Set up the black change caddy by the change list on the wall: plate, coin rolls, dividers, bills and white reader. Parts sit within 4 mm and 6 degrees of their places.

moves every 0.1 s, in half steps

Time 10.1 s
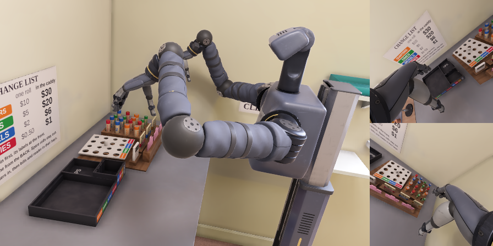C522 R498585592500600500402500520096t515488623i521606624m504606625r487607622l472604602e562598618 L468585474500600500598500480096t515512623i521394624m504394625r487393622l472396602e505568396

hold
B500500503
B500500511
B500500522
L500500497 B500500534
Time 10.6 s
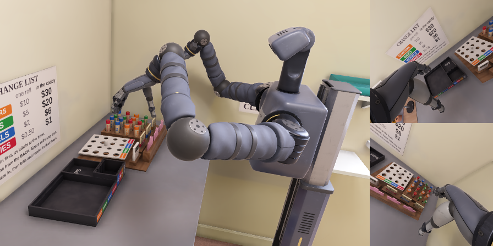C522 R494585588500600500401500516096t515488623i521606624m504606625r487607622l472604602e558598616 L469585469500600500599500484096t515512623i521394624m504394625r487393622l472396602e508568393

R499500496 B500500544
R499500496 L500500494 B500500553
B500500560
R500498497 B500500567
B500500572
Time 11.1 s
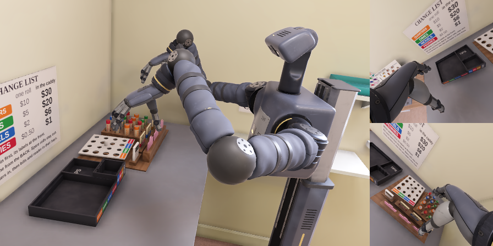C522 R474585561500600500400500494096t515488623i521606624m504606625r487607622l472604602e533598604 L476585439500600500600500506096t515512623i521394624m504394625r487393622l472396602e529568375

B500500577
L501500499 B500500580
B500500581
B500500580
R500500500 B500500578
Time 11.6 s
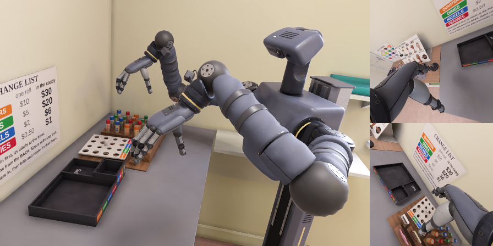C522 R459585519500600500406500465096t515488623i521606624m504606625r487607622l472604602e502598578 L496585403500600500594500535096t515512623i521394624m504394625r487393622l472396602e565568358

B500500574
B500500569
B500500563
B500500555
B500500546
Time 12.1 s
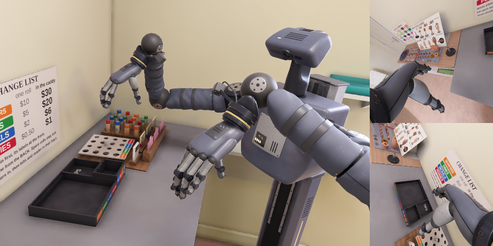C522 R455585484500600500417500444096t515488623i521606624m504606625r487607622l472604602e483598549 L518585380500600500583500556096t515512623i521394624m504394625r487393622l472396602e598568352

R500500503 B500500536
L497500503 B500500525
R498500504 B500500514
R500500506 L497500503
hold
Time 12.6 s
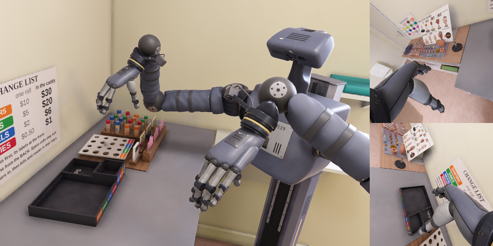C522 R456585474500600500421500439096t515488623i521606624m504606625r487607622l472604602e478598539 L525585375500600500579500561096t515512623i521394624m504394625r487393622l472396602e609568352

hold
hold
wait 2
Ri501500500r500495501
Rm501500500r500472499l501485506
Ri502500500m502500500r501440477l505454502
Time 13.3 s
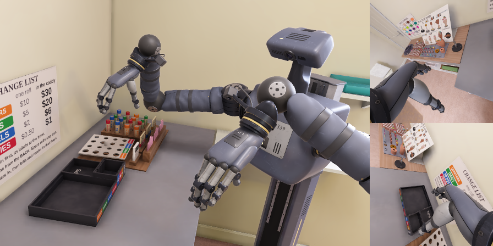C522 R456585475500600500421500439096t515488623i522605624m504606625r487596623l472601604e478598540 L525585375500600500579500561096t515512623i521394624m504394625r487393622l472396602e609568352

Rr502442452l507437477
Rr505468448l506454454
Rr502494469l504483458
Rr500500490l500500480
Rr500500498l500502495
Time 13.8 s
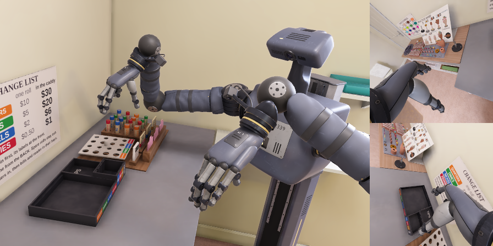C522 R456585475500600500421500439096t515488623i523606624m506606625r490540568l478538562e478598540 L525585375500600500579500561096t515512623i521394624m504394625r487393622l472396602e609568352

R498502504500502500500t500506501i500490501m500493500r500500498l501501498
R495510515500508500500t500512501i500485501m500488500e507494531
R487520531500516500500t500513501i501487500m500488500r500500499e514486557
R481532550500524500500t500513500i501489500m500488500e526482585
R476542563500532500500t500512500i500488500m500488500e536476599
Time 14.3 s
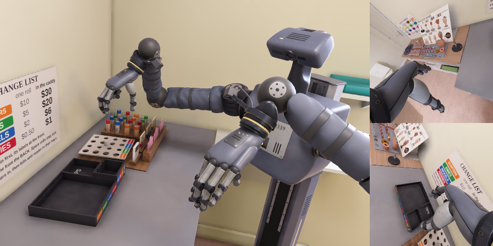C522 R453589481500600500415500448073t515502624i524589625m506592625r490540566l479539560e481596551 L525585375500600500579500561096t515512623i521394624m504394625r487393622l472396602e609568352

R473546568500536500500t500513500i500488500m500488500e541480593
R471548569500536500500t500512500i500488500m500488500e543484580
R473548568500536500500t500511500i500489500m501488500
R473546568500536500500t500510500i500495500m501488500
R471546569500536500500t500507500i500496500m500495500
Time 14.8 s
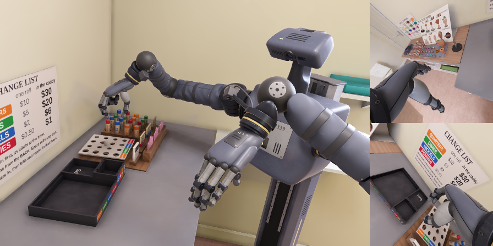C522 R446602499500600500402500479036t515520624i524571625m507572625r490540566l479539560e493591572 L525585375500600500579500561096t515512623i521394624m504394625r487393622l472396602e609568352

R472546571500536500500t500503500m500496500
R474548570500536500500
R473546568501536501500t501511498i499494499m500493498r500500498l500500498
R471546569501536501500t500501500i500499500m500499500r500500501l500500499
R471548569500536500500i500501500m500501500r500500501
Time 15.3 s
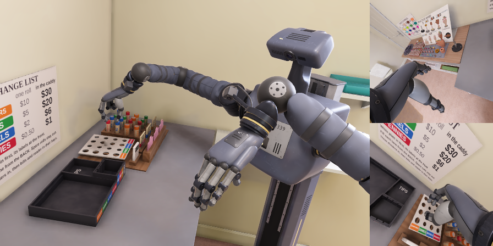C522 R438614518500600500401500512022t516529624i523566625m506566624r490540565l479539559e504580584 L525585375500600500579500561096t515512623i521394624m504394625r487393622l472396602e609568352

R471548569500536500500m500503501l500500501
R471548569500536500500
R473546568501536501500
R476544565501536501500
R479540554500536500500
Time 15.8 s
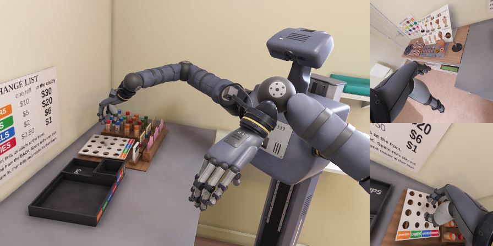C522 R431627536500600500410500545029t515525624i524569625m506569625r490540566l479539560e507574586 L525585375500600500579500561096t515512623i521394624m504394625r487393622l472396602e609568352

R482536543500532500500
R484536536500524500500
R489542532501514501500
R492552524
R495556518500502500500
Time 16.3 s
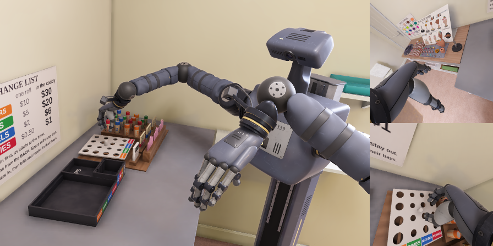C522 R427639546500600500420500560029t515525624i524569625m506569625r490540566l479539560e506576586 L525585375500600500579500561096t515512623i521394624m504394625r487393622l472396602e609568352

R497550508
R499538501
R500520500
hold
hold
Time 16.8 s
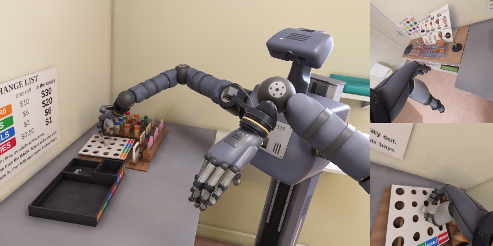C522 R427647547500600500421500561029t515525624i524569625m506569625r490540566l479539560e505578585 L525585375500600500579500561096t515512623i521394624m504394625r487393622l472396602e609568352

hold
hold
hold
R499518496t500504500i500498500m500497500
R500536494t500506500i500495500m500495500
R500542494t500506500m500495500
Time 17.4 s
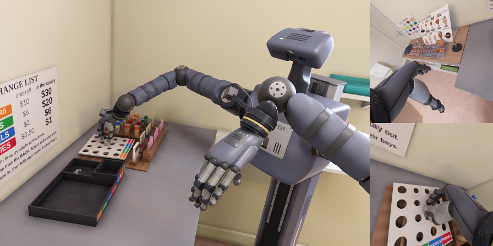C522 R426652546500600500421500561021t515529624i524566625m506565625r490540566l479539560e504580584 L525585375500600500579500561096t515512623i521394624m504394625r487393622l472396602e609568352

R500532497t500505500i500495500m500495500
R500518500t500504500i500495500m500495500
Rt500504500i500495500m500495500
Rt500505500i500495500m500494500
Rt500505500i500495500m500494500
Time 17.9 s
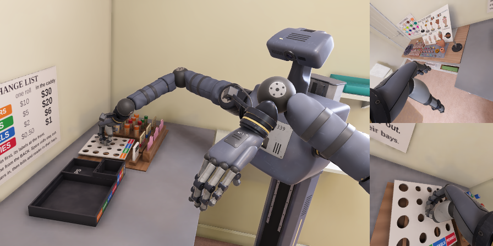C522 R426655546500600500421500561009t515534625i524559626m507558626r490540566l479539560e503582584 L525585375500600500579500561096t515512623i521394624m504394625r487393622l472396602e609568352

Rt500500499i500495500m500500499
Rt500506498i499498499m500497498r500500499
Rt501515495i499495498m499493497r500500497l500500498
R500496500t502518494i499494497m499492496l501500497
R500490500r500500497
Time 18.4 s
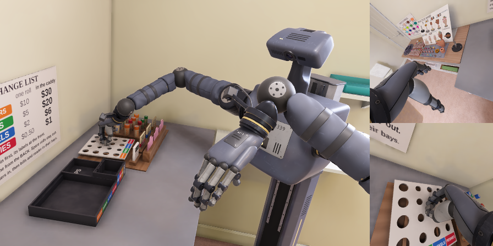C522 R426655546500600500421500561006t515536624i524557625m506557625r490540564l479539557e503582584 L525585375500600500579500561096t515512623i521394624m504394625r487393622l472396602e609568352

R500474500i498493497m500492496r500500497l501501497
R500460500t501515495m500492497r500500497
R503442500t501516494r500500497l500500498
R503428500t501519493i498492497m499491496r500500497l500500498
R500424497t502521492i498491497m499490495l500500498
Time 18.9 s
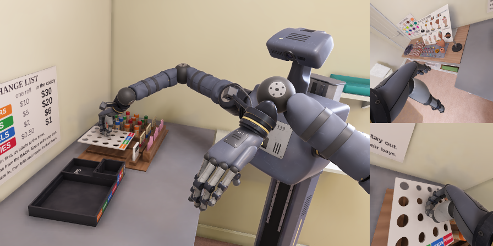C522 R427641546500600500421500561006t515536624i523557625m506557626r490540559l479540554e505577585 L525585375500600500579500561096t515512623i521394624m504394625r487393622l472396602e609568352

R499428490t502521492i498490497m499489495r500501497l500501498
R497446464i498490496l500501498
R495466435
R493486412r499501499l500501499
R492496399501502499500
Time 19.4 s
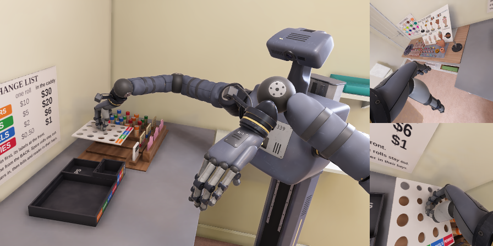C522 R425631531500600500421500561006t515536624i523557625m506557626r490541557l478542551e499588580 L525585375500600500579500561096t515512623i521394624m504394625r487393622l472396602e609568352

R494500395
R494498395500502500500r500502499
R494498395
R494498395
R494500395
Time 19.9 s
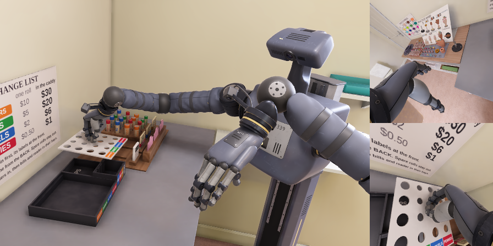C522 R423631503500600500422500562006t515536624i523557625m506557626r490543556l478542551e486606555 L525585375500600500579500561096t515512623i521394624m504394625r487393622l472396602e609568352

R492500396500502500500e469516404
R492500396e473506405
R494498398
R494498398
R494500401499502501500
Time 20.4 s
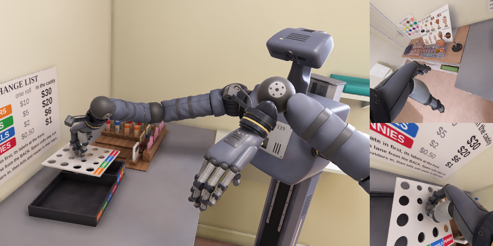C522 R421631476501600500422500563006t515536624i523557625m506557626r490543556l478542551e479608529 L525585375500600500579500561096t515512623i521394624m504394625r487393622l472396602e609568352

R494506413
R498516432
R499530455
R498544474
R498546489500500500500
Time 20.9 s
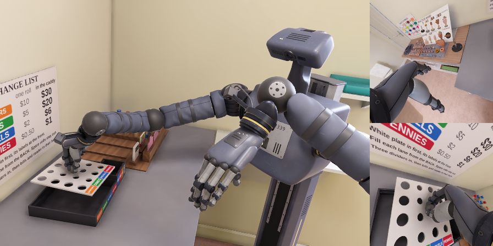C522 R420639462500600500423500563006t515536624i523557625m506557626r490543556l478542551e479610514 L525585375500600500579500561096t515512623i521394624m504394625r487393622l472396602e609568352

R500536497
R501518499
hold
R501498501
R501498501
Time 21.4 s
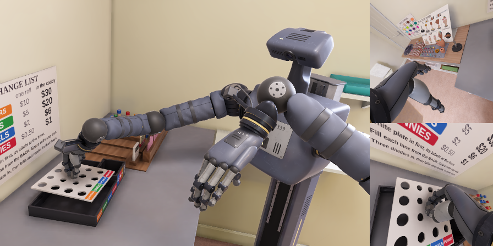C522 R420643461500600500423500563006t515536624i523557625m506557626r490543556l478542551e480612513 L525585375500600500579500561096t515512623i521394624m504394625r487393622l472396602e609568352

Rt501521492
hold
hold
hold
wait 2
R501496499
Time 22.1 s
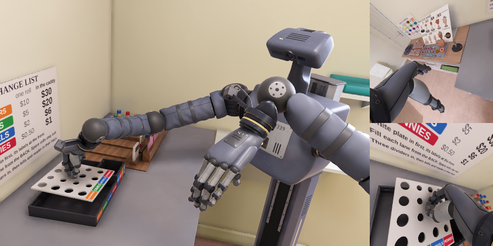C522 R420643461500600500423500563006t515536624i523557625m506557626r490543556l478542551e480612513 L525585375500600500579500561096t515512623i521394624m504394625r487393622l472396602e609568352

hold
hold
hold
R505500485500498497500
R510500469500496492500
R513504458502496490500
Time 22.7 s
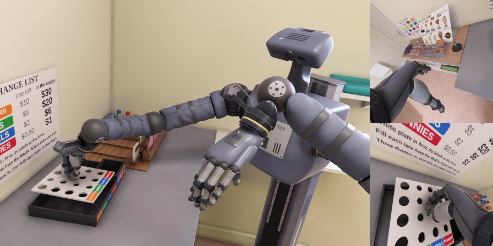C522 R421643458503600500422502562006t515536624i523557625m506557626r490543556l478542551e480611510 L525585375500600500579500561096t515512623i521394624m504394625r487393622l472396602e609568352

R513510461500496492500e503492465
R508518476500498494500e504496480
R502526493
R500520500
R500510503
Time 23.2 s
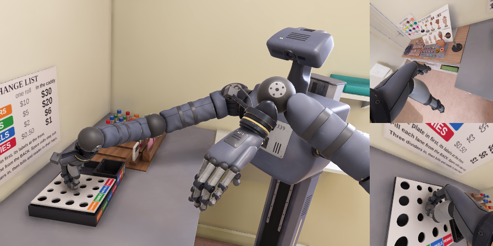C522 R423648453508600501421505561006t515536624i523557625m506557626r490543556l478542551e481611505 L525585375500600500579500561096t515512623i521394624m504394625r487393622l472396602e609568352

R497500506
R494498508
R497502506501500501500
R501506501504500504500
R501508499507500505500
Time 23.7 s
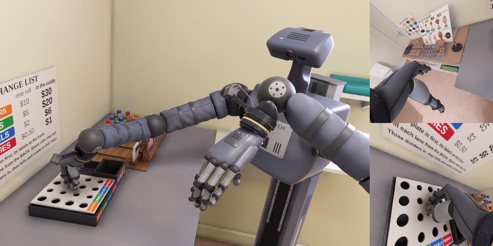C522 R422649454506600502421504561006t515536624i523557625m506557626r490543556l478542551e481612506 L525585375500600500579500561096t515512623i521394624m504394625r487393622l472396602e609568352

R500508497506500503500
R503508497503500503500
R503510497
hold
R503508500
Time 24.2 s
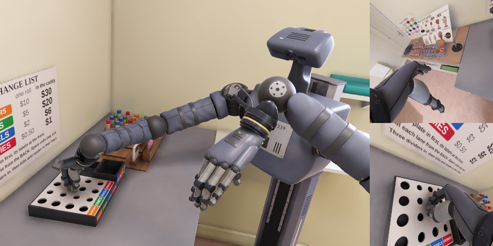C522 R422651453504600505421500561006t515536624i523557625m506557626r490543556l478542551e482613504 L525585375500600500579500561096t515512623i521394624m504394625r487393622l472396602e609568352

R500504500
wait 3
Rt500516494i499492497m500492496
R500498500t500505498i500497499m500497499
R500496500t500499500i500501500m500501500
R500494500t500498500i499503500m500502500
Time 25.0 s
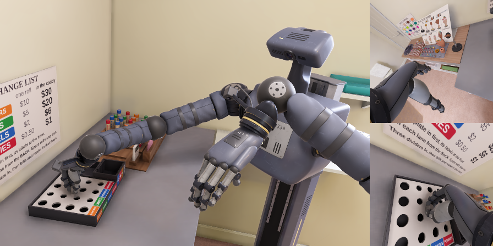C522 R422652453504600505421500561009t515534624i524558625m506558626r490543556l478542551e482613504 L525585375500600500579500561096t515512623i521394624m504394625r487393622l472396602e609568352

R500492500t500497500i499504500m500503500
R500486500t500496500i500504500m500504500
R501474501t500489500i500511500m500513499r500498504l501498503
R501458501t500490500i500511500r500499504l500499503
R502438509i500508500r500498507l500498505
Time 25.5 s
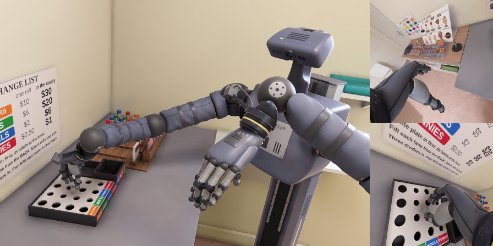C522 R422644453504600504421500561032t514523624i523570625m506571625r490542559l478541554e481611505 L525585375500600500579500561096t515512623i521394624m504394625r487393622l472396602e609568352

R505428520l500499503
R509444551500502500500r500500504e480472553
R512468581500506500500m501500500r500500502l500500502e477462594
R516488604500508500500r500500502e483462618
R519498610500508500500e496470620
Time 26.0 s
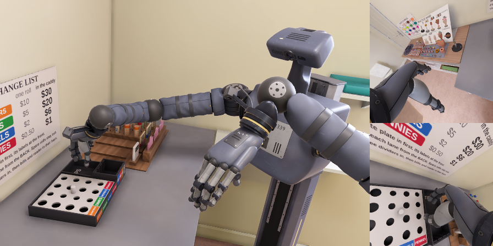C522 R425634472503600504424500564035t514521624i523572625m507572625r490541565l478540558e477603522 L525585375500600500579500561096t515512623i521394624m504394625r487393622l472396602e609568352

R520502611500508500500r500500501l501500501e507482615
R519500610500508500500l501500501e517490608
R517500608499508499500e523488603
R517500608497508500500
R519500610499508501500
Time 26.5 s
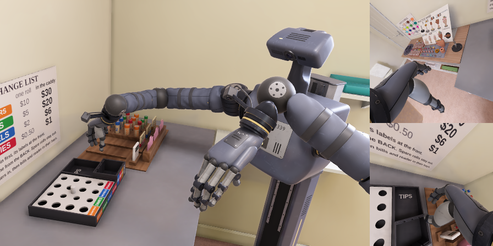C522 R431634501502600502428500570035t514521624i523572625m507572625r490541566l479540559e482599551 L525585375500600500579500561096t515512623i521394624m504394625r487393622l472396602e609568352

R519500610500506500500
R517498608500506500500
R517498608500508500500
R517498608500508500500
R517500608499508501500
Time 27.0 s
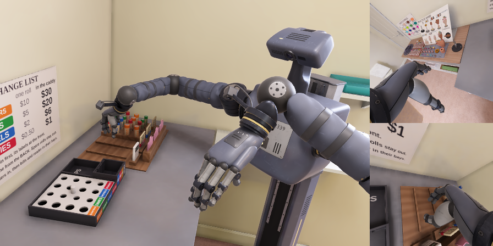C522 R435634530502600502433500574035t514521624i523572625m507572625r490541566l479540559e495589576 L525585375500600500579500561096t515512623i521394624m504394625r487393622l472396602e609568352

R519500607499508501500
R519498607500508500500
R517498608500506500500
R517498608499506501500
R519500607499508501500e568446533
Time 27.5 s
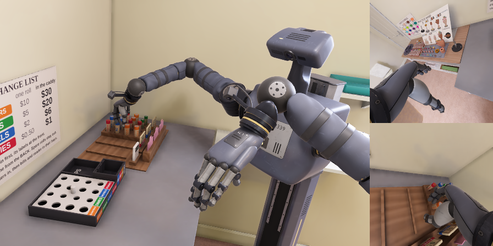C522 R440634559501600501438500579035t514521624i523572625m507572625r490541566l479540559e514571591 L525585375500600500579500561096t515512623i521394624m504394625r487393622l472396602e609568352

R518500603499508501500e561458526
R515504589499506501500
R512512573500506500500
R508522547
R504526526
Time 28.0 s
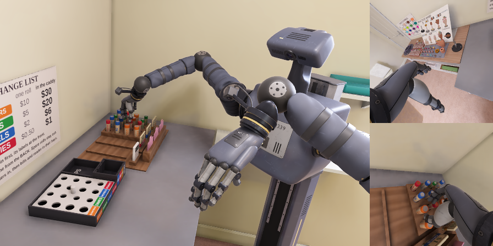C522 R444638578500600500442500581036t514521624i523572625m507572625r490541566l479540559e526563595 L525585375500600500579500561096t515512623i521394624m504394625r487393622l472396602e609568352

R501518510
hold
R500500500
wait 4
R499500499
hold
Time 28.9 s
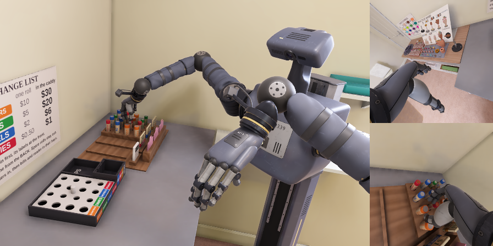C522 R444639579500600500442500581036t514521624i523572625m507572625r490541566l479540559e526563595 L525585375500600500579500561096t515512623i521394624m504394625r487393622l472396602e609568352

hold
hold
R501524499t501505500i500496500m500495500
R500546497
R497548497t500505500i500496500m500495500
R499536499t500504500i500496500m500495500
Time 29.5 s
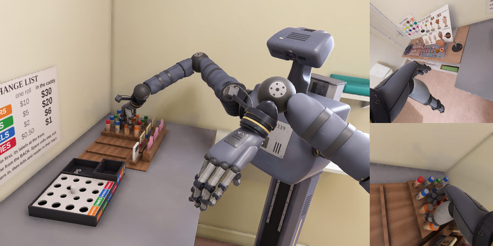C522 R443646579500600500442500581026t515526624i523568625m507567625r490541566l479540559e523565594 L525585375500600500579500561096t515512623i521394624m504394625r487393622l472396602e609568352

R501520499t500504500i500496500m500495500
Rt500504500i500496500m499500500
Rt500499500i500496500m500502500
Ri500496500
Rt500505498i500499499m500497499
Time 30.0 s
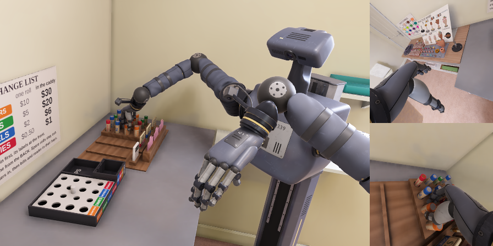C522 R444649579500600500442500581022t515528625i524563625m507567625r490541566l479540559e522565594 L525585375500600500579500561096t515512623i521394624m504394625r487393622l472396602e609568352

Rt501513497i499496498m500494498r500500498l500500498
Rt501513497m500494498r500500497
R500496500t501513497i499494499m499493498l501500497
R500490500t501515496i499492498m499492497r500500497
R499474501t501516495m499491497r500500497l501501498
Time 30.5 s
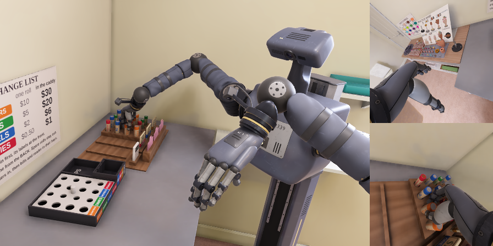C522 R444648579500600500442500581018t515531624i523563625m506565625r490540562l479540556e522565594 L525585375500600500579500561096t515512623i521394624m504394625r487393622l472396602e609568352

R500456500t501517495i499491498m500491497l500500498
R503430500r500500497l500500498
R502416496t502519494i499490497m500490496l500500498
R494418478t502522492i498489496m500488495r500501497l500501498
R488432457500498500500t502524491i498488495m499487494l500501498
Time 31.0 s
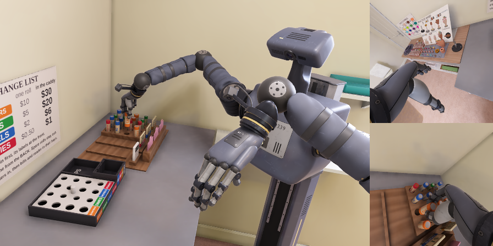C522 R443631577500600500442500581017t515531624i524562625m506564625r490541558l479540553e526562595 L525585375500600500579500561096t515512623i521394624m504394625r487393622l472396602e609568352

R484456447500486500500
R483480443500474500500r499501499l500501499
R480492427500466500500i498489496m500488495
R476496408500464500500
R471498397500464500500r500501499
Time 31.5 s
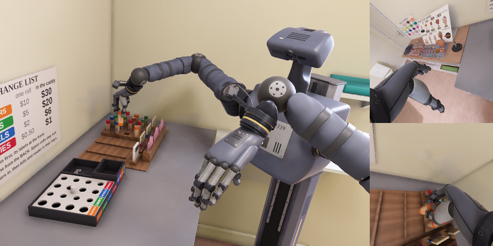C522 R438625559500600500425500566016t515531624i523561625m506564625r490542557l478542551e519566593 L525585375500600500579500561096t515512623i521394624m504394625r487393622l472396602e609568352

R470500392500464500500
R470500392500464500500
R471498394499464501500
R473498392499466501500
R473498392500466500500
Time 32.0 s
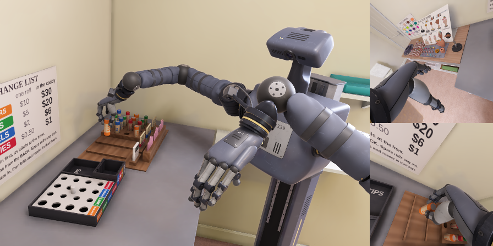C522 R430625530500600500407500538016t515531624i523561625m506564625r490543556l478542551e504580584 L525585375500600500579500561096t515512623i521394624m504394625r487393622l472396602e609568352

R470500392500464500500
R470500392499464501500
R471498394499464501500e452540438
R471498394499464501500
R471496394499464501500
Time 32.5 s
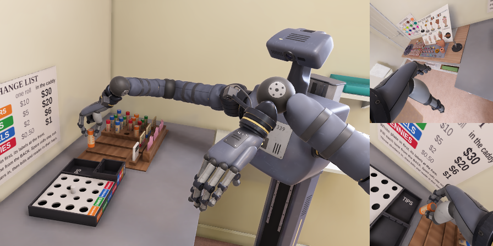C522 R421625501500600500400500505016t515531624i523561625m506564625r490543556l478542551e489593567 L525585375500600500579500561096t515512623i521394624m504394625r487393622l472396602e609568352

R473500392500466500500
R473500392500466500500
R473500392499464501500
R471498394499464501500
R471498394499464501500
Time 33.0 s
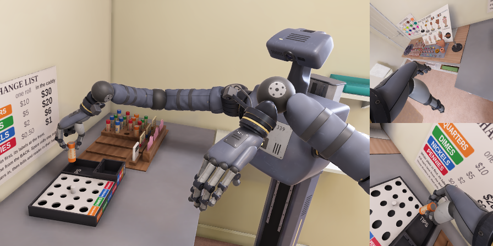C522 R413625472501600500404501473016t515531624i523561625m506564625r490543556l478542551e479599544 L525585375500600500579500561096t515512623i521394624m504394625r487393622l472396602e609568352

R471498394500464503500
R471498397500466503500
R477500413499466501500
R482504433499466501500
R484510447499474501500
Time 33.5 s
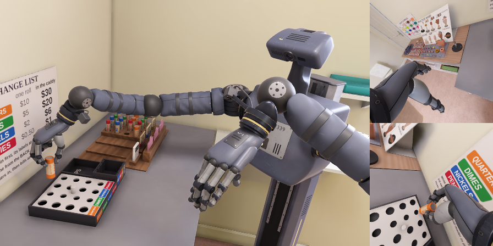C522 R406626448500600501418501443016t515531624i523561625m506564625r490543556l478542551e476598521 L525585375500600500579500561096t515512623i521394624m504394625r487393622l472396602e609568352

R487516453499486501500
R489536458500494500500
R492552467
R495552483e505512485
R497542497
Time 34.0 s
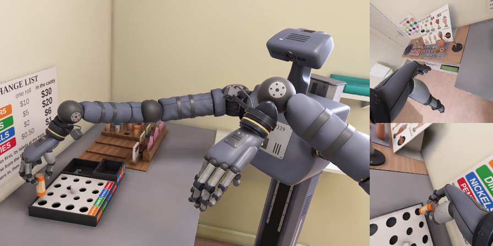C522 R404636438500600501422501437016t515531624i523561625m506564625r490543556l478542551e477600510 L525585375500600500579500561096t515512623i521394624m504394625r487393622l472396602e609568352

R500522503
hold
hold
R500498500
hold
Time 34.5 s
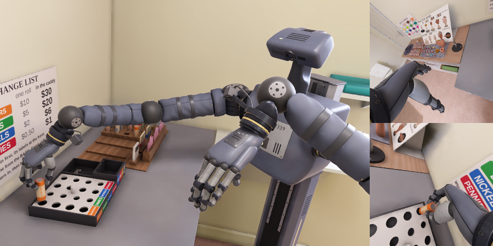C522 R403639438500600500422500437016t515531624i523561625m506564625r490543556l478542551e477601511 L525585375500600500579500561096t515512623i521394624m504394625r487393622l472396602e609568352

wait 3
R501498499
R503498500
R503498500
hold
hold
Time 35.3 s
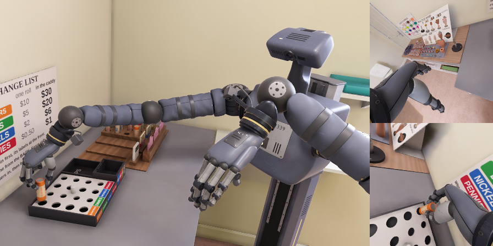C522 R404639438500600500422500437016t515531624i523561625m506564625r490543556l478542551e477601511 L525585375500600500579500561096t515512623i521394624m504394625r487393622l472396602e609568352

R504508499499500501500
R509518498
R506528500
R501530499
R500532500
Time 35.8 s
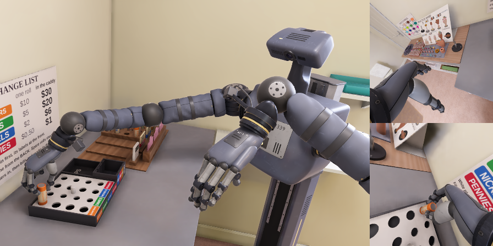C522 R405644438500600500422500437016t515531624i523561625m506564625r490543556l478542551e478604512 L525585375500600500579500561096t515512623i521394624m504394625r487393622l472396602e609568352

R501530499
R500518500
hold
R501498501
hold
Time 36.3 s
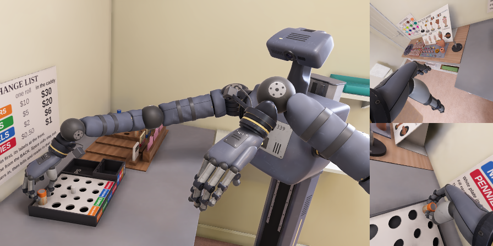C522 R405649437500600500422499437016t515531624i523561625m506564625r490543556l478542551e478606511 L525585375500600500579500561096t515512623i521394624m504394625r487393622l472396602e609568352

hold
Rt501518494i499492498m500490496
Rt500506498i500497499m500497499
Rt500499500i500501500m500501500
R500496500t500498500i500502500m500502500
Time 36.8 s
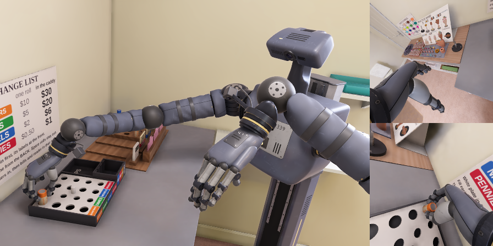C522 R405649438500600500422500437019t514530624i524562625m506565625r490543556l478542551e478606511 L525585375500600500579500561096t515512623i521394624m504394625r487393622l472396602e609568352

Rt500497500i500503500m500503500
Rt500497500i500504500m500504500
Rt500493500i500507500m500506500r500500503l501498502
Ri500506500m500504500r500499504l501497503
Rt501496500i500505500r500498507l500499504
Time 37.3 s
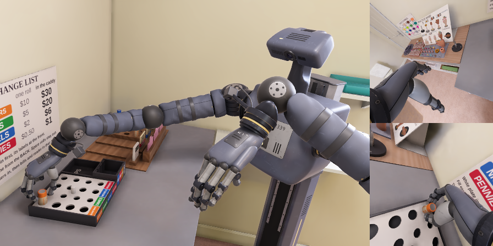C522 R405648437499600500422499437033t514523624i524570625m506572625r490542559l479540553e478606511 L525585375500600500579500561096t515512623i521394624m504394625r487393622l472396602e609568352

Rr500499504l500499503
Rr500500503
Rr500500502l500500502
R500498500r500500502l500500502
R500494500r500500502
R500486500l501500502
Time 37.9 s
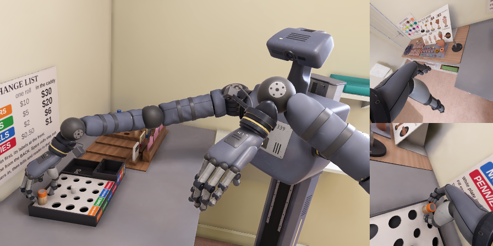C522 R405648437500600500422500437036t515521624i524572625m506572625r490541565l478539558e478605511 L525585375500600500579500561096t515512623i521394624m504394625r487393622l472396602e609568352

R500474500r500499501
R503460503r500499501l501500502
R508446517l500500501
R511442533500502500500
R515460543500510500500
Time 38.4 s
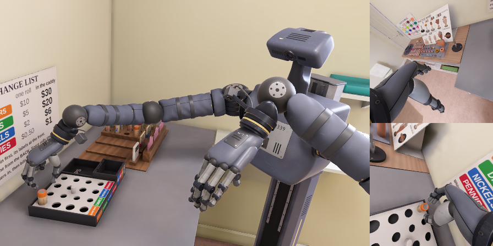C522 R406637441499600500422499438036t515521624i524572625m506572625r490540566l479539560e477602516 L525585375500600500579500561096t515512623i521394624m504394625r487393622l472396602e609568352

R517482549500520500500
R524496568500528500500e502504574
R530498584499534499500
R535500598500534497500
R538500601501534499500
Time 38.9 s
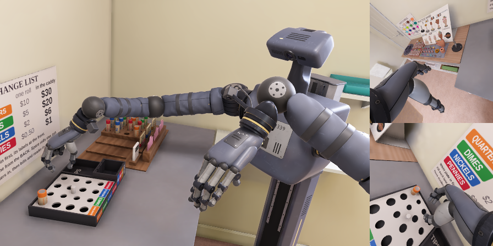C522 R413634460499600499408499460036t515521624i524572625m506572625r490540566l479539560e478603537 L525585375500600500579500561096t515512623i521394624m504394625r487393622l472396602e609568352

R538500601501534499500
R536500599500534497500
R535500601500534497500
R536500602500534500500
R536500602500534500500
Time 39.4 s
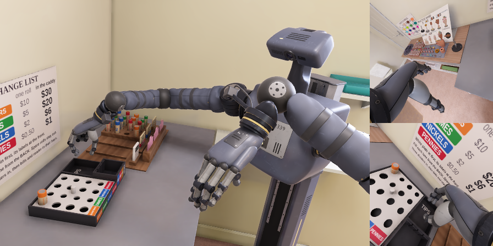C522 R423634487499600499400499490036t515521624i524572625m506572625r490540566l479539560e486600560 L525585375500600500579500561096t515512623i521394624m504394625r487393622l472396602e609568352

R536500602501532499500
R536500599500532497500
R536500599500534497500
R535500601501534499500
R535500601501534499500
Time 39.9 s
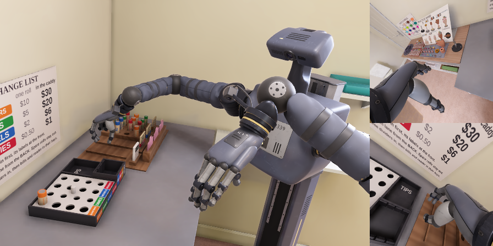C522 R433634514499600500402499521036t515521624i524572625m506572625r490540566l479539560e499587579 L525585375500600500579500561096t515512623i521394624m504394625r487393622l472396602e609568352

R538500601501534499500
R538500601500534500500e557428542
R536498599499534499500e559432535
R536498599499532499500e559440530
R535500601501532499500
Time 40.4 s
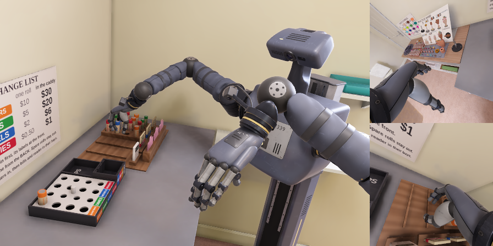C522 R443634541499600499414500551036t515521624i524572625m506572625r490540566l479539560e515568591 L525585375500600500579500561096t515512623i521394624m504394625r487393622l472396602e609568352

R535500601501534499500
R536500599501534499500
R536498597500534500500
R529500579500532500500
R521502559501530499500
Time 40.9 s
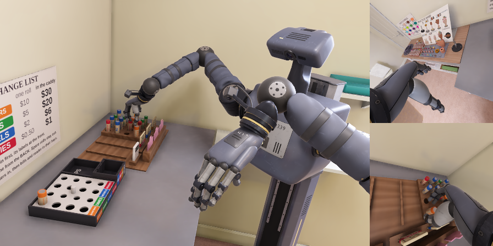C522 R452634566499600499434500575036t515521624i524572625m506572625r490540566l479539560e529556594 L525585375500600500579500561096t515512623i521394624m504394625r487393622l472396602e609568352

R516506550501522499500
R516512548501512499500
R514520536
R509526522
R502518509500500500500
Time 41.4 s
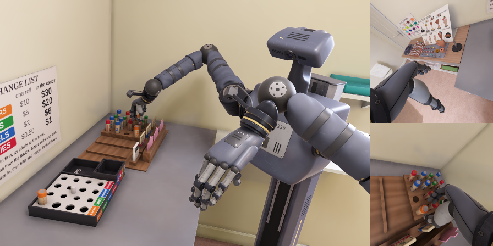C522 R456638577500600500442500581036t515521624i524572625m506572625r490540566l479539560e532554595 L525585375500600500579500561096t515512623i521394624m504394625r487393622l472396602e609568352

hold
hold
hold
hold
R500500500
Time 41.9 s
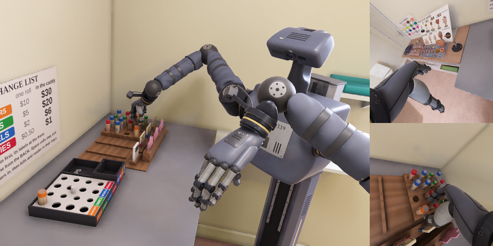C522 R456639577500600500442500582036t515521624i524572625m506572625r490540566l479539560e532554595 L525585375500600500579500561096t515512623i521394624m504394625r487393622l472396602e609568352

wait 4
R500500500
hold
hold
R500524500t500505500i500496500m500495500
R500546500
R500548500i500496500m500495500
R499536499t500504500i500496500m500495500
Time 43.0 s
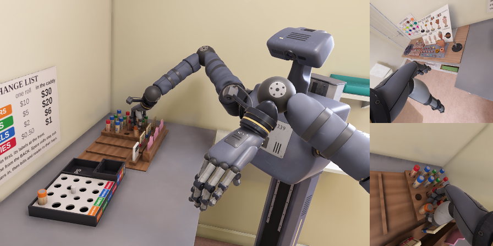C522 R456647577500600500442500581027t515526624i524569625m506567625r490540566l479539560e529557594 L525585375500600500579500561096t515512623i521394624m504394625r487393622l472396602e609568352

R500518500t500504500i500496500m500495500
Rt500504500i500496500m500495500
Rt500499500i500496500m500501500
Ri500496500
Ri500495500
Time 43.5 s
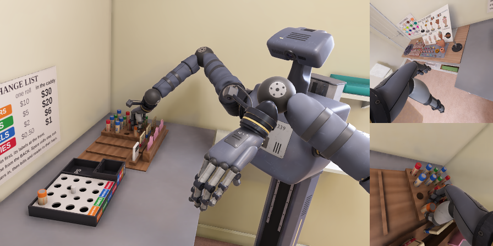C522 R456649577500600500442500581022t515527624i524563625m506565625r490540566l479539560e528557594 L525585375500600500579500561096t515512623i521394624m504394625r487393622l472396602e609568352

Rt500509498i499497499m500495498r500500499l500500499
Rt501516496i499495498m500491497r500500497l501500497
R501496499t501513497i499497498m500493498
R500490500t501514496i499494498r500500497l501501497
R500474500t501516495i499493497m500492497r500500497l501500497
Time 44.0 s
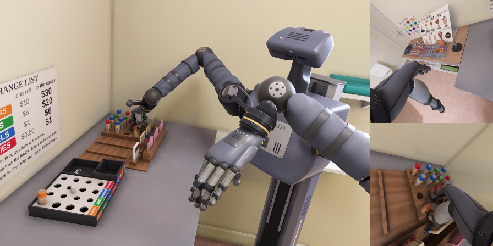C522 R456648577500600500442500582018t515530624i524562625m506563625r490540563l479539556e528557594 L525585375500600500579500561096t515512623i521394624m504394625r487393622l472396602e609568352

R500456500t501517495i499492498m500491497r500500497l500500498
R501432499r500500497l500500498
R500416494t502519494i498491497m499490496r500500497l500500498
R494416478t502521493i498490496m499489495l500501498
R489430458500498500500t502524492i498489496m499488495r500501498l500501498
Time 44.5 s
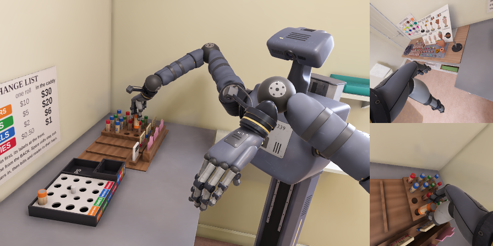C522 R455631575500600500442500582017t515530624i523562625m506562625r490540558l479540553e534552594 L525585375500600500579500561096t515512623i521394624m504394625r487393622l472396602e609568352

R486458448500486500500
R483480443500474500500l500501499
R478492428500466500500r499501499
R475496410500464500500
R471500397500464500500
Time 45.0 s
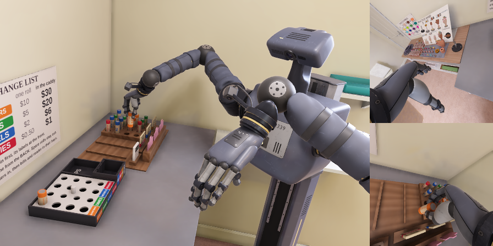C522 R450625557500600500425500566016t515531624i523562625m505563625r490541557l478541551e527556593 L525585375500600500579500561096t515512623i521394624m504394625r487393622l472396602e609568352

R470500392500464500500m500488494r500502499e437556487
R470500392497464500500
R471498394499464501500
R471498394500464500500
R470498392500466500500
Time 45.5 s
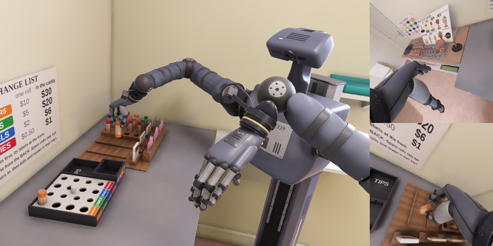C522 R442625528500600500407500538016t515531624i523562625m505562625r490543556l478541551e509573587 L525585375500600500579500561096t515512623i521394624m504394625r487393622l472396602e609568352

R468498394499466501500
R468500394499464501500
R471498394500464500500
R473498392500464500500e444562421
R473498392499464501500
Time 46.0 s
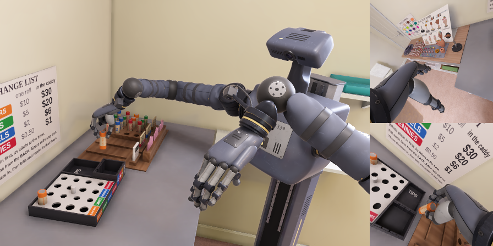C522 R433625500501600500400501506016t515531624i523562625m505562625r490543556l478541551e492596570 L525585375500600500579500561096t515512623i521394624m504394625r487393622l472396602e609568352

R470498392499464501500
R471500394499464501500
R471500394499464501500
R471498394500466503500
R471498394500466503500
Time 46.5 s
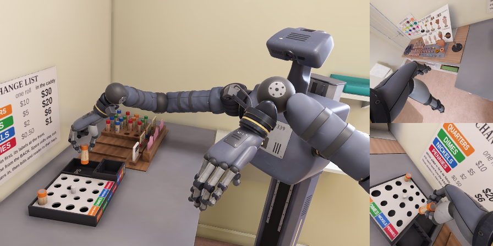C522 R425625471500600500404500473016t515531624i523562625m505562625r490543556l478541551e481604547 L525585375500600500579500561096t515512623i521394624m504394625r487393622l472396602e609568352

R471498394499464501500
R471498397499464501500
R476500414499466501500
R481504434499468501500
R484510447499474501500
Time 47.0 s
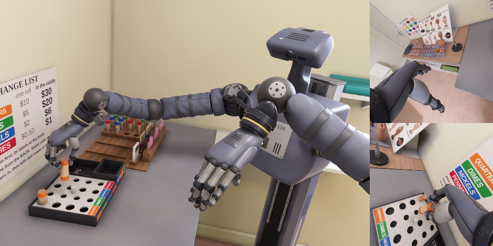C522 R418625446500600500418500443016t515531624i523562625m505562625r490543556l478541551e477604525 L525585375500600500579500561096t515512623i521394624m504394625r487393622l472396602e609568352

R487518453500484500500
R488536460
R490550468499498501500
R495554483e506518492
R499542496e503512503
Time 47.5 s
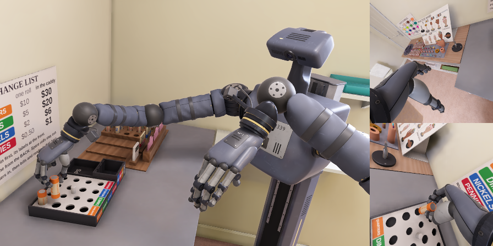C522 R415636436500600500422500437016t515531624i523562625m505562625r490543556l478541551e478606516 L525585375500600500579500561096t515512623i521394624m504394625r487393622l472396602e609568352

R500522503t501523491l500501500
R501506501
hold
hold
hold
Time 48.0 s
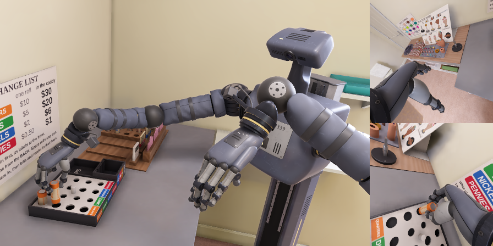C522 R415639437500600500422500437016t515531624i523562625m505562625r490543556l478542551e478607517 L525585375500600500579500561096t515512623i521394624m504394625r487393622l472396602e609568352

hold
R503508500
R504520499501500501500
R503530497
R501532499
R501532501
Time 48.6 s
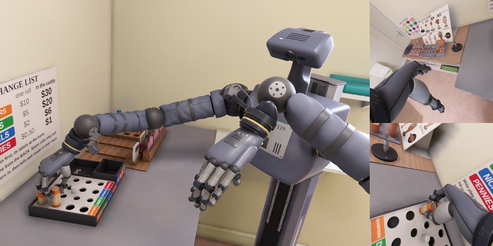C522 R415645436499600501422500437016t515531624i523562625m505562625r490543556l478542551e479610517 L525585375500600500579500561096t515512623i521394624m504394625r487393622l472396602e609568352

R500528500
R500518500
hold
hold
Rt501517494i499492497m500490496
Rt500506499i500497500m500497499
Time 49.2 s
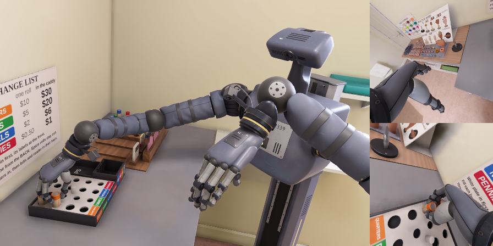C522 R415649436499600501422500437017t515530624i524562625m505562625r490543556l478542551e480612517 L525585375500600500579500561096t515512623i521394624m504394625r487393622l472396602e609568352

Rt500499500i500501500m500501500
Rt500498500i500502500m500502500
Rt500498500i500504500m500503500
Rt500497500i500504500m500504500
Rt500494500i500507500m500507500r500498503l501498503
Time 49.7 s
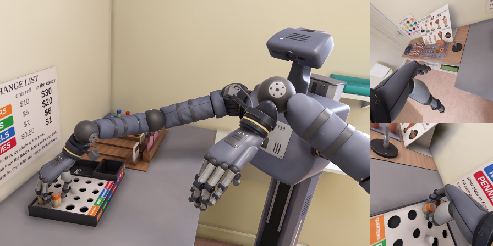C522 R415649436499600501422500437024t515527624i524566625m505566625r490543556l478542551e480612517 L525585375500600500579500561096t515512623i521394624m504394625r487393622l472396602e609568352

Ri500506500m501506500r500498506l500499503
Rr500498506l500499504
Rr500500502l500499502
Rr500500502l500500502
R500498500r500500502l501498503
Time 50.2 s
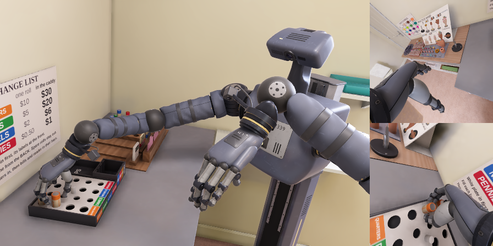C522 R415649436499600501422500437035t515522624i524572625m506572625r490541562l478540556e480611517 L525585375500600500579500561096t515512623i521394624m504394625r487393622l472396602e609568352

R500496500
R500492500r500500502l501499503
R501488501r500500502
R501474501
R501460504
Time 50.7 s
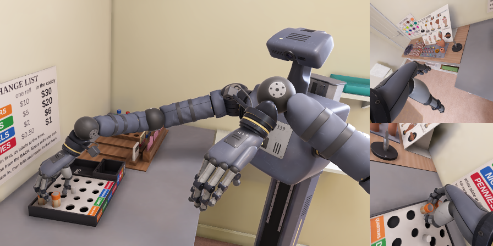C522 R415644436499600501422500437035t515521624i524572625m506572625r490541566l479539559e479610517 L525585375500600500579500561096t515512623i521394624m504394625r487393622l472396602e609568352

R503446519
R507442537500502500500
R510458553500514500500
R512480564500524500500
R516496583500530500500
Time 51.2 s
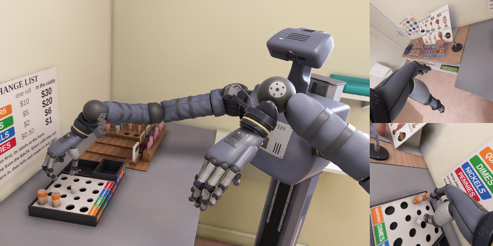C522 R418634449498600500415499447035t515521624i524572625m506572625r490541566l479539559e478608527 L525585375500600500579500561096t515512623i521394624m504394625r487393622l472396602e609568352

R518500600500530500500
R520500609501530499500e518494594
R522500610500530497500e521484594
R522500610499532499500
R520500609500532500500
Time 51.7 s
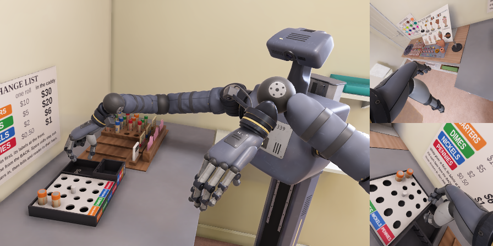C522 R423635478499600500404499474035t515521624i524572625m506572625r490541566l479539559e484606552 L525585375500600500579500561096t515512623i521394624m504394625r487393622l472396602e609568352

R520500609501530499500
R520500609500530497500
R520500609500530497500
R520498609500530500500
R520498609500530500500
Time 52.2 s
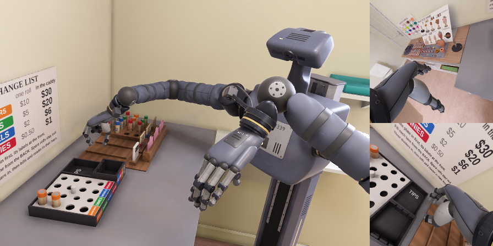C522 R429634507499600500400499502035t515521624i524572625m506572625r490541566l479539559e495594574 L525585375500600500579500561096t515512623i521394624m504394625r487393622l472396602e609568352

R520500609501530499500
R522500607501530499500
R522500607500530500500
R520500609499530499500
R520498609499530499500e554426524
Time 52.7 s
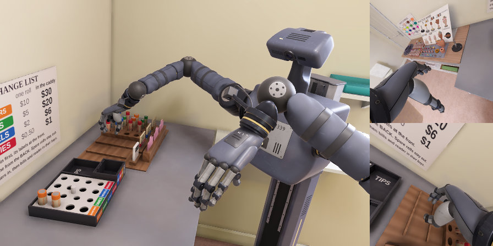C522 R435635537500600500404500529035t515521624i524572625m506572625r490541566l479539559e510569588 L525585375500600500579500561096t515512623i521394624m504394625r487393622l472396602e609568352

R520498609500532500500e553438520
R520500609500532500500
R520500609501530499500
R520500609501530499500
R519500610500530500500
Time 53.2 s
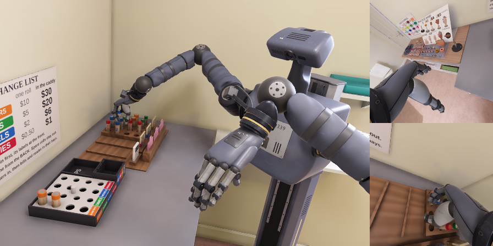C522 R441635566500600500417500555035t515521624i524572625m506572625r490541566l479539559e523555591 L525585375500600500579500561096t515512623i521394624m504394625r487393622l472396602e609568352

R520500609500530500500
R520498609501530499500
R519500604500530500500
R517500590500532500500
R513500574501532499500
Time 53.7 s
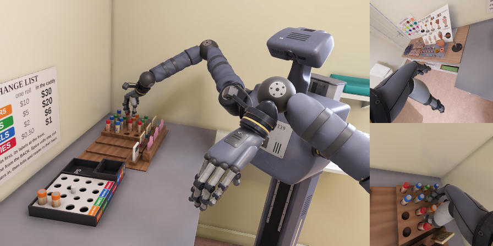C522 R446634592500600499436500577035t515521624i524572625m506572625r490541566l479539559e531549592 L525585375500600500579500561096t515512623i521394624m504394625r487393622l472396602e609568352

R513506562501522499500
R510512553500510500500
R508520539
R505526523
R501518510
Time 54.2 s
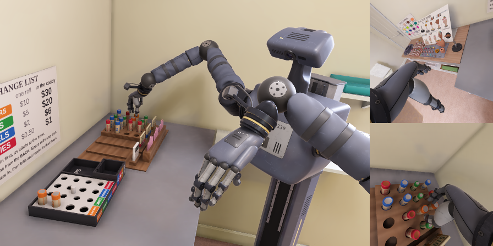C522 R448639603500600499442501581035t515521624i524572625m506572625r490541566l479539559e532549592 L525585375500600500579500561096t515512623i521394624m504394625r487393622l472396602e609568352

hold
hold
R501500499
hold
hold
hold
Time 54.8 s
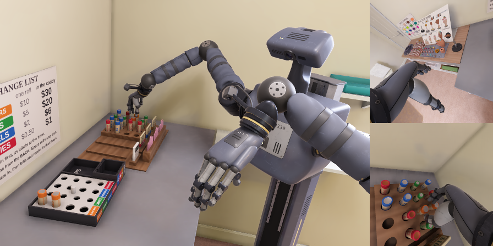C522 R448640603500600500442500581035t515521624i524572625m506572625r490541566l479539559e531550592 L525585375500600500579500561096t515512623i521394624m504394625r487393622l472396602e609568352

R501522499t500505500i500495500m500495500
R503544497
R501548499i500495500m500495500
R499536501t500504500i500495500m500495500
R500520500i500495500m500495500
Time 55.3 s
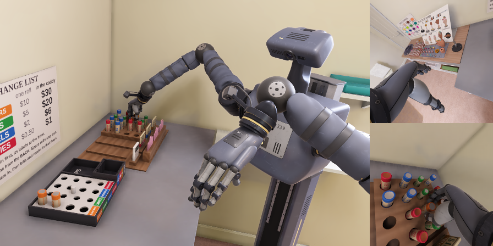C522 R448649603500600500442500581022t515527624i524565625m506565625r490541566l479539559e528553593 L525585375500600500579500561096t515512623i521394624m504394625r487393622l472396602e609568352

Rt500504500i500495500m500495500
Rt500499500i500499500m501500500
Rt501509498i499496499m500497499r500500499l500500499
R500500500t502518494i498491497m499492496r500500497l500500498
R500496500t503525491i498488496m499488495l501500497
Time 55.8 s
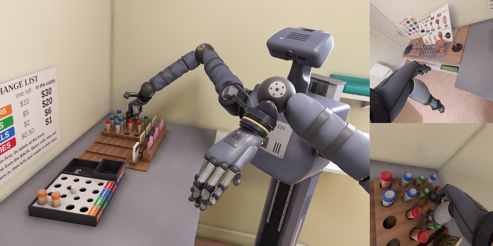C522 R448649603500600500442500581018t515530624i524563625m506563625r490541564l479539558e528554593 L525585375500600500579500561096t515512623i521394624m504394625r487393622l472396602e609568352

R500488500r500500497
R500474500t502523492i498487495m500488495r500500497l501501497
R500456500
R500432500r500500497l500500498
R502418496m500491496l500500498
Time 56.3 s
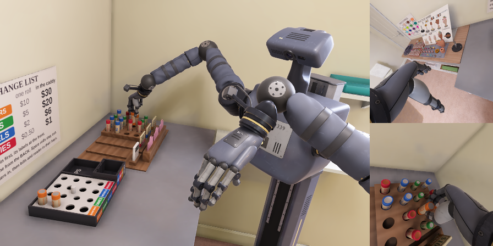C522 R448638603500600500442500581016t514531624i524563625m506560624r490540560l479539554e531550592 L525585375500600500579500561096t515512623i521394624m504394625r487393622l472396602e609568352

R500418479r500501497l500500498
R495430459
R493454444500488500500t505523492i497485495r500501498l500501498
R492476434500476500500
R490490417500470500500
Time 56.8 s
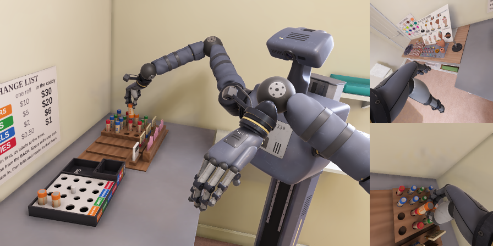C522 R446625590500600500433500574015t514531624i524564625m506559624r490542557l479541551e535545591 L525585375500600500579500561096t515512623i521394624m504394625r487393622l472396602e609568352

R488496400500468500500r499501499l500501499
R485500392500468500500
R487500390500468500500
R488500392500470500500
R488500392499470501500m499494498r500501500
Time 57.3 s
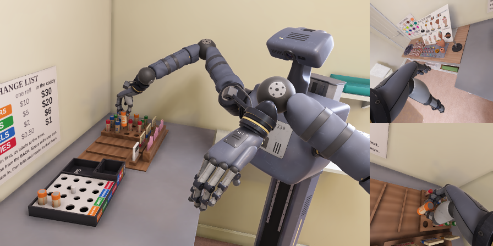C522 R442625561500600501415500552015t514531624i524564625m506559624r490542556l478541551e528548591 L525585375500600500579500561096t515512623i521394624m504394625r487393622l472396602e609568352

R485500392497470500500
R487498393499470499500
R487498390500470500500
R487500390499470501500
R488500392499470501500
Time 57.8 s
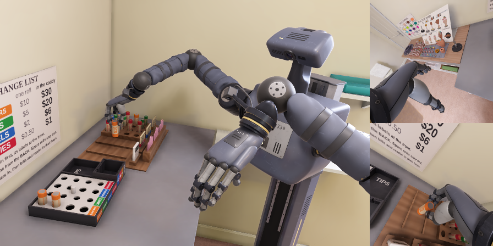C522 R439625532500600500403500526015t514532624i524564626m505559624r490543556l478541551e514561588 L525585375500600500579500561096t515512623i521394624m504394625r487393622l472396602e609568352

R487498393500470500500
R485498392500468500500
R485500392500470500500t506522491i497483494
R485500392499470501500e437634425
R487500390497470500500
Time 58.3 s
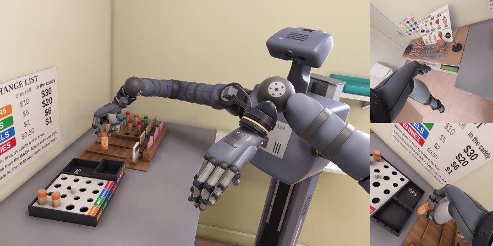C522 R434625503500600500400500498015t515532623i524564626m505559624r490543556l478541551e497594576 L525585375500600500579500561096t515512623i521394624m504394625r487393622l472396602e609568352

R488498389500468500500
R490498390500470500500
R490498390499470501500
R487500390499470501500
R487500390499470501500
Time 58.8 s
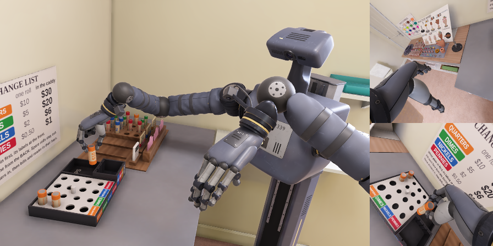C522 R431625474501600500405501470015t515532623i524564626m505559624r490543556l478541551e485609551 L525585375500600500579500561096t515512623i521394624m504394625r487393622l472396602e609568352

R488498392500470500500
R488498392500470500500
R488498395499470501500
R490502412499468501500
R491504430499468501500t504522492m501495498
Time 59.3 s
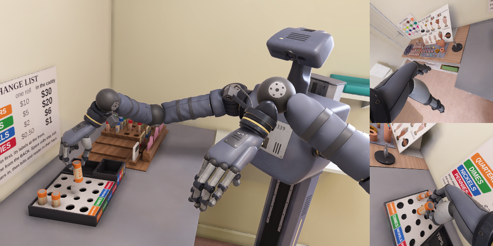C522 R427625447501600501417501444015t515532623i524564626m505559624r490543556l478541551e479610528 L525585375500600500579500561096t515512623i521394624m504394625r487393622l472396602e609568352

R493510444499478501500
R495518450499488501500
R496538457
R497552467
R498554483
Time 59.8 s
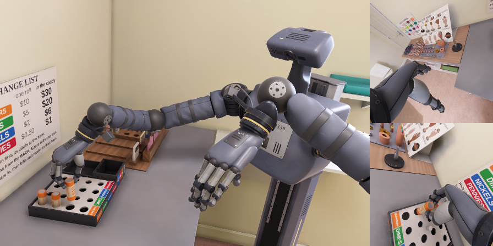C522 R426635435500600501422500437015t515531623i524564626m506559624r490543556l478541551e480612518 L525585375500600500579500561096t515512623i521394624m504394625r487393622l472396602e609568352

R499542496
R500520503
R501506501
hold
hold
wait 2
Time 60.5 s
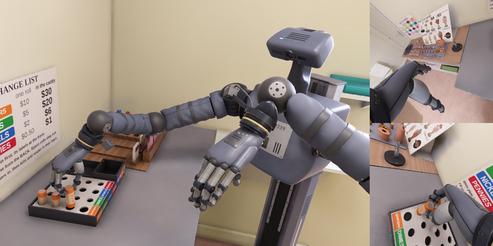C522 R426639435500600500422500437015t515531623i524564626m506559624r490543556l478541551e481615518 L525585375500600500579500561096t515512623i521394624m504394625r487393622l472396602e609568352

R500498506496500504500
R500502508493500507500e503506527
R500508508491500505500e503508527
R501512504493500504500
R500520503496500504500
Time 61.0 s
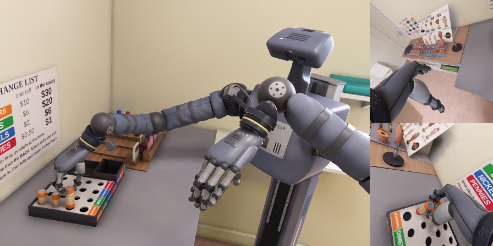C522 R426641437496600495422494438015t515531623i524564626m506559624r490543556l478541551e482617523 L525585375500600500579500561096t515512623i521394624m504394625r487393622l472396602e609568352

R500528500
R500532500
R500528500i497482493m500495498
R503518500
hold
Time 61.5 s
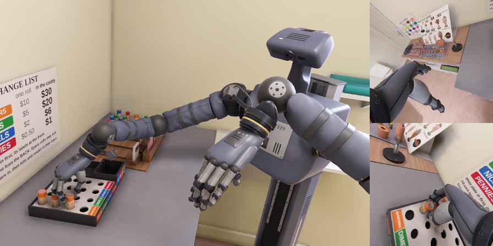C522 R425648436495600494422492438015t515531623i524564625m506559624r490543556l478541551e483620524 L525585375500600500579500561096t515512623i521394624m504394625r487393622l472396602e609568352

hold
hold
hold
hold
hold
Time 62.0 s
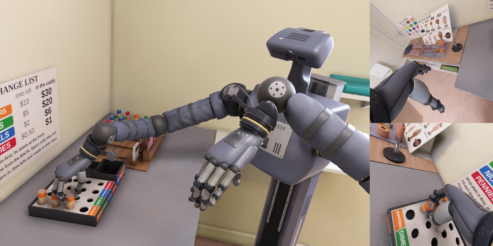C522 R426648436495600494422492438015t515531623i524564625m506559624r490543556l478541551e483620524 L525585375500600500579500561096t515512623i521394624m504394625r487393622l472396602e609568352

Rt503515496i498488496m500497499
R500498500t501503499i500497499m500499500
R500496500t500499500i500501500m500501500
R500494500t500498500i500503500m500503500
R500490500t500497500i499503500m500504500
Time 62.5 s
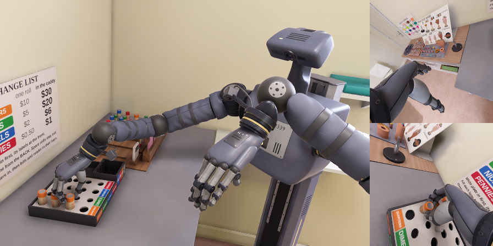C522 R426648437495600494422492438019t515529624i524566626m506561625r490543556l478541551e483620524 L525585375500600500579500561096t515512623i521394624m504394625r487393622l472396602e609568352

R500486500t500496500i500504500m500507500r500500501l500500501
R500474500i500502500m500507500r500498503l500499503
R501460504r500499503l501497504
R505450523m500502501r500498506l501498505
R508448544500502500500r500499504
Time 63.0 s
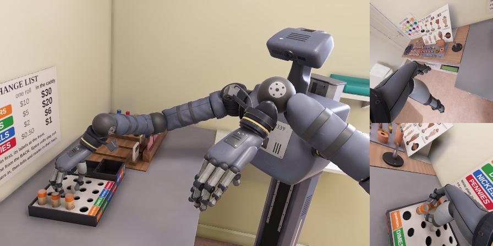C522 R426639438495600494422492438029t515525624i524569626m506569625r490541560l479539555e482617525 L525585375500600500579500561096t515512623i521394624m504394625r487393622l472396602e609568352

R511462557500514497500r500500504
R514484563500526497500r500500502l500500502
R516498580500530497500r500500502
R519500599501530499500r500500502l500500502
R522500607501530499500r500500502e521486592
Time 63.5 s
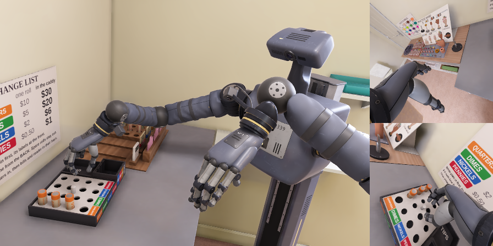C522 R430634458495600495411493455029t514525624i524569626m506569626r490541565l478539558e484616542 L525585375500600500579500561096t515512623i521394624m504394625r487393622l472396602e609568352

R523500609500530497500r500499501e524478592
R522500607500530497500l501500501e528472591
R522500607500532497500e531464588
R522500607502532496500
R522502607502530496500
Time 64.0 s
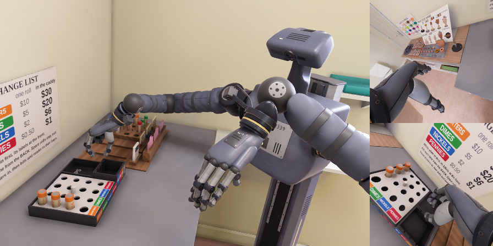C522 R436634487495600496402495483029t514525624i524569626m506569626r490540566l479539560e492607566 L525585375500600500579500561096t515512623i521394624m504394625r487393622l472396602e609568352

R520500609501530499500
R520500609501530499500
R522498607500530497500
R522498604500530497500e553318538
R522498607500530497500e558348520
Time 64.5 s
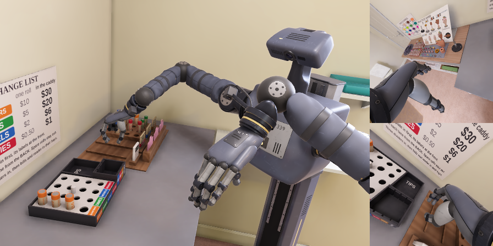C522 R442635516496600498401496510029t515525624i524569626m506569626r490540566l479539560e506571585 L525585375500600500579500561096t515512623i521394624m504394625r487393622l472396602e609568352

R522498610500532497500e562382512
R522498610501532499500
R520500609501530499500
R520498609500530497500
R522498607500530497500
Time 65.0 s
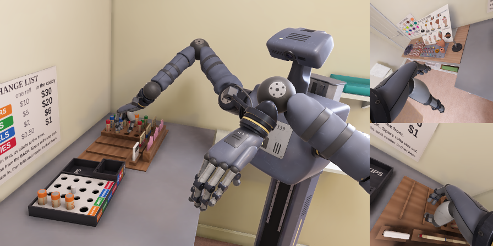C522 R448635545497600498408498538029t515525624i524569626m506569626r490540566l479539560e522547587 L525585375500600500579500561096t515512623i521394624m504394625r487393622l472396602e609568352

R522498607501530499500
R522500607501532499500
R520500609501532499500
R522500607502530496500
R520498606502530496500
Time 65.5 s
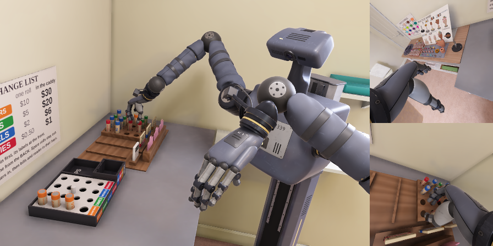C522 R454635574499600499422499563029t515525624i524569626m506569626r490540566l479539560e533538587 L525585375500600500579500561096t515512623i521394624m504394625r487393622l472396602e609568352

R520500603501530499500
R517500587501532499500
R512502567501530499500
R511508557501520499500
R510514550501510499500
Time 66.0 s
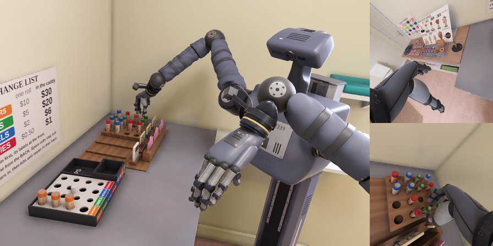C522 R458635596500600500441500581029t515525624i524569626m506569626r490540566l479539560e536537587 L525585375500600500579500561096t515512623i521394624m504394625r487393622l472396602e609568352

R508522539
R505528523
R502520509
hold
hold
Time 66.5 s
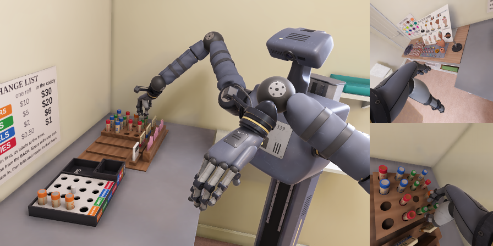C522 R460640601500600500442500581029t515525624i524569626m506569626r490540566l479539560e535539588 L525585375500600500579500561096t515512623i521394624m504394625r487393622l472396602e609568352

hold
R500500500
hold
hold
hold
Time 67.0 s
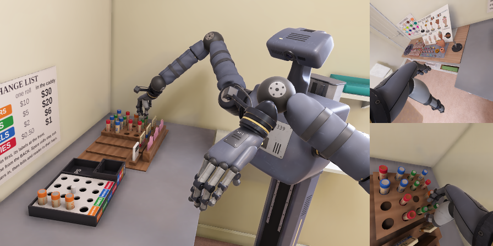C522 R460640601500600500442500581029t515525624i524569626m506569626r490540566l479539560e535539588 L525585375500600500579500561096t515512623i521394624m504394625r487393622l472396602e609568352

R499520499t500503501i500495500m500495500
R499540499i500494500
R499544499t500504501i500494500m500494500
R500534500t500506500i500494500m500494500
R501518501t500506500i500494500m500494500
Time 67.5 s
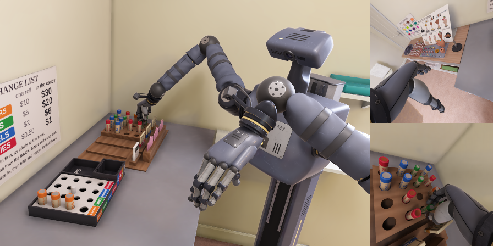C522 R460649601500600500442500581015t515530625i524561626m506561626r490540566l479539560e532544589 L525585375500600500579500561096t515512623i521394624m504394625r487393622l472396602e609568352

R501504499t500506500i500494500m500494500
Rt500501500i500494500m500499500
Rt501506498i499497499m500497498
Rt501514496i498495498m500494497r500501498l500501498
Rt502520493i498493496m499492496r500500497l501500497
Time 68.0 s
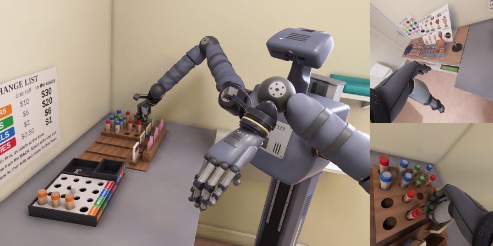C522 R460649601500600500442500581011t515532625i524558626m507559626r490540565l479539559e531544590 L525585375500600500579500561096t515512623i521394624m504394625r487393622l472396602e609568352

Rt502516495i499494497m499493497r500500497l501500497e511512512
Rt502514495r500500497l501500497e519522518
Rt501513496i498493498r500500497e518520516
R500496500r500500497l500500498
R500488500r500500497l500500498
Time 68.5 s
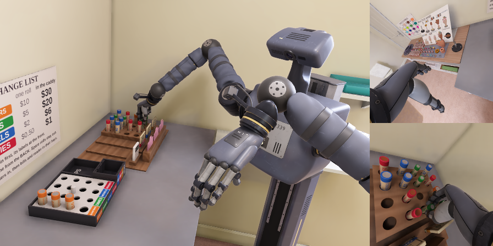C522 R460648601500600500442500581011t515533624i524558626m506559626r490540560l479539554e534548593 L525585375500600500579500561096t515512623i521394624m504394625r487393622l472396602e609568352

R500472500
R500454500r500501497l500501498
R500430500
R499416496t501516495i499492497m500492496
R493420474t502517494i499491497m500491496r499501499l500501499
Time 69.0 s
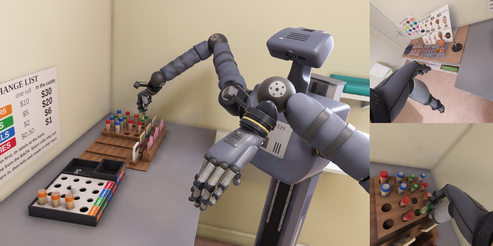C522 R459632600500600501442499582010t515533624i524558626m506559625r490541557l479540552e540541590 L525585375500600500579500561096t515512623i521394624m504394625r487393622l472396602e609568352

R485434454500496500500t502519493i498490496
R480460445500486500500r500501499l500501499
R479482441499474499500m499490496r500502499
R473496422497468500500t502519494
R466498406499466501500
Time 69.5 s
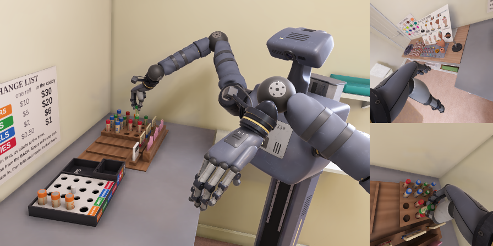C522 R453625583500600500427500569010t515533624i524557625m506558626r490543556l478542551e540538589 L525585375500600500579500561096t515512623i521394624m504394625r487393622l472396602e609568352

R463500396500466500500
R463500393500468500500
R463500393500468500500
R464500395499466501500
R464500395499466501500
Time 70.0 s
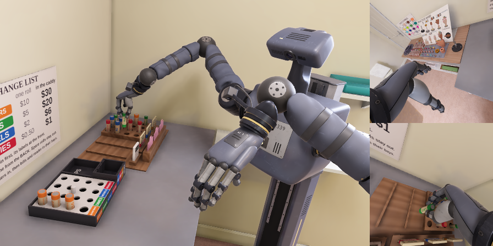C522 R443625554500600500410500543010t515533624i524557625m506558626r490543556l478542551e527545589 L525585375500600500579500561096t515512623i521394624m504394625r487393622l472396602e609568352

R464500395500468500500
R461498395500468500500
R461500395499468501500
R463500393499468501500
R464500395500468500500
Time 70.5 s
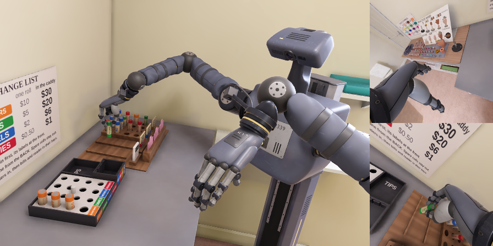C522 R433625526500600501401500515010t515533624i524557625m506558626r490543556l478542551e510564586 L525585375500600500579500561096t515512623i521394624m504394625r487393622l472396602e609568352

R468500408500470500500
R470500419499474501500e442674442
R469498412499474501500e446634422
R467498398499470501500
R466498391499468501500
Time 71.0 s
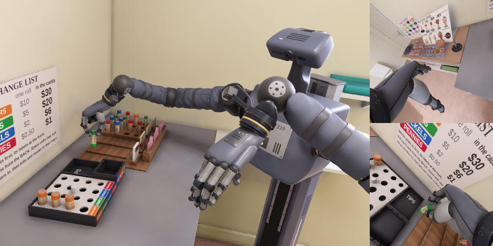C522 R424625501500600500401500488010t515533624i524557625m506558626r490543556l478542551e493603569 L525585375500600500579500561096t515512623i521394624m504394625r487393622l472396602e609568352

R464500392500468500500
R464500392500466500500
R464500395499466501500t501519494
R464500395499468501500
R463500396500468503500
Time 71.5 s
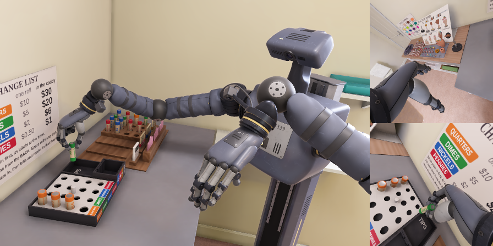C522 R414625473501600500409501459010t514533625i524557625m506559626r490543556l478542551e482610542 L525585375500600500579500561096t515512623i521394624m504394625r487393622l472396602e609568352

R467500403500468503500
R471502421499466501500
R478508437497472500500
R480516448499482501500
R484530455499490501500
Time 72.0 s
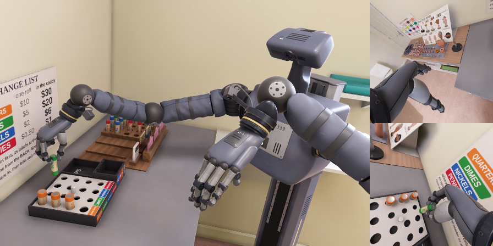C522 R407627454500600501422501438010t514533625i524557625m506559626r490543556l478542551e478607523 L525585375500600500579500561096t515512623i521394624m504394625r487393622l472396602e609568352

R486546464
R491556476t501516495i499493498m500492496
R496552490t501513496i499494498m500493497
R499534499
R500514503
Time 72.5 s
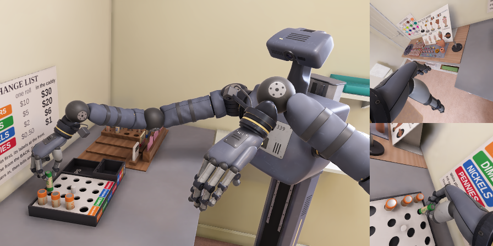C522 R405639449500600500422500437010t514533625i524557626m506559626r490543556l478542551e479610518 L525585375500600500579500561096t515512623i521394624m504394625r487393622l472396602e609568352

hold
hold
hold
hold
R503508500501500504500
R504518499503500506500
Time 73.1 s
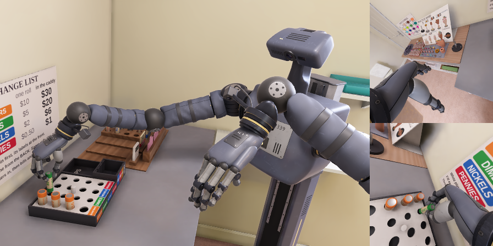C522 R405640449498600501422499437010t514533625i524557625m506559626r490543556l478542551e479611518 L525585375500600500579500561096t515512623i521394624m504394625r487393622l472396602e609568352

R503528500501500504500
R500532500
R500534500
R500534500
R500520500
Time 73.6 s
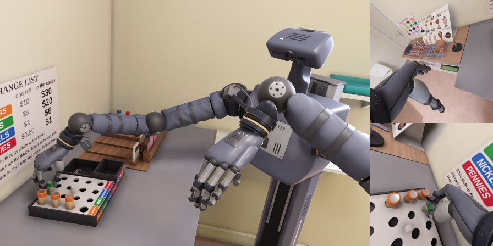C522 R405648449497600501422498437010t514533625i524557625m506559626r490543556l478542551e481615519 L525585375500600500579500561096t515512623i521394624m504394625r487393622l472396602e609568352

R500506500
hold
hold
Rt500507498i499497499m500496498
Rt500501500i500499500m500499500
Rt500499500i500502500m500501500
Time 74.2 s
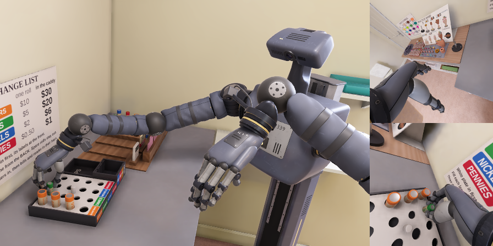C522 R405649449497600501422498437012t514531625i524558626m506559626r490543556l478542551e481616519 L525585375500600500579500561096t515512623i521394624m504394625r487393622l472396602e609568352

Rt500498500i500503500m500503500
Rt500497500i500504500m500504500
R500498500t500493500i500509500m500508500r500499502l500499501
Rt501494500i500509500m500508500r500497503l501497503
Rm500505499r500499505l501498505
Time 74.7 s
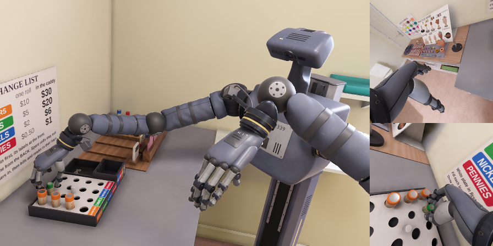C522 R405648449497600501422498437029t514524625i524568626m506569626r490541558l479539553e481615519 L525585375500600500579500561096t515512623i521394624m504394625r487393622l472396602e609568352

Ri500502500r500499503l500499503
Rr500500502l500500502
Rr500500502l500501503
Rr500500502
Rt500501500r500500502
R501498501r500500502l500500501
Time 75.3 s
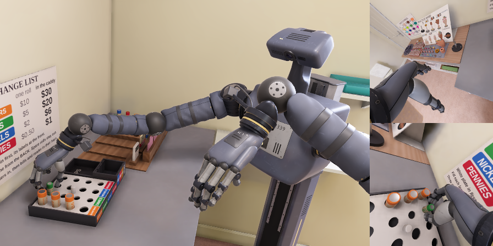C522 R405648449497600501422498437030t515524625i524569626m506569625r490541563l478540558e481615519 L525585375500600500579500561096t515512623i521394624m504394625r487393622l472396602e609568352

R501494501r500500502
R500490500r500500502
R500480500l501499501
R500466500r500499501
R502452511
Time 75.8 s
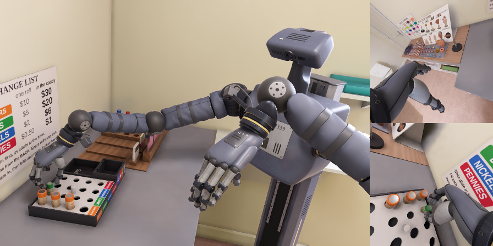C522 R405644449497600501422498437029t515525625i524569626m506569625r490541565l479539559e480614519 L525585375500600500579500561096t515512623i521394624m504394625r487393622l472396602e609568352

R507442531e491478532
R509450549500508500500
R510470559500520500500
R515490573499530499500
R518500592499534499500
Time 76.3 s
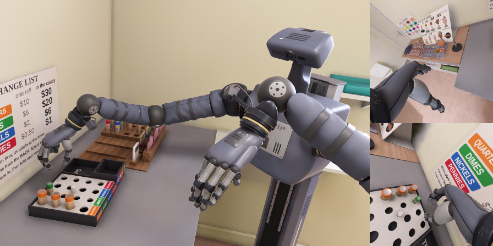C522 R408634462497600501415498448029t515525625i524569626m506569625r490540566l479539559e480612532 L525585375500600500579500561096t515512623i521394624m504394625r487393622l472396602e609568352

R520500606499534499500
R520500611499532499500
R520500611501532499500
R522500610501532499500
R520500609500532497500
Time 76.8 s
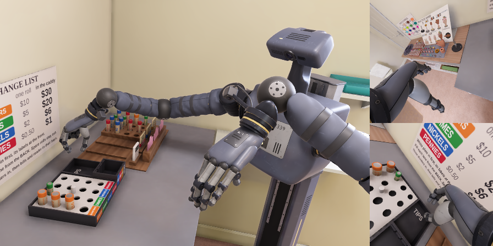C522 R413634492497600501403498476029t515525625i524569626m506569625r490540566l479539559e488611556 L525585375500600500579500561096t515512623i521394624m504394625r487393622l472396602e609568352

R520500609499534499500
R520500611500534500500e540448585
R520500611501532499500e543428586
R520500609500532497500
R521500600499530499500
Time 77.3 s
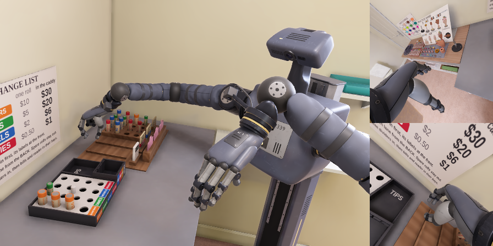C522 R419635521499600501400498507029t515525625i524569626m506569625r490540566l479539559e499595579 L525585375500600500579500561096t515512623i521394624m504394625r487393622l472396602e609568352

R518498594500528500500e539330543
R519498599500530500500e537336517
R520496609500534500500e541372506
R521496613499534499500
R521498613499534499500
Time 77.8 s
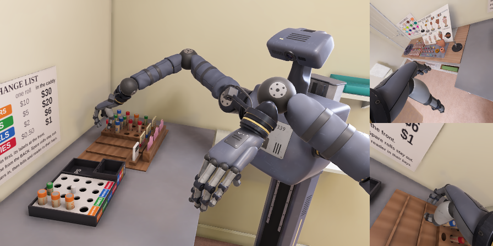C522 R425634548499600500406499535029t515525625i524569626m506569625r490540566l479539559e510558585 L525585375500600500579500561096t515512623i521394624m504394625r487393622l472396602e609568352

R520500611501534499500
R520500611501532499500
R520500611500532500500
R520500609500532500500
R520500609501534499500
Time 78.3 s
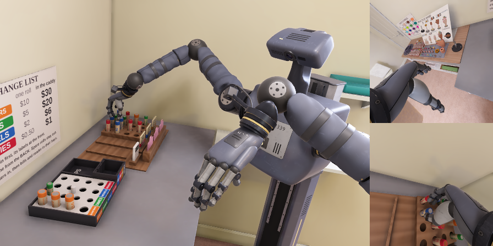C522 R430634578499600500421499562029t515525625i524569626m506569625r490540566l479539559e518548586 L525585375500600500579500561096t515512623i521394624m504394625r487393622l472396602e609568352

R519500604501534499500
R516500586500534500500
R512502567500530500500
R511508557500520500500
R510516550
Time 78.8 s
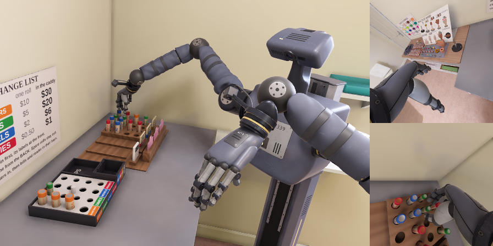C522 R435635600499600500441500581029t515525625i524569626m506569625r490540566l479539559e520548586 L525585375500600500579500561096t515512623i521394624m504394625r487393622l472396602e609568352

R507524534501502499500
R503528519
R501518507
R501504501500500500500
hold
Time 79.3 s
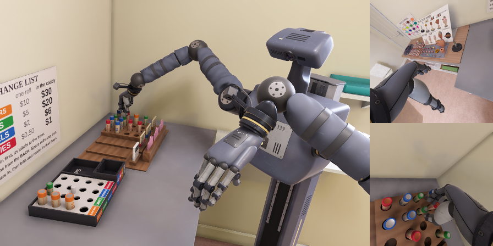C522 R436640605500600500442500581029t515525625i524569626m506569625r490540566l479539559e519550587 L525585375500600500579500561096t515512623i521394624m504394625r487393622l472396602e609568352

hold
hold
hold
R500522500t500507500i500494500m500495500
R501540499
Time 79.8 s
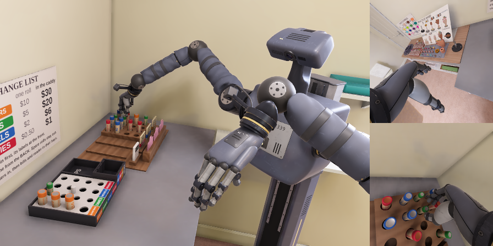C522 R436643605500600500442500581023t515528625i524566626m506567625r490540566l479539559e519550587 L525585375500600500579500561096t515512623i521394624m504394625r487393622l472396602e609568352

R501544499t500506499i500494499
R500534500t500506499i500494499m501495500
R501518499t500505500i500495500
R501506499t500499500i500498500m500495500
Rt501500500i499500500m500499500
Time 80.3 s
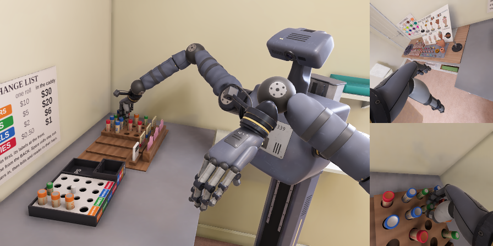C522 R436648605500600500442500581013t515532625i524560625m506561626r490540566l479539559e517554587 L525585375500600500579500561096t515512623i521394624m504394625r487393622l472396602e609568352

R500502500t501508497i499497498m499497498r500500499l500500499
Rt502516495i499494498m500495497r500500497l500500497
R500496500t501513496l501500497
R500490500m500495498r500500497
R500474500r500500497l501501497
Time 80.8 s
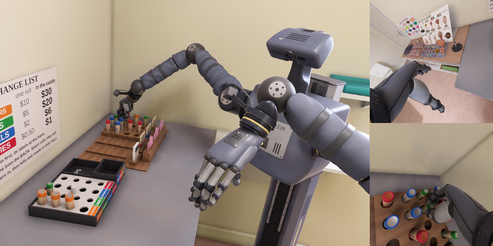C522 R436648605500600500442500581011t515534624i524560625m506561625r490540562l479539556e517554587 L525585375500600500579500561096t515512623i521394624m504394625r487393622l472396602e609568352

R500456500
R500434500r500500497l500500498e519462494
R502418496r500501497l500500498
R498418477t501513496i498494498m500494498l500500498
R495430456500498500500t502515495i498493497m499493497r500501498l500501498
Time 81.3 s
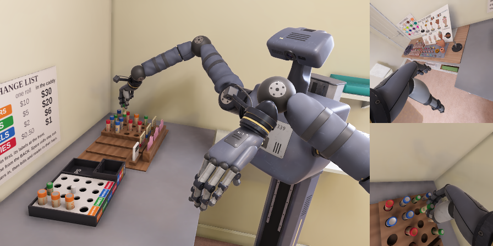C522 R436629602500600500442500581011t515535624i524560625m506561625r490541558l479540553e522545586 L525585375500600500579500561096t515512623i521394624m504394625r487393622l472396602e609568352

R494456446500488500500t502516494i498492497m499492497
R493478442500476500500r499501499l500501499
R490492423500468500500r499501499l500501499
R489496405500466500500
R488500392499466499500
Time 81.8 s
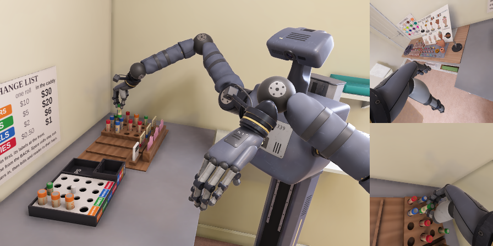C522 R433625581500600501424500565010t515535623i524560625m506561625r490542556l478541551e523542585 L525585375500600500579500561096t515512623i521394624m504394625r487393622l472396602e609568352

R487500390499466499500t501515495r500502499
R487500390500466500500
R487500390499468501500e474514492
R487500390499468501500
R487500390500468500500
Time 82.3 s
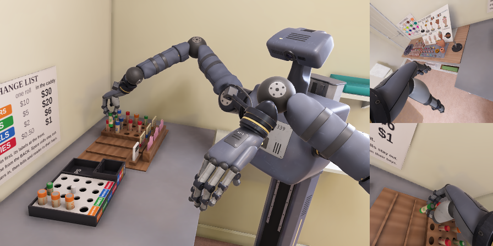C522 R429625552500600501408500539010t514535624i524560625m506561625r490543556l478541551e517546583 L525585375500600500579500561096t515512623i521394624m504394625r487393622l472396602e609568352

R488500389500466500500
R487500390497466500500
R487500390497468500500e454550488
R488500392500468500500e450544478
R487498393500468500500e452520465
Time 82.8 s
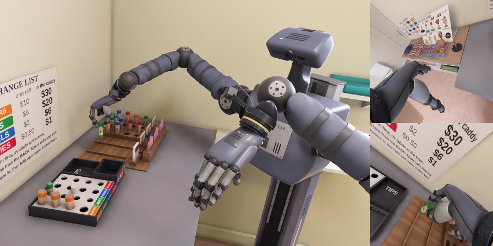C522 R426625523500600501400500509010t514535624i524560625m506561625r490543556l478541551e504558580 L525585375500600500579500561096t515512623i521394624m504394625r487393622l472396602e609568352

R485496395499468501500e454484447
R485496392499468501500
R488496389499468501500
R487496388497466500500
R487496388497466500500
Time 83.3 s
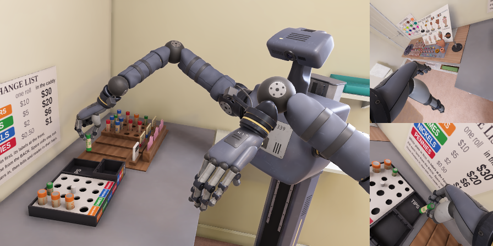C522 R422625494501600501402501479010t514535624i524560625m505560625r490543556l478541551e493550562 L525585375500600500579500561096t515512623i521394624m504394625r487393622l472396602e609568352

R487498388499466501500
R486498386499468501500
R486496386499468501500
R487496390499466501500
R488498406497466503500
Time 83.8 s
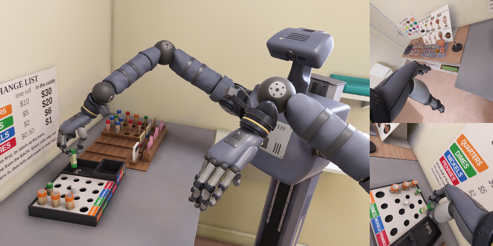C522 R418625465500600501413501451010t514535624i524560625m505560625r490543556l478541551e484548540 L525585375500600500579500561096t515512623i521394624m504394625r487393622l472396602e609568352

R491500425496466501500
R492506440499474501500
R493516447499484501500
R494534454t500515495i499491497
R496550463
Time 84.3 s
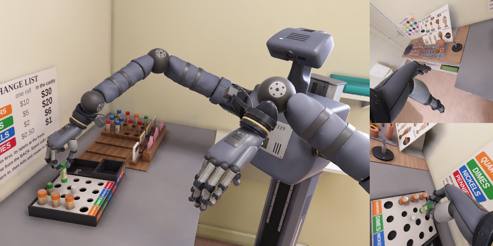C522 R416631450500600500422500437009t514535623i524560625m505560625r490543556l478541551e479554528 L525585375500600500579500561096t515512623i521394624m504394625r487393622l472396602e609568352

R498552480
R499544496
R500524500
hold
hold
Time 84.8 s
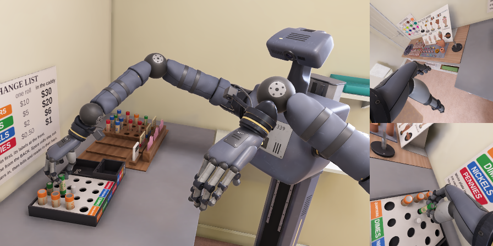C522 R416639448500600500422500437009t513535624i525559625m505560625r490543556l478541551e478558523 L525585375500600500579500561096t515512623i521394624m504394625r487393622l472396602e609568352

R501498501
hold
hold
hold
Rt503515495
R500500500
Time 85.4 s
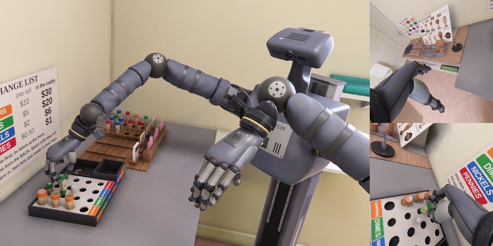C522 R416639448500600500422500437009t513535624i525559625m505560625r490543556l478541551e478558524 L525585375500600500579500561096t515512623i521394624m504394625r487393622l472396602e609568352

R501508501500500503500
R504516504497500506500
R506524503
R503530500
R501536499
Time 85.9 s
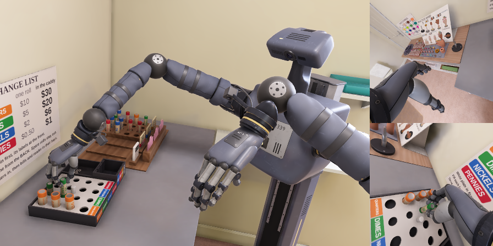C522 R417644449497600498422497437009t514535624i525559625m505560625r490543556l478541551e477559523 L525585375500600500579500561096t515512623i521394624m504394625r487393622l472396602e609568352

R500534500e500502479
R500524500e501496477
R500506500
hold
hold
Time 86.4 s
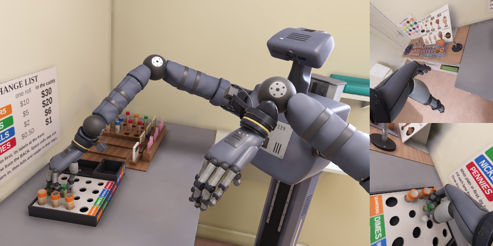C522 R417649449497600498422497437009t514535624i525559625m505560625r490543556l478541551e477559520 L525585375500600500579500561096t515512623i521394624m504394625r487393622l472396602e609568352

hold
hold
Rt502508497i498495498m500496498
Rt500501500i500499500m500499500
R500498500t500499500i500501500m500501500
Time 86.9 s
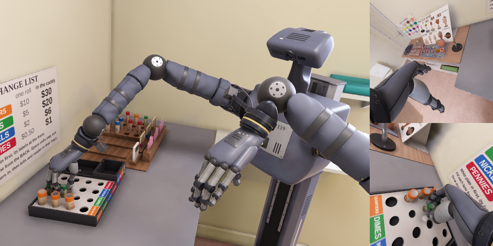C522 R417649449497600498422497437011t514534624i524559625m505560625r490543556l478541551e477559520 L525585375500600500579500561096t515512623i521394624m504394625r487393622l472396602e609568352

R500496500t500498500i500503500m500503500
R500492500t500497500i500504500m500504500
R500486500t500493500i500507500m500507500r500499502l500499501
R500474500t501493500i500507500r500498504l500499503
R501460504m501504500r500497505l501497504
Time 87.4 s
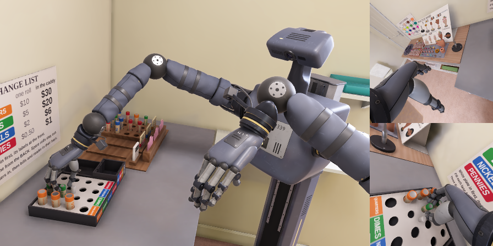C522 R417646449497600499422497437025t514527624i525567625m505568625r490542558l478540552e478558521 L525585375500600500579500561096t515512623i521394624m504394625r487393622l472396602e609568352

R502446520i499502500r500499506l501499505
R502442541500502500500r500500504
R503458557500514500500r500501503l500500502
R504482567500526500500r500500502l500500502
R503496584499532499500r500500502
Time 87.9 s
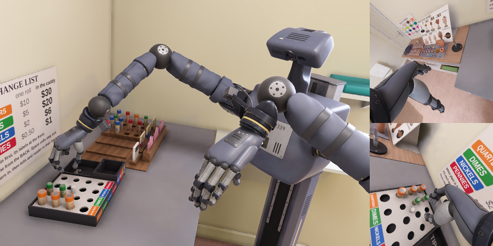C522 R417635460497600498416496445029t514525624i524569625m506569625r490541564l478539557e481549531 L525585375500600500579500561096t515512623i521394624m504394625r487393622l472396602e609568352

R504500599499534499500l501500502
R503500611501534499500t501499500r500499501
R504500615501534499500r500499501
R504500612501532499500
R505500609501532499500
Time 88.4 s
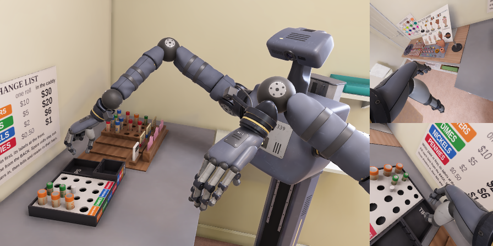C522 R418634489497600499404497473030t515524624i524569625m506569625r490540566l479539559e488546549 L525585375500600500579500561096t515512623i521394624m504394625r487393622l472396602e609568352

R503500611501534499500e531506569
R503500613500534500500e534508567
R504500612500532500500
R506500611500532497500
R504500612501534499500
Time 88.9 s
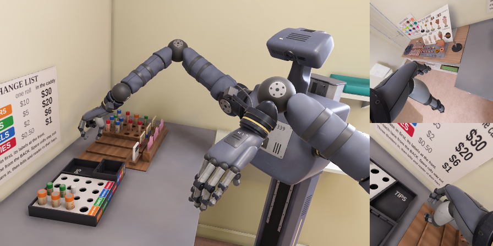C522 R420634519498600499400498504030t515524624i524569625m506569625r490540566l479539559e497550568 L525585375500600500579500561096t515512623i521394624m504394625r487393622l472396602e609568352

R504500612501534499500e533500540
R504500612501532499500e533486527
R502498612501532499500e530482518
R503498613501534499500e526482514
R503498613501534499500e524482511
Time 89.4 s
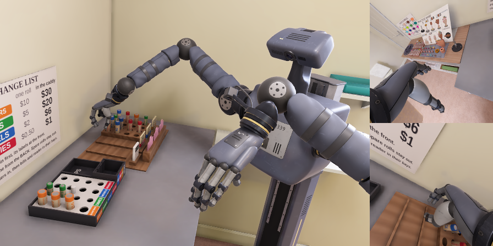C522 R421635549498600499406499534030t515524624i524569625m506569625r490540566l479539559e506547576 L525585375500600500579500561096t515512623i521394624m504394625r487393622l472396602e609568352

R504498612501534499500e518486508
R503500611501534499500e517490506
R503498611501532499500e513492505
R503498611501532499500
R504498612501532499500
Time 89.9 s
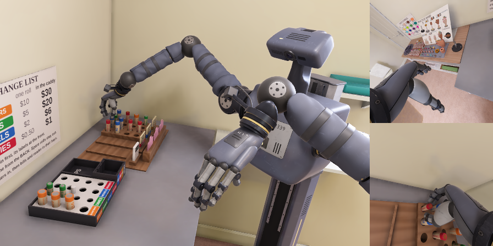C522 R422634579499600500421500561030t515524624i524569625m506569625r490540566l479539559e510545578 L525585375500600500579500561096t515512623i521394624m504394625r487393622l472396602e609568352

R505500609500534500500
R504502591500534500500
R502502571501532499500
R501506558501522499500
R502514550501510499500
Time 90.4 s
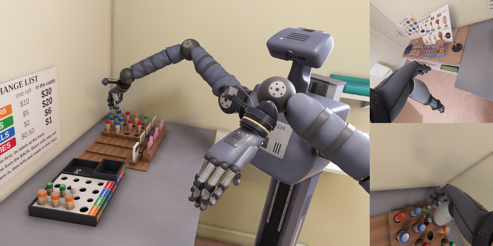C522 R423635601500600500441500580030t515524624i524569625m506569625r490540566l479539559e510549581 L525585375500600500579500561096t515512623i521394624m504394625r487393622l472396602e609568352

R502522538
R500528524501502501500
R499520511
hold
hold
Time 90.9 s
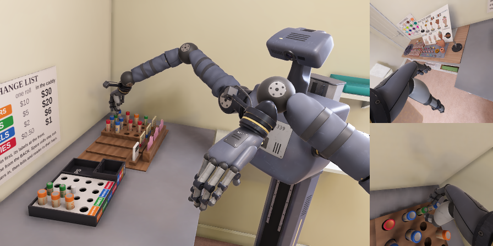C522 R423640607500600500442500582030t515524624i524569625m506569625r490540566l479539559e509553582 L525585375500600500579500561096t515512623i521394624m504394625r487393622l472396602e609568352

hold
hold
hold
R501522499t500503500i500498500m500496500
R503540497i500497500m500495500
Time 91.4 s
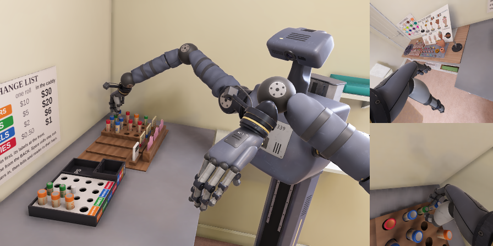C522 R424643607500600500442500582027t515526624i524568625m506567625r490540566l479539559e509554582 L525585375500600500579500561096t515512623i521394624m504394625r487393622l472396602e609568352

R503544497t500503500i500497500m500495500
R500532500t500503501i500497501m500495500
R500518500i500497501m500495500
Rt499503500i500496500m500495500
Rt499505500i500494500m500495500
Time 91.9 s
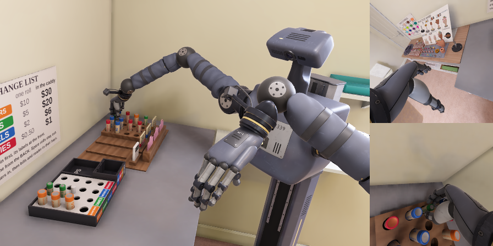C522 R424649607500600500442500582016t515530624i524563626m506560625r490540566l479539559e507558582 L525585375500600500579500561096t515512623i521394624m504394625r487393622l472396602e609568352

Rt500505500i500494500m500495500
Rt500500499i500494500m500500499
Rt500499499i500493499m500500499
Rt500508499i499497499m500496499
R500496500t501516496i499496498m500493498r500500497l500500498
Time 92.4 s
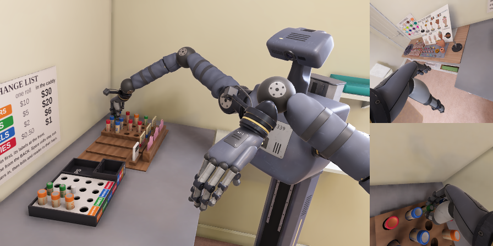C522 R424649607500600500442500582012t514530625i524557626m506558625r490540566l479539559e507558582 L525585375500600500579500561096t515512623i521394624m504394625r487393622l472396602e609568352

R500490500i499498498
R500474500t502515496i499494498m499493497r500500497l501500497e503480494
R501456499t502514496m499492497r500500497l501501497e507470493
R501432499i498492498m499491496r500500497e516460494
R502418496t501516495i498492497r500500497l500500498e522456494
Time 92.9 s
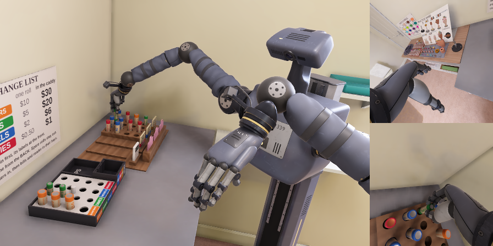C522 R424638607500600500442499582010t516532625i524558626m506558626r490540561l479540555e509552581 L525585375500600500579500561096t515512623i521394624m504394625r487393622l472396602e609568352

R501416477t501518494i498491496m500490495r500500497l500500498e519454491
R502430455499498499500t501520493i498490496l500500498e516458488
R501456445499486499500m499490495r500501497l500501498
R502480439500474500500i498491497
R501492421500468500500l500501499
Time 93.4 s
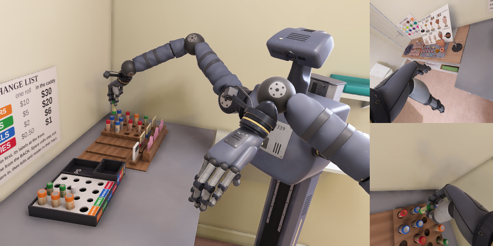C522 R424625594500600500432500574010t515533624i524558625m506557625r490541557l479540552e514542579 L525585375500600500579500561096t515512623i521394624m504394625r487393622l472396602e609568352

R503496402500466500500r499501499l500501499
R504500391500466500500
R504500388500468500500e496486487
R504500388499468499500t502519494r500502499e492488485
R504500388497468500500
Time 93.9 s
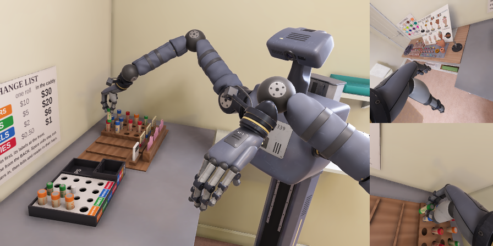C522 R425625564500600501413500550010t515533624i524558626m505557625r490542556l478541551e514538576 L525585375500600500579500561096t515512623i521394624m504394625r487393622l472396602e609568352

R504500388499468501500
R503500390500468500500
R503500390499466499500e478506485
R504500388499466499500
R504498388500468500500
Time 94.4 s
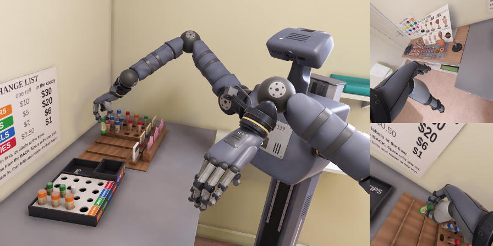C522 R425625535500600501402500521010t515533625i524558626m505557625r490543556l478541551e508539572 L525585375500600500579500561096t515512623i521394624m504394625r487393622l472396602e609568352

R503498390499468501500
R503500390499466501500e466504469
R504500388497466500500e464498457
R504498388499468499500e466494450
R504498388500468500500t501518493m500489494e466494445
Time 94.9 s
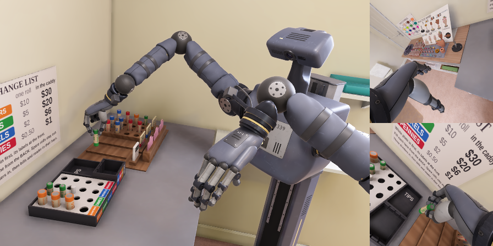C522 R426625505500600501400500491010t515533625i524558626m505557625r490543556l478541551e499540562 L525585375500600500579500561096t515512623i521394624m504394625r487393622l472396602e609568352

R504498388499468501500e468494440
R503498390499468501500e469494436
R503498390497468500500e471496432
R503498390497466500500e471502435
R503498390499466501500e467520446
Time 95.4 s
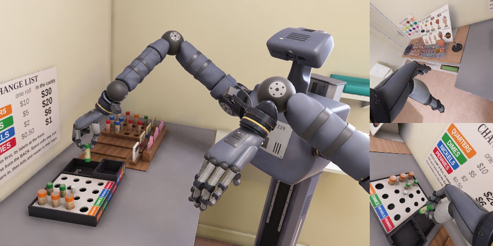C522 R427625475500600500408500461010t515532624i524558625m506557625r490543556l478541551e490539545 L525585375500600500579500561096t515512623i521394624m504394625r487393622l472396602e609568352

R502498393500468500500e469526447
R502502409500468500500
R501502426499468501500
R502508439499476501500
R501518448497486500500
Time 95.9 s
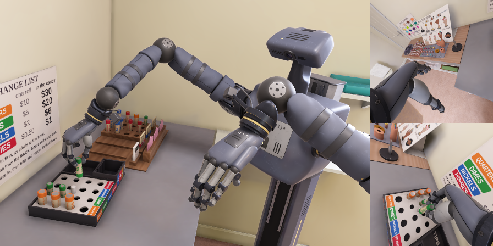C522 R427626453500600501421500439010t515532624i524558625m506557625r490543556l478541551e484545532 L525585375500600500579500561096t515512623i521394624m504394625r487393622l472396602e609568352

R501538459
R500554467500498500500
R501554483t500519494
R500542494e491520487
R501522501e494514500
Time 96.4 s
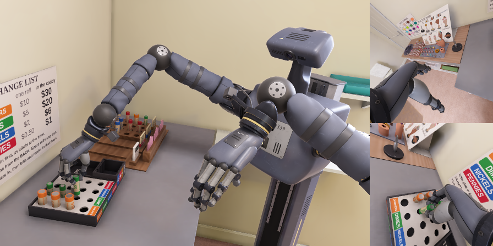C522 R427639447500600501422501437010t515532624i524557625m506557625r490543556l478541551e480550523 L525585375500600500579500561096t515512623i521394624m504394625r487393622l472396602e609568352

R500506503
hold
hold
hold
R500510500498500504500
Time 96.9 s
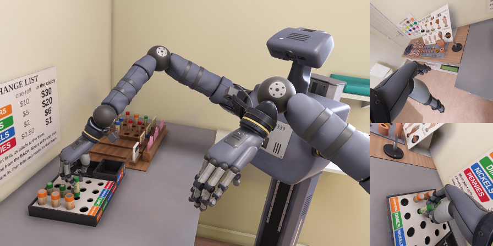C522 R427639447500600500422500437010t515532624i524557625m506557625r490543556l478541551e480551524 L525585375500600500579500561096t515512623i521394624m504394625r487393622l472396602e609568352

R500520500e496512501
R500528500500500503500e490528507
R499532501
R500534500
R501530499
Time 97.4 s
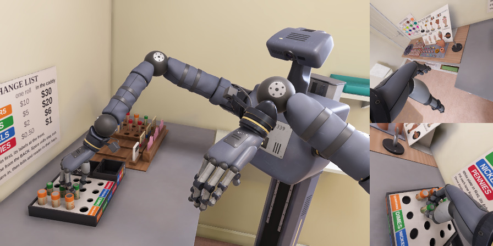C522 R427647447498600500422498437010t515532624i524557625m506557625r490543556l478541551e478556523 L525585375500600500579500561096t515512623i521394624m504394625r487393622l472396602e609568352

R501518499
hold
hold
R501500501t500514496i499494498m500492496
Rt500505499i500498499m500497499
R501498501t500499500i500501500m500501500
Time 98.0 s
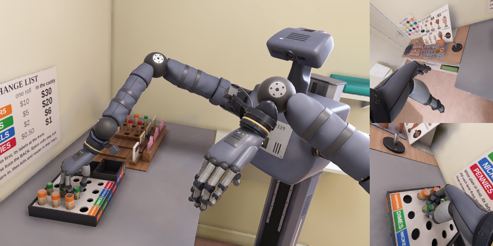C522 R427649447498600500422498437011t515531625i524557625m506557625r490543556l478541551e478557523 L525585375500600500579500561096t515512623i521394624m504394625r487393622l472396602e609568352

Rt500498500i500502500m500502500
Rt500497500i499503500m500503500
Rt500496500i500504500m500504500
Rt500493500i500510500m500510500r500498504l500499502
Rt500496500i500508500r500499503l500498505
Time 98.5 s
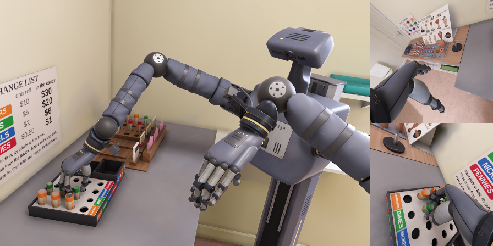C522 R427649447498600500422498437023t514526625i524564625m506564625r490542557l478541552e478557523 L525585375500600500579500561096t515512623i521394624m504394625r487393622l472396602e609568352

Rr500498507l500499504
Rr500500504
Rt501500500r500500504l501500502
Rr500500502
Rr500500502l500500502
R500498500r500500502l500500502
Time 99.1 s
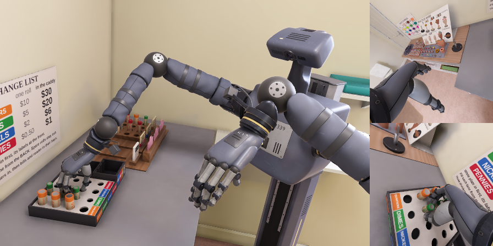C522 R427649447498600500422498437030t515524625i524569625m506569625r490541564l479540557e478557523 L525585375500600500579500561096t515512623i521394624m504394625r487393622l472396602e609568352

R500496500
R500492500r500499501
R500488500l501500501
R500474500
R501460504
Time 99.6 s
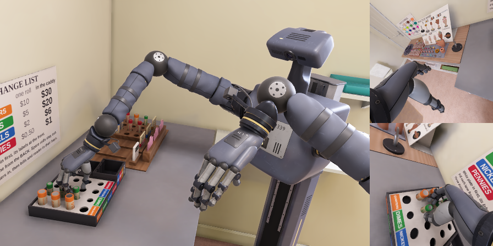C522 R427646447498600500422498437030t515524625i524569625m506569625r490540566l479540559e478556524 L525585375500600500579500561096t515512623i521394624m504394625r487393622l472396602e609568352

R505446520
R509442540500502500500
R511460554499512499500
R514484566499524499500
R516496583500530500500
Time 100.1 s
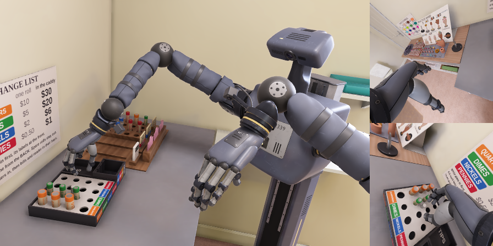C522 R429635458498600499417498444030t515524625i524569625m506569625r490540566l479540559e482549536 L525585375500600500579500561096t515512623i521394624m504394625r487393622l472396602e609568352

R519500599500532500500
R522500607501532499500
R523500612501532499500
R522500610501530499500
R522500607501530499500
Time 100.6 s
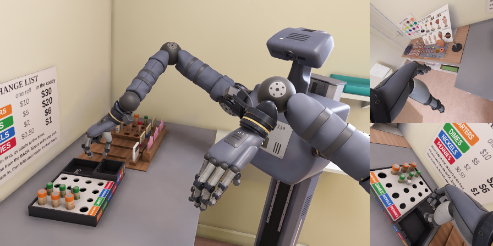C522 R435634486498600499404498471030t515524625i524569625m506569625r490540566l479540559e491552560 L525585375500600500579500561096t515512623i521394624m504394625r487393622l472396602e609568352

R519500601501528499500
R518500597500526500500e548584594
R514500581501522499500e544626584
R511502554501516499500e534664555
R508502536503510500500e529690523
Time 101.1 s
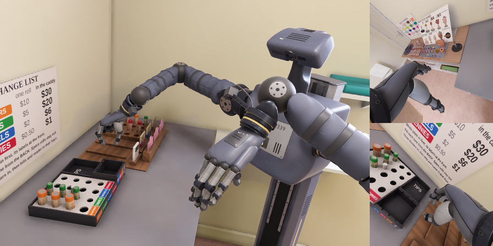C522 R439634508498600499400498492030t515524625i524569625m506569625r490540566l479540559e502581583 L525585375500600500579500561096t515512623i521394624m504394625r487393622l472396602e609568352

R508502533501508499500e528656501
R509504540503510497500e528584504
R509502540501510499500e525540507
R511500554501514499500
R516500583501524499500
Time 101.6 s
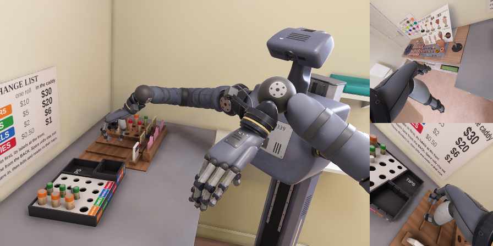C522 R442634519498600499400498502030t515524625i524569625m506569625r490540566l479540559e510607584 L525585375500600500579500561096t515512623i521394624m504394625r487393622l472396602e609568352

R520500603501530499500
R523500612500530500500
R523500612501530499500
R522500610501532499500
R520500609501532499500e553526508
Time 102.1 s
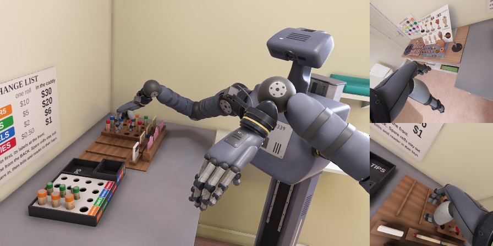C522 R448634547499600499405499530030t515524625i524569625m506569625r490540566l479540559e527623586 L525585375500600500579500561096t515512623i521394624m504394625r487393622l472396602e609568352

R522502610501530499500e552520507
R522500610501530499500e548518505
R522500610501532499500e541516503
R522500607501532499500l500499500e535512503
R522500607500530500500e532508503
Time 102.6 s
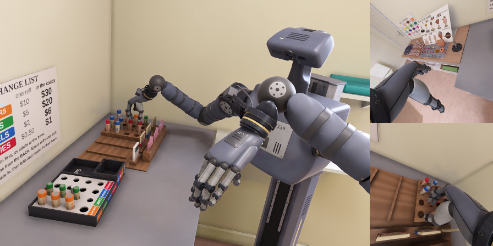C522 R454635576500600500417500556030t515524625i524569625m506569625r490540566l479539559e539628587 L525585375500600500579500561096t515512623i521394624m504394625r487393622l472396602e609568352

R522500607500530500500e528504504
R522500610503530500500e521500505
R519500599501532499500e513498505
R516500577501532499500e504496504
R513504562501526499500e503496503
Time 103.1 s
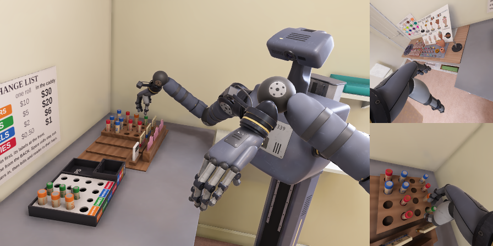C522 R460635603500600499436500577030t515524625i524569625m506569625r490540566l479539559e544628588 L525585375500600500579500561096t515512623i521394624m504394625r487393622l472396602e609568352

R510510556503516500500e510498502
R509518546
R506526530
R502526514500500500500
hold
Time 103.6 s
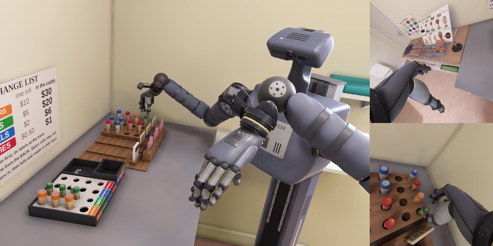C522 R462640613500600500442500581030t515524625i524569625m506569625r490540566l479539559e547629588 L525585375500600500579500561096t515512623i521394624m504394625r487393622l472396602e609568352

R500502500
hold
hold
hold
R504522502t500506500i500495500m500495500
R507540505
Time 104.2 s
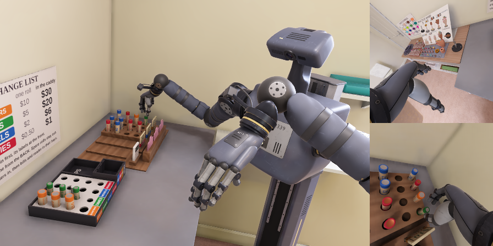C522 R462642613500600500442500581028t515525625i524568626m506568625r490540566l479539559e548630587 L525585375500600500579500561096t515512623i521394624m504394625r487393622l472396602e609568352

R507544505t500506500i500494500m500495500
R503532503t500505500i500494500m500495500
R500518500t500505500i500494500m500495500
R500506500t500506500i500494500m500495500
Rt500500499i500499500m500495500
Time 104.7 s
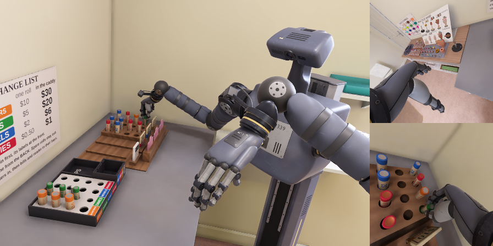C522 R463649614500600500442500581013t515532625i524560626m506561626r490540566l479539559e551633586 L525585375500600500579500561096t515512623i521394624m504394625r487393622l472396602e609568352

Rt500505498i499497499m500498499
R500500500t501513496i499494498m500496498r500500498l500501498
R500496500t502520494i498491497m500494496r500500497l501500497
R500490500t501515495i499493497m500494497r500500497l501500497
R500474500t501514496i498492497r500500497l501501497
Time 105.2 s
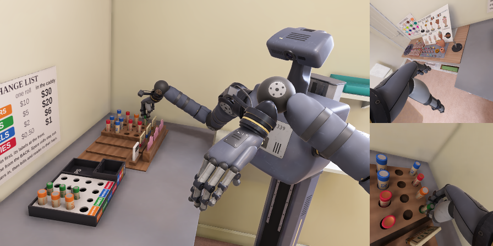C522 R463648614500600500442500581010t515534624i524559626m506560625r490540563l479539557e551632586 L525585375500600500579500561096t515512623i521394624m504394625r487393622l472396602e609568352

R500458500r500500497l500500498
R500436500r500500497l500500498e481474517
R500420494t502516495i499491497m499493497r500500497l500500498e475468520
R498418477t502518494i498490497m499492496l500501498e468468515
R495430459500498500500t503519493m499491496r500501498l500501498e467474511
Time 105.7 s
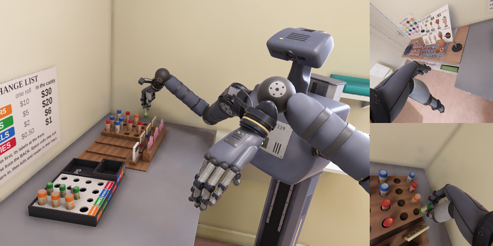C522 R462631612500600500442500581010t515534624i524559626m506560625r490540559l479540553e545626589 L525585375500600500579500561096t515512623i521394624m504394625r487393622l472396602e609568352

R491454443500488500500m500491496r500501498
R491476433500476500500i498489496l500501499
R488492419500470500500t502518494r499501499l500501499
R486498402499468499500
R485498392499468499500
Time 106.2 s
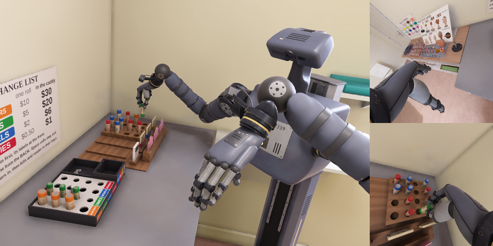C522 R460625592500600501426500568010t515534624i524559626m506560625r490541557l478541551e540625589 L525585375500600500579500561096t515512623i521394624m504394625r487393622l472396602e609568352

R484498390500468500500r500502499e479494498
R485500392499470501500e477490499
R485500392497470500500e470484500
R485500392499470499500e463484498
R484500393500470500500e459480497
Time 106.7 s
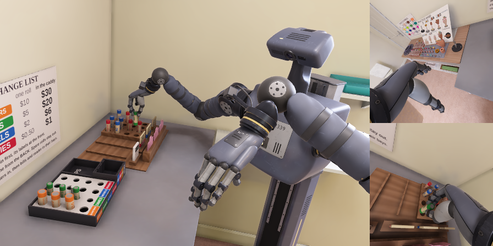C522 R455625563500600501410500544010t515534624i524559626m506560625r490543556l478541551e533622589 L525585375500600500579500561096t515512623i521394624m504394625r487393622l472396602e609568352

R484500393499470501500e456476496
R485498392497470500500e451468496
R485498392497470500500e446458495
R484498390499468501500
R484498390499468501500
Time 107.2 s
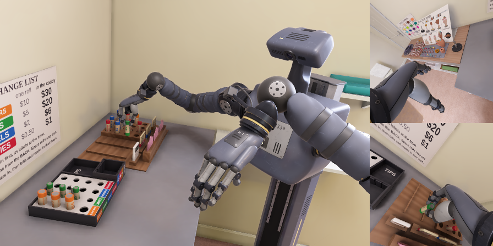C522 R451625534500600501402500517010t515534624i524559626m506560625r490543556l478541551e519612588 L525585375500600500579500561096t515512623i521394624m504394625r487393622l472396602e609568352

R484498390500470500500
R483498392500470500500
R483498392497470500500
R484498393497470500500
R484496393499470501500e446336444
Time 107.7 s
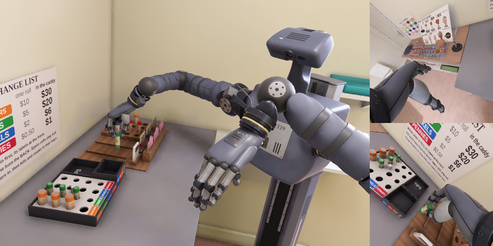C522 R447625505500600501401501489010t515534624i524559626m506560625r490543556l478541551e502580583 L525585375500600500579500561096t515512623i521394624m504394625r487393622l472396602e609568352

R483498392499470501500
R484500387497470500500
R483496389496470501500
R483496389496468501500
R484498387497468500500
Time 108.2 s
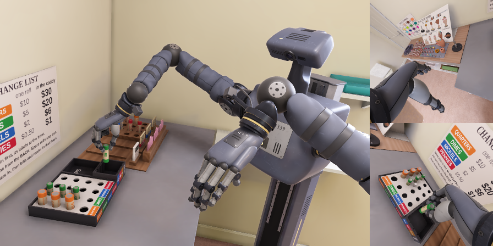C522 R443625476500600501407501462010t515534624i524559626m506560625r490543556l478541551e490552559 L525585375500600500579500561096t515512623i521394624m504394625r487393622l472396602e609568352

R484498390499468501500
R486498404499468501500
R487502423497468500500
R489508437496476501500
R491518449497488503500
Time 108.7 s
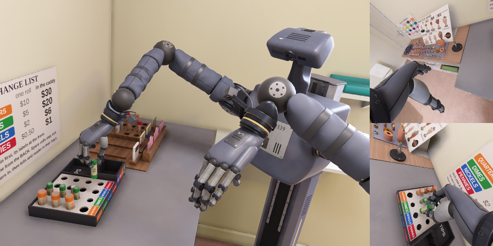C522 R439626453500600501421501439010t515534624i524559626m506560625r490543556l478541551e483549539 L525585375500600500579500561096t515512623i521394624m504394625r487393622l472396602e609568352

R494536457499496501500
R495552464
R497552479
R497540494
R500522503
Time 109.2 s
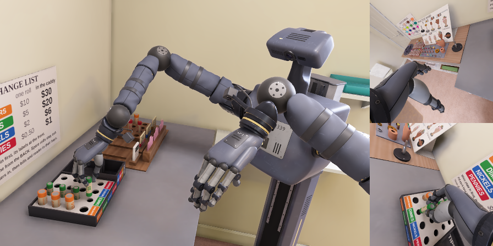C522 R438638446500600500422500437010t515534624i524559626m506560625r490543556l478541551e480553529 L525585375500600500579500561096t515512623i521394624m504394625r487393622l472396602e609568352

hold
hold
hold
hold
hold
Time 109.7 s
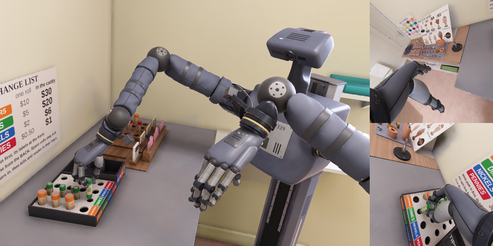C522 R438639446500600500422500438010t515534624i524559626m506560625r490543556l478541551e480553529 L525585375500600500579500561096t515512623i521394624m504394625r487393622l472396602e609568352

R501510501496500498500
R504520502494500497500
R503530503
R500532500
R500534500
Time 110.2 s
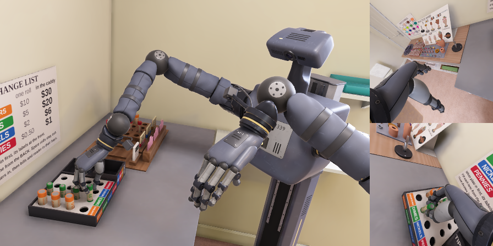C522 R438645446501600498422500437010t515534624i524559626m506560625r490543556l478541551e479556529 L525585375500600500579500561096t515512623i521394624m504394625r487393622l472396602e609568352

R500532500
R500520500
R500506500
hold
hold
Rt501509497i499494498m500496498
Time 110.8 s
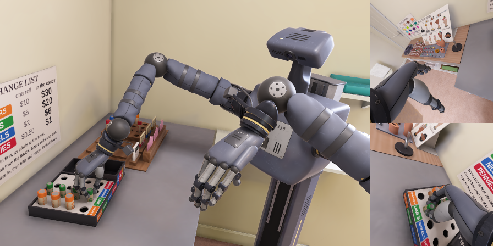C522 R438649446501600498422499438010t515534624i524559626m506560625r490543556l478541551e478559528 L525585375500600500579500561096t515512623i521394624m504394625r487393622l472396602e609568352

R500500500t500501500i500500501m500499500
R500498500t500499500i500502500m500502500
R500496500t500498500i500503500m500503500
R500494500t500497499i500504499m500504499
R500488500t500493500i500508500m500508500r500499502l500499501e501500510
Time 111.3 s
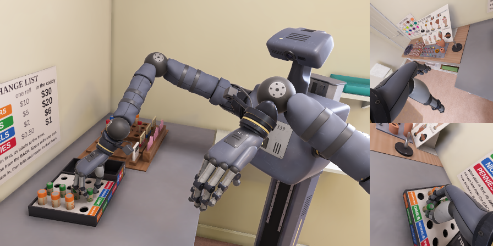C522 R438648446501600498422500437016t515531624i524563626m506563625r490543556l478541551e478558528 L525585375500600500579500561096t515512623i521394624m504394625r487393622l472396602e609568352

R500474500t500491500i500509499m500508500r500500504l500499504
R500458503r500499504l500499503
R501442518t500497500i500503500r500498506l501499505
R500440535r500498505l501499504
R498456545500512500500r500499504l501499504
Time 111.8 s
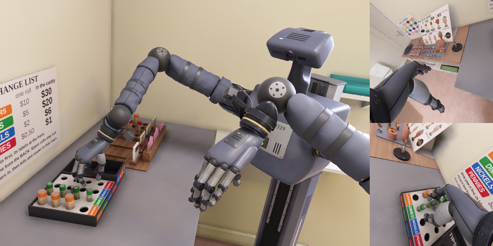C522 R438637450501600498422499438033t515523624i524572626m506571625r490540563l479539557e481554535 L525585375500600500579500561096t515512623i521394624m504394625r487393622l472396602e609568352

R498480551500524500500r500500502
R497496568500532500500i500499500r500500502
R496498588501534499500r500500501l500500501
R495500602501536499500
R495500605501536499500
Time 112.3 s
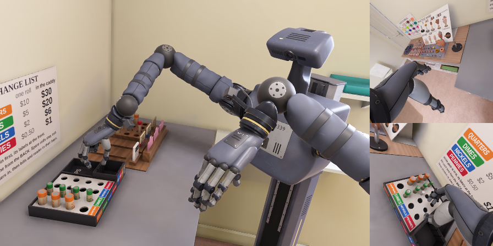C522 R437634470501600497408500462033t515523624i524571626m506571625r490540566l479539560e485554551 L525585375500600500579500561096t515512623i521394624m504394625r487393622l472396602e609568352

R495500605501536499500
R494500603501536499500
R494500603503536500500
R495500605503536500500e536560575
R495500605503536500500
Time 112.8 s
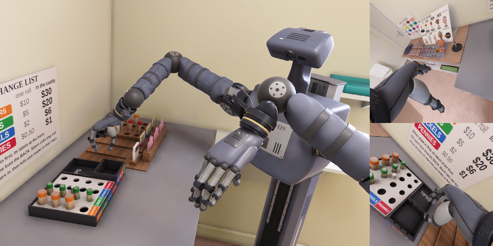C522 R436634498500600498400500494033t515523624i524571626m506571625r490540566l479539560e494565572 L525585375500600500579500561096t515512623i521394624m504394625r487393622l472396602e609568352

R493500606501536499500
R493500606501536499500
R493500606503536500500
R493500606503536500500
R493500606503536500500
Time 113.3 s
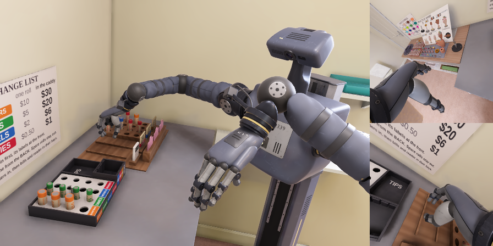C522 R435634526500600498404500527033t515523624i524571626m506571625r490540566l479539560e507593586 L525585375500600500579500561096t515512623i521394624m504394625r487393622l472396602e609568352

R495500607503536500500e539566513
R495500607503536500500
R495500607501538499500
R493498606501536499500
R492498607504536499500
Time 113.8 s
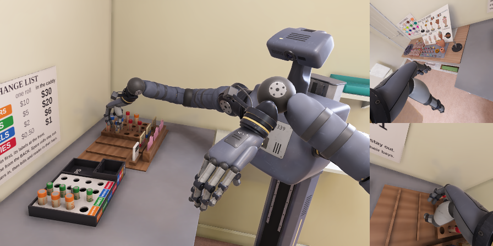C522 R434634554500600498418501558033t515523624i524571626m506571625r490540566l479539560e516608588 L525585375500600500579500561096t515512623i521394624m504394625r487393622l472396602e609568352

R492500604504536499500
R494500589503536500500
R497500571503534500500e503496503
R497502557503526500500e501492504
R498504548503516500500
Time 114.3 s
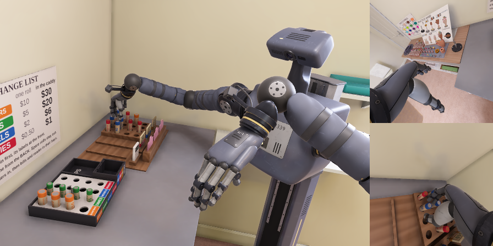C522 R432634576500600500439500579033t515523624i524571626m506571625r490540566l479539560e518609589 L525585375500600500579500561096t515512623i521394624m504394625r487393622l472396602e609568352

R498512537
R499520528500502500500
R498514515
R500504506
hold
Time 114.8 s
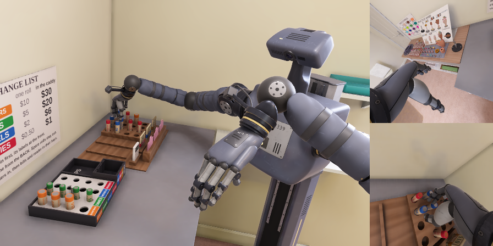C522 R432637582500600500442500581033t515523624i524571626m506571625r490540566l479539560e520611589 L525585375500600500579500561096t515512623i521394624m504394625r487393622l472396602e609568352

hold
hold
hold
R499524496t500505500i500494500m500496500
R498544491
R499548493t500505500i500494500m500496500
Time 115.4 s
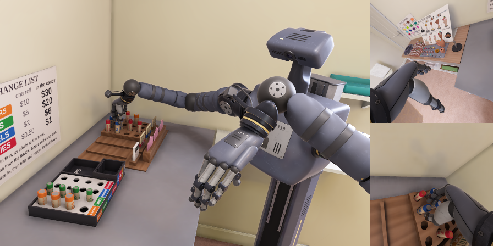C522 R432643581500600500442500581024t515527624i524565626m506567625r490540566l479539560e521612589 L525585375500600500579500561096t515512623i521394624m504394625r487393622l472396602e609568352

R499536496t500505500i500494500m500495500
R500520500t500505500i500494500
Rt500504500i499493500m500495500
Rt500500499i499498499m500495500
Rt500504499i499496499m500499500
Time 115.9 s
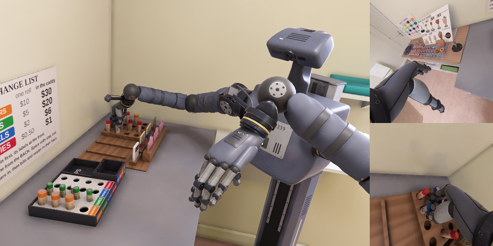C522 R432647581500600500442500581016t515529625i524560626m506562626r490540566l479539560e521614588 L525585375500600500579500561096t515512623i521394624m504394625r487393622l472396602e609568352

R500500500t501514496i499493498m500497498r500500498l500500498
R500496500t502523493i498490497m500494497r500500497l501500497
R500490500t502518495i498491497r500500497
R500474500r500500497l501501497
R500456500m499492497r500500497e493482504
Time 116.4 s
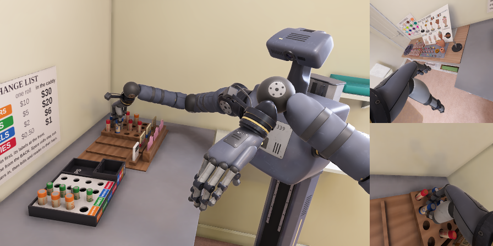C522 R432644581500600500442500581013t514532624i524559626m507563625r490540562l479540556e521613588 L525585375500600500579500561096t515512623i521394624m504394625r487393622l472396602e609568352

R501434499r500500497l500500498e487474504
R500418494t502518494i499490496m499491496r500500497l500500498
R497418479t502520493m500489495l500500498
R492430461500498500500t502522492i498491497m500488495r500501497l500501498
R490454453500486500500t501520492i499496499m500486493l500501498
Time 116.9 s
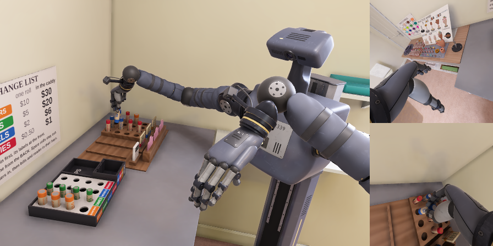C522 R431625575500600500440500580008t516535624i523553624m506564626r490541558l479540553e515605588 L525585375500600500579500561096t515512623i521394624m504394625r487393622l472396602e609568352

R488476448500474500500t500520492m500484493
R487490438500466500500r499501499l500501499
R485496427500464500500
R483498416500464500500e480466496
R482498411500464500500r500502499e476454495
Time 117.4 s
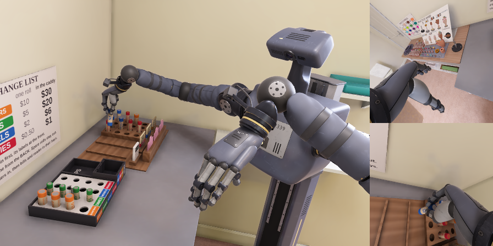C522 R426623556500600501419500558008t516535624i523553624m507564626r490542557l478541551e511599587 L525585375500600500579500561096t515512623i521394624m504394625r487393622l472396602e609568352

R482498408500464500500
R482498408497464500500
R482498408497464500500
R483498410499464501500t499520492i499497499m498483492
R482498408499464501500
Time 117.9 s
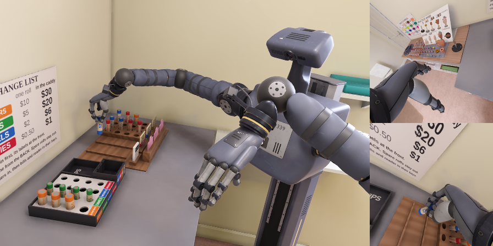C522 R421623532500600501404500528008t516535624i523553624m506564626r490543556l478541551e503583584 L525585375500600500579500561096t515512623i521394624m504394625r487393622l472396602e609568352

R482498408499464501500
R482498408500466500500e467428457
R480498410500466500500
R480498407497464500500
R480496407497464500500t498519492i499498499
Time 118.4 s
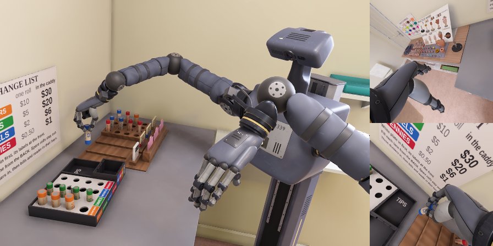C522 R416623508501600500400501496008t516536624i523553624m506564626r490543556l478541551e494564571 L525585375500600500579500561096t515512623i521394624m504394625r487393622l472396602e609568352

R480496410499464501500
R480498410499464501500
R480498410499464501500
R480496410499464501500
R480496410499464501500t498519493m500482491
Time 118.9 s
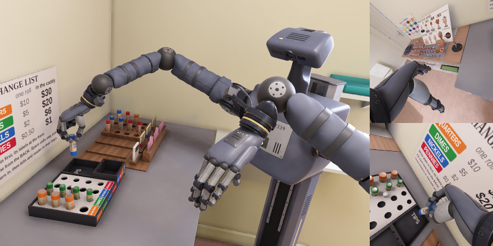C522 R411623484500600501407501463008t515535624i523553624m506564626r490543556l478541551e486557554 L525585375500600500579500561096t515512623i521394624m504394625r487393622l472396602e609568352

R483498413499466501500
R487500429499466501500e481502447
R489504446499466501500i500499500e485506457
R490510453499474501500e486508458
R491520454500484500500e487508453
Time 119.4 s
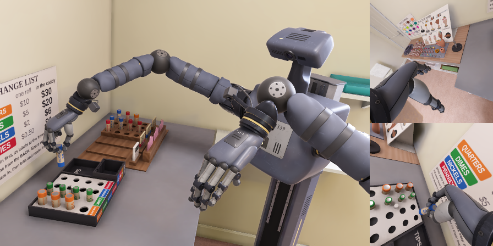C522 R407625466500600500421500439008t514535624i523552624m508564626r490543556l478541551e480557539 L525585375500600500579500561096t515512623i521394624m504394625r487393622l472396602e609568352

R491536460500492500500e488512454
R493552469t500520492i500501500
R497552484
R499540496e495510486
R500520503m498481490e499500493
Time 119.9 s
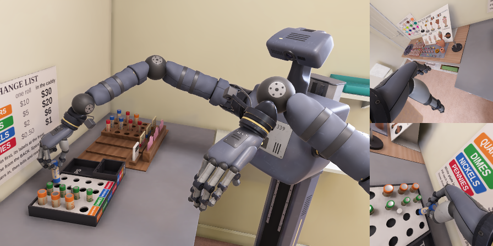C522 R406637461500600500422500437008t514535624i523553624m508564626r490543556l478541551e477561530 L525585375500600500579500561096t515512623i521394624m504394625r487393622l472396602e609568352

R501506501
hold
hold
hold
hold
R506502497501500504500
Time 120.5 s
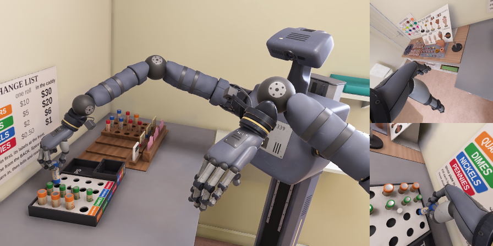C522 R406637461500600500422500437008t514535624i523553624m508564626r490543556l478541551e477561530 L525585375500600500579500561096t515512623i521394624m504394625r487393622l472396602e609568352

R512506492502500509500
R513510491504500510500
R510514493501500507500
R504524499501500504500t501520493i501501501
R501530501
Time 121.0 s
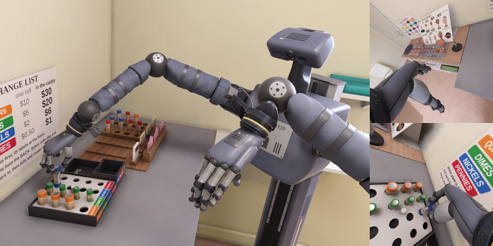C522 R408641460494600502422496437009t514535624i523553624m508564625r490543556l478541551e478558528 L525585375500600500579500561096t515512623i521394624m504394625r487393622l472396602e609568352

R500532500
R500528500
R500516500
hold
hold
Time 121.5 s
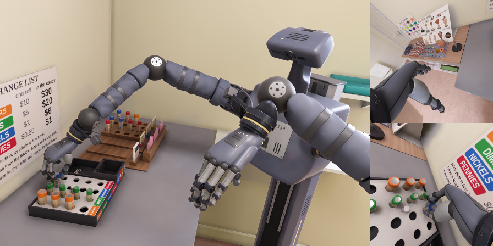C522 R408647460493600502422496437009t515535624i524553625m508564625r490543556l478541551e477561526 L525585375500600500579500561096t515512623i521394624m504394625r487393622l472396602e609568352

hold
hold
hold
Rt500510497m498490496
Rt500501500i500499500m500499500
R500498500t500499500i500502500m500501500
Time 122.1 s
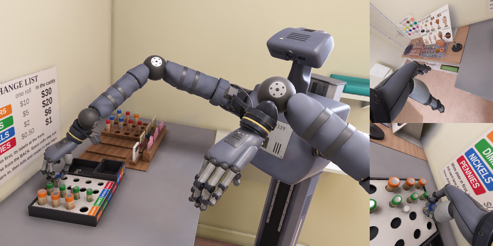C522 R408647460493600502422496437010t515534624i524553625m508565626r490543556l478541551e477561526 L525585375500600500579500561096t515512623i521394624m504394625r487393622l472396602e609568352

R500496500t500497500i500503500m501502500
R500492500t500497499i500505500m500503499
R500486500t500493499i501514500m500507499r500499502l500499501
R501474501t500491500i500514501m499508500r500498505l500499504
R501462504i500511501m499503500r500499504l500499503
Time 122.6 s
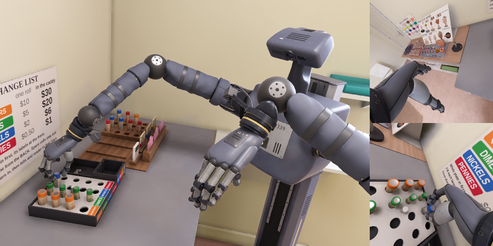C522 R408643460493600502422496437027t515527624i524566625m508573625r490542558l478541553e477559527 L525585375500600500579500561096t515512623i521394624m504394625r487393622l472396602e609568352

R506452524m499498500r500497504l501499505
R510452547500504500500m499497500r500498504l501499504
R510466556499516499500l501499504e519460536
R510484553499528499500r500500502e520456517
R514496566499534499500r500500502
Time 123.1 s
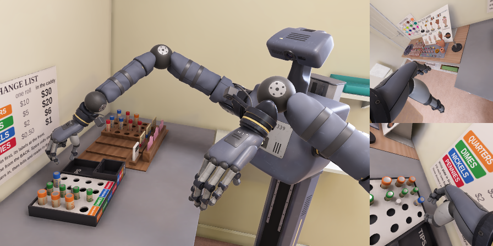C522 R410634471494600502416496446033t515523624i524570625m507571625r490540564l479539559e482550535 L525585375500600500579500561096t515512623i521394624m504394625r487393622l472396602e609568352

R516500586499534499500l500500501
R519500601499536499500
R519500604499536499500r500501501
R520500603499536499500
R519500601500536500500
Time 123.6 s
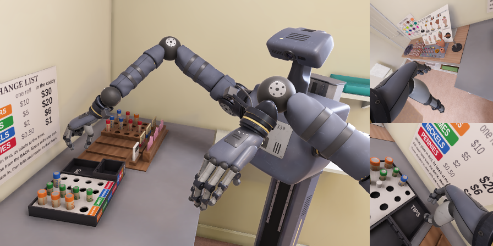C522 R415634496495600502403496476033t515523624i524570625m506571625r490540566l478539560e489545551 L525585375500600500579500561096t515512623i521394624m504394625r487393622l472396602e609568352

R518500600500536500500
R519500601500536497500e532502560
R520502603500536497500e534500553
R519500601499536499500e536502551
R518500603499536499500e536500546
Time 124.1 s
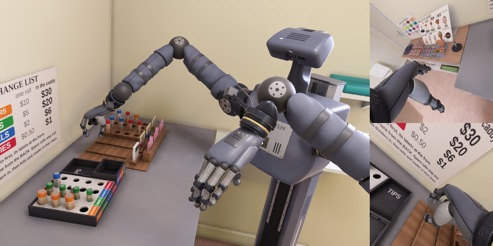C522 R420634523497600502401496510033t515523624i524570625m506571625r490540566l478539560e499546567 L525585375500600500579500561096t515512623i521394624m504394625r487393622l472396602e609568352

R518498603501536499500e535492536
R519500601501536499500e534486526
R519500601499534499500e533482519
R518498603499536499500
R518498603501536499500
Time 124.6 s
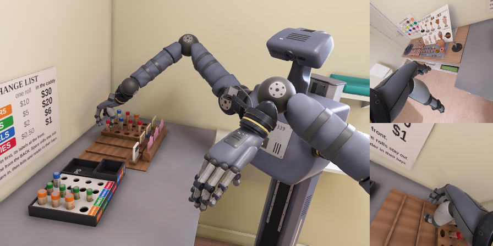C522 R426634550498600501409498541033t515523624i524570625m506571625r490540566l478539560e508543575 L525585375500600500579500561096t515512623i521394624m504394625r487393622l472396602e609568352

R519500601501536499500
R519500601499536499500
R518498603499536499500e517484504
R518498600499534499500
R516500583500534500500
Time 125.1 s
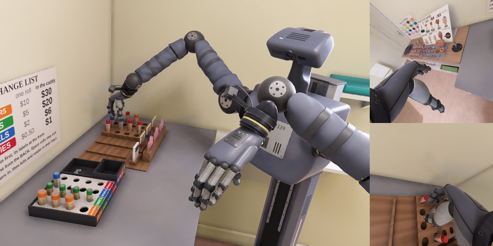C522 R431634578499600500427499569033t515523624i524570625m506571625r490540566l478539560e513539577 L525585375500600500579500561096t515512623i521394624m504394625r487393622l472396602e609568352

R512500564500534500500
R510502553501524499500
R508506547501514499500
R505514536
R504520526500502500500
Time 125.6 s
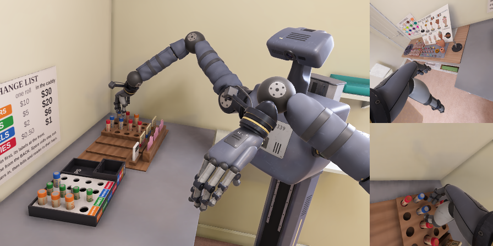C522 R433636592500600500442500581033t515523624i524570625m506571625r490540566l478539560e514541578 L525585375500600500579500561096t515512623i521394624m504394625r487393622l472396602e609568352

R504514513
R501506504
hold
hold
hold
R499522496t500504500i500495500m500496500
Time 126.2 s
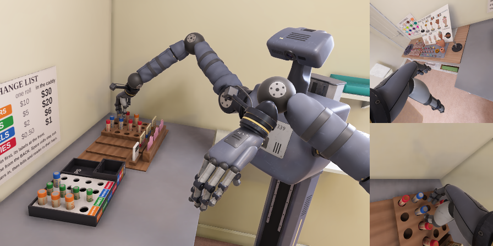C522 R434638594500600500442500581033t515523624i524570625m506571625r490540566l478539560e514542579 L525585375500600500579500561096t515512623i521394624m504394625r487393622l472396602e609568352

R499544493m500495500
R499548496t500504500i500494500m500495500
R499536499t500504500i500494500m500495500
R500518500i500494500m500495500
Rt500503500i500494500m500495500
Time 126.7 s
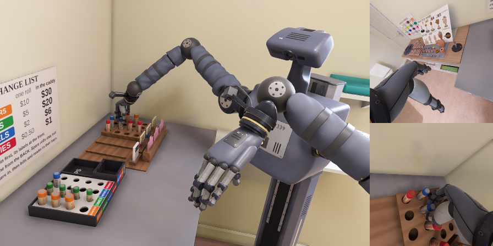C522 R433647593500600500442500581019t515528624i524561626m506563625r490540566l478539560e510547580 L525585375500600500579500561096t515512623i521394624m504394625r487393622l472396602e609568352

Rt500504500i500494500m500495500
R501500499t501500500i499498499m500499499
Rt501509498i499496498m500496498r500500499l500500499
R500496500t502518494i498492496m499493496r500500497l501500497
R500490500t502524492i498489496m499490496
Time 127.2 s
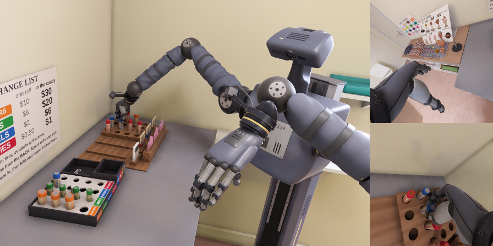C522 R434647593500600500442500581014t515530624i524558625m506560625r490540565l479539559e510547580 L525585375500600500579500561096t515512623i521394624m504394625r487393622l472396602e609568352

R500474500t502522492r500500497l501501497e505480490
R500456500i498489496m500489496r500500497l501501497
R501432499m500489495
R502418496t501520493i497488496r500500497l500500498
R498418480
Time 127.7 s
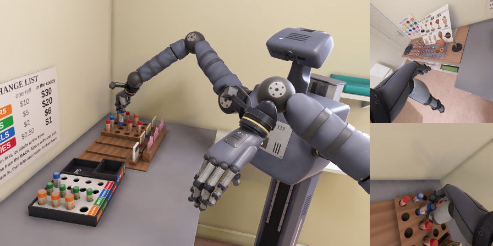C522 R434634593499600500442499581013t515531624i524558625m507560625r490540560l479540554e515539578 L525585375500600500579500561096t515512623i521394624m504394625r487393622l472396602e609568352

R495430459499498499500r500501497l500500498
R494454449499486499500
R494478446500474500500
R493492433500468500500r499501498l500501499
R490496415500464500500e495494491
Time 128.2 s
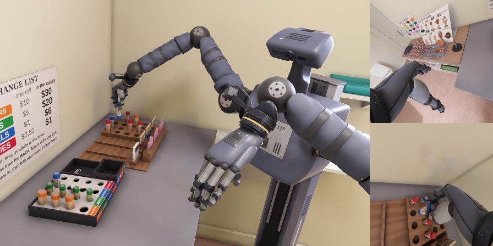C522 R432623579500600500430500571013t515531624i523558626m507560625r490541557l479540552e518534576 L525585375500600500579500561096t515512623i521394624m504394625r487393622l472396602e609568352

R489500405500464500500e488496489
R488500400500464500500r500502499l500501499e486502491
R488500397500464500500e482508492
R489500399500464500500e479510492
R489498399499464501500e476510492
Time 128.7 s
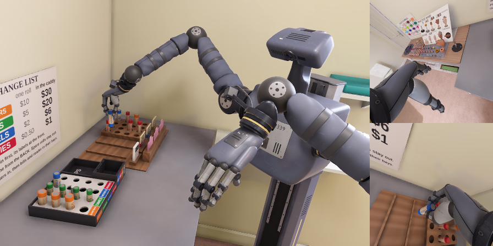C522 R429623552500600501410500544013t515531624i523558626m507560625r490543556l478542551e514535573 L525585375500600500579500561096t515512623i521394624m504394625r487393622l472396602e609568352

R489498399497464500500e474512489
R489500399499464499500e470514484
R489500399500464500500e467516481
R488498397499466501500e466514477
R489498399499466501500e465512470
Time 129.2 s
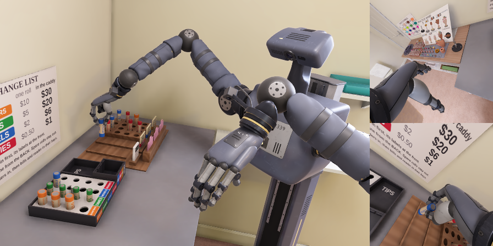C522 R425623525500600501401500512013t515531624i523558626m507560625r490543556l478542551e505538568 L525585375500600500579500561096t515512623i521394624m504394625r487393622l472396602e609568352

R488500400499464501500e465508464
R488498400499464501500e462506459
R489498399499464499500e463504453
R489498399499464499500e464504449
R488498397499464501500e466506445
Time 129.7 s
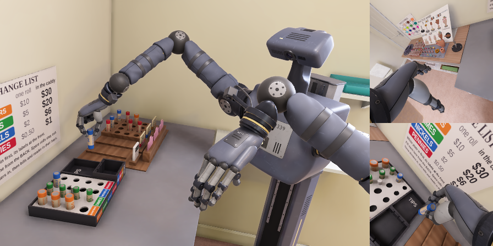C522 R422623498501600501402501479013t515531624i523558626m507560625r490543556l478542551e495540556 L525585375500600500579500561096t515512623i521394624m504394625r487393622l472396602e609568352

R488498397499464501500e467508443
R488498400499464501500
R489498405499464501500
R491500422499466501500t500520493
R493502439499468501500
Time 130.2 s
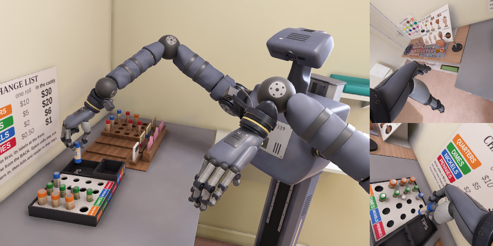C522 R419623472500600501415500448013t515531624i523558626m507560625r490543556l478542551e487544542 L525585375500600500579500561096t515512623i521394624m504394625r487393622l472396602e609568352

R494510449500474500500
R494520452500484500500
R495538459
R496552469
R498552483
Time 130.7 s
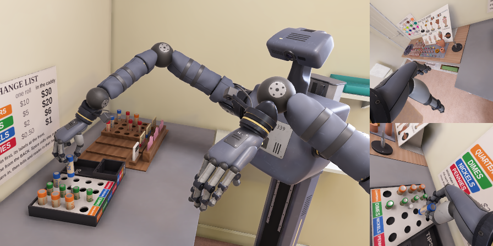C522 R417631460500600501422500437013t514531624i523558626m507560625r490543556l478542551e482550533 L525585375500600500579500561096t515512623i521394624m504394625r487393622l472396602e609568352

R499540496
R500522503
hold
hold
R501498499
hold
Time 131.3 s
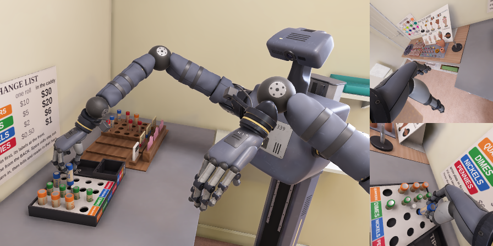C522 R417637460500600500422500438013t514531624i523558626m507560625r490543556l478542551e480552531 L525585375500600500579500561096t515512623i521394624m504394625r487393622l472396602e609568352

hold
hold
R501508499496498501500
R501518499493498501500
R503528500
R503532500
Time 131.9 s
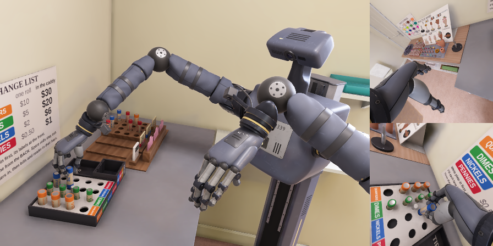C522 R418641459499600497422498437013t514531624i523558626m507560625r490543556l478542551e480554531 L525585375500600500579500561096t515512623i521394624m504394625r487393622l472396602e609568352

R501534499
R500532500
R500520500
hold
hold
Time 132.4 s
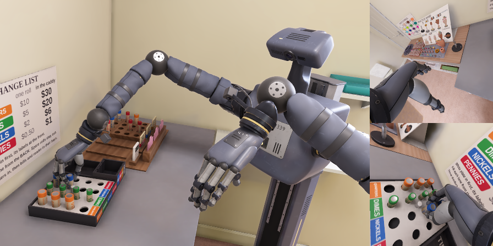C522 R418647459499600497422498437013t514531624i523558626m507560625r490543556l478542551e479556529 L525585375500600500579500561096t515512623i521394624m504394625r487393622l472396602e609568352

hold
Rt501516495i499492497m499492496
R500498500t500505499i500497499m500497499
R500496500t500499500i500501500m500501500
R500494500t500498500i499502500m500502500
R500492500t500497500i499503500m500503500
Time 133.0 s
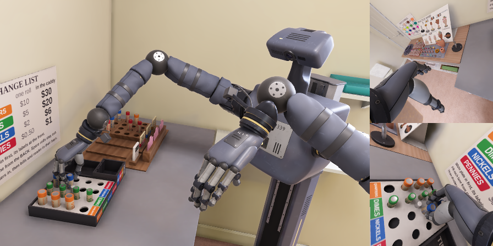C522 R418647459499600497422498437017t514529624i524560626m506562626r490543556l478542551e479556529 L525585375500600500579500561096t515512623i521394624m504394625r487393622l472396602e609568352

R501488501t500497500i500504500m500504500
R501474501t501493500i500511500m500508500r500498504l500498504
R501462504t501496500i500509500r500499503l500499503
R500450524r500498506l501498506
R502450547500504500500l501500503
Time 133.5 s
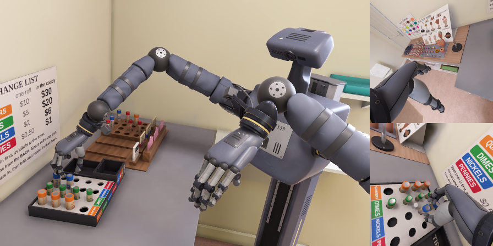C522 R418639461499600497422498437032t515523624i523570626m506571625r490542560l478540555e480553534 L525585375500600500579500561096t515512623i521394624m504394625r487393622l472396602e609568352

R503464554500516500500r500500504l500500503e521464535
R503486554500528500500r500500502l500500502e522456510
R502496568500534500500r500500502e523458514
R501500588501536499500r500500502e525468534
R501500602501536499500r500500502l501500501e526478547
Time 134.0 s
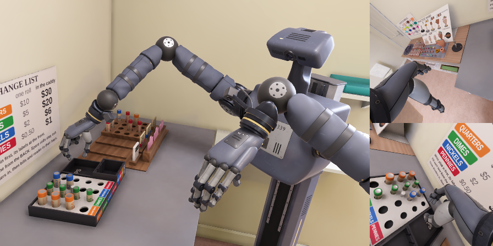C522 R418634479498600497410497457033t515523624i523571626m506571625r490541564l478540558e487544542 L525585374500600500579500561096t515512623i521394624m504394625r487393622l472396602e609568352

R503500608501536499500r500499501e526486552
R503500605501536499500r500499501e526492555
R503500602501536499500e526498555
R503500602501536499500e527502554
R502500603501536499500e529500550
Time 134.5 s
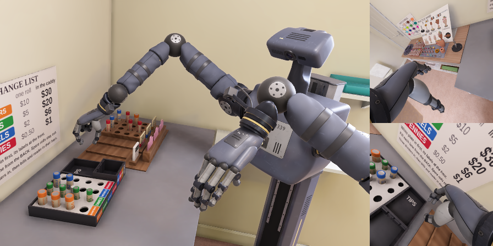C522 R419634507499600498401498490033t515523624i523571626m506571625r490540566l479540559e494542557 L525585375500600500579500561096t515512623i521394624m504394625r487393622l472396602e609568352

R502500603500534500500e529500544
R503500602501534499500e528498540
R503500602501536499500e525498534
R501500602501536499500e524496527
R502500603501536499500e522494521
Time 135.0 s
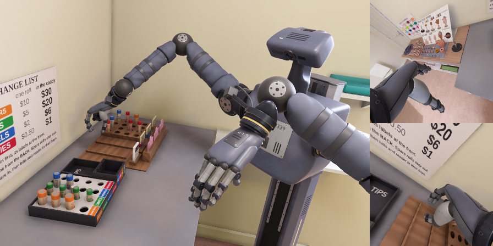C522 R420634535499600498403499522033t515523624i523571626m506571625r490540566l479540559e501542567 L525585375500600500579500561096t515512623i521394624m504394625r487393622l472396602e609568352

R502498603501536499500e520492517
R502498603501536499500e518494514
R502500603501536499500e514498512
R503500602501536499500e512498511
R503500602501534499500e508500509
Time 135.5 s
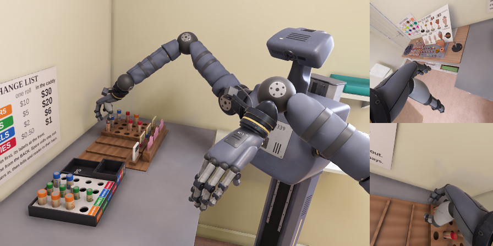C522 R421634563499600499415500553033t515523624i523571626m506571625r490540566l479540559e506541572 L525585375500600500579500561096t515512623i521394624m504394625r487393622l472396602e609568352

R502500603501534499500
R501498599503536500500
R503500584503536500500
R502500565501534499500
R500502554500524500500
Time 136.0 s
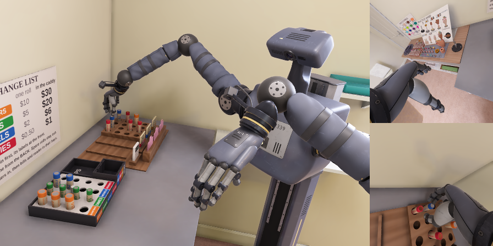C522 R422634587500600500437500578033t515523624i523571626m506571625r490540566l479540559e507544574 L525585375500600500579500561096t515512623i521394624m504394625r487393622l472396602e609568352

R499506547500514500500
R501514537
R503520527
R502514514
R498504504
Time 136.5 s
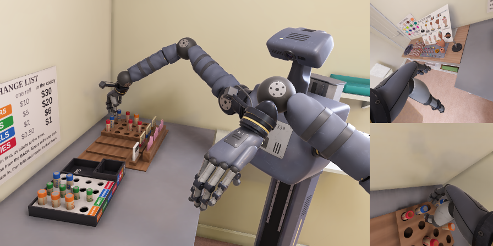C522 R422638596500600499442501581033t515523624i523571626m506571625r490540566l479540559e506547576 L525585375500600500579500561096t515512623i521394624m504394625r487393622l472396602e609568352

hold
hold
hold
R500522497t500504501i500494500m500495500
R499544496e483520496
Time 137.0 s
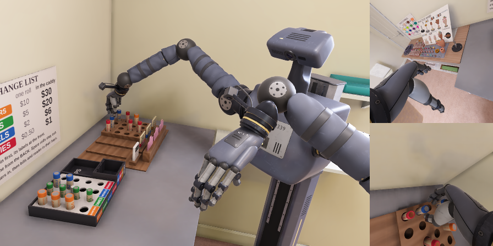C522 R422641595500600500442500581028t515525625i523568626m506568626r490540566l479540559e505548576 L525585375500600500579500561096t515512623i521394624m504394625r487393622l472396602e609568352

R499548496t500505500i500494500m500494500
R497534500t500506500i500494500m500494500
R500520500t500506500i500494500m500494500
Rt500505500i500493500m500494500
Rt500505499i500497499m500498499
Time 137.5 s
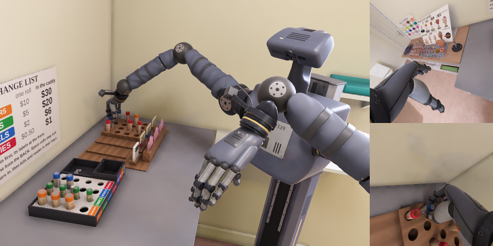C522 R422647595500600500442500581016t515529625i524560626m506561626r490540566l479540559e503553576 L525585375500600500579500561096t515512623i521394624m504394625r487393622l472396602e609568352

Rt501514495i499494497m500495497r500500498l500500499
Rt502522492i498491496m499491495r500500497l500500497
Rt503524491i498489496m499489495r500500497
R500496500i498488496r500500497l501500498
R500494500r500500497l501501498
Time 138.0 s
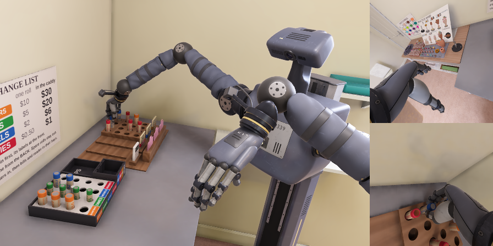C522 R422647595500600500442500581013t515532624i524560626m506561625r490540562l479540556e503553576 L525585375500600500579500561096t515512623i521394624m504394625r487393622l472396602e609568352

R500482500m500489495r500500497l501501498
R500466500r500500497l500500498
R500444500r500500497l500500498
R501424499
R502414487r500501498l500501498
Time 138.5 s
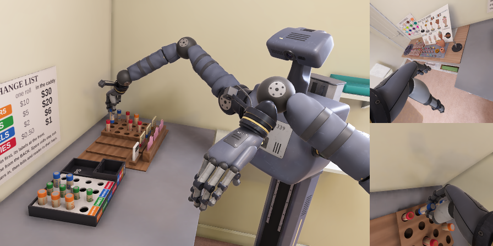C522 R421634595500600500442500581013t515532624i524560626m506561625r490540558l479540553e506547576 L525585375500600500579500561096t515512623i521394624m504394625r487393622l472396602e609568352

R503420468e519452483
R504442453500494500500
R504468448501480499500r499501499l500501499
R503486438500470500500
R504494421500466500500
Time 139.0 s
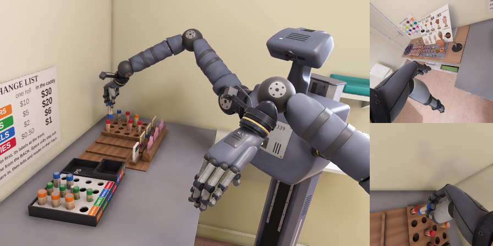C522 R422623581500600500430500571013t515532624i524560626m506561625r490541557l478542551e511537573 L525585375500600500579500561096t515512623i521394624m504394625r487393622l472396602e609568352

R506496405500464500500r500502499
R508498398500464500500e503486489
R506498397500464500500e499488487
R506498397499464499500e495492488
R505500395497464500500e491496490
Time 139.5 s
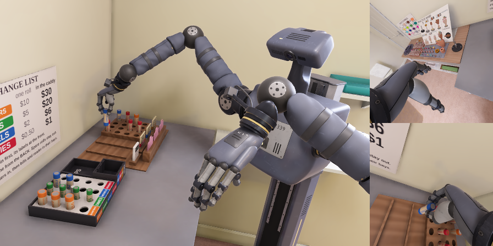C522 R424623553500600500410500544013t515532624i524560626m506561625r490543556l478542551e511534570 L525585375500600500579500561096t515512623i521394624m504394625r487393622l472396602e609568352

R506500397499464501500e489498488
R508500396500464500500e485502487
R507498394500464500500e482504484
R508498396499464499500e480504481
R506498397497464500500e477504478
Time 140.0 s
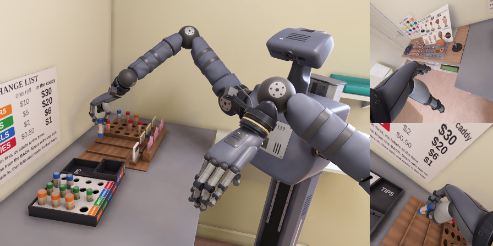C522 R425623525500600501401500512013t515532624i524560626m506561625r490543556l478542551e506534565 L525585375500600500579500561096t515512623i521394624m504394625r487393622l472396602e609568352

R506498397499464501500
R506500397500464500500
R506498397500464500500
R506498397497466500500e472500458
R506498397497466500500
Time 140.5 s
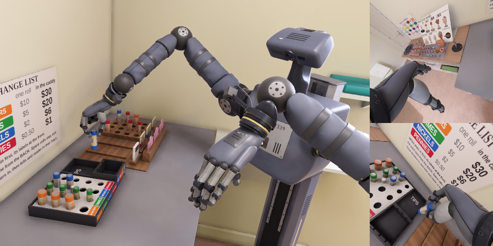C522 R427623497500600500402500479013t515532624i524560626m506561625r490543556l478542551e499535556 L525585375500600500579500561096t515512623i521394624m504394625r487393622l472396602e609568352

R506498397500464500500
R506498397500464500500
R506498397499464501500e466524463
R506500408499464501500e469532474
R503502429497466500500
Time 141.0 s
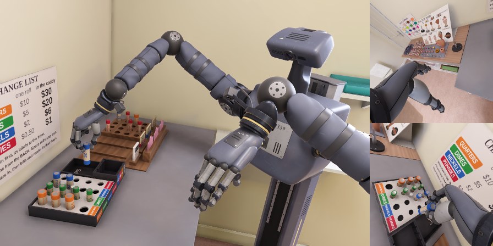C522 R428623471500600501415500448013t515532624i524560626m506561625r490543556l478542551e490539544 L525585375500600500579500561096t515512623i521394624m504394625r487393622l472396602e609568352

R503506446497470500500
R504512451499480501500
R504528453500490500500
R502546460
R501554475e480526472
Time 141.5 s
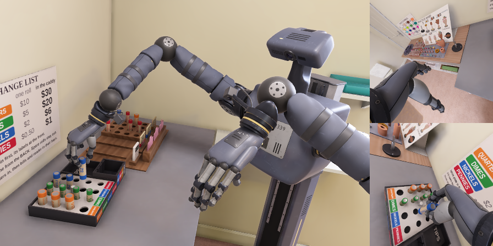C522 R428631459500600501422501437013t515532624i524560626m506561625r490543556l478542551e485544535 L525585375500600500579500561096t515512623i521394624m504394625r487393622l472396602e609568352

R502548490e483528491
R501532501
hold
hold
R501498499
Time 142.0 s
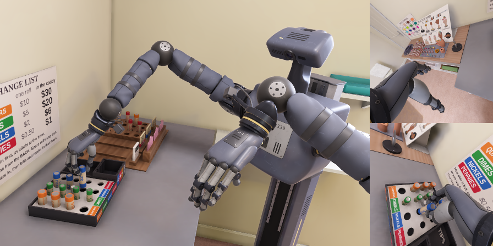C522 R429637458500600500422500438013t515532624i524560626m506561625r490543556l478542551e482548534 L525585375500600500579500561096t515512623i521394624m504394625r487393622l472396602e609568352

Ri497487495
hold
hold
hold
hold
R501510501497500503500
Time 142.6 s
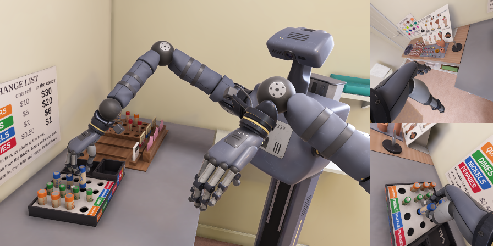C522 R429637458500600500422500438014t515532624i523560625m506561625r490543556l478542551e482548534 L525585375500600500579500561096t515512623i521394624m504394625r487393622l472396602e609568352

R501522504
R501530504497500500500
R500530500
R500532500
R501530499
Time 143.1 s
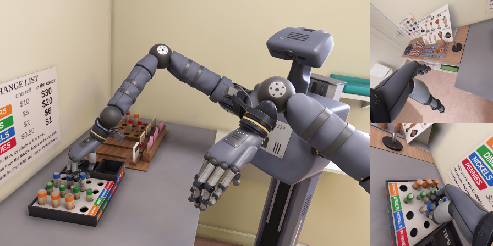C522 R429645459500600498422498438014t515532624i523560625m506561625r490543556l478542551e481551532 L525585375500600500579500561096t515512623i521394624m504394625r487393622l472396602e609568352

R501518499
R500504500
hold
hold
Rt502511497i499493498m500494498
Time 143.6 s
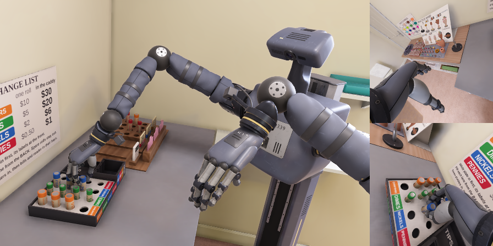C522 R429647459499600498422498437014t515532624i523560625m506561625r490543556l478542551e480552532 L525585375500600500579500561096t515512623i521394624m504394625r487393622l472396602e609568352

Rt500499500i500499500m500499500
Rt500499500i500502500m500502500
Rt500498500i500503500m500503500
Rt500497500i500504500m500504500
Rt500493500i500508500m500507500r500499502l500499501
Rt500495500m500505500r500497503l501498505
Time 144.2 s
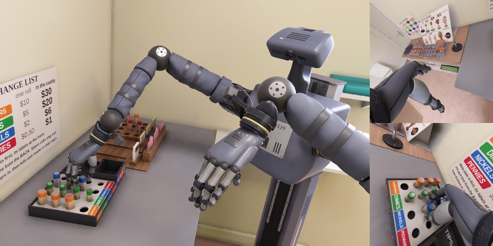C522 R429647459499600498422498438024t515527625i523566626m506567625r490543556l478542551e480552532 L525585375500600500579500561096t515512623i521394624m504394625r487393622l472396602e609568352

Rr500499505l500499503
Ri500501500r500499503l501499505
Rr500500502l500499504
R500498500r500500502
R500496500r500500502l500499502
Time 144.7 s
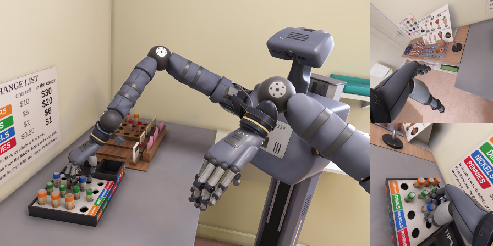C522 R429647459499600498422498438031t515524624i523570626m506569625r490541562l478539558e480552532 L525585375500600500579500561096t515512623i521394624m504394625r487393622l472396602e609568352

R500494500r500500502
R501492501r500500502l501500501
R501482501r500500502
R500468500r500500502
R499456511
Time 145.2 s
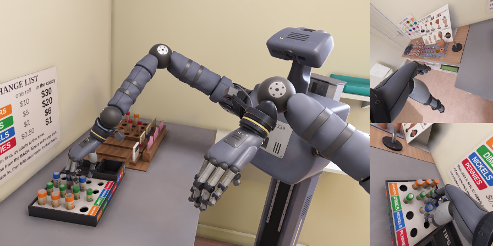C522 R429643459499600498422498438031t515524624i523570626m506569625r490541565l479539559e481550533 L525585375500600500579500561096t515512623i521394624m504394625r487393622l472396602e609568352

R498450534r500500501
R498458548500506500500
R496476549500520500500
R496492555500532500500
R495498569500536500500
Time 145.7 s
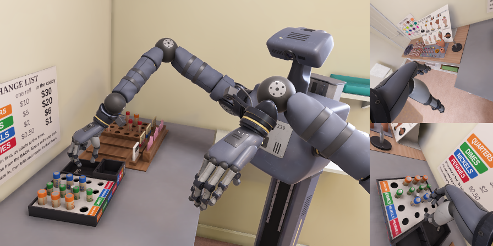C522 R428634471499600498414498448031t515524624i523570626m506569625r490541565l479539559e486546543 L525585375500600500579500561096t515512623i521394624m504394625r487393622l472396602e609568352

R493500585501536499500e520496549
R493500593501536499500e522500551
R492500596500536500500
R493500593500534500500
R493500593501534499500
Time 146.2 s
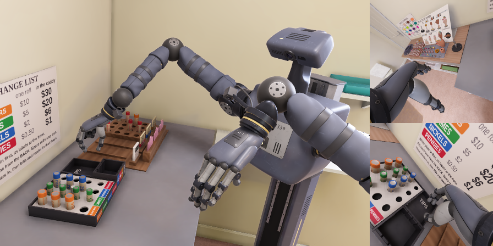C522 R426634495499600498402498479031t515524624i523570626m506569625r490541566l479539559e492547559 L525585375500600500579500561096t515512623i521394624m504394625r487393622l472396602e609568352

R493500593501536499500
R494500595501536499500
R494500595501536499500e526510541
R493500593501536499500e525504534
R493500593501536499500e524502529
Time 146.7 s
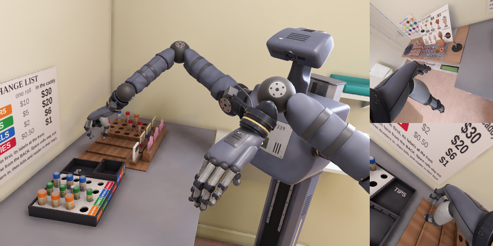C522 R424634520499600498401499512031t515524624i523570626m506569625r490541566l479539559e499551571 L525585375500600500579500561096t515512623i521394624m504394625r487393622l472396602e609568352

R493500593503534500500e523500525
R491500594503534500500e522494518
R492498596501536499500e519490512
R493498593501536499500e517488509
R493498593500536500500e512492508
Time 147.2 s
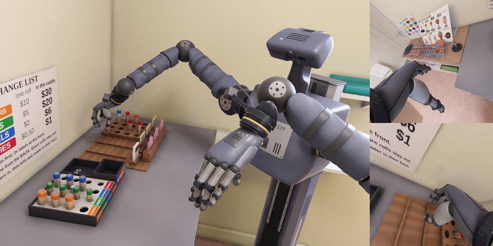C522 R422634545499600499410500544031t515524624i523570626m506569625r490541566l479539559e505550576 L525585375500600500579500561096t515512623i521394624m504394625r487393622l472396602e609568352

R494500595500536500500e511494506
R492500596501536499500e507498505
R491500594501536499500e503500503
R492500583501534499500
R495500566503534500500
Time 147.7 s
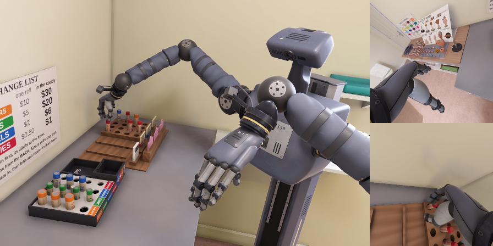C522 R421634570500600499429501571031t515524624i523570626m506569625r490541566l479539559e507550578 L525585375500600500579500561096t515512623i521394624m504394625r487393622l472396602e609568352

R497502554503530500500
R498504548500520500500
R497510541500512500500
R497518532
R499518520
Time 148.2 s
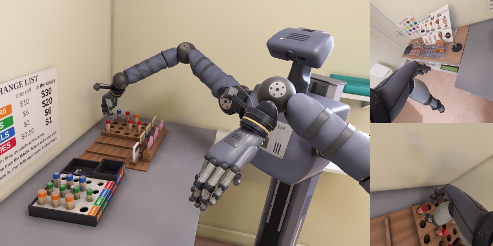C522 R420637582500600500442500582031t515524624i523570626m506569625r490541566l479539559e506553579 L525585375500600500579500561096t515512623i521394624m504394625r487393622l472396602e609568352

R500508508
hold
hold
hold
R500500500
hold
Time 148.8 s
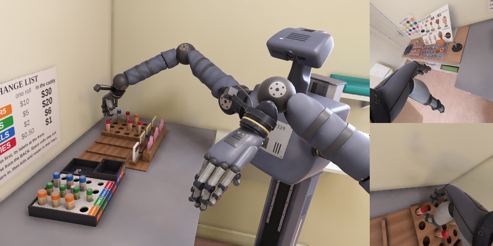C522 R420638583500600500442500582031t515524624i523570626m506569625r490541566l479539559e506554579 L525585375500600500579500561096t515512623i521394624m504394625r487393622l472396602e609568352

hold
R500522497t500506500i500494500m500495500
R500544497
R500550497t500505500i500494500m500495500
R499536499t500505500i500494500m500495500
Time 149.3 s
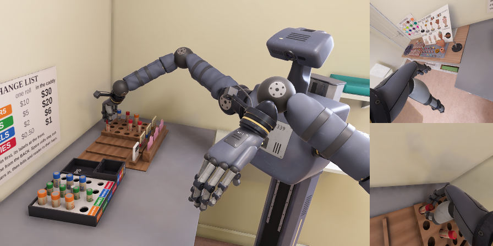C522 R420646583500600500442500581019t515529625i523563626m506564625r490541566l479539559e504558580 L525585375500600500579500561096t515512623i521394624m504394625r487393622l472396602e609568352

R500520500t500504500i500494500m500495500
Rt500505500i500493500m500495500
Rt500503499i500497499m500498499
Rt501511496i499495497m500496497r500500499l500500499
Rt502519493i498492496m499493496r500500497l500500497
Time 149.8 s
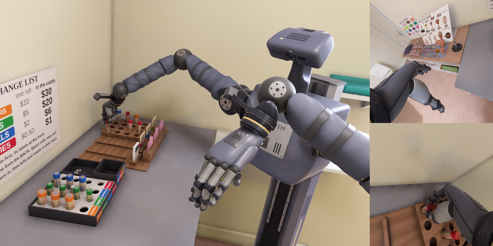C522 R420647583500600500442500582013t515532624i524559625m506561625r490541565l479539559e503560580 L525585375500600500579500561096t515512623i521394624m504394625r487393622l472396602e609568352

R500496500t502521492i498491496m499492496
R500488500t502519494r500500497l501501497
R500474500i499490497m500491497r500500497l501501498
R500458500t501518494l501501498e506466492
R500434500r500500497l500500498
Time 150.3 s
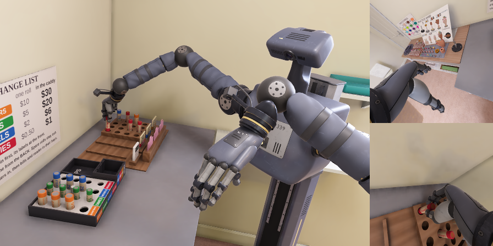C522 R419641583500600500442500582011t515534624i524559625m506561625r490541560l479540555e504556579 L525585375500600500579500561096t515512623i521394624m504394625r487393622l472396602e609568352

R502418496
R500418479m500491496r500501497l500500498
R496430460500496500500
R495454453500486500500
R495478456500474500500r499501499l500501499
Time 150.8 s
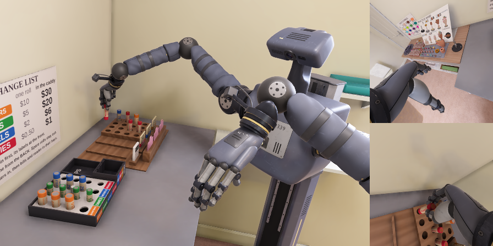C522 R419624575500600500437500577011t515534624i525559626m507561625r490541557l479540552e508547577 L525585375500600500579500561096t515512623i521394624m504394625r487393622l472396602e609568352

R496492447500468500500
R493496436500464500500e499496496
R491498425500464500500
R493498418500464500500
R493500415499464499500
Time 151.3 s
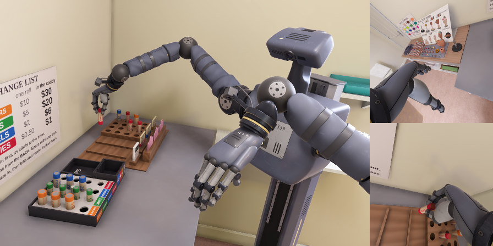C522 R417623556500600501415500553011t515534624i525559626m507561625r490542557l478541552e507547577 L525585375500600500579500561096t515512623i521394624m504394625r487393622l472396602e609568352

R491500416499464499500
R491500416499464501500e484506488
R491498416499464501500
R491498416500464500500
R491498416500466500500
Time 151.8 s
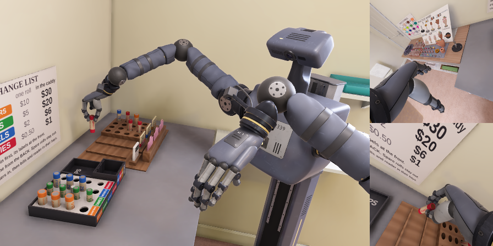C522 R414623533500600501402500522011t515534624i525559626m507561625r490542557l478541552e502549573 L525585375500600500579500561096t515512623i521394624m504394625r487393622l472396602e609568352

R493500418499466501500
R493498418499464501500
R491498416499464501500
R491498416500464500500
R491500416499464499500
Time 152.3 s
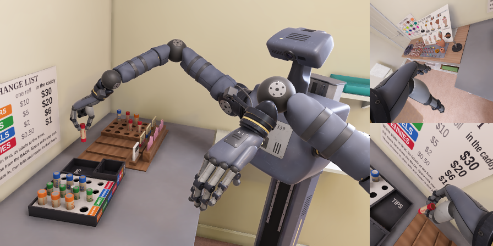C522 R412623511500600501401500489011t515534624i525559626m507561625r490542557l478541552e495549564 L525585375500600500579500561096t515512623i521394624m504394625r487393622l472396602e609568352

R491498416497464500500
R491498416499464501500
R491498419499464501500
R493498420499466501500
R492500426500466500500
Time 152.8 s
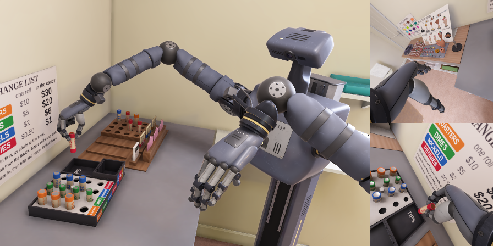C522 R409623489500600500410500457011t515534624i525559626m507561625r490542557l478541552e488550553 L525585375500600500579500561096t515512623i521394624m504394625r487393622l472396602e609568352

R493502439500464500500
R495504453499466501500
R495510459499474501500
R495518459500484500500
R498536462t502517494i497489496m499490495r500501499l500501499
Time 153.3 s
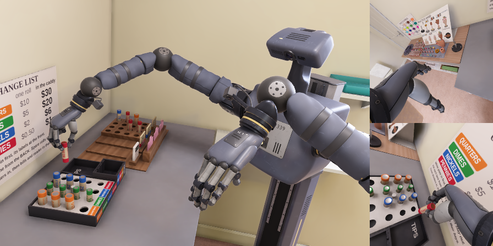C522 R407627476500600501422500437011t515534624i524559626m507561625r490542557l478541552e482556545 L525585375500600500579500561096t515512623i521394624m504394625r487393622l472396602e609568352

R499552469
R498554483
R499542496
R501522501499500501500
hold
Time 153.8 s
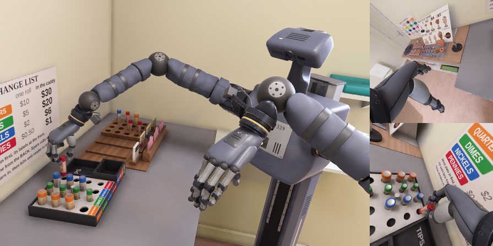C522 R407638473500600500422500437011t516533624i524559625m506560625r490543556l478542551e479560540 L525585375500600500579500561096t515512623i521394624m504394625r487393622l472396602e609568352

hold
hold
hold
R501510501497500500500
R503520500
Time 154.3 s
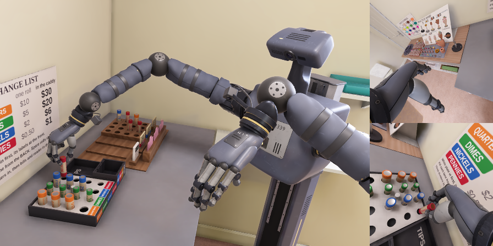C522 R408639473500600499422499437011t516533624i524559625m506560625r490543556l478542551e479560540 L525585375500600500579500561096t515512623i521394624m504394625r487393622l472396602e609568352

R503528500497500500500
R501530499t500518493m500492496
R501532499
R501528499
R500518500
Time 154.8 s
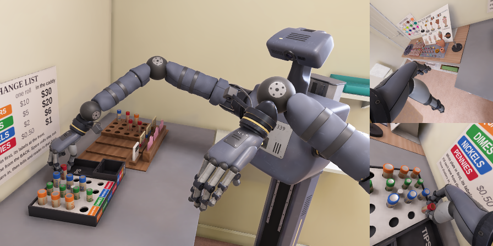C522 R408647473500600498422499437011t515533624i524559625m506561625r490543556l478542551e478564539 L525585375500600500579500561096t515512623i521394624m504394625r487393622l472396602e609568352

hold
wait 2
Rt501509497i499495498m500496498
Rt500500501i500499500m500499500
Rt500499500i500502500m500501500
Rt500498500i500503500m500503500
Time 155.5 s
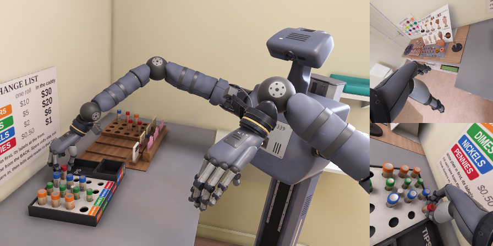C522 R408647473500600498422499437015t515531625i524560626m506561625r490543556l478542551e478564539 L525585375500600500579500561096t515512623i521394624m504394625r487393622l472396602e609568352

Rt500497499i500504500m500504500
Rt500493500i500509500m500508500r500499502l500499501
R501498501t500494500m500506500r500497503l501497503
Rr500498506l501498506
Rr500499504l501498505
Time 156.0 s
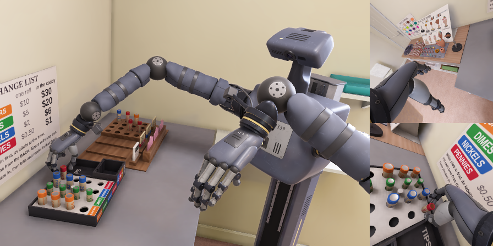C522 R408647473500600498422499437030t515524624i524569626m506569625r490540559l478540554e478564539 L525585375500600500579500561096t515512623i521394624m504394625r487393622l472396602e609568352

R500500500l500500502
Rr500500502l500500502
R500498500r500500502
R500494500r500500502
R500490500r500500502l501500502
R500482500r500500502
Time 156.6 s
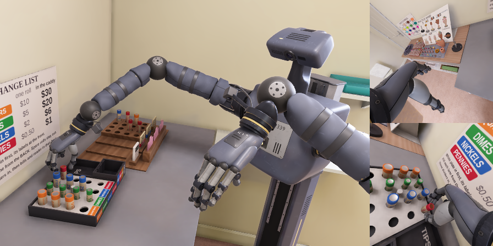C522 R408646473500600498422499437031t515524624i524570626m506570625r490540564l478539558e478564539 L525585375500600500579500561096t515512623i521394624m504394625r487393622l472396602e609568352

R500468500r500500502
R505456512
R511450533
R515458546500508500500
R515476546500522500500
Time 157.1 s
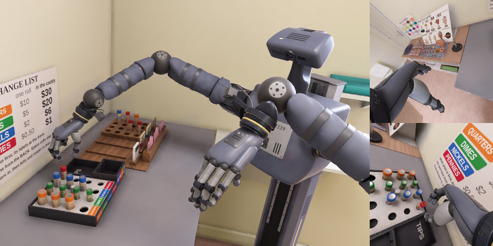C522 R409635478500600498421498439031t515524624i524570626m506570625r490540566l479539559e482558547 L525585375500600500579500561096t515512623i521394624m504394625r487393622l472396602e609568352

R516492550501532499500e523456520
R522498566501534499500e527456527
R527498581501534499500
R530500589500536500500
R528500593500536500500
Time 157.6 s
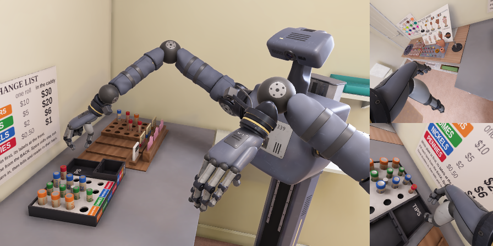C522 R416634497499600498406499466031t515524624i524570626m506570625r490540566l479539559e490549556 L525585375500600500579500561096t515512623i521394624m504394625r487393622l472396602e609568352

R528500591501536499500
R527500589500536497500
R528500588501536499500e540502553
R528502591501536499500e540494544
R529500592501536499500e541486536
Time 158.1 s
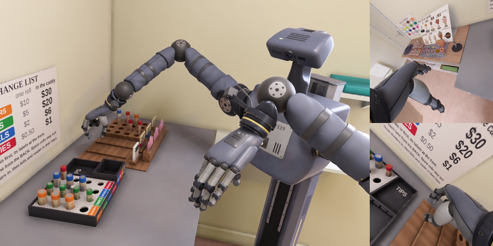C522 R423634521499600498400499498031t515524624i524570626m506570625r490540566l479539559e501549572 L525585375500600500579500561096t515512623i521394624m504394625r487393622l472396602e609568352

R528498591501536499500e540480529
R528498591501536499500e537472517
R527498592501536499500e536468510
R528500591501536499500e534470507
R528500591501536499500e532472506
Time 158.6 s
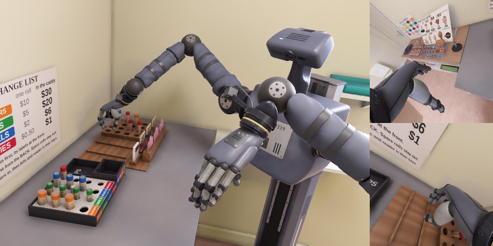C522 R431634545499600499405499531031t515524624i524570626m506570625r490540566l479539559e511543577 L525585375500600500579500561096t515512623i521394624m504394625r487393622l472396602e609568352

R528500591501536499500e528474504
R528500591501536499500e527476503
R528498591501536499500
R528498591501536499500
R528498591501536499500
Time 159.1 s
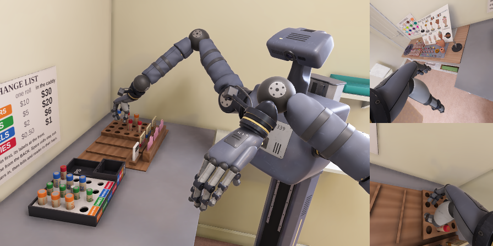C522 R439634570499600499421500561031t515524624i524570626m506570625r490540566l479539559e519537578 L525585375500600500579500561096t515512623i521394624m504394625r487393622l472396602e609568352

R526500579501536499500
R521502565501534499500
R516502553501530499500
R513504545500520500500
R514510539500510500500
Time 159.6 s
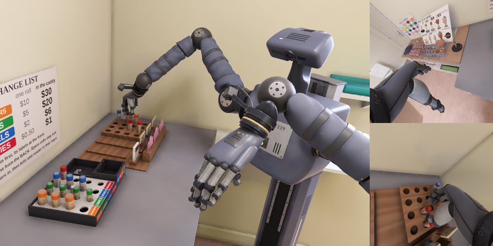C522 R444635587500600500440500580031t515524624i524570626m506570625r490540566l479539559e521536579 L525585375500600500579500561096t515512623i521394624m504394625r487393622l472396602e609568352

R510518532500504500500
R506518519
hold
R500502500
hold
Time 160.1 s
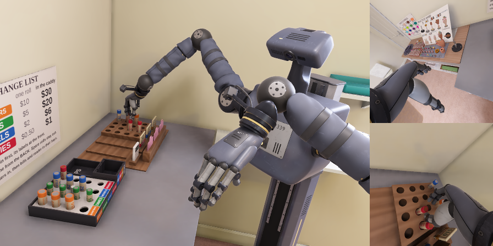C522 R446638591500600499442500581031t515524624i524570626m506570625r490540566l479539559e521537580 L525585375500600500579500561096t515512623i521394624m504394625r487393622l472396602e609568352

hold
hold
R500522500t500503501i500495500m500497501
R500544497t500504501i500494500m500496501e477522502
R500548497t500505500i500494500m500495500
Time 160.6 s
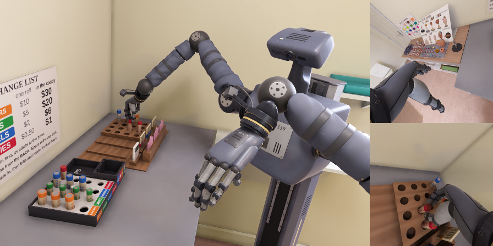C522 R446644591500600500442500581024t515527625i524565626m506567626r490540566l479539559e519539580 L525585375500600500579500561096t515512623i521394624m504394625r487393622l472396602e609568352

R499536499t500506500i500494500m500494500
R501520499t500506500i500494500m500494500
Rt500505500i500494500m500494500
Rt500501500
Rt501508497i499496498m500496498r500500499l500500499
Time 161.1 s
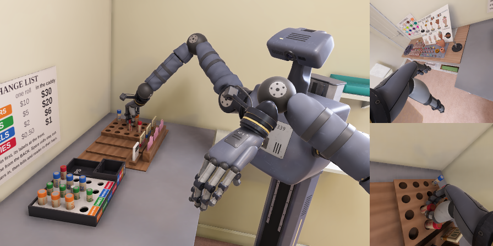C522 R446647591500600500442500581014t515530625i524559626m507560626r490540566l479539559e517542581 L525585375500600500579500561096t515512623i521394624m504394625r487393622l472396602e609568352

Rt502517494i498494497m499494496r500500497l500500497
R500496500t502523491i498492496m499492495
R500488500t502521493i498491497m499491496r500500497l501500497
R500474500t502519494i499490497r500500497l501501498
R500458500m500490496l501501498
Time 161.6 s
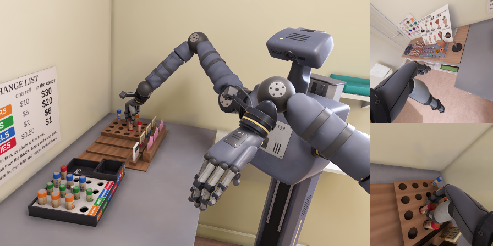C522 R446644591500600500442500581011t515534624i524559626m506561625r490540561l479540555e518541581 L525585375500600500579500561096t515512623i521394624m504394625r487393622l472396602e609568352

R500434500i498489496r500500497l500500498
R500418497
R497418479t502519493i498490496r500501497l500500498
R493430460500498500500
R490456453500488500500
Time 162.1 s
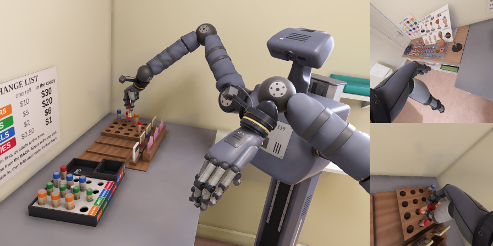C522 R445625585499600500441500580011t515533624i524558625m506560625r490541558l479540553e525531577 L525585375500600500579500561096t515512623i521394624m504394625r487393622l472396602e609568352

R488478454500476500500r500501498l500501499
R487492444500468500500e500494494
R485496430500464500500
R483498418500464500500r499501499l500501499
R480498410500464500500
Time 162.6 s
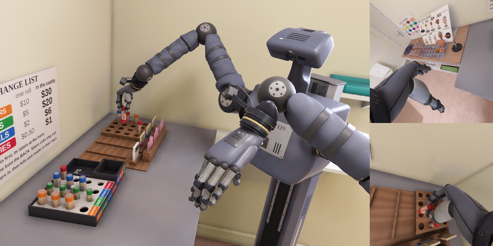C522 R440623567500600500419500559011t515533624i524558625m506561625r490542556l478542551e524530576 L525585375500600500579500561096t515512623i521394624m504394625r487393622l472396602e609568352

R479500408500464500500
R480500410500464500500
R480500410499464501500e472512493
R480498410499466501500
R482500408500466500500
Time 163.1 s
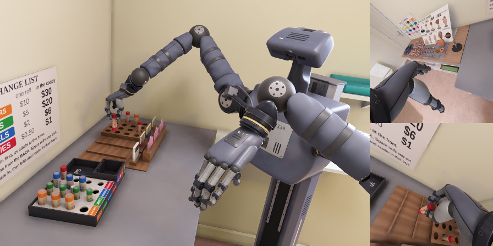C522 R435623543500600501405500530011t515533624i524558625m506561625r490542556l478542551e517533574 L525585375500600500579500561096t515512623i521394624m504394625r487393622l472396602e609568352

R480500410500464500500
R480500410497464500500
R480498410497464500500e463518483
R480498410500464500500e460514474
R480498410500464500500e460516471
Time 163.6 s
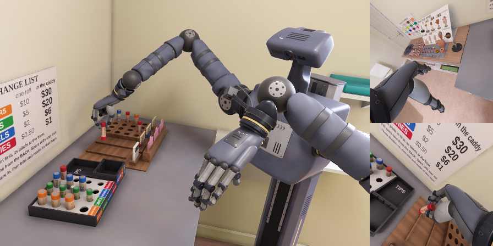C522 R429623519500600501400500496011t515533624i524558625m506561625r490542556l478542551e507538570 L525585375500600500579500561096t515512623i521394624m504394625r487393622l472396602e609568352

R480498410499464501500e460514468
R479498408499464501500e459510461
R480498410499466501500e460508456
R480498410499466501500e461508451
R480498410499464501500e463510450
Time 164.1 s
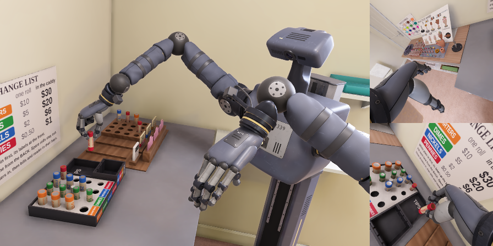C522 R424623494500600501407500464011t515533624i524558625m506561625r490542556l478542551e496541559 L525585375500600500579500561096t515512623i521394624m504394625r487393622l472396602e609568352

R480500413499464501500
R484500428497464500500
R489502446499466499500
R488510454500474500500
R489520456499482501500
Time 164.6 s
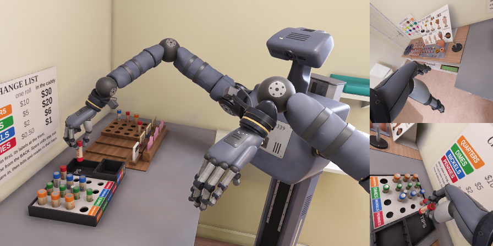C522 R420625477500600500421501439011t515533624i524558625m506561625r490542556l478542551e488547550 L525585375500600500579500561096t515512623i521394624m504394625r487393622l472396602e609568352

R492536459
R493550466
R497552481
R500542494
R501522501
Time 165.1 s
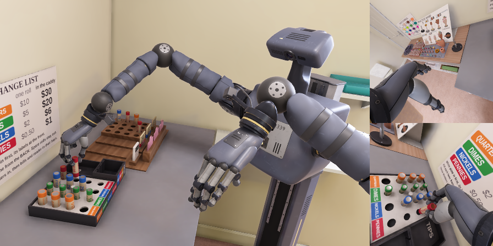C522 R418637471500600500422500437011t515533624i524558625m506561625r490542556l478542551e483551541 L525585375500600500579500561096t515512623i521394624m504394625r487393622l472396602e609568352

hold
R500498500
hold
hold
hold
R501510501500500503500
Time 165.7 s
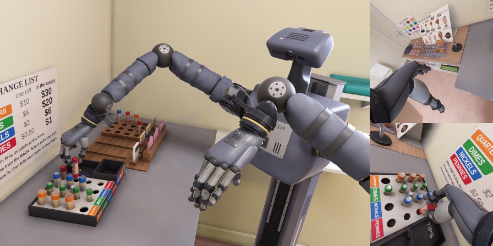C522 R418637471500600499422499438011t515533624i524558625m506561625r490542556l478542551e483551541 L525585375500600500579500561096t515512623i521394624m504394625r487393622l472396602e609568352

R504522502
R503530500
R501532499
R500532500
R500530500499500501500
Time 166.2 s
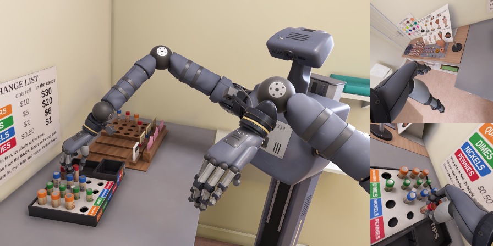C522 R419646471499600500422499438011t515533624i524558625m506561625r490542556l478542551e481553538 L525585375500600500579500561096t515512623i521394624m504394625r487393622l472396602e609568352

R500518500
hold
hold
Rt501514496i498492498m500493497
Rt500505499i499497499m500497499
Rt500499500i500501500m500501500
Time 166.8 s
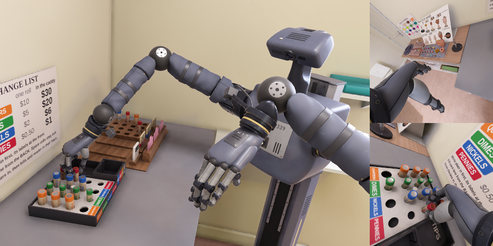C522 R419647471498600499422498438012t515532625i524559626m507561625r490542556l478542551e481554537 L525585375500600500579500561096t515512623i521394624m504394625r487393622l472396602e609568352

Rt500498500i500502500m500502500
Rt500498500i500503500m500503500
Rt500497500i500504500m500504500
R501498501t500497500i500505500r500500503l501498502
Rr500499503l500499503
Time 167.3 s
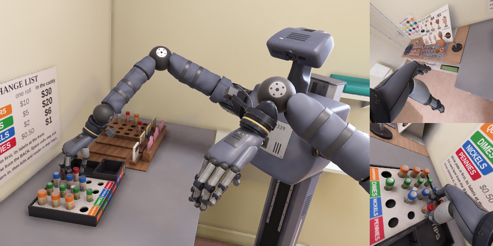C522 R419647471498600499422498438021t515528625i524564626m507566626r490542556l478541551e481553537 L525585375500600500579500561096t515512623i521394624m504394625r487393622l472396602e609568352

Rr500498507l501498506
Rr500500504l500499504
Rr500500503
R500498500i499500500r500500502l500500502
R500496500l501500502
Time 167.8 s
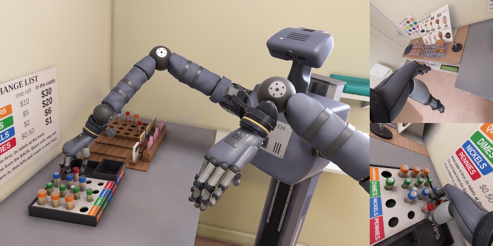C522 R419647471498600499422498438023t515528625i524566626m507566626r490541563l478539557e481553537 L525585375500600500579500561096t515512623i521394624m504394625r487393622l472396602e609568352

R500494500r500500502
R500488500r500500502l501500501
R501474499
R501460499r500499501l500500501
R501454499r500499501
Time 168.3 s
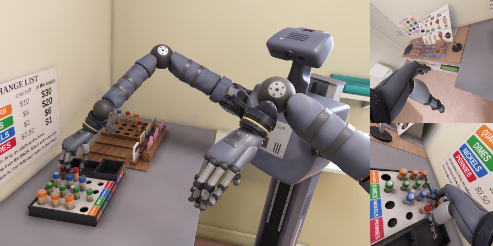C522 R419642471498600499422498438023t514528625i523566626m507566626r490541565l479539559e482552539 L525585375500600500579500561096t515512623i521394624m504394625r487393622l472396602e609568352

R501460501
R501476501
hold
hold
hold
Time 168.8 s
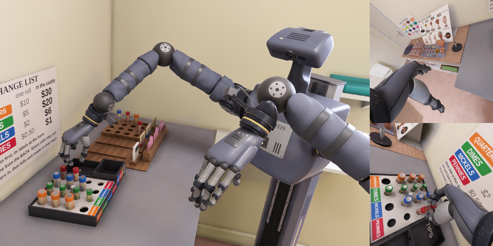C522 R419636471498600499422498438023t514528625i523566626m507566626r490540566l478539560e483550542 L525585375500600500579500561096t515512623i521394624m504394625r487393622l472396602e609568352

R500496500e500496497 L500498500
R500488500e500488497 L500490500e500490500
R500478500e500476497 L500478500e500478500
R500466500e499466499 L501466501e500466500
R500456500e500458500 L501456501e500458500
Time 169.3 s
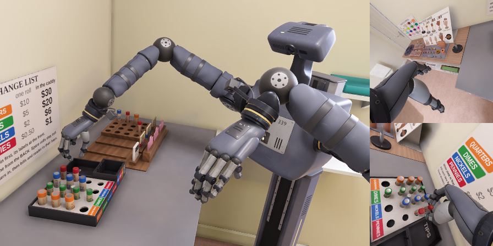C522 R419630471498600499422498438023t514528625i523566626m507566626r490540566l478539560e483545541 L525579375500600500579500561096t515512623i521394624m504394625r487393622l472396602e609563352

R500448500e501456501 L501448501e499452501
R500450500e503458503 L500448500e499454501
R500454500e501460501 L500454500e499460501
R500462500e500462500 L500462500e500464500
R500464500e499462499 L501466499e501464499
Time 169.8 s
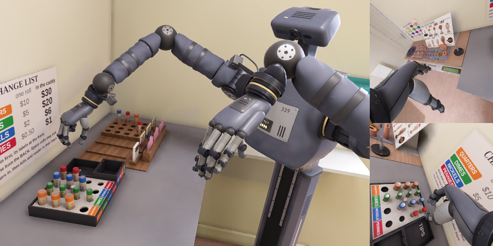C522 R419618471498600499422498438023t515528625i523566626m507566626r490540566l478539560e484534542 L525567375500600500579500561096t515512623i521394624m504394625r487393622l472396602e609552352

R500462500e500460500 L501462499e501460499
R500458500e500460500 L500458500e500458500
R501460501e500460500 L500458500e500460500
R501460501e500460500 L500460500e500460500
R500462500e500460500 L500462500e500462500
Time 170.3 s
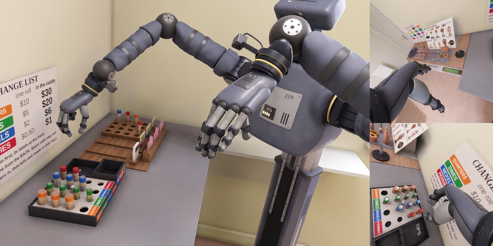C522 R419607471498600499422498438023t514528625i523566626m507566626r490540566l478539560e484523542 L525556375500600500579500561096t515512623i521394624m504394625r487393622l472396602e609541352

R500460500e500462500 L500462500e500462500
R500462500e499464499 L501464501e500462500
R500464500e499462499 L501462501e500462500
R500460500e499460499 L500458500e500460500
R500460500e500460500 L500460500e500460500
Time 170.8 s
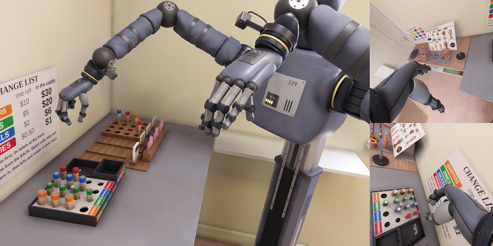C522 R419597471498600499422498438023t515528625i523566626m507566626r490540566l478539560e484513542 L525546375500600500579500561096t515512623i521394624m504394625r487393622l472396602e609531352

R500460500e500460500 L500462500e500460500
R500464500e499460499 L501464499e501462499
R500470500e496460496 L501470499e503464497
R501480499e497474497 L500480500e501476499
Re499490499 Le500490500
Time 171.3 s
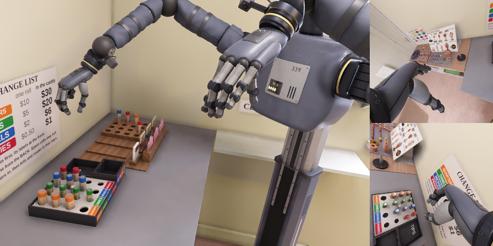C522 R419589471498600499422498438023t514528625i523566626m507566626r490540566l478539560e483503541 L525538375500600500579500561096t515512623i521394624m504394625r487393622l472396602e609521352

hold
hold
hold
hold
R512504513500504500500t501502500i500499500m500498500
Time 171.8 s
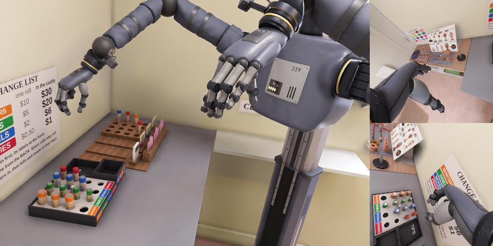C522 R419589471498600499422498438023t515528625i523566626m507566626r490540566l478539560e483503541 L525539375500600500579500561096t515512623i521394624m504394625r487393622l472396602e609521352

R523514528500508500500t501507498i500496499m500496498r500500499l501500499
R535522541500514500500t500502500i500499500m500499500r500501500l501500500
R546530553500518500500i500499500m500499500r500501500
R555536564500522500500m500500501r500500501
R559540571499524501500
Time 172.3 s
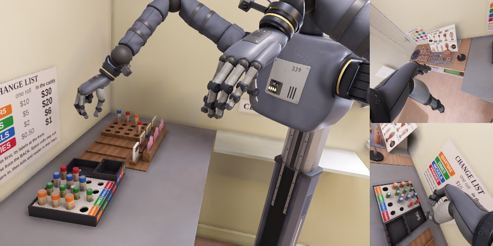C522 R431597485498600499413498451019t515530625i523564625m507564625r490540566l479539560e487499548 L525539374500600500579500561096t515512623i521394624m504394625r487393622l472396602e609521352

R560540575499524501500
R560540575500524503500
R560542572500526503500
R560542570501526501500e543570583
R560540567500524500500e541540560
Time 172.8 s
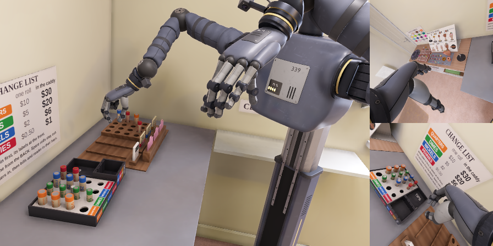C522 R447608504495600499404495472019t515530625i523564625m507564626r490540567l479539560e497518575 L525539375500600500579500561096t515512623i521394624m504394625r487393622l472396602e609521352

R560540567500522500500e530500530
R559540571501524501500e521476514
R560540575501526501500
R562540574500524500500
R562542574500524500500
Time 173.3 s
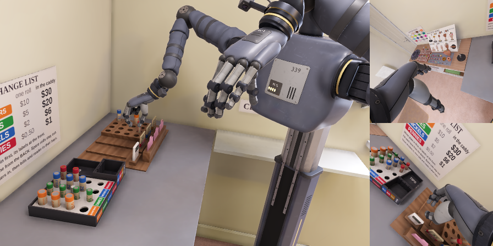C522 R463619523494600499400494494019t515530625i523563625m507564626r490540567l479539560e503516580 L525538375500600500579500561096t515512623i521394624m504394625r487393622l472396602e609521352

R557542569500526500500
R552538563500528500500
R544534555501524501500
R536530543501514501500
R526528528501506499500
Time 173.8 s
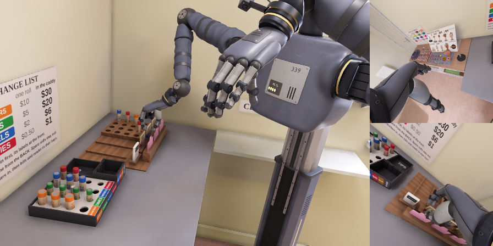C522 R475628537493600500401493513019t515530625i523563625m507564626r490540567l479539560e504518582 L525538375500600500579500561096t515512623i521394624m504394625r487393622l472396602e609521352

R516530518
R508522509
hold
hold
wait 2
R500520500t500506500i500495500m500494500
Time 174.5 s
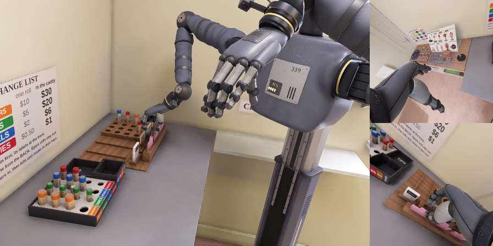C522 R477632539493600501401493513019t515530625i523563625m507564626r490540567l479539560e504521582 L525538375500600500579500561096t515512623i521394624m504394625r487393622l472396602e609521352

R500538500
R500540500500502500500t500506500i500495500m500494500
R500530500t500506500i500495500m500494500
R501518499t500505500i500495500m500494500
Rt500506500i500494500m500494500
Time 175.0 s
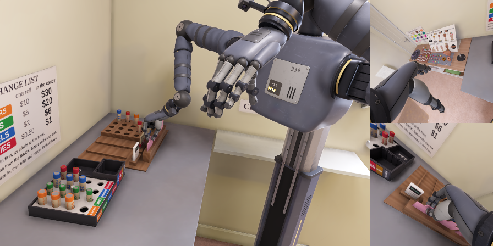C522 R476640539493600501401493514001t515538625i523556626m507554626r490540567l479539560e504530584 L525538375500600500579500561096t515512623i521394624m504394625r487393622l472396602e609521352

Rt500502499i500497500m500498499
Rt501507498i500498499m499497498r500500499l500500499
Rt501512496i499497498m499495497r500500497l500500497
R499496501t501514495i499496498m499494497
R500490500r500500497l501500497
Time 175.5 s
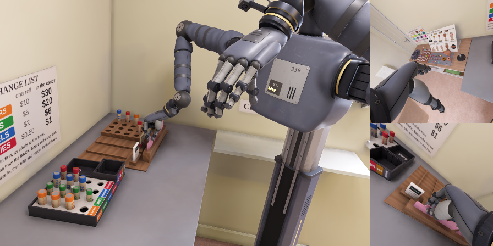C522 R477640539493600501401493514000t515540625i524554625m506553626r490540564l479539557e504530584 L525538375500600500579500561096t515512623i521394624m504394625r487393622l472396602e609521352

R500474500t501512496i499495498r500500497
R499460499r500500497l501501498
R499444499r500500497l500500498
R499440496e498430483
R491452487497506500500r500501497l500500498
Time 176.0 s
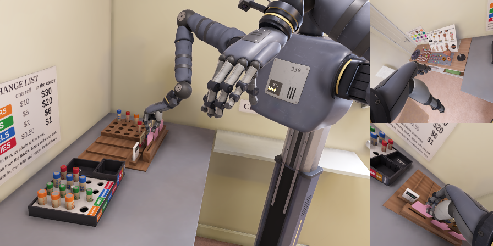C522 R476629538493600501401493514000t515540625i524554625m506553626r490540560l479540554e504518582 L525538375500600500579500561096t515512623i521394624m504394625r487393622l472396602e609521352

R483472478494512497500
R480486475492522494500
R481494479489528491500r500501498l500501498
R480498478488532489500
R477498472489532491500
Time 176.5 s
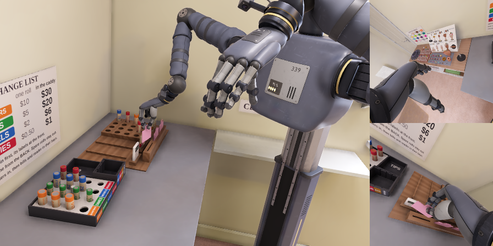C522 R472625532499600494406501534000t515540625i524554625m506553626r490541557l478541551e504519582 L525538375500600500579500561096t515512623i521394624m504394625r487393622l472396602e609521352

R476498468488532492500r499501499l500501499
R476500468488532492500
R473500468488532489500
R475500469488532489500
R476500468488532492500
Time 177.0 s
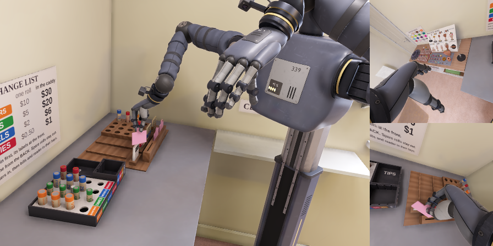C522 R465624523504598482421514560000t515540625i524554625m506553626r490542556l478542551e503533584 L525538375500600500579500561096t515512623i521394624m504394625r487393622l472396602e609521352

R476500468488532492500
R475500466489532491500
R475500466489532491500
R476502468488532489500
R476500468486532491500
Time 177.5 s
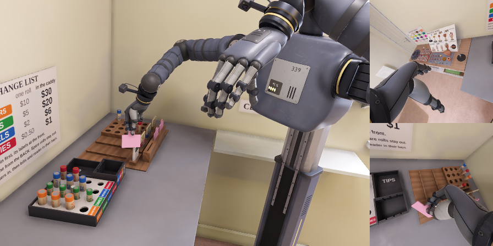C522 R458624514505595470444527578000t515540625i524554625m506553626r490542556l478542550e502552580 L525538375500600500579500561096t515512623i521394624m504394625r487393622l472396602e609521352

R476500468488532492500
R476500468489532491500
R478502466489532491500
R478500466488534492500
R477500469488532492500
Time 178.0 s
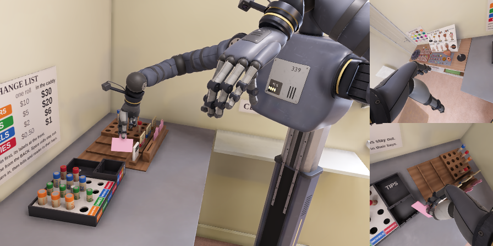C522 R452625505501591458472540587000t515540625i524554625m506553626r490542556l478542550e499566571 L525538375500600500579500561096t515512623i521394624m504394625r487393622l472396602e609521352

R480500472488532489500
R483504475488532489500
R487504480488532492500
R487506482489528494500
R488510484493520495500
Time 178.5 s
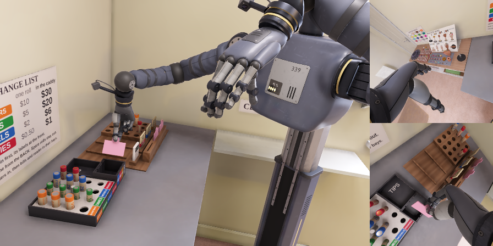C522 R447625498495586449501551586000t515540625i524554625m506553626r490542556l478542550e498574564 L525538375500600500579500561096t515512623i521394624m504394625r487393622l472396602e609521352

R488528481497510497500
R488544481
R492548488
R497540497
R501524501
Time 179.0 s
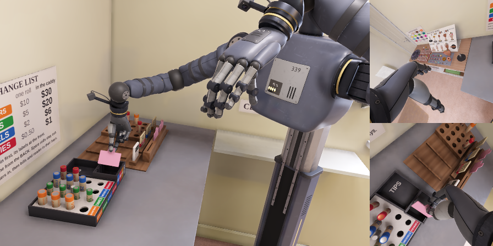C522 R444635495494585448506552585000t515540625i524554625m506553626r490542556l478542550e498579558 L525538375500600500579500561096t515512623i521394624m504394625r487393622l472396602e609521352

hold
hold
hold
hold
hold
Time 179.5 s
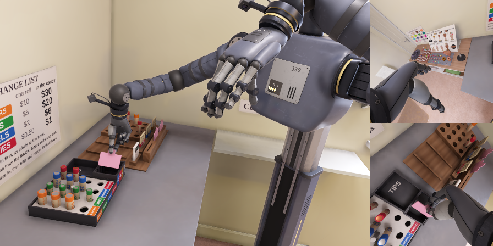C522 R445636495494585448506552585000t515540625i524554625m506553626r490542556l478542550e498579558 L525538375500600500579500561096t515512623i521394624m504394625r487393622l472396602e609521352

hold
R499504496497500497500
R498510491
R498512491497498497500
R500510494
R499508496500500500500
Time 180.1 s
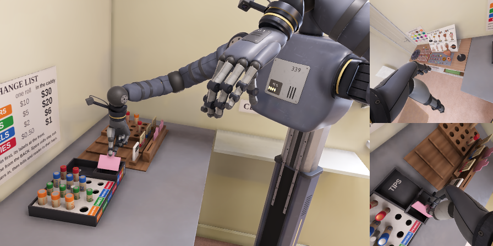C522 R444638493496584447506554584000t515540625i524554625m506553626r490542556l478542550e498581557 L525538375500600500579500561096t515512623i521394624m504394625r487393622l472396602e609521352

R499508496500502500500
R500506494
R499506493501502499500
R499502493504500499500
R499498493510500499500
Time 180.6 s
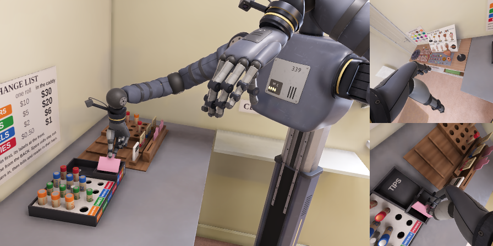C522 R444639492496585448507552585000t515540625i524554625m506553626r490542556l478542550e497582555 L525538375500600500579500561096t515512623i521394624m504394625r487393622l472396602e609521352

R499496493516500499500
R499496490520500498500
R498498486526500498500
R498498480530498497500
R498500474530498497500
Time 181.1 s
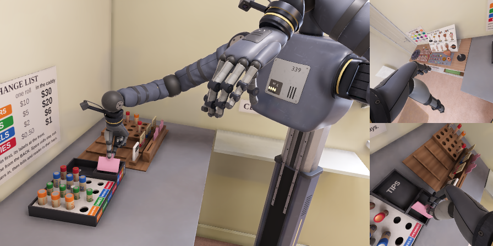C522 R444638490498594466507534594000t515540625i524554625m506553626r490542556l478542550e493582544 L525538375500600500579500561096t515512623i521394624m504394625r487393622l472396602e609521352

R498502474531498496500
R498506474531498496500
R498510474530498497500e482492435
R501510483518498499500e488492460
hold
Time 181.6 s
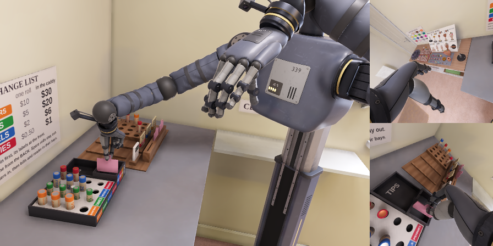C522 R443638485500599490506510599000t515540625i524554625m506553626r490542556l478542550e488581528 L525538375500600500579500561096t515512623i521394624m504394625r487393622l472396602e609521352

hold
hold
R500508494509500498500e488486478
R499512487520500495500e481474455
R498520486521500497500e484482444
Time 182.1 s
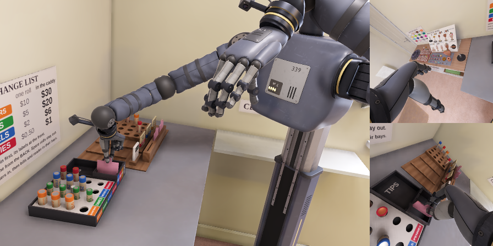C522 R444640484502600497506503600000t515540625i524554625m506553626r490542556l478542550e486578524 L525538375500600500579500561096t515512623i521394624m504394625r487393622l472396602e609521352

R498520489518500499500e495492453
R500522494
R501522499503500500500
R501524501
R500524500
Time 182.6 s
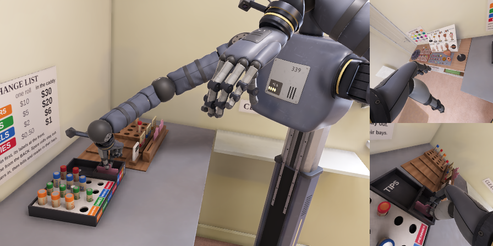C522 R443646483502600505506494600000t515540625i524554625m506553626r490542556l478542550e486579516 L525538375500600500579500561096t515512623i521394624m504394625r487393622l472396602e609521352

hold
R500504500
R500500500
hold
Rt501509497m500495498r500501500
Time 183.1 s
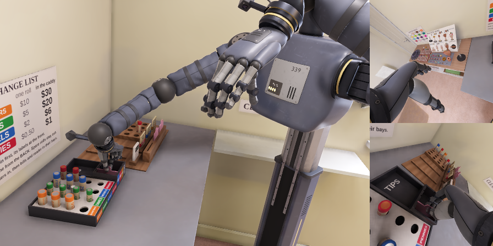C522 R443648483502600505506495600000t515540625i524554625m506553626r490542556l478542550e487579515 L525538375500600500579500561096t515512623i521394624m504394625r487393622l472396602e609521352

Rt500503499i500499499m500498499
R500498500t500499500i500501500m500501500r500499500
R500496500t500498500i500502500m500502500r500499500
R500494500t500497500i500503500m500503500
R500492500t500496500i500504500m500504500
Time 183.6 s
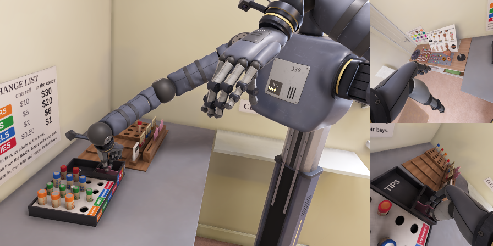C522 R443647483502600505506495600003t515537625i524556625m506556626r490542556l478542550e487579515 L525538375500600500579500561096t515512623i521394624m504394625r487393622l472396602e609521352

R500488500t500492499i500508500m500509499r500499502l501498502
R500474500i500506500r500499506l501498505
R500458503t500495500m500505500l500499504e484474518
R503436506t500498500l500499505e466440528
R506424513r500500502e461420538
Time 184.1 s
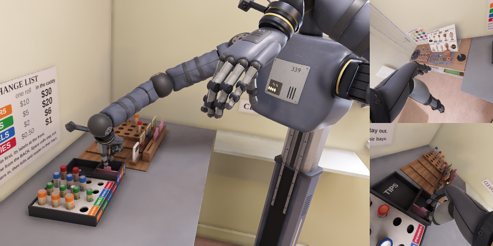C522 R443638483502600505506495600019t515529624i524564625m506564625r490541562l478540556e483573519 L525538375500600500579500561096t515512623i521394624m504394625r487393622l472396602e609521352

R513440529500492500500r500500502l501500504e472434552
R518466541500484500500r500500502l501500502e488462562
R522484548501474499500r500500502
R523492549501468499500r500500502l500500501
R527498557500464500500
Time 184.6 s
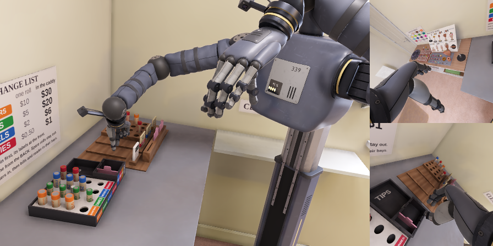C522 R448629493501600506488494599019t515530624i524564625m506564626r490541565l479539559e480562536 L525538375500600500579500561096t515512623i521394624m504394625r487393622l472396602e609521352

R531500564500464500500
R532500568500464500500
R531500569500464500500
R531500569500464500500
R532500568500464500500
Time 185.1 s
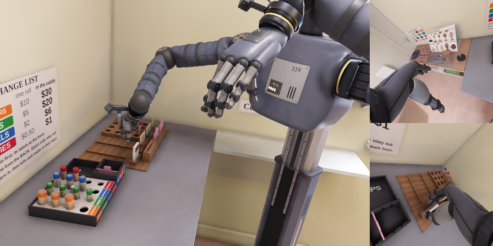C522 R456629511498600506456494590019t515530624i524564625m506564626r490541565l478539560e486556559 L525538375500600500579500561096t515512623i521394624m504394625r487393622l472396602e609521352

R533500570500464500500
R533500570500464500500
R532500568500464500500
R532500568500462500500
R531500569499462501500
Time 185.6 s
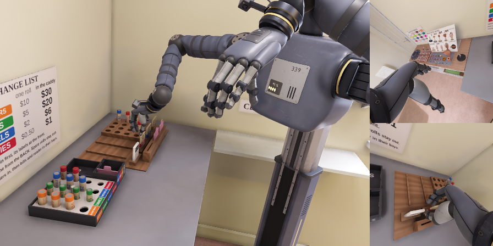C522 R465629530496600504428494569019t515530624i524564625m506564626r490541565l478539560e499544579 L525538375500600500579500561096t515512623i521394624m504394625r487393622l472396602e609521352

R532500571499464501500
R532498568500464500500
R532498568501464501500e566438546
R532500568501464501500e563434537
R529500565499464501500e558434526
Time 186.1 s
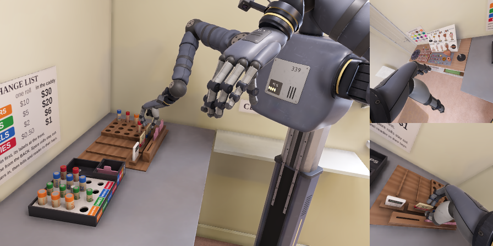C522 R473629548494600503409493541019t515530624i524564625m506564626r490541565l478539560e515526592 L525538375500600500579500561096t515512623i521394624m504394625r487393622l472396602e609521352

R526500555500464500500e549440518
R519500545500466500500e545458514
R519504539500472500500e536470510
R518506538499480501500e527478506
R515514532
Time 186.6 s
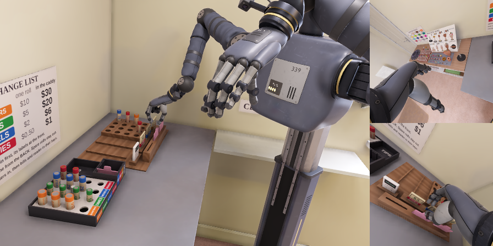C522 R479629560493600501401493514019t515530624i524564625m506564626r490541565l478539560e526515595 L525538375500600500579500561096t515512623i521394624m504394625r487393622l472396602e609521352

R512520525
R504514513
R501506504 L500500500
hold
hold
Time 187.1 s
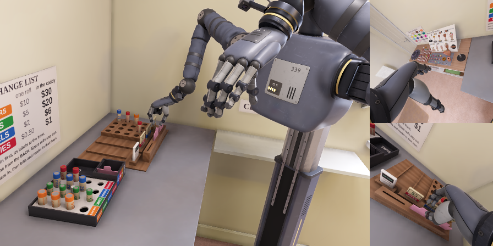C522 R481632564493600500401493514019t515530624i524564625m506564626r490541565l478539560e526516595 L525538375500600500579500561096t515512623i521394624m504394625r487393622l472396602e609521352

hold
R499518499t500504500i500496500m500494499
R500536500
R500540500t500504500i500496500m500495500
R499530501501500499500t500504500i500496500m500496500
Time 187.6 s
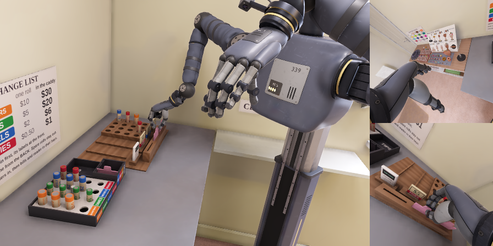C522 R481638564493600500401493514011t515533624i524560625m506559625r490541565l478539560e522521594 L525538375500600500579500561096t515512623i521394624m504394625r487393622l472396602e609521352

R500516500i500496500m500496500
Rt500503500i500495500m500495500
Rt500504500i500495500m500495500
R501498499i500495500m500495500
Rt500501500m500499500
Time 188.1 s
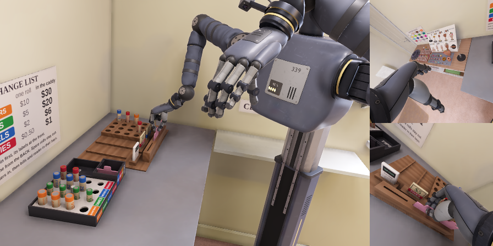C522 R481640564493600501401493514001t515537625i524553626m507553626r490541565l478539560e521523594 L525538375500600500579500561096t515512623i521394624m504394625r487393622l472396602e609521352

Rt501504499i499499499m500499499l501500499
Rt501509497i498498499m499497498r500500498l501500497
R500496500t501512496i498496498m499495497r500500497
R500490500t501510496l501500497
R500476500t501510496i499494497m500494497r500500497l501500497
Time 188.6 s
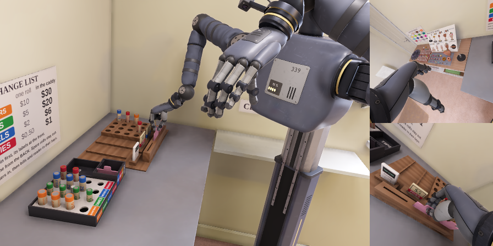C522 R481639564493600501401493514000t515539624i523553625m506552625r490541563l479539557e521522594 L525538375500600500579500561096t515512623i521394624m504394625r487393622l472396602e609521352

R500460500i499494498r500500497
R500446500l500500498
R497438494i499495499r500501497l500500498
R491452484497506500500
R484472474494512497500i499495498r500501497l500501498
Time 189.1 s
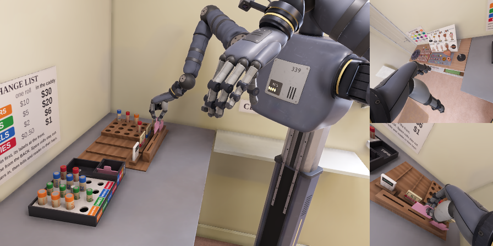C522 R480626562493600500401493515000t515538624i523552626m507552625r490541559l479539553e529512595 L525538375500600500579500561096t515512623i521394624m504394625r487393622l472396602e609521352

R479488468492522494500
R478494466489528491500
R476498462488532489500t501511497r499501499l500501499
R474498456488532492500
R474500453488532492500
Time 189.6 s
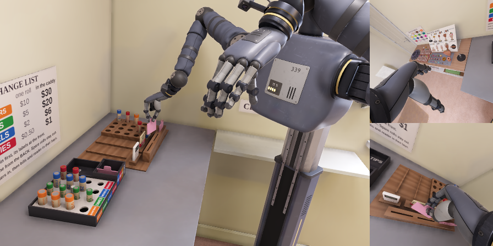C522 R474624552499600491408503540000t515539624i524552625m507552625r490542556l478541551e523516593 L525538375500600500579500561096t515512623i521394624m504394625r487393622l472396602e609521352

R473500452489534491500
R471500453488534489500
R471500453488532489500
R471500453489532491500
R474500453489532491500
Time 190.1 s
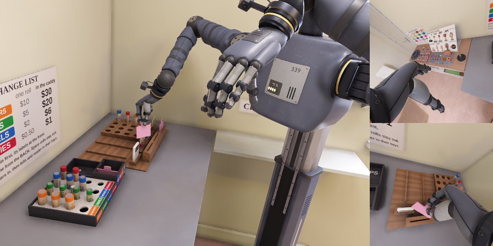C522 R467624539504598480425516564000t515539624i524552625m507552625r490542556l478541551e514526591 L525538375500600500579500561096t515512623i521394624m504394625r487393622l472396602e609521352

R473500452488532492500
R473500452486532491500
R473500452488532489500
R474502453489532491500
R474500453489532491500
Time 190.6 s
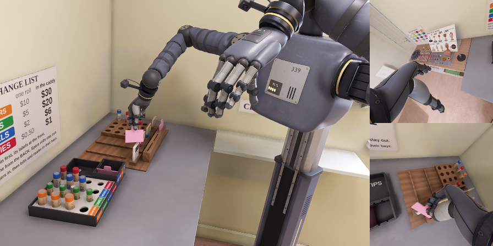C522 R459625526504595468449530581000t515539624i524552625m507552625r490542556l478541551e504536585 L525538375500600500579500561096t515512623i521394624m504394625r487393622l472396602e609521352

R474500453488532492500
R474500453486532491500
R473500452488534489500
R473500452489534491500
R474500453489532491500
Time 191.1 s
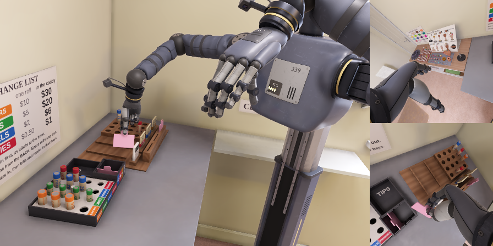C522 R452624513500590456479543588000t515539624i524552625m507552625r490542556l478541551e496545576 L525538375500600500579500561096t515512623i521394624m504394625r487393622l472396602e609521352

R481502461488532492500
R485504468488532492500
R486506475490526492500
R487510477492520494500
R487528477
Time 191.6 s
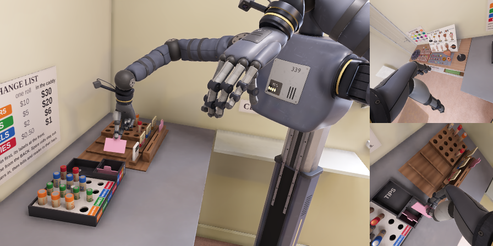C522 R447626504494586449505552585000t515539624i524552625m507552625r490542556l478541551e492550570 L525538375500600500579500561096t515512623i521394624m504394625r487393622l472396602e609521352

R488544478e484520471
R494548487500500500500e490514480
R499540496
R501524501
hold
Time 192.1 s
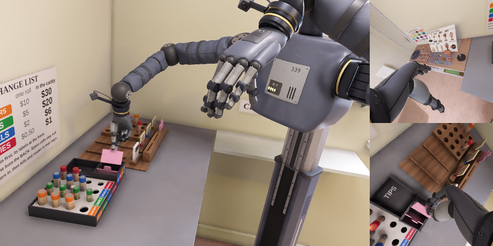C522 R445636501494585448507552585000t515539624i524552625m507552625r490542556l478541551e489554565 L525538375500600500579500561096t515512623i521394624m504394625r487393622l472396602e609521352

hold
hold
hold
hold
hold
R502506496500504500500
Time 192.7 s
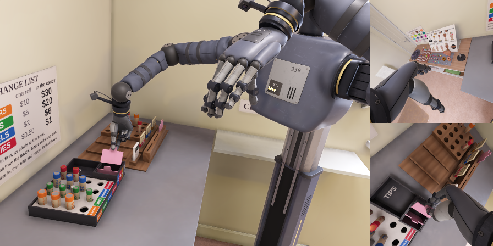C522 R445636501494585448507552585000t515539624i524552625m507552625r490542556l478541551e489554565 L525538375500600500579500561096t515512623i521394624m504394625r487393622l472396602e609521352

R502514493499506499500
R500514492
R499510493
R500508494
R500508494500502500500
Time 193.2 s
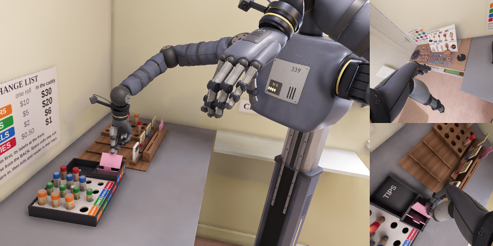C522 R445639499493585448509553585000t515539624i524552625m507552625r490542556l478541551e489556563 L525538375500600500579500561096t515512623i521394624m504394625r487393622l472396602e609521352

R500506494
R497506494
R497502494504500499500
R499498493510500499500
R499496490517500498500
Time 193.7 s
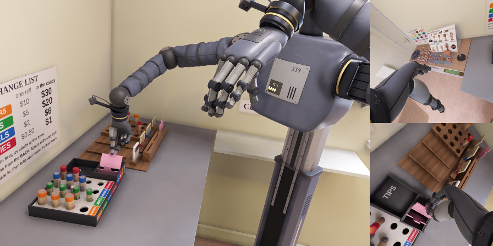C522 R445639498493588452510548587000t515539624i524552625m507552625r490542556l478541551e488557561 L525538375500600500579500561096t515512623i521394624m504394625r487393622l472396602e609521352

R499498487520500498500
R498498483524498497500
R498498480530498497500
R497500476533498497500
R497504473533498497500
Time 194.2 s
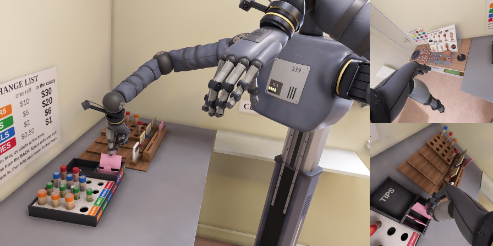C522 R444638495496597475510525596000t515539624i524552625m507552625r490542556l478541551e483560548 L525538375500600500579500561096t515512623i521394624m504394625r487393622l472396602e609521352

R499506472530498497500
R498508474528498499500
R499508487520500498500i499496498m499495498r500501499l500501500
hold
R500502503
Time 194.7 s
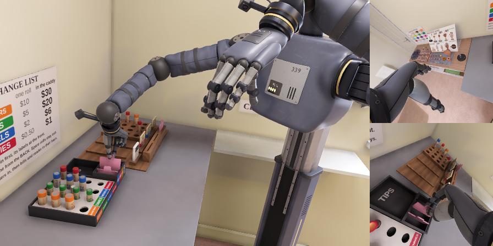C522 R444639491497600491509509599000t515538624i524552625m506552625r490543556l478542551e480563535 L525539374500600500579500561096t515512623i521394624m504394625r487393622l472396602e609521352

hold
hold
hold
R499506496511500498500
R498510489520500498500
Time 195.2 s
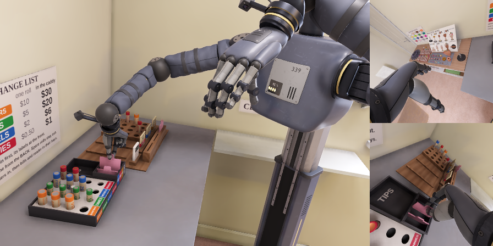C522 R444639491498600496510504599000t515538624i524552625m506552625r490543556l478542551e480564533 L525538375500600500579500561096t515512623i521394624m504394625r487393622l472396602e609521352

R498518486521500497500
R499520487517500498500
R500522494511500501500
R501524499
R501526501
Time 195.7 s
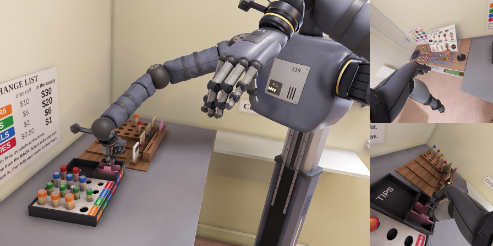C522 R444645489499600507510493599000t515538624i524552625m506552625r490543556l478542551e481568522 L525538375500600500579500561096t515512623i521394624m504394625r487393622l472396602e609521352

R500524500
R500514500t501511496i499497499
hold
hold
hold
Rt500508497m500496498
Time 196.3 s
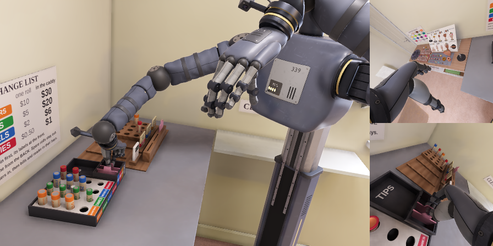C522 R444648489499600507510493599000t515539624i523553625m506552625r490543556l478542551e481569521 L525538375500600500579500561096t515512623i521394624m504394625r487393622l472396602e609521352

R500498500t500503499i500499499m500499499
Rt500499500i500501500m500501500
R500496500t500498500i500502500m500502500
R500492500t500497500i500503500m500503500
R500488500t500496500i500504500m500504500
R500476500t500493500i500508500m500509500r500498504l501498503
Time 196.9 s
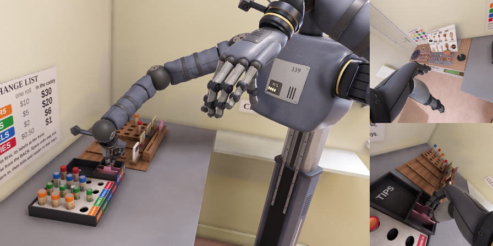C522 R444646489499600507510493599006t514535624i524556625m506556625r490543556l478542551e481569522 L525538375500600500579500561096t515512623i521394624m504394625r487393622l472396602e609521352

R500460500t500495500i500507500r500499504l500499503e491476514
R501440504r500498507l500499504e488466522
R505428512499498499500r500500504
R510438526499494499500r500500503
R516460542501488499500r500500502l501498503
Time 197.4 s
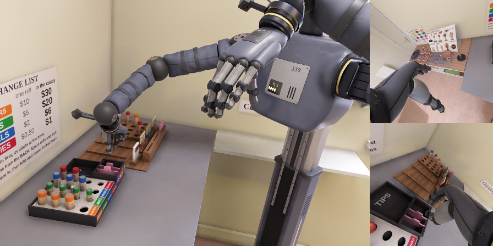C522 R445632492499600506507494600018t515530624i524563625m506564625r490541563l478540556e479561530 L525538375500600500579500561096t515512623i521394624m504394625r487393622l472396602e609521352

R520480552501478499500r500500502
R523490555500470500500r500500502l501499503
R527496562500466500500
R530500572500466500500r500499501
R532500579501466499500
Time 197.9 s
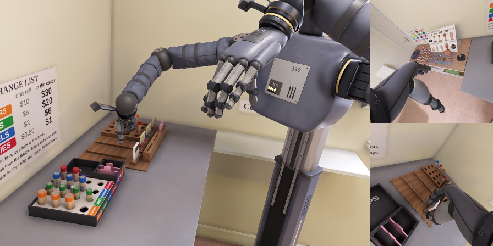C522 R451629508497600506481494598018t515530624i524563625m506564625r490541566l479539559e482556550 L525538375500600500579500561096t515512623i521394624m504394625r487393622l472396602e609521352

R533500581501464499500
R533500578500464500500
R534502580500466500500
R532500579500466500500
R532500579500466500500
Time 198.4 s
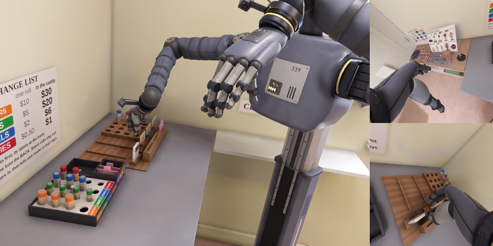C522 R460629529495600505450493587018t515530624i524563625m506564625r490540566l479539559e494547573 L525538375500600500579500561096t515512623i521394624m504394625r487393622l472396602e609521352

R533500578500466500500
R533500578501466499500
R532498579500466500500
R532498579500466500500e574440555
R533500578500466500500
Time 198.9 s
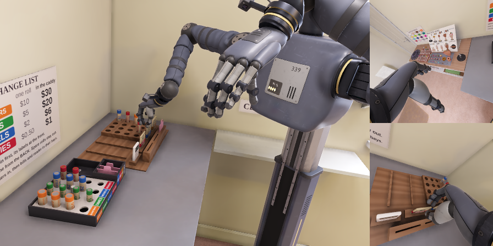C522 R469629550494600504425493566018t514530624i524563625m506564625r490540566l479539559e512531590 L525538375500600500579500561096t515512623i521394624m504394625r487393622l472396602e609521352

R533500578500466500500
R533500581500466500500
R532498579500466500500
R532498579500466500500
R530500575500466500500
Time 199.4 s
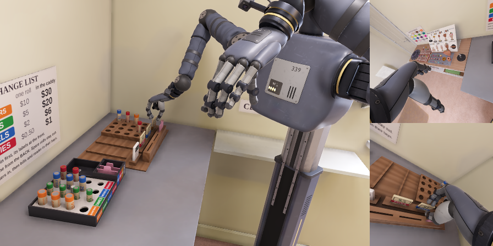C522 R478629571493600502408493539018t515530624i524563625m506564625r490540566l479539559e529515596 L525538375500600500579500561096t515512623i521394624m504394625r487393622l472396602e609521352

R525500564500466500500
R522500551500466500500
R519502545500474500500
R518506541500484500500
R514514533500492500500
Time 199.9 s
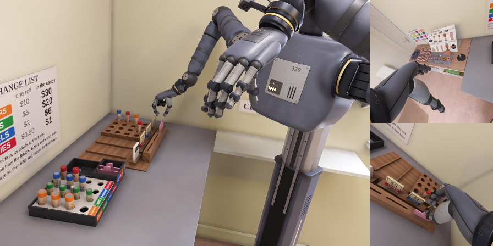C522 R484629585493600501401493515018t514530624i524563625m506564625r490540566l479539559e544512599 L525538375500600500579500561096t515512623i521394624m504394625r487393622l472396602e609521352

R510520523
R505516512
hold
hold
R499498499
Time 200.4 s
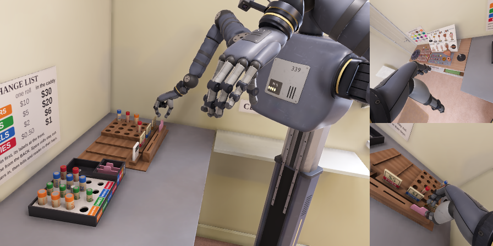C522 R485632589493600501401493514018t514530624i524563625m506564625r490540566l479539559e546515600 L525538375500600500579500561096t515512623i521394624m504394625r487393622l472396602e609521352

hold
hold
hold
R499518501t501504500i500496500m500495500
R497536500
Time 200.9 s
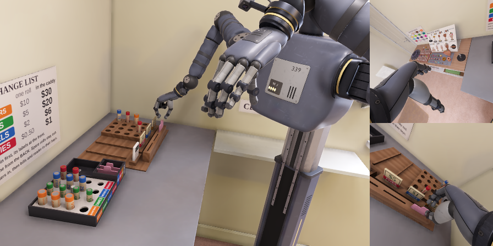C522 R485635589493600501401493514014t515532624i524561625m506561625r490540566l479539559e545517600 L525538375500600500579500561096t515512623i521394624m504394625r487393622l472396602e609521352

R494540500t500504500i500496500m500495500
R497530500t500503500i500496500m500495500
R500516500t500503500i500496500m500495500
Rt500503500i500496500m500495500
Rt500504500i500496500m500495499
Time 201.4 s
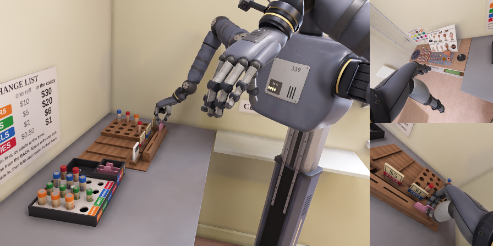C522 R485640588493600501401493514003t515537624i524555625m506554626r490540566l479539559e543522601 L525538375500600500579500561096t515512623i521394624m504394625r487393622l472396602e609521352

Rt500504500i500495500
Rt500499500m500499500
Rt500504498i499499499m500498499
Rt501509497i499498499m500496498r500500497l500501498
R501496501t501512496i499498498m499495497l501500497
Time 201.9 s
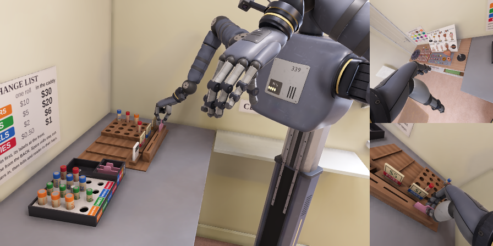C522 R485640589493600501401493514000t515538624i523553625m507552625r490540564l479539558e543522601 L525538375500600500579500561096t515512623i521394624m504394625r487393622l472396602e609521352

R501490501i499497498r500500497l501500497
R500476500i499495498m499494497r500500497l501501498
R499460499r500500497l501500498
R500446497r500500497l500500498
R499438493r500500497l500500498
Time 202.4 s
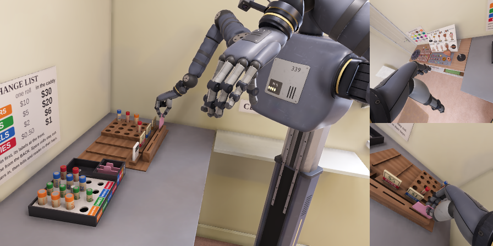C522 R484630588493600501401493514000t515539624i523553625m506552625r490540560l479539554e546515600 L525538375500600500579500561096t515512623i521394624m504394625r487393622l472396602e609521352

R491450481497506500500
R485470468494512497500r500501498l500501498
R478488461492520494500e440474479
R475496455489528491500e433482477
R473500446488532489500r500501499l500501499e435492478
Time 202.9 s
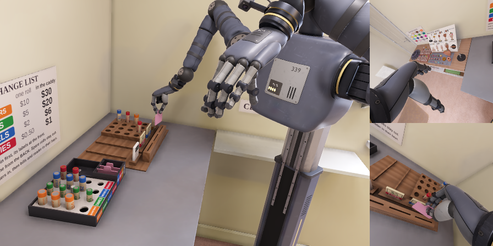C522 R480624579498600495405500531000t515539624i523553625m506552625r490541558l479541552e537506595 L525538375500600500579500561096t515512623i521394624m504394625r487393622l472396602e609521352

R472500442489534491500
R472500439488534492500
R470500438488532492500r500501499
R470500438488532489500
R470502438488532489500
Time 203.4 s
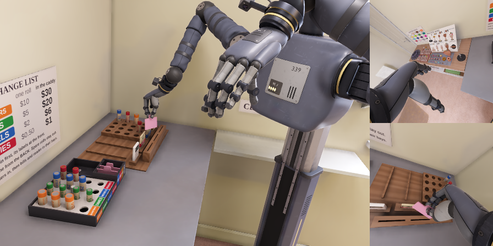C522 R472624562503599483419512557000t515539624i523553625m506552625r490542556l478541551e523509592 L525538375500600500579500561096t515512623i521394624m504394625r487393622l472396602e609521352

R469502439488534489500
R469500439489534491500
R470498438488532492500
R473500438486532491500
R472500439486532491500
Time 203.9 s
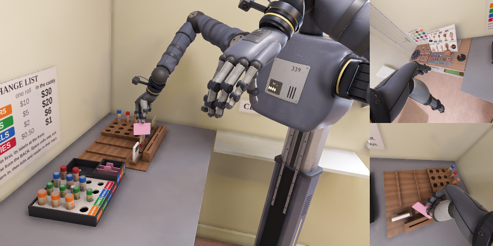C522 R464625545504596471441526577000t515539624i523553625m506552625r490542556l478541551e514520590 L525538375500600500579500561096t515512623i521394624m504394625r487393622l472396602e609521352

R470500438489532491500
R470500438489532491500
R470500438488532489500
R470502438486534491500
R470502438488534492500
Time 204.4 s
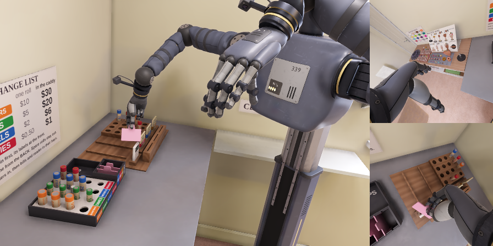C522 R456625527502591459470539587000t515539624i523553625m506552625r490542556l478541551e505534585 L525538375500600500579500561096t515512623i521394624m504394625r487393622l472396602e609521352

R472500439489532491500
R472500439489532491500
R474502445488532492500
R478502452488532492500
R485506462490528492500
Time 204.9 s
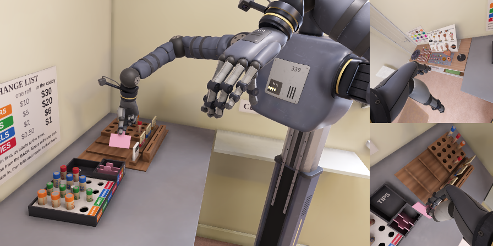C522 R449625513495587450500550587000t515539624i523553625m506552625r490542556l478541551e497546576 L525538375500600500579500561096t515512623i521394624m504394625r487393622l472396602e609521352

R486512470492520494500
R487528474494510497500
R490544477
R495548486
R499540496
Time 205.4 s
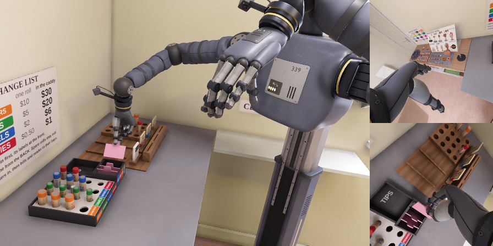C522 R446634507494585448507552585000t515539624i523553625m506552625r490542556l478541551e493554570 L525538375500600500579500561096t515512623i521394624m504394625r487393622l472396602e609521352

R501524501
R501508501
hold
hold
hold
Rt500510497m500495498r499501499
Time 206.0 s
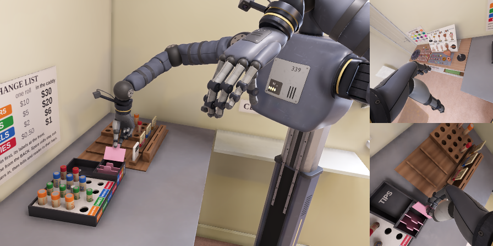C522 R446636507494585448506552585000t515539624i523553625m506552625r490542556l478541551e493555570 L525538375500600500579500561096t515512623i521394624m504394625r487393622l472396602e609521352

hold
hold
R499506496500500503500
R496512493500498506500
R498514491
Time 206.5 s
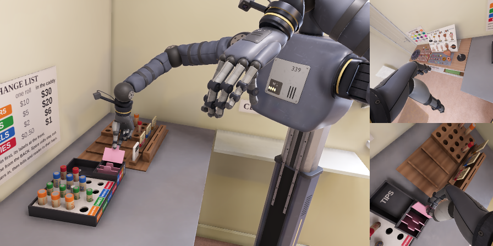C522 R445638506492585448504553585000t515539624i523553625m506552625r490543556l478541551e493556569 L525538375500600500579500561096t515512623i521394624m504394625r487393622l472396602e609521352

R499510493
R500508494
R502508496500502500500
R500506494
R500504494501502499500
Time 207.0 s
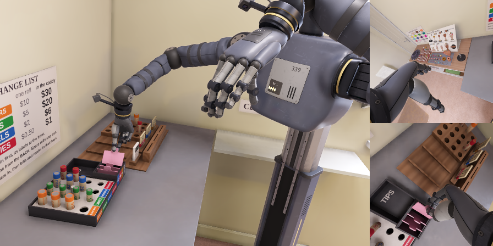C522 R445640505492585448505553585000t515539624i523553625m506552625r490543556l478541551e493558568 L525538375500600500579500561096t515512623i521394624m504394625r487393622l472396602e609521352

R500502494506500497500
R500498494511500498500
R500496492516500499500
R501496489520500498500
R499496484524498497500
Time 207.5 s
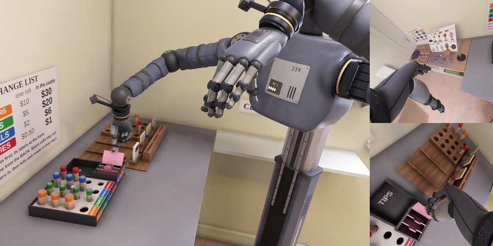C522 R445639503493591460506541591000t515539624i523553625m506552625r490543556l478541551e490560563 L525538375500600500579500561096t515512623i521394624m504394625r487393622l472396602e609521352

R498498480527498497500
R497500476530500497500
R498502474533500497500
R498506474533498497500
R498508477530496497500
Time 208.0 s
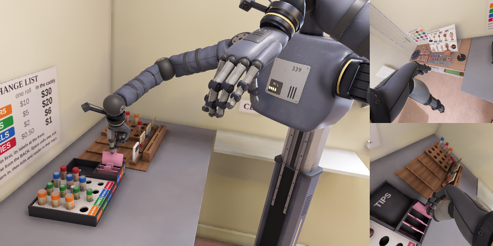C522 R444638499496599486505515599000t515539624i523553625m506552625r490543556l478541551e485566547 L525538375500600500579500561096t515512623i521394624m504394625r487393622l472396602e609521352

R498508486519498497500
R499508496507500499500
hold
hold
hold
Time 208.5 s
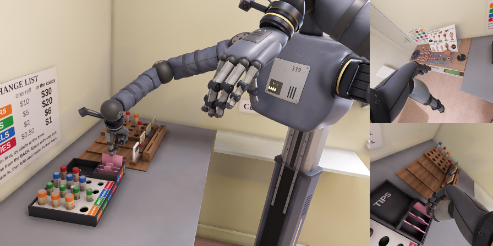C522 R444639497497600491505509599000t515538624i523553625m506552625r490543556l478541551e484568541 L525538375500600500579500561096t515512623i521394624m504394625r487393622l472396602e609521352

hold
R499506496510500499500
R499510490520500498500
R499518487521500497500
R499520487517500498500
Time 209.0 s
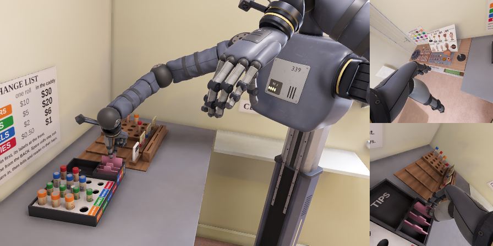C522 R444642496499600503505497600000t515538624i523553625m506552625r490543556l478541551e483570534 L525538375500600500579500561096t515512623i521394624m504394625r487393622l472396602e609521352

R500522492510500499500e497506467
R500524497
R501524501
R501524501
R500514500
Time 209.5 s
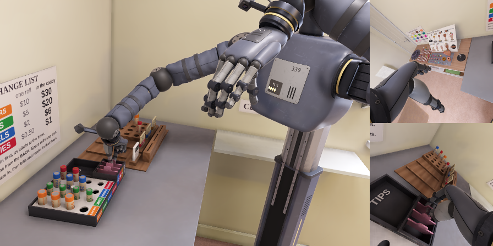C522 R444648495499600506505494600000t515538624i523553625m506552625r490543556l478541551e483572529 L525538375500600500579500561096t515512623i521394624m504394625r487393622l472396602e609521352

hold
hold
R500500500
Rt501508497i499497499m500496498
Rt500503499i500499499m500499499
R500498500t500499500i500501500m500501500
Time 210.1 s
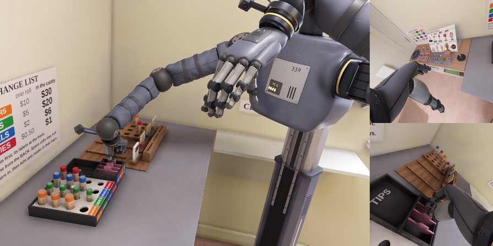C522 R444648495499600506505494600000t515538624i524554625m506552625r490543556l478541551e483572529 L525538375500600500579500561096t515512623i521394624m504394625r487393622l472396602e609521352

Rt500498500i500502500m500502500
R500496500t500497500i500503500m500503500
R500492500t500496500i500504500m500504500
R500488500i500505500m500507500r500498504l500499502
R500476500r500499504l501498505
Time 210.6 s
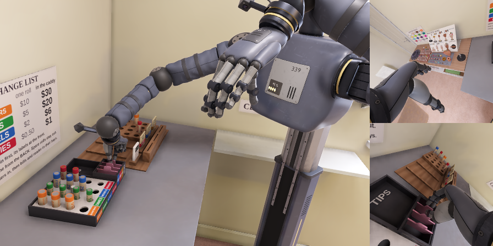C522 R444646495499600506505494600010t515533624i523559625m506559625r490541558l478541552e483572529 L525538375500600500579500561096t515512623i521394624m504394625r487393622l472396602e609521352

R500462500m500503500r500498507l500499504
R500458500
R501462501r500501503l500500502
R501476501r500500502
R500492500r500500502l501500502
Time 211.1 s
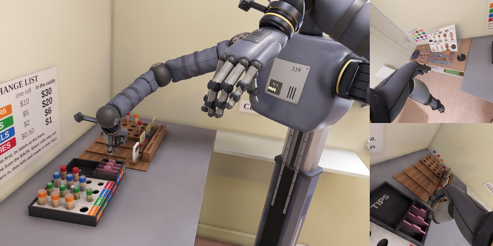C522 R444637495499600506505494600012t515533624i523560625m506561625r490541564l478540557e482569532 L525538375500600500579500561096t515512623i521394624m504394625r487393622l472396602e609521352

hold
Rr500500502l500500502
Ri500501500l500500501
Rt500495501i500507502m500497497
Rt500482503i499522504m499486485
Rt500467501i495535501m499481466
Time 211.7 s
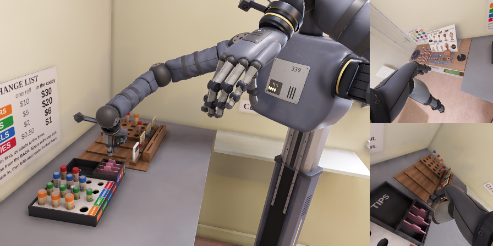C522 R444637495499600506505494600020t515527626i523570628m506555620r490541566l478540559e482569532 L525538375500600500579500561096t515512623i521394624m504394625r487393622l472396602e609521352

Rt500462498i495535497m500487458l501499501
Rt500472496i494523495m501498467
Ri495510497m501502484
hold
hold
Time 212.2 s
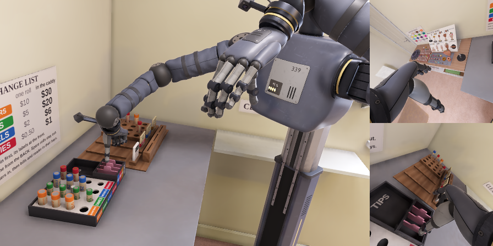C522 R444637495499600506505494600071t515488623i515605624m506543575r490541567l479539560e482569532 L525538375500600500579500561096t515512623i521394624m504394625r487393622l472396602e609521352

R506498519t500503501i500497501
R514498542500502500500t500512501i500489501
R521498570i500488501
R527496589497504500500t500505500i500497500
R530496602t500505501i500497501m500500498r500500499l500500499e519466596
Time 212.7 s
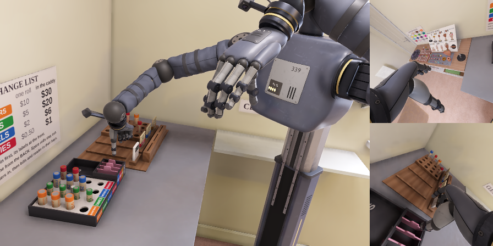C522 R448637509499600506507494600054t515499624i515593626m506543575r490541567l479539560e484566546 L525538375500600500579500561096t515512623i521394624m504394625r487393622l472396602e609521352

R533496605499504499500t500503500i500498500m500500499l500501500
R534496606497504497500t500505500i500495500
R533496605496506498500t500508500i500493500m500500498r500500497l500500498
R532494606t501512500i501490500m500500497l501500497
R533494608499504499500t500498500i500503500m500500501r500500501l500499501
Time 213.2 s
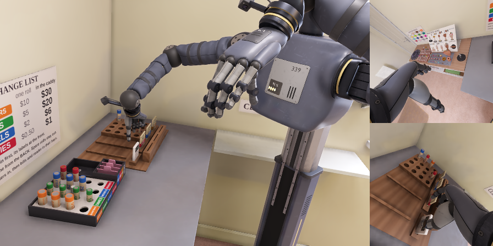C522 R457636537499600503511497599040t515509625i515585626m506543572r490540564l479539558e493554570 L525538375500600500579500561096t515512623i521394624m504394625r487393622l472396602e609521352

R533496608499504499500r500500502l500500502
R532496606499506499500r500500502
R533496605497506497500i500502499
R532496604496504498500
R528498593497504500500
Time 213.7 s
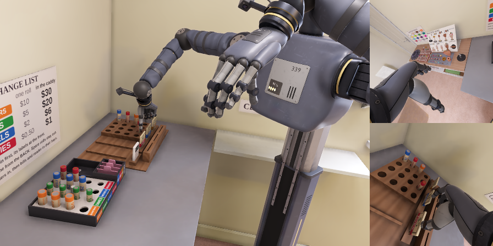C522 R466635565501600501515499599049t515503625i515591625m506543574r490540566l478539560e504537584 L525538375500600500579500561096t515512623i521394624m504394625r487393622l472396602e609521352

R523502579
R517512555500502500500
R511518533
R503514516
hold
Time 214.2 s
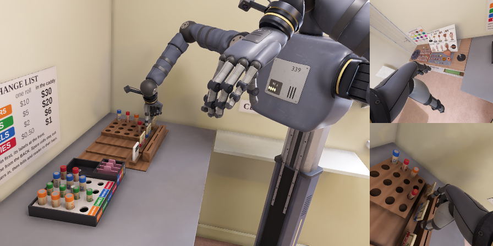C522 R470638578500600500517500599050t515503625i515591625m506543574r490540566l478539560e507531587 L525538375500600500579500561096t515512623i521394624m504394625r487393622l472396602e609521352

hold
hold
hold
R499516499t500504500i500494500
R497530500
R500532500i500494500
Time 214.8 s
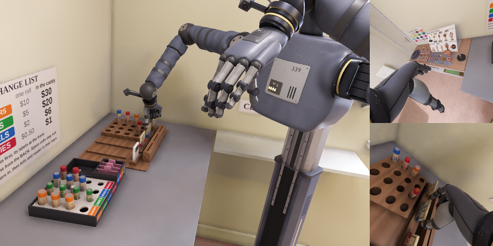C522 R470642579501600500517500599044t515506625i515586625m506543574r490540566l478539560e506533586 L525538375500600500579500561096t515512623i521394624m504394625r487393622l472396602e609521352

R500524500t500503500i500494500
R501514499t501500500i500498500
Rm500500499r500500499l501500499
hold
Rt499500500
Rm500500499r500500499
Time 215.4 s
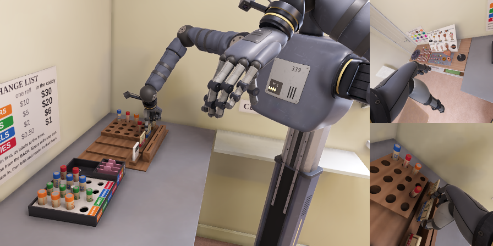C522 R470644579500600500516500599044t515506625i515586625m506543573r490540565l479539559e505535585 L525538375500600500579500561096t515512623i521394624m504394625r487393622l472396602e609521352

R499498499
R499490499
R500476500
R500462500t500501500i500498500
R500446500
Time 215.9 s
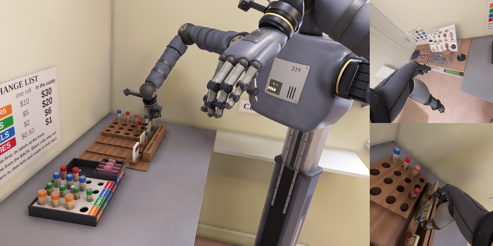C522 R470640578501600500517500599044t515505625i515585625m506543573r490540565l479539558e507532586 L525538375500600500579500561096t515512623i521394624m504394625r487393622l472396602e609521352

R500436500e525464515
R500434497e529466517
R498438491499500499500
R494450481499496499500
R492466467500490500500
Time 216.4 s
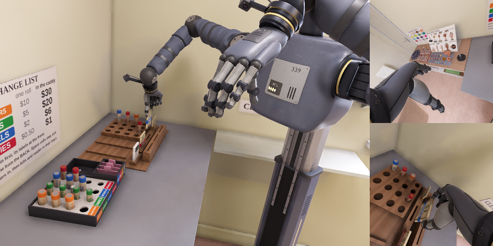C522 R469624576501600499515500599044t515505625i515585625m506543573r490540565l479539558e512524590 L525538375500600500579500561096t515512623i521394624m504394625r487393622l472396602e609521352

R488482457500480500500
R487492450500470500500
R484496441500466500500
R482498433500466500500
R480500427500466500500
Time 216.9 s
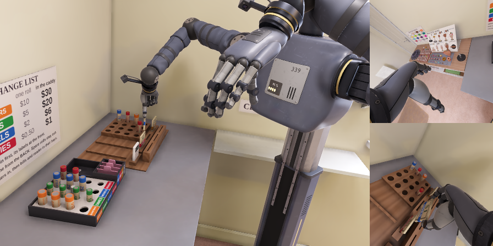C522 R465621562501600500490500599044t515505625i515585625m506543573r490540565l479539558e509528588 L525538375500600500579500561096t515512623i521394624m504394625r487393622l472396602e609521352

R480502427500464500500
R481502425500464500500
R481500425500466500500
R481498425499466501500
R481500428499464501500
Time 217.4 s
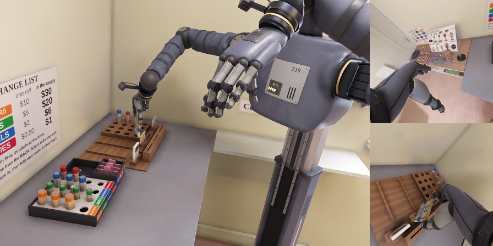C522 R460621542501600500458500591044t515505625i515585625m506543573r490540565l479539558e503538583 L525538375500600500579500561096t515512623i521394624m504394625r487393622l472396602e609521352

R480500427500464500500
R480500427500466500500
R480500427500466500500
R481500428500466500500
R482500427499466501500
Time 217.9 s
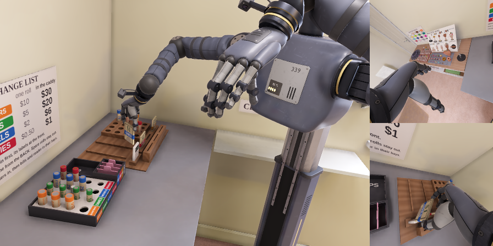C522 R454621523501600501431500573044t515505625i515585625m506543573r490540565l479539558e497548576 L525538375500600500579500561096t515512623i521394624m504394625r487393622l472396602e609521352

R482500427499466501500
R481500425499464501500e478522464
R480500427500464500500
R480498427500466500500
R481500425499466501500
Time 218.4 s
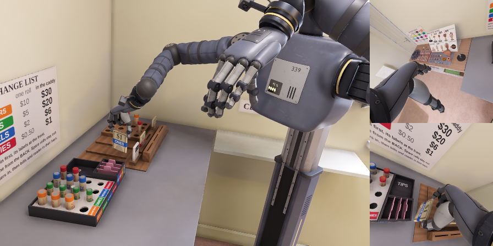C522 R449621503501600501412500547044t515505625i515585625m506543573r490540565l479539558e491555567 L525538375500600500579500561096t515512623i521394624m504394625r487393622l472396602e609521352

R482500427499466501500
R482500430499466501500
R484500444500466500500
R489502458500468500500
R490506466499476501500
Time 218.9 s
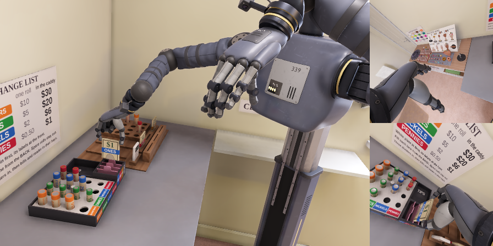C522 R444621486501600501402500517044t515505625i515585625m506543573r490540565l479539558e488559559 L525538375500600500579500561096t515512623i521394624m504394625r487393622l472396602e609521352

R492512464499486501500t501502500
R493522471
R495528480
R498520491t500501500
hold
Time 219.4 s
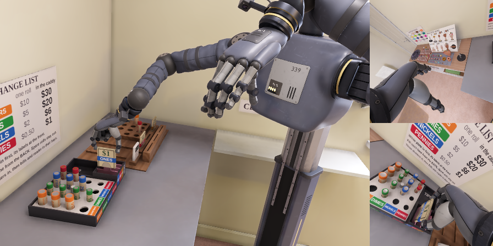C522 R443627480500600501401500511044t515505624i515585625m506543573r490540565l479539558e486563554 L525538375500600500579500561096t515512623i521394624m504394625r487393622l472396602e609521352

Rt499501500
hold
hold
hold
R501498499503500500500t500501500
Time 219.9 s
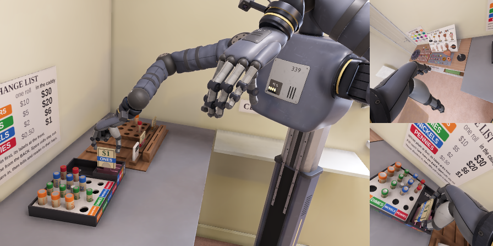C522 R443626480500600501401500511044t515505624i515585625m506543573r490540565l479539558e487563555 L525538375500600500579500561096t515512623i521394624m504394625r487393622l472396602e609521352

R501496499507498502500
R501494499507498502500
R500496500507500502500
R500498500
hold
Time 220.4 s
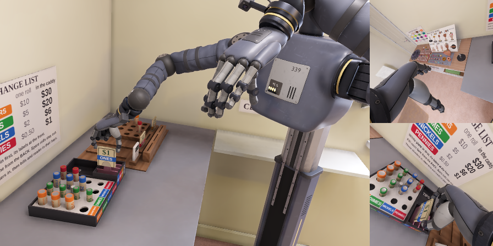C522 R443626480499600506401498511044t515505624i515585625m506543573r490540565l479539558e486563553 L525538375500600500579500561096t515512623i521394624m504394625r487393622l472396602e609521352

hold
hold
hold
R500516497
R502534496e499508490
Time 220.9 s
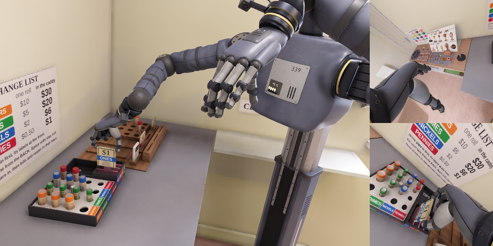C522 R443627480499600506401498511044t515505624i515585625m506543573r490540565l479539558e486564552 L525538375500600500579500561096t515512623i521394624m504394625r487393622l472396602e609521352

R502550496
R499554499
R501556501
R501550501
R500536500
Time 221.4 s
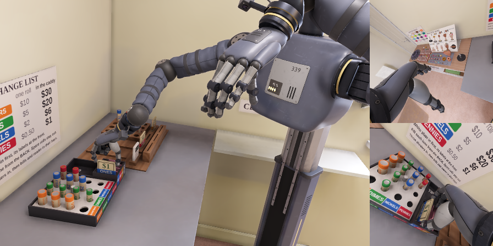C522 R443641480499600506401498511044t515505624i515585625m506543573r490540565l479539558e487569549 L525538375500600500579500561096t515512623i521394624m504394625r487393622l472396602e609521352

R501524499
R500512500
hold
hold
hold
Rt502498500i500502500
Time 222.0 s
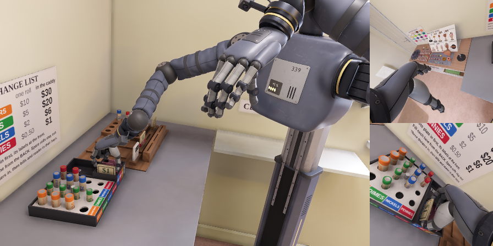C522 R443644479499600506401498511044t515505624i515585625m506543573r490540565l479539558e487570549 L525538375500600500579500561096t515512623i521394624m504394625r487393622l472396602e609521352

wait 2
Rt500498500i501502500
hold
Ri501502500
Rt500498500
hold
Ri501501500
Rt499499500
hold
Ri501500500
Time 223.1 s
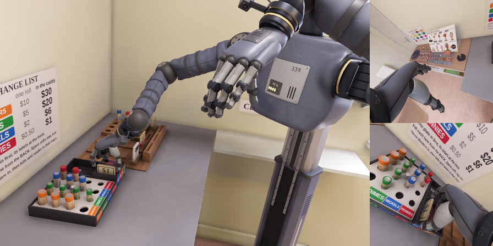C522 R443644479499600506401498511051t515500624i517589625m506543573r490540565l479539558e487570549 L525538375500600500579500561096t515512623i521394624m504394625r487393622l472396602e609521352

R501496499t499502500i498502500m500500502r500500502l500500501
R500482500t500502500
R501466504r500500501
R506458522500502500500
R512460537500506500500
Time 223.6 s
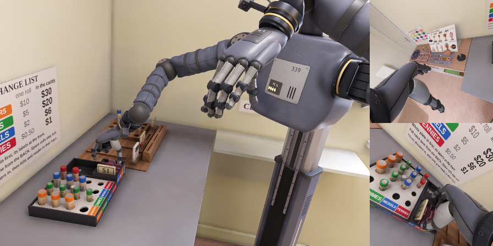C522 R443637482499600506401498512050t515502624i515591625m506543574r490540566l479539559e487567551 L525538375500600500579500561096t515512623i521394624m504394625r487393622l472396602e609521352

R512474540500518500500
R510488532500528500500e500492508
R510496532500534500500e500496503
R509498537500534500500e502496509
R515500546500534500500
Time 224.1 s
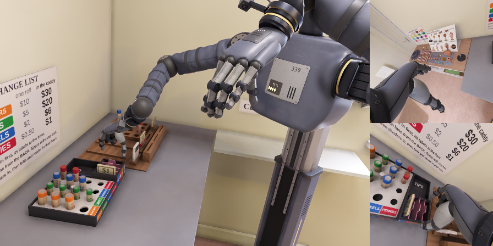C522 R447634492500600506407498538050t515502624i515591625m506543574r490540566l479539559e488565556 L525539375500600500579500561096t515512623i521394624m504394625r487393622l472396602e609521352

R517500552499534501500
R518500556500536500500
R517500557500536500500
R516500553500534500500
R514500555500534500500
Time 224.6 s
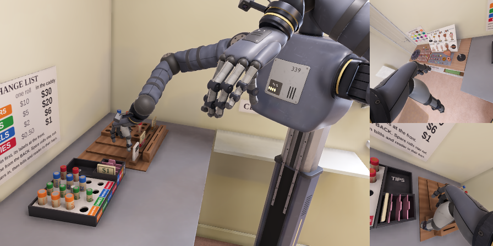C522 R451634507501600505424498565050t515502624i515591625m506543574r490540566l479539559e491563562 L525538375500600500579500561096t515512623i521394624m504394625r487393622l472396602e609521352

R517500555499534499500
R517500555500534500500
R517500555500534500500
R516500556499534501500
R517500555500534500500
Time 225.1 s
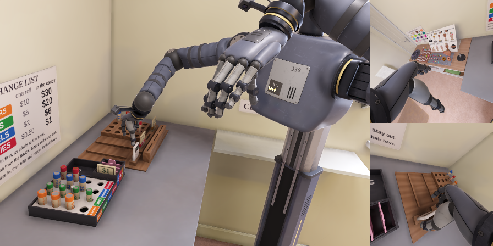C522 R456634522502600503449498586050t515502624i515591625m506543574r490540566l479539559e494559568 L525538375500600500579500561096t515512623i521394624m504394625r487393622l472396602e609521352

R517500555500536500500
R516500556500536500500
R517500555499534499500
R517500555499534499500
R517498555500534500500
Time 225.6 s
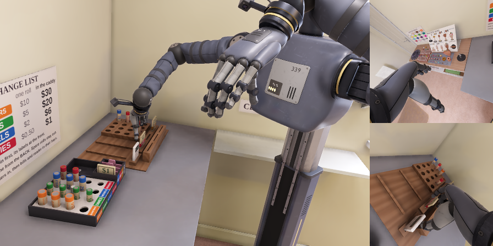C522 R461634536503600501479499598050t515502624i515591625m506543574r490540566l479539559e497554575 L525538375500600500579500561096t515512623i521394624m504394625r487393622l472396602e609521352

R516500553500534500500
R515500549499534501500
R511500539499534501500
R510500532500532500500
R511504530500526500500
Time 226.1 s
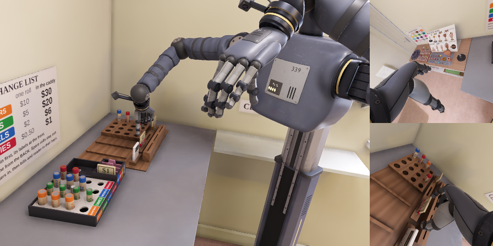C522 R464635547502600500510500600050t515502624i515591625m506543574r490540566l479539559e499548579 L525538375500600500579500561096t515512623i521394624m504394625r487393622l472396602e609521352

R511506536500520500500
R510512532
R509518524
R504514513
R501506504
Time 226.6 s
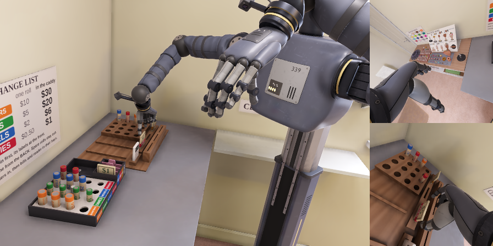C522 R466638554502600500516500599050t515502624i515591625m506543574r490540566l479539559e501546581 L525538375500600500579500561096t515512623i521394624m504394625r487393622l472396602e609521352

hold
hold
hold
R500514500t500504500i500494500
R500530497500502500500t500505500
R500532497i500494500
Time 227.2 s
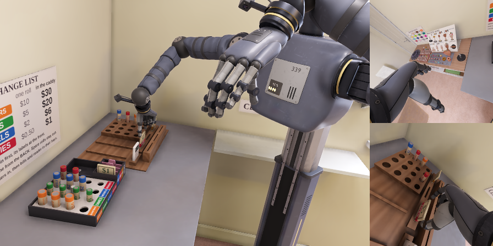C522 R466641553502600500517500599045t515505624i515587625m506543574r490540566l479539559e500548580 L525538375500600500579500561096t515512623i521394624m504394625r487393622l472396602e609521352

R499524499t500504500i500494500
R500514500t499500500i500499500
Rt500501500i500498500m500500499
Rr500500499l500500499
Rm500500498
Rr500500499
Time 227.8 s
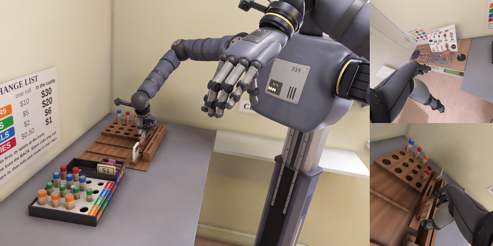C522 R466644553502600500517500599043t515506624i515586625m506543573r490540565l479539559e500550579 L525538375500600500579500561096t515512623i521394624m504394625r487393622l472396602e609521352

R500498500r500500499
R500492500
R500476500
R500458500t500501500
R500442500
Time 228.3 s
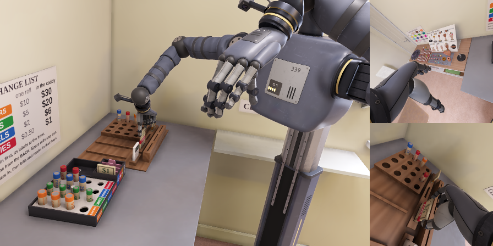C522 R466638553502600500517500599043t515506624i515586625m506543572r490540565l478539558e501547580 L525538375500600500579500561096t515512623i521394624m504394625r487393622l472396602e609521352

R500434497
R497432494
R495436488499498499500
R492452480500490500500
R492472470500482500500
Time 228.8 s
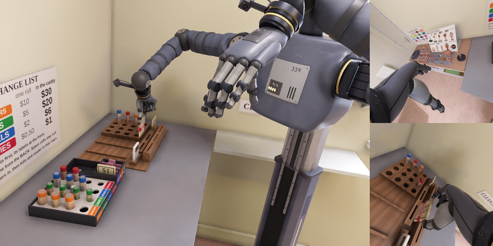C522 R465622550502600500512500599044t515506624i515586625m506543572r490540565l478539558e502539583 L525538375500600500579500561096t515512623i521394624m504394625r487393622l472396602e609521352

R489486464500474500500
R488492463500468500500
R486498458500464500500
R485500451500462500500
R484500447500464500500
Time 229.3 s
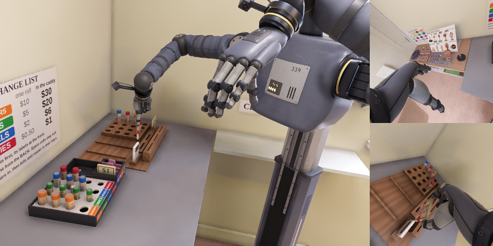C522 R461621539502600500481500598044t515506624i515586625m506543572r490540565l478539558e500545580 L525538375500600500579500561096t515512623i521394624m504394625r487393622l472396602e609521352

R483500445500464500500e483522478
R484500447500464500500e485520481
R483498448499464501500e488522481
R486502448500464500500e488522481
R484500447500462500500
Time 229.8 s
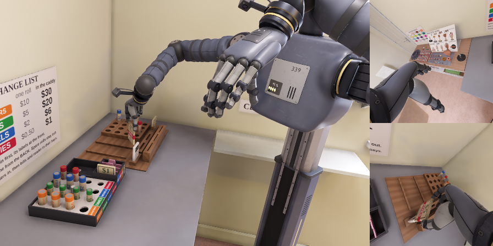C522 R456621524502600501449500586044t515506624i515586625m506543572r490540565l478539558e496551575 L525538375500600500579500561096t515512623i521394624m504394625r487393622l472396602e609521352

R484500447500462500500
R484500447499464501500
R483498448499464501500
R483498448499464501500
R486500448500464500500
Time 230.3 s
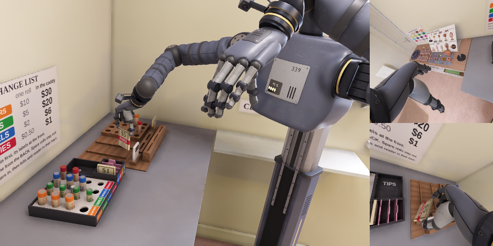C522 R452621510502600502423500564044t515506624i515586625m506543572r490540565l478539558e493555570 L525538375500600500579500561096t515512623i521394624m504394625r487393622l472396602e609521352

R484500447500464500500
R483500448500464500500
R483500448499464501500
R484500450499464501500
R487500453499464501500
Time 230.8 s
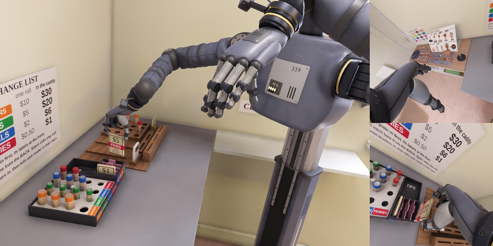C522 R447621496501600502406500535044t515506624i515586625m506543572r490540565l478539558e491559565 L525538375500600500579500561096t515512623i521394624m504394625r487393622l472396602e609521352

R489500461500464500500
R490502471500466500500
R490506471499474501500
R490512468499482501500
R491522473500490500500
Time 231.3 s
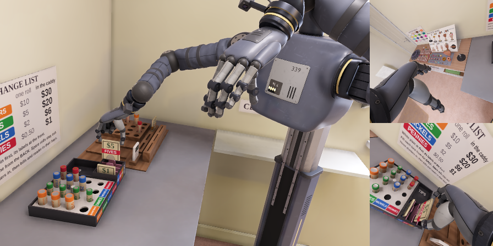C522 R444623488500600502401500511044t515506624i515586625m506543572r490540565l478539558e490560562 L525538375500600500579500561096t515512623i521394624m504394625r487393622l472396602e609521352

R494528481
R499520490
hold
R501500501
hold
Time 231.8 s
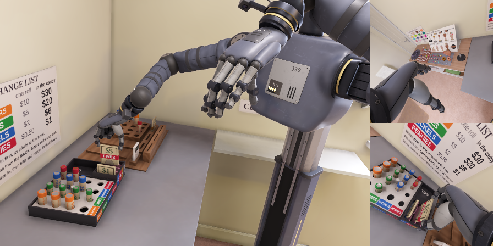C522 R444626486500600502401500511044t515506624i515586625m506543572r490540565l478539558e489563559 L525538375500600500579500561096t515512623i521394624m504394625r487393622l472396602e609521352

hold
hold
R500514503500502503500
R501530507e501504499
R503546506
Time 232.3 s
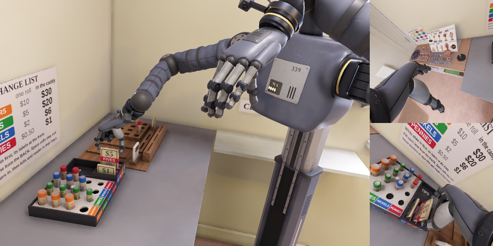C522 R444631487499600502401499512044t515506624i515586625m506543572r490540565l478539558e490564559 L525538375500600500579500561096t515512623i521394624m504394625r487393622l472396602e609521352

R500550503
R500552500
R500546500
R501536499
R501524499
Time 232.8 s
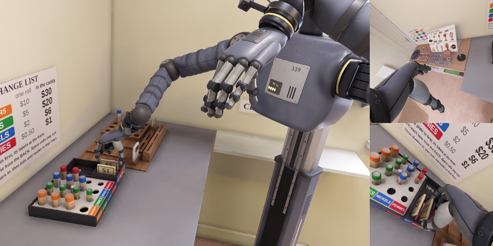C522 R444643487499600502401499512044t515506624i515586625m506543572r490540565l478539558e491569557 L525538375500600500579500561096t515512623i521394624m504394625r487393622l472396602e609521352

R500512500
hold
hold
hold
Rt502497500i500502500
hold
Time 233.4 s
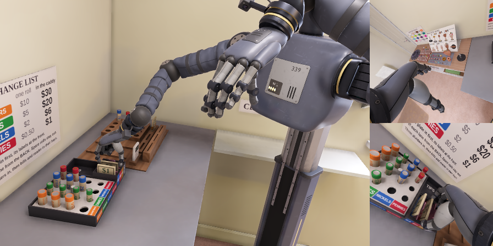C522 R444644487499600502401499512045t516504624i515586625m506543572r490540565l478539558e491569557 L525538375500600500579500561096t515512623i521394624m504394625r487393622l472396602e609521352

hold
Rt500498500i501502500
hold
hold
hold
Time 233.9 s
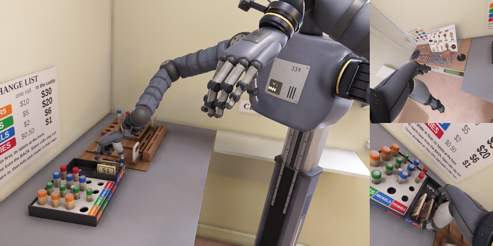C522 R444644487499600502401499512049t517502624i516589625m506543572r490540565l478539558e491569557 L525538375500600500579500561096t515512623i521394624m504394625r487393622l472396602e609521352

Ri501501500
hold
hold
Rt499499500i501500500
hold
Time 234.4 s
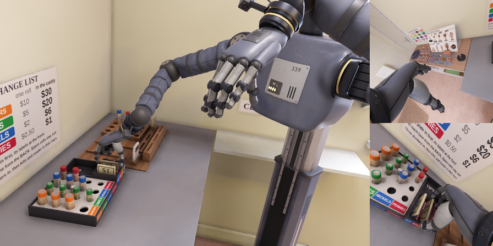C522 R444644487499600502401499512050t516502624i517589625m506543572r490540565l478539558e491569557 L525538375500600500579500561096t515512623i521394624m504394625r487393622l472396602e609521352

hold
Rt499500500i501500500
hold
hold
Ri501500500
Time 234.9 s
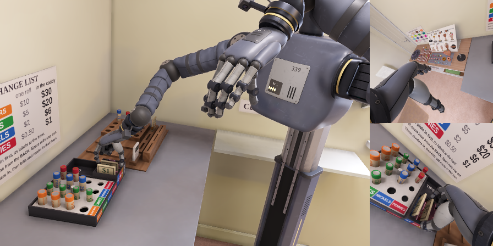C522 R444644487499600502401499512050t515501624i518589625m506543572r490540565l478539558e491569557 L525538375500600500579500561096t515512623i521394624m504394625r487393622l472396602e609521352

hold
hold
Ri501500500
hold
R500496500t500501500i496502500m500500502r500500502l500500501
R500486500
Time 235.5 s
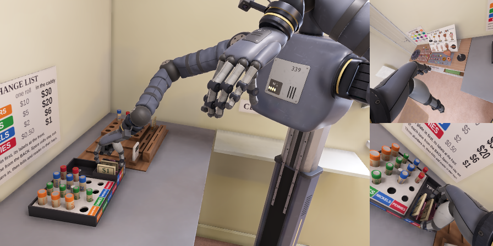C522 R444644487499600502401499512050t515501624i519590625m506543573r490540565l478539559e491569557 L525538375500600500579500561096t515512623i521394624m504394625r487393622l472396602e609521352

R500472500r500500501
R500460497
R499458496500498497500
R499482496
R499510499
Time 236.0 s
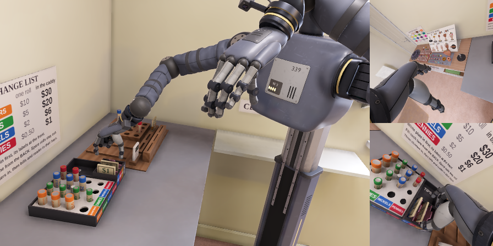C522 R444636486500600502401500511050t515502624i515591625m506543574r490540566l478539559e490566558 L525538375500600500579500561096t515512623i521394624m504394625r487393622l472396602e609521352

R500516500
R501506499
hold
hold
R500500500
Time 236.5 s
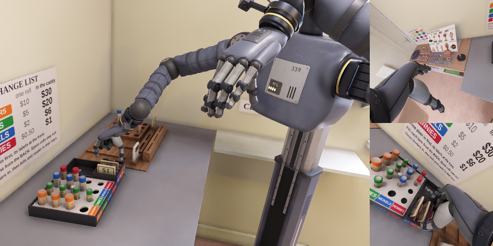C522 R444638486500600502401500511050t515502624i515591625m506543574r490540566l478539559e490567558 L525538375500600500579500561096t515512623i521394624m504394625r487393622l472396602e609521352

hold
hold
hold
R503516503t500505500i500493500
R504530507500502500500e500504497
R503532506t500505500i500494500
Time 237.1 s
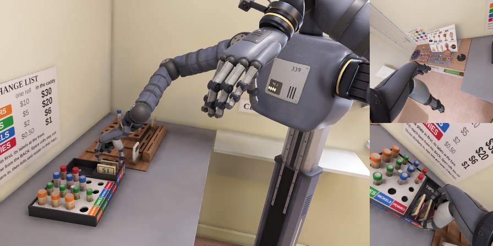C522 R444642487500600502401500511043t515506624i515585625m506543574r490540566l478539559e490568557 L525538375500600500579500561096t515512623i521394624m504394625r487393622l472396602e609521352

R500524503t500505500i500494500
R501516501t500501500i500498500
R501508501m500500499r500500499
Rl501500499
hold
Rm500500499r500500499
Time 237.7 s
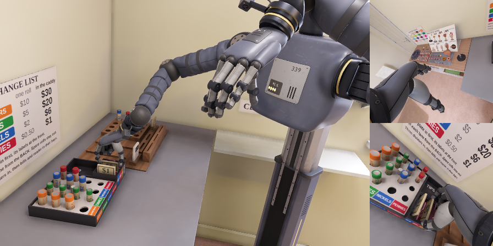C522 R444644487500600502401500511043t515506624i515585625m506543573r490540565l479539559e490569557 L525538375500600500579500561096t515512623i521394624m504394625r487393622l472396602e609521352

R501500501
R501492501
R500476500
R499460499
R499444496
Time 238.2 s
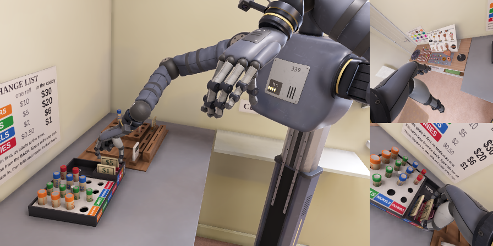C522 R444638487500600502401500512043t515506624i515585625m506543573r490540565l479539558e490567558 L525538375500600500579500561096t515512623i521394624m504394625r487393622l472396602e609521352

R499436496
R500442497500498500500
R499454499
R499476499
R500492500
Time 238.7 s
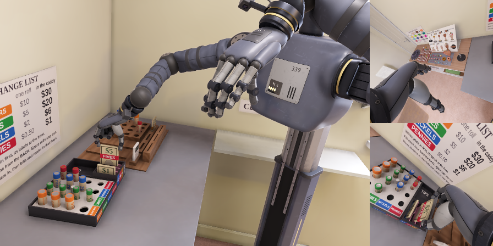C522 R444627486500600502401500511043t515506624i515585625m506543573r490540565l479539558e489563559 L525538375500600500579500561096t515512623i521394624m504394625r487393622l472396602e609521352

hold
hold
hold
R500516500
R499532501500500503500
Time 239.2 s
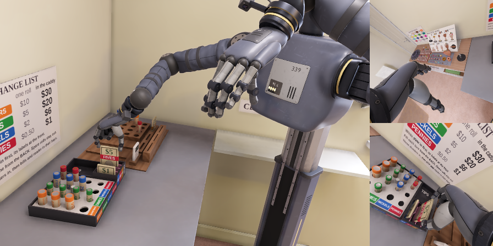C522 R444629486500600502401500511043t515506624i515585625m506543573r490540565l479539558e489563559 L525538375500600500579500561096t515512623i521394624m504394625r487393622l472396602e609521352

R501546501
R501552501
R500552500e501516489
R500546500
R500534497
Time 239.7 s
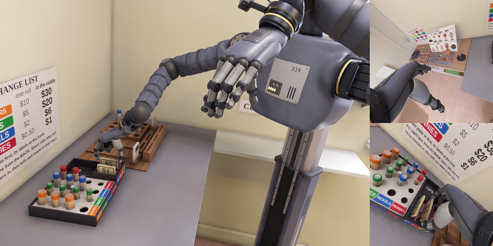C522 R444642486499600502401499511043t515506624i515585625m506543573r490540565l479539558e490568557 L525538375500600500579500561096t515512623i521394624m504394625r487393622l472396602e609521352

R503524500
R501510501
hold
R500502500t499502500
R500502500
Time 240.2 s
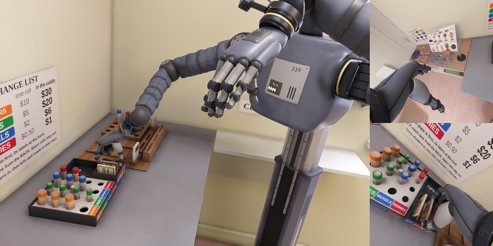C522 R444644486499600502401499511043t515506624i515585625m506543573r490540565l479539558e490569556 L525538375500600500579500561096t515512623i521394624m504394625r487393622l472396602e609521352

Rt502498500i500502500
Rt501497500
hold
Ri500502500
Ri501502500
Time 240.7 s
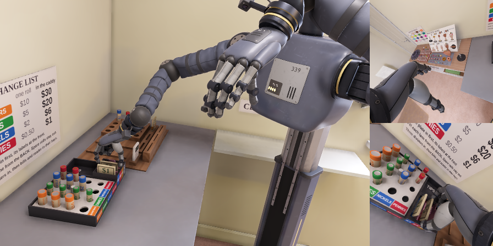C522 R444644486499600502401499511047t516503624i515588625m506543573r490540565l479539558e490569556 L525538375500600500579500561096t515512623i521394624m504394625r487393622l472396602e609521352

Rt500499500
Ri501501500
hold
Rt499499500
hold
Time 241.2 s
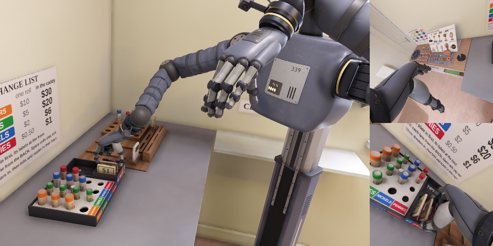C522 R444644486499600502401499511049t515502624i516589625m506543573r490540565l479539558e490569556 L525538375500600500579500561096t515512623i521394624m504394625r487393622l472396602e609521352

Ri501501500
hold
Rt499500500i501500500
hold
Ri501500500
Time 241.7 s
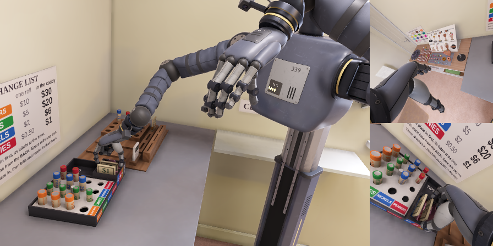C522 R444644486499600502401499511049t514502624i517589625m506543573r490540565l479539558e490569556 L525538375500600500579500561096t515512623i521394624m504394625r487393622l472396602e609521352

hold
hold
R500496500t501502500i499500500m500500502r500500501l500500501
R500482500t501500500i497502500
R501464504r500500501
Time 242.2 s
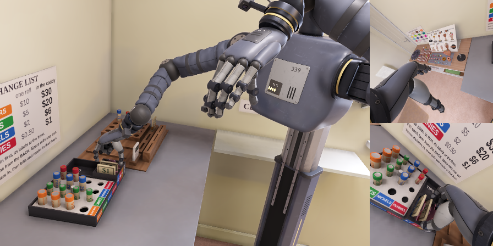C522 R444641486499600502401499511049t515503624i516591625m506543574r490540565l479539559e490569557 L525538375500600500579500561096t515512623i521394624m504394625r487393622l472396602e609521352

R507456526500502500500
R512460549500508500500
R514476555500518500500
R513490550500528500500
R514498560500534500500
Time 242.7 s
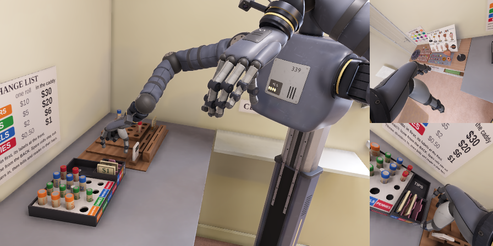C522 R447634498499600502403498526050t515502624i515591625m506543575r490540566l479539559e492562565 L525538375500600500579500561096t515512623i521394624m504394625r487393622l472396602e609521352

R519500575500536500500
R521500586500536500500
R524498589500534500500
R524498589500534500500
R523500587500536500500
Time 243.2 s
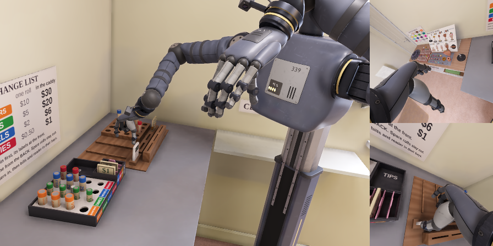C522 R453634521499600502417498556050t515502624i515591625m506543575r490540566l479539559e497554575 L525538375500600500579500561096t515512623i521394624m504394625r487393622l472396602e609521352

R521502586500536500500
R521500586500534500500
R523500587499534499500
R524500589499534499500
R523500587500536500500
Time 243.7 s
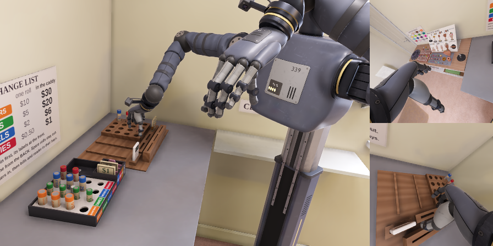C522 R459634545500600501439499579050t515502624i515591625m506543575r490540566l479539559e502541583 L525538375500600500579500561096t515512623i521394624m504394625r487393622l472396602e609521352

R523498587500536500500
R521500586500534500500
R521500589500534500500
R523500587500534500500
R523498587500536500500e517464509
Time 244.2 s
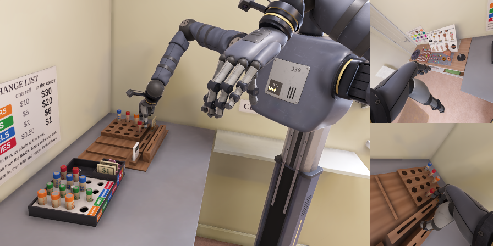C522 R465634568499600501468499595050t515502624i515591625m506543575r490540566l479539559e507529586 L525538375500600500579500561096t515512623i521394624m504394625r487393622l472396602e609521352

R523498587500536500500e517468509
R521498589500534500500e518472508
R523500587500534500500
R521500583499536499500
R516498569499534499500
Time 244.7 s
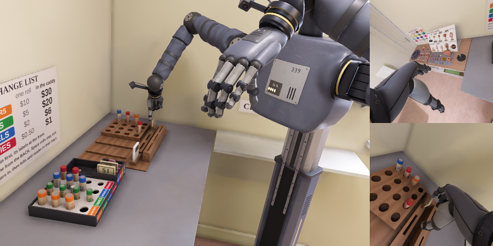C522 R471634591499600500501500600050t515502624i515591625m506543575r490540566l479539559e511521588 L525538375500600500579500561096t515512623i521394624m504394625r487393622l472396602e609522352

R514500555500532500500
R512504546501524499500
R512506543501516499500
R510514534
R507518526
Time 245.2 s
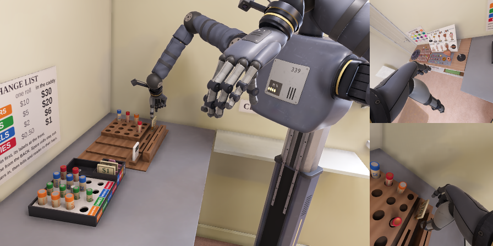C522 R474636602500600500517500599050t515502624i515591625m506543575r490540566l479539559e511521588 L525538375500600500579500561096t515512623i521394624m504394625r487393622l472396602e609521352

R504514513
hold
hold
R501500499
hold
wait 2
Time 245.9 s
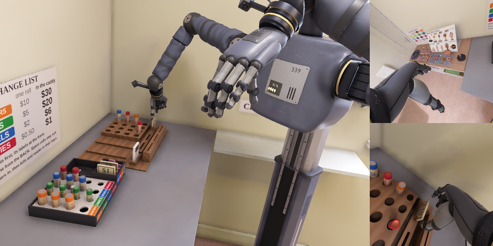C522 R474638603500600500516500599050t515502624i515591625m506543575r490540566l479539559e511522588 L525538375500600500579500561096t515512623i521394624m504394625r487393622l472396602e609521352

R500516500t500505500i500493500
R500530500
R500532500t500505500i500493500
R500524500t500505500i500494500
R499516499t500501500i500498500
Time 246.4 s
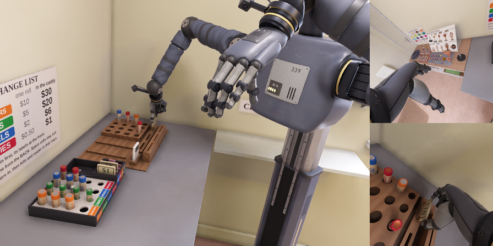C522 R474644604500600501517499599043t515507624i515586625m506543575r490540566l479539559e509526587 L525538375500600500579500561096t515512623i521394624m504394625r487393622l472396602e609521352

Ri500497500m500500499
Rm500500498r500500499l500500499
hold
R501502499i500497501
R501498499
R500492497
R499478499
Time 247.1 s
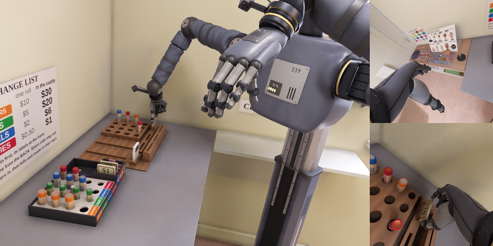C522 R474643603500600500516500599043t515506624i515585626m506543573r490540565l479539558e509526587 L525538375500600500579500561096t515512623i521394624m504394625r487393622l472396602e609522352

R500462500
R500446500
R501434499
R499432496
R496436490
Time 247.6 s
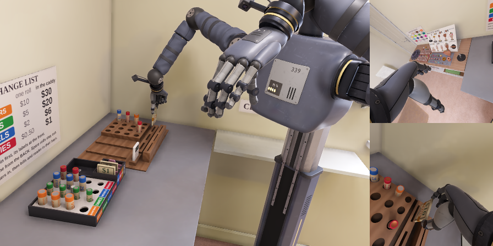C522 R474629603500600501516500599043t515506624i515585626m506543573r490540565l479539558e514515588 L525538375500600500579500561096t515512623i521394624m504394625r487393622l472396602e609521352

R494452478500496500500
R490468466500490500500
R488482454499480499500
R486490445500470500500
R484498431499466501500
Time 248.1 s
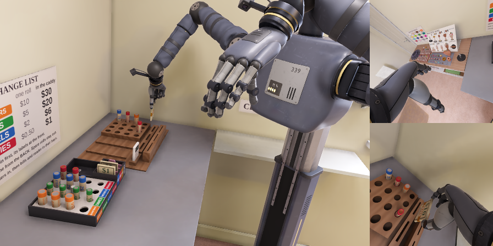C522 R471621593500600500502500600043t515506624i515585626m506543573r490540565l479539558e516510588 L525538375500600500579500561096t515512623i521394624m504394625r487393622l472396602e609521352

R481500420499466501500
R479500417500466500500
R477500415500464500500
R479502417500464500500
R479502417500464500500
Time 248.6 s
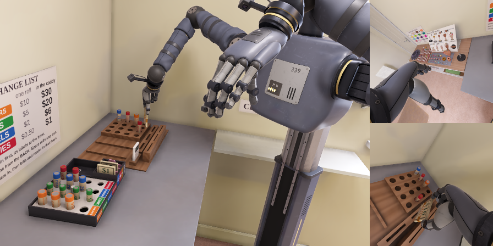C522 R466621571500600500470500595043t515506624i515585626m506543573r490540565l479539558e512516588 L525538375500600500579500561096t515512623i521394624m504394625r487393622l472396602e609521352

R479500417500466500500
R479500417499466501500
R477500415497464500500
R477500415500464500500
R479500417500466500500
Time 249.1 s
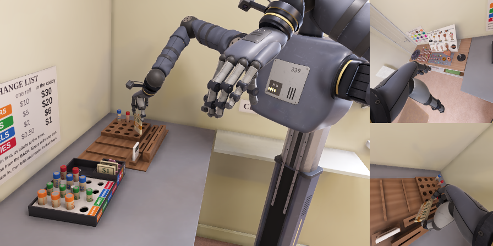C522 R460621549500600500441500581043t515506624i515585626m506543573r490540565l479539558e507527586 L525538375500600500579500561096t515512623i521394624m504394625r487393622l472396602e609521352

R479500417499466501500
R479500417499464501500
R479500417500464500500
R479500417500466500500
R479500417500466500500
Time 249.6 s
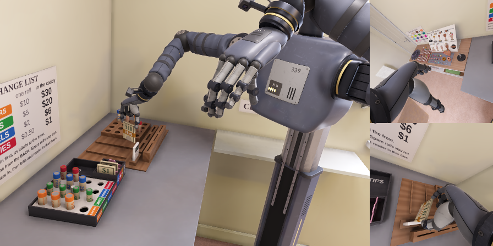C522 R454621526500600500418500557043t515506624i515585626m506543573r490540565l479539558e501542582 L525538375500600500579500561096t515512623i521394624m504394625r487393622l472396602e609521352

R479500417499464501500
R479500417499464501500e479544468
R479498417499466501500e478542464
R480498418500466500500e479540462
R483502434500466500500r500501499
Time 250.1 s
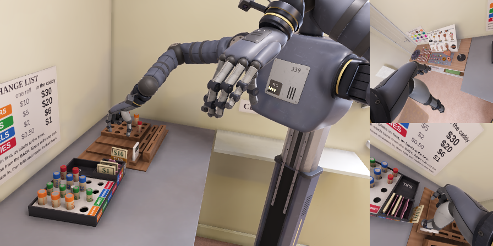C522 R448621504500600500404500528041t515507624i515583626m506543573r490540565l479539558e496555573 L525538375500600500579500561096t515512623i521394624m504394625r487393622l472396602e609521352

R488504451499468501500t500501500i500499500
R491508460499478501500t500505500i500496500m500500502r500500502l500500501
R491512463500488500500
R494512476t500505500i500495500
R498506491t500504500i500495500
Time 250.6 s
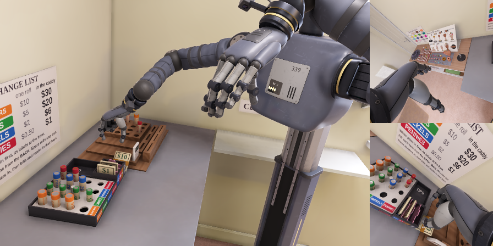C522 R445623493500600500401500511034t515512624i515579626m506543574r490540566l478539559e493561567 L525538375500600500579500561096t515512623i521394624m504394625r487393622l472396602e609521352

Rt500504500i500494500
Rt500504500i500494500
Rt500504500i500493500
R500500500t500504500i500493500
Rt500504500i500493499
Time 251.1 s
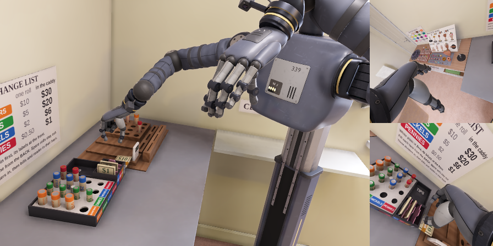C522 R445623493500600500401500511023t515518624i515569626m506543574r490540566l478539559e493561567 L525538375500600500579500561096t515512623i521394624m504394625r487393622l472396602e609521352

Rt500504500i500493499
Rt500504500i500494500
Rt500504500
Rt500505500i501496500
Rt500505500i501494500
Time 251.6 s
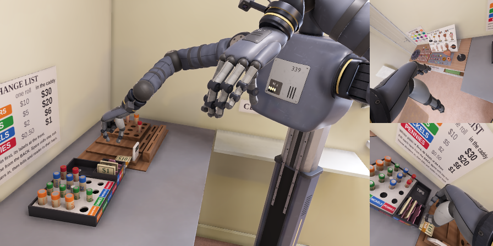C522 R445623493500600500401500511013t515524624i516561626m506543575r490540566l478539559e493561567 L525538375500600500579500561096t515512623i521394624m504394625r487393622l472396602e609521352

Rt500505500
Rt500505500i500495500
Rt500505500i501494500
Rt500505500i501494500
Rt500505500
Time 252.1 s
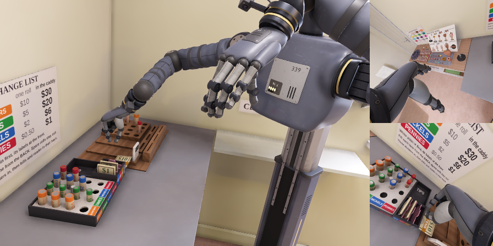C522 R445623493500600500401500511001t515532624i517553626m506543575r490540566l478539559e493561567 L525538375500600500579500561096t515512623i521394624m504394625r487393622l472396602e609521352

Rt500505500
R501504507501502499500t500496500i498514500
R501512518504504496500t500486500i498524500
R503522533508506490500t499478500i498529500
R502528544509510489500t499474500i499528500
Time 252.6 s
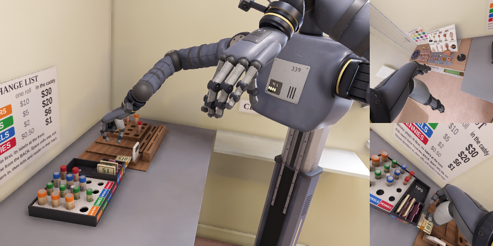C522 R445626497504600503401503514021t515522625i515573626m506543575r490540566l478539559e494560568 L525538375500600500579500561096t515512623i521394624m504394625r487393622l472396602e609521352

R502532550511510488500t500479500i500520500
R502534550511510485500
R503534548511512485500
R503532548511512488500
R504532543509510489500
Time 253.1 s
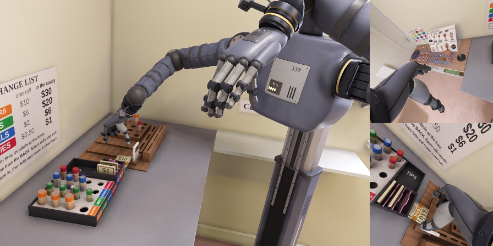C522 R446635510517598511404514525052t515501625i515592626m506543575r490540566l478539559e495560570 L525538375500600500579500561096t515512623i521394624m504394625r487393622l472396602e609521352

R503530533509506492500
R505530520506504495500
R508532515
R509534510
R508532506
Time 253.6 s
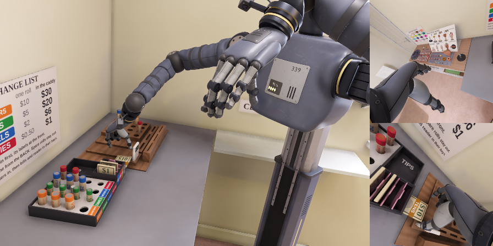C522 R448643517522597514406517529052t515501625i515592626m506543575r490540566l478539559e496562570 L525538375500600500579500561096t515512623i521394624m504394625r487393622l472396602e609521352

R506524503
hold
hold
hold
hold
hold
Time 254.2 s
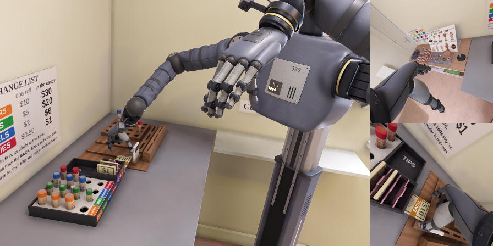C522 R449646517522597514406517529052t515501625i515592626m506543575r490540566l478539559e496563569 L525538375500600500579500561096t515512623i521394624m504394625r487393622l472396602e609521352

R501512501503500500500
R503524503504498502500
R504532504504496502500
R504532504506496500500
R505528506
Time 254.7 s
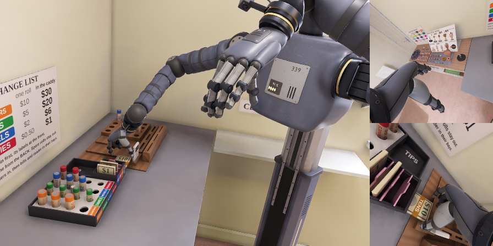C522 R449653518521596519405515527052t515501625i515592626m506543575r490540566l478539559e496567568 L525538375500600500579500561096t515512623i521394624m504394625r487393622l472396602e609521352

R504524504501500501500
R504524504
R506520503
R503512503
hold
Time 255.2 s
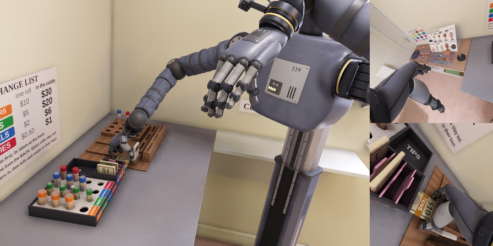C522 R450658519520596519405515527052t515501625i515592626m506543575r490540566l478539559e497569567 L525538375500600500579500561096t515512623i521394624m504394625r487393622l472396602e609521352

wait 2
Rt500504500i500497500
hold
Ri500497500
Rt500503500i500497500
Rt500504500i500497500
Ri500497500
Rt500504500i500497500
Rt500499500i500501500
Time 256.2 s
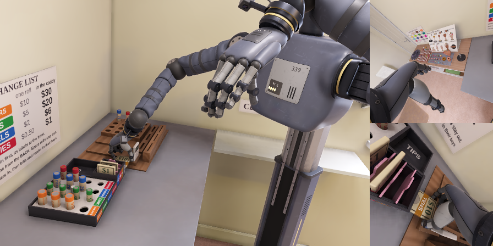C522 R450658519520596519405515527043t515506625i515586626m506543575r490540566l478539559e497569567 L525538375500600500579500561096t515512623i521394624m504394625r487393622l472396602e609521352

Rt500500499i500501500m500500499r500500499
Rt500501500i500500499m500500498l501500499
Rt500501500i500499500r500500498
Rt500502500i500498500
hold
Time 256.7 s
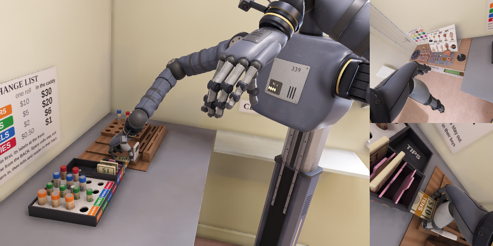C522 R450658519520596519405515527043t515507624i515587625m506543573r490540565l479539558e497569567 L525538375500600500579500561096t515512623i521394624m504394625r487393622l472396602e609521352

hold
R500488494
R501476489
R498470486
R497470484
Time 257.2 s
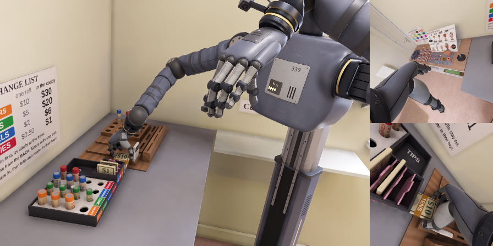C522 R450653517520596519405515527043t515507624i515587625m506543573r490540565l479539558e497568567 L525538375500600500579500561096t515512623i521394624m504394625r487393622l472396602e609521352

R495470480
R495472477e489492491
R497472476
R497472479
R499470484497500503500
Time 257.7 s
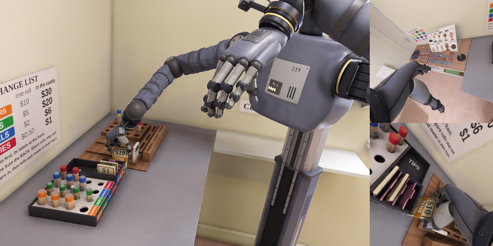C522 R449646511520596519405514527043t515507624i515587625m506543573r490540565l479539558e494567565 L525538375500600500579500561096t515512623i521394624m504394625r487393622l472396602e609521352

R500464492493500507500
R501456499491502511500
R503450503489502512500
R503448503488500514500
R501448501485500513500
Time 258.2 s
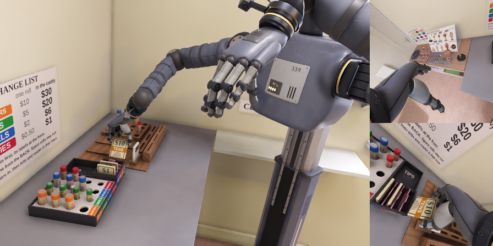C522 R449633510509599509404506527043t515507624i515587625m506543573r490540565l479539558e496560571 L525538375500600500579500561096t515512623i521394624m504394625r487393622l472396602e609521352

R503448497485502513500
R502450493487500515500
R496462474491494511500
R489476456496488504500
R484488441499484501500
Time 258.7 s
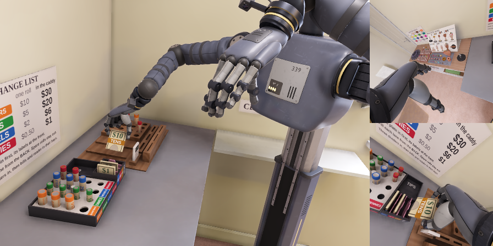C522 R447623503500600501402500521043t515507624i515587625m506543573r490540565l479539558e496555574 L525538375500600500579500561096t515512623i521394624m504394625r487393622l472396602e609521352

R483498440500482500500
R487506447500484500500
R491512457500488500500
R496522474
R498526489
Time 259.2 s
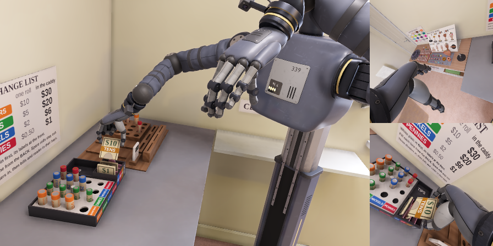C522 R444627492500600501401500511043t515507624i515587625m506543573r490540565l479539558e493563566 L525538375500600500579500561096t515512623i521394624m504394625r487393622l472396602e609521352

R499520499
hold
hold
hold
hold
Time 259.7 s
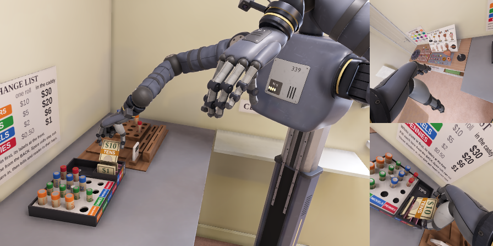C522 R444628492500600501401500511043t515507624i515587625m506543573r490540565l479539558e494565565 L525538375500600500579500561096t515512623i521394624m504394625r487393622l472396602e609521352

hold
hold
R500498500506498500500
R500496497513498499500
R500496494523500498500
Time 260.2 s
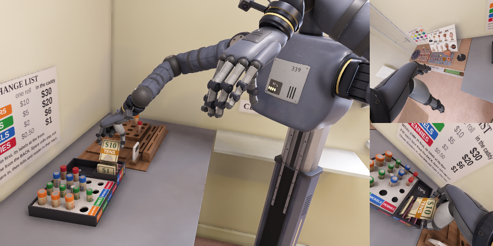C522 R444628492500600507401500511043t515507624i515587625m506543573r490540565l479539558e493565564 L525538375500600500579500561096t515512623i521394624m504394625r487393622l472396602e609521352

R500496494531500499500
R499494493534498499500e480514451
R499494493536498497500
R500494494536498497500
R500496494537498499500
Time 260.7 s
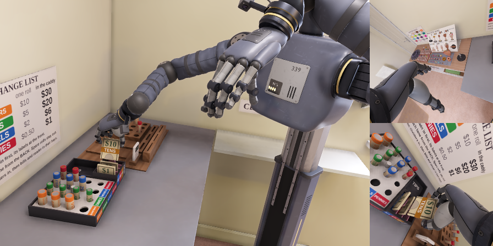C522 R444626492502592538400499509043t515507624i515587625m506543573r490540565l479539558e488570551 L525538375500600500579500561096t515512623i521394624m504394625r487393622l472396602e609521352

R500496494535500500500
R500498494534500499500
R500500494528498499500
R499504496523498498500
R499516499513500499500
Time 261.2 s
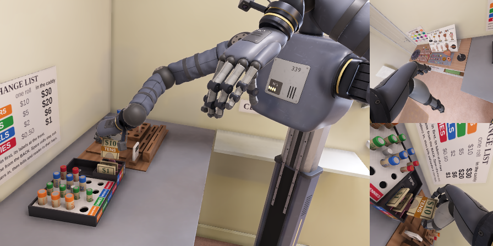C522 R444626491503579561400498508043t515507624i515587625m506543573r490540565l479539558e485573538 L525538375500600500579500561096t515512623i521394624m504394625r487393622l472396602e609521352

R500524500
R501518501
R501506501
hold
hold
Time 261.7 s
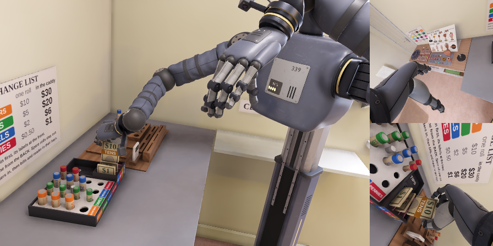C522 R444629491503579561400498508043t515507624i515587625m506543573r490540565l479539558e486574537 L525538375500600500579500561096t515512623i521394624m504394625r487393622l472396602e609521352

hold
R500498500503500500500
R500498500508500500500
R500498500514500498500
R503500500517500498500
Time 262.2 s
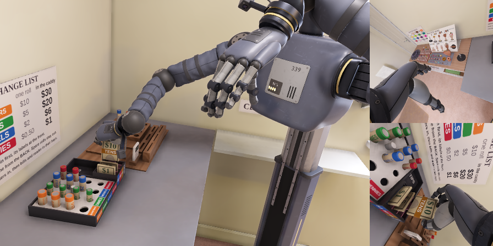C522 R444629492504574567400498508043t515507624i515587625m506543573r490540565l479539558e486575535 L525538375500600500579500561096t515512623i521394624m504394625r487393622l472396602e609521352

R503500500514500498500
R501500501510500499500
hold
hold
hold
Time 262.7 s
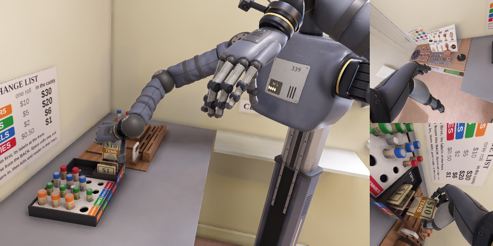C522 R444629492504570571400498508043t515507624i515587625m506543573r490540565l479539558e485575532 L525538375500600500579500561096t515512623i521394624m504394625r487393622l472396602e609521352

hold
hold
R500512500
R501526499
R501538499
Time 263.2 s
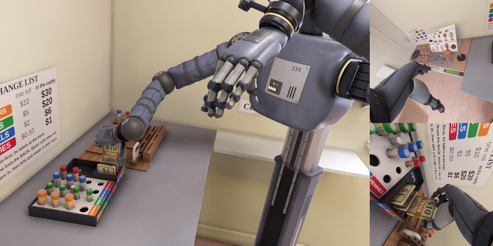C522 R444632492504570571400498508043t515507624i515587625m506543573r490540565l479539558e486576531 L525538375500600500579500561096t515512623i521394624m504394625r487393622l472396602e609521352

R500544500
R500548500e505512487
R501546499
R501540499
R501536499
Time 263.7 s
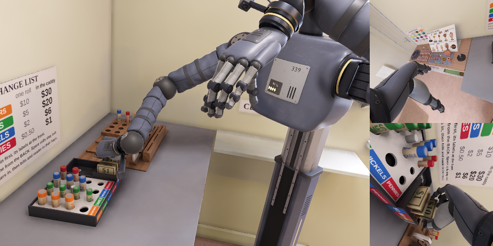C522 R444644492504570571400498508043t515507624i515587625m506543573r490540565l479539558e488580528 L525538375500600500579500561096t515512623i521394624m504394625r487393622l472396602e609521352

R500528500
R500520500
R499510496
R499502493
R499498493
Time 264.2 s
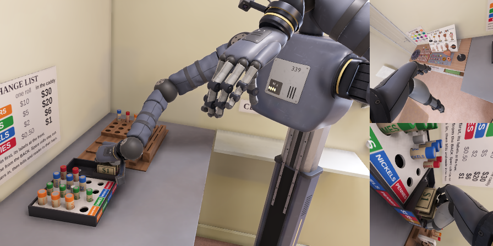C522 R444648491504570571400498508043t515507624i515587625m506543573r490540565l479539558e489582526 L525538375500600500579500561096t515512623i521394624m504394625r487393622l472396602e609521352

hold
R500500500
hold
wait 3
R501500501
hold
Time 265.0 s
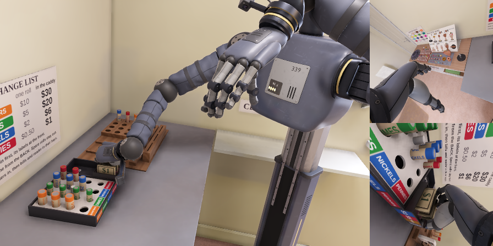C522 R444648491504570571400498508043t515507624i515587625m506543573r490540565l479539558e489582526 L525538375500600500579500561096t515512623i521394624m504394625r487393622l472396602e609521352

hold
hold
Rt502497500i500502500
hold
Rt502497500
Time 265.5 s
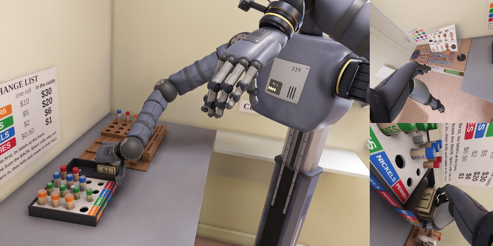C522 R444648491504570571400498508046t516505624i515588625m506543573r490540565l479539558e489582526 L525538375500600500579500561096t515512623i521394624m504394625r487393622l472396602e609521352

Ri500502500
Rt500499500
hold
Rt500499500
hold
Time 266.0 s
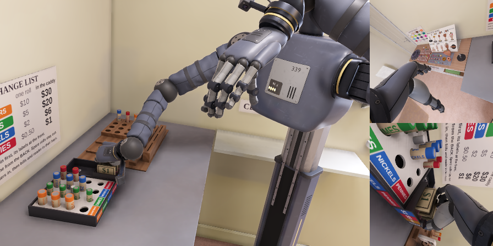C522 R444648491504570571400498508048t516504624i515590625m506543573r490540565l479539558e489582526 L525538375500600500579500561096t515512623i521394624m504394625r487393622l472396602e609521352

hold
R500482500t499499500m500500502r500500502l500500501
R500462503
R506444513m500500501
R514440525500504500500
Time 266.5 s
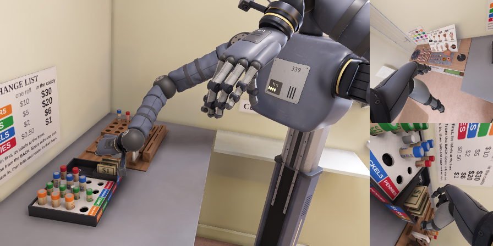C522 R445639492504570571400498508048t516503624i515590625m506543574r490540566l479539559e488580529 L525538375500600500579500561096t515512623i521394624m504394625r487393622l472396602e609521352

R512456525497514506500
R506480519492526510500
R505494514491532511500e496492498
R505498514491532511500e479466495
R505496517491532511500e472452496
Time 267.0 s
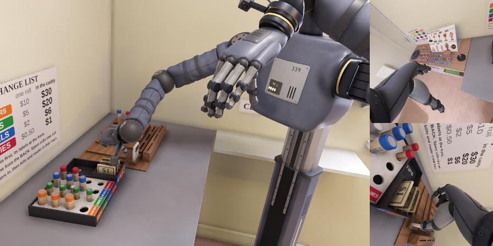C522 R448635497514576563406491532048t516503624i515590625m506543574r490540566l479539559e485575532 L525539375500600500579500561096t515512623i521394624m504394625r487393622l472396602e609521352

R506494522491532511500e477456499
R510494523489532512500e484464503
R512498525489532512500e488470508
R512498525491532511500e491476511
R509498524491532511500e494480514
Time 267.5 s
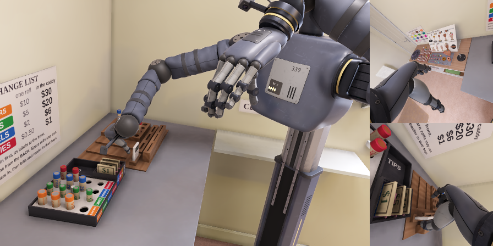C522 R451634503522583551421485559048t516503624i515590625m506543574r490540566l479539559e481566534 L525538375500600500579500561096t515512623i521394624m504394625r487393622l472396602e609521352

R510498526489530512500e498484521
R513498526489530512500e499486523
R511498527491532511500e502490523
R511498527491532511500e503492524
R513500526491532511500e504494526
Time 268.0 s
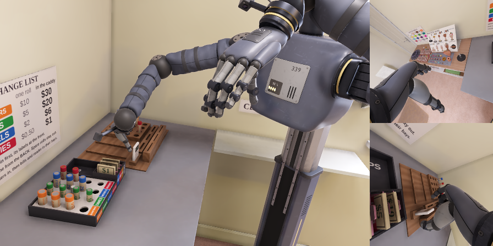C522 R454634509525590536443483581048t516503624i515590625m506543574r490540566l479539559e481563540 L525538375500600500579500561096t515512623i521394624m504394625r487393622l472396602e609521352

R513500526489530512500e504490529
R513498526489530512500e503484530
R511498527491532511500e504488529
R513498526491532511500e508492533
R512500525489532512500e508492530
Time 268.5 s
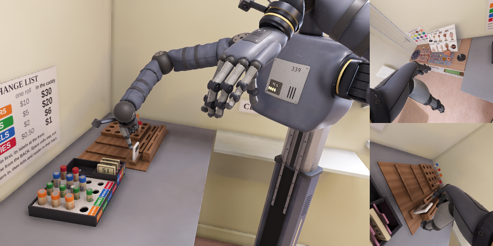C522 R457634516522595520471487595048t516503624i515590625m506543574r490540566l479539559e483560548 L525538375500600500579500561096t515512623i521394624m504394625r487393622l472396602e609521352

R510500523489530512500
R510500520490530509500
R510500518490532509500
R510500518491532511500
R509500516489530512500
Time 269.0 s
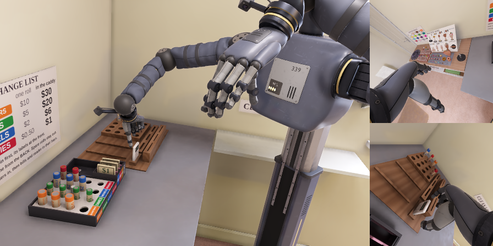C522 R460635520516599506500494600048t516503624i515590625m506543574r490540566l479539559e485558556 L525538375500600500579500561096t515512623i521394624m504394625r487393622l472396602e609521352

R508500515489530512500
R509500519492524510500
R510504520494516505500
R512514522497508503500
R510518520
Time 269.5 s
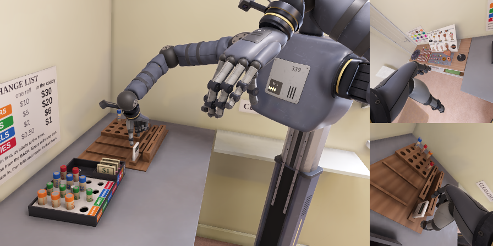C522 R462637525509600498517500599048t516503624i515590625m506543574r490540566l479539559e489556563 L525538375500600500579500561096t515512623i521394624m504394625r487393622l472396602e609521352

R505514512
hold
hold
R501500499
hold
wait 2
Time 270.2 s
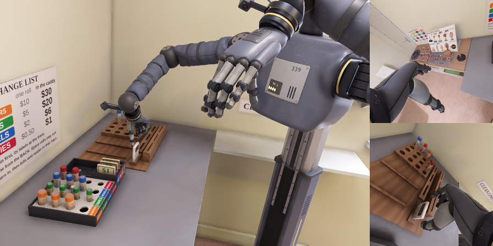C522 R462638526510600498516500599048t516503624i515590625m506543574r490540566l479539559e489556563 L525538375500600500579500561096t515512623i521394624m504394625r487393622l472396602e609521352

R500516500t500506500i500495500
R501530499
R503532500t500506500i500495500
R501524501t500505500i500495500
R500514500t500505500i500495500
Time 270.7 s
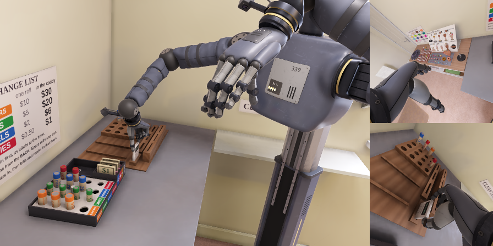C522 R463644526510600498516500599037t516511624i515583625m506543574r490540566l479539559e489559562 L525538375500600500579500561096t515512623i521394624m504394625r487393622l472396602e609521352

Ri500495500
Rt500499500i500495500
Rt500503500i500496500r500500499
Rt500508500i500493500m500500497r500500497l500500498
R500496500t500513499i501490499
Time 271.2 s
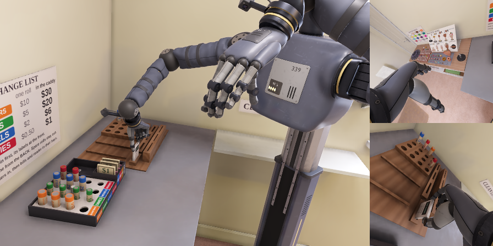C522 R463644526510600498516500599034t515512624i515580626m506543573r490540565l479539558e489559561 L525538375500600500579500561096t515512623i521394624m504394625r487393622l472396602e609521352

R500490500m500500497r500500497l501500497
R500474500t500513499i501487498m500500497r500500497
R500458500t501512499m500500497r500500497l501501498
R500444500m500500497r500500497l500500498
R500434500m500500497r500500497l500500498
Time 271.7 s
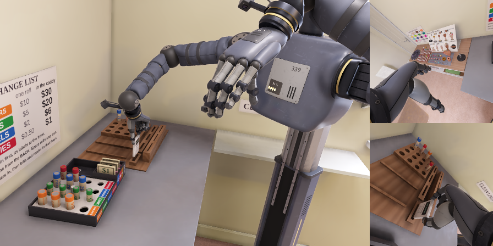C522 R463634526509600498516500599034t515512624i515579625m506544568r491540560l479540555e489556564 L525538375500600500579500561096t515512623i521394624m504394625r487393622l472396602e609521352

R497432494
R493436490i501488499m500500497r499501497l500501498
R492454485501490499500
R489474485501480499500
R491488484500470500500m500501498r500501499l500501499
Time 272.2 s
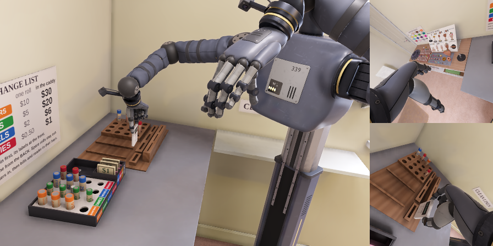C522 R461622523510599500507500600034t515513624i515579626m506544564r490541557l479541552e489552565 L525538375500600500579500561096t515512623i521394624m504394625r487393622l472396602e609521352

R491494484500466500500e495492494
R491496484500464500500
R490496482500464500500t500513499r500501499l500501499
R491496481500464500500
R490498480500464500500
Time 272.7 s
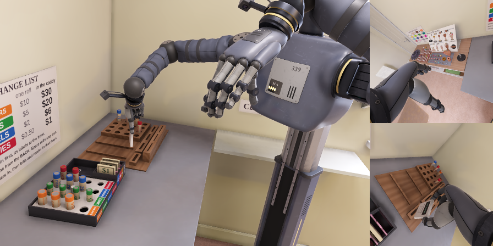C522 R458621518510599503473500596034t515513625i515580626m506545563r490542556l478542551e488551564 L525538375500600500579500561096t515512623i521394624m504394625r487393622l472396602e609521352

R487500480500464500500
R486500478500464500500
R487498477499464501500
R488498478499464501500
R488500478500464500500
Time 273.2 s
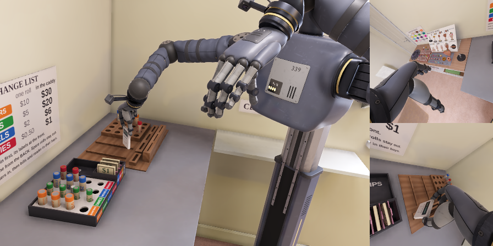C522 R454621513508600506443500582034t515513625i515580626m506545563r490542556l478542551e487551563 L525538375500600500579500561096t515512623i521394624m504394625r487393622l472396602e609521352

R487500480500464500500
R487500480500464500500
R487498480500464500500
R488498478499464501500
R488498478499464501500
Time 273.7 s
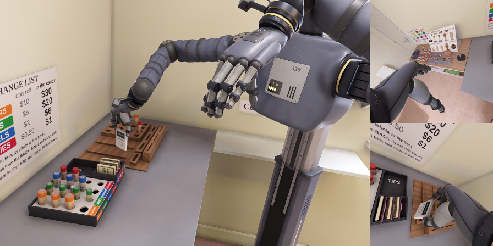C522 R450621507506600508419500558034t515513625i515580626m506545563r490542556l478542551e488550563 L525538375500600500579500561096t515512623i521394624m504394625r487393622l472396602e609521352

R490500480500464500500
R490500482500464500500
R491500487500464500500
R493502490500464500500
R496502490499464501500e508484517
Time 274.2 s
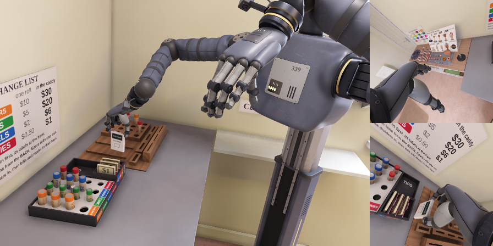C522 R448622503503599510404500528034t515513625i515580626m506545563r490542556l478542551e489549566 L525538375500600500579500561096t515512623i521394624m504394625r487393622l472396602e609521352

R495502488499466501500
R491504484500474500500
R488510481500484500500
R490522482
R491528487500498500500
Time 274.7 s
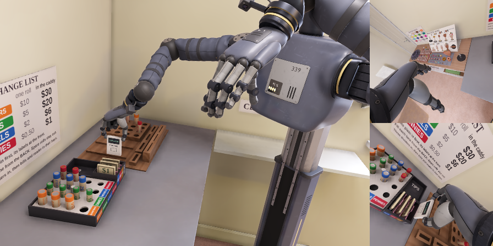C522 R445625499501599510401500511034t515513625i515580626m506545563r490542556l478542551e489549566 L525538375500600500579500561096t515512623i521394624m504394625r487393622l472396602e609521352

R496520493
hold
hold
hold
hold
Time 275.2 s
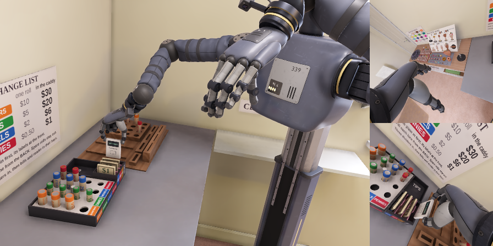C522 R445627498501599510401500511034t515513625i515580626m506545563r490542556l478542551e488550564 L525538375500600500579500561096t515512623i521394624m504394625r487393622l472396602e609521352

hold
R500516500499498499500
R500534500
R501548499
R501552499
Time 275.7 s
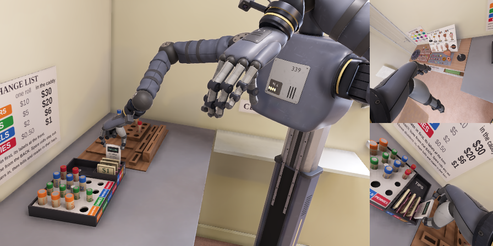C522 R445634498502600510401501510034t515513625i515580626m506545563r490542556l478542551e488552563 L525538375500600500579500561096t515512623i521394624m504394625r487393622l472396602e609521352

R501550499
R500544500
R499532499
R500522500
R500510500
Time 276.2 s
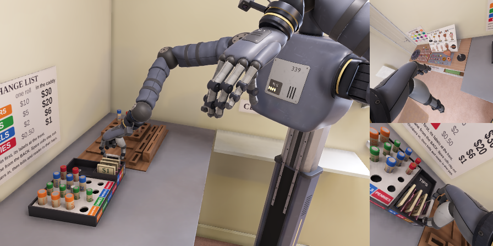C522 R445644498502600510401501510034t515513625i515580626m506545563r490542556l478542551e487557560 L525538375500600500579500561096t515512623i521394624m504394625r487393622l472396602e609521352

hold
hold
Rt498495500i500504500r500501500
Rt497492500i499505500
Rt497490499i499506500
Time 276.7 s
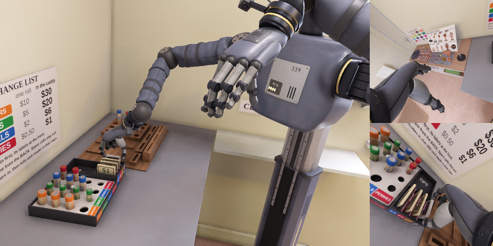C522 R445644498502600510401501510041t513507625i514583626m506545563r490543556l478542551e487557560 L525538375500600500579500561096t515512623i521394624m504394625r487393622l472396602e609521352

R500500500t499495499i501503500m500501500
Rt500502500i502500500
Rt501505500i502500500
Ri502500500
Rt500503500i502500500
Ri502500500
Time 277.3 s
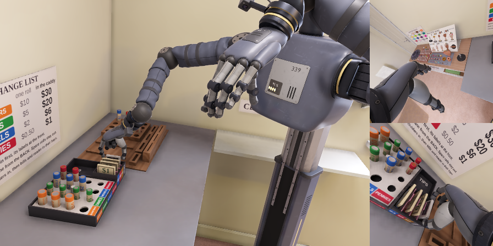C522 R445644498502600510401501510041t513509624i518585626m506545563r490543556l478542551e487557560 L525538375500600500579500561096t515512623i521394624m504394625r487393622l472396602e609521352

Ri502500500
Ri502500500
Ri502499500
R500498500t502495500i496504499m500499508r500498507l501497506
R500486500t502487500i495512499
R500470500i496511500m500500507
R501452499i499507500m500499505
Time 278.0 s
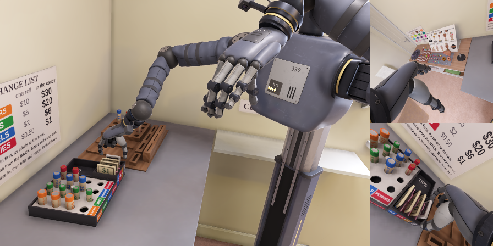C522 R445641498502600510401501510055t514499624i515595625m506544571r490541563l479539557e488556561 L525538375500600500579500561096t515512623i521394624m504394625r487393622l472396602e609521352

R503438500r500500502l500500502e501468516
R508432500
R517432498r500500502l500500502
R526434496r500500502
R530440494
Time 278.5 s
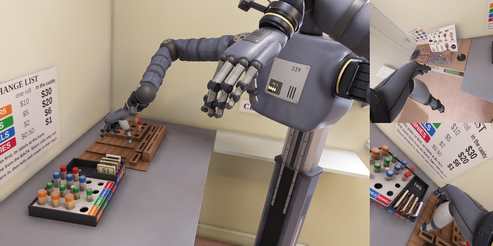C522 R448624498501600510401500510058t515497624i515597625m506543574r490541565l479539559e489549566 L525538375500600500579500561096t515512623i521394624m504394625r487393622l472396602e609521352

R526454496
R517470498
R509486498
hold
R500500500
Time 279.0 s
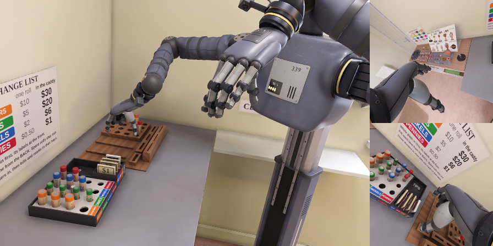C522 R452617497501600510401500510058t515497624i515597625m506543574r490541566l479539559e489547567 L525538375500600500579500561096t515512623i521394624m504394625r487393622l472396602e609521352

hold
hold
hold
hold
hold
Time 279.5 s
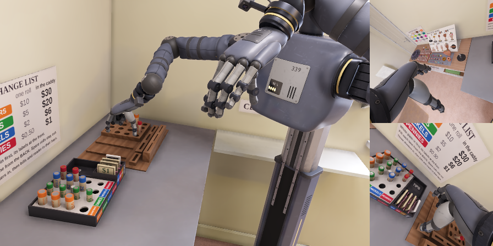C522 R452616497502600510401501510058t515497624i515597625m506543574r490541566l479539559e489547567 L525538375500600500579500561096t515512623i521394624m504394625r487393622l472396602e609521352

hold
hold
hold
hold
hold
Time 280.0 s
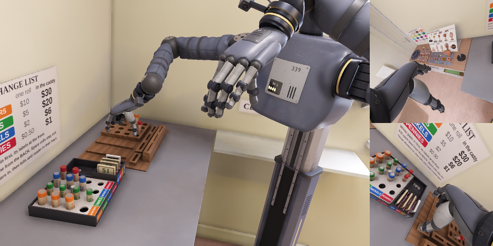C522 R452617497502600510401501510058t515497624i515597625m506543574r490541566l479539559e489547567 L525538375500600500579500561096t515512623i521394624m504394625r487393622l472396602e609521352

done
